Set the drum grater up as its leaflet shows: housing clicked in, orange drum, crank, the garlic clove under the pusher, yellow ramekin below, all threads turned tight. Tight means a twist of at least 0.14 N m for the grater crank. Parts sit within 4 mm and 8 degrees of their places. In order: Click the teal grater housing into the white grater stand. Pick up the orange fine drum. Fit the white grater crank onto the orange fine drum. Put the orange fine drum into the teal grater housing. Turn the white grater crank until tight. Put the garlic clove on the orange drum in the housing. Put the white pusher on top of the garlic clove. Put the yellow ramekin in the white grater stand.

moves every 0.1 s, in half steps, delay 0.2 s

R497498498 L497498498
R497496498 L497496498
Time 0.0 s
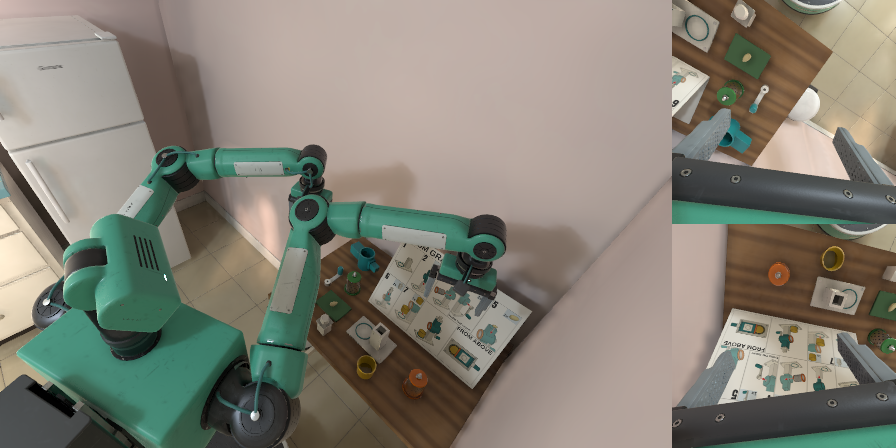C542 R580656361500600500408500539110e495621390 L491661432500600500408500538110e399620433

R497488498e502494501 L497490498e503494499
R497480498e502486501 L498480499e502486501
R497472498e501476503 L497472498e503476502
R497464498e501470503 L497464498e502470501
R498456499e502462501 L496458500e503462499
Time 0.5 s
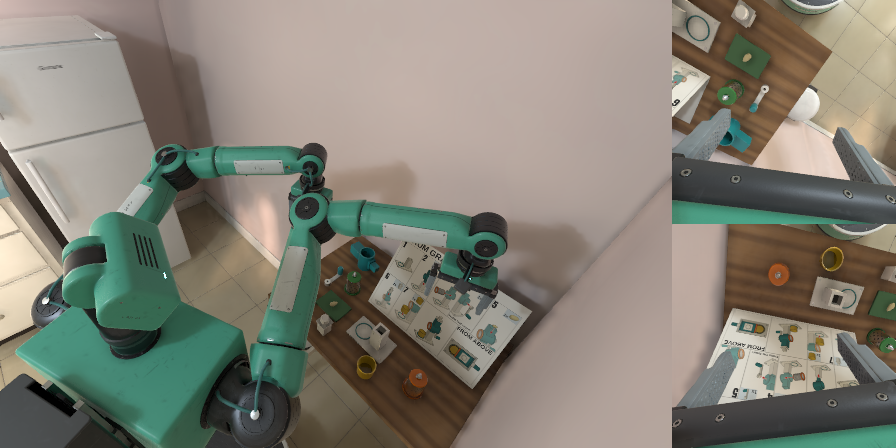C542 R580653361500600500408500539110e495618390 L491658432500600500408500538110e399616433

R498448499e501458498 L497450501e503458499
R497444498e501456498 L498444499e504456498
R497448498e500458500 L498448496e504460498
R497454498e502462501 L497454498e503462499
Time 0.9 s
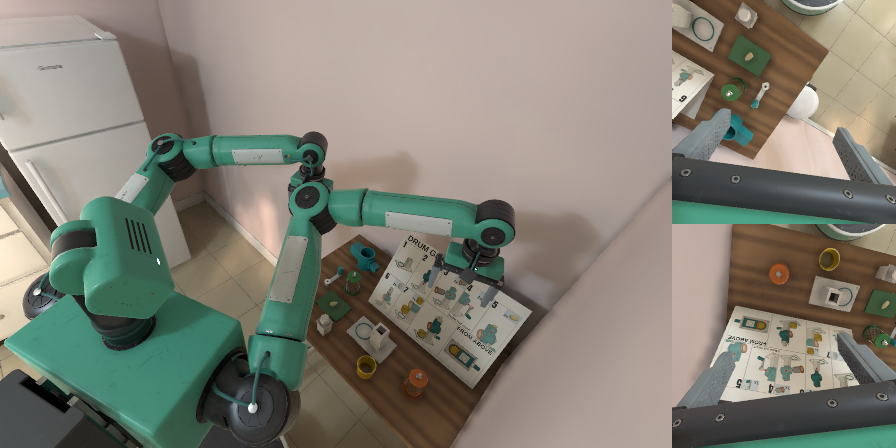C542 R580644361500600500408500539110e495609390 L491649432500600500408500538110e400607433

R496456500e501462503 L496458500e502462501
R497456501e501460503 L496456500e502462501
R497458498e501462503 L497458498e503462502
R497454498e502460501 L497454498e503460499
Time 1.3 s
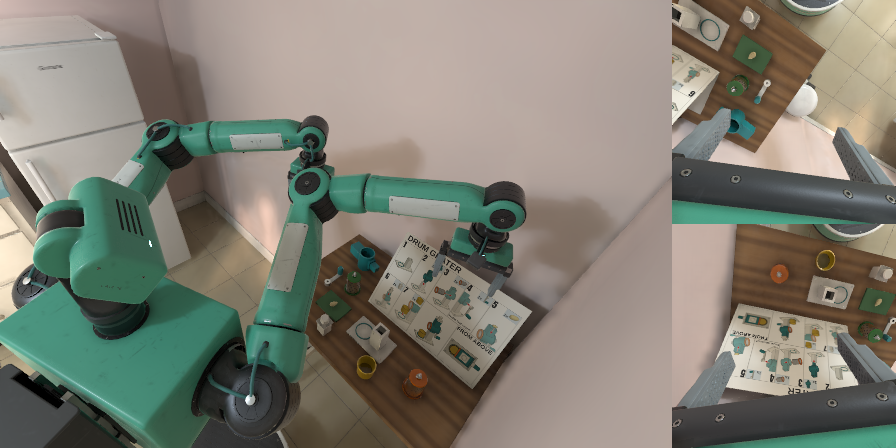C542 R580634361500600500408500539110e495600390 L491639432500600500408500538110e399598433

R497454498e502460501 L497454498e503460499
R497456498e502460501 L497456498e502462501
R497456498e502460501 L497456498e503462502
R497456498e501460503 L497456498e503460502
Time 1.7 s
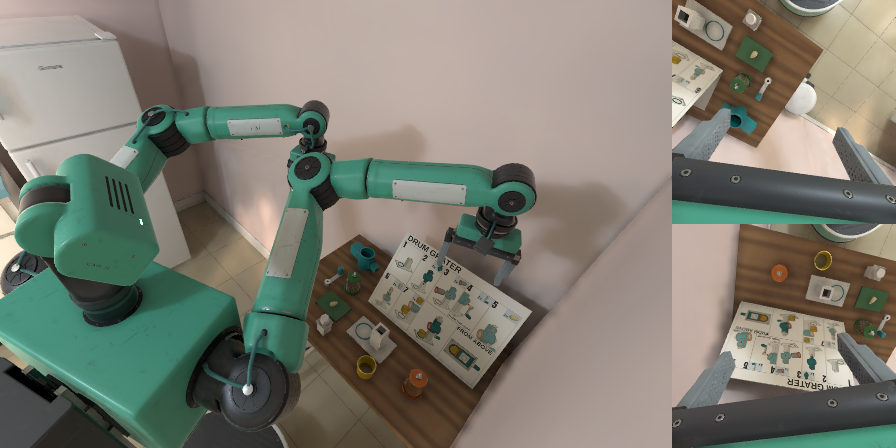C542 R580625361500600500408500539110e495591390 L491630432500600500408500538110e399589433

R497454498e502460501 L497454498e503458499
R497454498e502462501 L497456498e503460499
R497456498e502462501 L497458498e502464501
R497456498e502462501 L497458498e503462502
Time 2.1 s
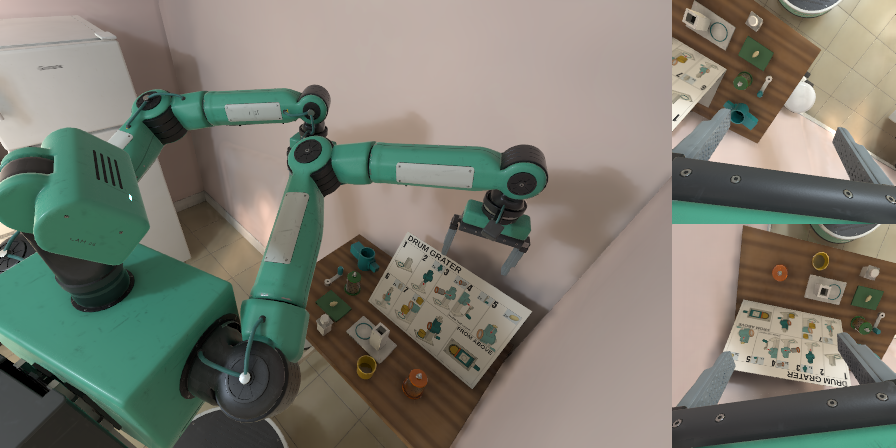C542 R580616361500600500408500539110e495581390 L491621432500600500408500538110e399580433

R497454501e502460501 L496454500e503460499
R496456500e502462501 L496456500e503462499
R497458498e502462501 L497458498e504464500
R497456498e502462501 L497458498e504462500
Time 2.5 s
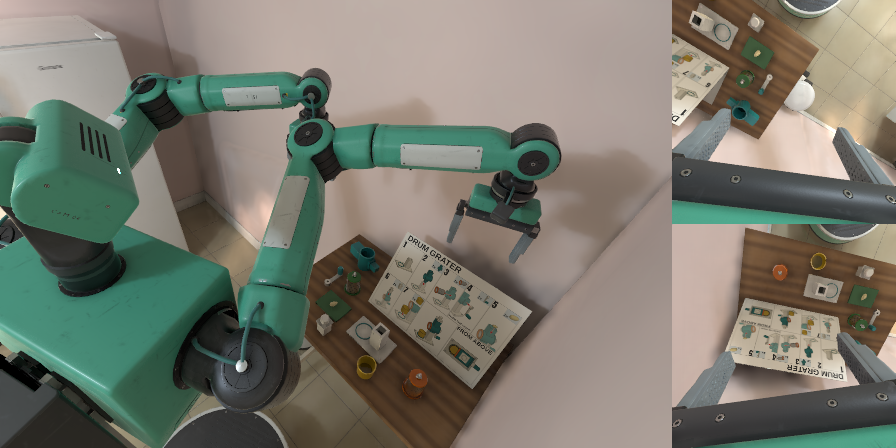C542 R580607362500600500408500539110e495573390 L491612432500600500408500538110e399571433

R497456498e502462501 L497456498e504462500
R497456498e502462501 L497456498e504464500
R497458498e501462503 L497458498e503464502
R497456498e501460503 L497456498e503460502
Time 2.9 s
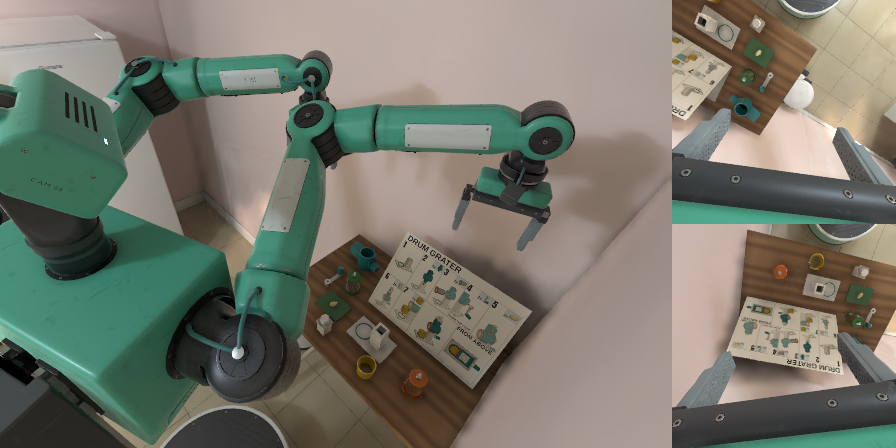C542 R580598361500600500408500539110e495564390 L491603432500600500408500538110e399562433

R497452498e501458503 L496452500e503458499
R497452498e502460501 L496454500e503458499
R497460498e501464503 L497460498e502462501
R496468500e500468504 L497468498e502468504
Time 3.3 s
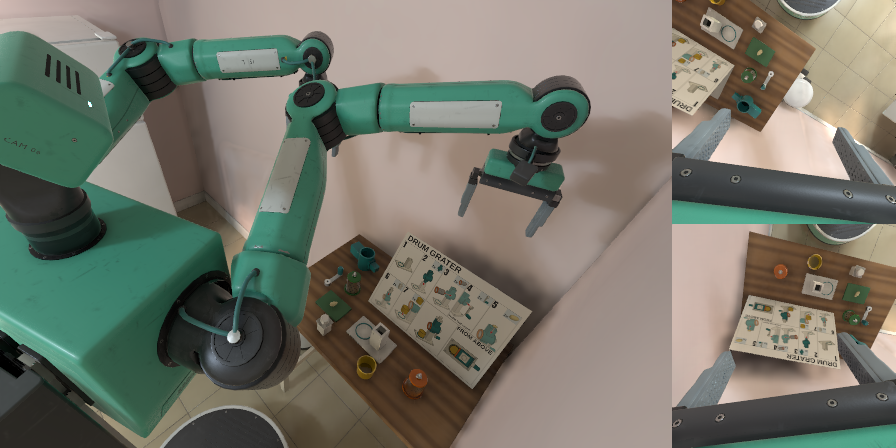C542 R580589361500600500408500539110e495555390 L491594432500600500408500538110e399553433

R496478500e500478504 L497478498e502478504
R497486498e501492503 L497488498
hold
hold
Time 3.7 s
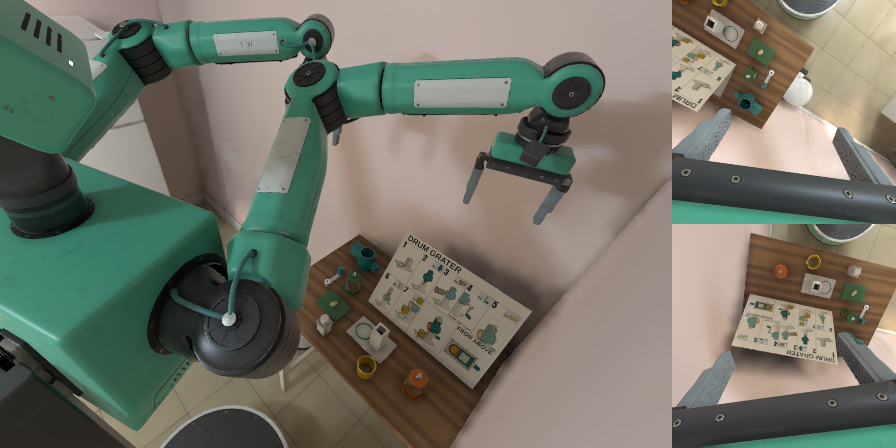C542 R580584361500600500408500539110e495549391 L491588432500600500408500538110e399547433

L497496498
hold
hold
L489508502499494497500
L481524507499488497465
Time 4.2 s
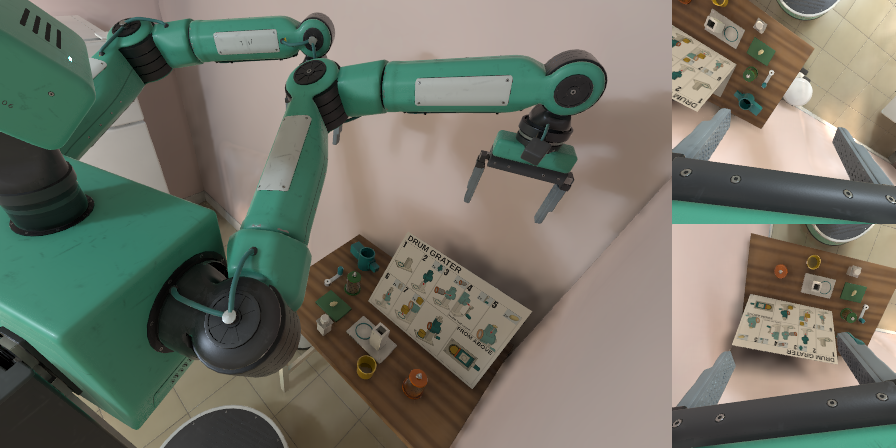C542 R580583361500600500408500539110e495549390 L491588432500600500408500538110e399547433

L469546515498478496500
L457566522497466493500
L447584527495458492500
L441592529494454491500
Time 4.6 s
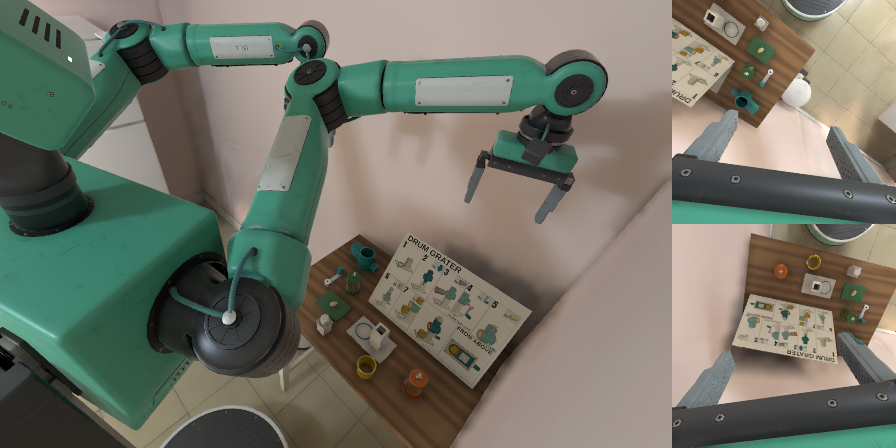C542 R581583361500600500408500539110e495549390 L487595434502600499404502527076e392552438

L440596530492452490500e426546531
L442598531492450490500
L443598530491450492500
L443596530491452492500
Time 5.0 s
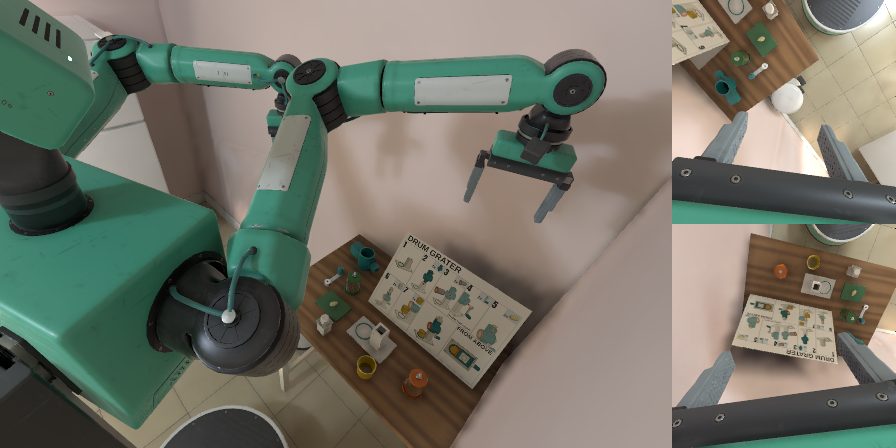C542 R580583362500600500408500539110e495549390 L476616441510599496401509493075e376561445

L443596530490452493500
L443596530490452493500
L443598530488452492500e439554506
L443598530488452492500e441554503
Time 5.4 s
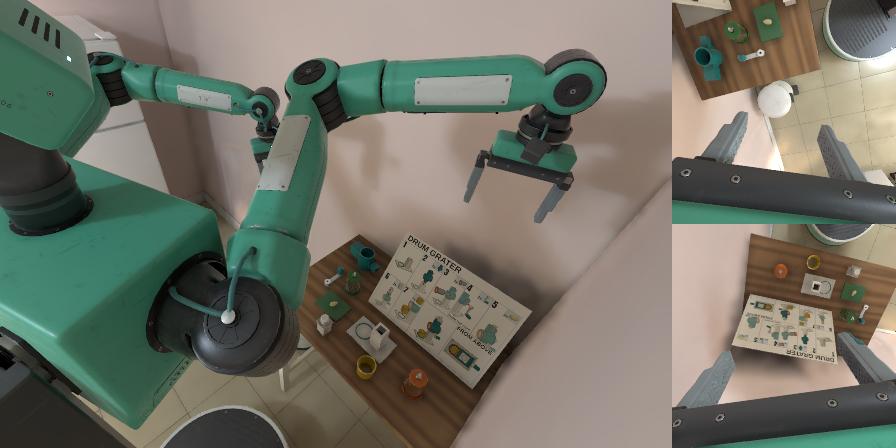C542 R580583361500600500408500539110e495549390 L464637448517598494410513458075e361573448

L442596531485452493500e443554499
L443596530485454493500
L444596531484454495500
L446596529484454495500
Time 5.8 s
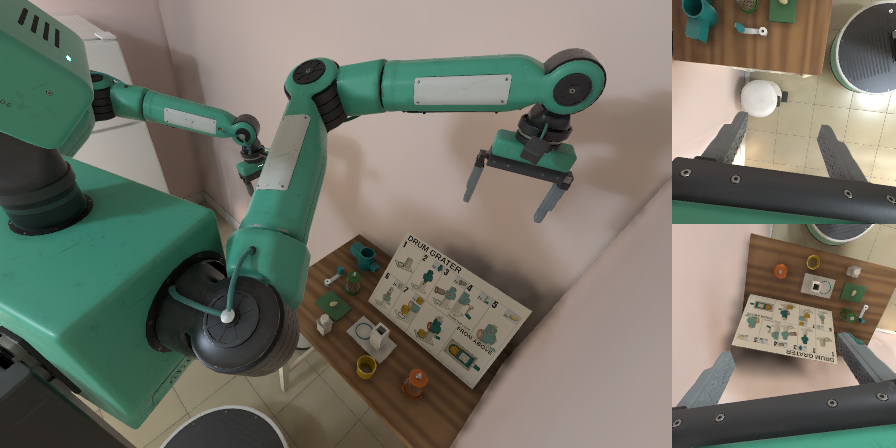C542 R580583362500600500408500539110e495549390 L452658455524597492431511428075e348584448

L449588527486456496500
L454576523488462497500
L468554517491474496500
L480532509494484498500
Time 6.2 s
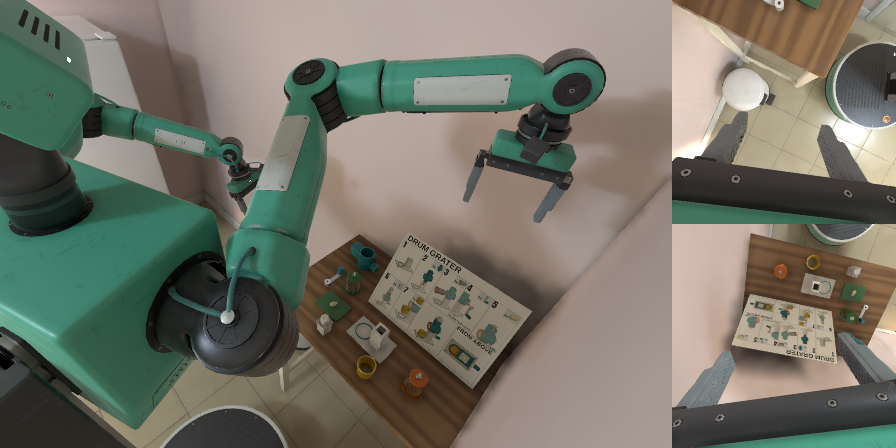C542 R580583362500600500408500539110e495549390 L441678461530595490459503409075e339595446

L492512502
L498504499500498500500
hold
hold
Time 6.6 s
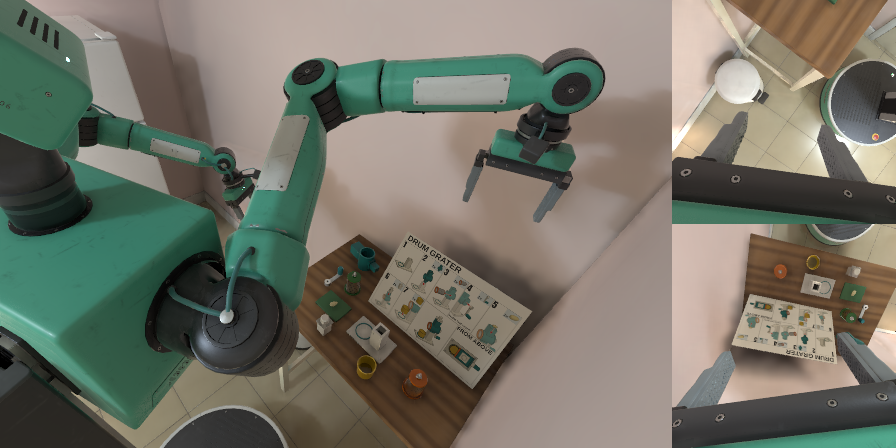C542 R580583362500600500408500539110e495549390 L438684463532594489468500405075e337598445

hold
hold
L500496496
L499494494
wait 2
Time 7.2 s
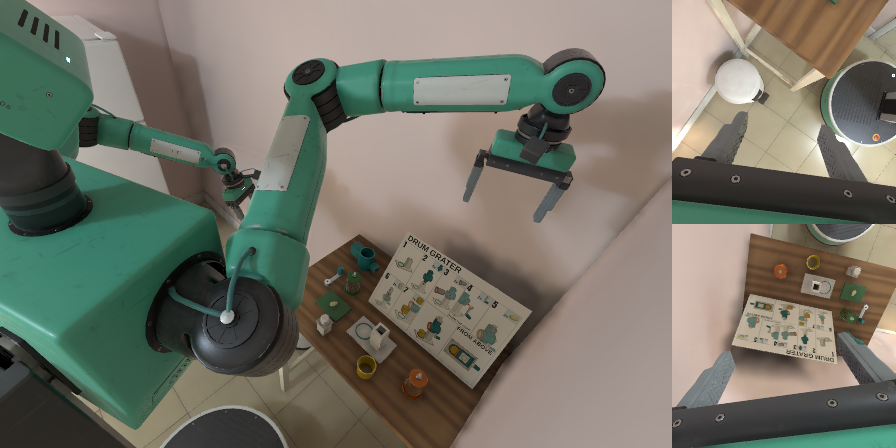C542 R580583362500600500408500539110e495549390 L438684463533594489468500405075e337598445

hold
B502503499
B508513496
B516526492
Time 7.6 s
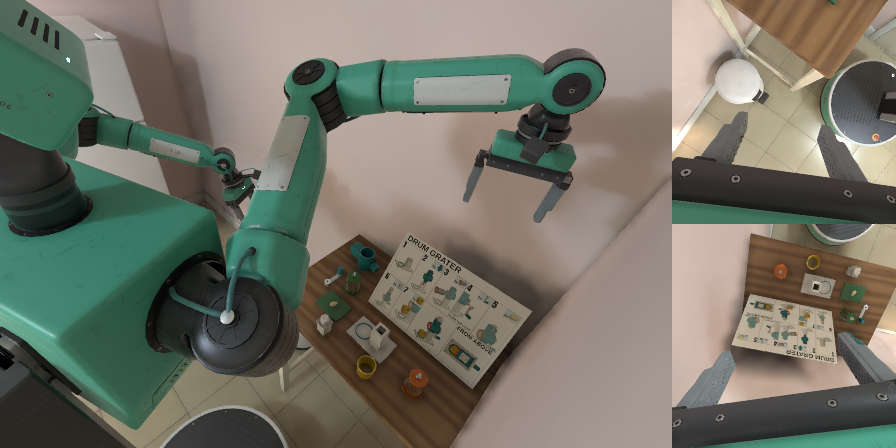C542 R580583362500600500408500539110e495549391 L438684463533594489468500405075e336598445

B523538489
B528546487
B530549486
B530548486
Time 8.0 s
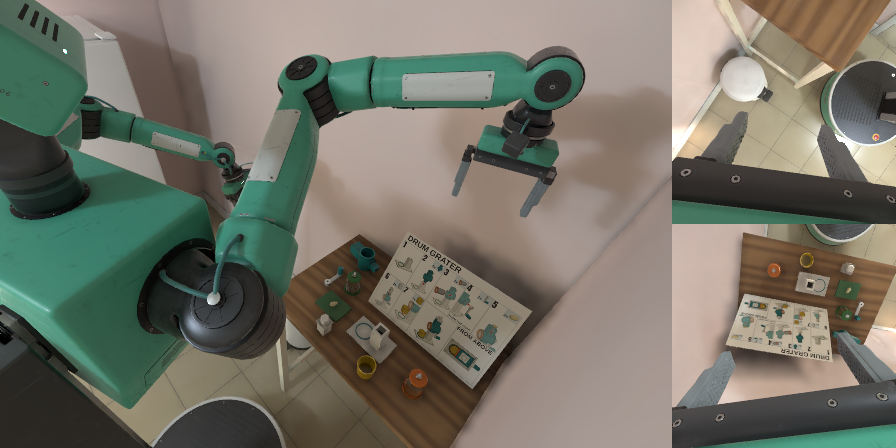C542 R572583370500600500409500542110e487550402 L433684476532594489465500406075e331598461

B526541488
B519531490
L507494488 B510517494
hold
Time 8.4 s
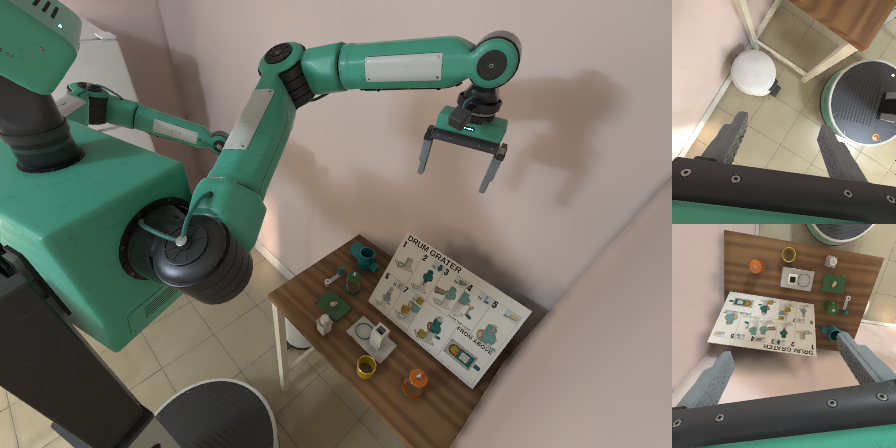C542 R561583383500600499411500545110e479549416 L426684494532594487462500407075e325597481

hold
hold
hold
hold
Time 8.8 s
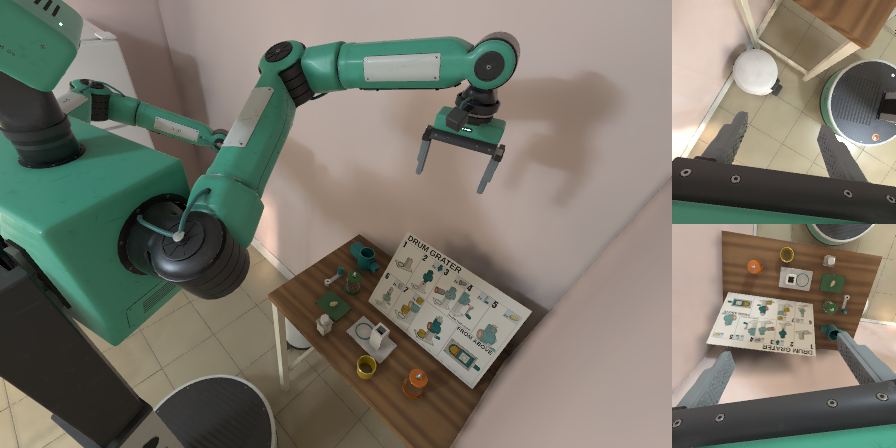C542 R562583381500600500411499546110e479549417 L427683493532594487462501408075e324597483

hold
hold
hold
hold
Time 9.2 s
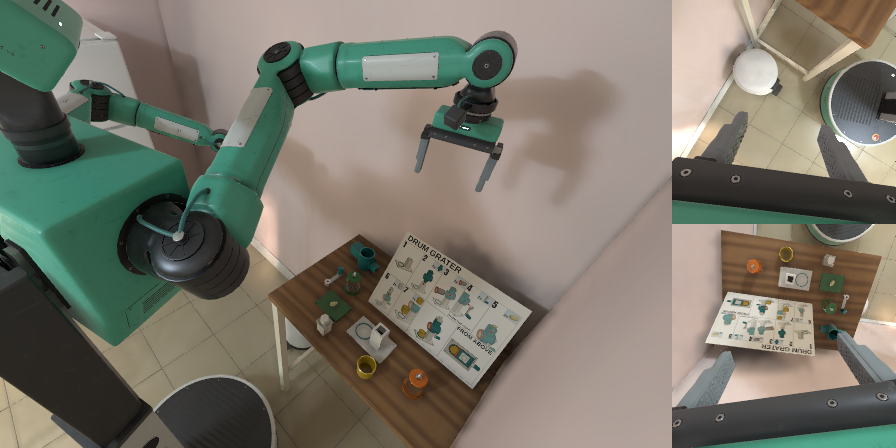C542 R561583383500600500411500545110e478549417 L426684494532594487462500408075e324598483

R501500494
R501500494498500499500
R506502489495500497500
R510504478489500494500
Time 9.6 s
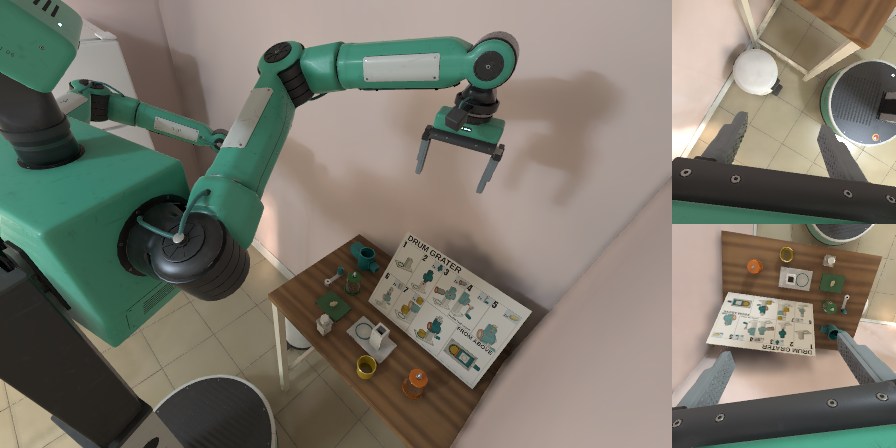C542 R562583382500600500411500546110e479549417 L427684494532594487462500408075e324598483

R514506467483500493500
R520508456480500491500
R524506447476500489500
R524504440470500488500
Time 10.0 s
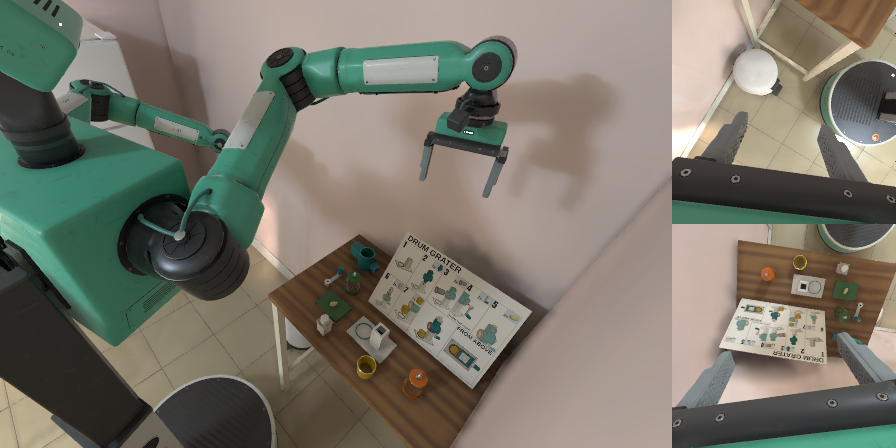C542 R565585376505599489411509545110e480553418 L426684494532594487462500408075e324598483

R525500434466498488500e520556513
R525492425459498487500
R526484419455496487500
R525474418448496487500
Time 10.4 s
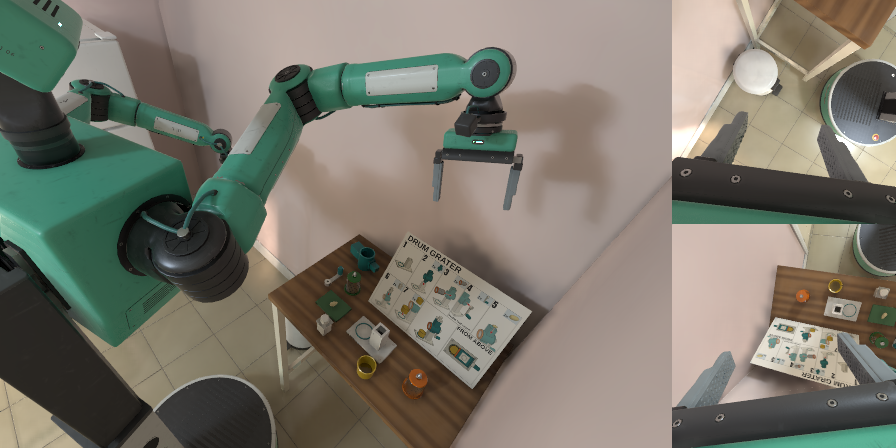C542 R570585363513593465412528540110e484563421 L426684494532594487462500408075e324598483

R521462416442494489500e523578508
R518448418437492490500e521588507
R514434425431492492500e521592503
R511420438428492494500e521598500
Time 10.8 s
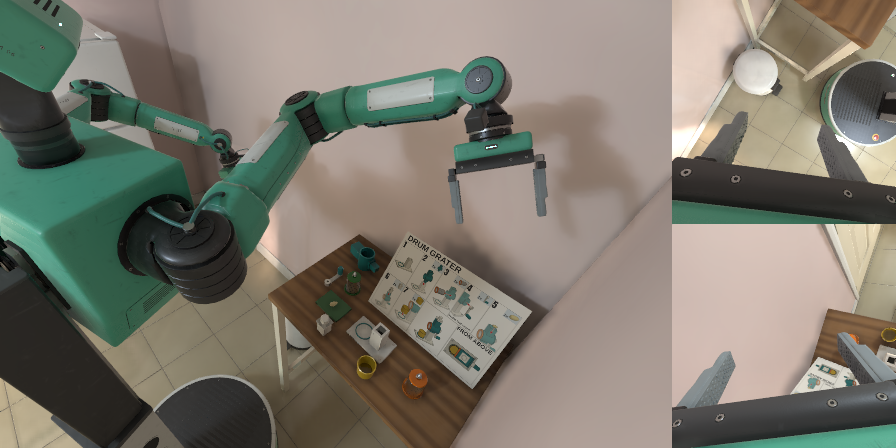C542 R575577346523570433414547520110e489578422 L427684494532594487462500408075e324597483

R505406453422492496500e523604492
R499394472419492499500e515610490
R495386497412492502500e514612483
R491382525408492506500e511618476
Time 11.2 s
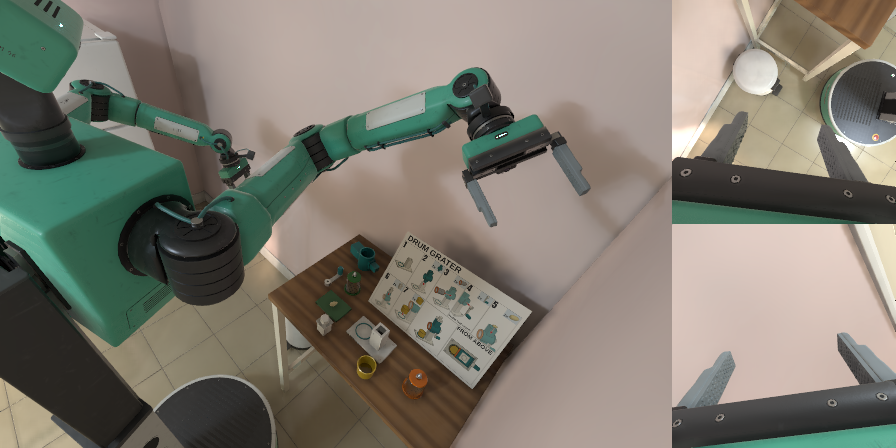C542 R577558336529525408415551487110e493597421 L427684494532594487462500408075e324597483

R486382554406494510500e511620467
R482390586402498512500
R479406616398502515500
R476426642397508517500
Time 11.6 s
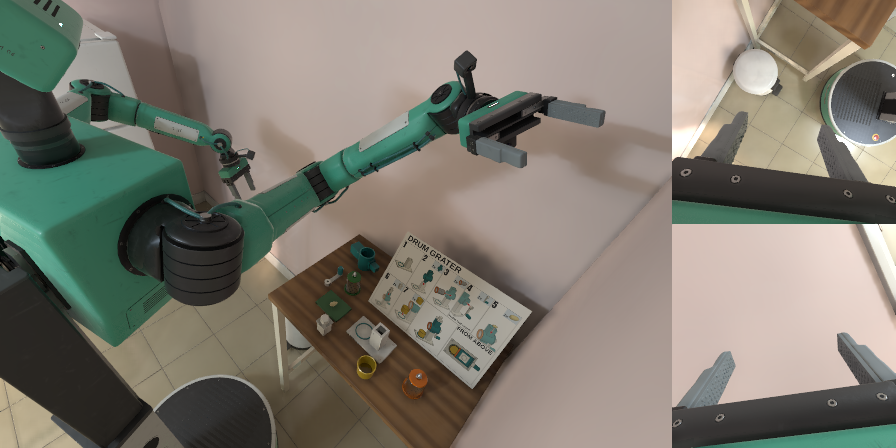C542 R574534347534464413413524456110e495620415 L427684494532594487462500408075e324598483

R471452660393518521500e509620430
R468480670389532523500e512620415
R468510665389550523500e517612407
R471536648392570518500e521600400
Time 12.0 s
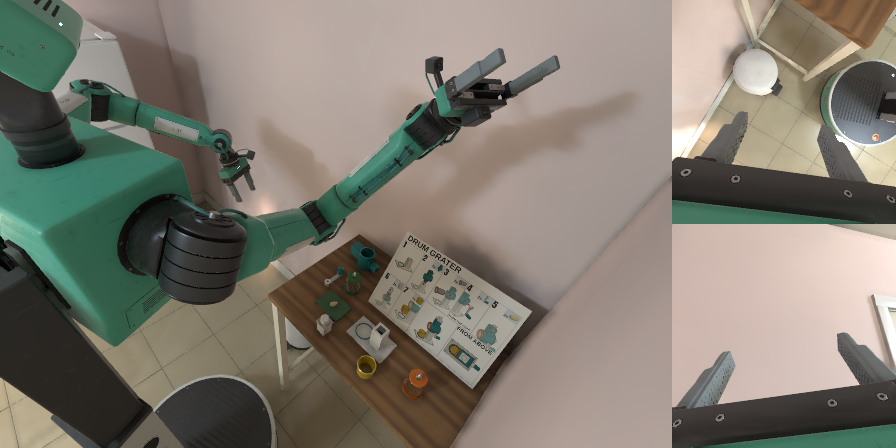C542 R569524380536418456408477467110e495644402 L426684494532594487462500408075e324598483

R475552623399582509500e526584398
R480556599409586500500e529566402
R483560580418586491500e530554404
R483562568425586484500e529544406
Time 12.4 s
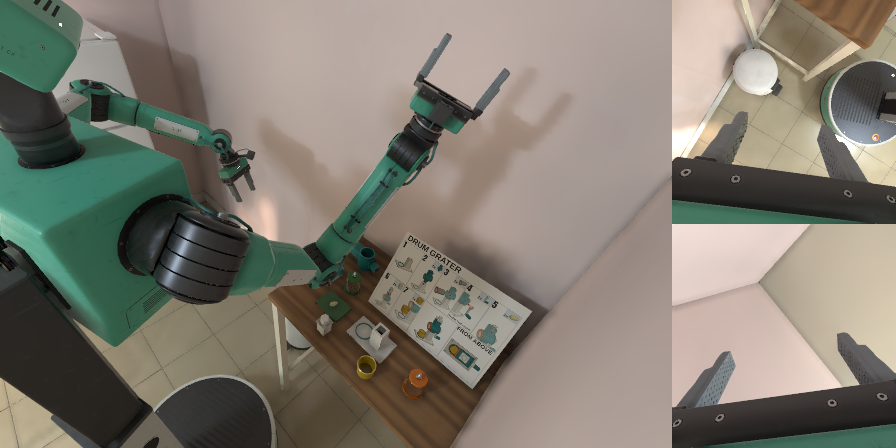C542 R564533407535406502414469541110e499662383 L427684494532594487462500408075e324598483

R484566562428584477500e528536408
R485572560429582472500e525530409
R481582563425580466500e525526404
R471604573417578459500e530522391
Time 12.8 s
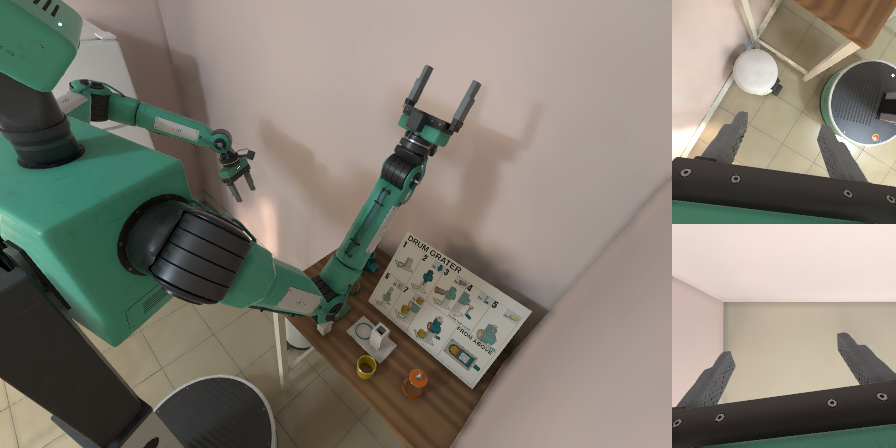C542 R562547421532411533456516588110e503670364 L427684494532594487462500408075e324598483

R459632587409564462500e536514376
R452644588418534482500e537502383
R457640570439510512500e531494410
R467636552457500536500e520494435
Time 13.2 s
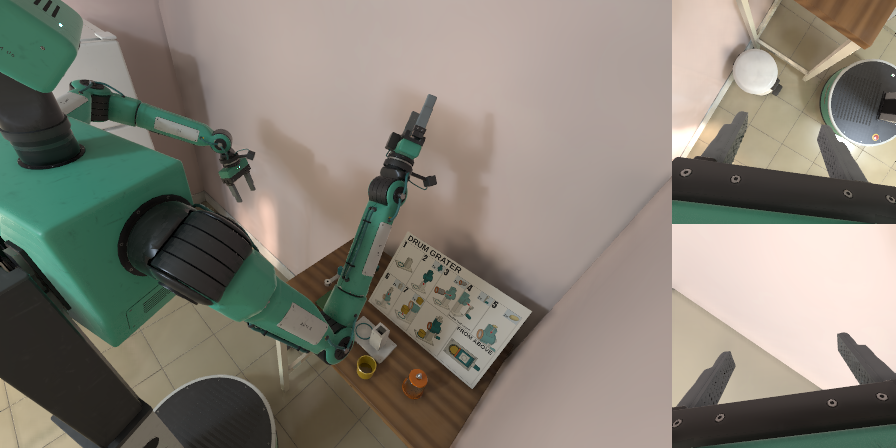C542 R554573439536435567503572569110e509674340 L427684494532594487462500408075e324598483

R476640539467502543500e511496451
R484648525468508542500e503500458
R489658512464512537500e496504461
R488664500460516531500e490504465
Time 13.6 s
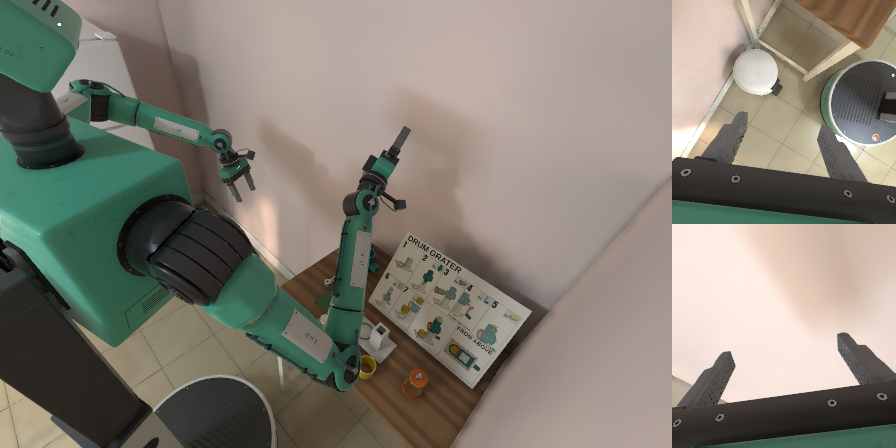C542 R549603448551467579483586547110e511674328 L427684494532594487462500408075e325598483

R485666490458518523500e486506467
R481662480456518517500e482508470
R479656472454516513500e482508474
R477642467455514512500e481506476
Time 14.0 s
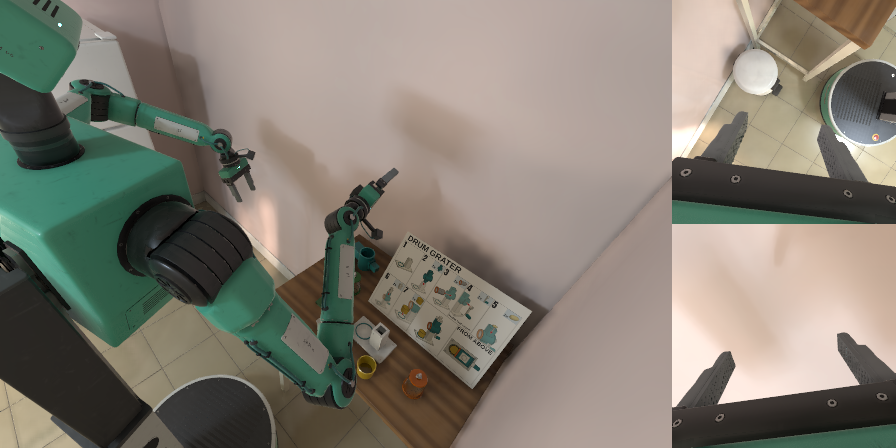C542 R547638447564501576471593524110e507675319 L427684494532594487462500408075e325598483

R475628463457510508500
R476610461460508506500
R477594462466506504500
R479574468473506503500
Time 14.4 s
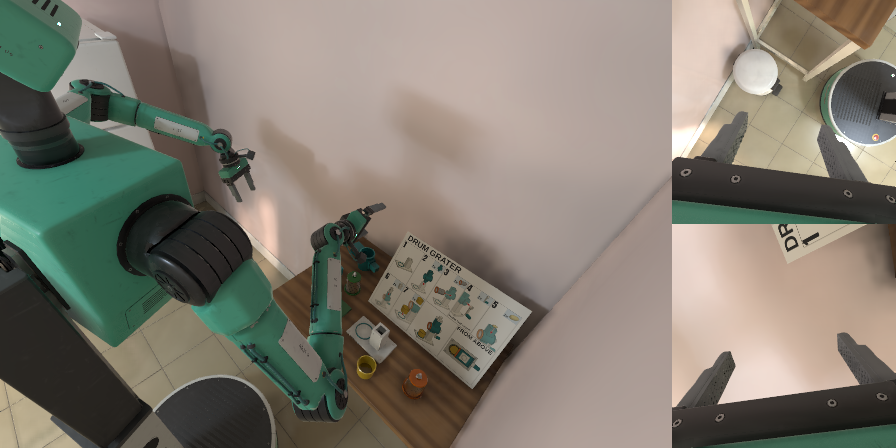C542 R542666440569528566465594497110e503676313 L427684494532594487462500408075e325598483

R483558472477504504500
R487540479485502503500
R492522486490502501500
R495510493
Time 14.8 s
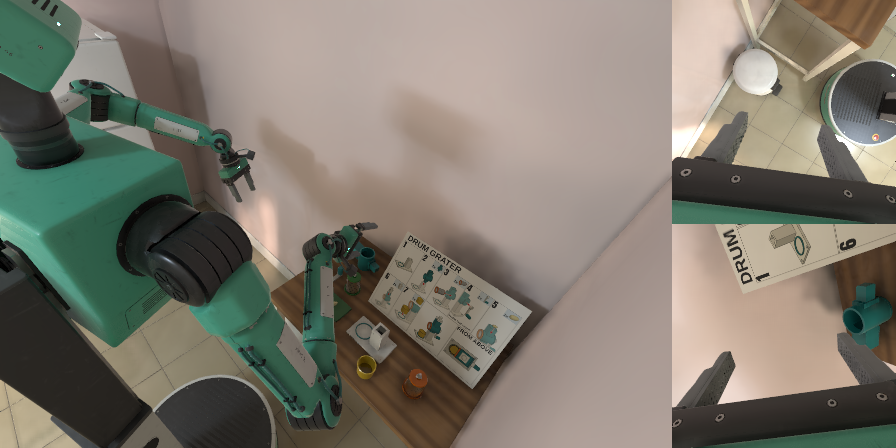C542 R538679434570540559463591482110e501677310 L427684494532594487462500408075e325598483

hold
R499498497
hold
hold
hold
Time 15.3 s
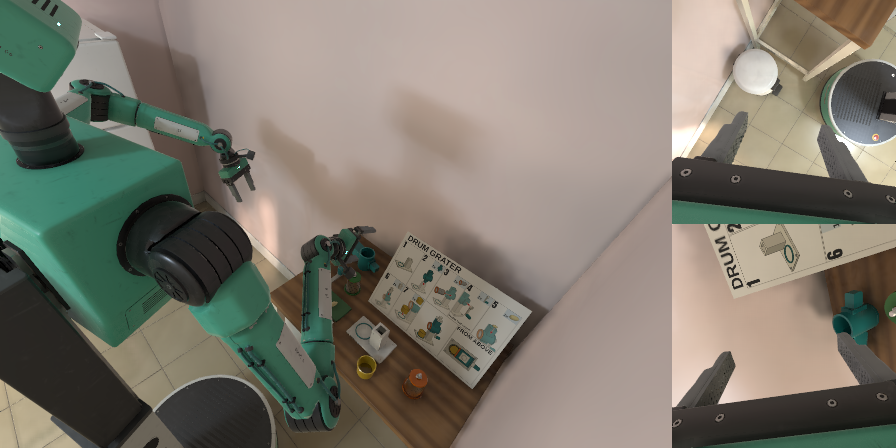C542 R538681433571541557463591481110e500677310 L427684494532594487462500408075e325598483

hold
R497496496
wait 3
B501500498
B503501490
B507501477
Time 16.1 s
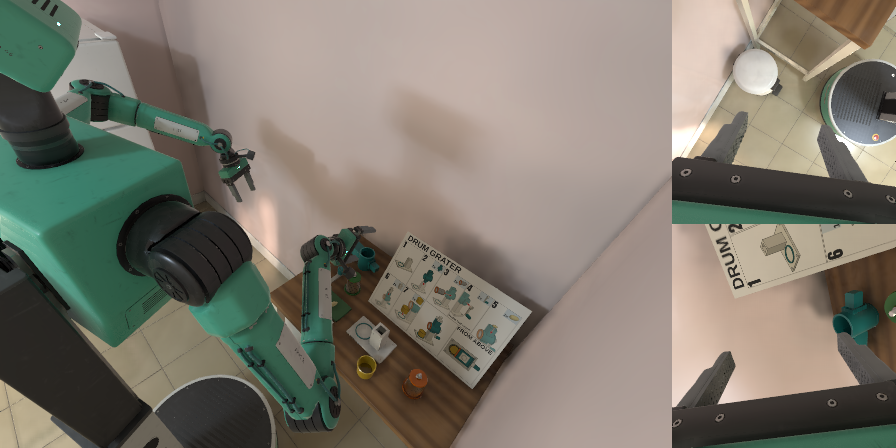C542 R537680433571541557463591481110e500677310 L427684494532594487462500408075e325598483

B511501463
B515501451
B518501440
B521501432
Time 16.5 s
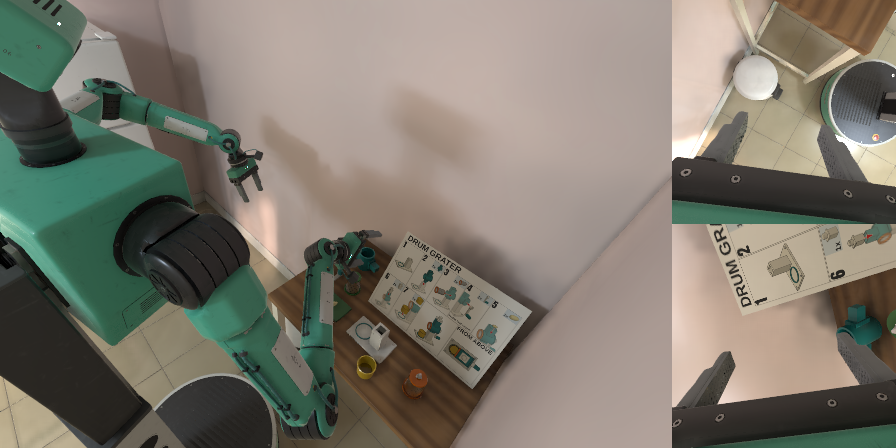C542 R545680424575541552461591484110e498677304 L439684494531594485454500411075e341598493

B522501426
B523501423
B523501422
B522501425
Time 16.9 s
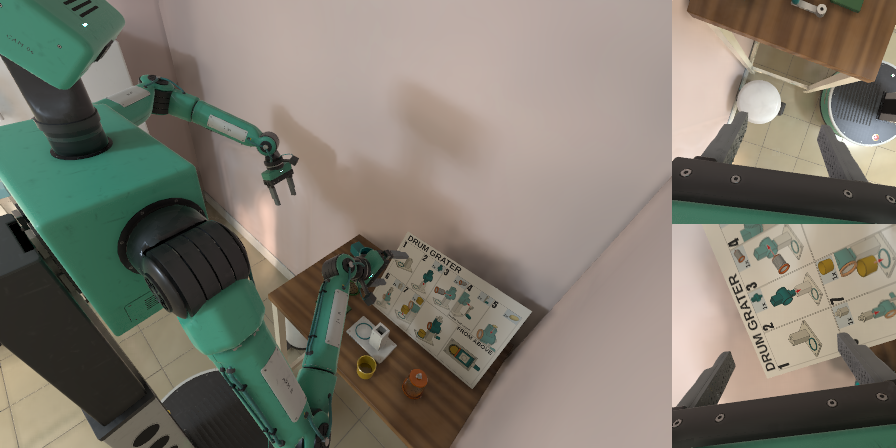C542 R563681400584541535459591492110e492677290 L474684489527594479437500422075e378598508

B520501432
B518501440
B515501449
B512501461
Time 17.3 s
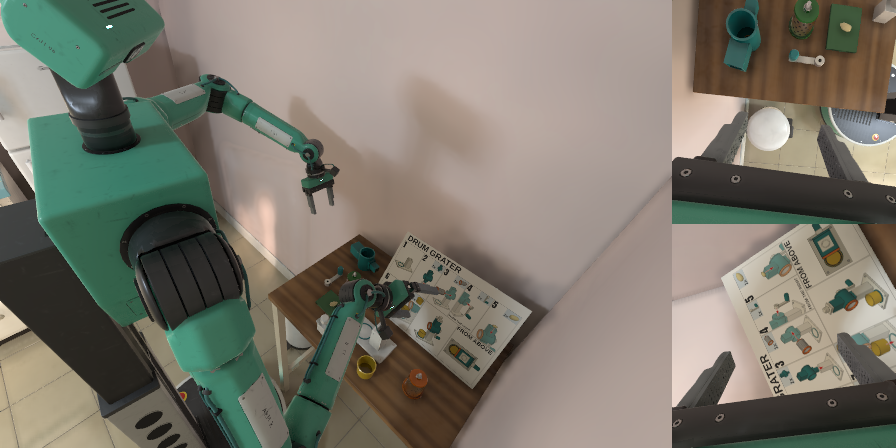C542 R576681371589541517458591501110e484677279 L507684477522594474422500437075e416598516

B508501476
B503501490
hold
R496496500
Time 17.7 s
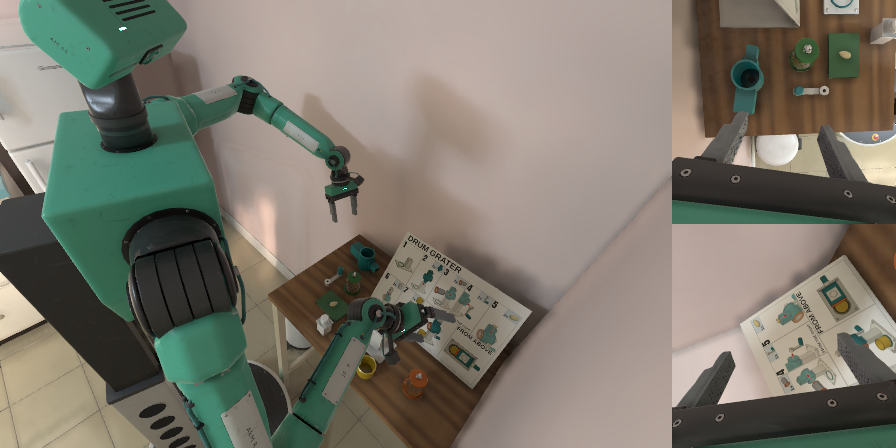C542 R580681357591541508458591505110e480677275 L522684469519594472417500445075e431598517

hold
hold
hold
hold
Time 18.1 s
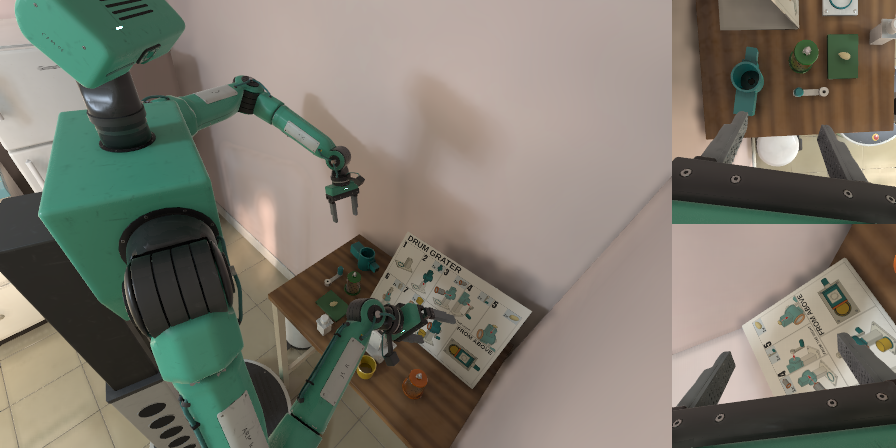C542 R579680357591541508458591505110e480677276 L521684469519594472417500445075e431598517

hold
hold
R493504495494498505500 L500506502
R489512491489496509474 L507518507
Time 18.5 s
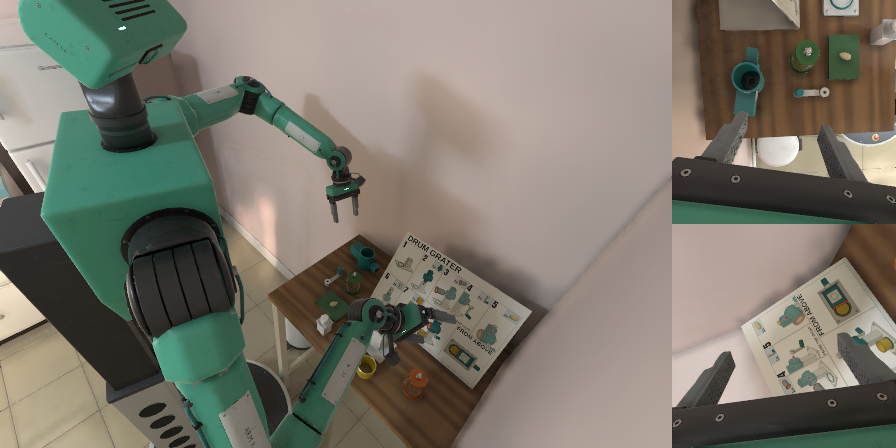C542 R580681357591541508458591505110e480677276 L521684469519594472417500445075e431598517

R481524486479494516500 L513536513
R470534479470490525500 L520550518
R461544471463486533500 L524566526500498500500
R455550468457482538500 L529576530
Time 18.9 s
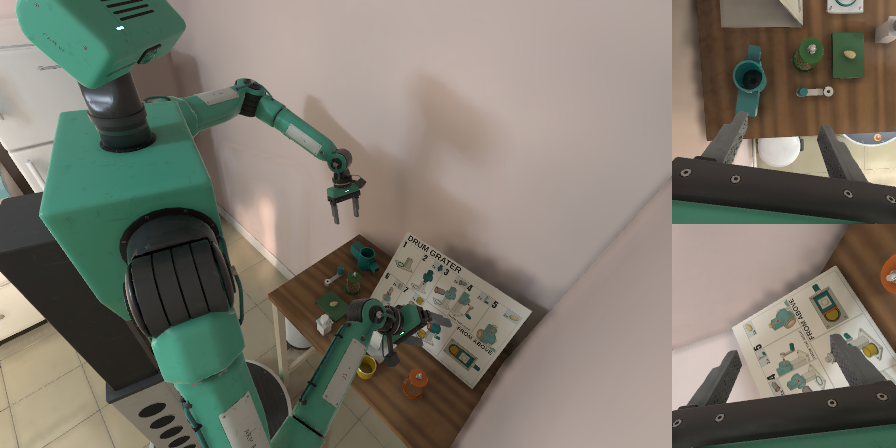C542 R577684355586550506450587494084e483675272 L523689471519594471417500445075e433602515

R453554466456478542500 L531580531
R453554466458476544500 L531578531500498498500
R451554466462472544500 L527570530
R449552466464470545500 L520560524
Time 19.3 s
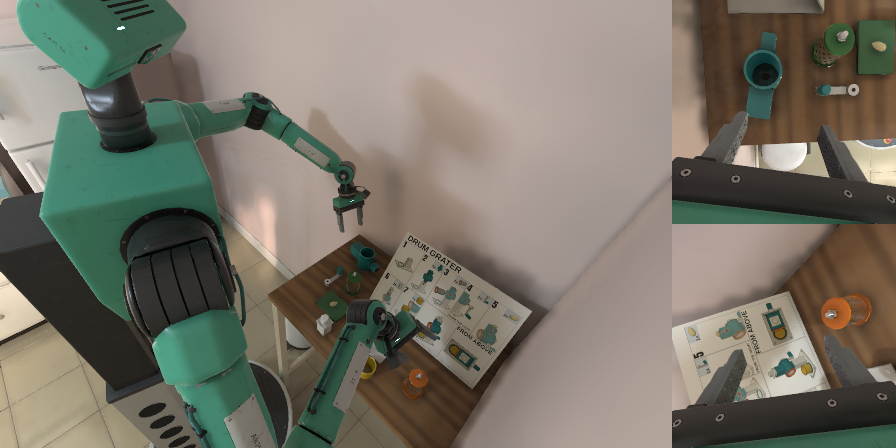C542 R568695349568573498432563462084e489669267 L530706478519594471417500444075e439613510

R449550466468470545500 L516540517
R449548466472468547500 L509526509
R453542470476470542500 L503510506
R462534475481474536500
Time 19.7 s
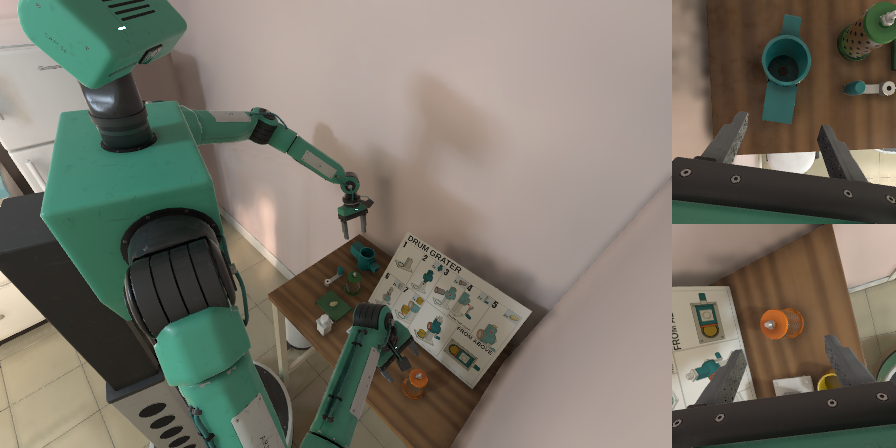C542 R557707342543590490429527435084e495664263 L535717482519594471417500444075e443620505

R472524482488482527500
R481514488493490517500
R490506495497496508500
L498498498
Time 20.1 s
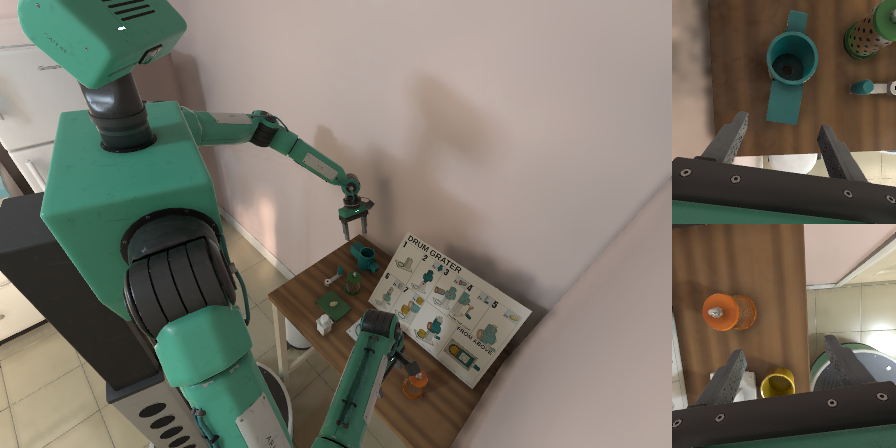C542 R550713337522596485437502422084e497662262 L535718483520594471417500444075e443621505

hold
hold
L500506498
L501516494
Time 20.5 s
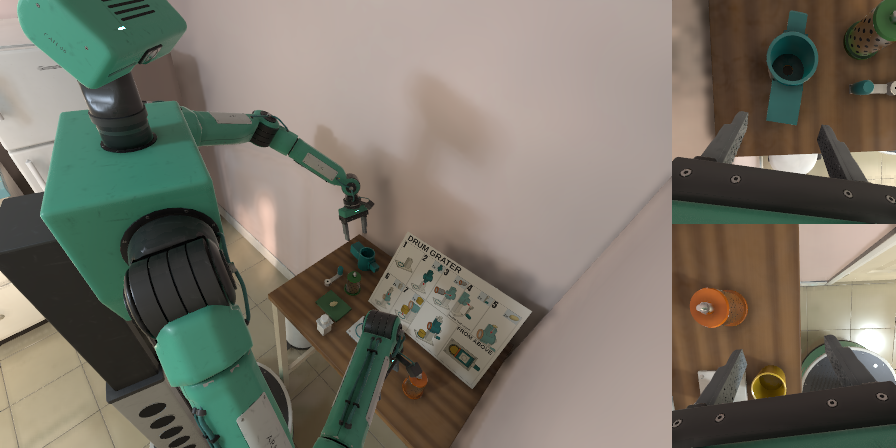C542 R550714337520597484438500422084e498662262 L535718483520594472417500444075e443621505

L505532490500498500500
L509544487
L509550485
L509548485
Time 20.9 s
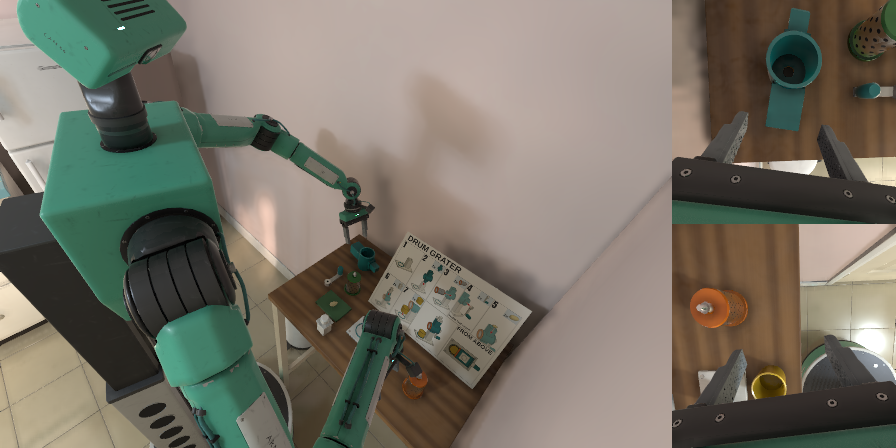C542 R550714337520597484438500422084e498662262 L536725481520594471418500443075e446625502

L507544485
L505534488
L503522494
L502510496
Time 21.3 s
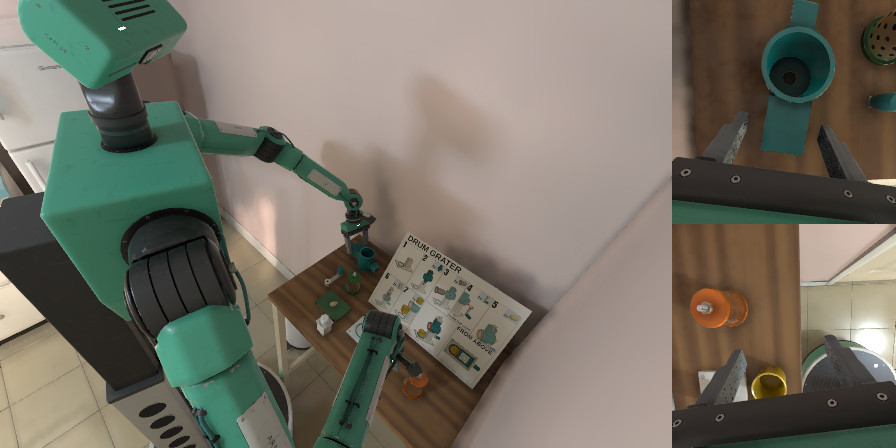C542 R550714337520597484438500422084e498662262 L538734478519594472418500443075e449632495

L498504498
hold
hold
L498496500502500500460
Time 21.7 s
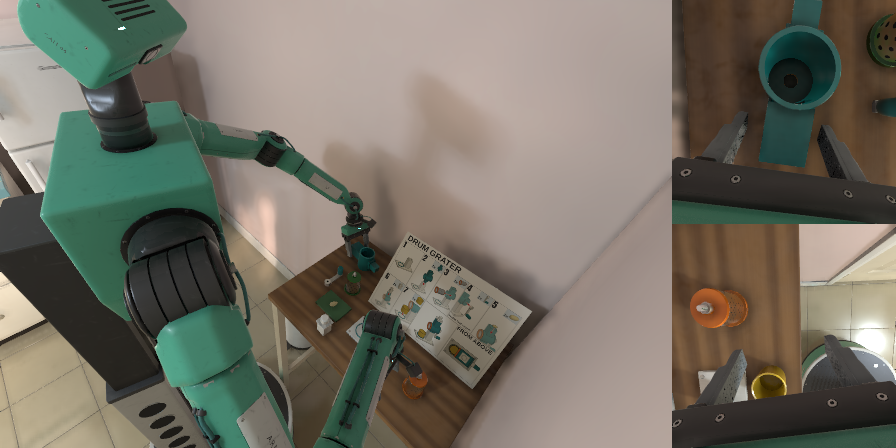C542 R550714337520597484438500422084e498662262 L539736478520594472418500443075e450633494

L498496500502500500460
L498498500500500500460
L496498500500500500460
L496498498500500500490
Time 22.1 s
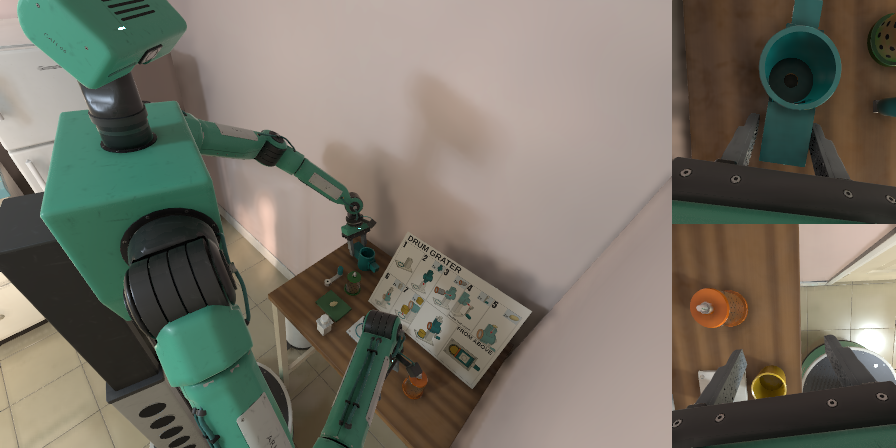C542 R550714337520597484438500422084e498662262 L539736478520594472418500443041e450633494

L498498498500500500490
L498498500500500500490
hold
hold
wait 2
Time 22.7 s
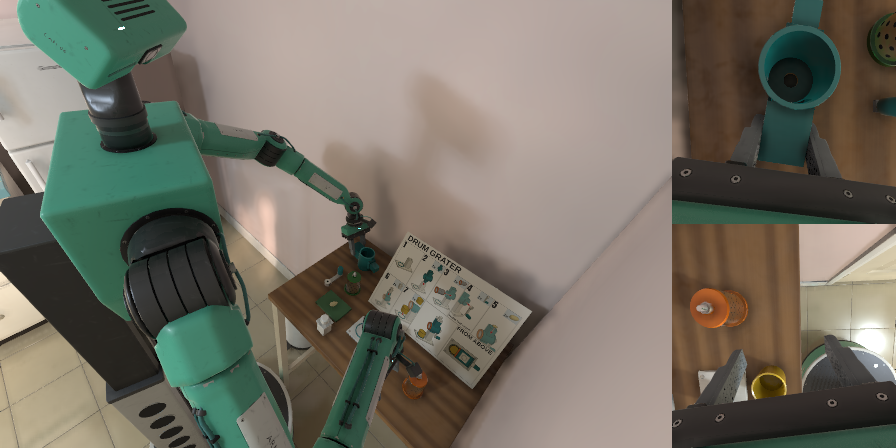C542 R550714337520597484438500422084e498662262 L539736478520594472418500443041e450633494

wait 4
L496492502
L496484500500500498500e503488506
Re497506506 L498468498500506496500
L497452494499514492500
L499434488501524486500
L498424480500536478500
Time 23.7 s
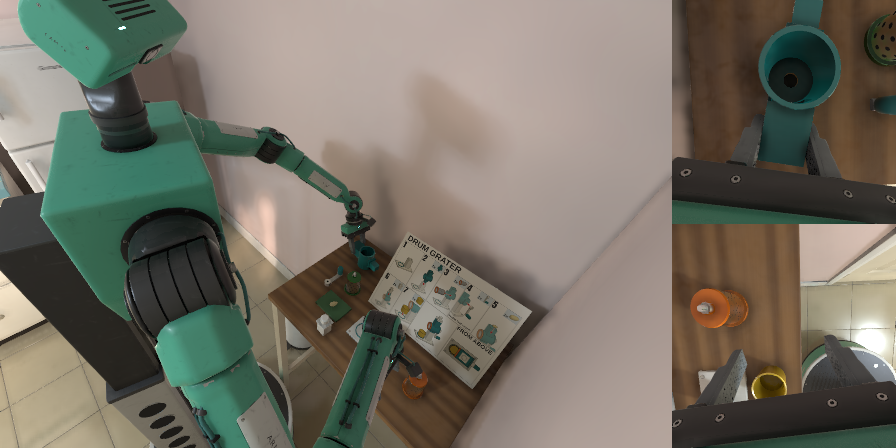C542 R550714337520597484438500422084e497662262 L539732478520594472416502445041e449628498

L501420468501546472500
L502422458503552468500
L503424447505554465500
L503428442507554463500
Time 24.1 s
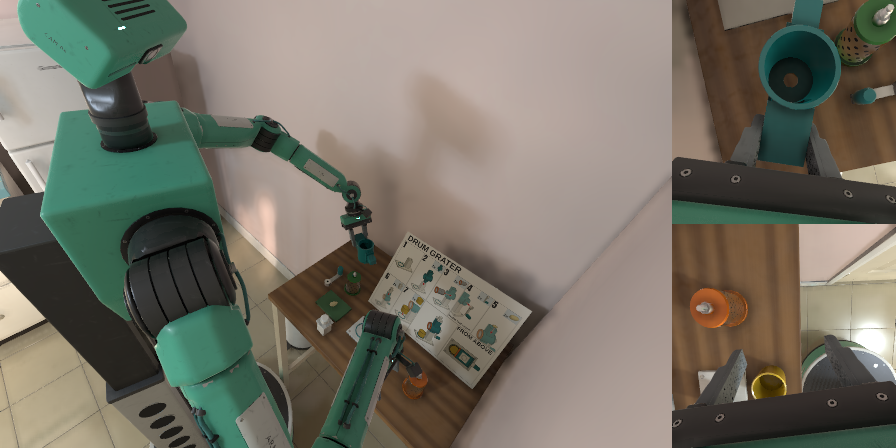C542 R550714337520597484438500422084e497662262 L539717473527590467406518471041e442622505

L502436436507554461500
L502440432509552461500
L501444428511550461500
L503446423510548459500e502500500
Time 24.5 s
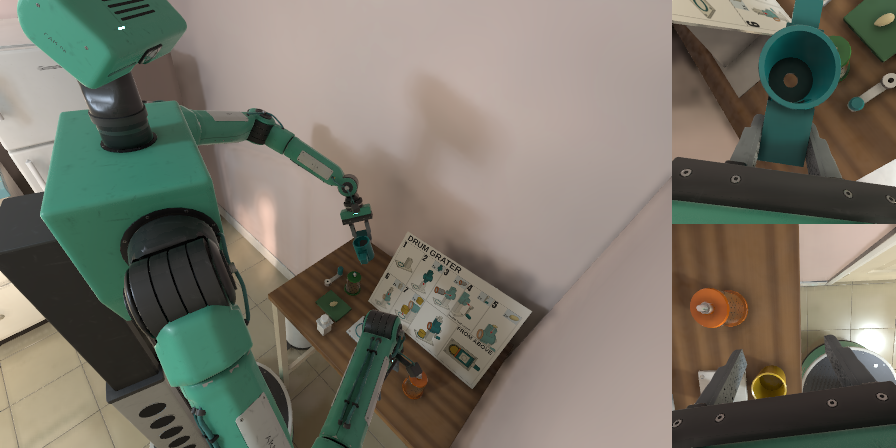C542 R550714337520597484438500422084e497662262 L540703460536584459411544510041e438620508

L505452419512548457500e504502498
L505456419514546457500e506504495
L505458417514546457500e511508491
L503460417516544454500
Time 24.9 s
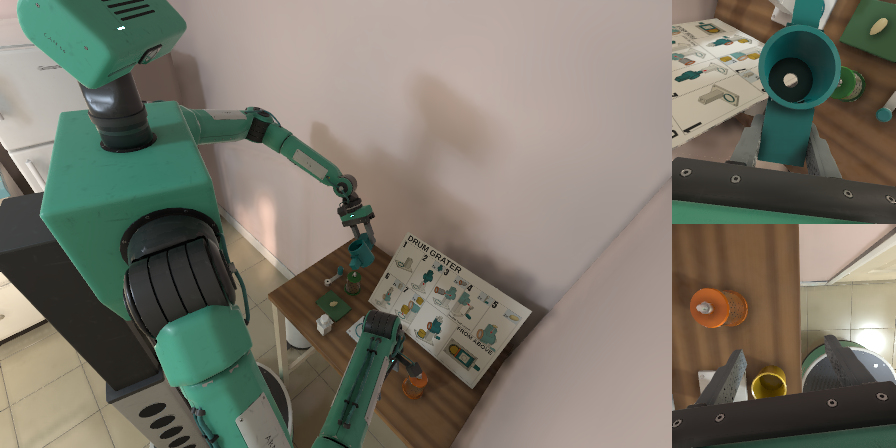C542 R550714337520597484438500422084e497662262 L542692444545576452437565543041e438620508

L502464415518542452500
L504466415518540452500
L506470413518538452500
L506474413520536452500
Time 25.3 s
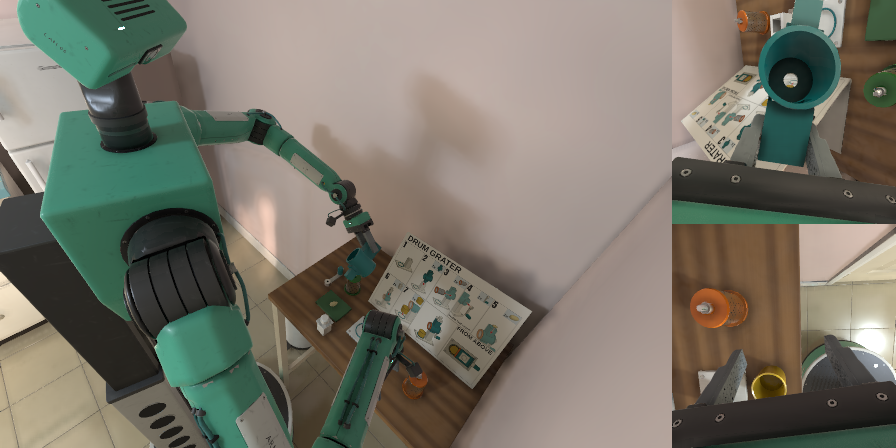C542 R550714337520597484438500422084e497662262 L543685427552566446478572566041e442621506

L506478411522536452500
L508482413524534450500
L508488413523532448500
L510494413523530448500
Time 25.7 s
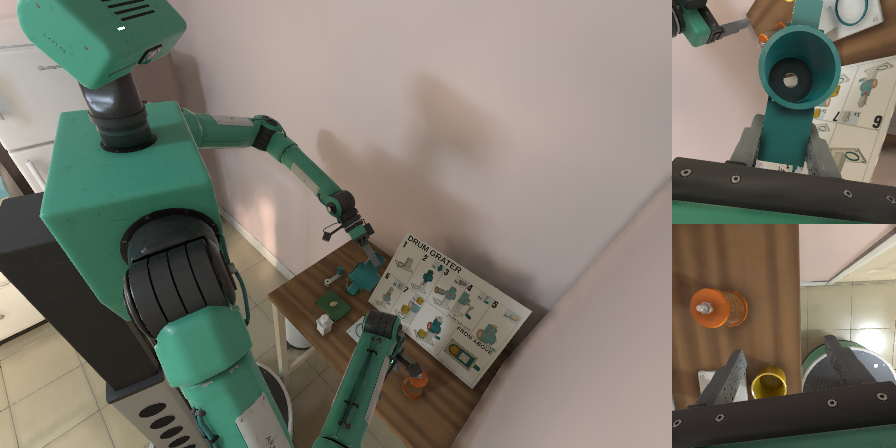C542 R550714337520597484438500422084e497662262 L545680408558555440522560577041e448626500

L515502416525528448500
L517512420525526448500
L516520434524522452500
L515524448520516458500
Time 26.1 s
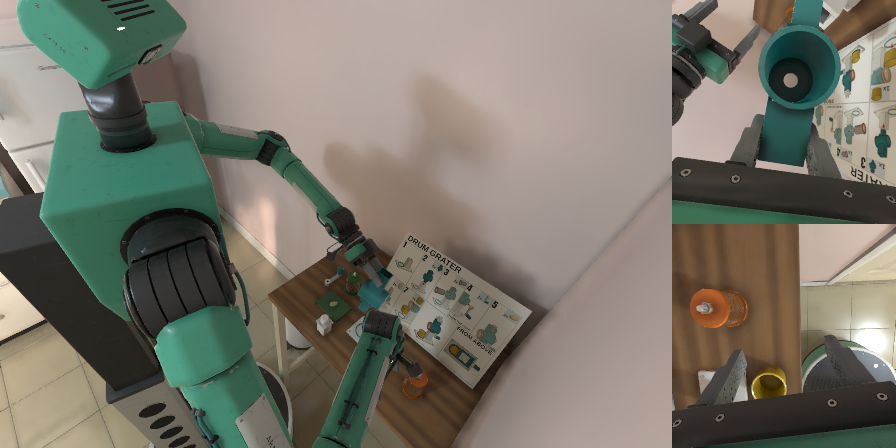C542 R550714337520597484438500422084e497662262 L549680390563543436557530576041e452637490

L511522465515512470500
L506516479510508481500
hold
hold
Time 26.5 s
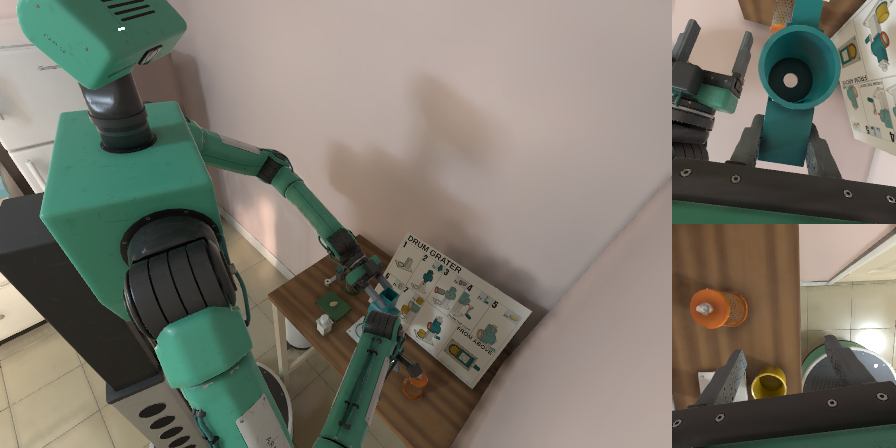C542 R550714337520597484438500422084e497662262 L552685380566535433570503571041e454645481

hold
hold
L498502500
L498508500
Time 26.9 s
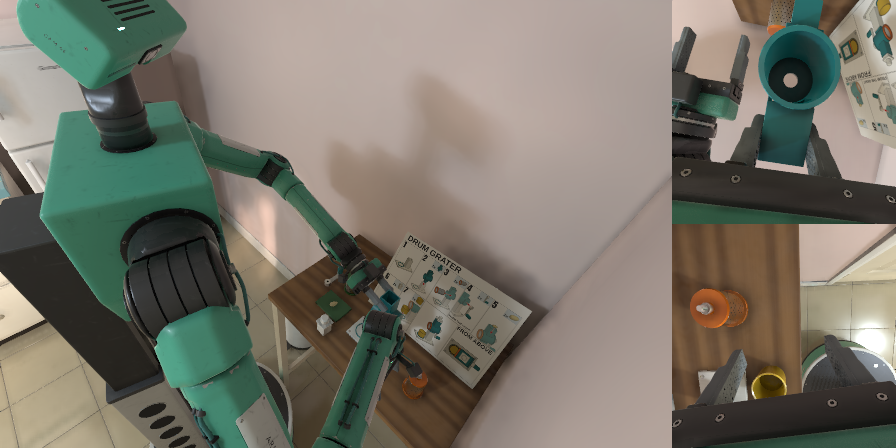C542 R550714337520597484438500422084e497662262 L552686379566534433571500570041e454645481

L496514500500498498500
L496518500
L496520500498498500500
L498520500
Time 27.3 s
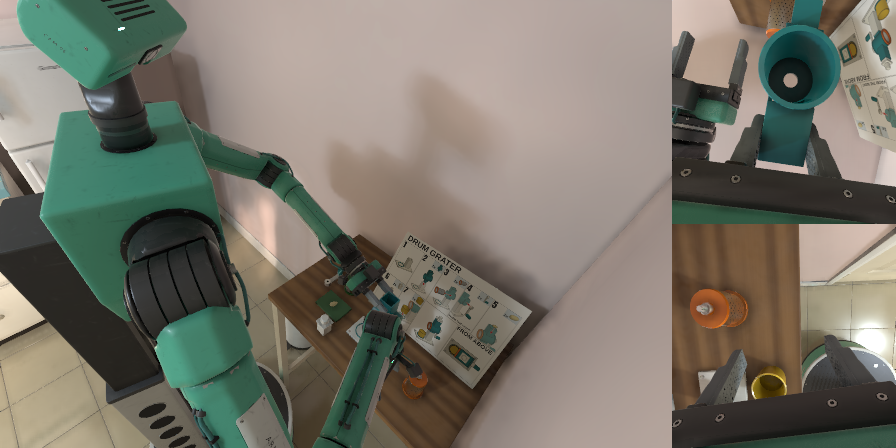C542 R550714337520597484438500422084e497662262 L552689379567534434570500571041e452648480

L496524500
L496526500
L496528500
L496524500
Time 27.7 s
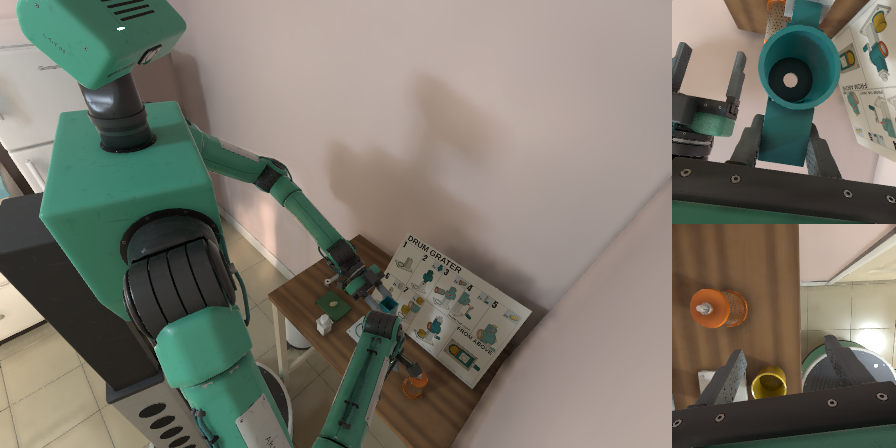C542 R550714337520597484438500422084e497662262 L553695379567534434570500571041e452650478

L496522500
L496518500
L496516500
L496518500
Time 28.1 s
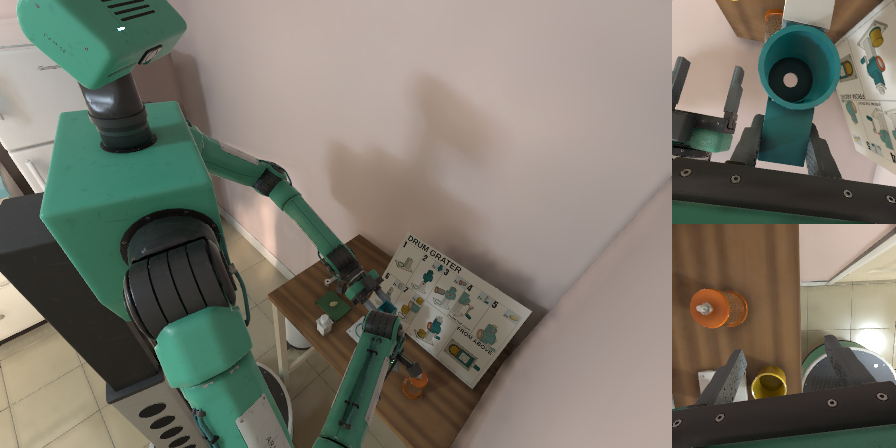C542 R550714337520597484438500422084e497662262 L553698379567534434570500571041e452652476

hold
L496512500
L494504501
L494494501
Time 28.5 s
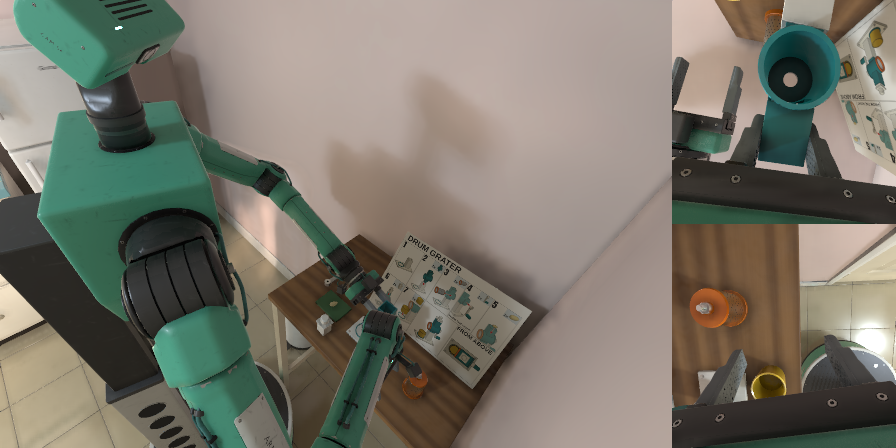C542 R550714337520597484438500422084e497662262 L553699379567534434570501571041e452652476

L494488501
L494486501
L494484501
hold
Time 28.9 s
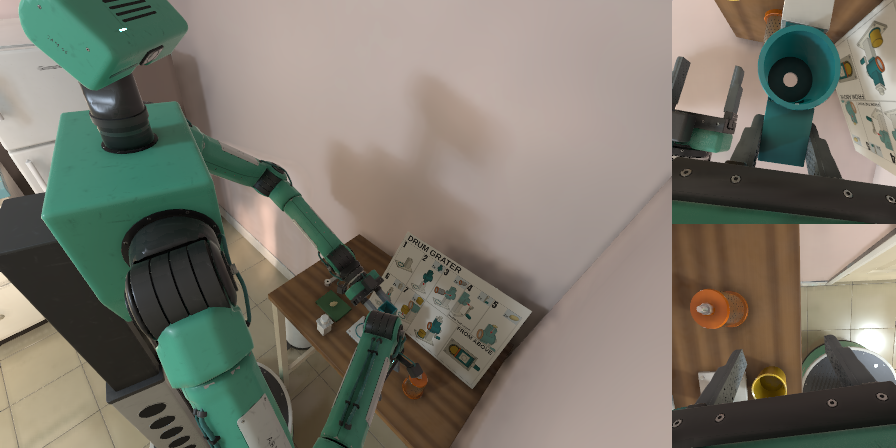C542 R550714337520597484438500422084e497663262 L553699379567534434570501571041e451652476

hold
L494496501500500500500
hold
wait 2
L496498500
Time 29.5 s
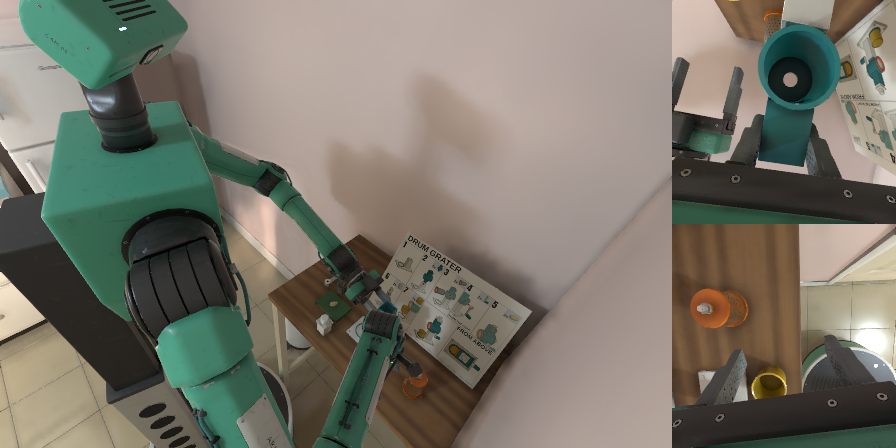C542 R550714337520597484438500422084e497662262 L553699379567534434570501571041e451652476

hold
hold
hold
hold
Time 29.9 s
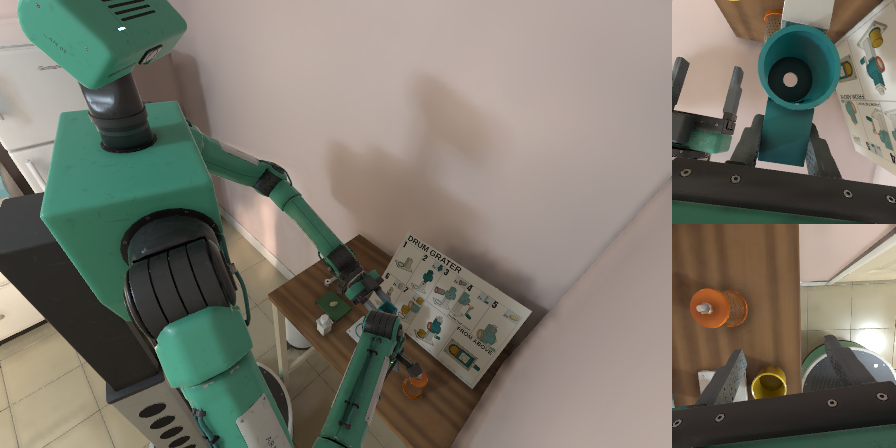C542 R550714337520597484438500422084e497662262 L553699379567534434570501571041e452652476

hold
hold
hold
L498498500500500500525
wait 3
L496496502
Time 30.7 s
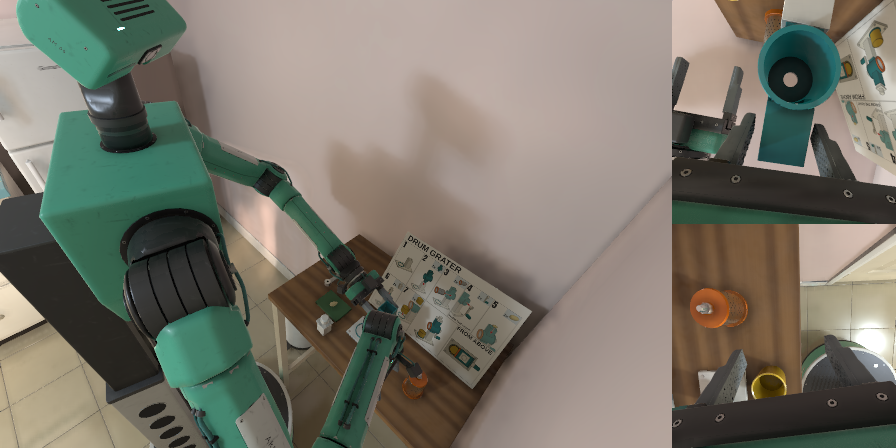C542 R550714337520597484438500422084e497662262 L553699379567534434570501571066e452652476

R502494504 L490490505
R509492507 L485484509
R520486516 L479484516
R530484523 L474486522
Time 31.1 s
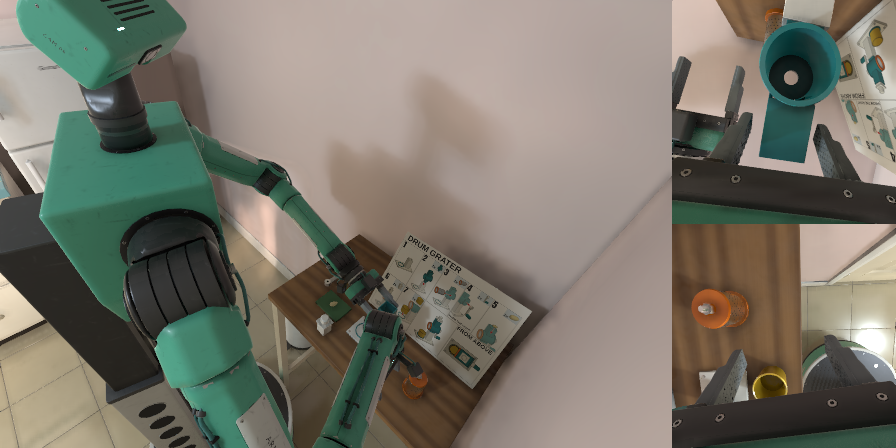C542 R551713338520597484438500422084e498662263 L552697380567534434570501571066e451651478

R543480532 L472488527
R549482534 L472488527
R551488534 L478490520
R551498532 L483494514
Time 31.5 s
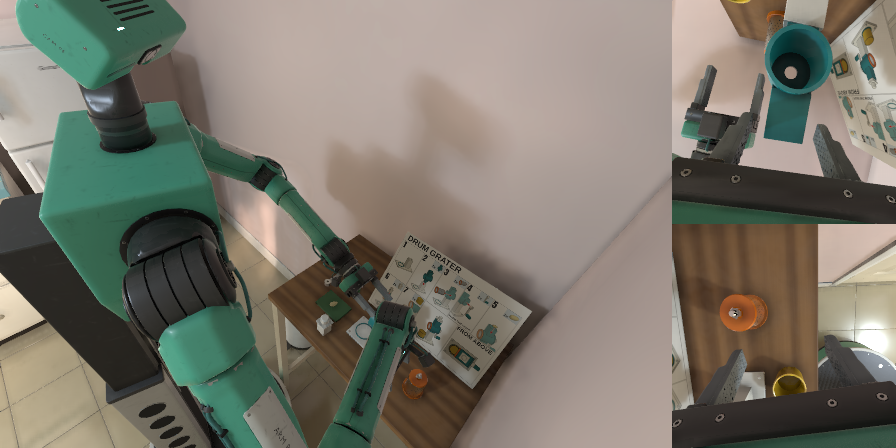C542 R560710343520597484438500422084e504663270 L547695385567534434570501571066e446651483

R546508524 L490496505
R538516517
R523518508
R510514505 L496498500
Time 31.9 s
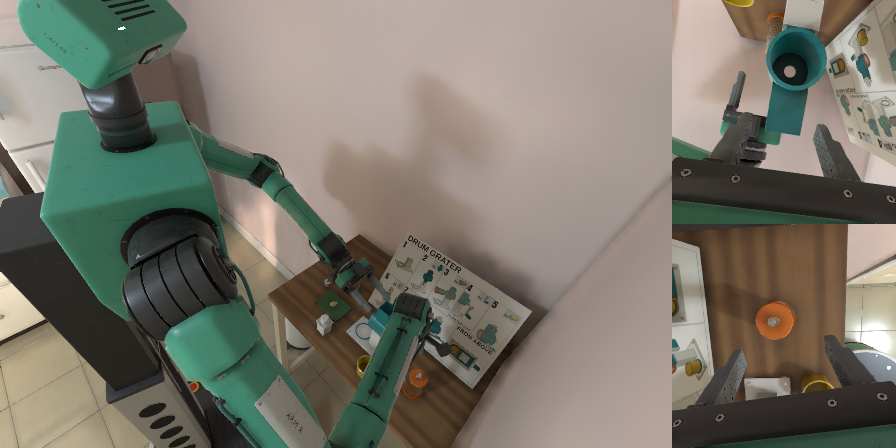C542 R570712348520597484438500422084e509664278 L545694387567534434570501571066e444650485

R502506502
hold
hold
hold
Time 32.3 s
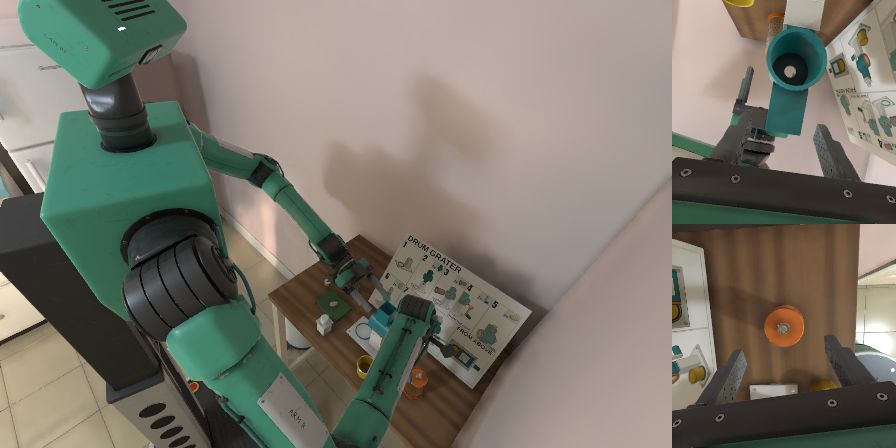C542 R572714349520597484438500422084e510664279 L545694387567534434570501571066e444650485

hold
R500506498
R502514496
R505526491
R509538487500498498500
R509546487
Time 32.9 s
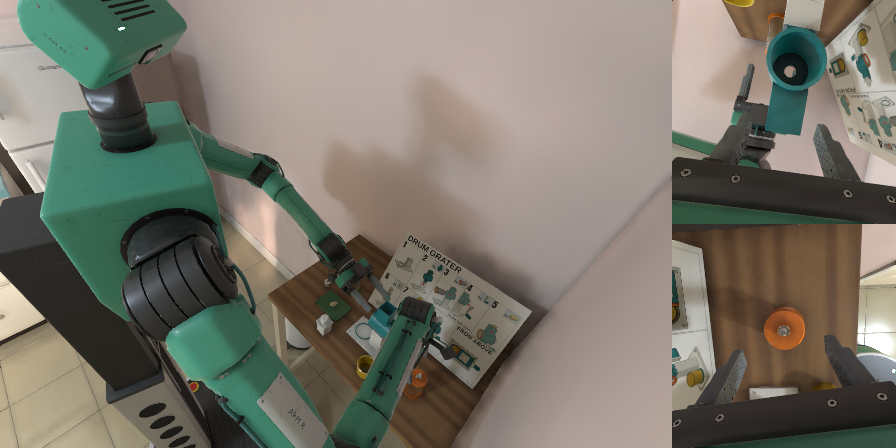C542 R573717348520597484438500422084e509664279 L545694387567534434570501571066e444650485

R509546489
R507540493
R506532495e493510515
R502520498
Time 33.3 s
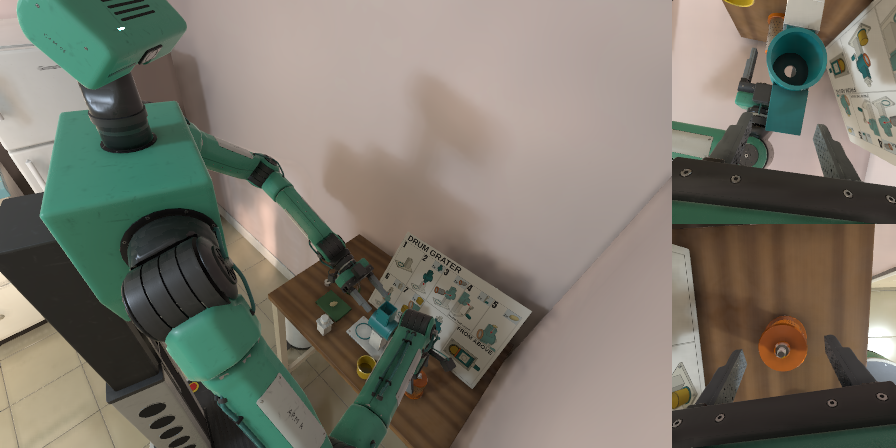C542 R575727346521597484438500421084e508665280 L545694387567534434570501571066e444650485

R500508500
R498500500
R498498500
R498498500498502500460
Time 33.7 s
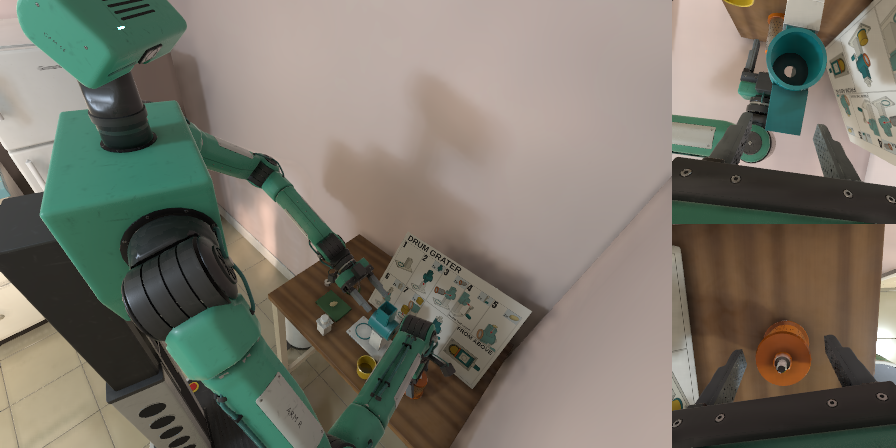C542 R576730345521597484439501421084e507666281 L545694387567534434570501571066e444650485

R498498500498502500460
R498498500500500500460
R498498500500500500460
R498498500500500500490
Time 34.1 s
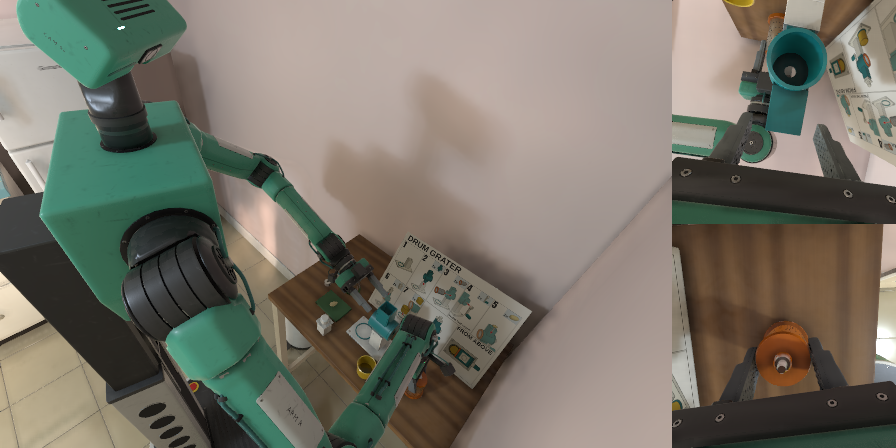C542 R576730345520597484438500422051e507666281 L545694387567534434570501571066e444650485

R496498500500500498490
R496498500500500498490
R498498500500500500500
R498498500
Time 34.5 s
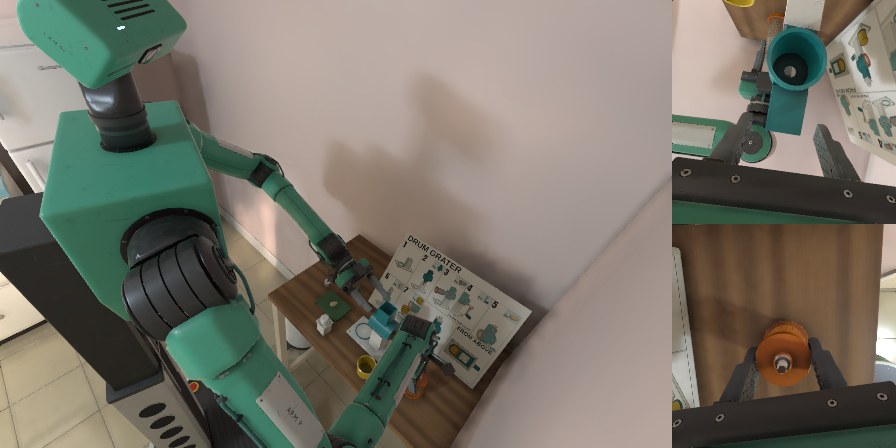C542 R576730345521596484438500422051e507666281 L545694387567534434570501571066e444650485

hold
hold
R498490500 L494494503494498505500
R496482500 L489490507489496511522
R496462500 L481484516480490520500
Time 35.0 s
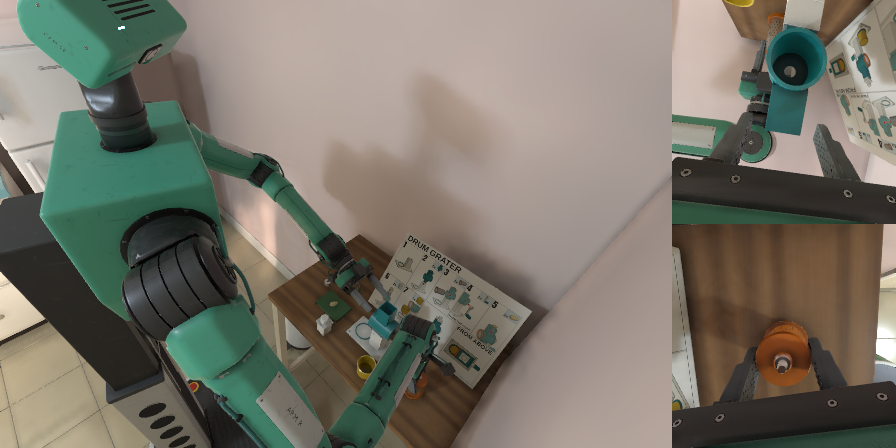C542 R576730345521596484438500422051e507666281 L545694387567534434570503572066e444650485

R496442502 L476478522472486529500
R493420507502498502500 L468472527463482535500
R489404511507496505500 L466468529457480540500
R483392516517492513500 L464468529456478542500
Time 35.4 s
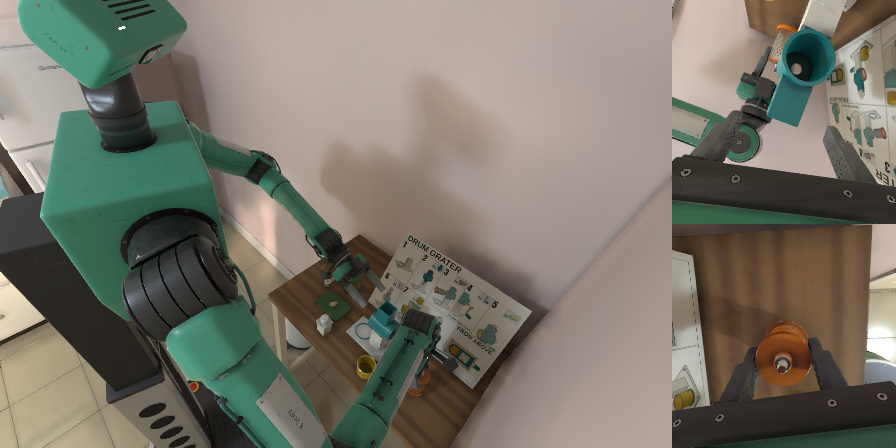C542 R575719346521597485438500421051e509664278 L541690391567534434559529575088e439649490

R476388524528488522500e515482487 L466466529458478544500
R469386533541484530500e511488491 L464468529456478544500
R461386540549480536500e508492497 L466466529456478542500
R458386544556478537500e511484491 L464468529456478542500
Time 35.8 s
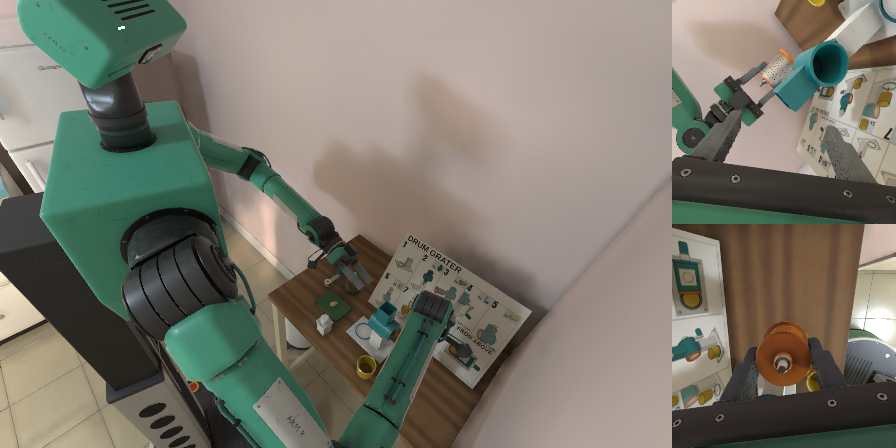C542 R571697351508600505445508417051e512660275 L534683397567534434531568567088e429650495

R454386548560476537500e515482491 L466466529456480542500
R451386553562478537500 L466468529456480542500
R445388559564478536500 L466466529458478542500
R440394566565480534500 L466466529458478542500
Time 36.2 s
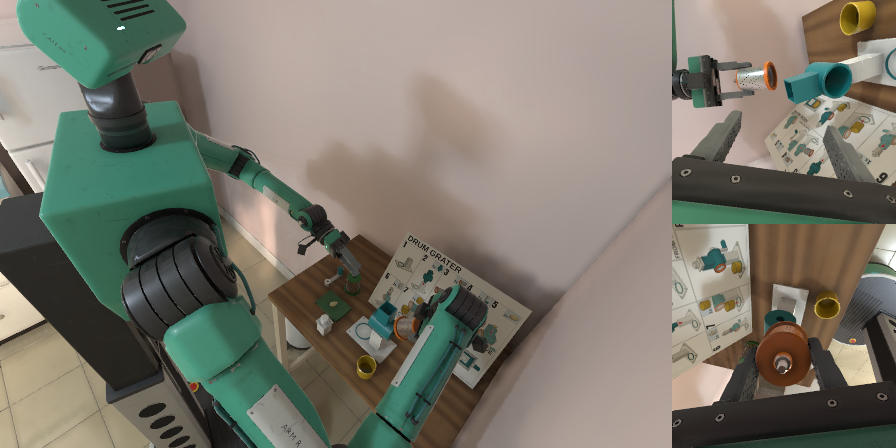C542 R562673360480588543454530417051e513658273 L527677403566534433497590543088e419652498

R434400572565482530500 L466466529456478542500
R431418579565484528500 L466466527456478542500
R427440581565484528500 L466466527456478542500
R427476583556488525500e439566578 L466464527456480542500
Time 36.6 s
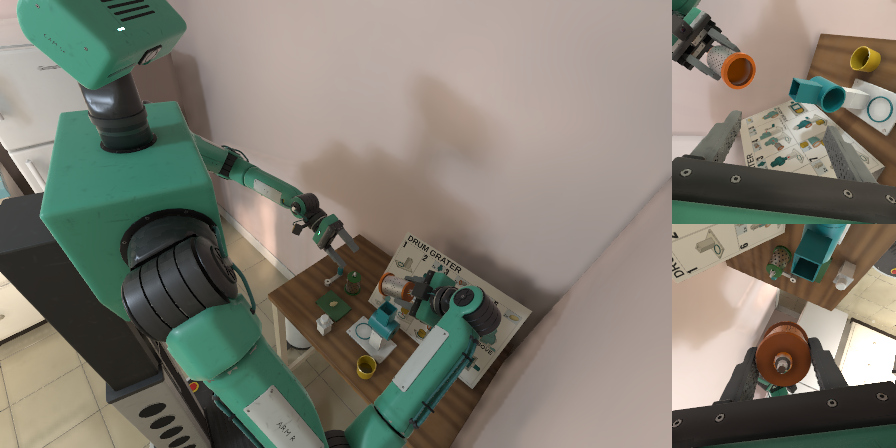C542 R550653375456553572455556431051e509666282 L521670410567534434463592510088e408654499

R433506580544492520500e432560574 L468464527458480542500
R442534568529496511500 L468462525458478542500
R455548552517498507500 L470462523456478544500
R471544535 L477464514456478544500e478496504
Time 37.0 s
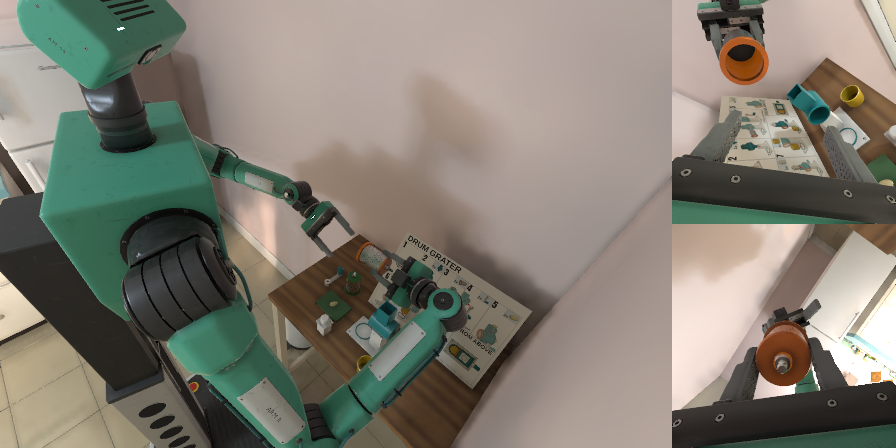C542 R536654391445521581451570448051e496678296 L514663416566534434437574475088e399654500

R484530520 L488466505458478542500
R493516507 L501476492456478542500
L512486481456478542500
L520496474461480540500
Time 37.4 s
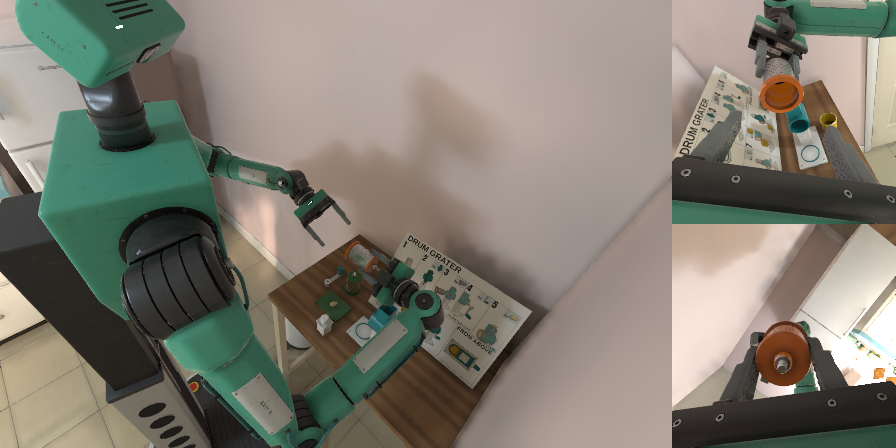C542 R532661397445518581450571450051e491680299 L512656417566534433425538445088e396655499

L522502474467484533500
L518504480476488524500
L511502487485492515500
L503500492493496507500
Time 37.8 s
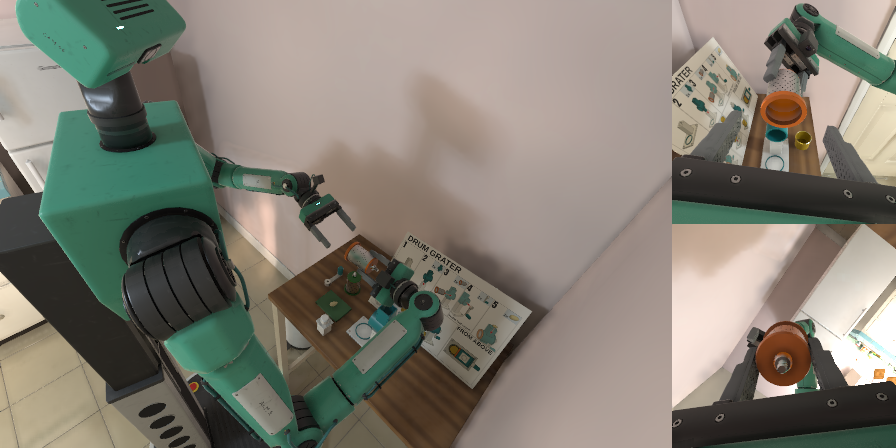C542 R532661396445518581450571450051e491680299 L516656413566534433428504431088e401662492

hold
hold
hold
L502502496
L507508489502500500500
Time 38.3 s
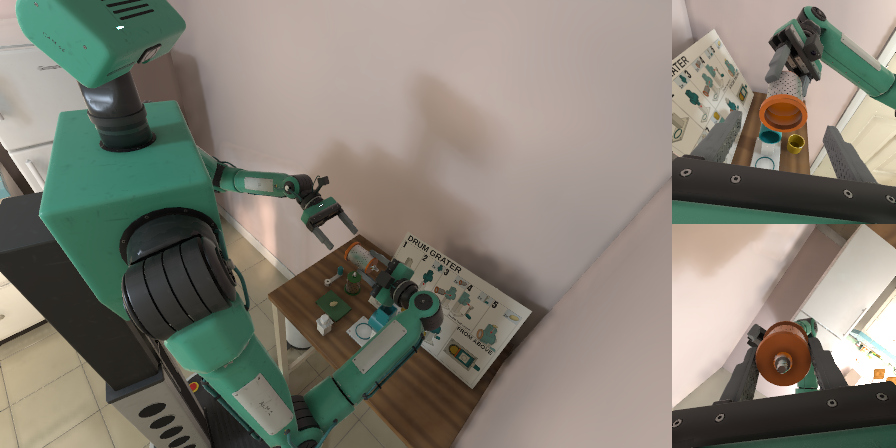C542 R532661397445518581450571450051e491680299 L517657412566534433429500430088e402663491

L516512480
L520514476502498500500
L520514476
L516510478
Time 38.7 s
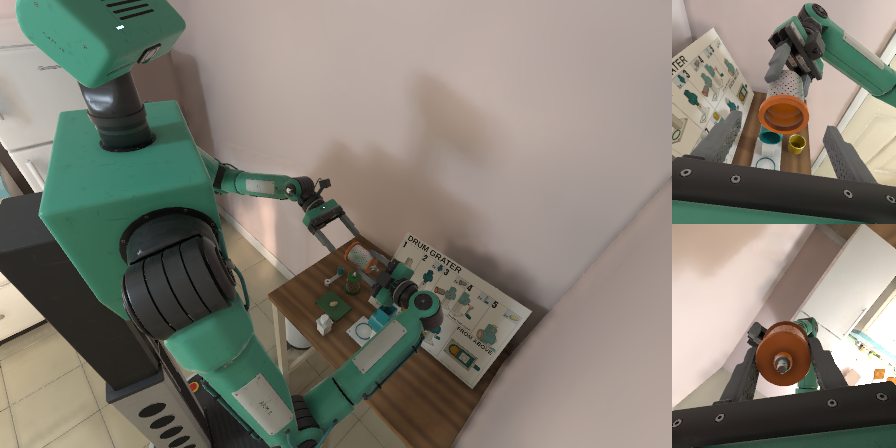C542 R532661397445518581450571450051e491680299 L519659409566535434429500429088e405666488

L513506485
L507502491
hold
L498500498
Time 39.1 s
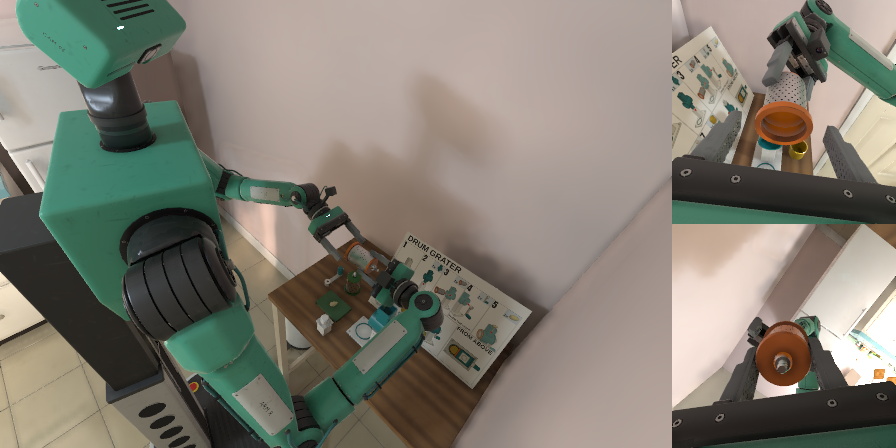C542 R532661396445518581450571450051e491680299 L523661405567535434430501429088e408668484

L496498498500500500460
L498498498500500500460
L498498498500500500460
L498498500500500500460
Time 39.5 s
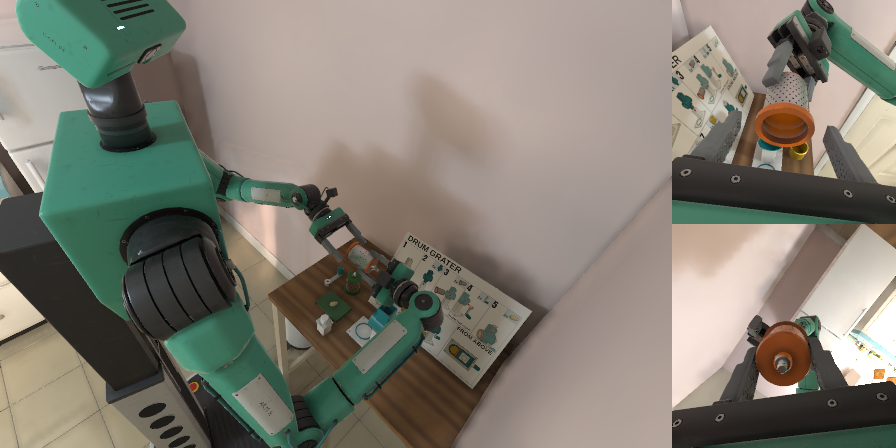C542 R532661396445518581450571450051e491680299 L523661405567535434430501429071e408668484

L498498500500500500490
L498498500500500500490
L498498498500500500490
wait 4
R498498500500500500525
hold
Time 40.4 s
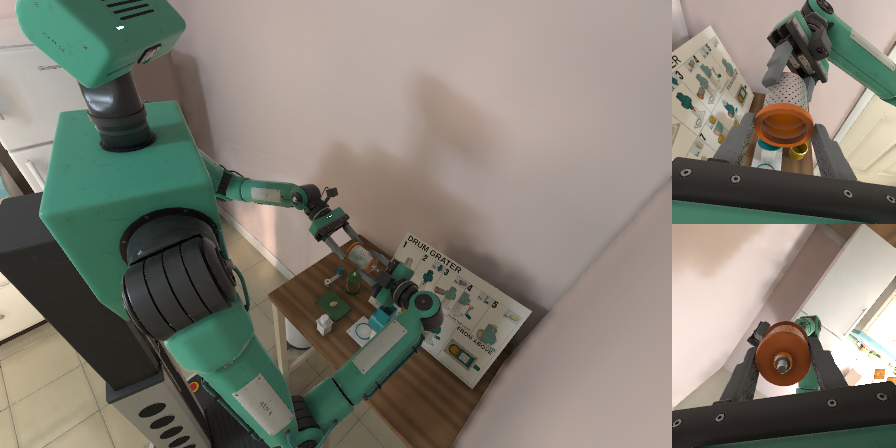C542 R532661396445518582450571450051e491680299 L523661405567535434430500429061e409668484

L498498500
hold
R499498494 L496498502
R505496488 L492498505
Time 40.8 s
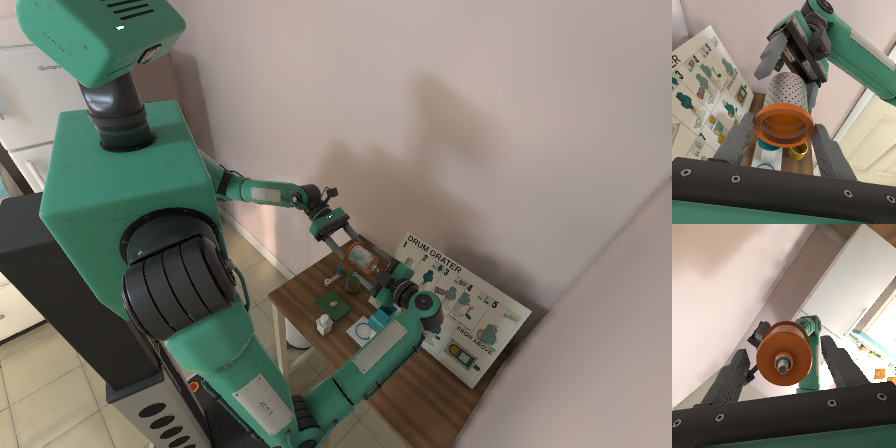C542 R533661397445518582449571450076e491680299 L523661405567535434430500429061e409668484

R514492475500500496500 L485496511
R524486460501502492500 L480490520
R528478449501506486460 L475480534
R521476448500510476500 L470466547
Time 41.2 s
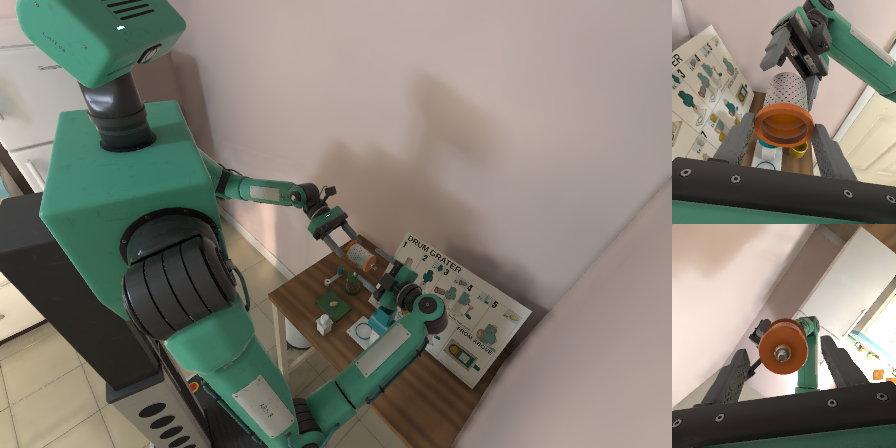C542 R536660392446519582451572451076e493679296 L521661408567535434430500429061e406666486

R503480468499514464500 L467454561
R480490498498514454500 L466444569e467446559
R459506532497514450500 L466440573498502498500
R447524561496514450500 L468438573
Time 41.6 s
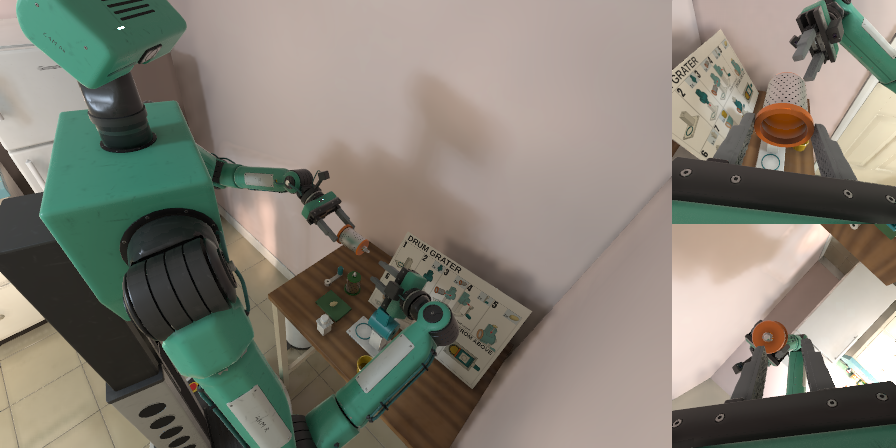C542 R537656385460532586466582453036e491678288 L515652420567535434430500429061e399658497

R443538575494514452500e454522522 L470442569
R443544577492512453500e453524530 L473448561
R445548577490510451500e457522534 L480460546
R449552577488510451500e459518538 L487472529
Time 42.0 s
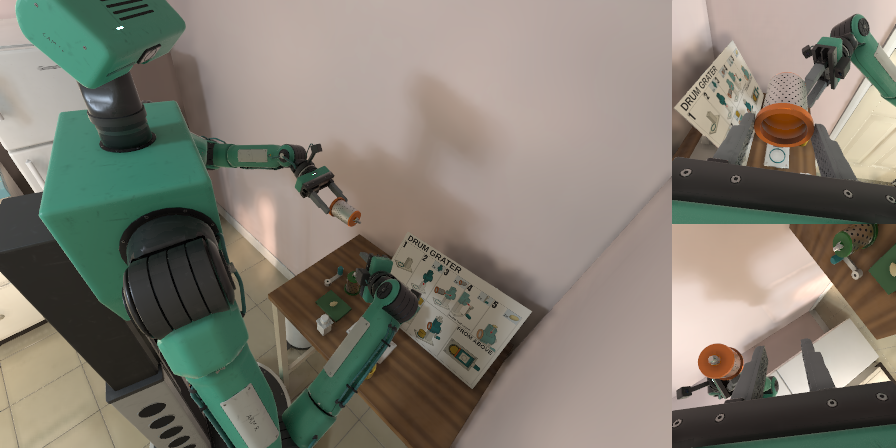C542 R526664400482547586492587451036e481682291 L509640435566534433429500429061e391647506

R453556575486510451500e458518544 L493482515
R456560572484508453500e458518550
R458564572480506454500e459516554
R462568572478506454500e457512558
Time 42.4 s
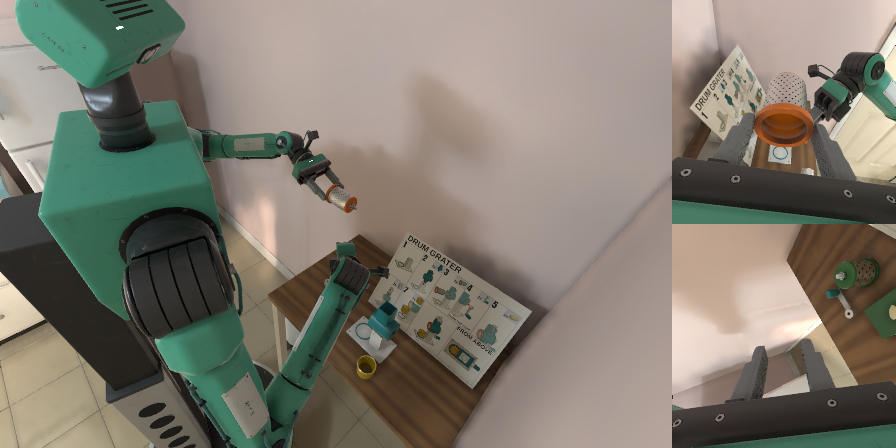C542 R517676416506558581518579441036e472686300 L508636439566534433429500429061e388644508

R466572567476506456500e457510560
R470578563474506456500e459508560
R477580560472504456500e465506559 L498498496
R483586556470504459500e471502561
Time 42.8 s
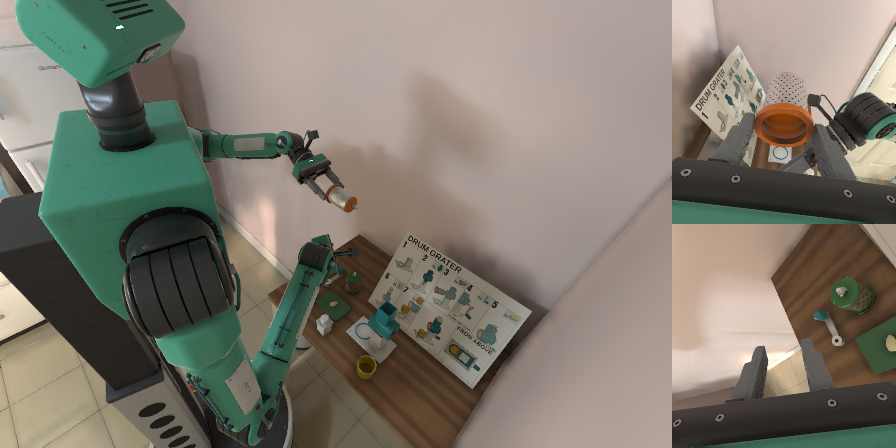C542 R510691431530566569538558428036e464689312 L508636439566534433429500429061e388644508

R490590549468504461500e479500562
R498596542467504463500e487496561
R507594534467502465500e495494559
R512584523469502469500
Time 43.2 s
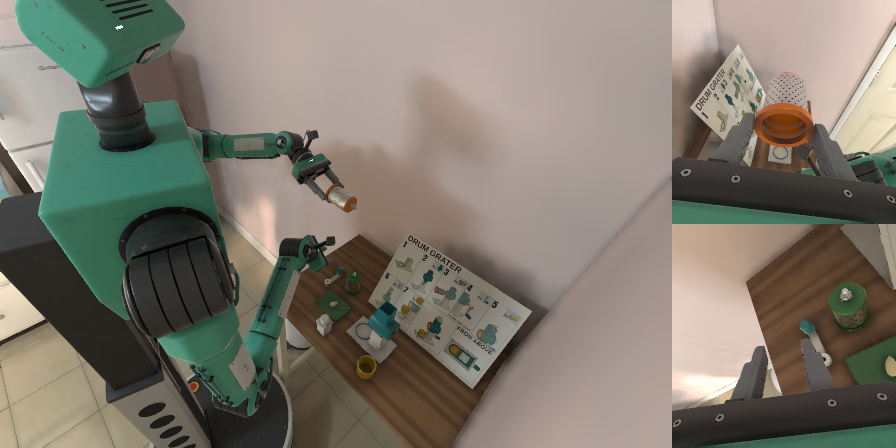C542 R508710443551569552549527417036e459689325 L508636439566534433429500429061e388644508

R513568513476502476500
R511546507483502486500
R506526501489502493500
R502508500
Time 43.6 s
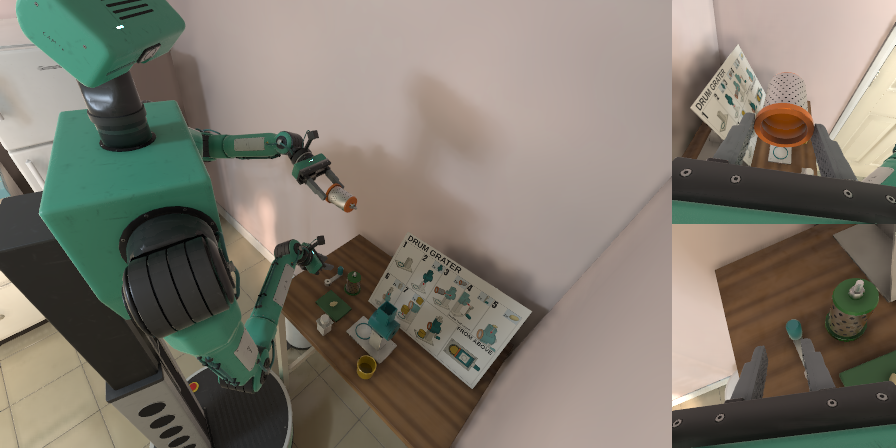C542 R510725447563567538550502414036e459687334 L508636439566534433429500429061e388644508

hold
R500498496
hold
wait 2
R500500496 L501498494
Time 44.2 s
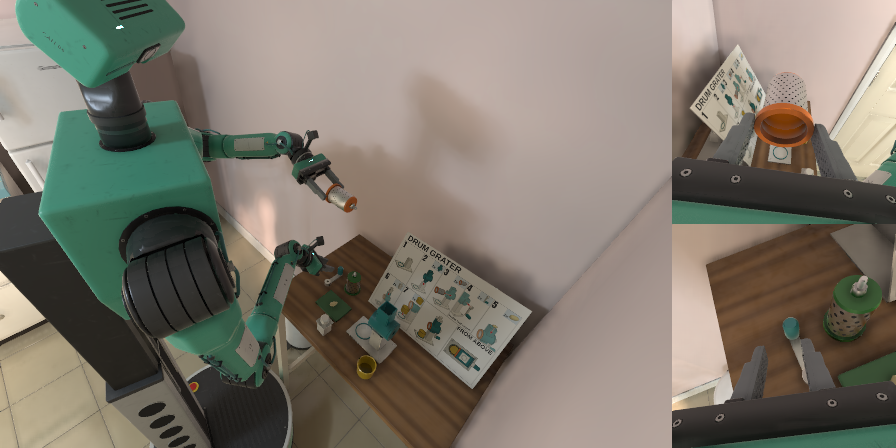C542 R511726447564567537550500413036e460687335 L508636439566534433429500429061e388644508

hold
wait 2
R502498496
R506500495502502500500
R510502495502504500500
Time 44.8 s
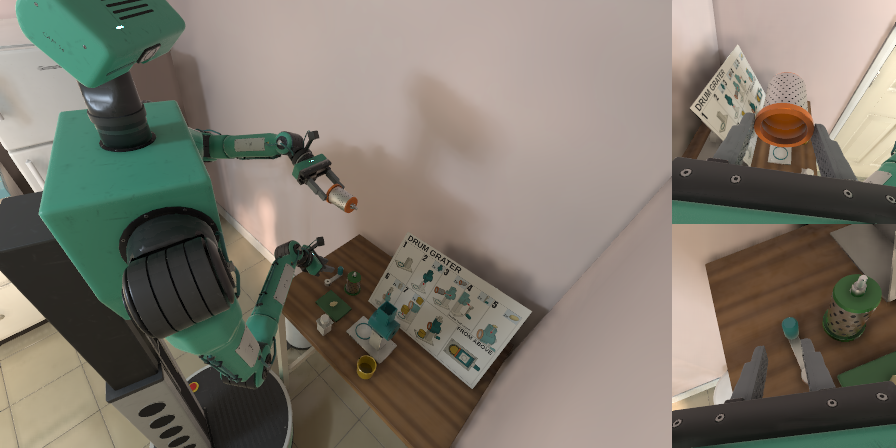C542 R511727447564567537550500413036e460687334 L508636439566534433429500429061e389644508

R514506495500504500500
R520514498500504500500
R526522504
R531528511
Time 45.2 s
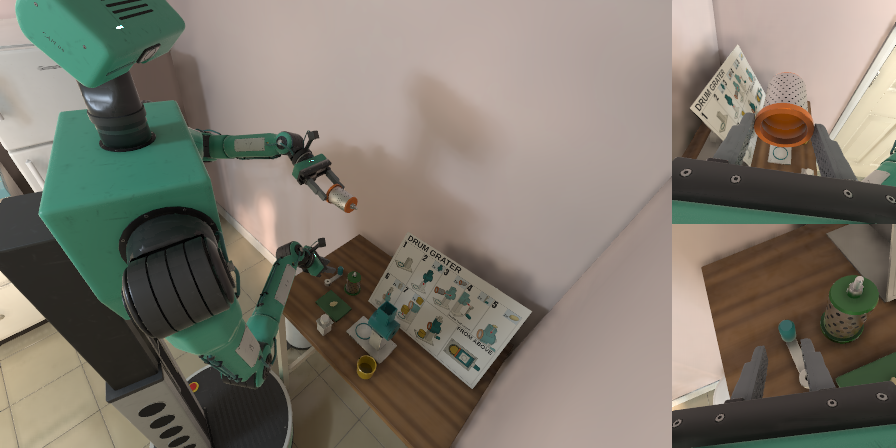C542 R513728447565567536548500412036e461687335 L508636439566534433429500429061e389644508

R533530515
R529528513
R523522510
R513514507 L498498496
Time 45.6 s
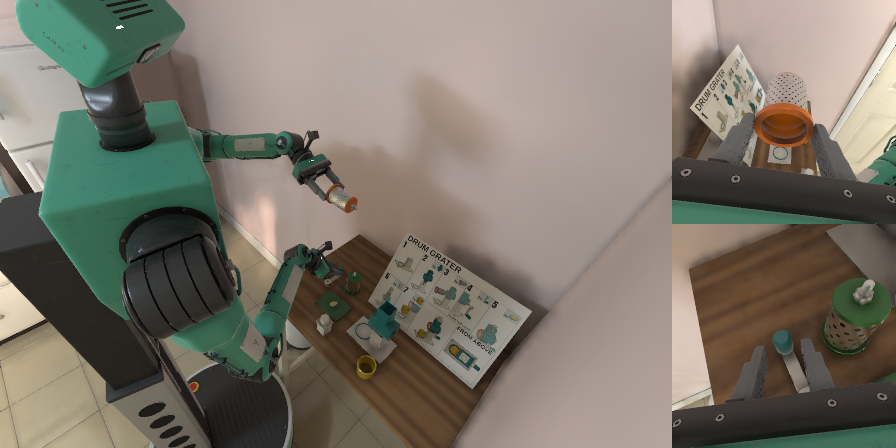C542 R520734449565567535547500412036e465685340 L508636439566534433429500429061e389644508

R506506501
hold
R500498498
R500498498500500500464
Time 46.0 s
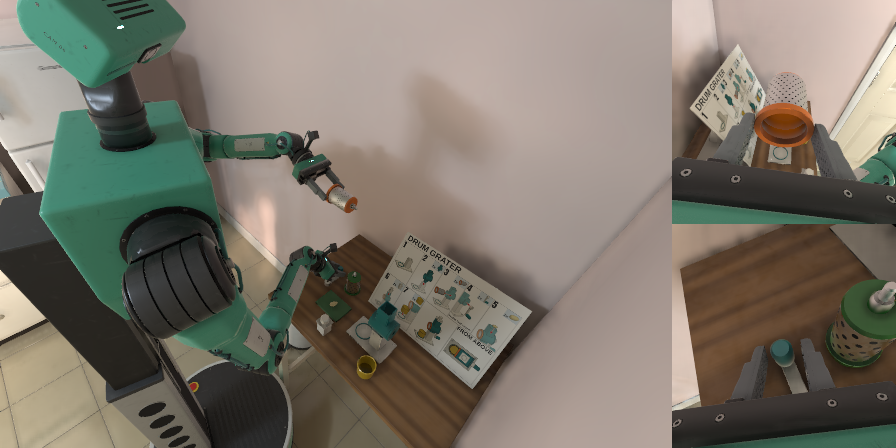C542 R523737451565567535547500412036e467685341 L508636439566534433429500429061e389644508

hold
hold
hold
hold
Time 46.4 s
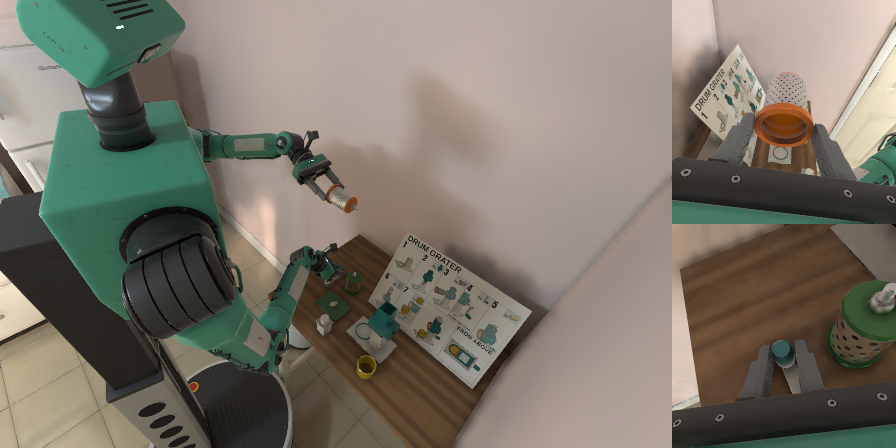C542 R523737451565567535547500412021e467685342 L508636439566534433429500429061e389644508

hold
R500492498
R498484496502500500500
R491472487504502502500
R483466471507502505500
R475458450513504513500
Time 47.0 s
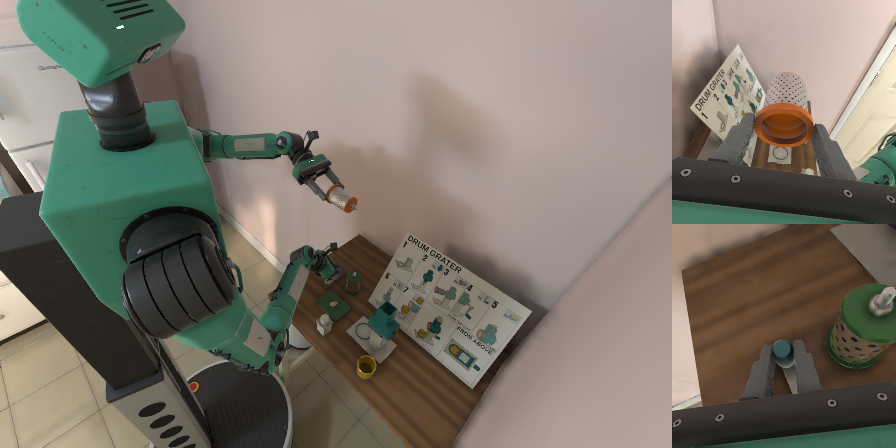C542 R522735451565567536547501412020e466685340 L508636439566534433429500429061e389644508

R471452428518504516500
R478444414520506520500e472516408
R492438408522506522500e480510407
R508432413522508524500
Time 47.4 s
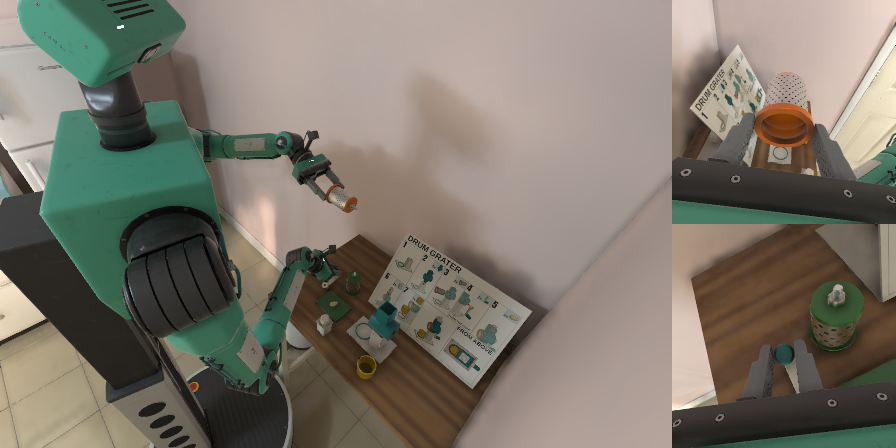C542 R517726439560569541544514411021e461689324 L508636439566534433429500429061e389644508

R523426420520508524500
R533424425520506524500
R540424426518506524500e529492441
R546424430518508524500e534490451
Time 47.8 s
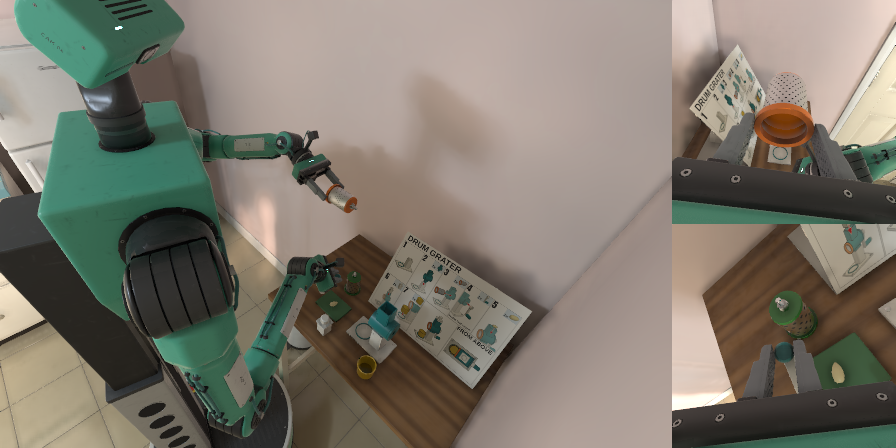C542 R519712422550572549535535413021e462689306 L508636439566534433429500429061e389644508

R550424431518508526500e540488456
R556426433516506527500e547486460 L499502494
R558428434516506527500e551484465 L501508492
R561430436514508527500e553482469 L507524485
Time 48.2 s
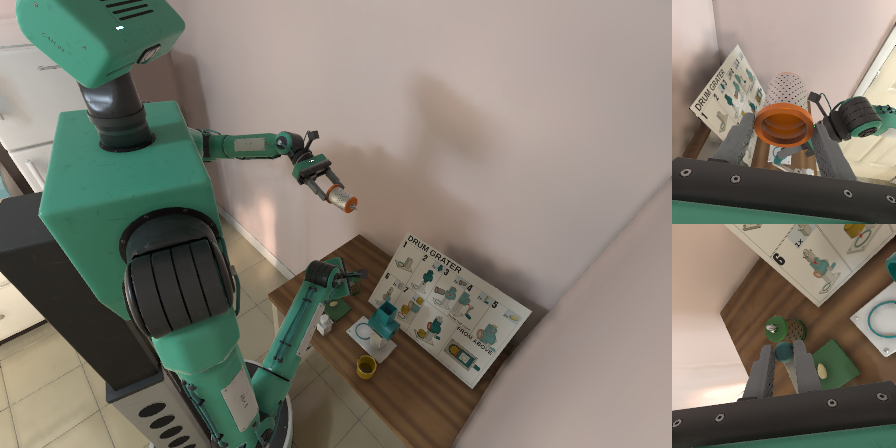C542 R529696407539572557523552418021e470686296 L508636439566534433429500429061e389644508

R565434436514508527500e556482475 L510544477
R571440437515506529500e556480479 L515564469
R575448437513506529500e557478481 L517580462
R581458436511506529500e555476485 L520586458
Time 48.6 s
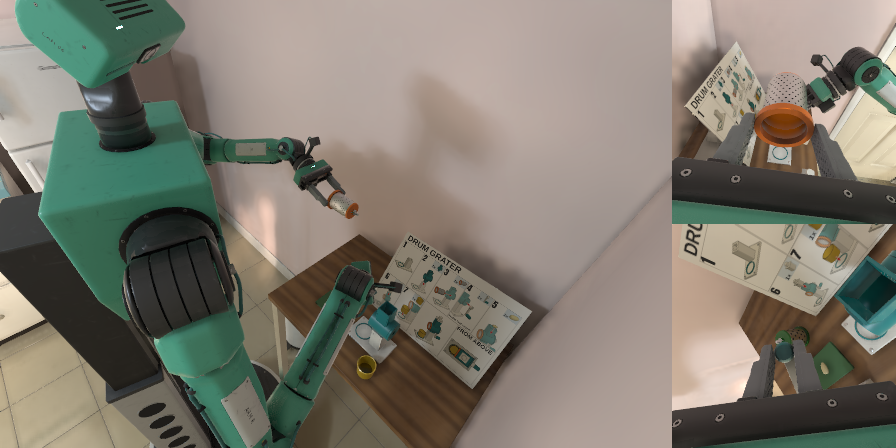C542 R542682394528572563507564424021e480682290 L510643436566534433429500429061e390649505

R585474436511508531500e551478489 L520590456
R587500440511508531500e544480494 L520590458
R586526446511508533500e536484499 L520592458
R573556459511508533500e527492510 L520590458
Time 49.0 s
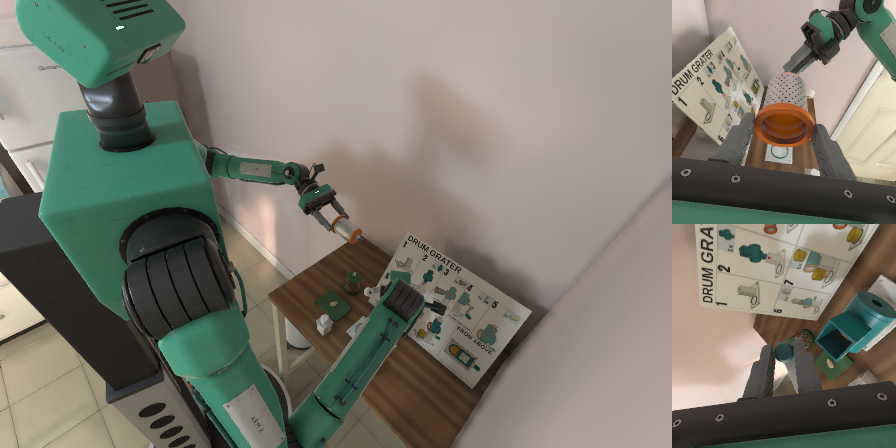C542 R560675381515571569488570430021e491678287 L514662427566534433429500430061e393659496

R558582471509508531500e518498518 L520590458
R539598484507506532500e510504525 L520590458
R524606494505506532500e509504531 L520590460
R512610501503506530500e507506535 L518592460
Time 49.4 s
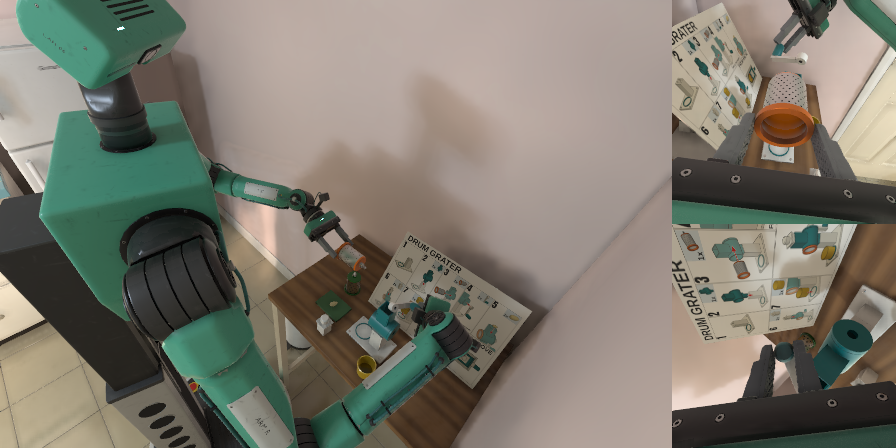C542 R574688373502567574468570437021e495677289 L519682418566534433429500430061e396667487

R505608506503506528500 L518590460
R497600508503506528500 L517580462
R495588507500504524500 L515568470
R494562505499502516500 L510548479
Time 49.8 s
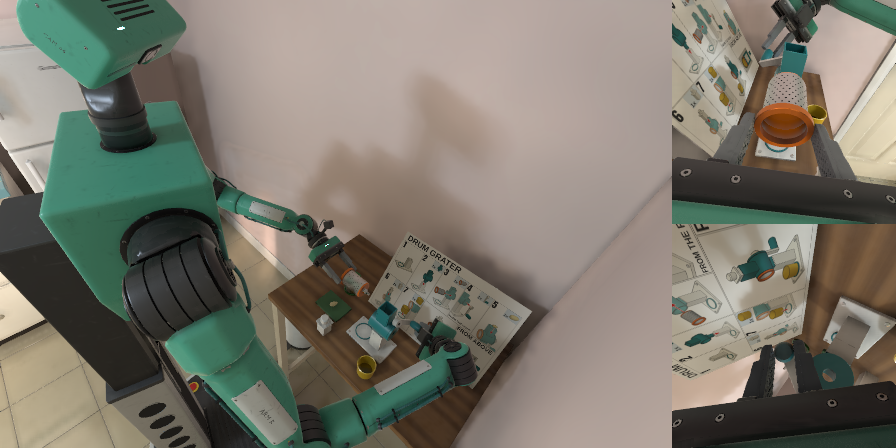C542 R577711374490563577450564441021e496678297 L524701410566534433429500430061e401674476

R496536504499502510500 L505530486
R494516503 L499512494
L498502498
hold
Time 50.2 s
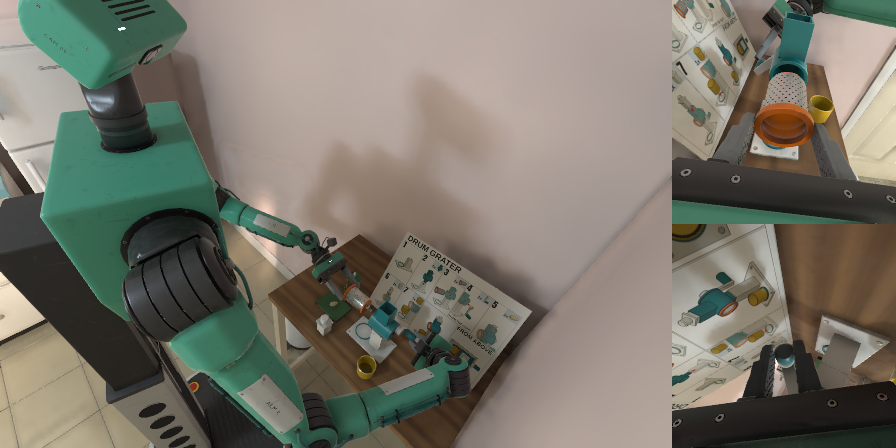C542 R576723375483561577442557442021e498678300 L526711405566534433429500430061e403677471

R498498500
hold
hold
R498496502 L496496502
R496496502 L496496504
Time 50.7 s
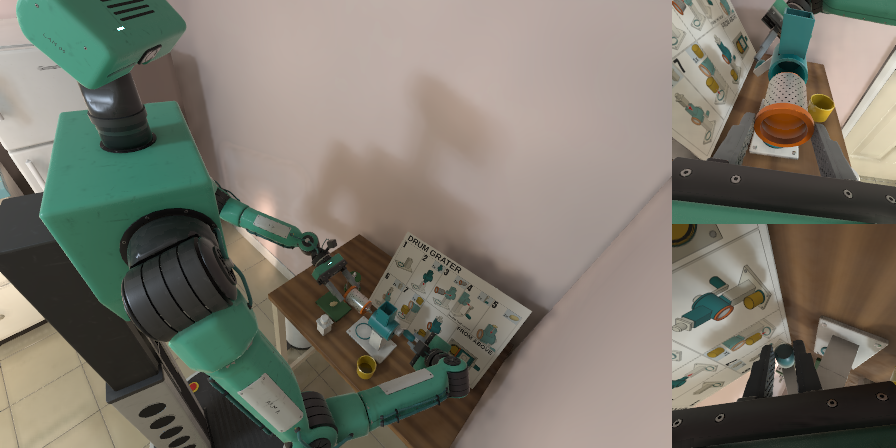C542 R576724375484561577442557442021e498678300 L526711406566534433429500430061e403677471

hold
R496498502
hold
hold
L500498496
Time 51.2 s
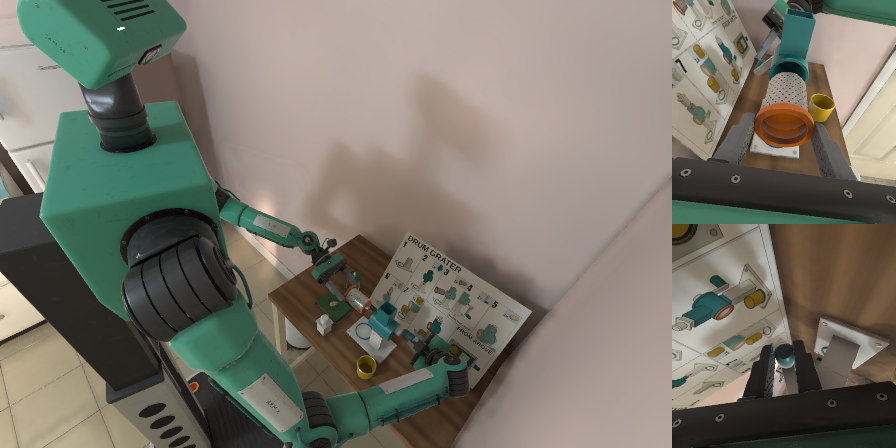C542 R576724375483561577442557442021e498678300 L526711406566534433429500430061e403677472

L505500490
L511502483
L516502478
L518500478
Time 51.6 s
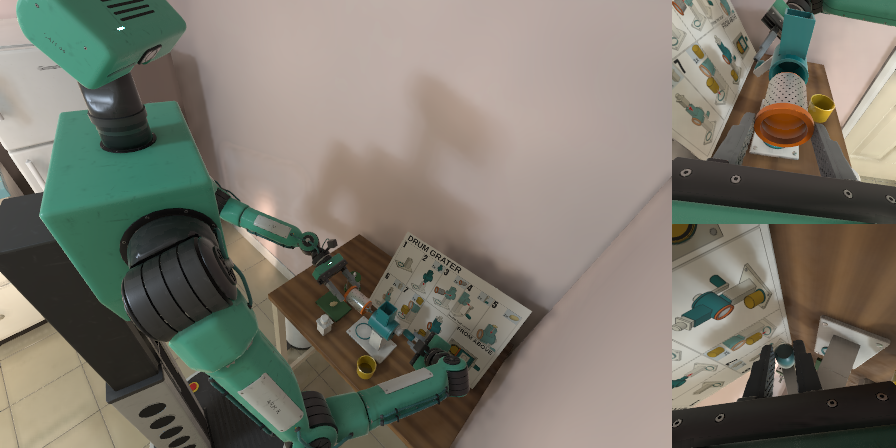C542 R576724375483561577442557442021e498678300 L527711405566534433429500430061e404677470

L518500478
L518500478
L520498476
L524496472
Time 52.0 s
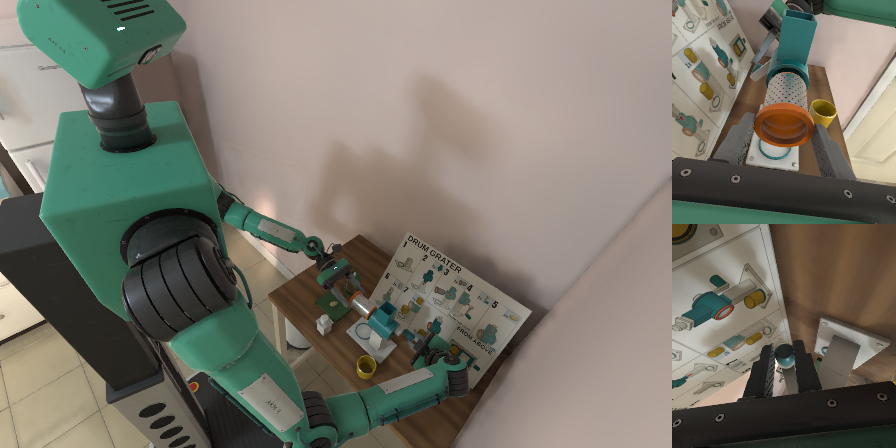C542 R576724375483561577442557442021e498678301 L531712400566534433429500430061e409678467

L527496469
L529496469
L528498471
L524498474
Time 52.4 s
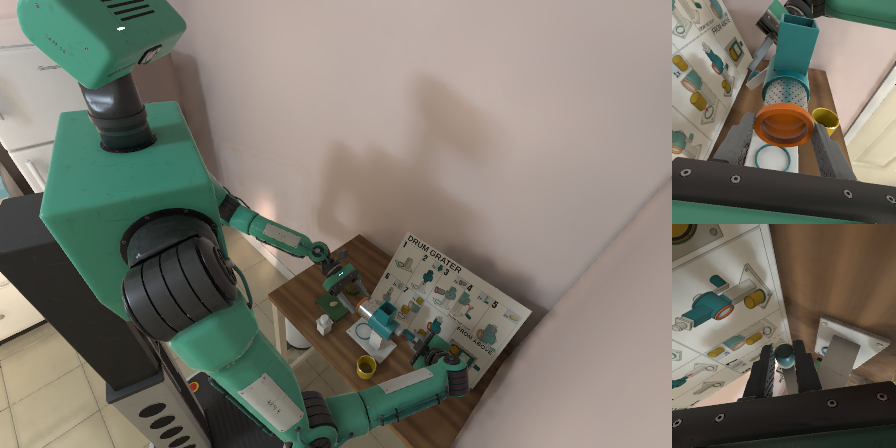C542 R576724375483561577442557442021e498678300 L537712394566534433429500430061e416679463

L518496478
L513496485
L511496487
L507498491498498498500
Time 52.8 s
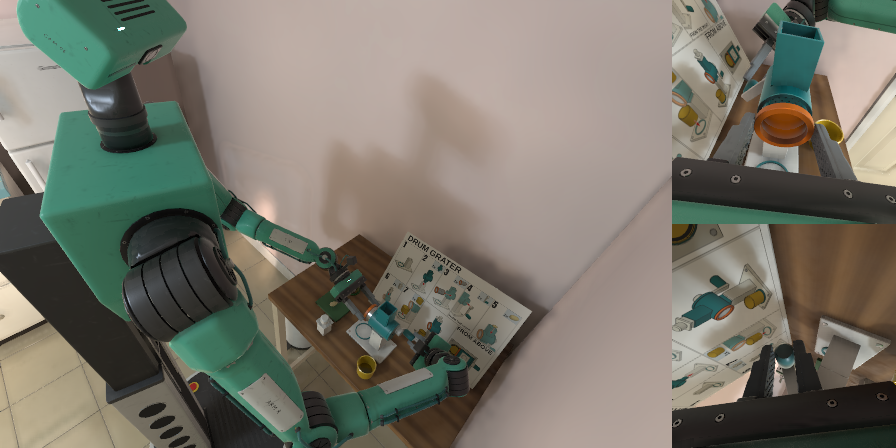C542 R576724375484561577442557442021e498678300 L542712389566534433429500430061e421679459

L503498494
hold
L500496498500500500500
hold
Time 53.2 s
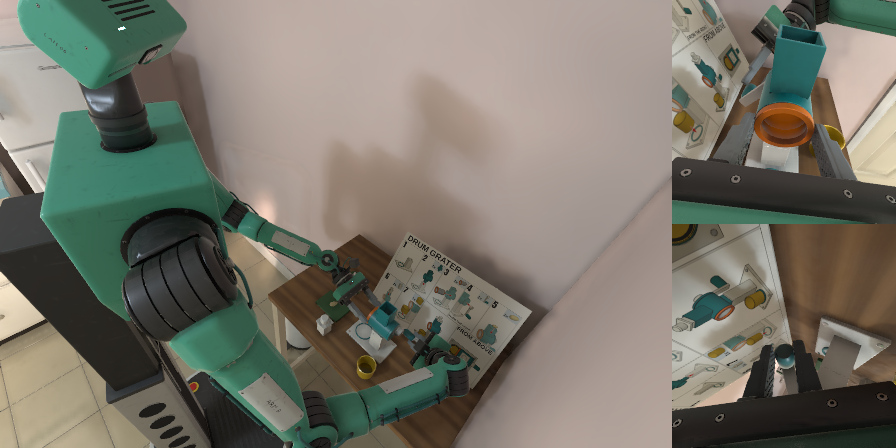C542 R576724375484561577442557442021e498678301 L544712387567533433429500429061e422679458

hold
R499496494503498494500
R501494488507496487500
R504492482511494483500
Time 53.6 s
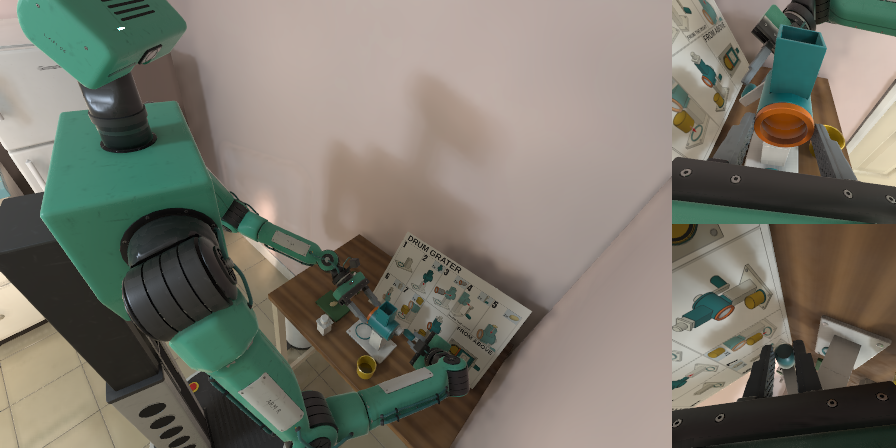C542 R576723375484561577442558442021e498678300 L544712387567534433429500429061e422679458

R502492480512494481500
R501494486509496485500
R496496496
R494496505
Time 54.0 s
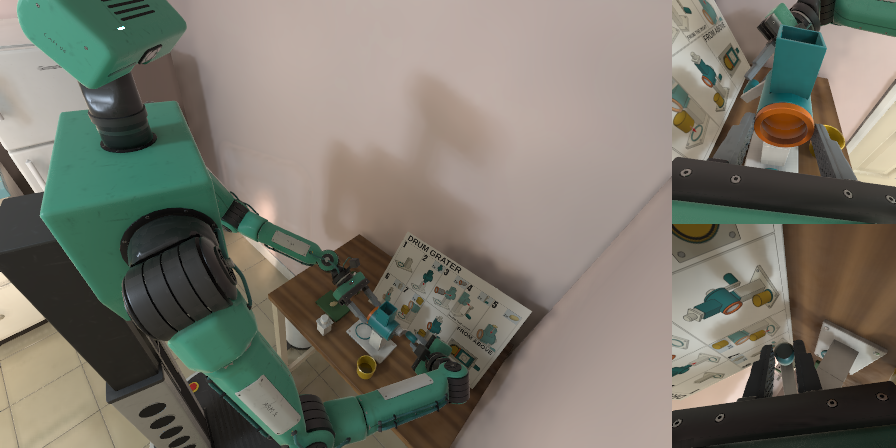C542 R577722372488557581451567445021e496678298 L544712387567534433429500429061e422679458

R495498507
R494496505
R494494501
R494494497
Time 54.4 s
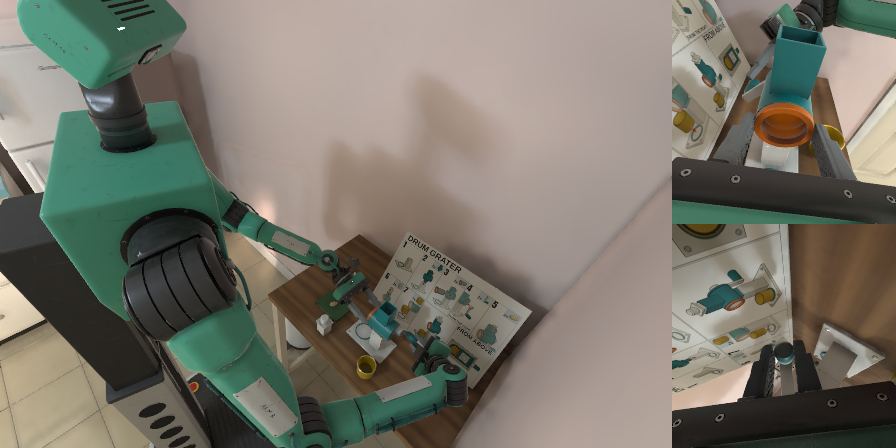C542 R577722373489557581452569445020e495679298 L544712387567534433429500429061e422679458

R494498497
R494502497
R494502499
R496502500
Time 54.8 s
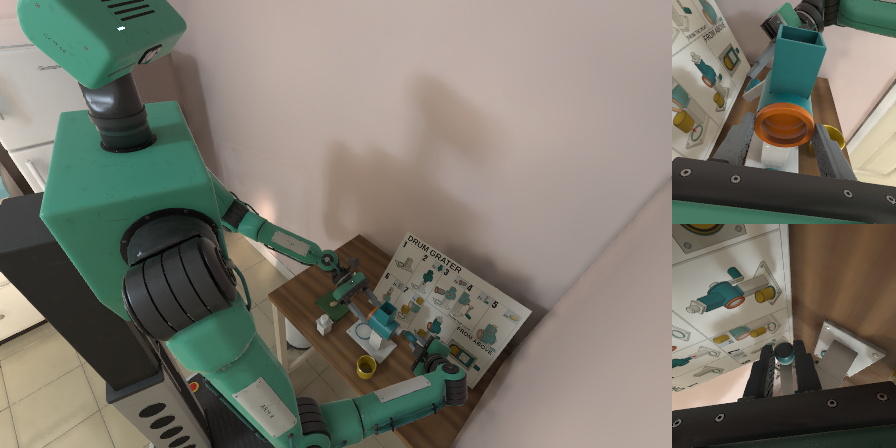C542 R577722373489557581452568445020e495679298 L544712387567534433429500429061e422679458

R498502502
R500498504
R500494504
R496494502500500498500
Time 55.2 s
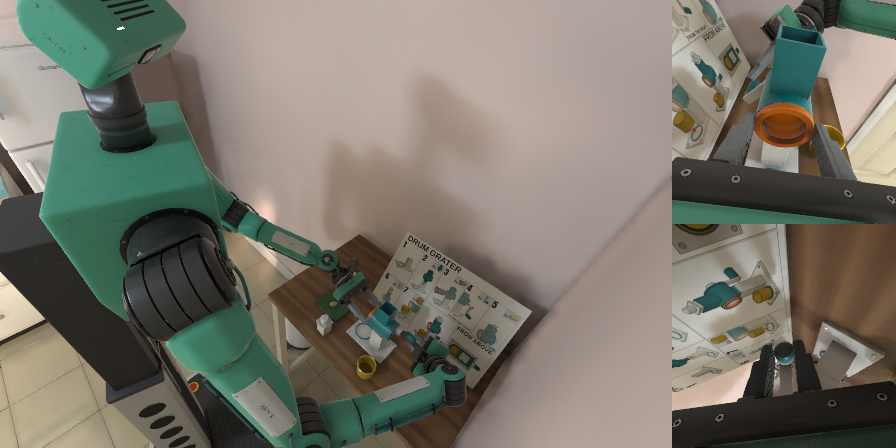C542 R577723373489557581452569445020e495679298 L544712387567534434429500429061e422679458

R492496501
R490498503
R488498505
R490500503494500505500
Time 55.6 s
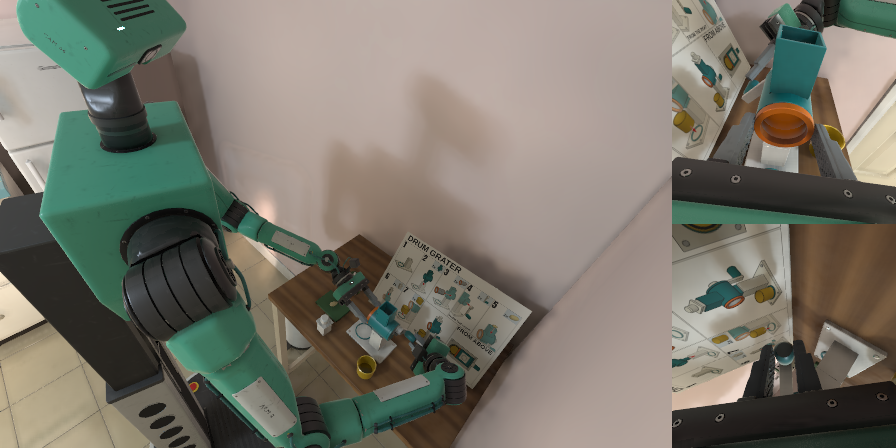C542 R576722373489557581452569445020e494679298 L544712387567534433429500429061e422679458

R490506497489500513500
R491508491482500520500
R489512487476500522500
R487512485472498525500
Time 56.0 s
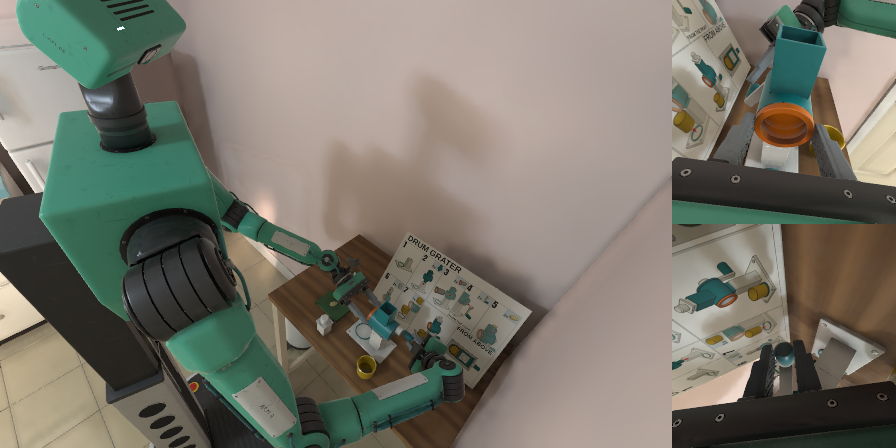C542 R575723373486560578448563442020e496678298 L544712387567534434429500429061e422679458

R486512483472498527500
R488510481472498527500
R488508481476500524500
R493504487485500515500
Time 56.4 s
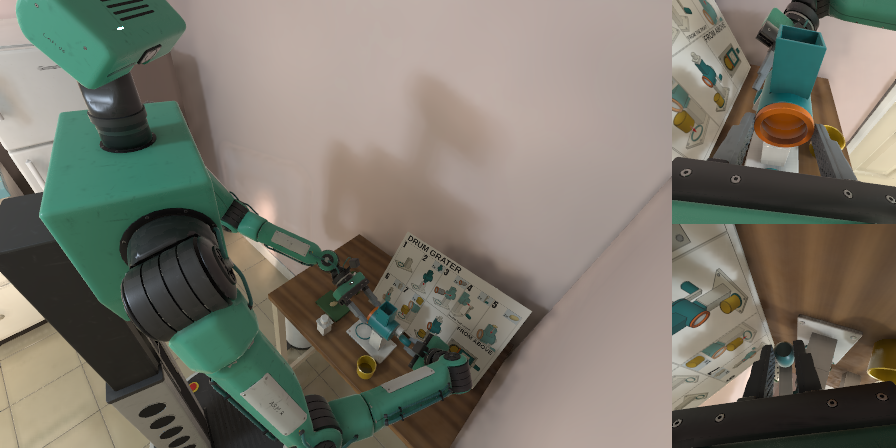C542 R572726371472570565439540432020e503675299 L544712387567534434429500429061e422679458

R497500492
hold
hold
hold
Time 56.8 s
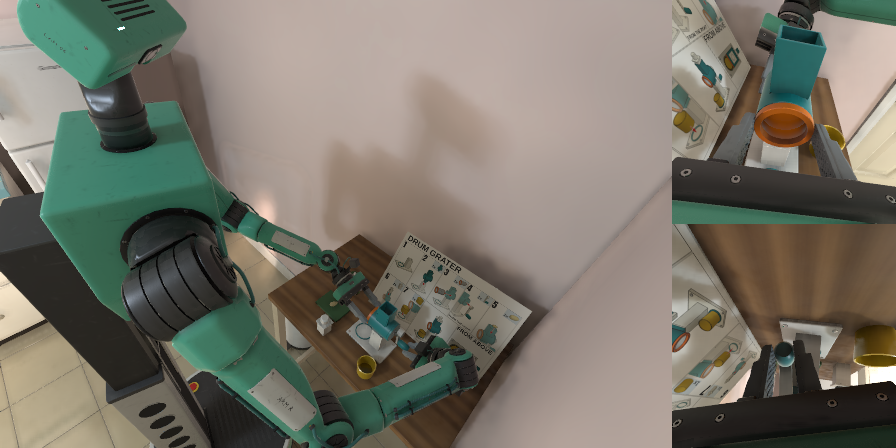C542 R572727368465573559435527429020e505673299 L544712387567534433429500429061e422679458

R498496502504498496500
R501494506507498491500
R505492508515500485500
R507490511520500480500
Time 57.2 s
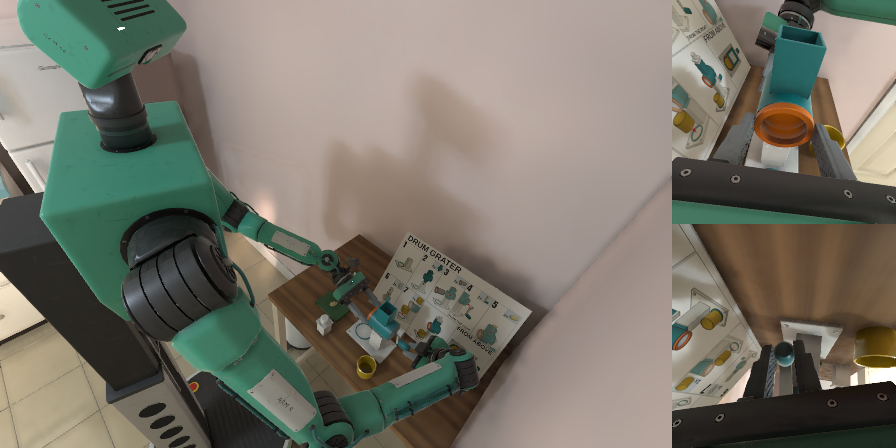C542 R572727369467573560437530429020e505674299 L544712387567534433429500429061e422679458

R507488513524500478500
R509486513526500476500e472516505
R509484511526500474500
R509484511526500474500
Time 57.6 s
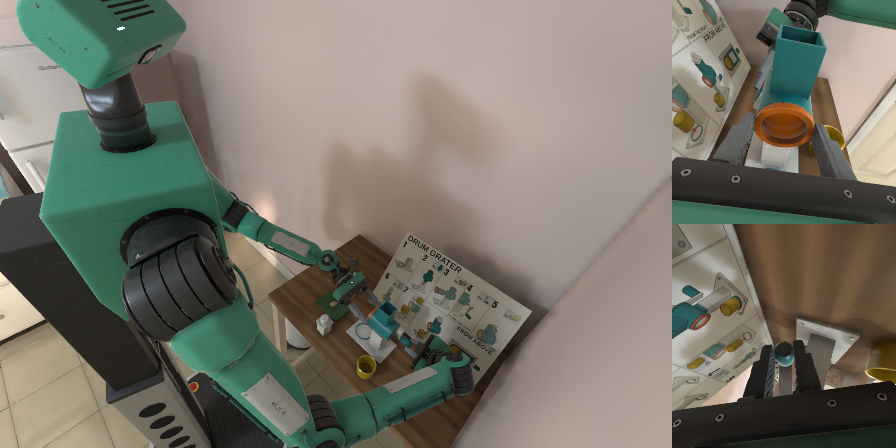C542 R574725371478566571443551435020e499677298 L544712387567534434429500429061e422679458

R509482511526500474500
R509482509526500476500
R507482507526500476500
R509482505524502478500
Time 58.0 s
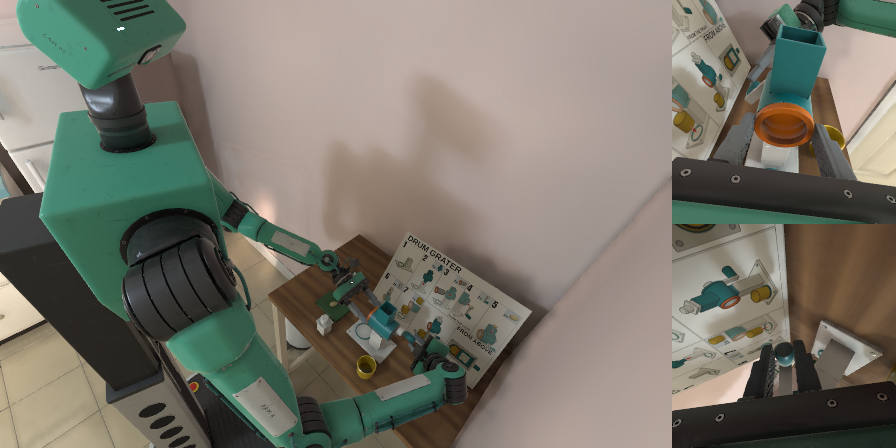C542 R577722373490555583455571447020e494679298 L544712387567534434430500429061e422679458

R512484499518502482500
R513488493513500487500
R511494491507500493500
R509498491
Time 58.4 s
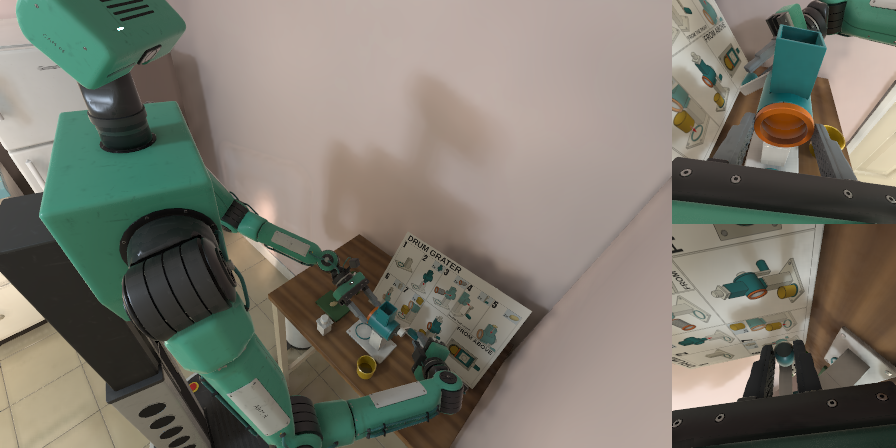C542 R579719373497544590465584458020e491681299 L544712387567534434430500429061e422679458

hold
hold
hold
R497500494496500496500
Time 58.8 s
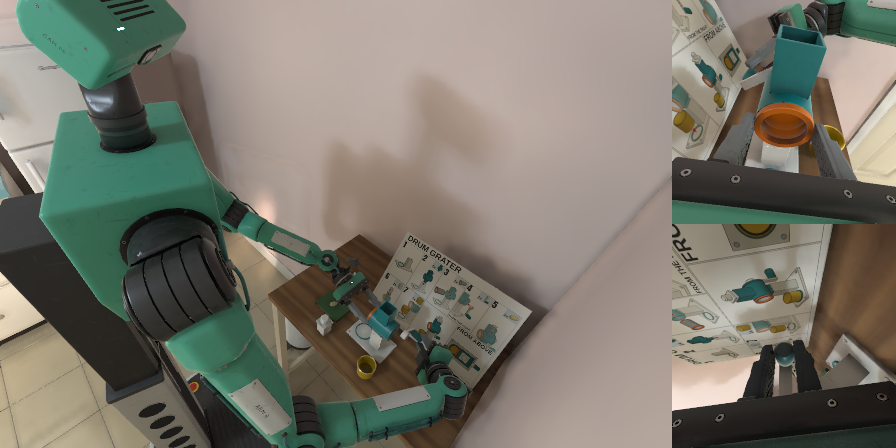C542 R581719372498543590466584459020e492680299 L544712387567534434430500429061e422679458

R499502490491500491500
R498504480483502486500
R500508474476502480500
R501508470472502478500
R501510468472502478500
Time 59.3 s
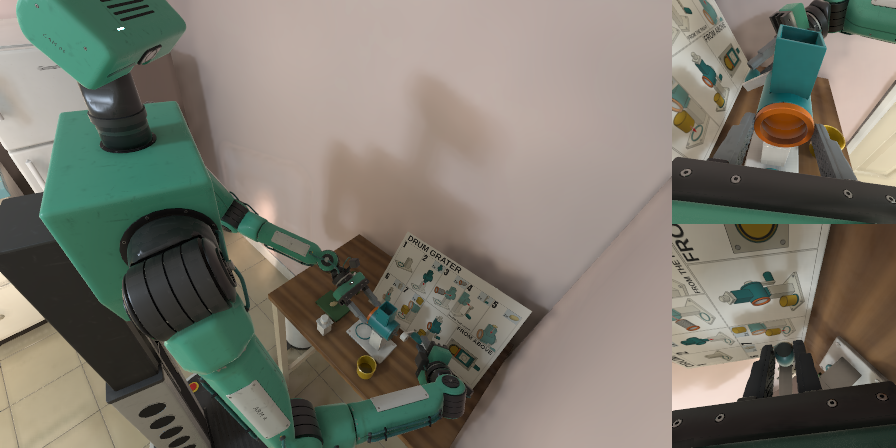C542 R581720369502552586472582451020e490680295 L544712387567534434430500429061e422679458

R501510468472504476500
R499510468472504476500
R499508470470502475500
R497508470470502475500e480500480
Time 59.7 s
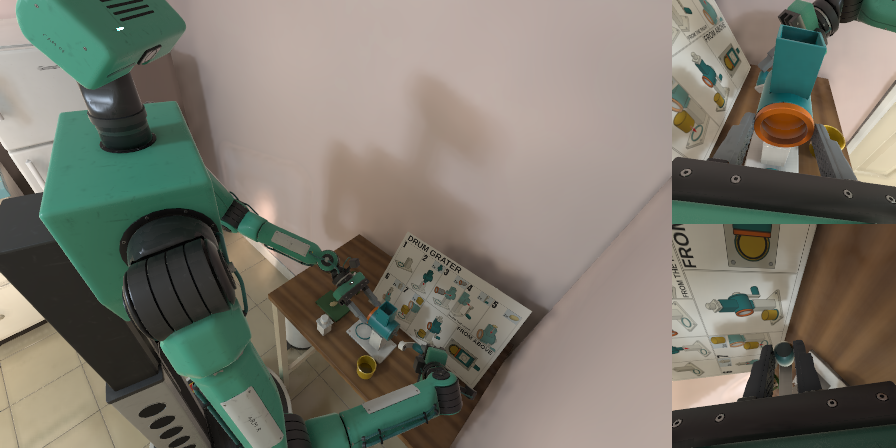C542 R581722362513567573483574435020e486680288 L544712387567534434430500429061e422679458

R494508474472502476500
R494506474472504476500
R493506472470504477500
R494506474470502477500
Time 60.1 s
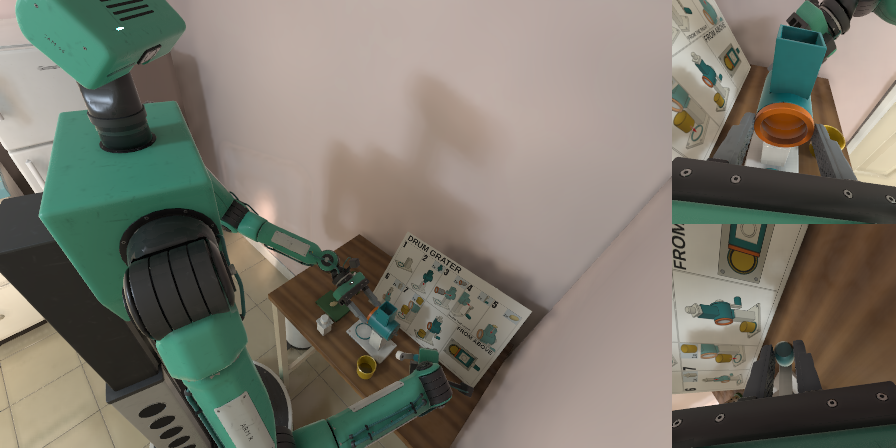C542 R581725356527578557494560420020e482680283 L544712387567534434430500429061e422679458

R494506474472502476500e476506496
R496504474472504474500e472508503
R494504474470504475500e472508503
R494502474470502477500e474506504
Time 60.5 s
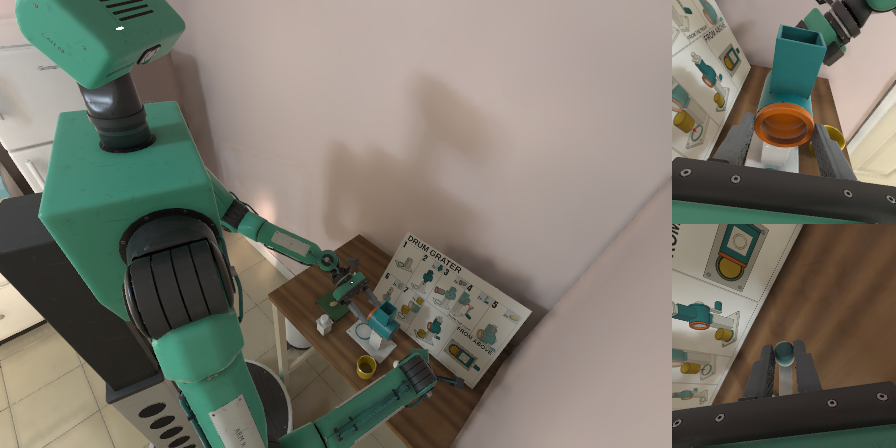C542 R580726350542582538501542409020e476681281 L544712387567534434430500429061e422679458

R494504474470502477500
R494504474470504477500
R494502474470504475500
R493502472472502474500
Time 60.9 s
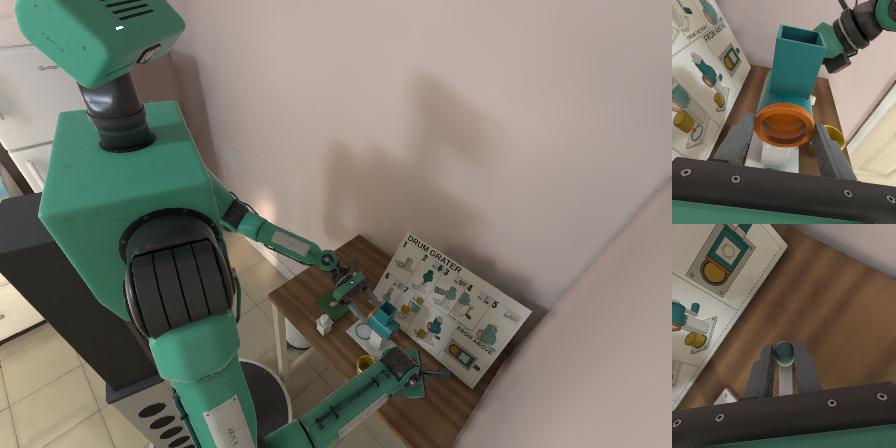C542 R579727345557580519505520402020e470682282 L544712387567534434430500429061e422679457

R494504474474502476500
R494506478476504480500
R497510484481502486500
R497516492489500491500e487508517
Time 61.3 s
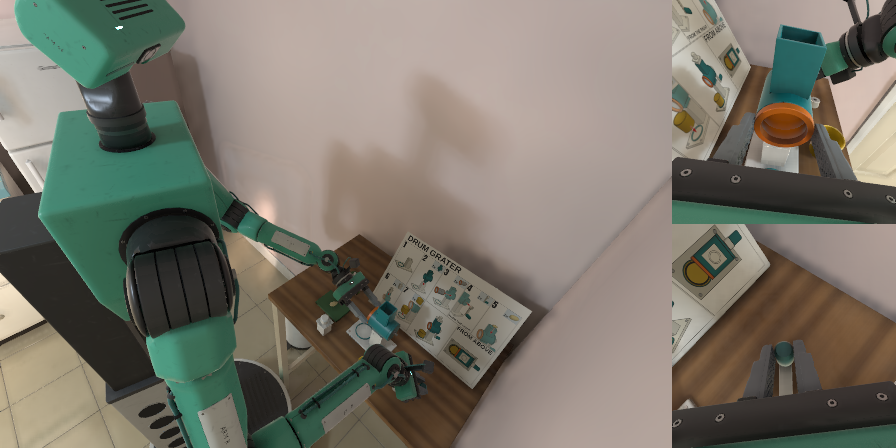C542 R578728339570572502504499400020e464683283 L544712387567534434430500429061e422679457

R498518496496500496500
R498516498
R498510498
R498506500
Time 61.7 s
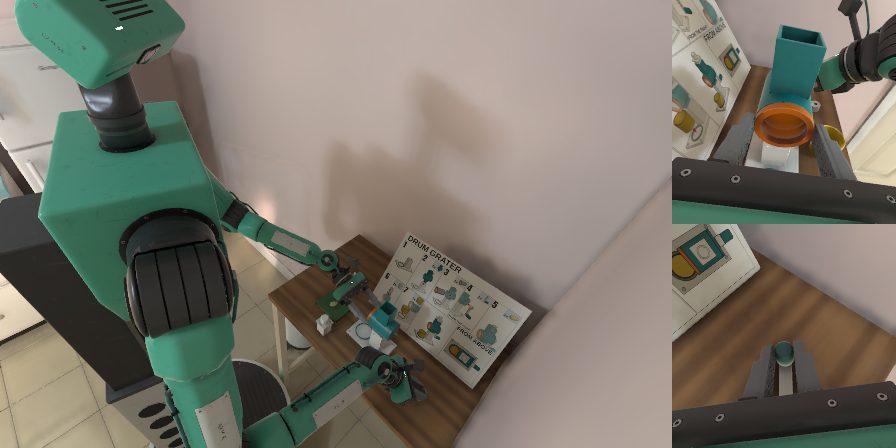C542 R578732338573568496503491400020e462684286 L544712387567534434430500429061e422679457

hold
R498500500500500500525
hold
hold
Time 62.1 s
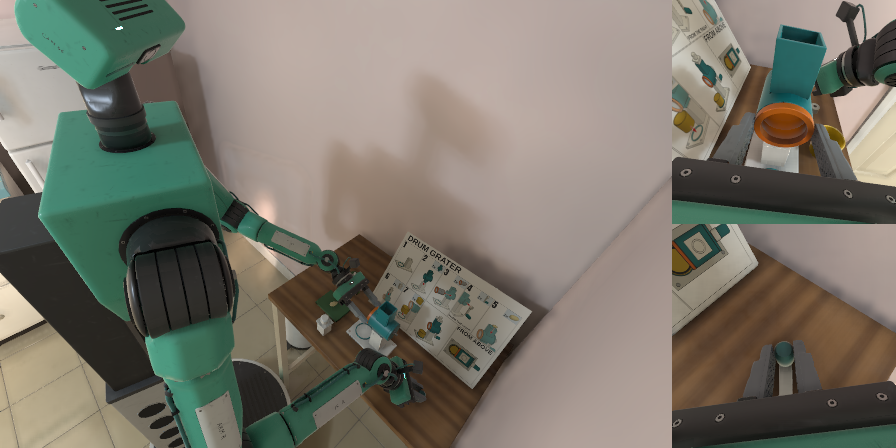C542 R578733338573568496503491400020e462684286 L544712387567534434430500429061e422679457

hold
hold
hold
R500500500502502500500
R502504500506506499500
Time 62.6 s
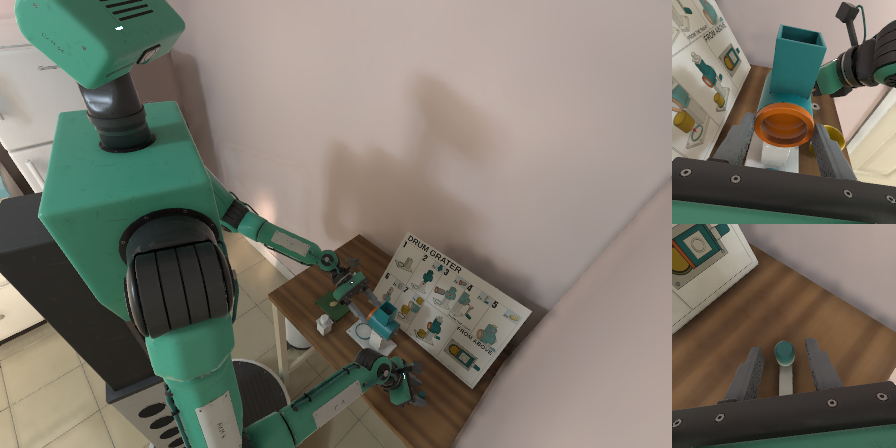C542 R578734338573568496503491400045e462685286 L544712387567534434430500429061e422679458

R504512500510510497500
R504516498510512497500
R504512498510510497500
R502508500508508499500
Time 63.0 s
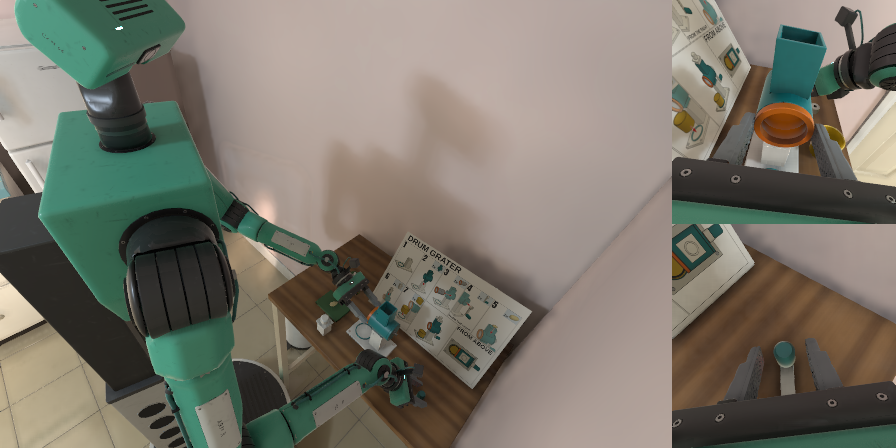C542 R579736337574567495497497400045e461686289 L544712387567534434430500429061e422679458

hold
hold
hold
R498498498500500498460
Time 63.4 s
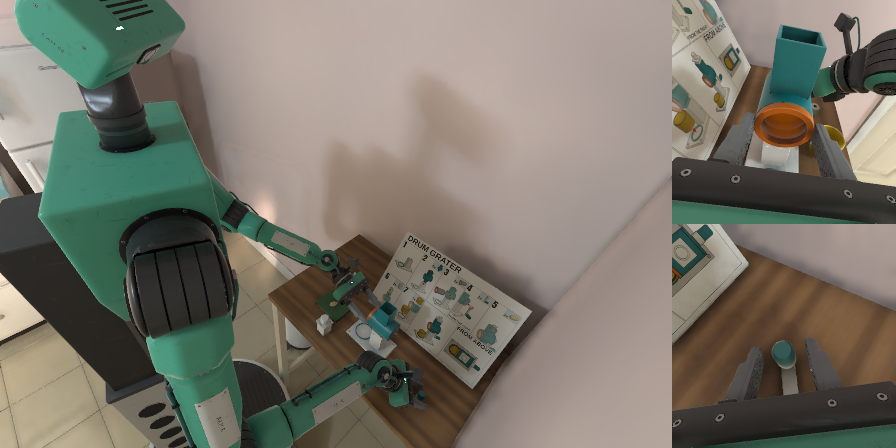C542 R580737337574567495493500400045e461686291 L544712387567534434430500429061e422679457

R498498498500500498460
R498498500500500500465
hold
hold
hold
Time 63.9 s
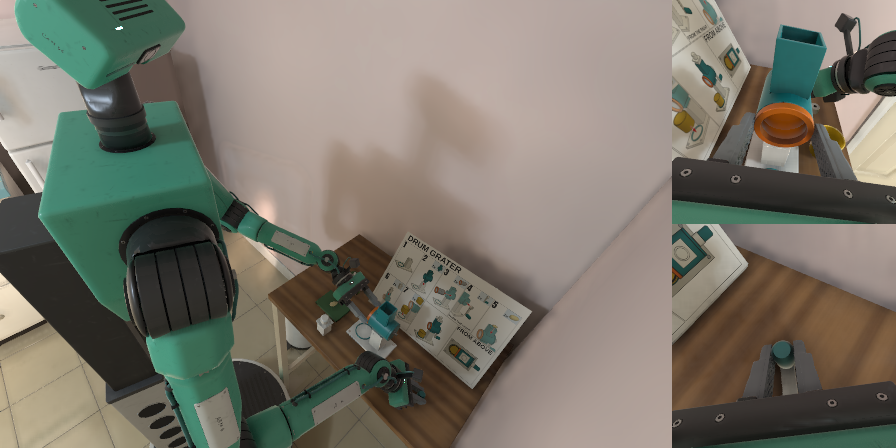C542 R580737337574567495493500400020e461686291 L544712387567534434430500429061e422679458

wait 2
R500492500
R500486500
R498478502502500504500
R497474506507500507500
R497476514516500517500
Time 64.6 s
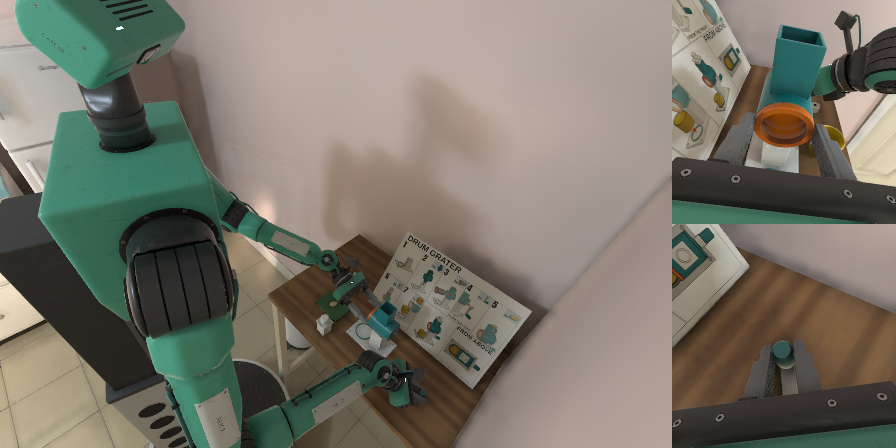C542 R580736338574567495493500400020e461686290 L544712387567534434430500429061e422679457

R498482522524500524500e530496495
R499488528531500531500e538494499
R495494535535500537500e544494500
R495494537538500539500e548492502
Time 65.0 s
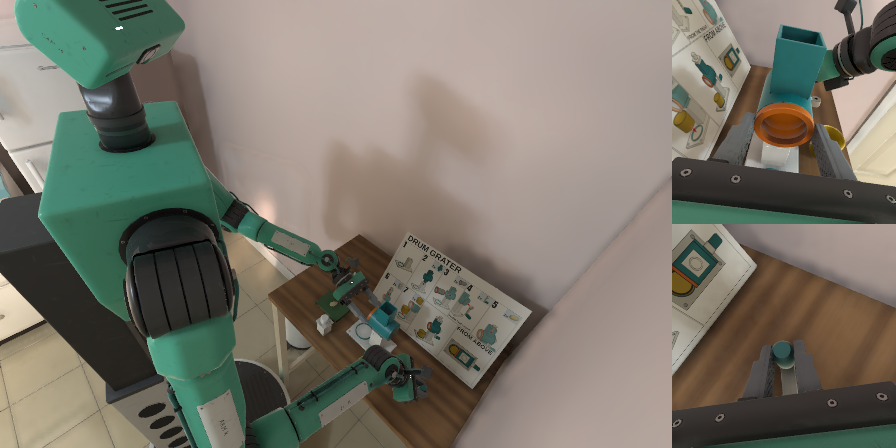C542 R580732341564576505492513401020e466685288 L544712387567534434430500429061e422679458

R495496539538500539500e547494508
R495494539538500541500e545494514
R495492539538498541500e544494518
R493490539538498539500e542494522
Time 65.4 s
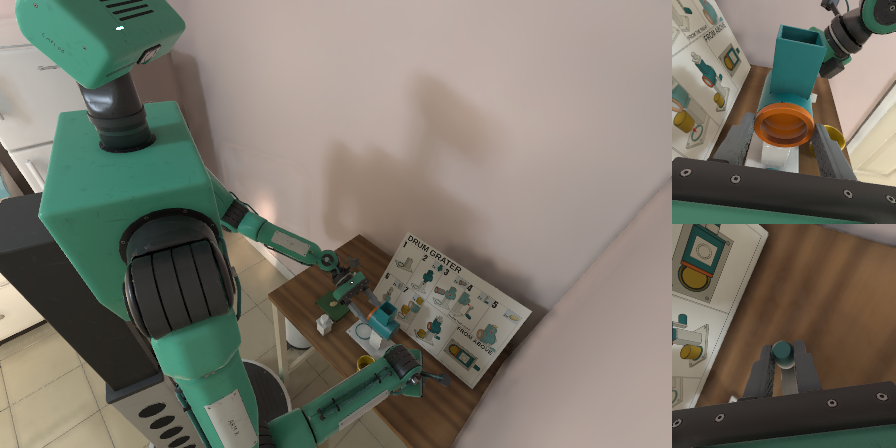C542 R579731349542587527485536408021e475684289 L544712387567534434430500429061e422679458

R493490539538500539500e541494526
R492490541538500541500e539496533
R492488543538500541500e539496537
R488486545538500539500e536496541
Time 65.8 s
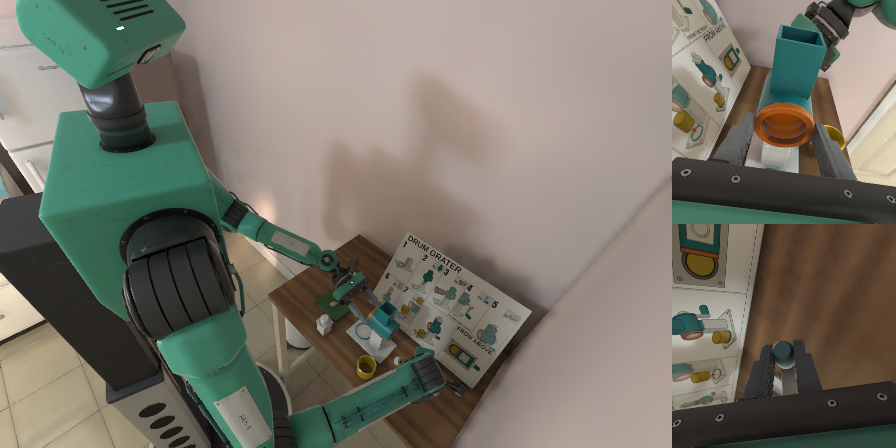C542 R578729358517584552472555421021e484682295 L544712387567534434430500429061e422679458

R486484545537500537500
R488486541533500535500
R489488535527500530500
R490490527520500520500
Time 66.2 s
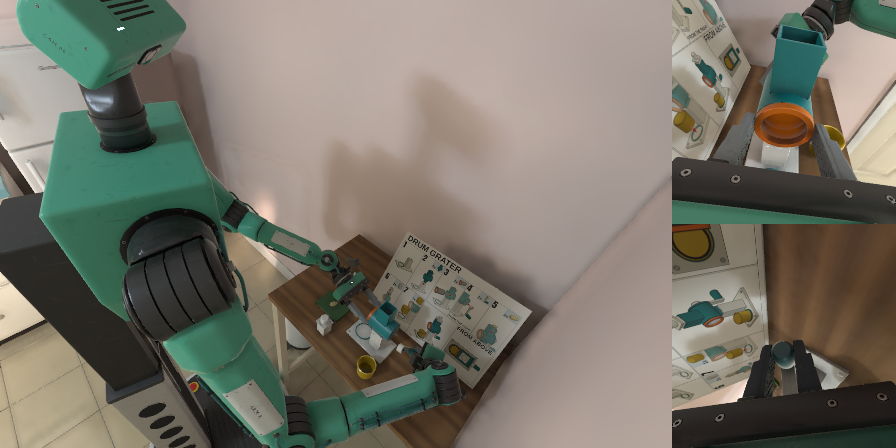C542 R576727367495568573456564438021e490682302 L544712387567534434430500429061e422679458

R493492517513500513500
hold
hold
hold
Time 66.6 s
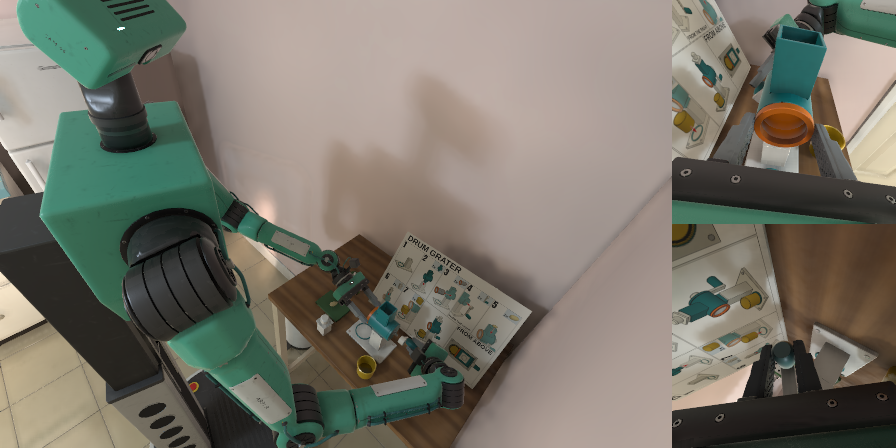C542 R575725372486556582447565446021e493681306 L544712387567534434430500429061e422679458

R498498500
hold
R494498503500502500500
R490500505498504500500
R489500507498504500500
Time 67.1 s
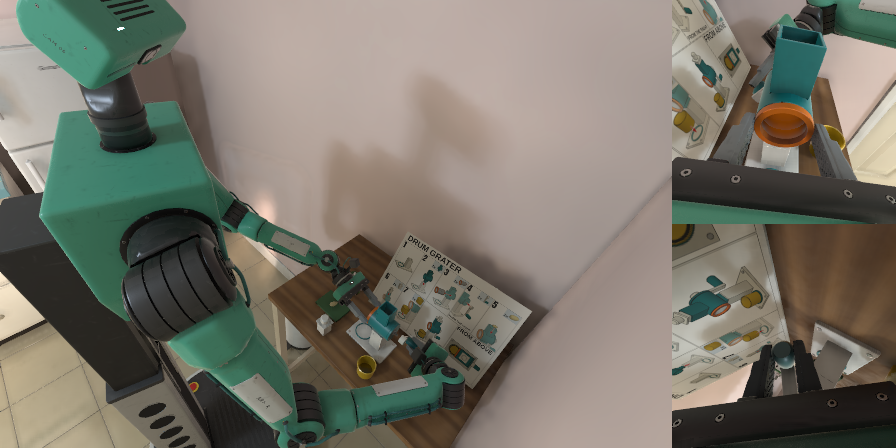C542 R575725372487556582446565447021e492681306 L544712387567534434430500429061e422679458

R489500509
R493498509
R497496506
R496494504
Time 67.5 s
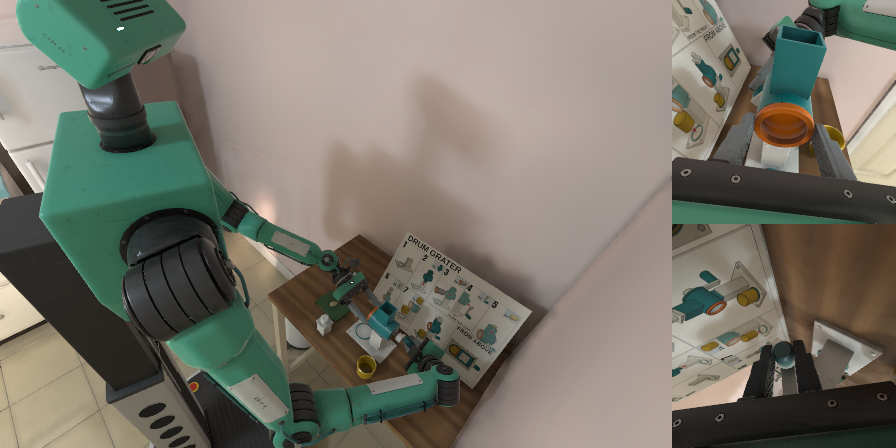C542 R573726374488557581445565447021e490682306 L544712387567534434429500429061e422679458

R494494503
R492496501
R490498501
R492500501
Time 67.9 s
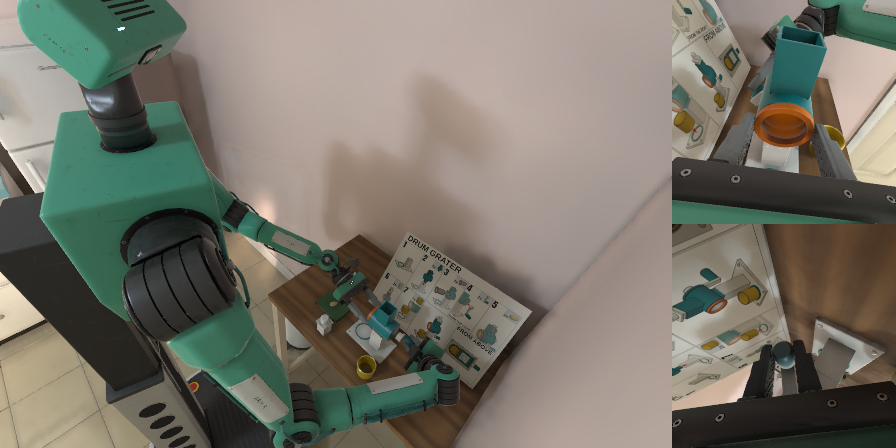C542 R573725374488557582445565447021e490682306 L544712388566534433429500429061e422679458

R496502500
R500504500
R500502502
R502500504
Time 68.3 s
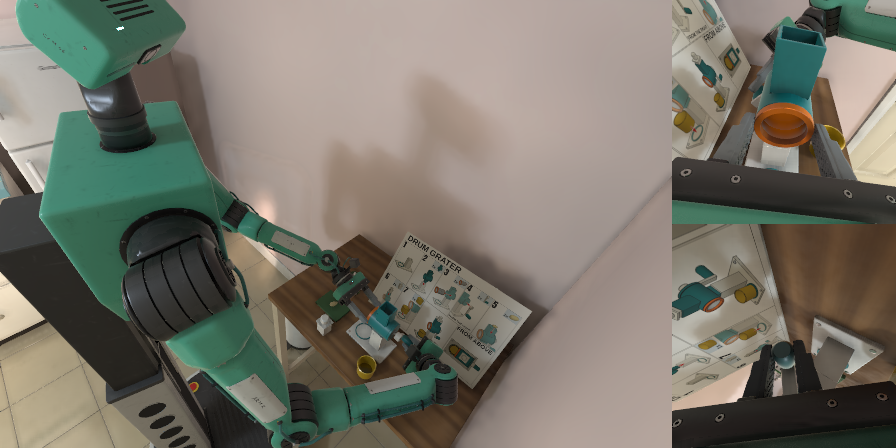C542 R572726374488556582445565447021e489682306 L544712387567534434429500429061e422679458

R502498504
R498498504
R494498503
R490498505
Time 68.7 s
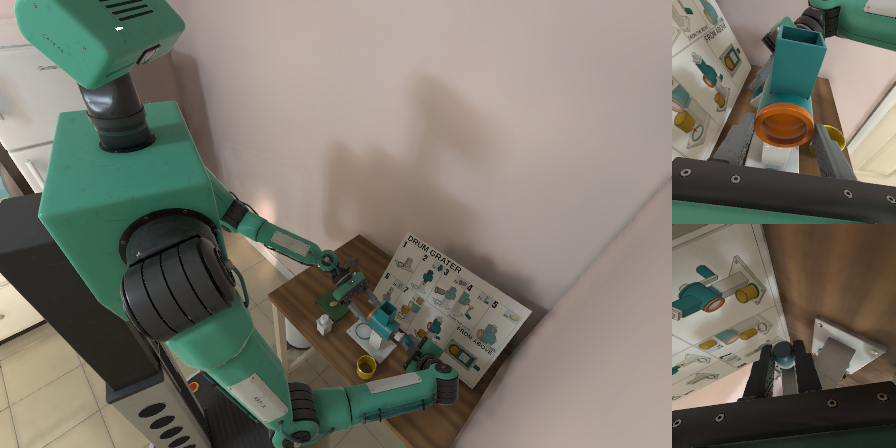C542 R573726375488556582445565447021e490682307 L544712388567534434430500429061e422679458

R490500505
R492502501494502505500
R490506497487500511500
R487508491480500520500
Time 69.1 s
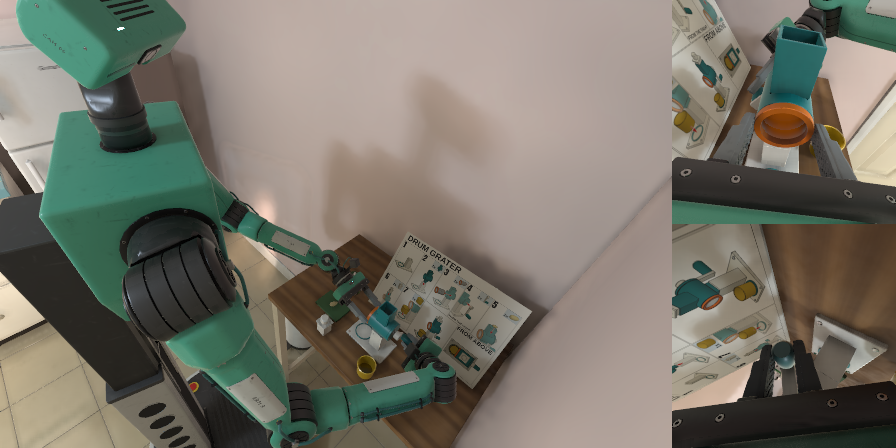C542 R571726375487557581444563446020e489683306 L544712388567534434429500429061e422679458

R483510487476500524500
R483510486474500526500
R482510484472500529500e529488509
R484508481472500529500
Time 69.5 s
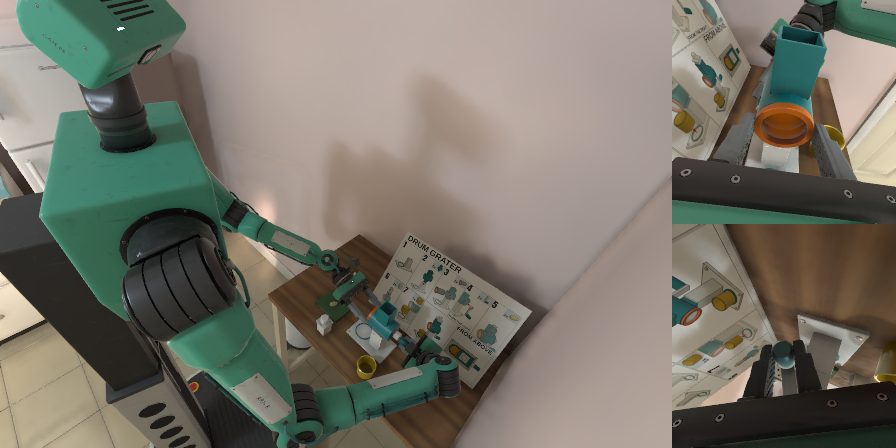C542 R569728373477567571436544438020e493681306 L544712388567534433429500429061e422679458

R486506481476500526500
R493502485483500516500
R499500490493500507500
hold
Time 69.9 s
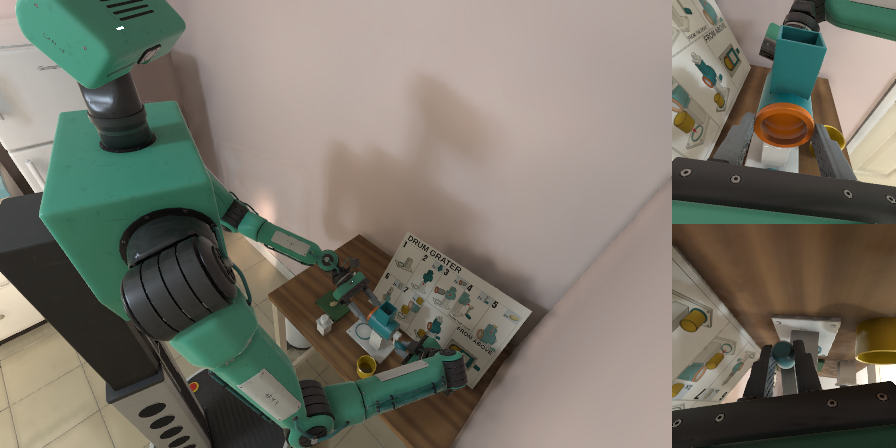C542 R566729370465572559430522432020e497679307 L544712388567534433429500429061e422679457

hold
R498498498
hold
hold
hold
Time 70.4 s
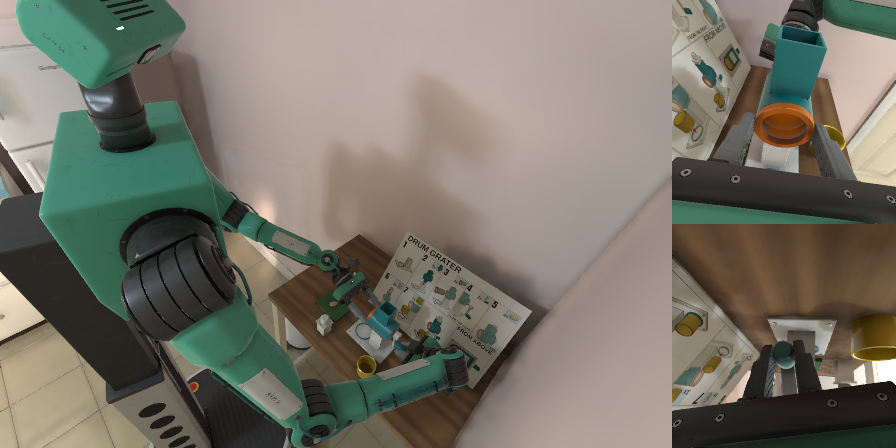C542 R566729370464573559430521432020e498679307 L544712387567534433429500429061e422679458

R500498500500500500515 L500498498500500500504
hold
hold
hold
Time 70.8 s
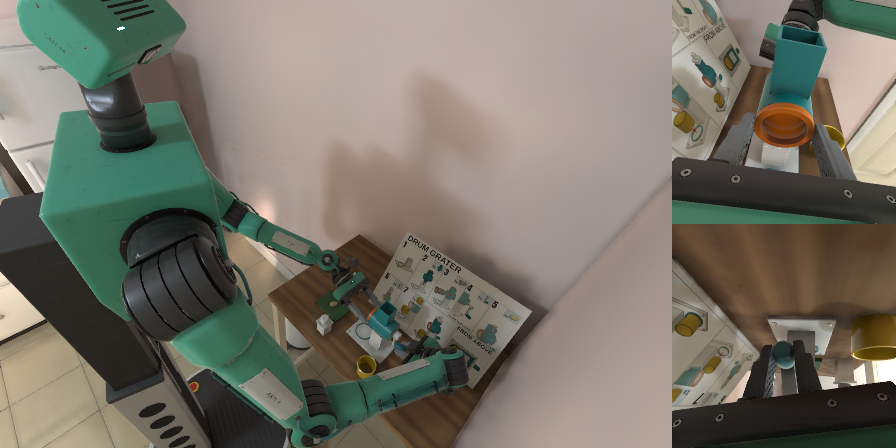C542 R566729370464573559430521432036e498679307 L544712387567534433429500429061e422679458

hold
R498506496
R497514494
R497514494
R498508496
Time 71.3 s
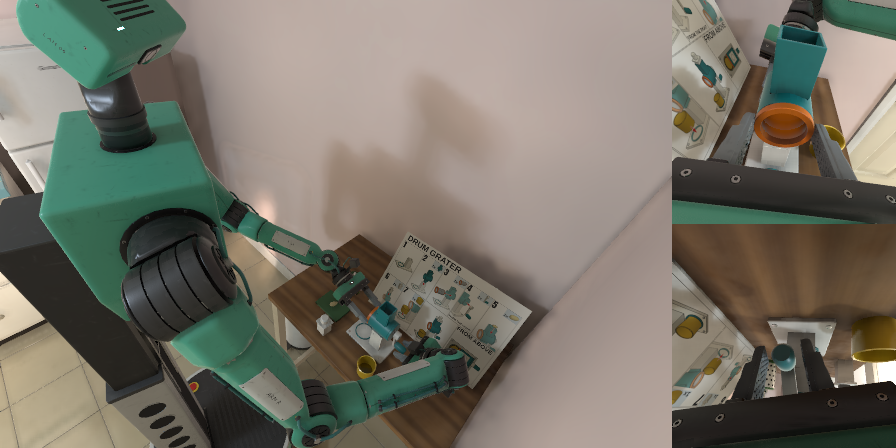C542 R566731369464573559430521432036e498679307 L544712387567534433429500429061e422679458

R489512491
R478524480
R463522465
R452508454
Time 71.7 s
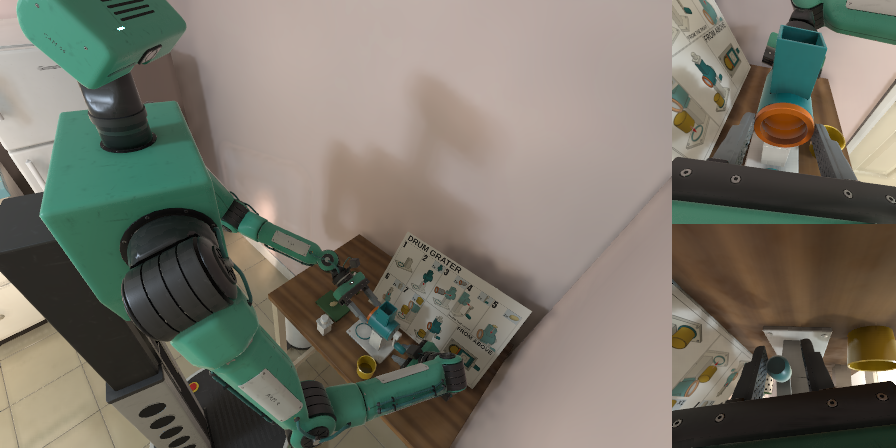C542 R564734367464573559430521432036e496679305 L544712388567534433429500429061e422679458

R441484445502500500500
R436458441
R443432447e443508449
R454414458e463498449
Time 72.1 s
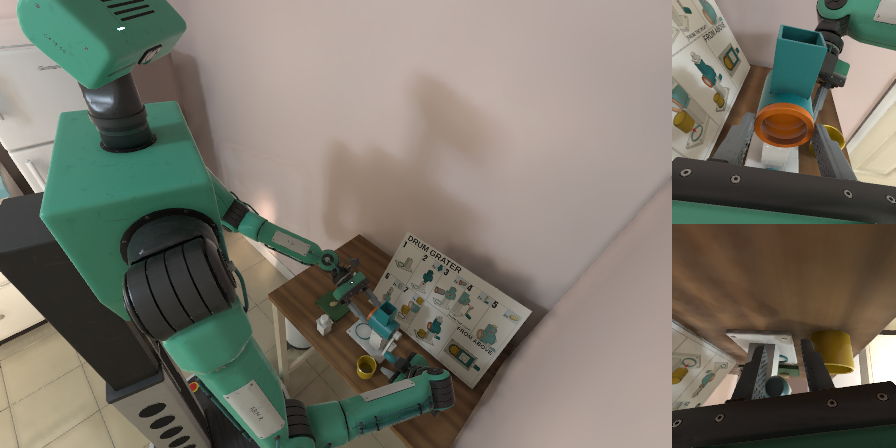C542 R553732356465573559430522432036e484682294 L544712388566534433429500429061e422679458

R480402484e501484450
R507398509e542472452
R531402533e570470478
R549406550e588464496
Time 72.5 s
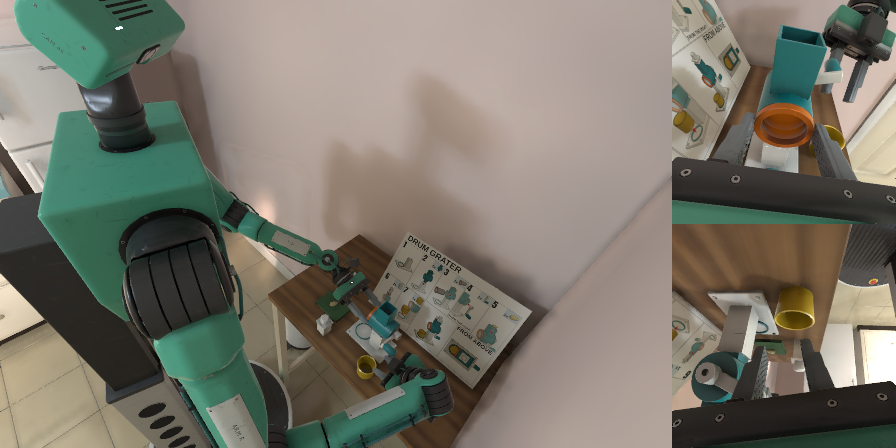C542 R549713352465573559430522432036e482680283 L544712387567534434429500429061e422679458

R560422561e593468526
R566442564
R566484566
R564526565
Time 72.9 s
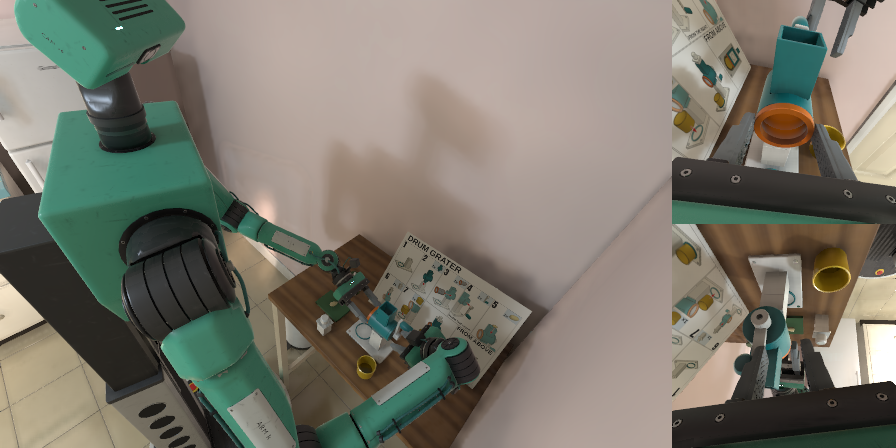C542 R561697363464572559430521432035e500674287 L544712387567534434430500429061e422679458

R549566552
R535586537
R511598513
R489602491
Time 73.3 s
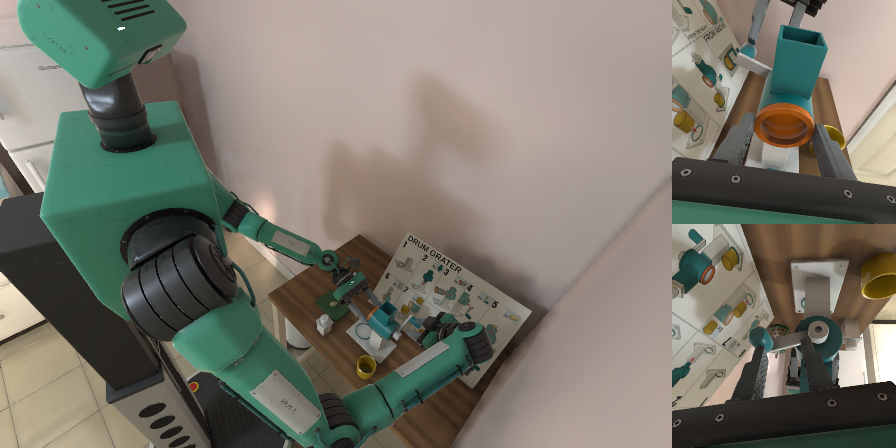C542 R573708375464572559430521432036e509671300 L544712387567534434429500429061e422679458

R463608469
R448606453
R436580439
R430542434
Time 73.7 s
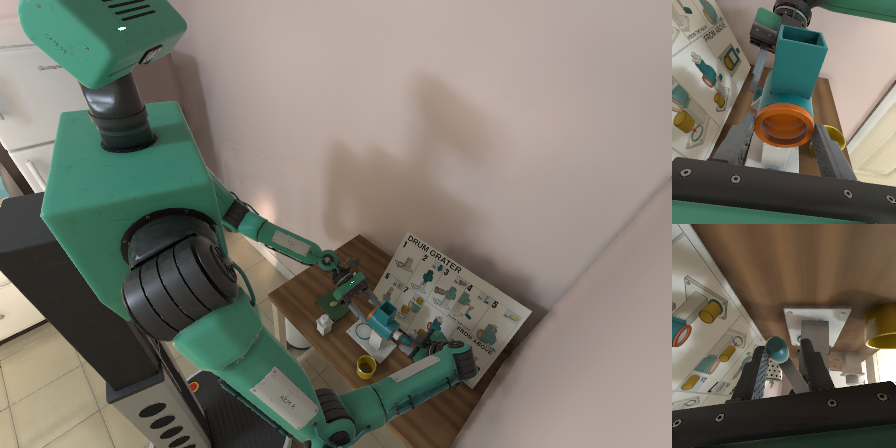C542 R567730370464572559430521432036e503675298 L544712387567534433429500429061e422679458

R430498434e432516436
R432462436
R443430447
R454412458
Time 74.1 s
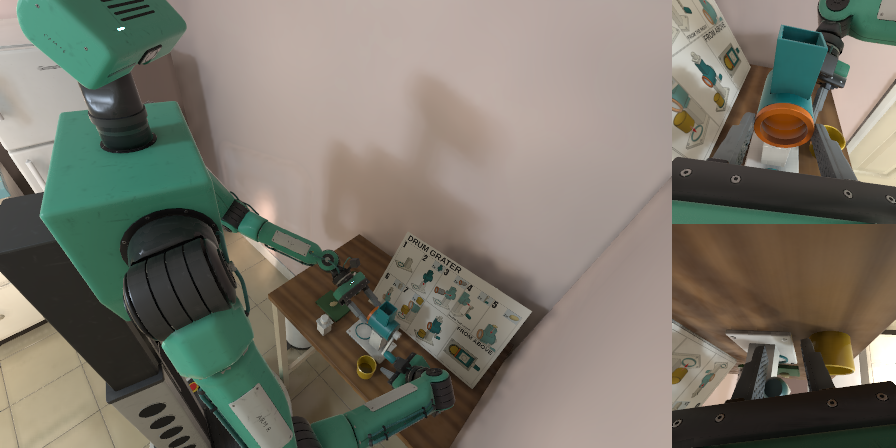C542 R553732356465573559430522432036e488678284 L544712387566534433429500429061e422679458

R478400484
R505398510
R533400535
R549408550e568490544
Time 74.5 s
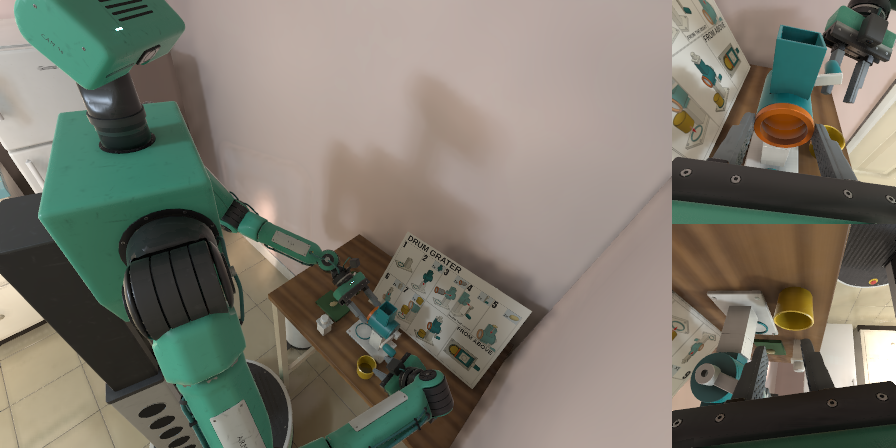C542 R549713352465573559430522432036e485675275 L544712387567534434429500429061e422679458

R560422561e576488561
R566440566e579484569
R566482566500500500500
R562528565
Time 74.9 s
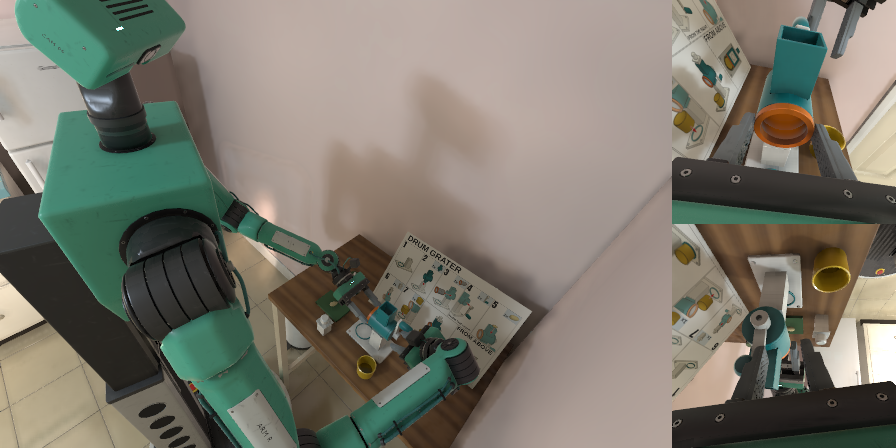C542 R561697363465572559430521432035e500673286 L544712387567534434430500429061e422679458

R551566552
R536586539
R511598513
R487602491
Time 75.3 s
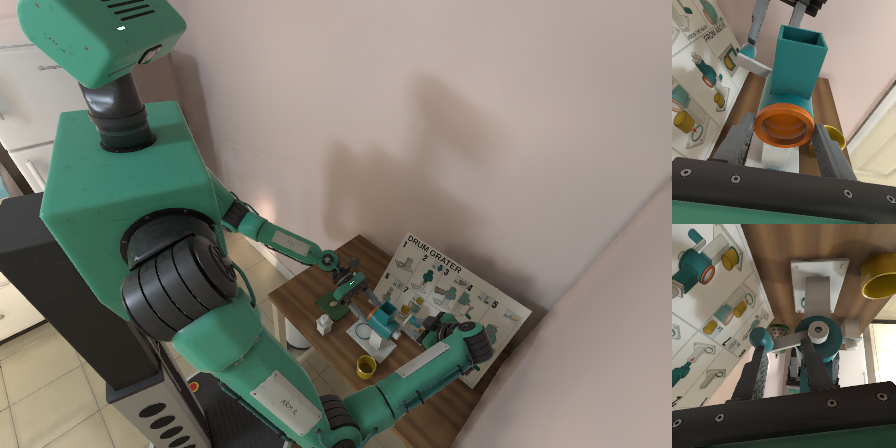C542 R573708375464572559430521432036e509671299 L544712387567534434429500429061e422679458

R465606467
R448608453
R436580439
R430544432
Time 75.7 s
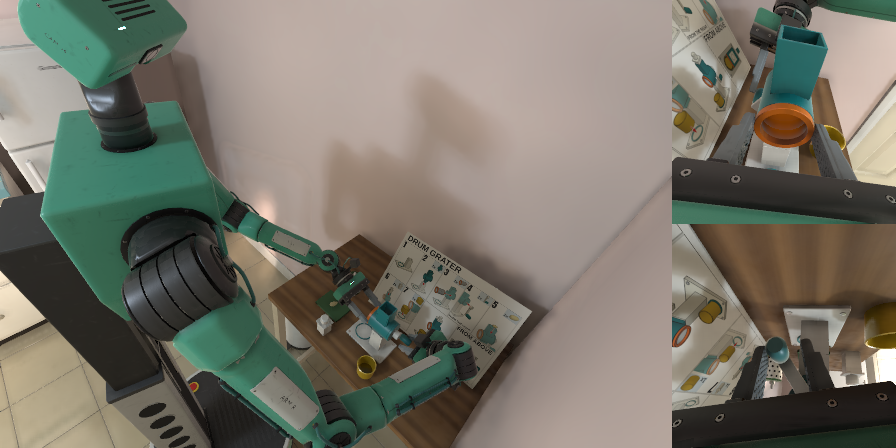C542 R567730370464572559430521432036e503674298 L544712387567534433429500429061e422679458

R430496432
R432460438e435506428
R441430449e448498434
R454414460e465492443
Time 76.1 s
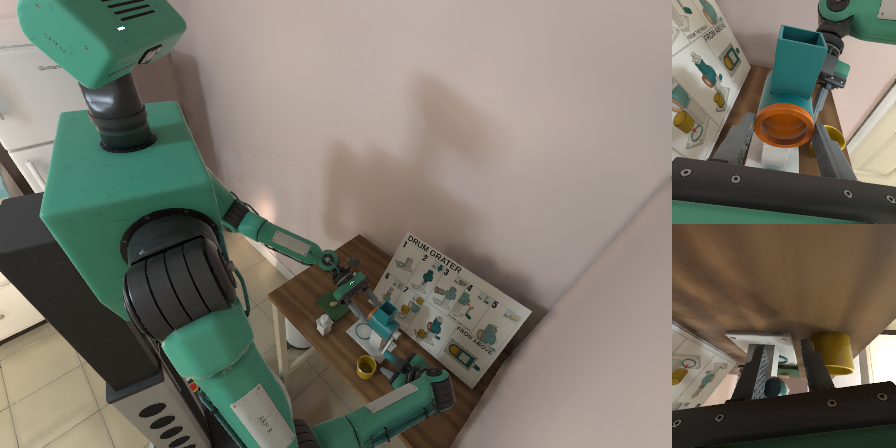C542 R553732356465573559430522432036e489677283 L544712387566534433429500429061e422679458

R480402484
R507398509
R527410528
R535432537
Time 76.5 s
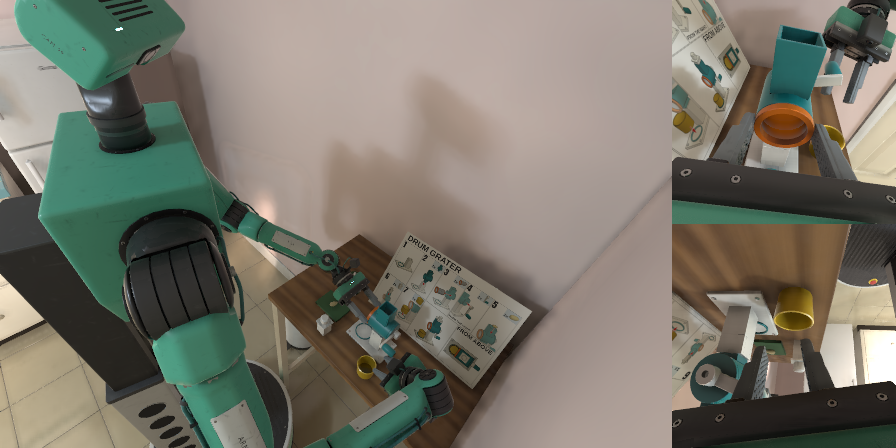C542 R549713352465573559430521432036e486675274 L544712387567534433429500429061e422679458

R533448535
R524456526
R511472515
R503486506
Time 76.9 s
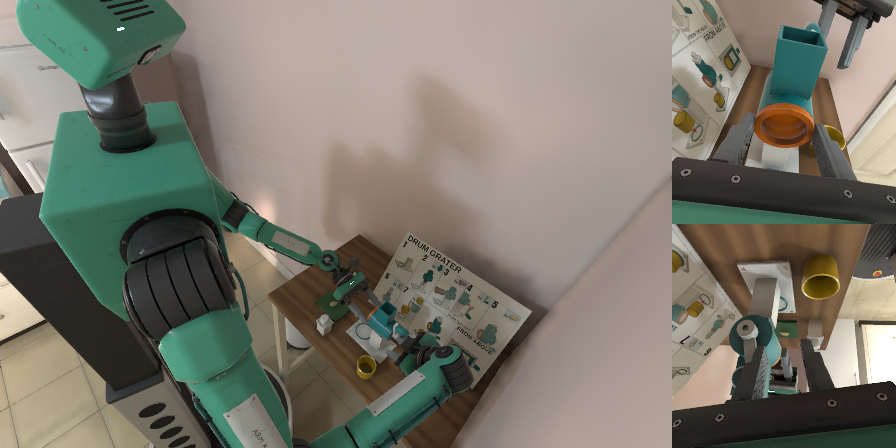C542 R556701358465573559430521432035e495673279 L544712387567534434429500429061e422679458

hold
hold
R509482509
R520468520
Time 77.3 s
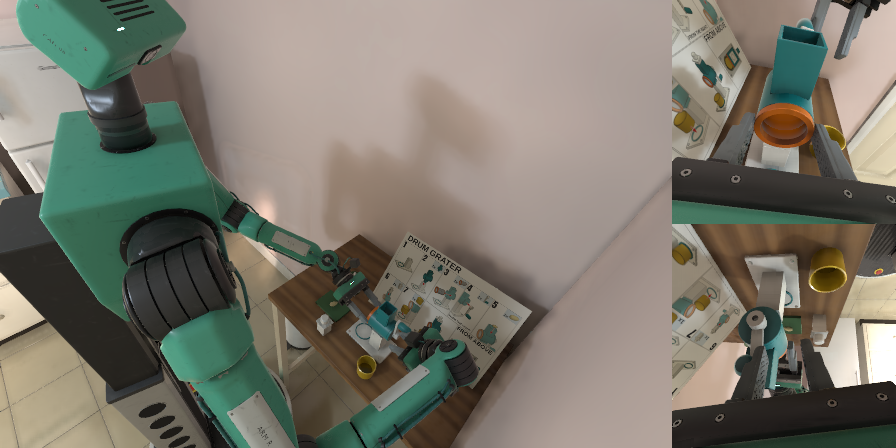C542 R556700359465573559430521432035e496673280 L544712387567534434430500429061e422679458

R535474537
R545496548
R553526555
R553552555
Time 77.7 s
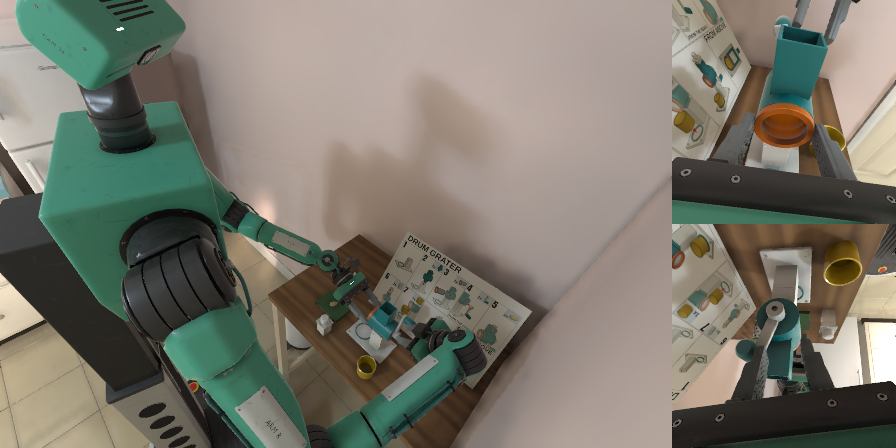C542 R564696366464572559430521432035e504671286 L544712387567534434430500429061e422679458

R542574544
R527586528
R505582508
R489570491e485512515
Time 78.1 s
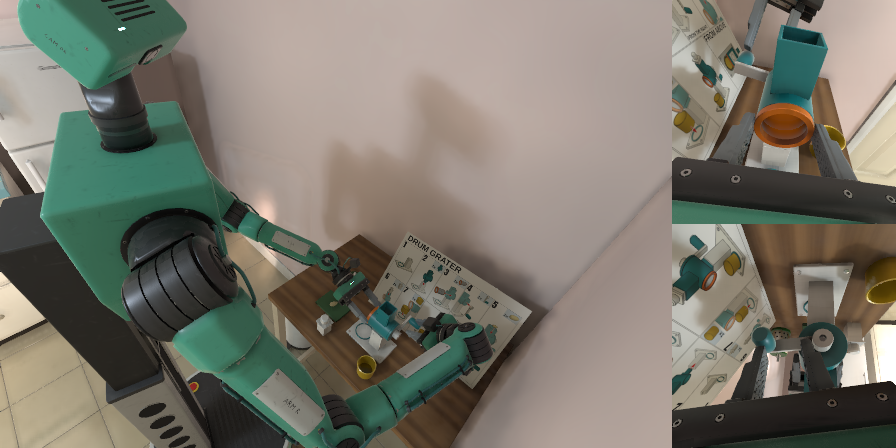C542 R573710375464572559430521432036e510670298 L544712387567534434429500429061e422679458

R482552484
R480540484
R483530486
R483524486
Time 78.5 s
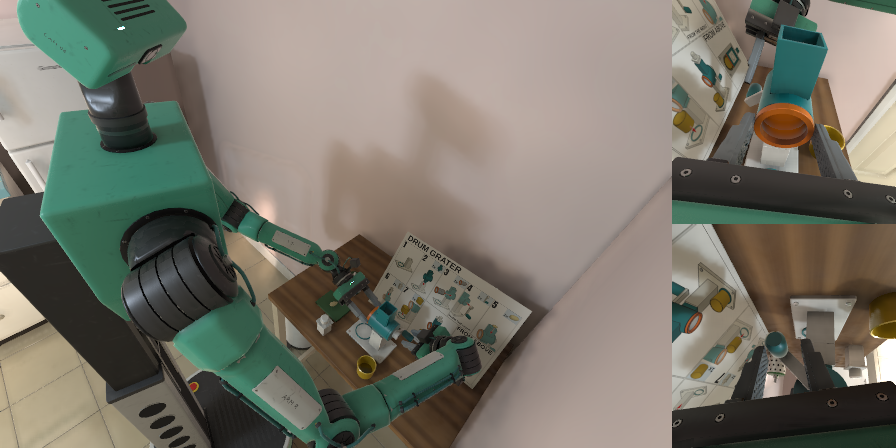C542 R571722373464572560430522432036e507672299 L544712387566534433429499429061e422679458

R485520487
R489516489
hold
R496502496
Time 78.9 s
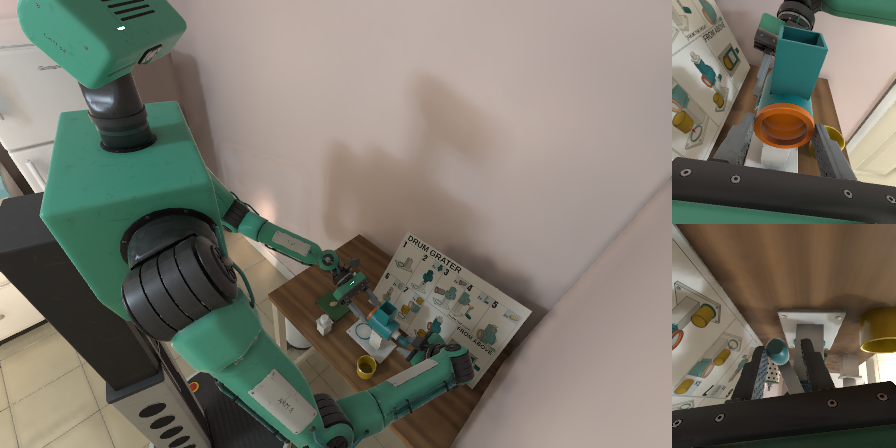C542 R568727371465572560430522432036e504674297 L544712387566534433429499429061e422679457

hold
hold
L498498498502500498524
hold
hold
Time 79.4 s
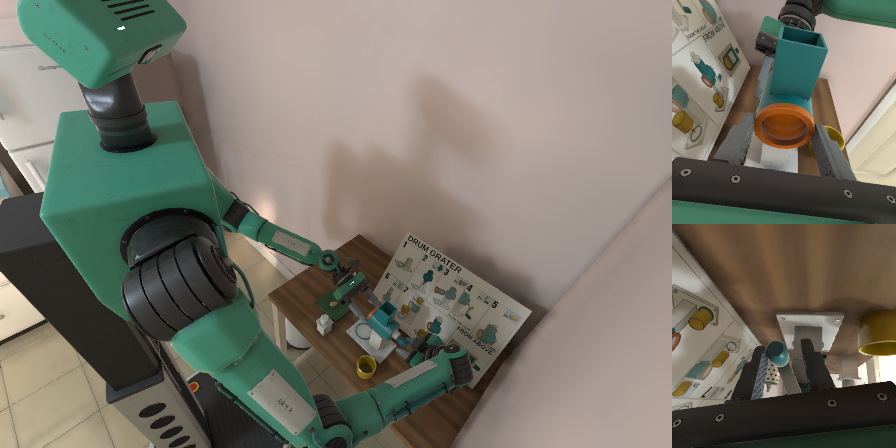C542 R568727370465572559430522432036e504674297 L544712387566534433429499429075e422679457

hold
R498494502 L492496505
R500490502 L487492511
R506480497 L478490520504502500460
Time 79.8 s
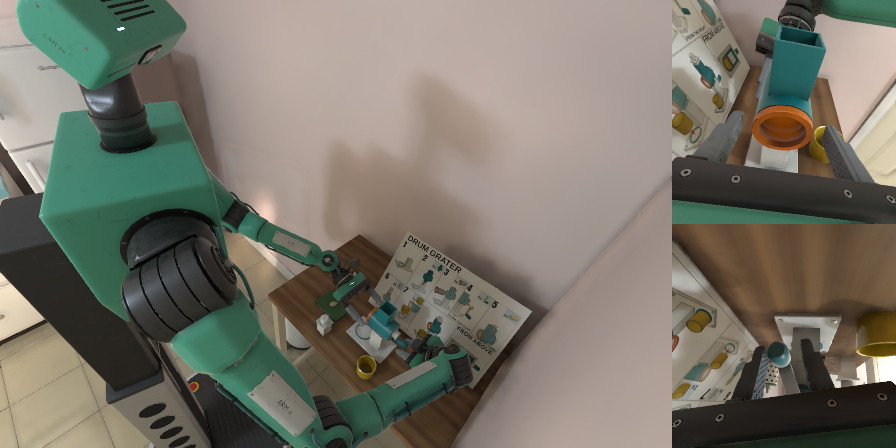C542 R568727370464572559430521432036e504674297 L544712387567534433429500429085e422679458

R511468491500500496500 L470492529510506499460
R513450485499500490538 L467496533522514498460
R509434483498498482500 L467502531534520499479
R499422484497496472500 L470510527542528498500
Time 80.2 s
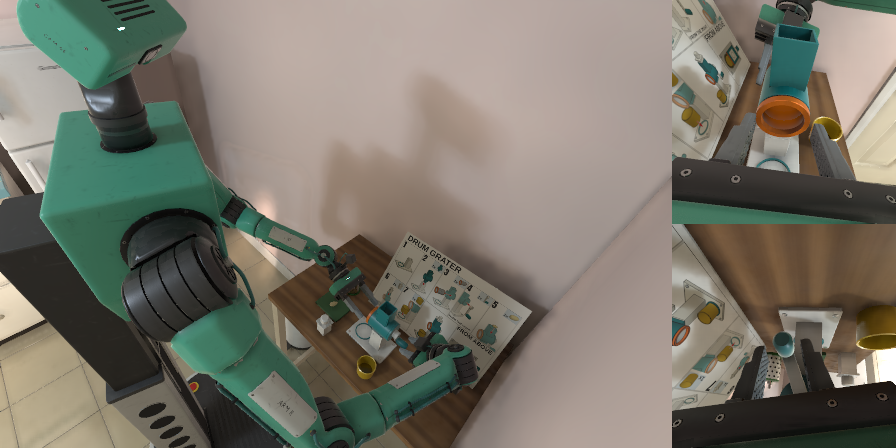C542 R571721369467574559431523432039e505673295 L539711392564539433426506433041e419677465

R487412489495496462500 L474516524548536498500
R471410493494496454500 L476520524550540497500
R459412496492494451500e465498445 L474520524548544498500
R445420495490492451500e463498447 L474520524544546500500
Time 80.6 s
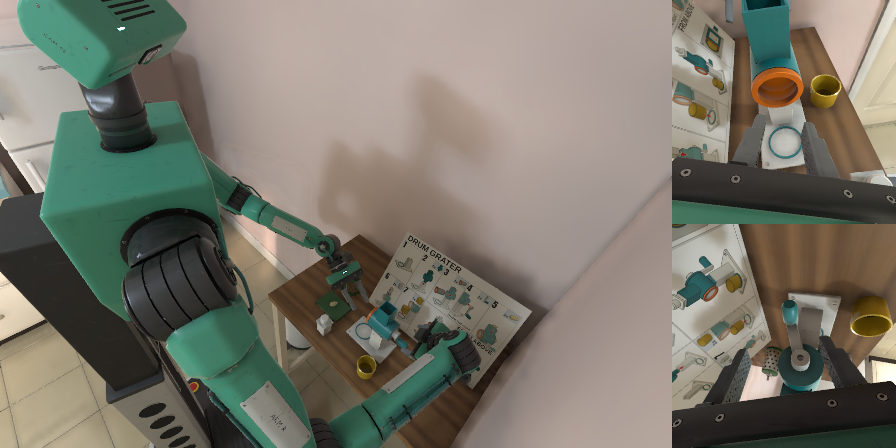C542 R569704366486582555440537429074e500672283 L534714398549560436413526458038e425670475

R435428494488492451500e465496449 L474518524542548500500
R423444495484492453500e461494449 L474518524540550502500
R417460493482492453500e458494456 L474518524538552503500
R413484492480492454500e452498460 L476516526535556505500
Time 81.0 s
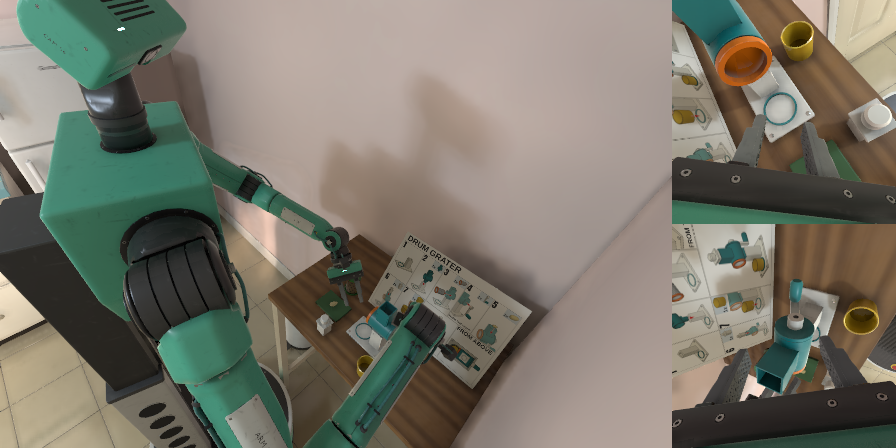C542 R556689364514588546460548422074e492671271 L529719403528579445406533500038e435661480

R411508490478492454500e445504467 L474518528533556507500
R419530491476492456500e440508475 L474514528529558509500
R431550492474494458500 L474514526525558510500
R443568491472494458500 L476514528523558512500
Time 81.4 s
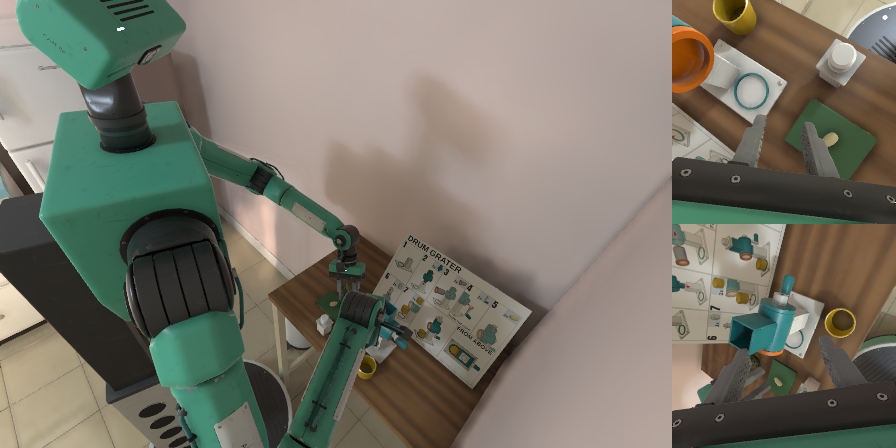C542 R539690362541585533480543412074e480671263 L524722409504591458414524545038e446653481

R457580492470496459500 L474514526519560514500
R469588493466496459500 L476512526515558515500
R479594494464496461500 L478510524513552515500
R485590493467498463500 L484506520509540513500
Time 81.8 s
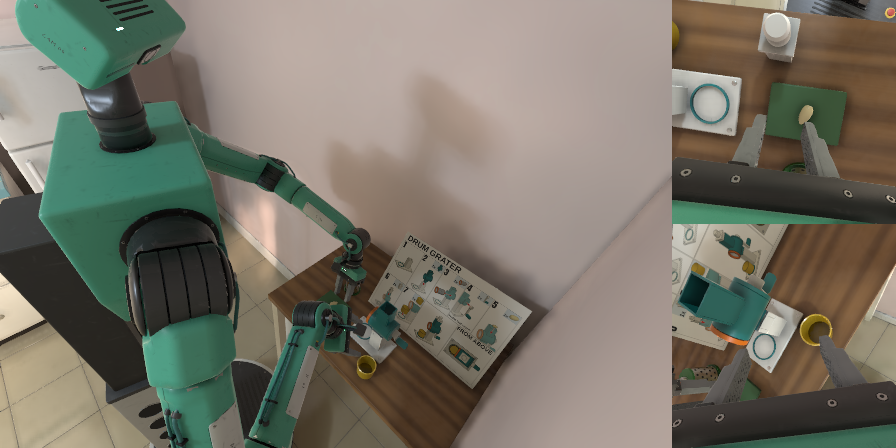C542 R530707361564575516494526404074e468674263 L519726414481595475439509579038e455647477

R491578495469498469500 L487504513507528509500
R494560497476498476500 L491502509505516506500
R498540498482500484500
R498522498491502491500
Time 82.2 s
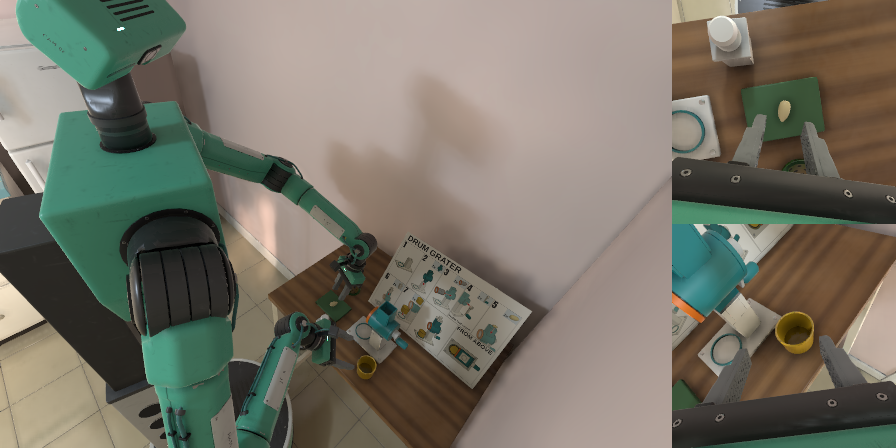C542 R528724360579561502499504400074e462678269 L517727418469594486458500591038e460645473

hold
hold
R498498500500500500500
hold
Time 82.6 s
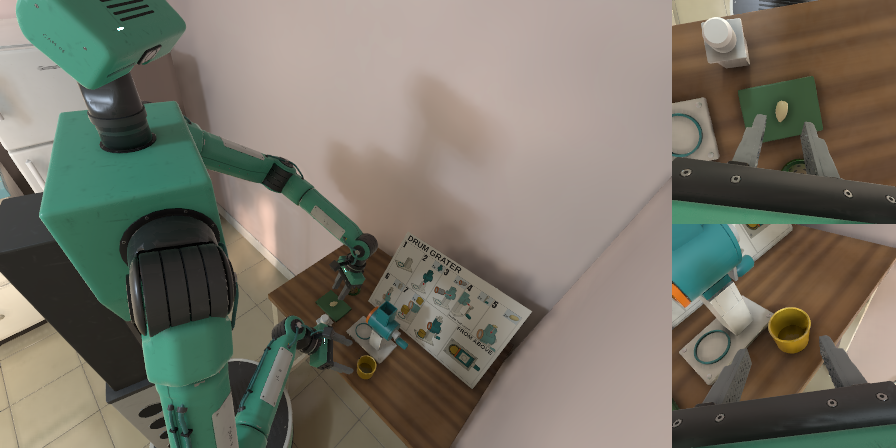C542 R528727359582557499498500400074e461679271 L517727418469594486459500591038e460645473

hold
hold
L496500500
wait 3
L496506498
L494518497
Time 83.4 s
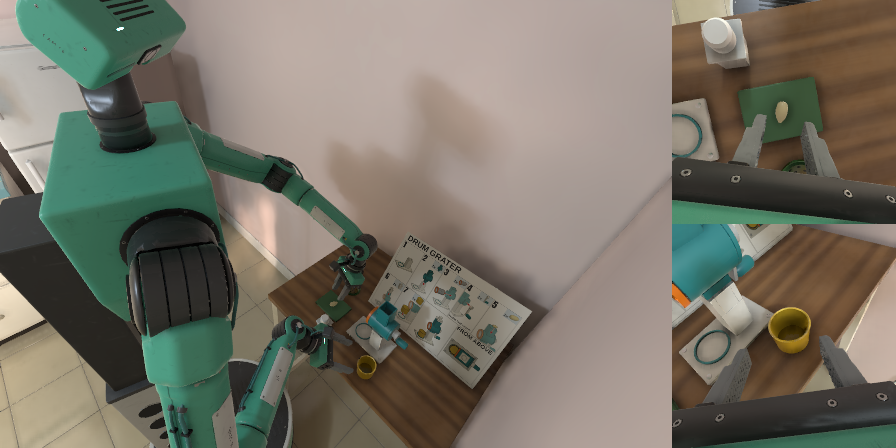C542 R528727359582557499498500400074e461679271 L517727418469594486459500591038e460645473

L491534493
L489544493
L487544493
L488536495
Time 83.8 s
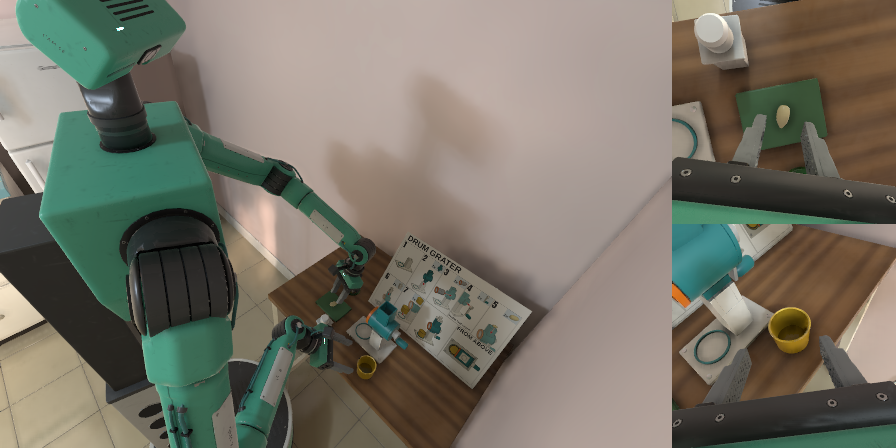C542 R528727359582557499498500400074e461679271 L516734416469594486459500591038e460648471

L492522497
L492510497
hold
L496500500
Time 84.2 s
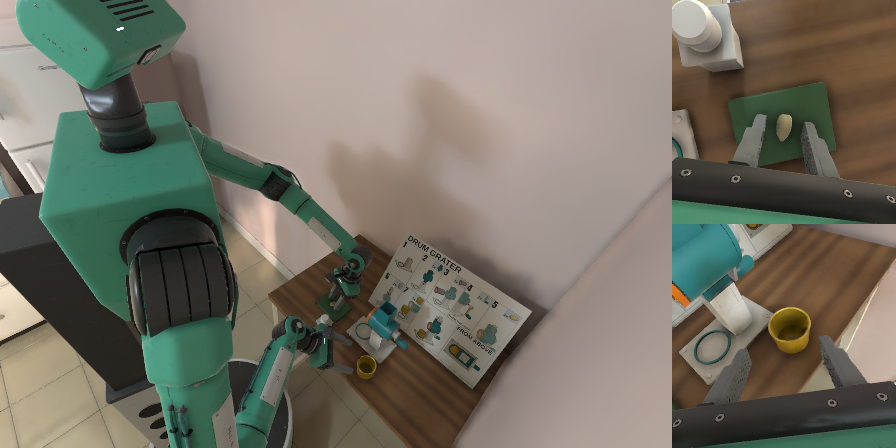C542 R528727359582558499498500400074e461679271 L514739416469594486459500591038e459650469

hold
L498500500500500498496
L498498500
L498498500500500500496
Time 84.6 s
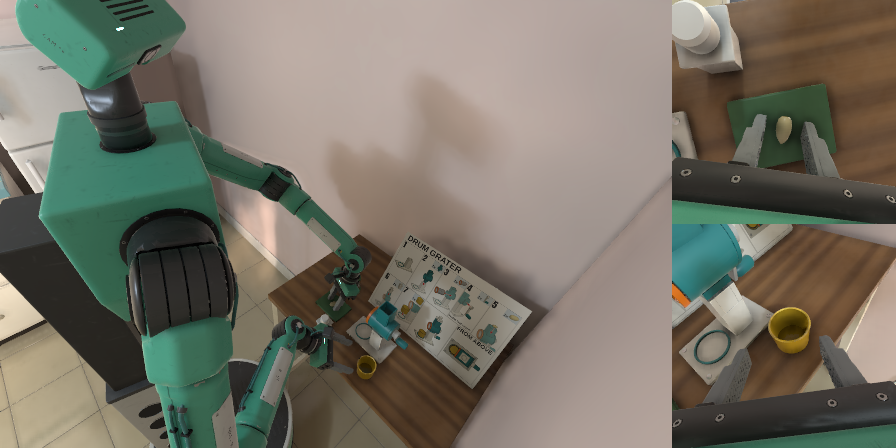C542 R528727359582558499498500400074e461679271 L514740416469594486459500591034e459650469

hold
L498498500500500500496
hold
L498498500500500500496
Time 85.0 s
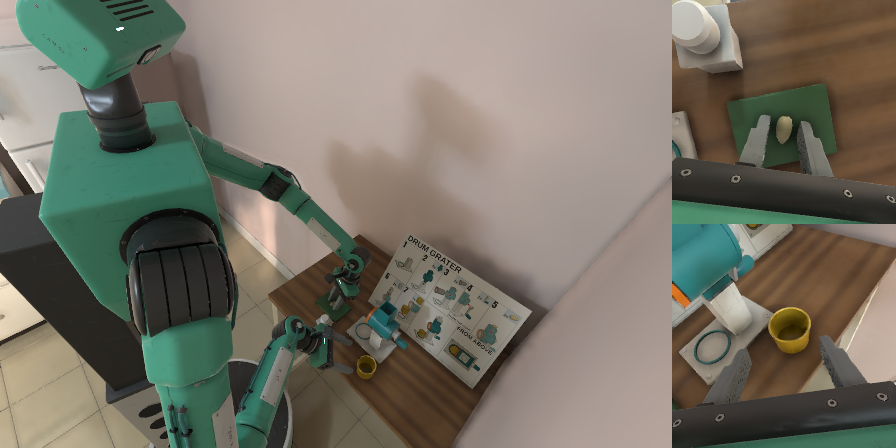C542 R528727359582557499498500400074e461679271 L514740416469594486459500591026e459650469

hold
L498498500500500500496
hold
L498498500500500500496
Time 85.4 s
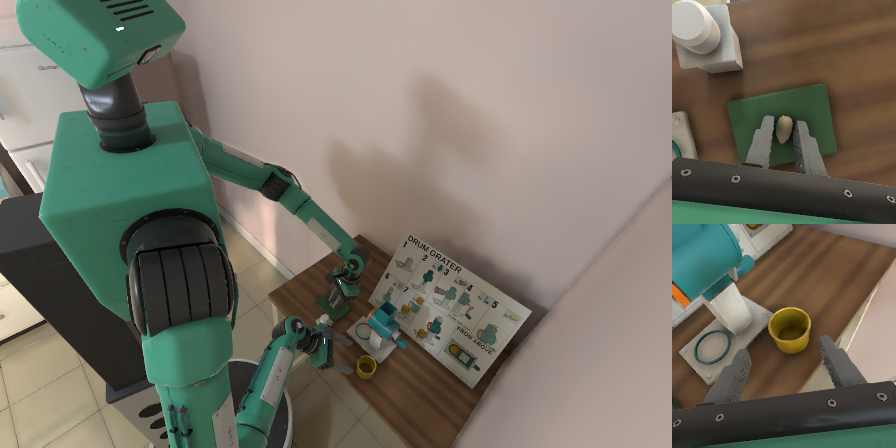C542 R528727359582557499498500400074e461679271 L514740416469594486459500591018e459650469

hold
L498498500500500500496
hold
L498498500500500498496
hold
L496498500500500500500
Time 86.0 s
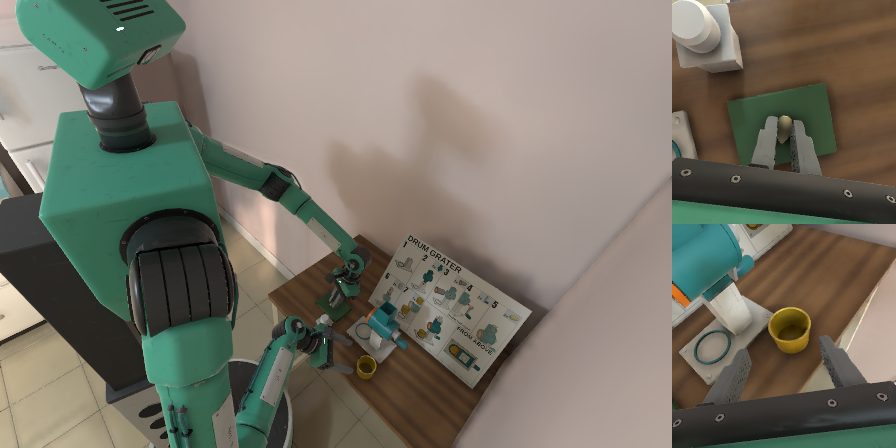C542 R528727359582557499498500400074e461679271 L514740416469594486459500591015e459650469

hold
hold
R498500498500494500500 L498492500
R499500494500486500512 L498484500500498500500
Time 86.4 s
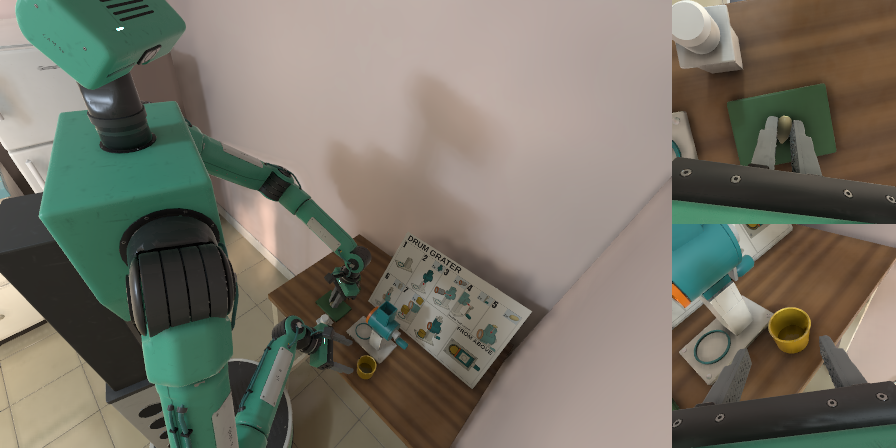C542 R528727359582557499498500400074e461679271 L514739416469594486459500591015e459650469

R499498490500474500500 L498468500502494500500e495496512
R501498486500466500500 L500452498502486500500
R501498484500462500500 L504438496504474498500
R499500484500462500500 L507428493506462497500
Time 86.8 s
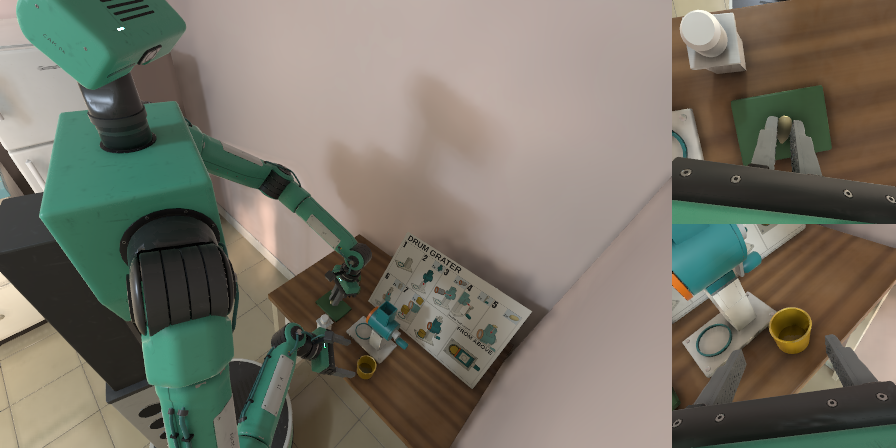C542 R528727358581558512515500401086e466673262 L514734415470594485454499589015e458649472

R497498488500470500500 L511422489506450499500
R497498492500482500500 L515422487504444500500
R498498498500490500500 L520424480504442500500
L526426478504442502500
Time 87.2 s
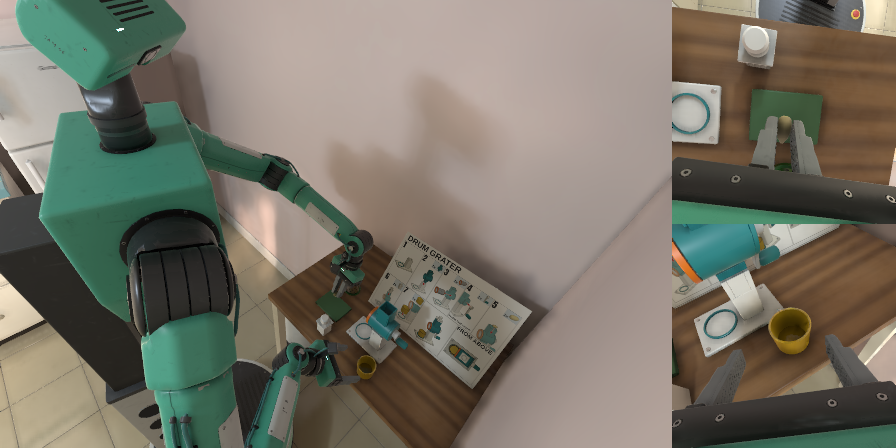C542 R529727355576558529536500407086e473665252 L517718413477595480427497568015e457645478

R498498500 L530428471502442502500
L533430467502442502500
L537434465500442502500
L541436462498442504500
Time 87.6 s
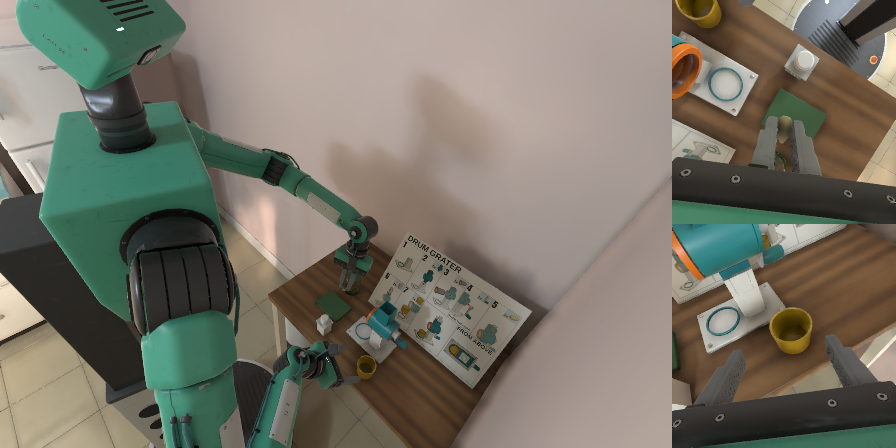C542 R529727355576558531538500407086e474664251 L523703407486596475405495532015e459642479

L543440460496442504500
L544444458496442504500e523500468
L546450456496442504500
L548454452495442507500
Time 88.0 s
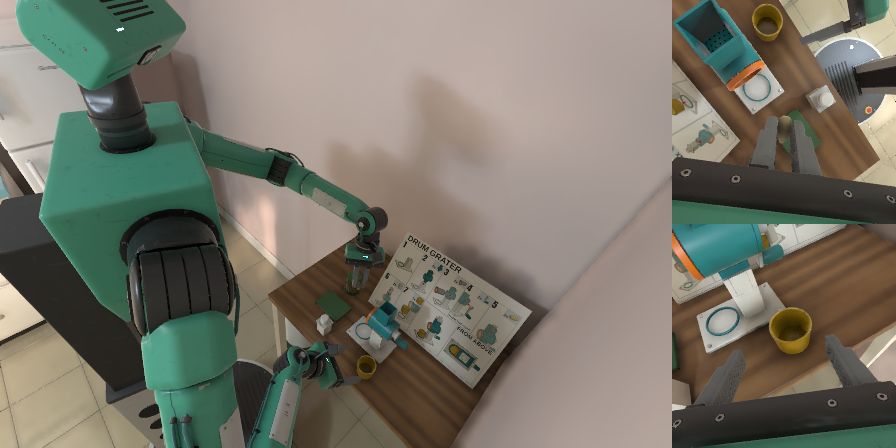C542 R529727355576558531537500407086e474664251 L533691399495595469401492490015e463641474

L551462447493442507500
L551470447491442507500
L546484452491448507500
L536496457492456505500
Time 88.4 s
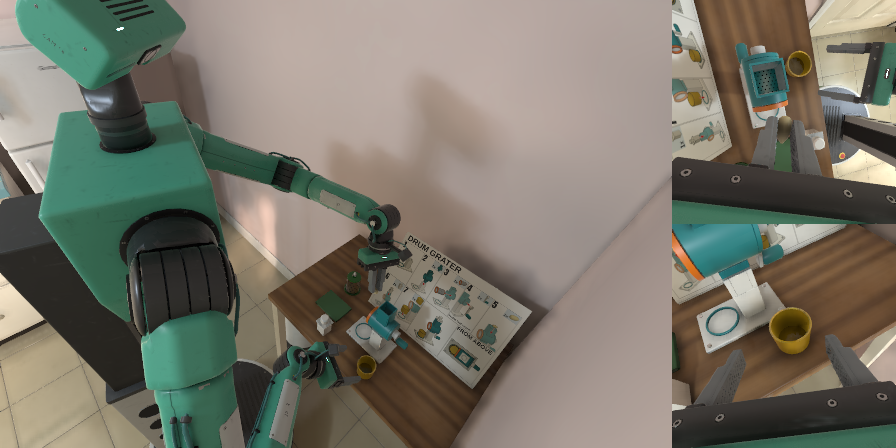C542 R529727355576558531537500407086e474664251 L544683388504593465414485451015e469640464

L523504470494468503500
L512506481496478502500
L503502492
hold
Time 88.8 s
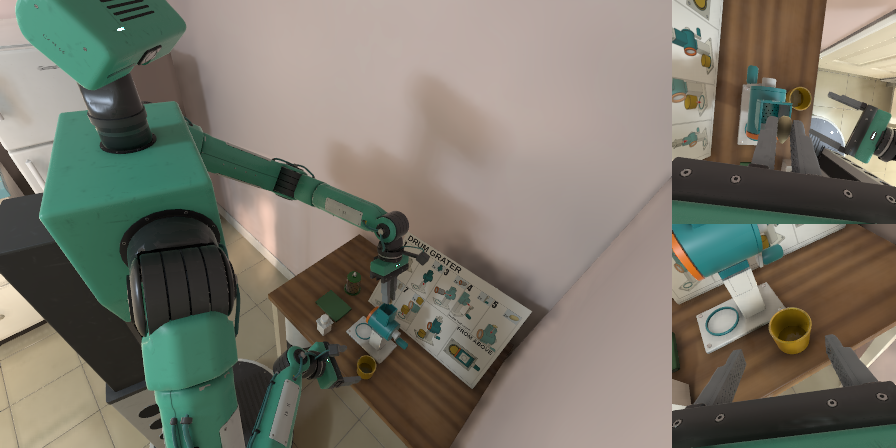C542 R529727355576558531537500407086e474664251 L550683381510592462430479432015e472642458

L498498502500500498500
hold
hold
L496502500
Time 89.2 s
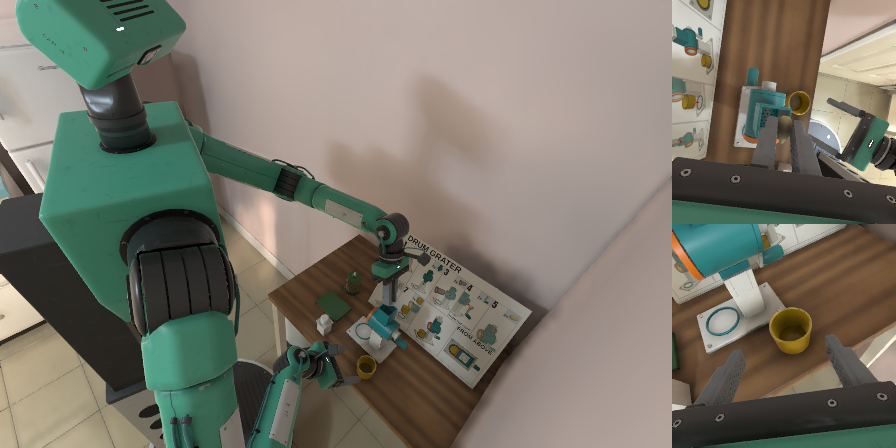C542 R529727355576558531537500407086e474664252 L551684380510592462431479431015e472642458

L498506500
L498512500
L498516500500498500500
L498518500
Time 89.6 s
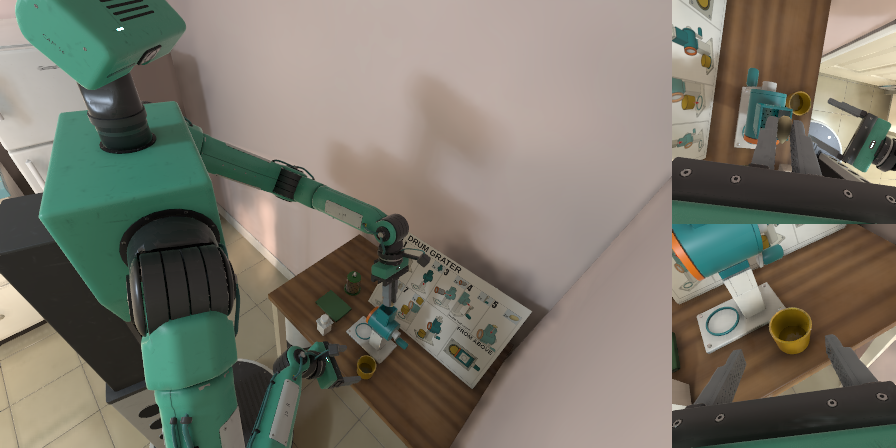C542 R529727355576558531537500407086e474664251 L551685380510592462430480431015e471642457

L498516500
L498510500
L496504500
L496500500
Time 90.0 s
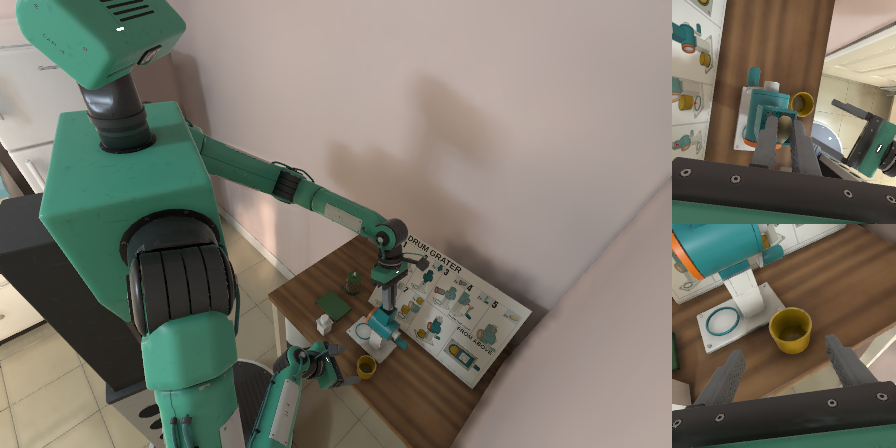C542 R529727355576558531537500407086e474664251 L551689380511592462431479431015e471644456

hold
hold
L498498500500500500511
hold
hold
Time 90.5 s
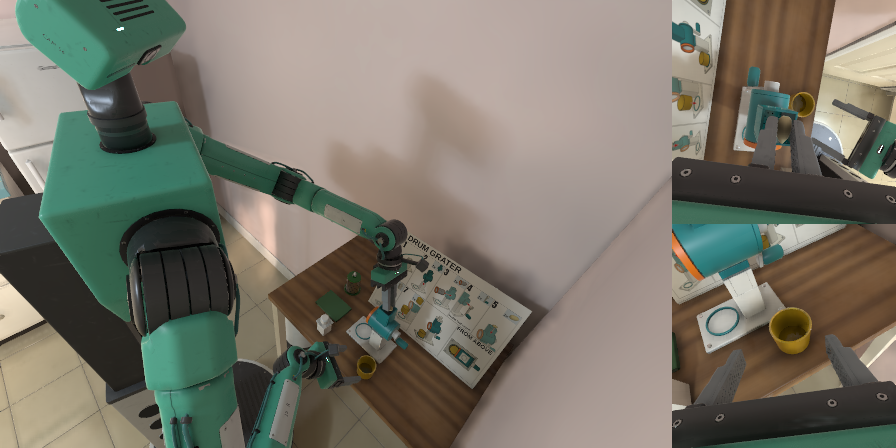C542 R529727355576558531537500407086e474664251 L551689380511592462431479431018e471644456

hold
L496494502
L496488502
L492478503500502500500
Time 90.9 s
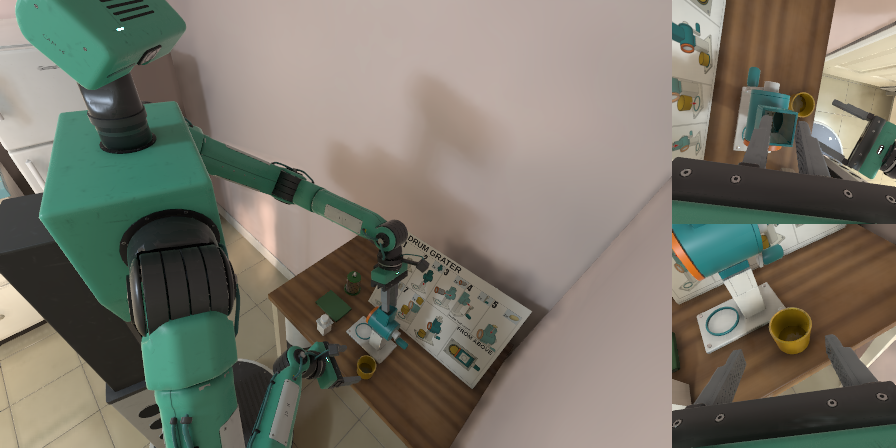C542 R529727355576558531537500407086e474664251 L551689380511592462431479431026e471644456

L484466505502504498500
L471464511504510496530
L453472516506516495500
L436490524508520495500e475508538
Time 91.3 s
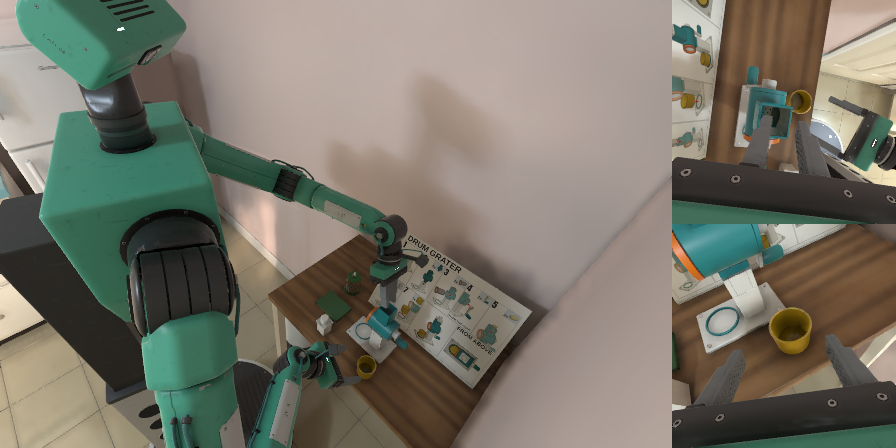C542 R529727355576558531537500407086e474664252 L548683381511592463428481433038e471642460

L422512529510524495500
L414532530512526495500
L414544528512526495500
L416554526512528495500
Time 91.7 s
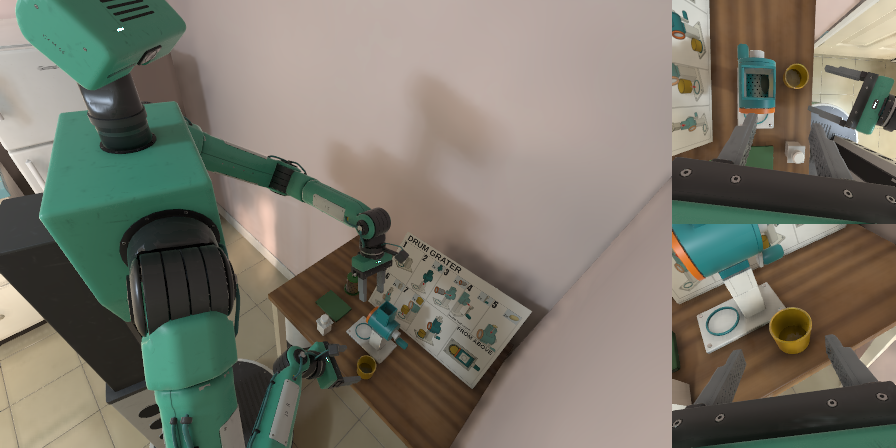C542 R529727355576558531537500407086e474664251 L534685386509594468418489444056e464644469

L420558525510528495500
L424564525510528495500
L430568522510526497500
L439568518510524497500
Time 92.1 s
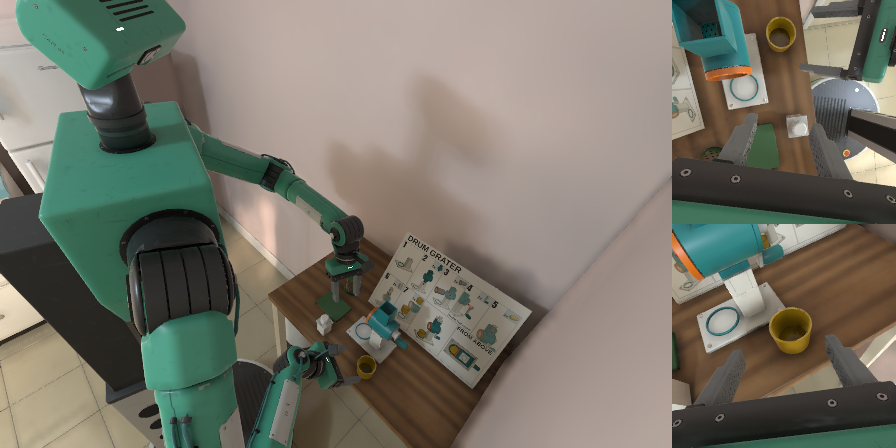C542 R529727355576558531537500407086e474664251 L517697392507596474408496461056e454648478

L451562510508522497500
L466548505506518497500
L478534504504512500500
L488520503502506500500
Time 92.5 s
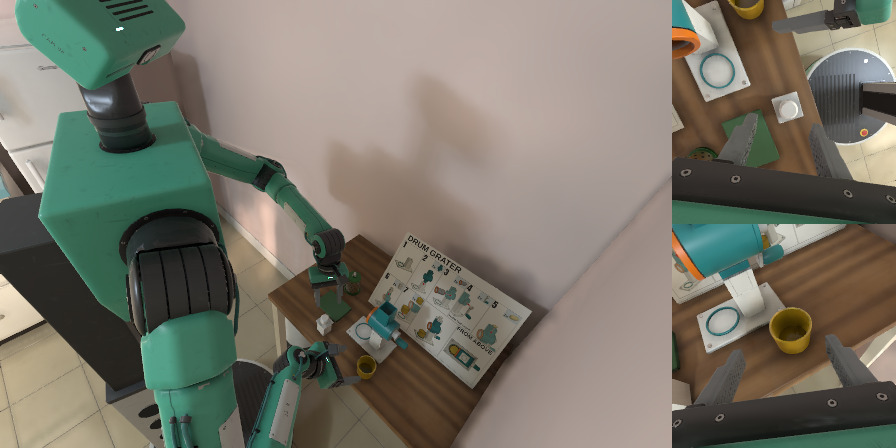C542 R529727355576558531537500407086e474664251 L507711394505598479403500477056e449651480

hold
hold
L498498500
hold
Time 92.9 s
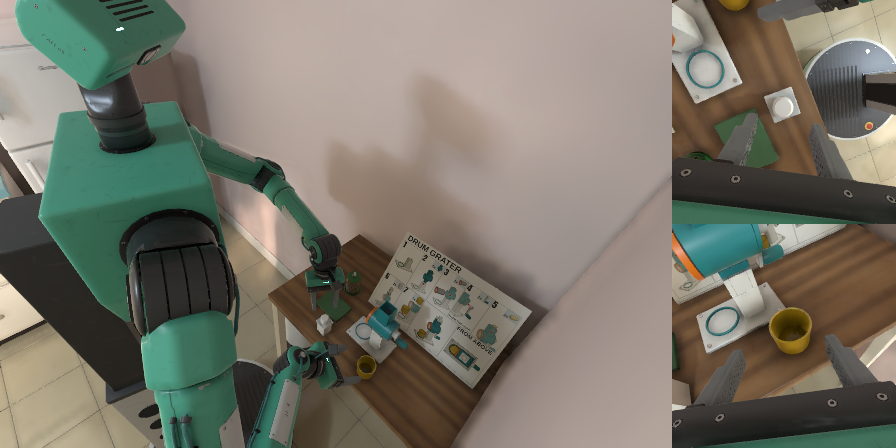C542 R529727355576558531537500407086e474664251 L506713395504598479402500479056e448652480

L498502500
L498508498
L500518496
L501530494
L501540492502500500500
L501544490
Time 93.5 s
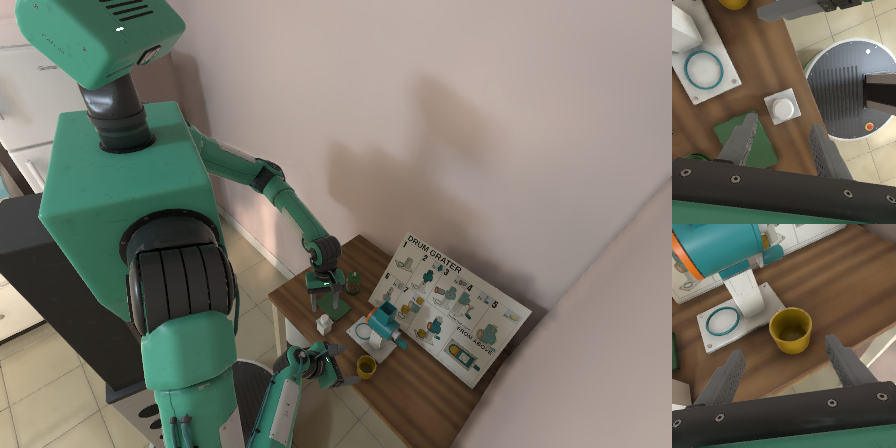C542 R529727355576558531537500407086e474664251 L506716394504598479402500479056e448653478

L499538490
L499530494
L498522496
L498512498
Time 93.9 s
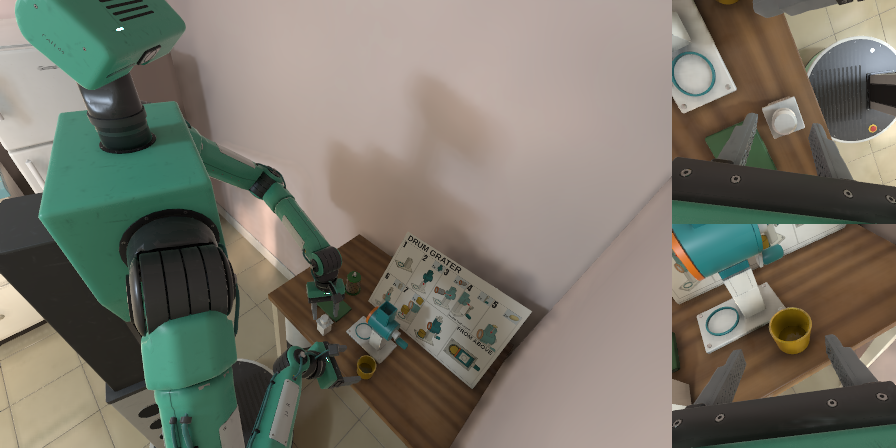C542 R529727355576558531537500407086e474664251 L507725392504598480402500479056e448656475

L498504498
hold
hold
L498498500500500500460
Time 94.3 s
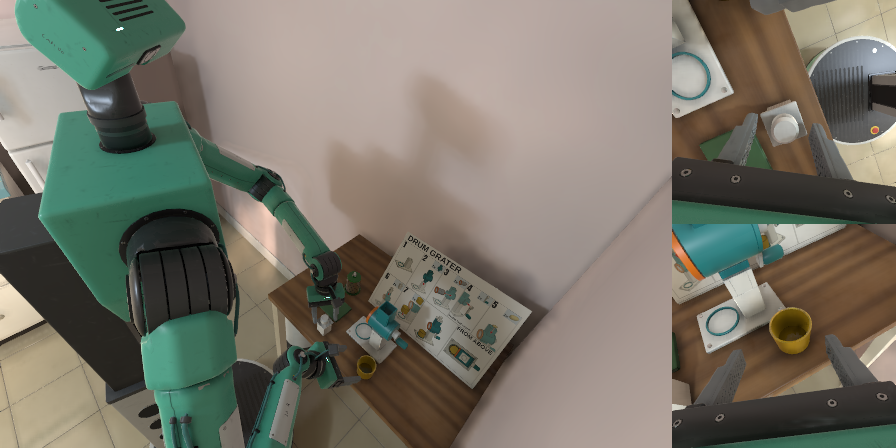C542 R529727355576558531537500407086e474664251 L507728392504598480402500479056e448657474

L498498502500500500460
L498498502500500500460
L498498500500500500468
hold
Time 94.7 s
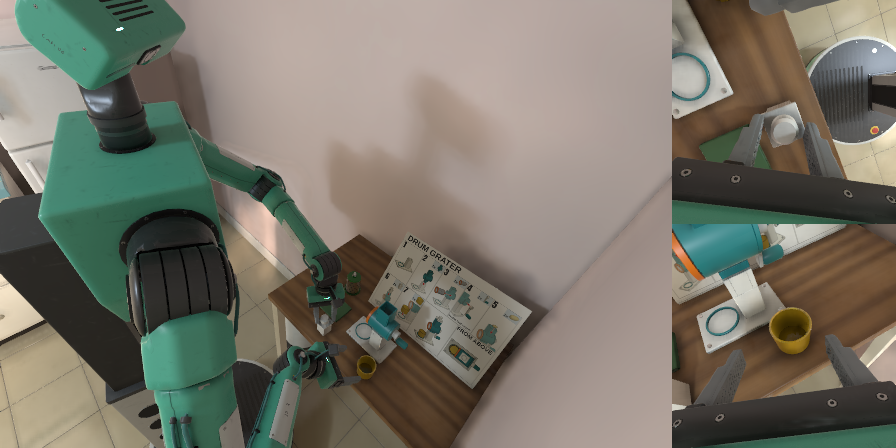C542 R529727355576558531537500407086e474664251 L507728392504598480402500479027e448657474

hold
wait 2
L496494502
L496486502
L498470500
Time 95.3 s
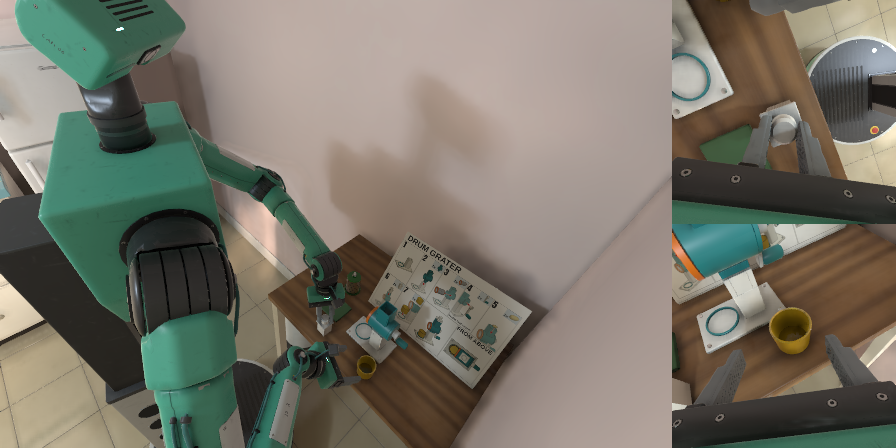C542 R529727355576558531537500407086e474664251 L507728391504598480402500479027e448657474

L498454500
L500434500
L502420500500498500500
L504410500
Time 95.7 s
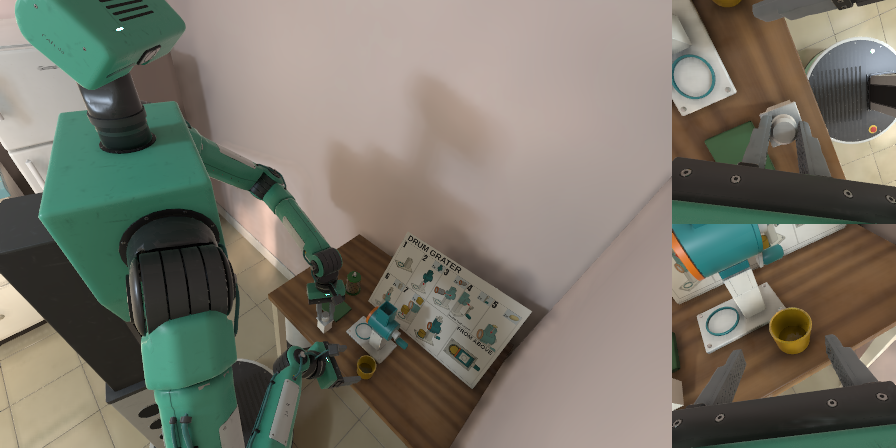C542 R529727355576558531537500407086e474664251 L507721392504598480402500479027e450654476

L506404499e521472510
L512400497498498500500
L520402496
L528406493
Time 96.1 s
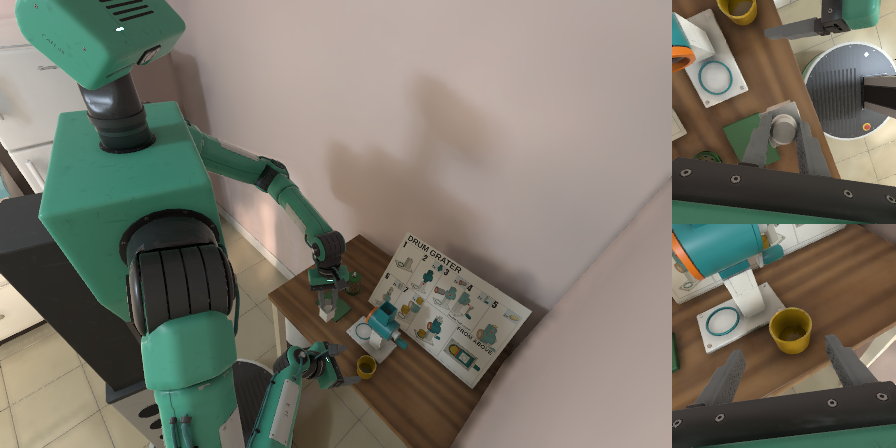C542 R529727355576558531537500407086e474664251 L509701391505598480402500478027e454648478

L535410491
L547416488500498500500
L557424487
L567438484500498500500
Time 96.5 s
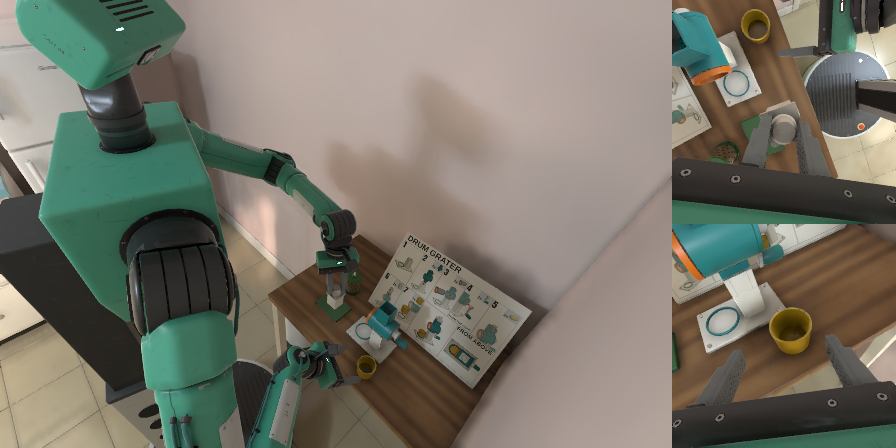C542 R529727355576558531537500407086e474664251 L516682390505598480403500477027e463639476

L577450483
L585468480500498498500
L587482480
L579496481500498498500
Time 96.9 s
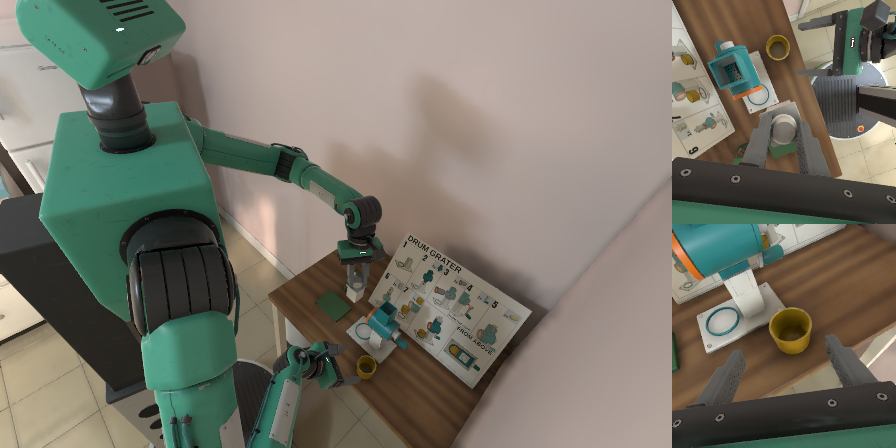C542 R529727355576558531537500407086e474664251 L531670386504598480403499476027e474631467

L567502484
L547506490
L528504495
L512502499
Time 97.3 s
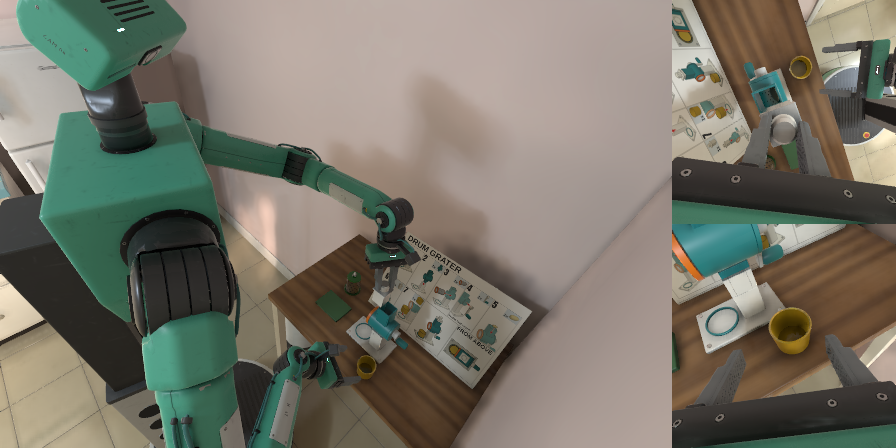C542 R529727355576558531537500407086e474664251 L548670382504598480403499475027e480627457

hold
hold
hold
L496504500
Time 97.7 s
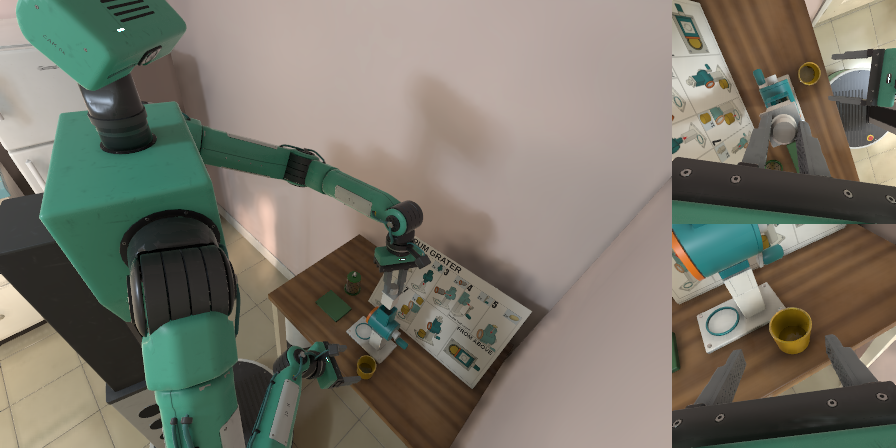C542 R529727355576558531537500407086e474664251 L551670381505598479403500475027e481626456

L498508500502498498500
L498514500
L498520498
L498522498e497516488
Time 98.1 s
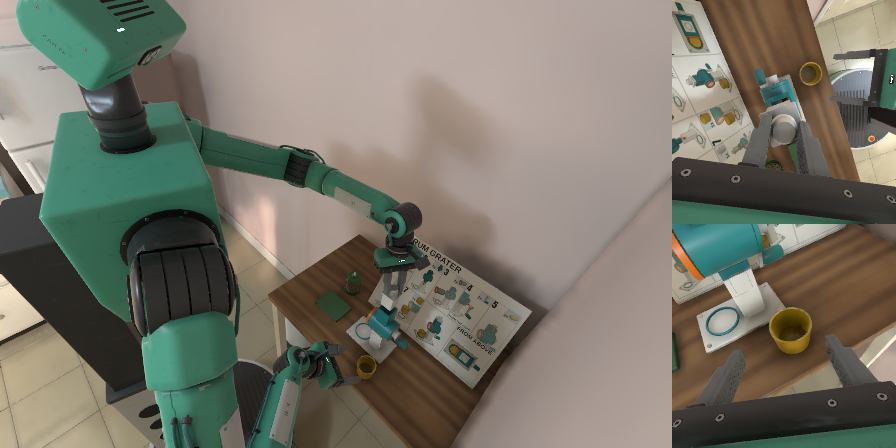C542 R529727355576558531537500407086e474664251 L551672381506598480403501474027e481627456

L498522500
L498524500
L496528502
L496530502
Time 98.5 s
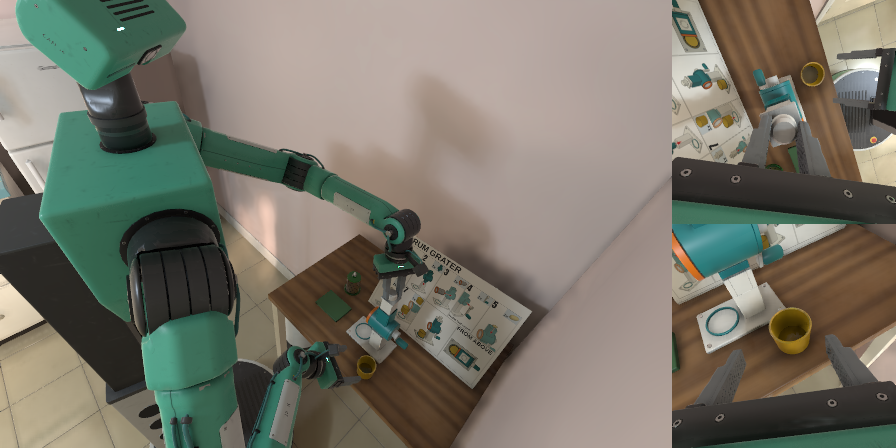C542 R529727355576558531537500407086e474664252 L551678381506598480403501474027e480630454

L496528502
L498524500
L496518500
L496510500
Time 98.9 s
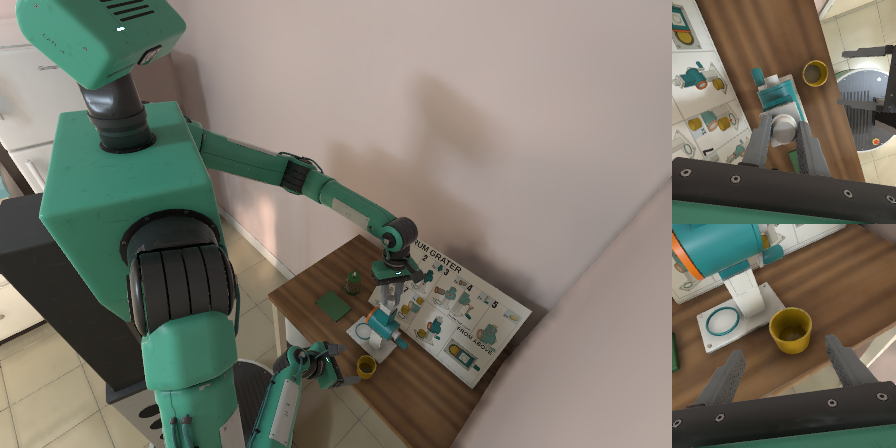C542 R529727355576558531537500407086e474664252 L551684381506598480403501474027e479633454

L496504500
L498500500
hold
L498498502
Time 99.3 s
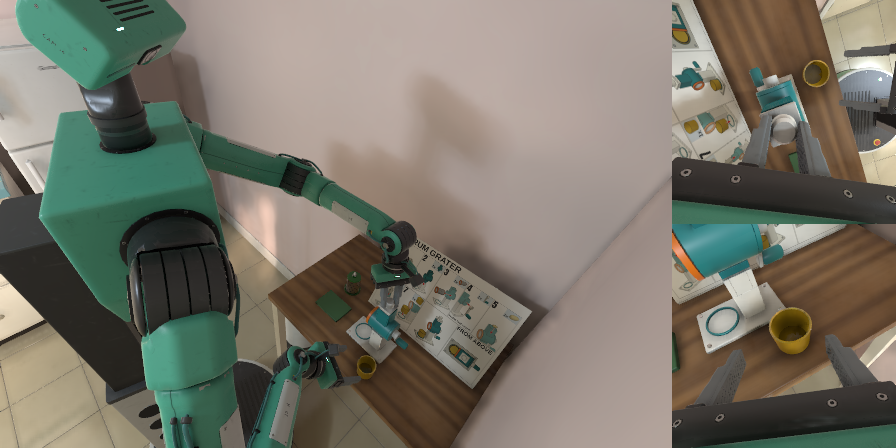C542 R529727355576558531537500407086e474664252 L551686381506598480403501474027e478633453

hold
hold
hold
L496498500500500500519
hold
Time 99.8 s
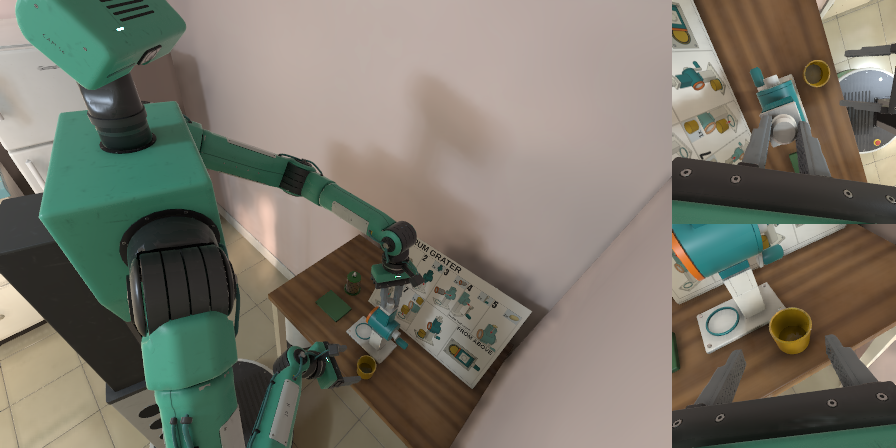C542 R529727355576558531537500407086e474664252 L551686381506598480403501474027e478633453

hold
hold
R500500500 L496494502
R504502502 L496486504
R512506503 L496470504
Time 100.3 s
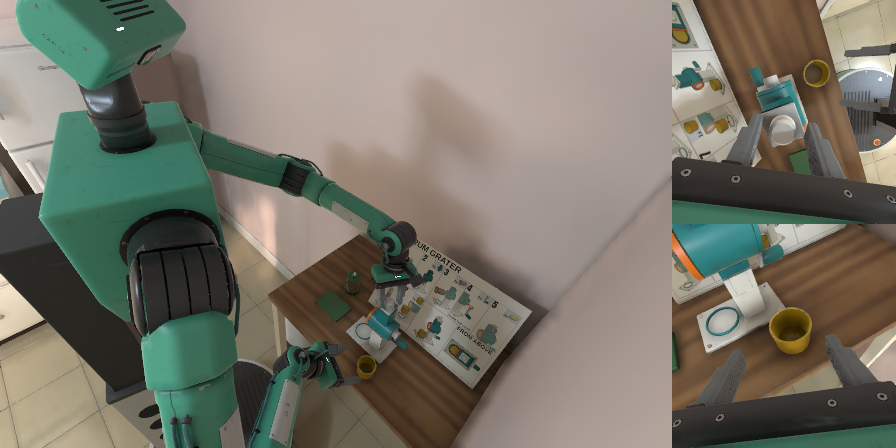C542 R529727355576558531537500407086e474664252 L551686381506598480403501474046e478633454

R522512504500500498500 L495454507
R531518505 L495436507
R537522507 L495420507
R537522509 L494414505
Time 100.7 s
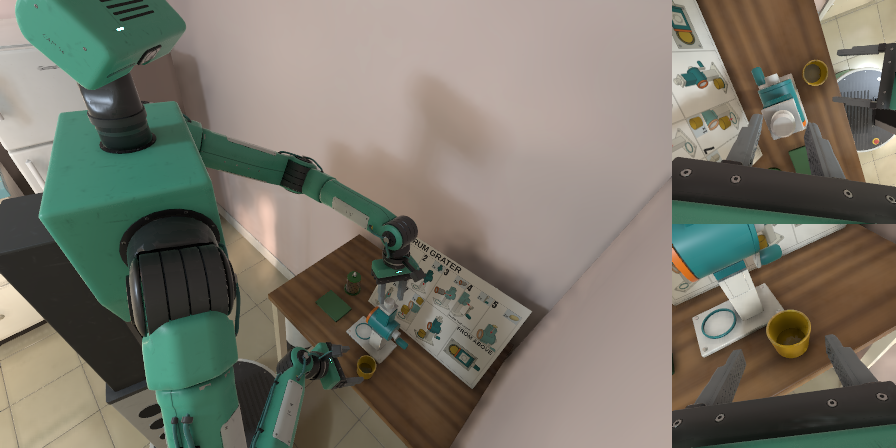C542 R533729355576557531537500407086e475665253 L551679382506598480403501474046e479629456

R533522509 L496420502e512470501
R525520510 L496436500
R519514508 L496458500
R513508507 L496476500
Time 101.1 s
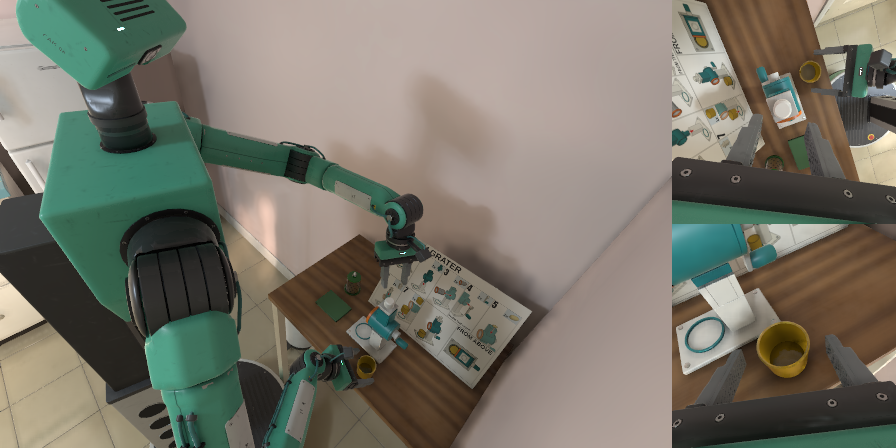C542 R541734357576557530537500407086e478667257 L551662382506598480403501474046e482623457

R507504505 L496488500
R500502502500500500466
R498500500
hold
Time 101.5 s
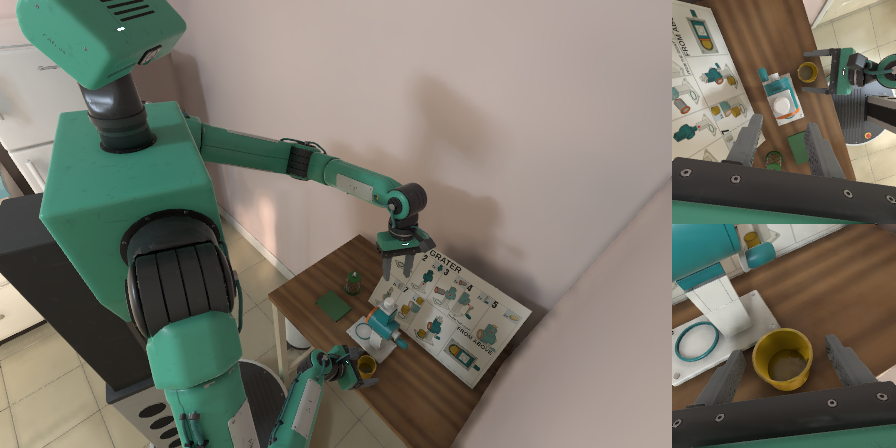C542 R544736358576557531537500407085e479668259 L550658382506598480403501474046e482621457

hold
hold
R498496500500500498492
hold
hold
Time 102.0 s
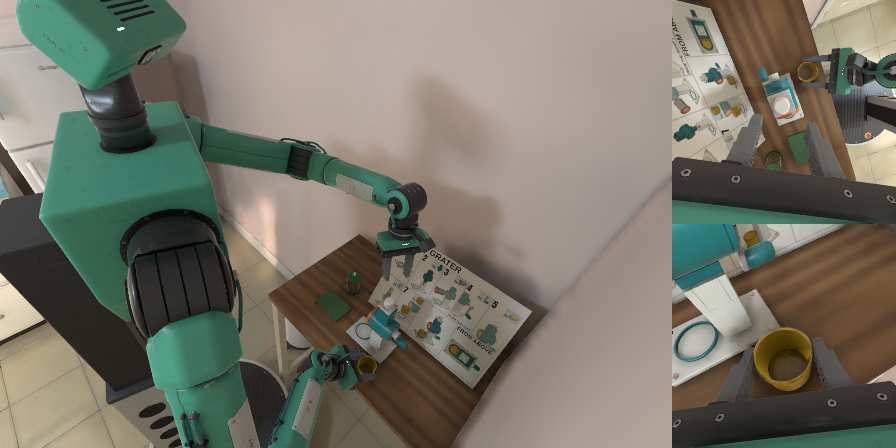C542 R544736358576557531537500407057e479668259 L550658382506598480403501474046e482621457

R496492502
R496486502
R496474504
R495462509
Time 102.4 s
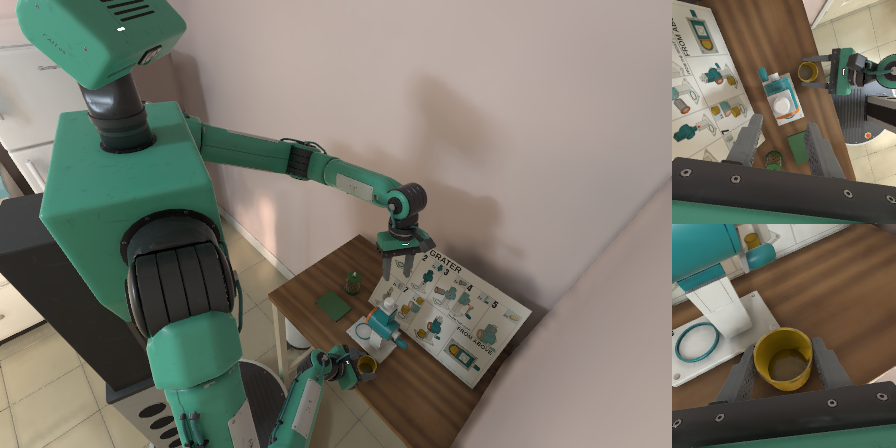C542 R543735358576557530537500407057e479668259 L550658382506598480403501474046e482621457

R486452521
R473452535500504500500
R458458548500510502500
R449468559500518502500
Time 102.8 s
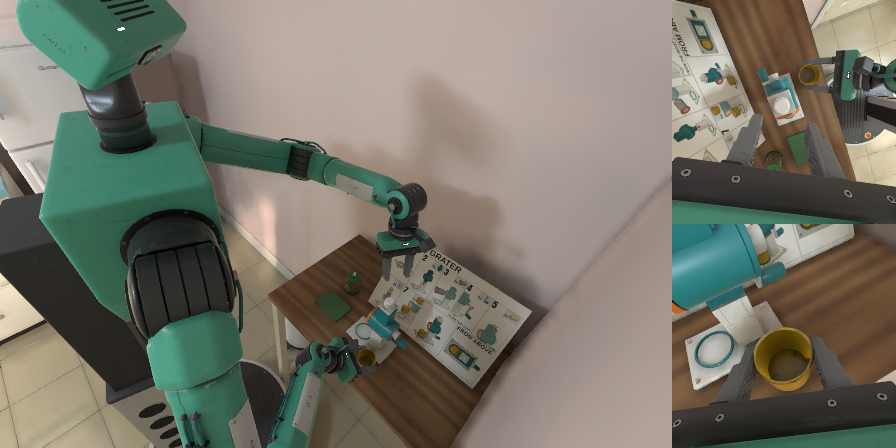C542 R541727362577557530536500407057e480668259 L550658382506598480403501474046e482621457

R448478565500530502500
R450488569498538504500
R462498572498546504500
R480506572498550502500
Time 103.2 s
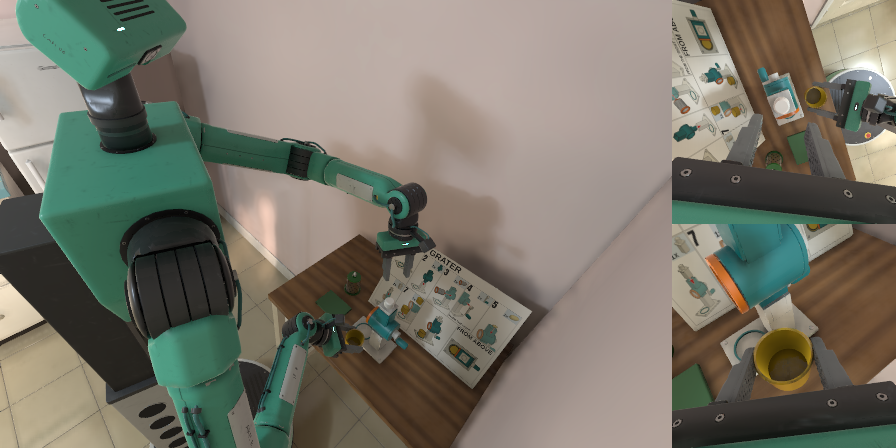C542 R531722375579559514518500402057e470680276 L550658382506598480403501474046e482621457

R506514568500550498500
R525520560500550498500
R538522547500544496500
R539520535500536496500
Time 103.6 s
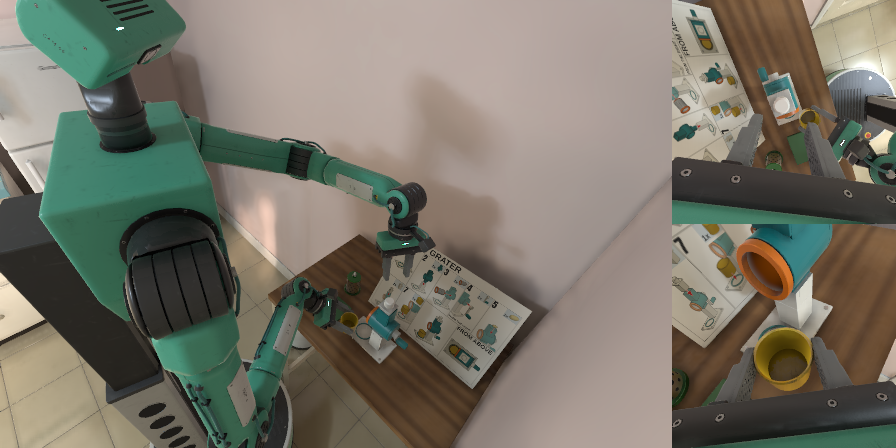C542 R531726389579559485481500402057e463689308 L550658382506598480403501474046e482621457

R534514519500526498500
R521508510500516498500
R508502503
hold
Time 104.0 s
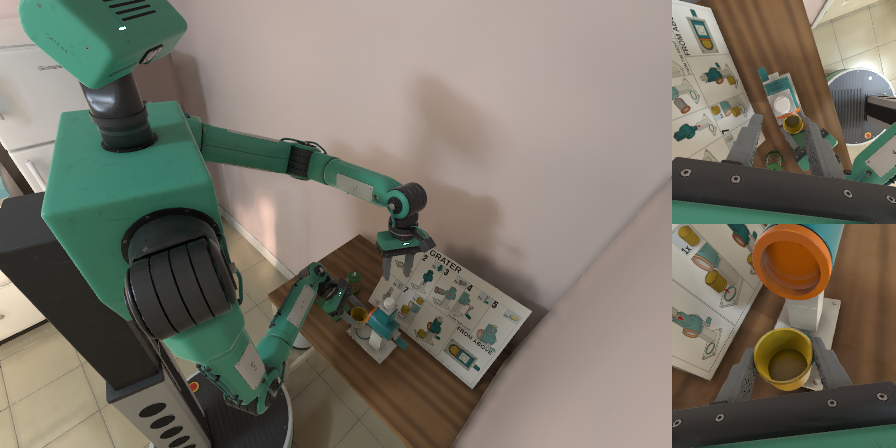C542 R538729394575557468461500408057e465688324 L550658383506598480403501474046e482621457

R500498498
hold
hold
hold
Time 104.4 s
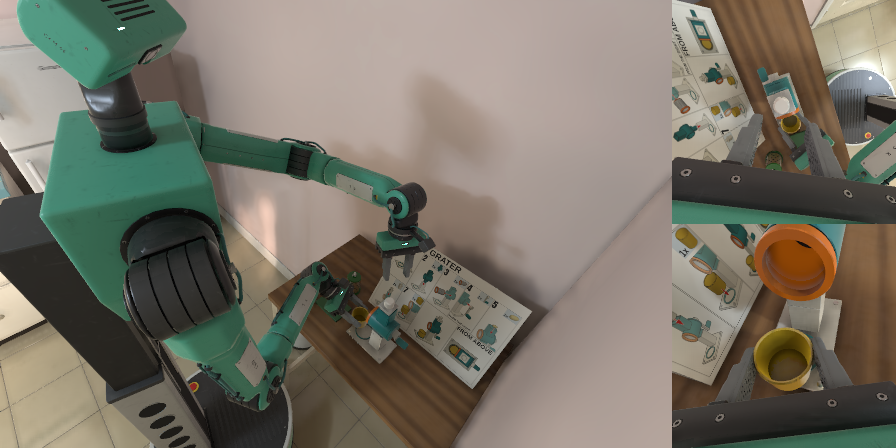C542 R539729394575557468461500408057e466688325 L550658382506598480403501474046e482621457

R500498498500502500500
R503500494
R507504487
R512506481500502500500
R514508479500502502500
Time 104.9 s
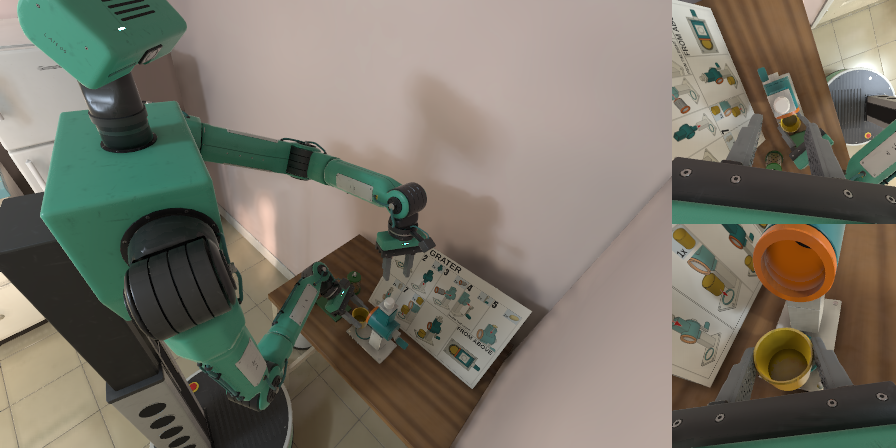C542 R540730394575557467460500408057e466688324 L550658382506598480403501474046e482621457

R512508481500502502500
R509508485
R505508490
R502510496
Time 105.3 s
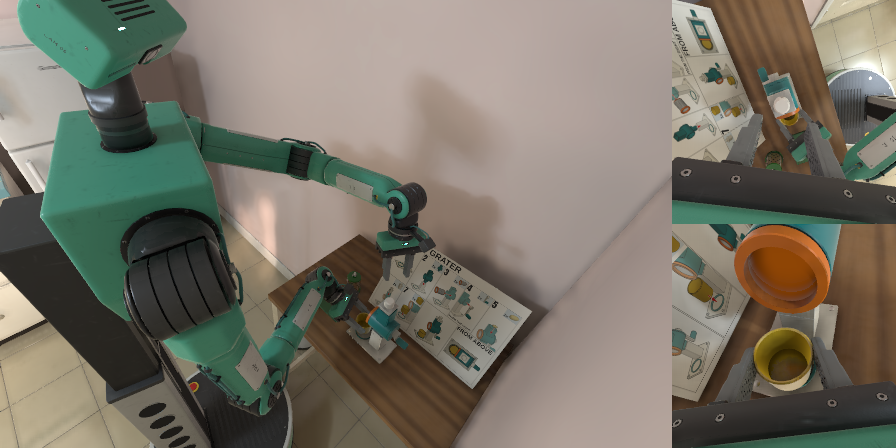C542 R543732389574558466459500409057e467688322 L550658382506598480403501474046e482621457

R498510498
R498506500
R498502500
hold
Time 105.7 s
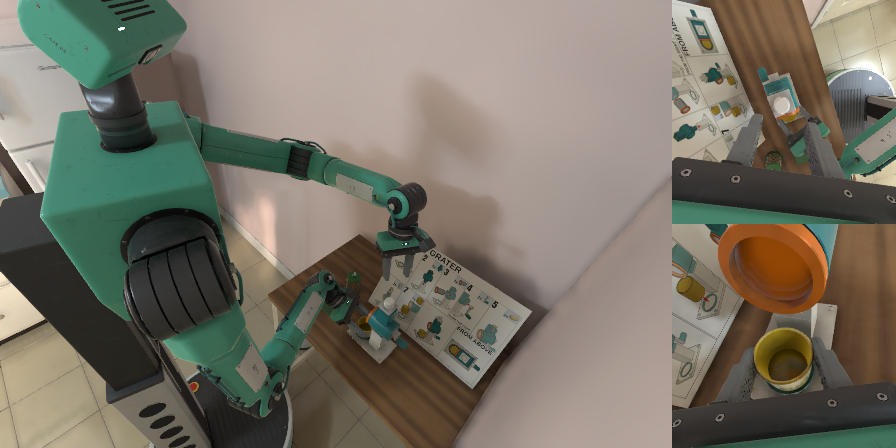C542 R543734388574558466459500409057e467688322 L550658382506598480403501474046e482621457

hold
R498498500500502500517
hold
R498498500500500500500
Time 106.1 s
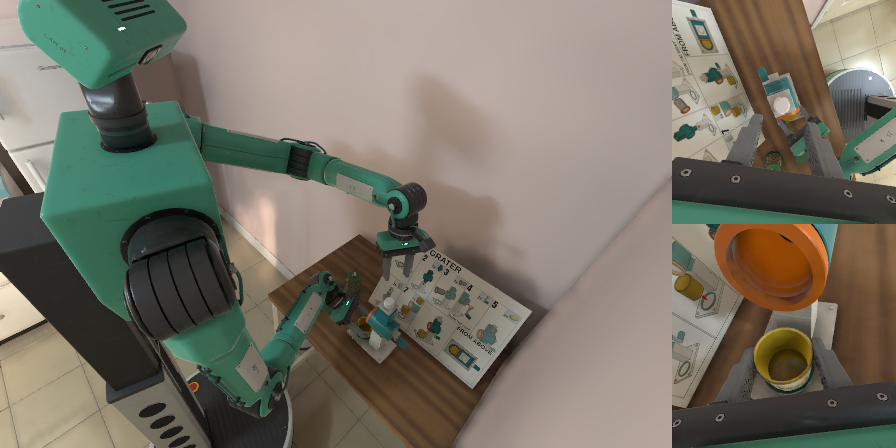C542 R544735388574558466458500409071e467688322 L550658382506598480403501474046e482621457

hold
R496498500
R490494503
R482486506
R470476507
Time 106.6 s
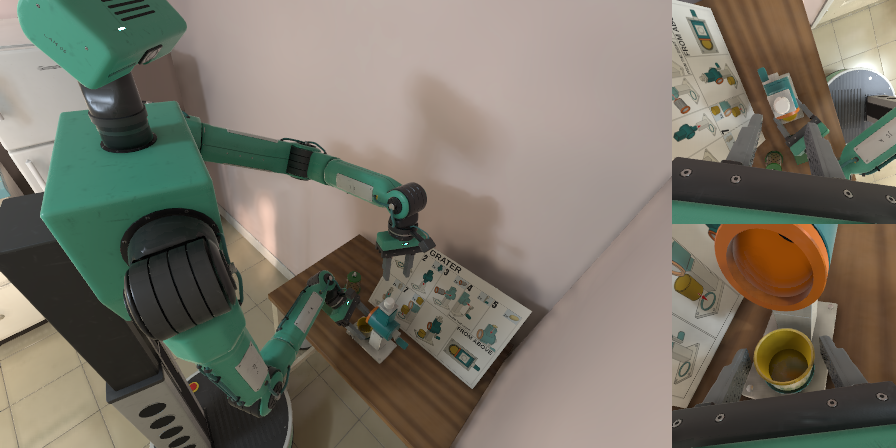C542 R543734389574558466458500409074e467688322 L550658382506598480403501474046e482621457

R458468504
R443460491
R436456476
R436456454
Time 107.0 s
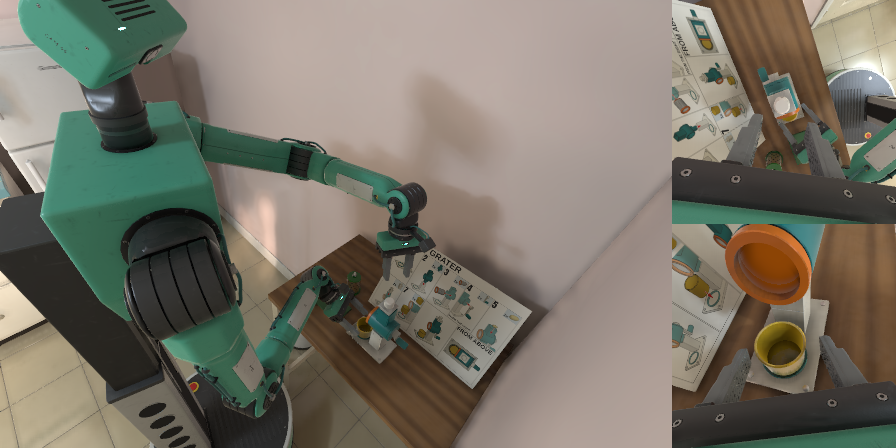C542 R535728389574558466459500409074e462689320 L550658383506598480403501474046e482621457

R442456437
R457458422
R470462414
R488466407
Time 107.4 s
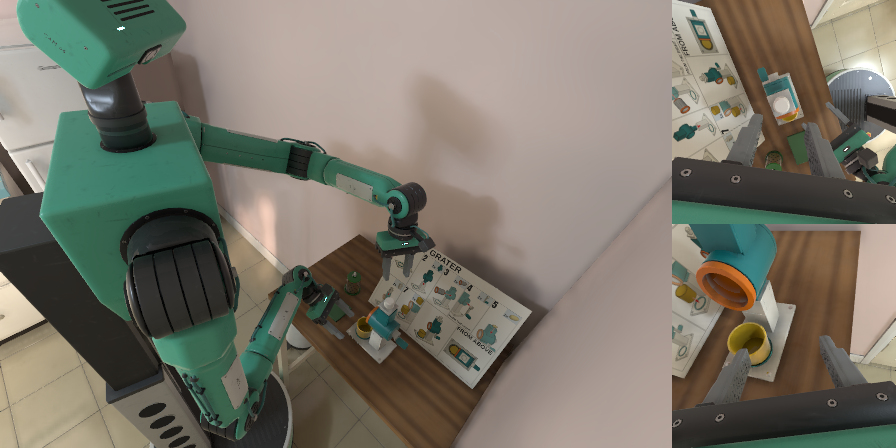C542 R523719377574559467459500409074e455689307 L550658382506598480403501474046e482621457

R502468405
R516472406
R528476407
R538482410
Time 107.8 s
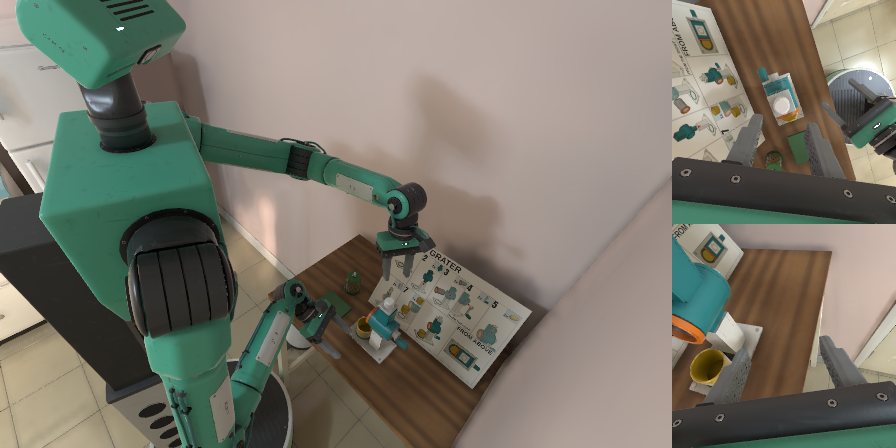C542 R523713358574558466459500409074e453686288 L550658382506598480403501474046e482621457

R546484413
R553488417
R555490421
R552492431500500500500
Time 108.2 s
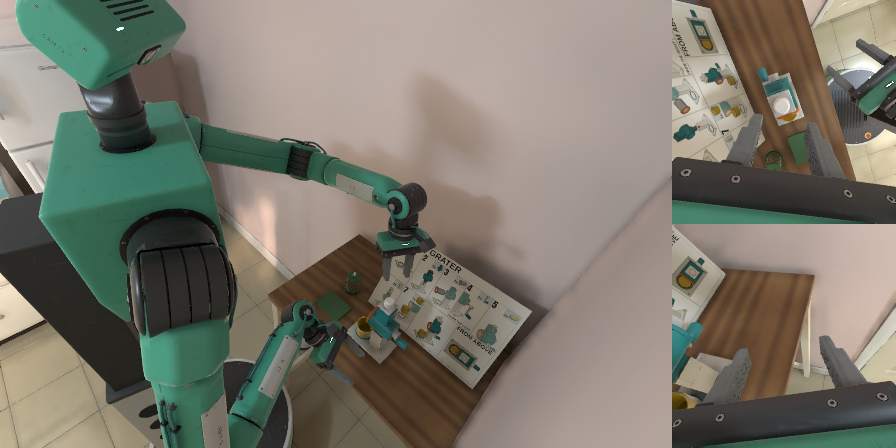C542 R533710339574558466459500409074e457679271 L550658382506598480403501474046e482621457

R547492444
R535494461
R520496476
R507498489
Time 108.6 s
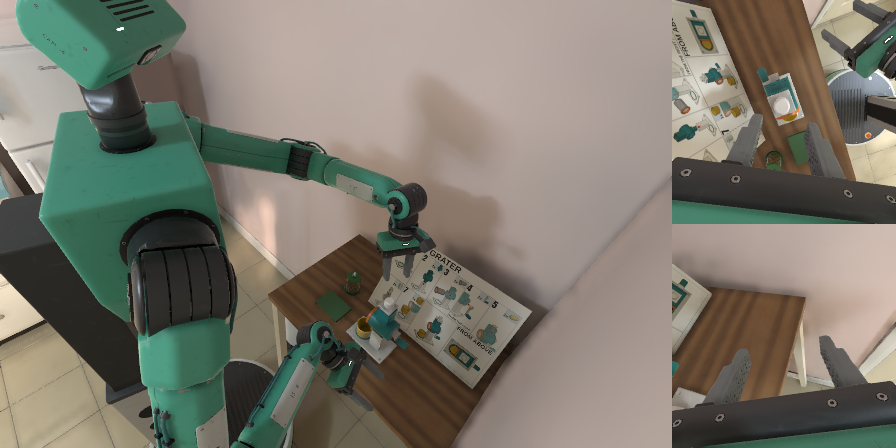C542 R543709326574558466459500409074e461673261 L550658382506598480403501474046e482621457

hold
hold
hold
hold
hold
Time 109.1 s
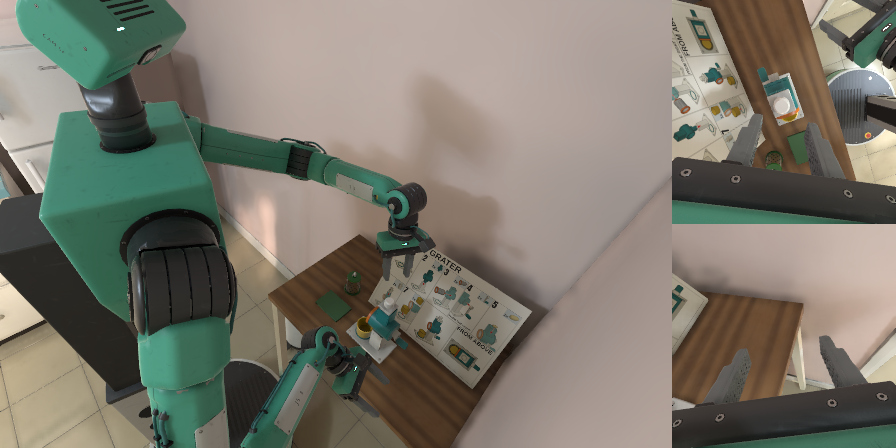C542 R544709325574558466459500409074e462673260 L550658382506598480403501474046e482621457

R496498502
hold
hold
hold
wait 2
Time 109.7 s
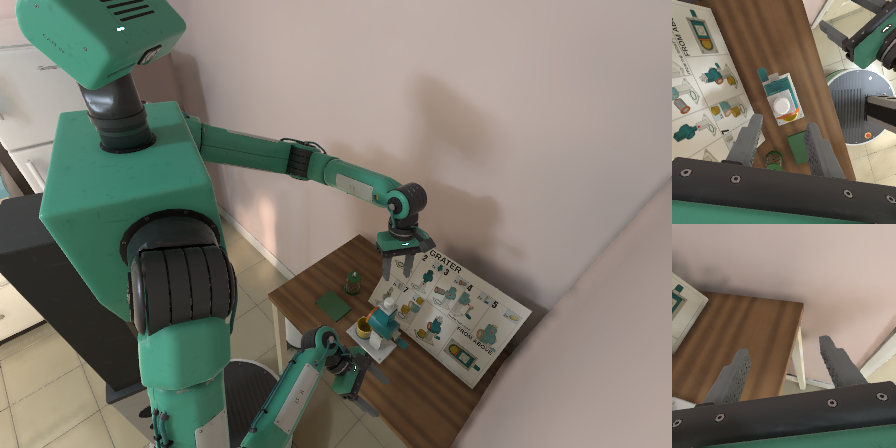C542 R544709325574558466459500409074e462673260 L550658382506598480403501474046e482621457

hold
hold
hold
hold
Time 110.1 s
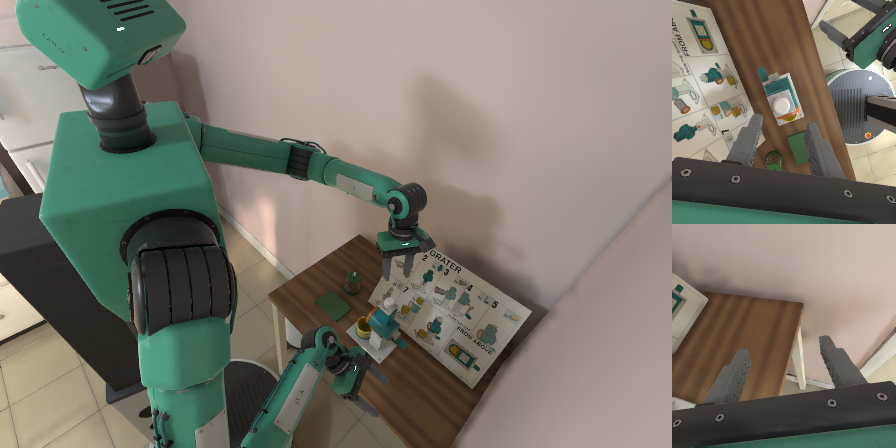C542 R544709325574558466459500409074e462673260 L550658382506598480403501474046e482621457

hold
hold
hold
hold
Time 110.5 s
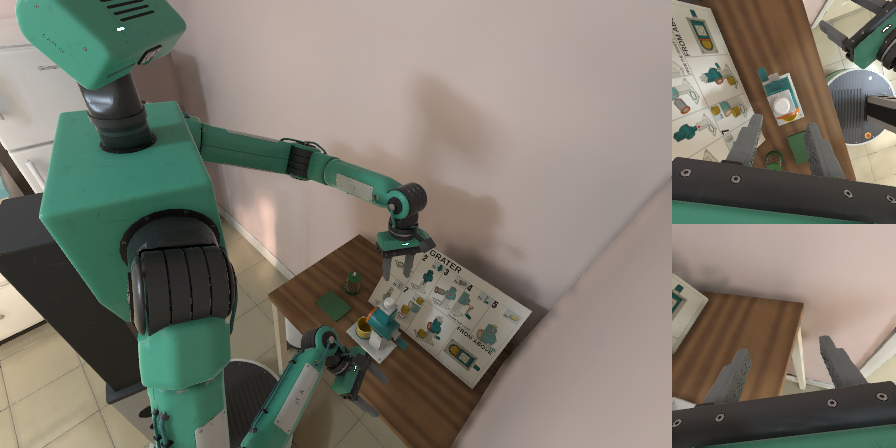C542 R544709325574558466459500409074e462673260 L550658382506598480403501474046e482621457

done
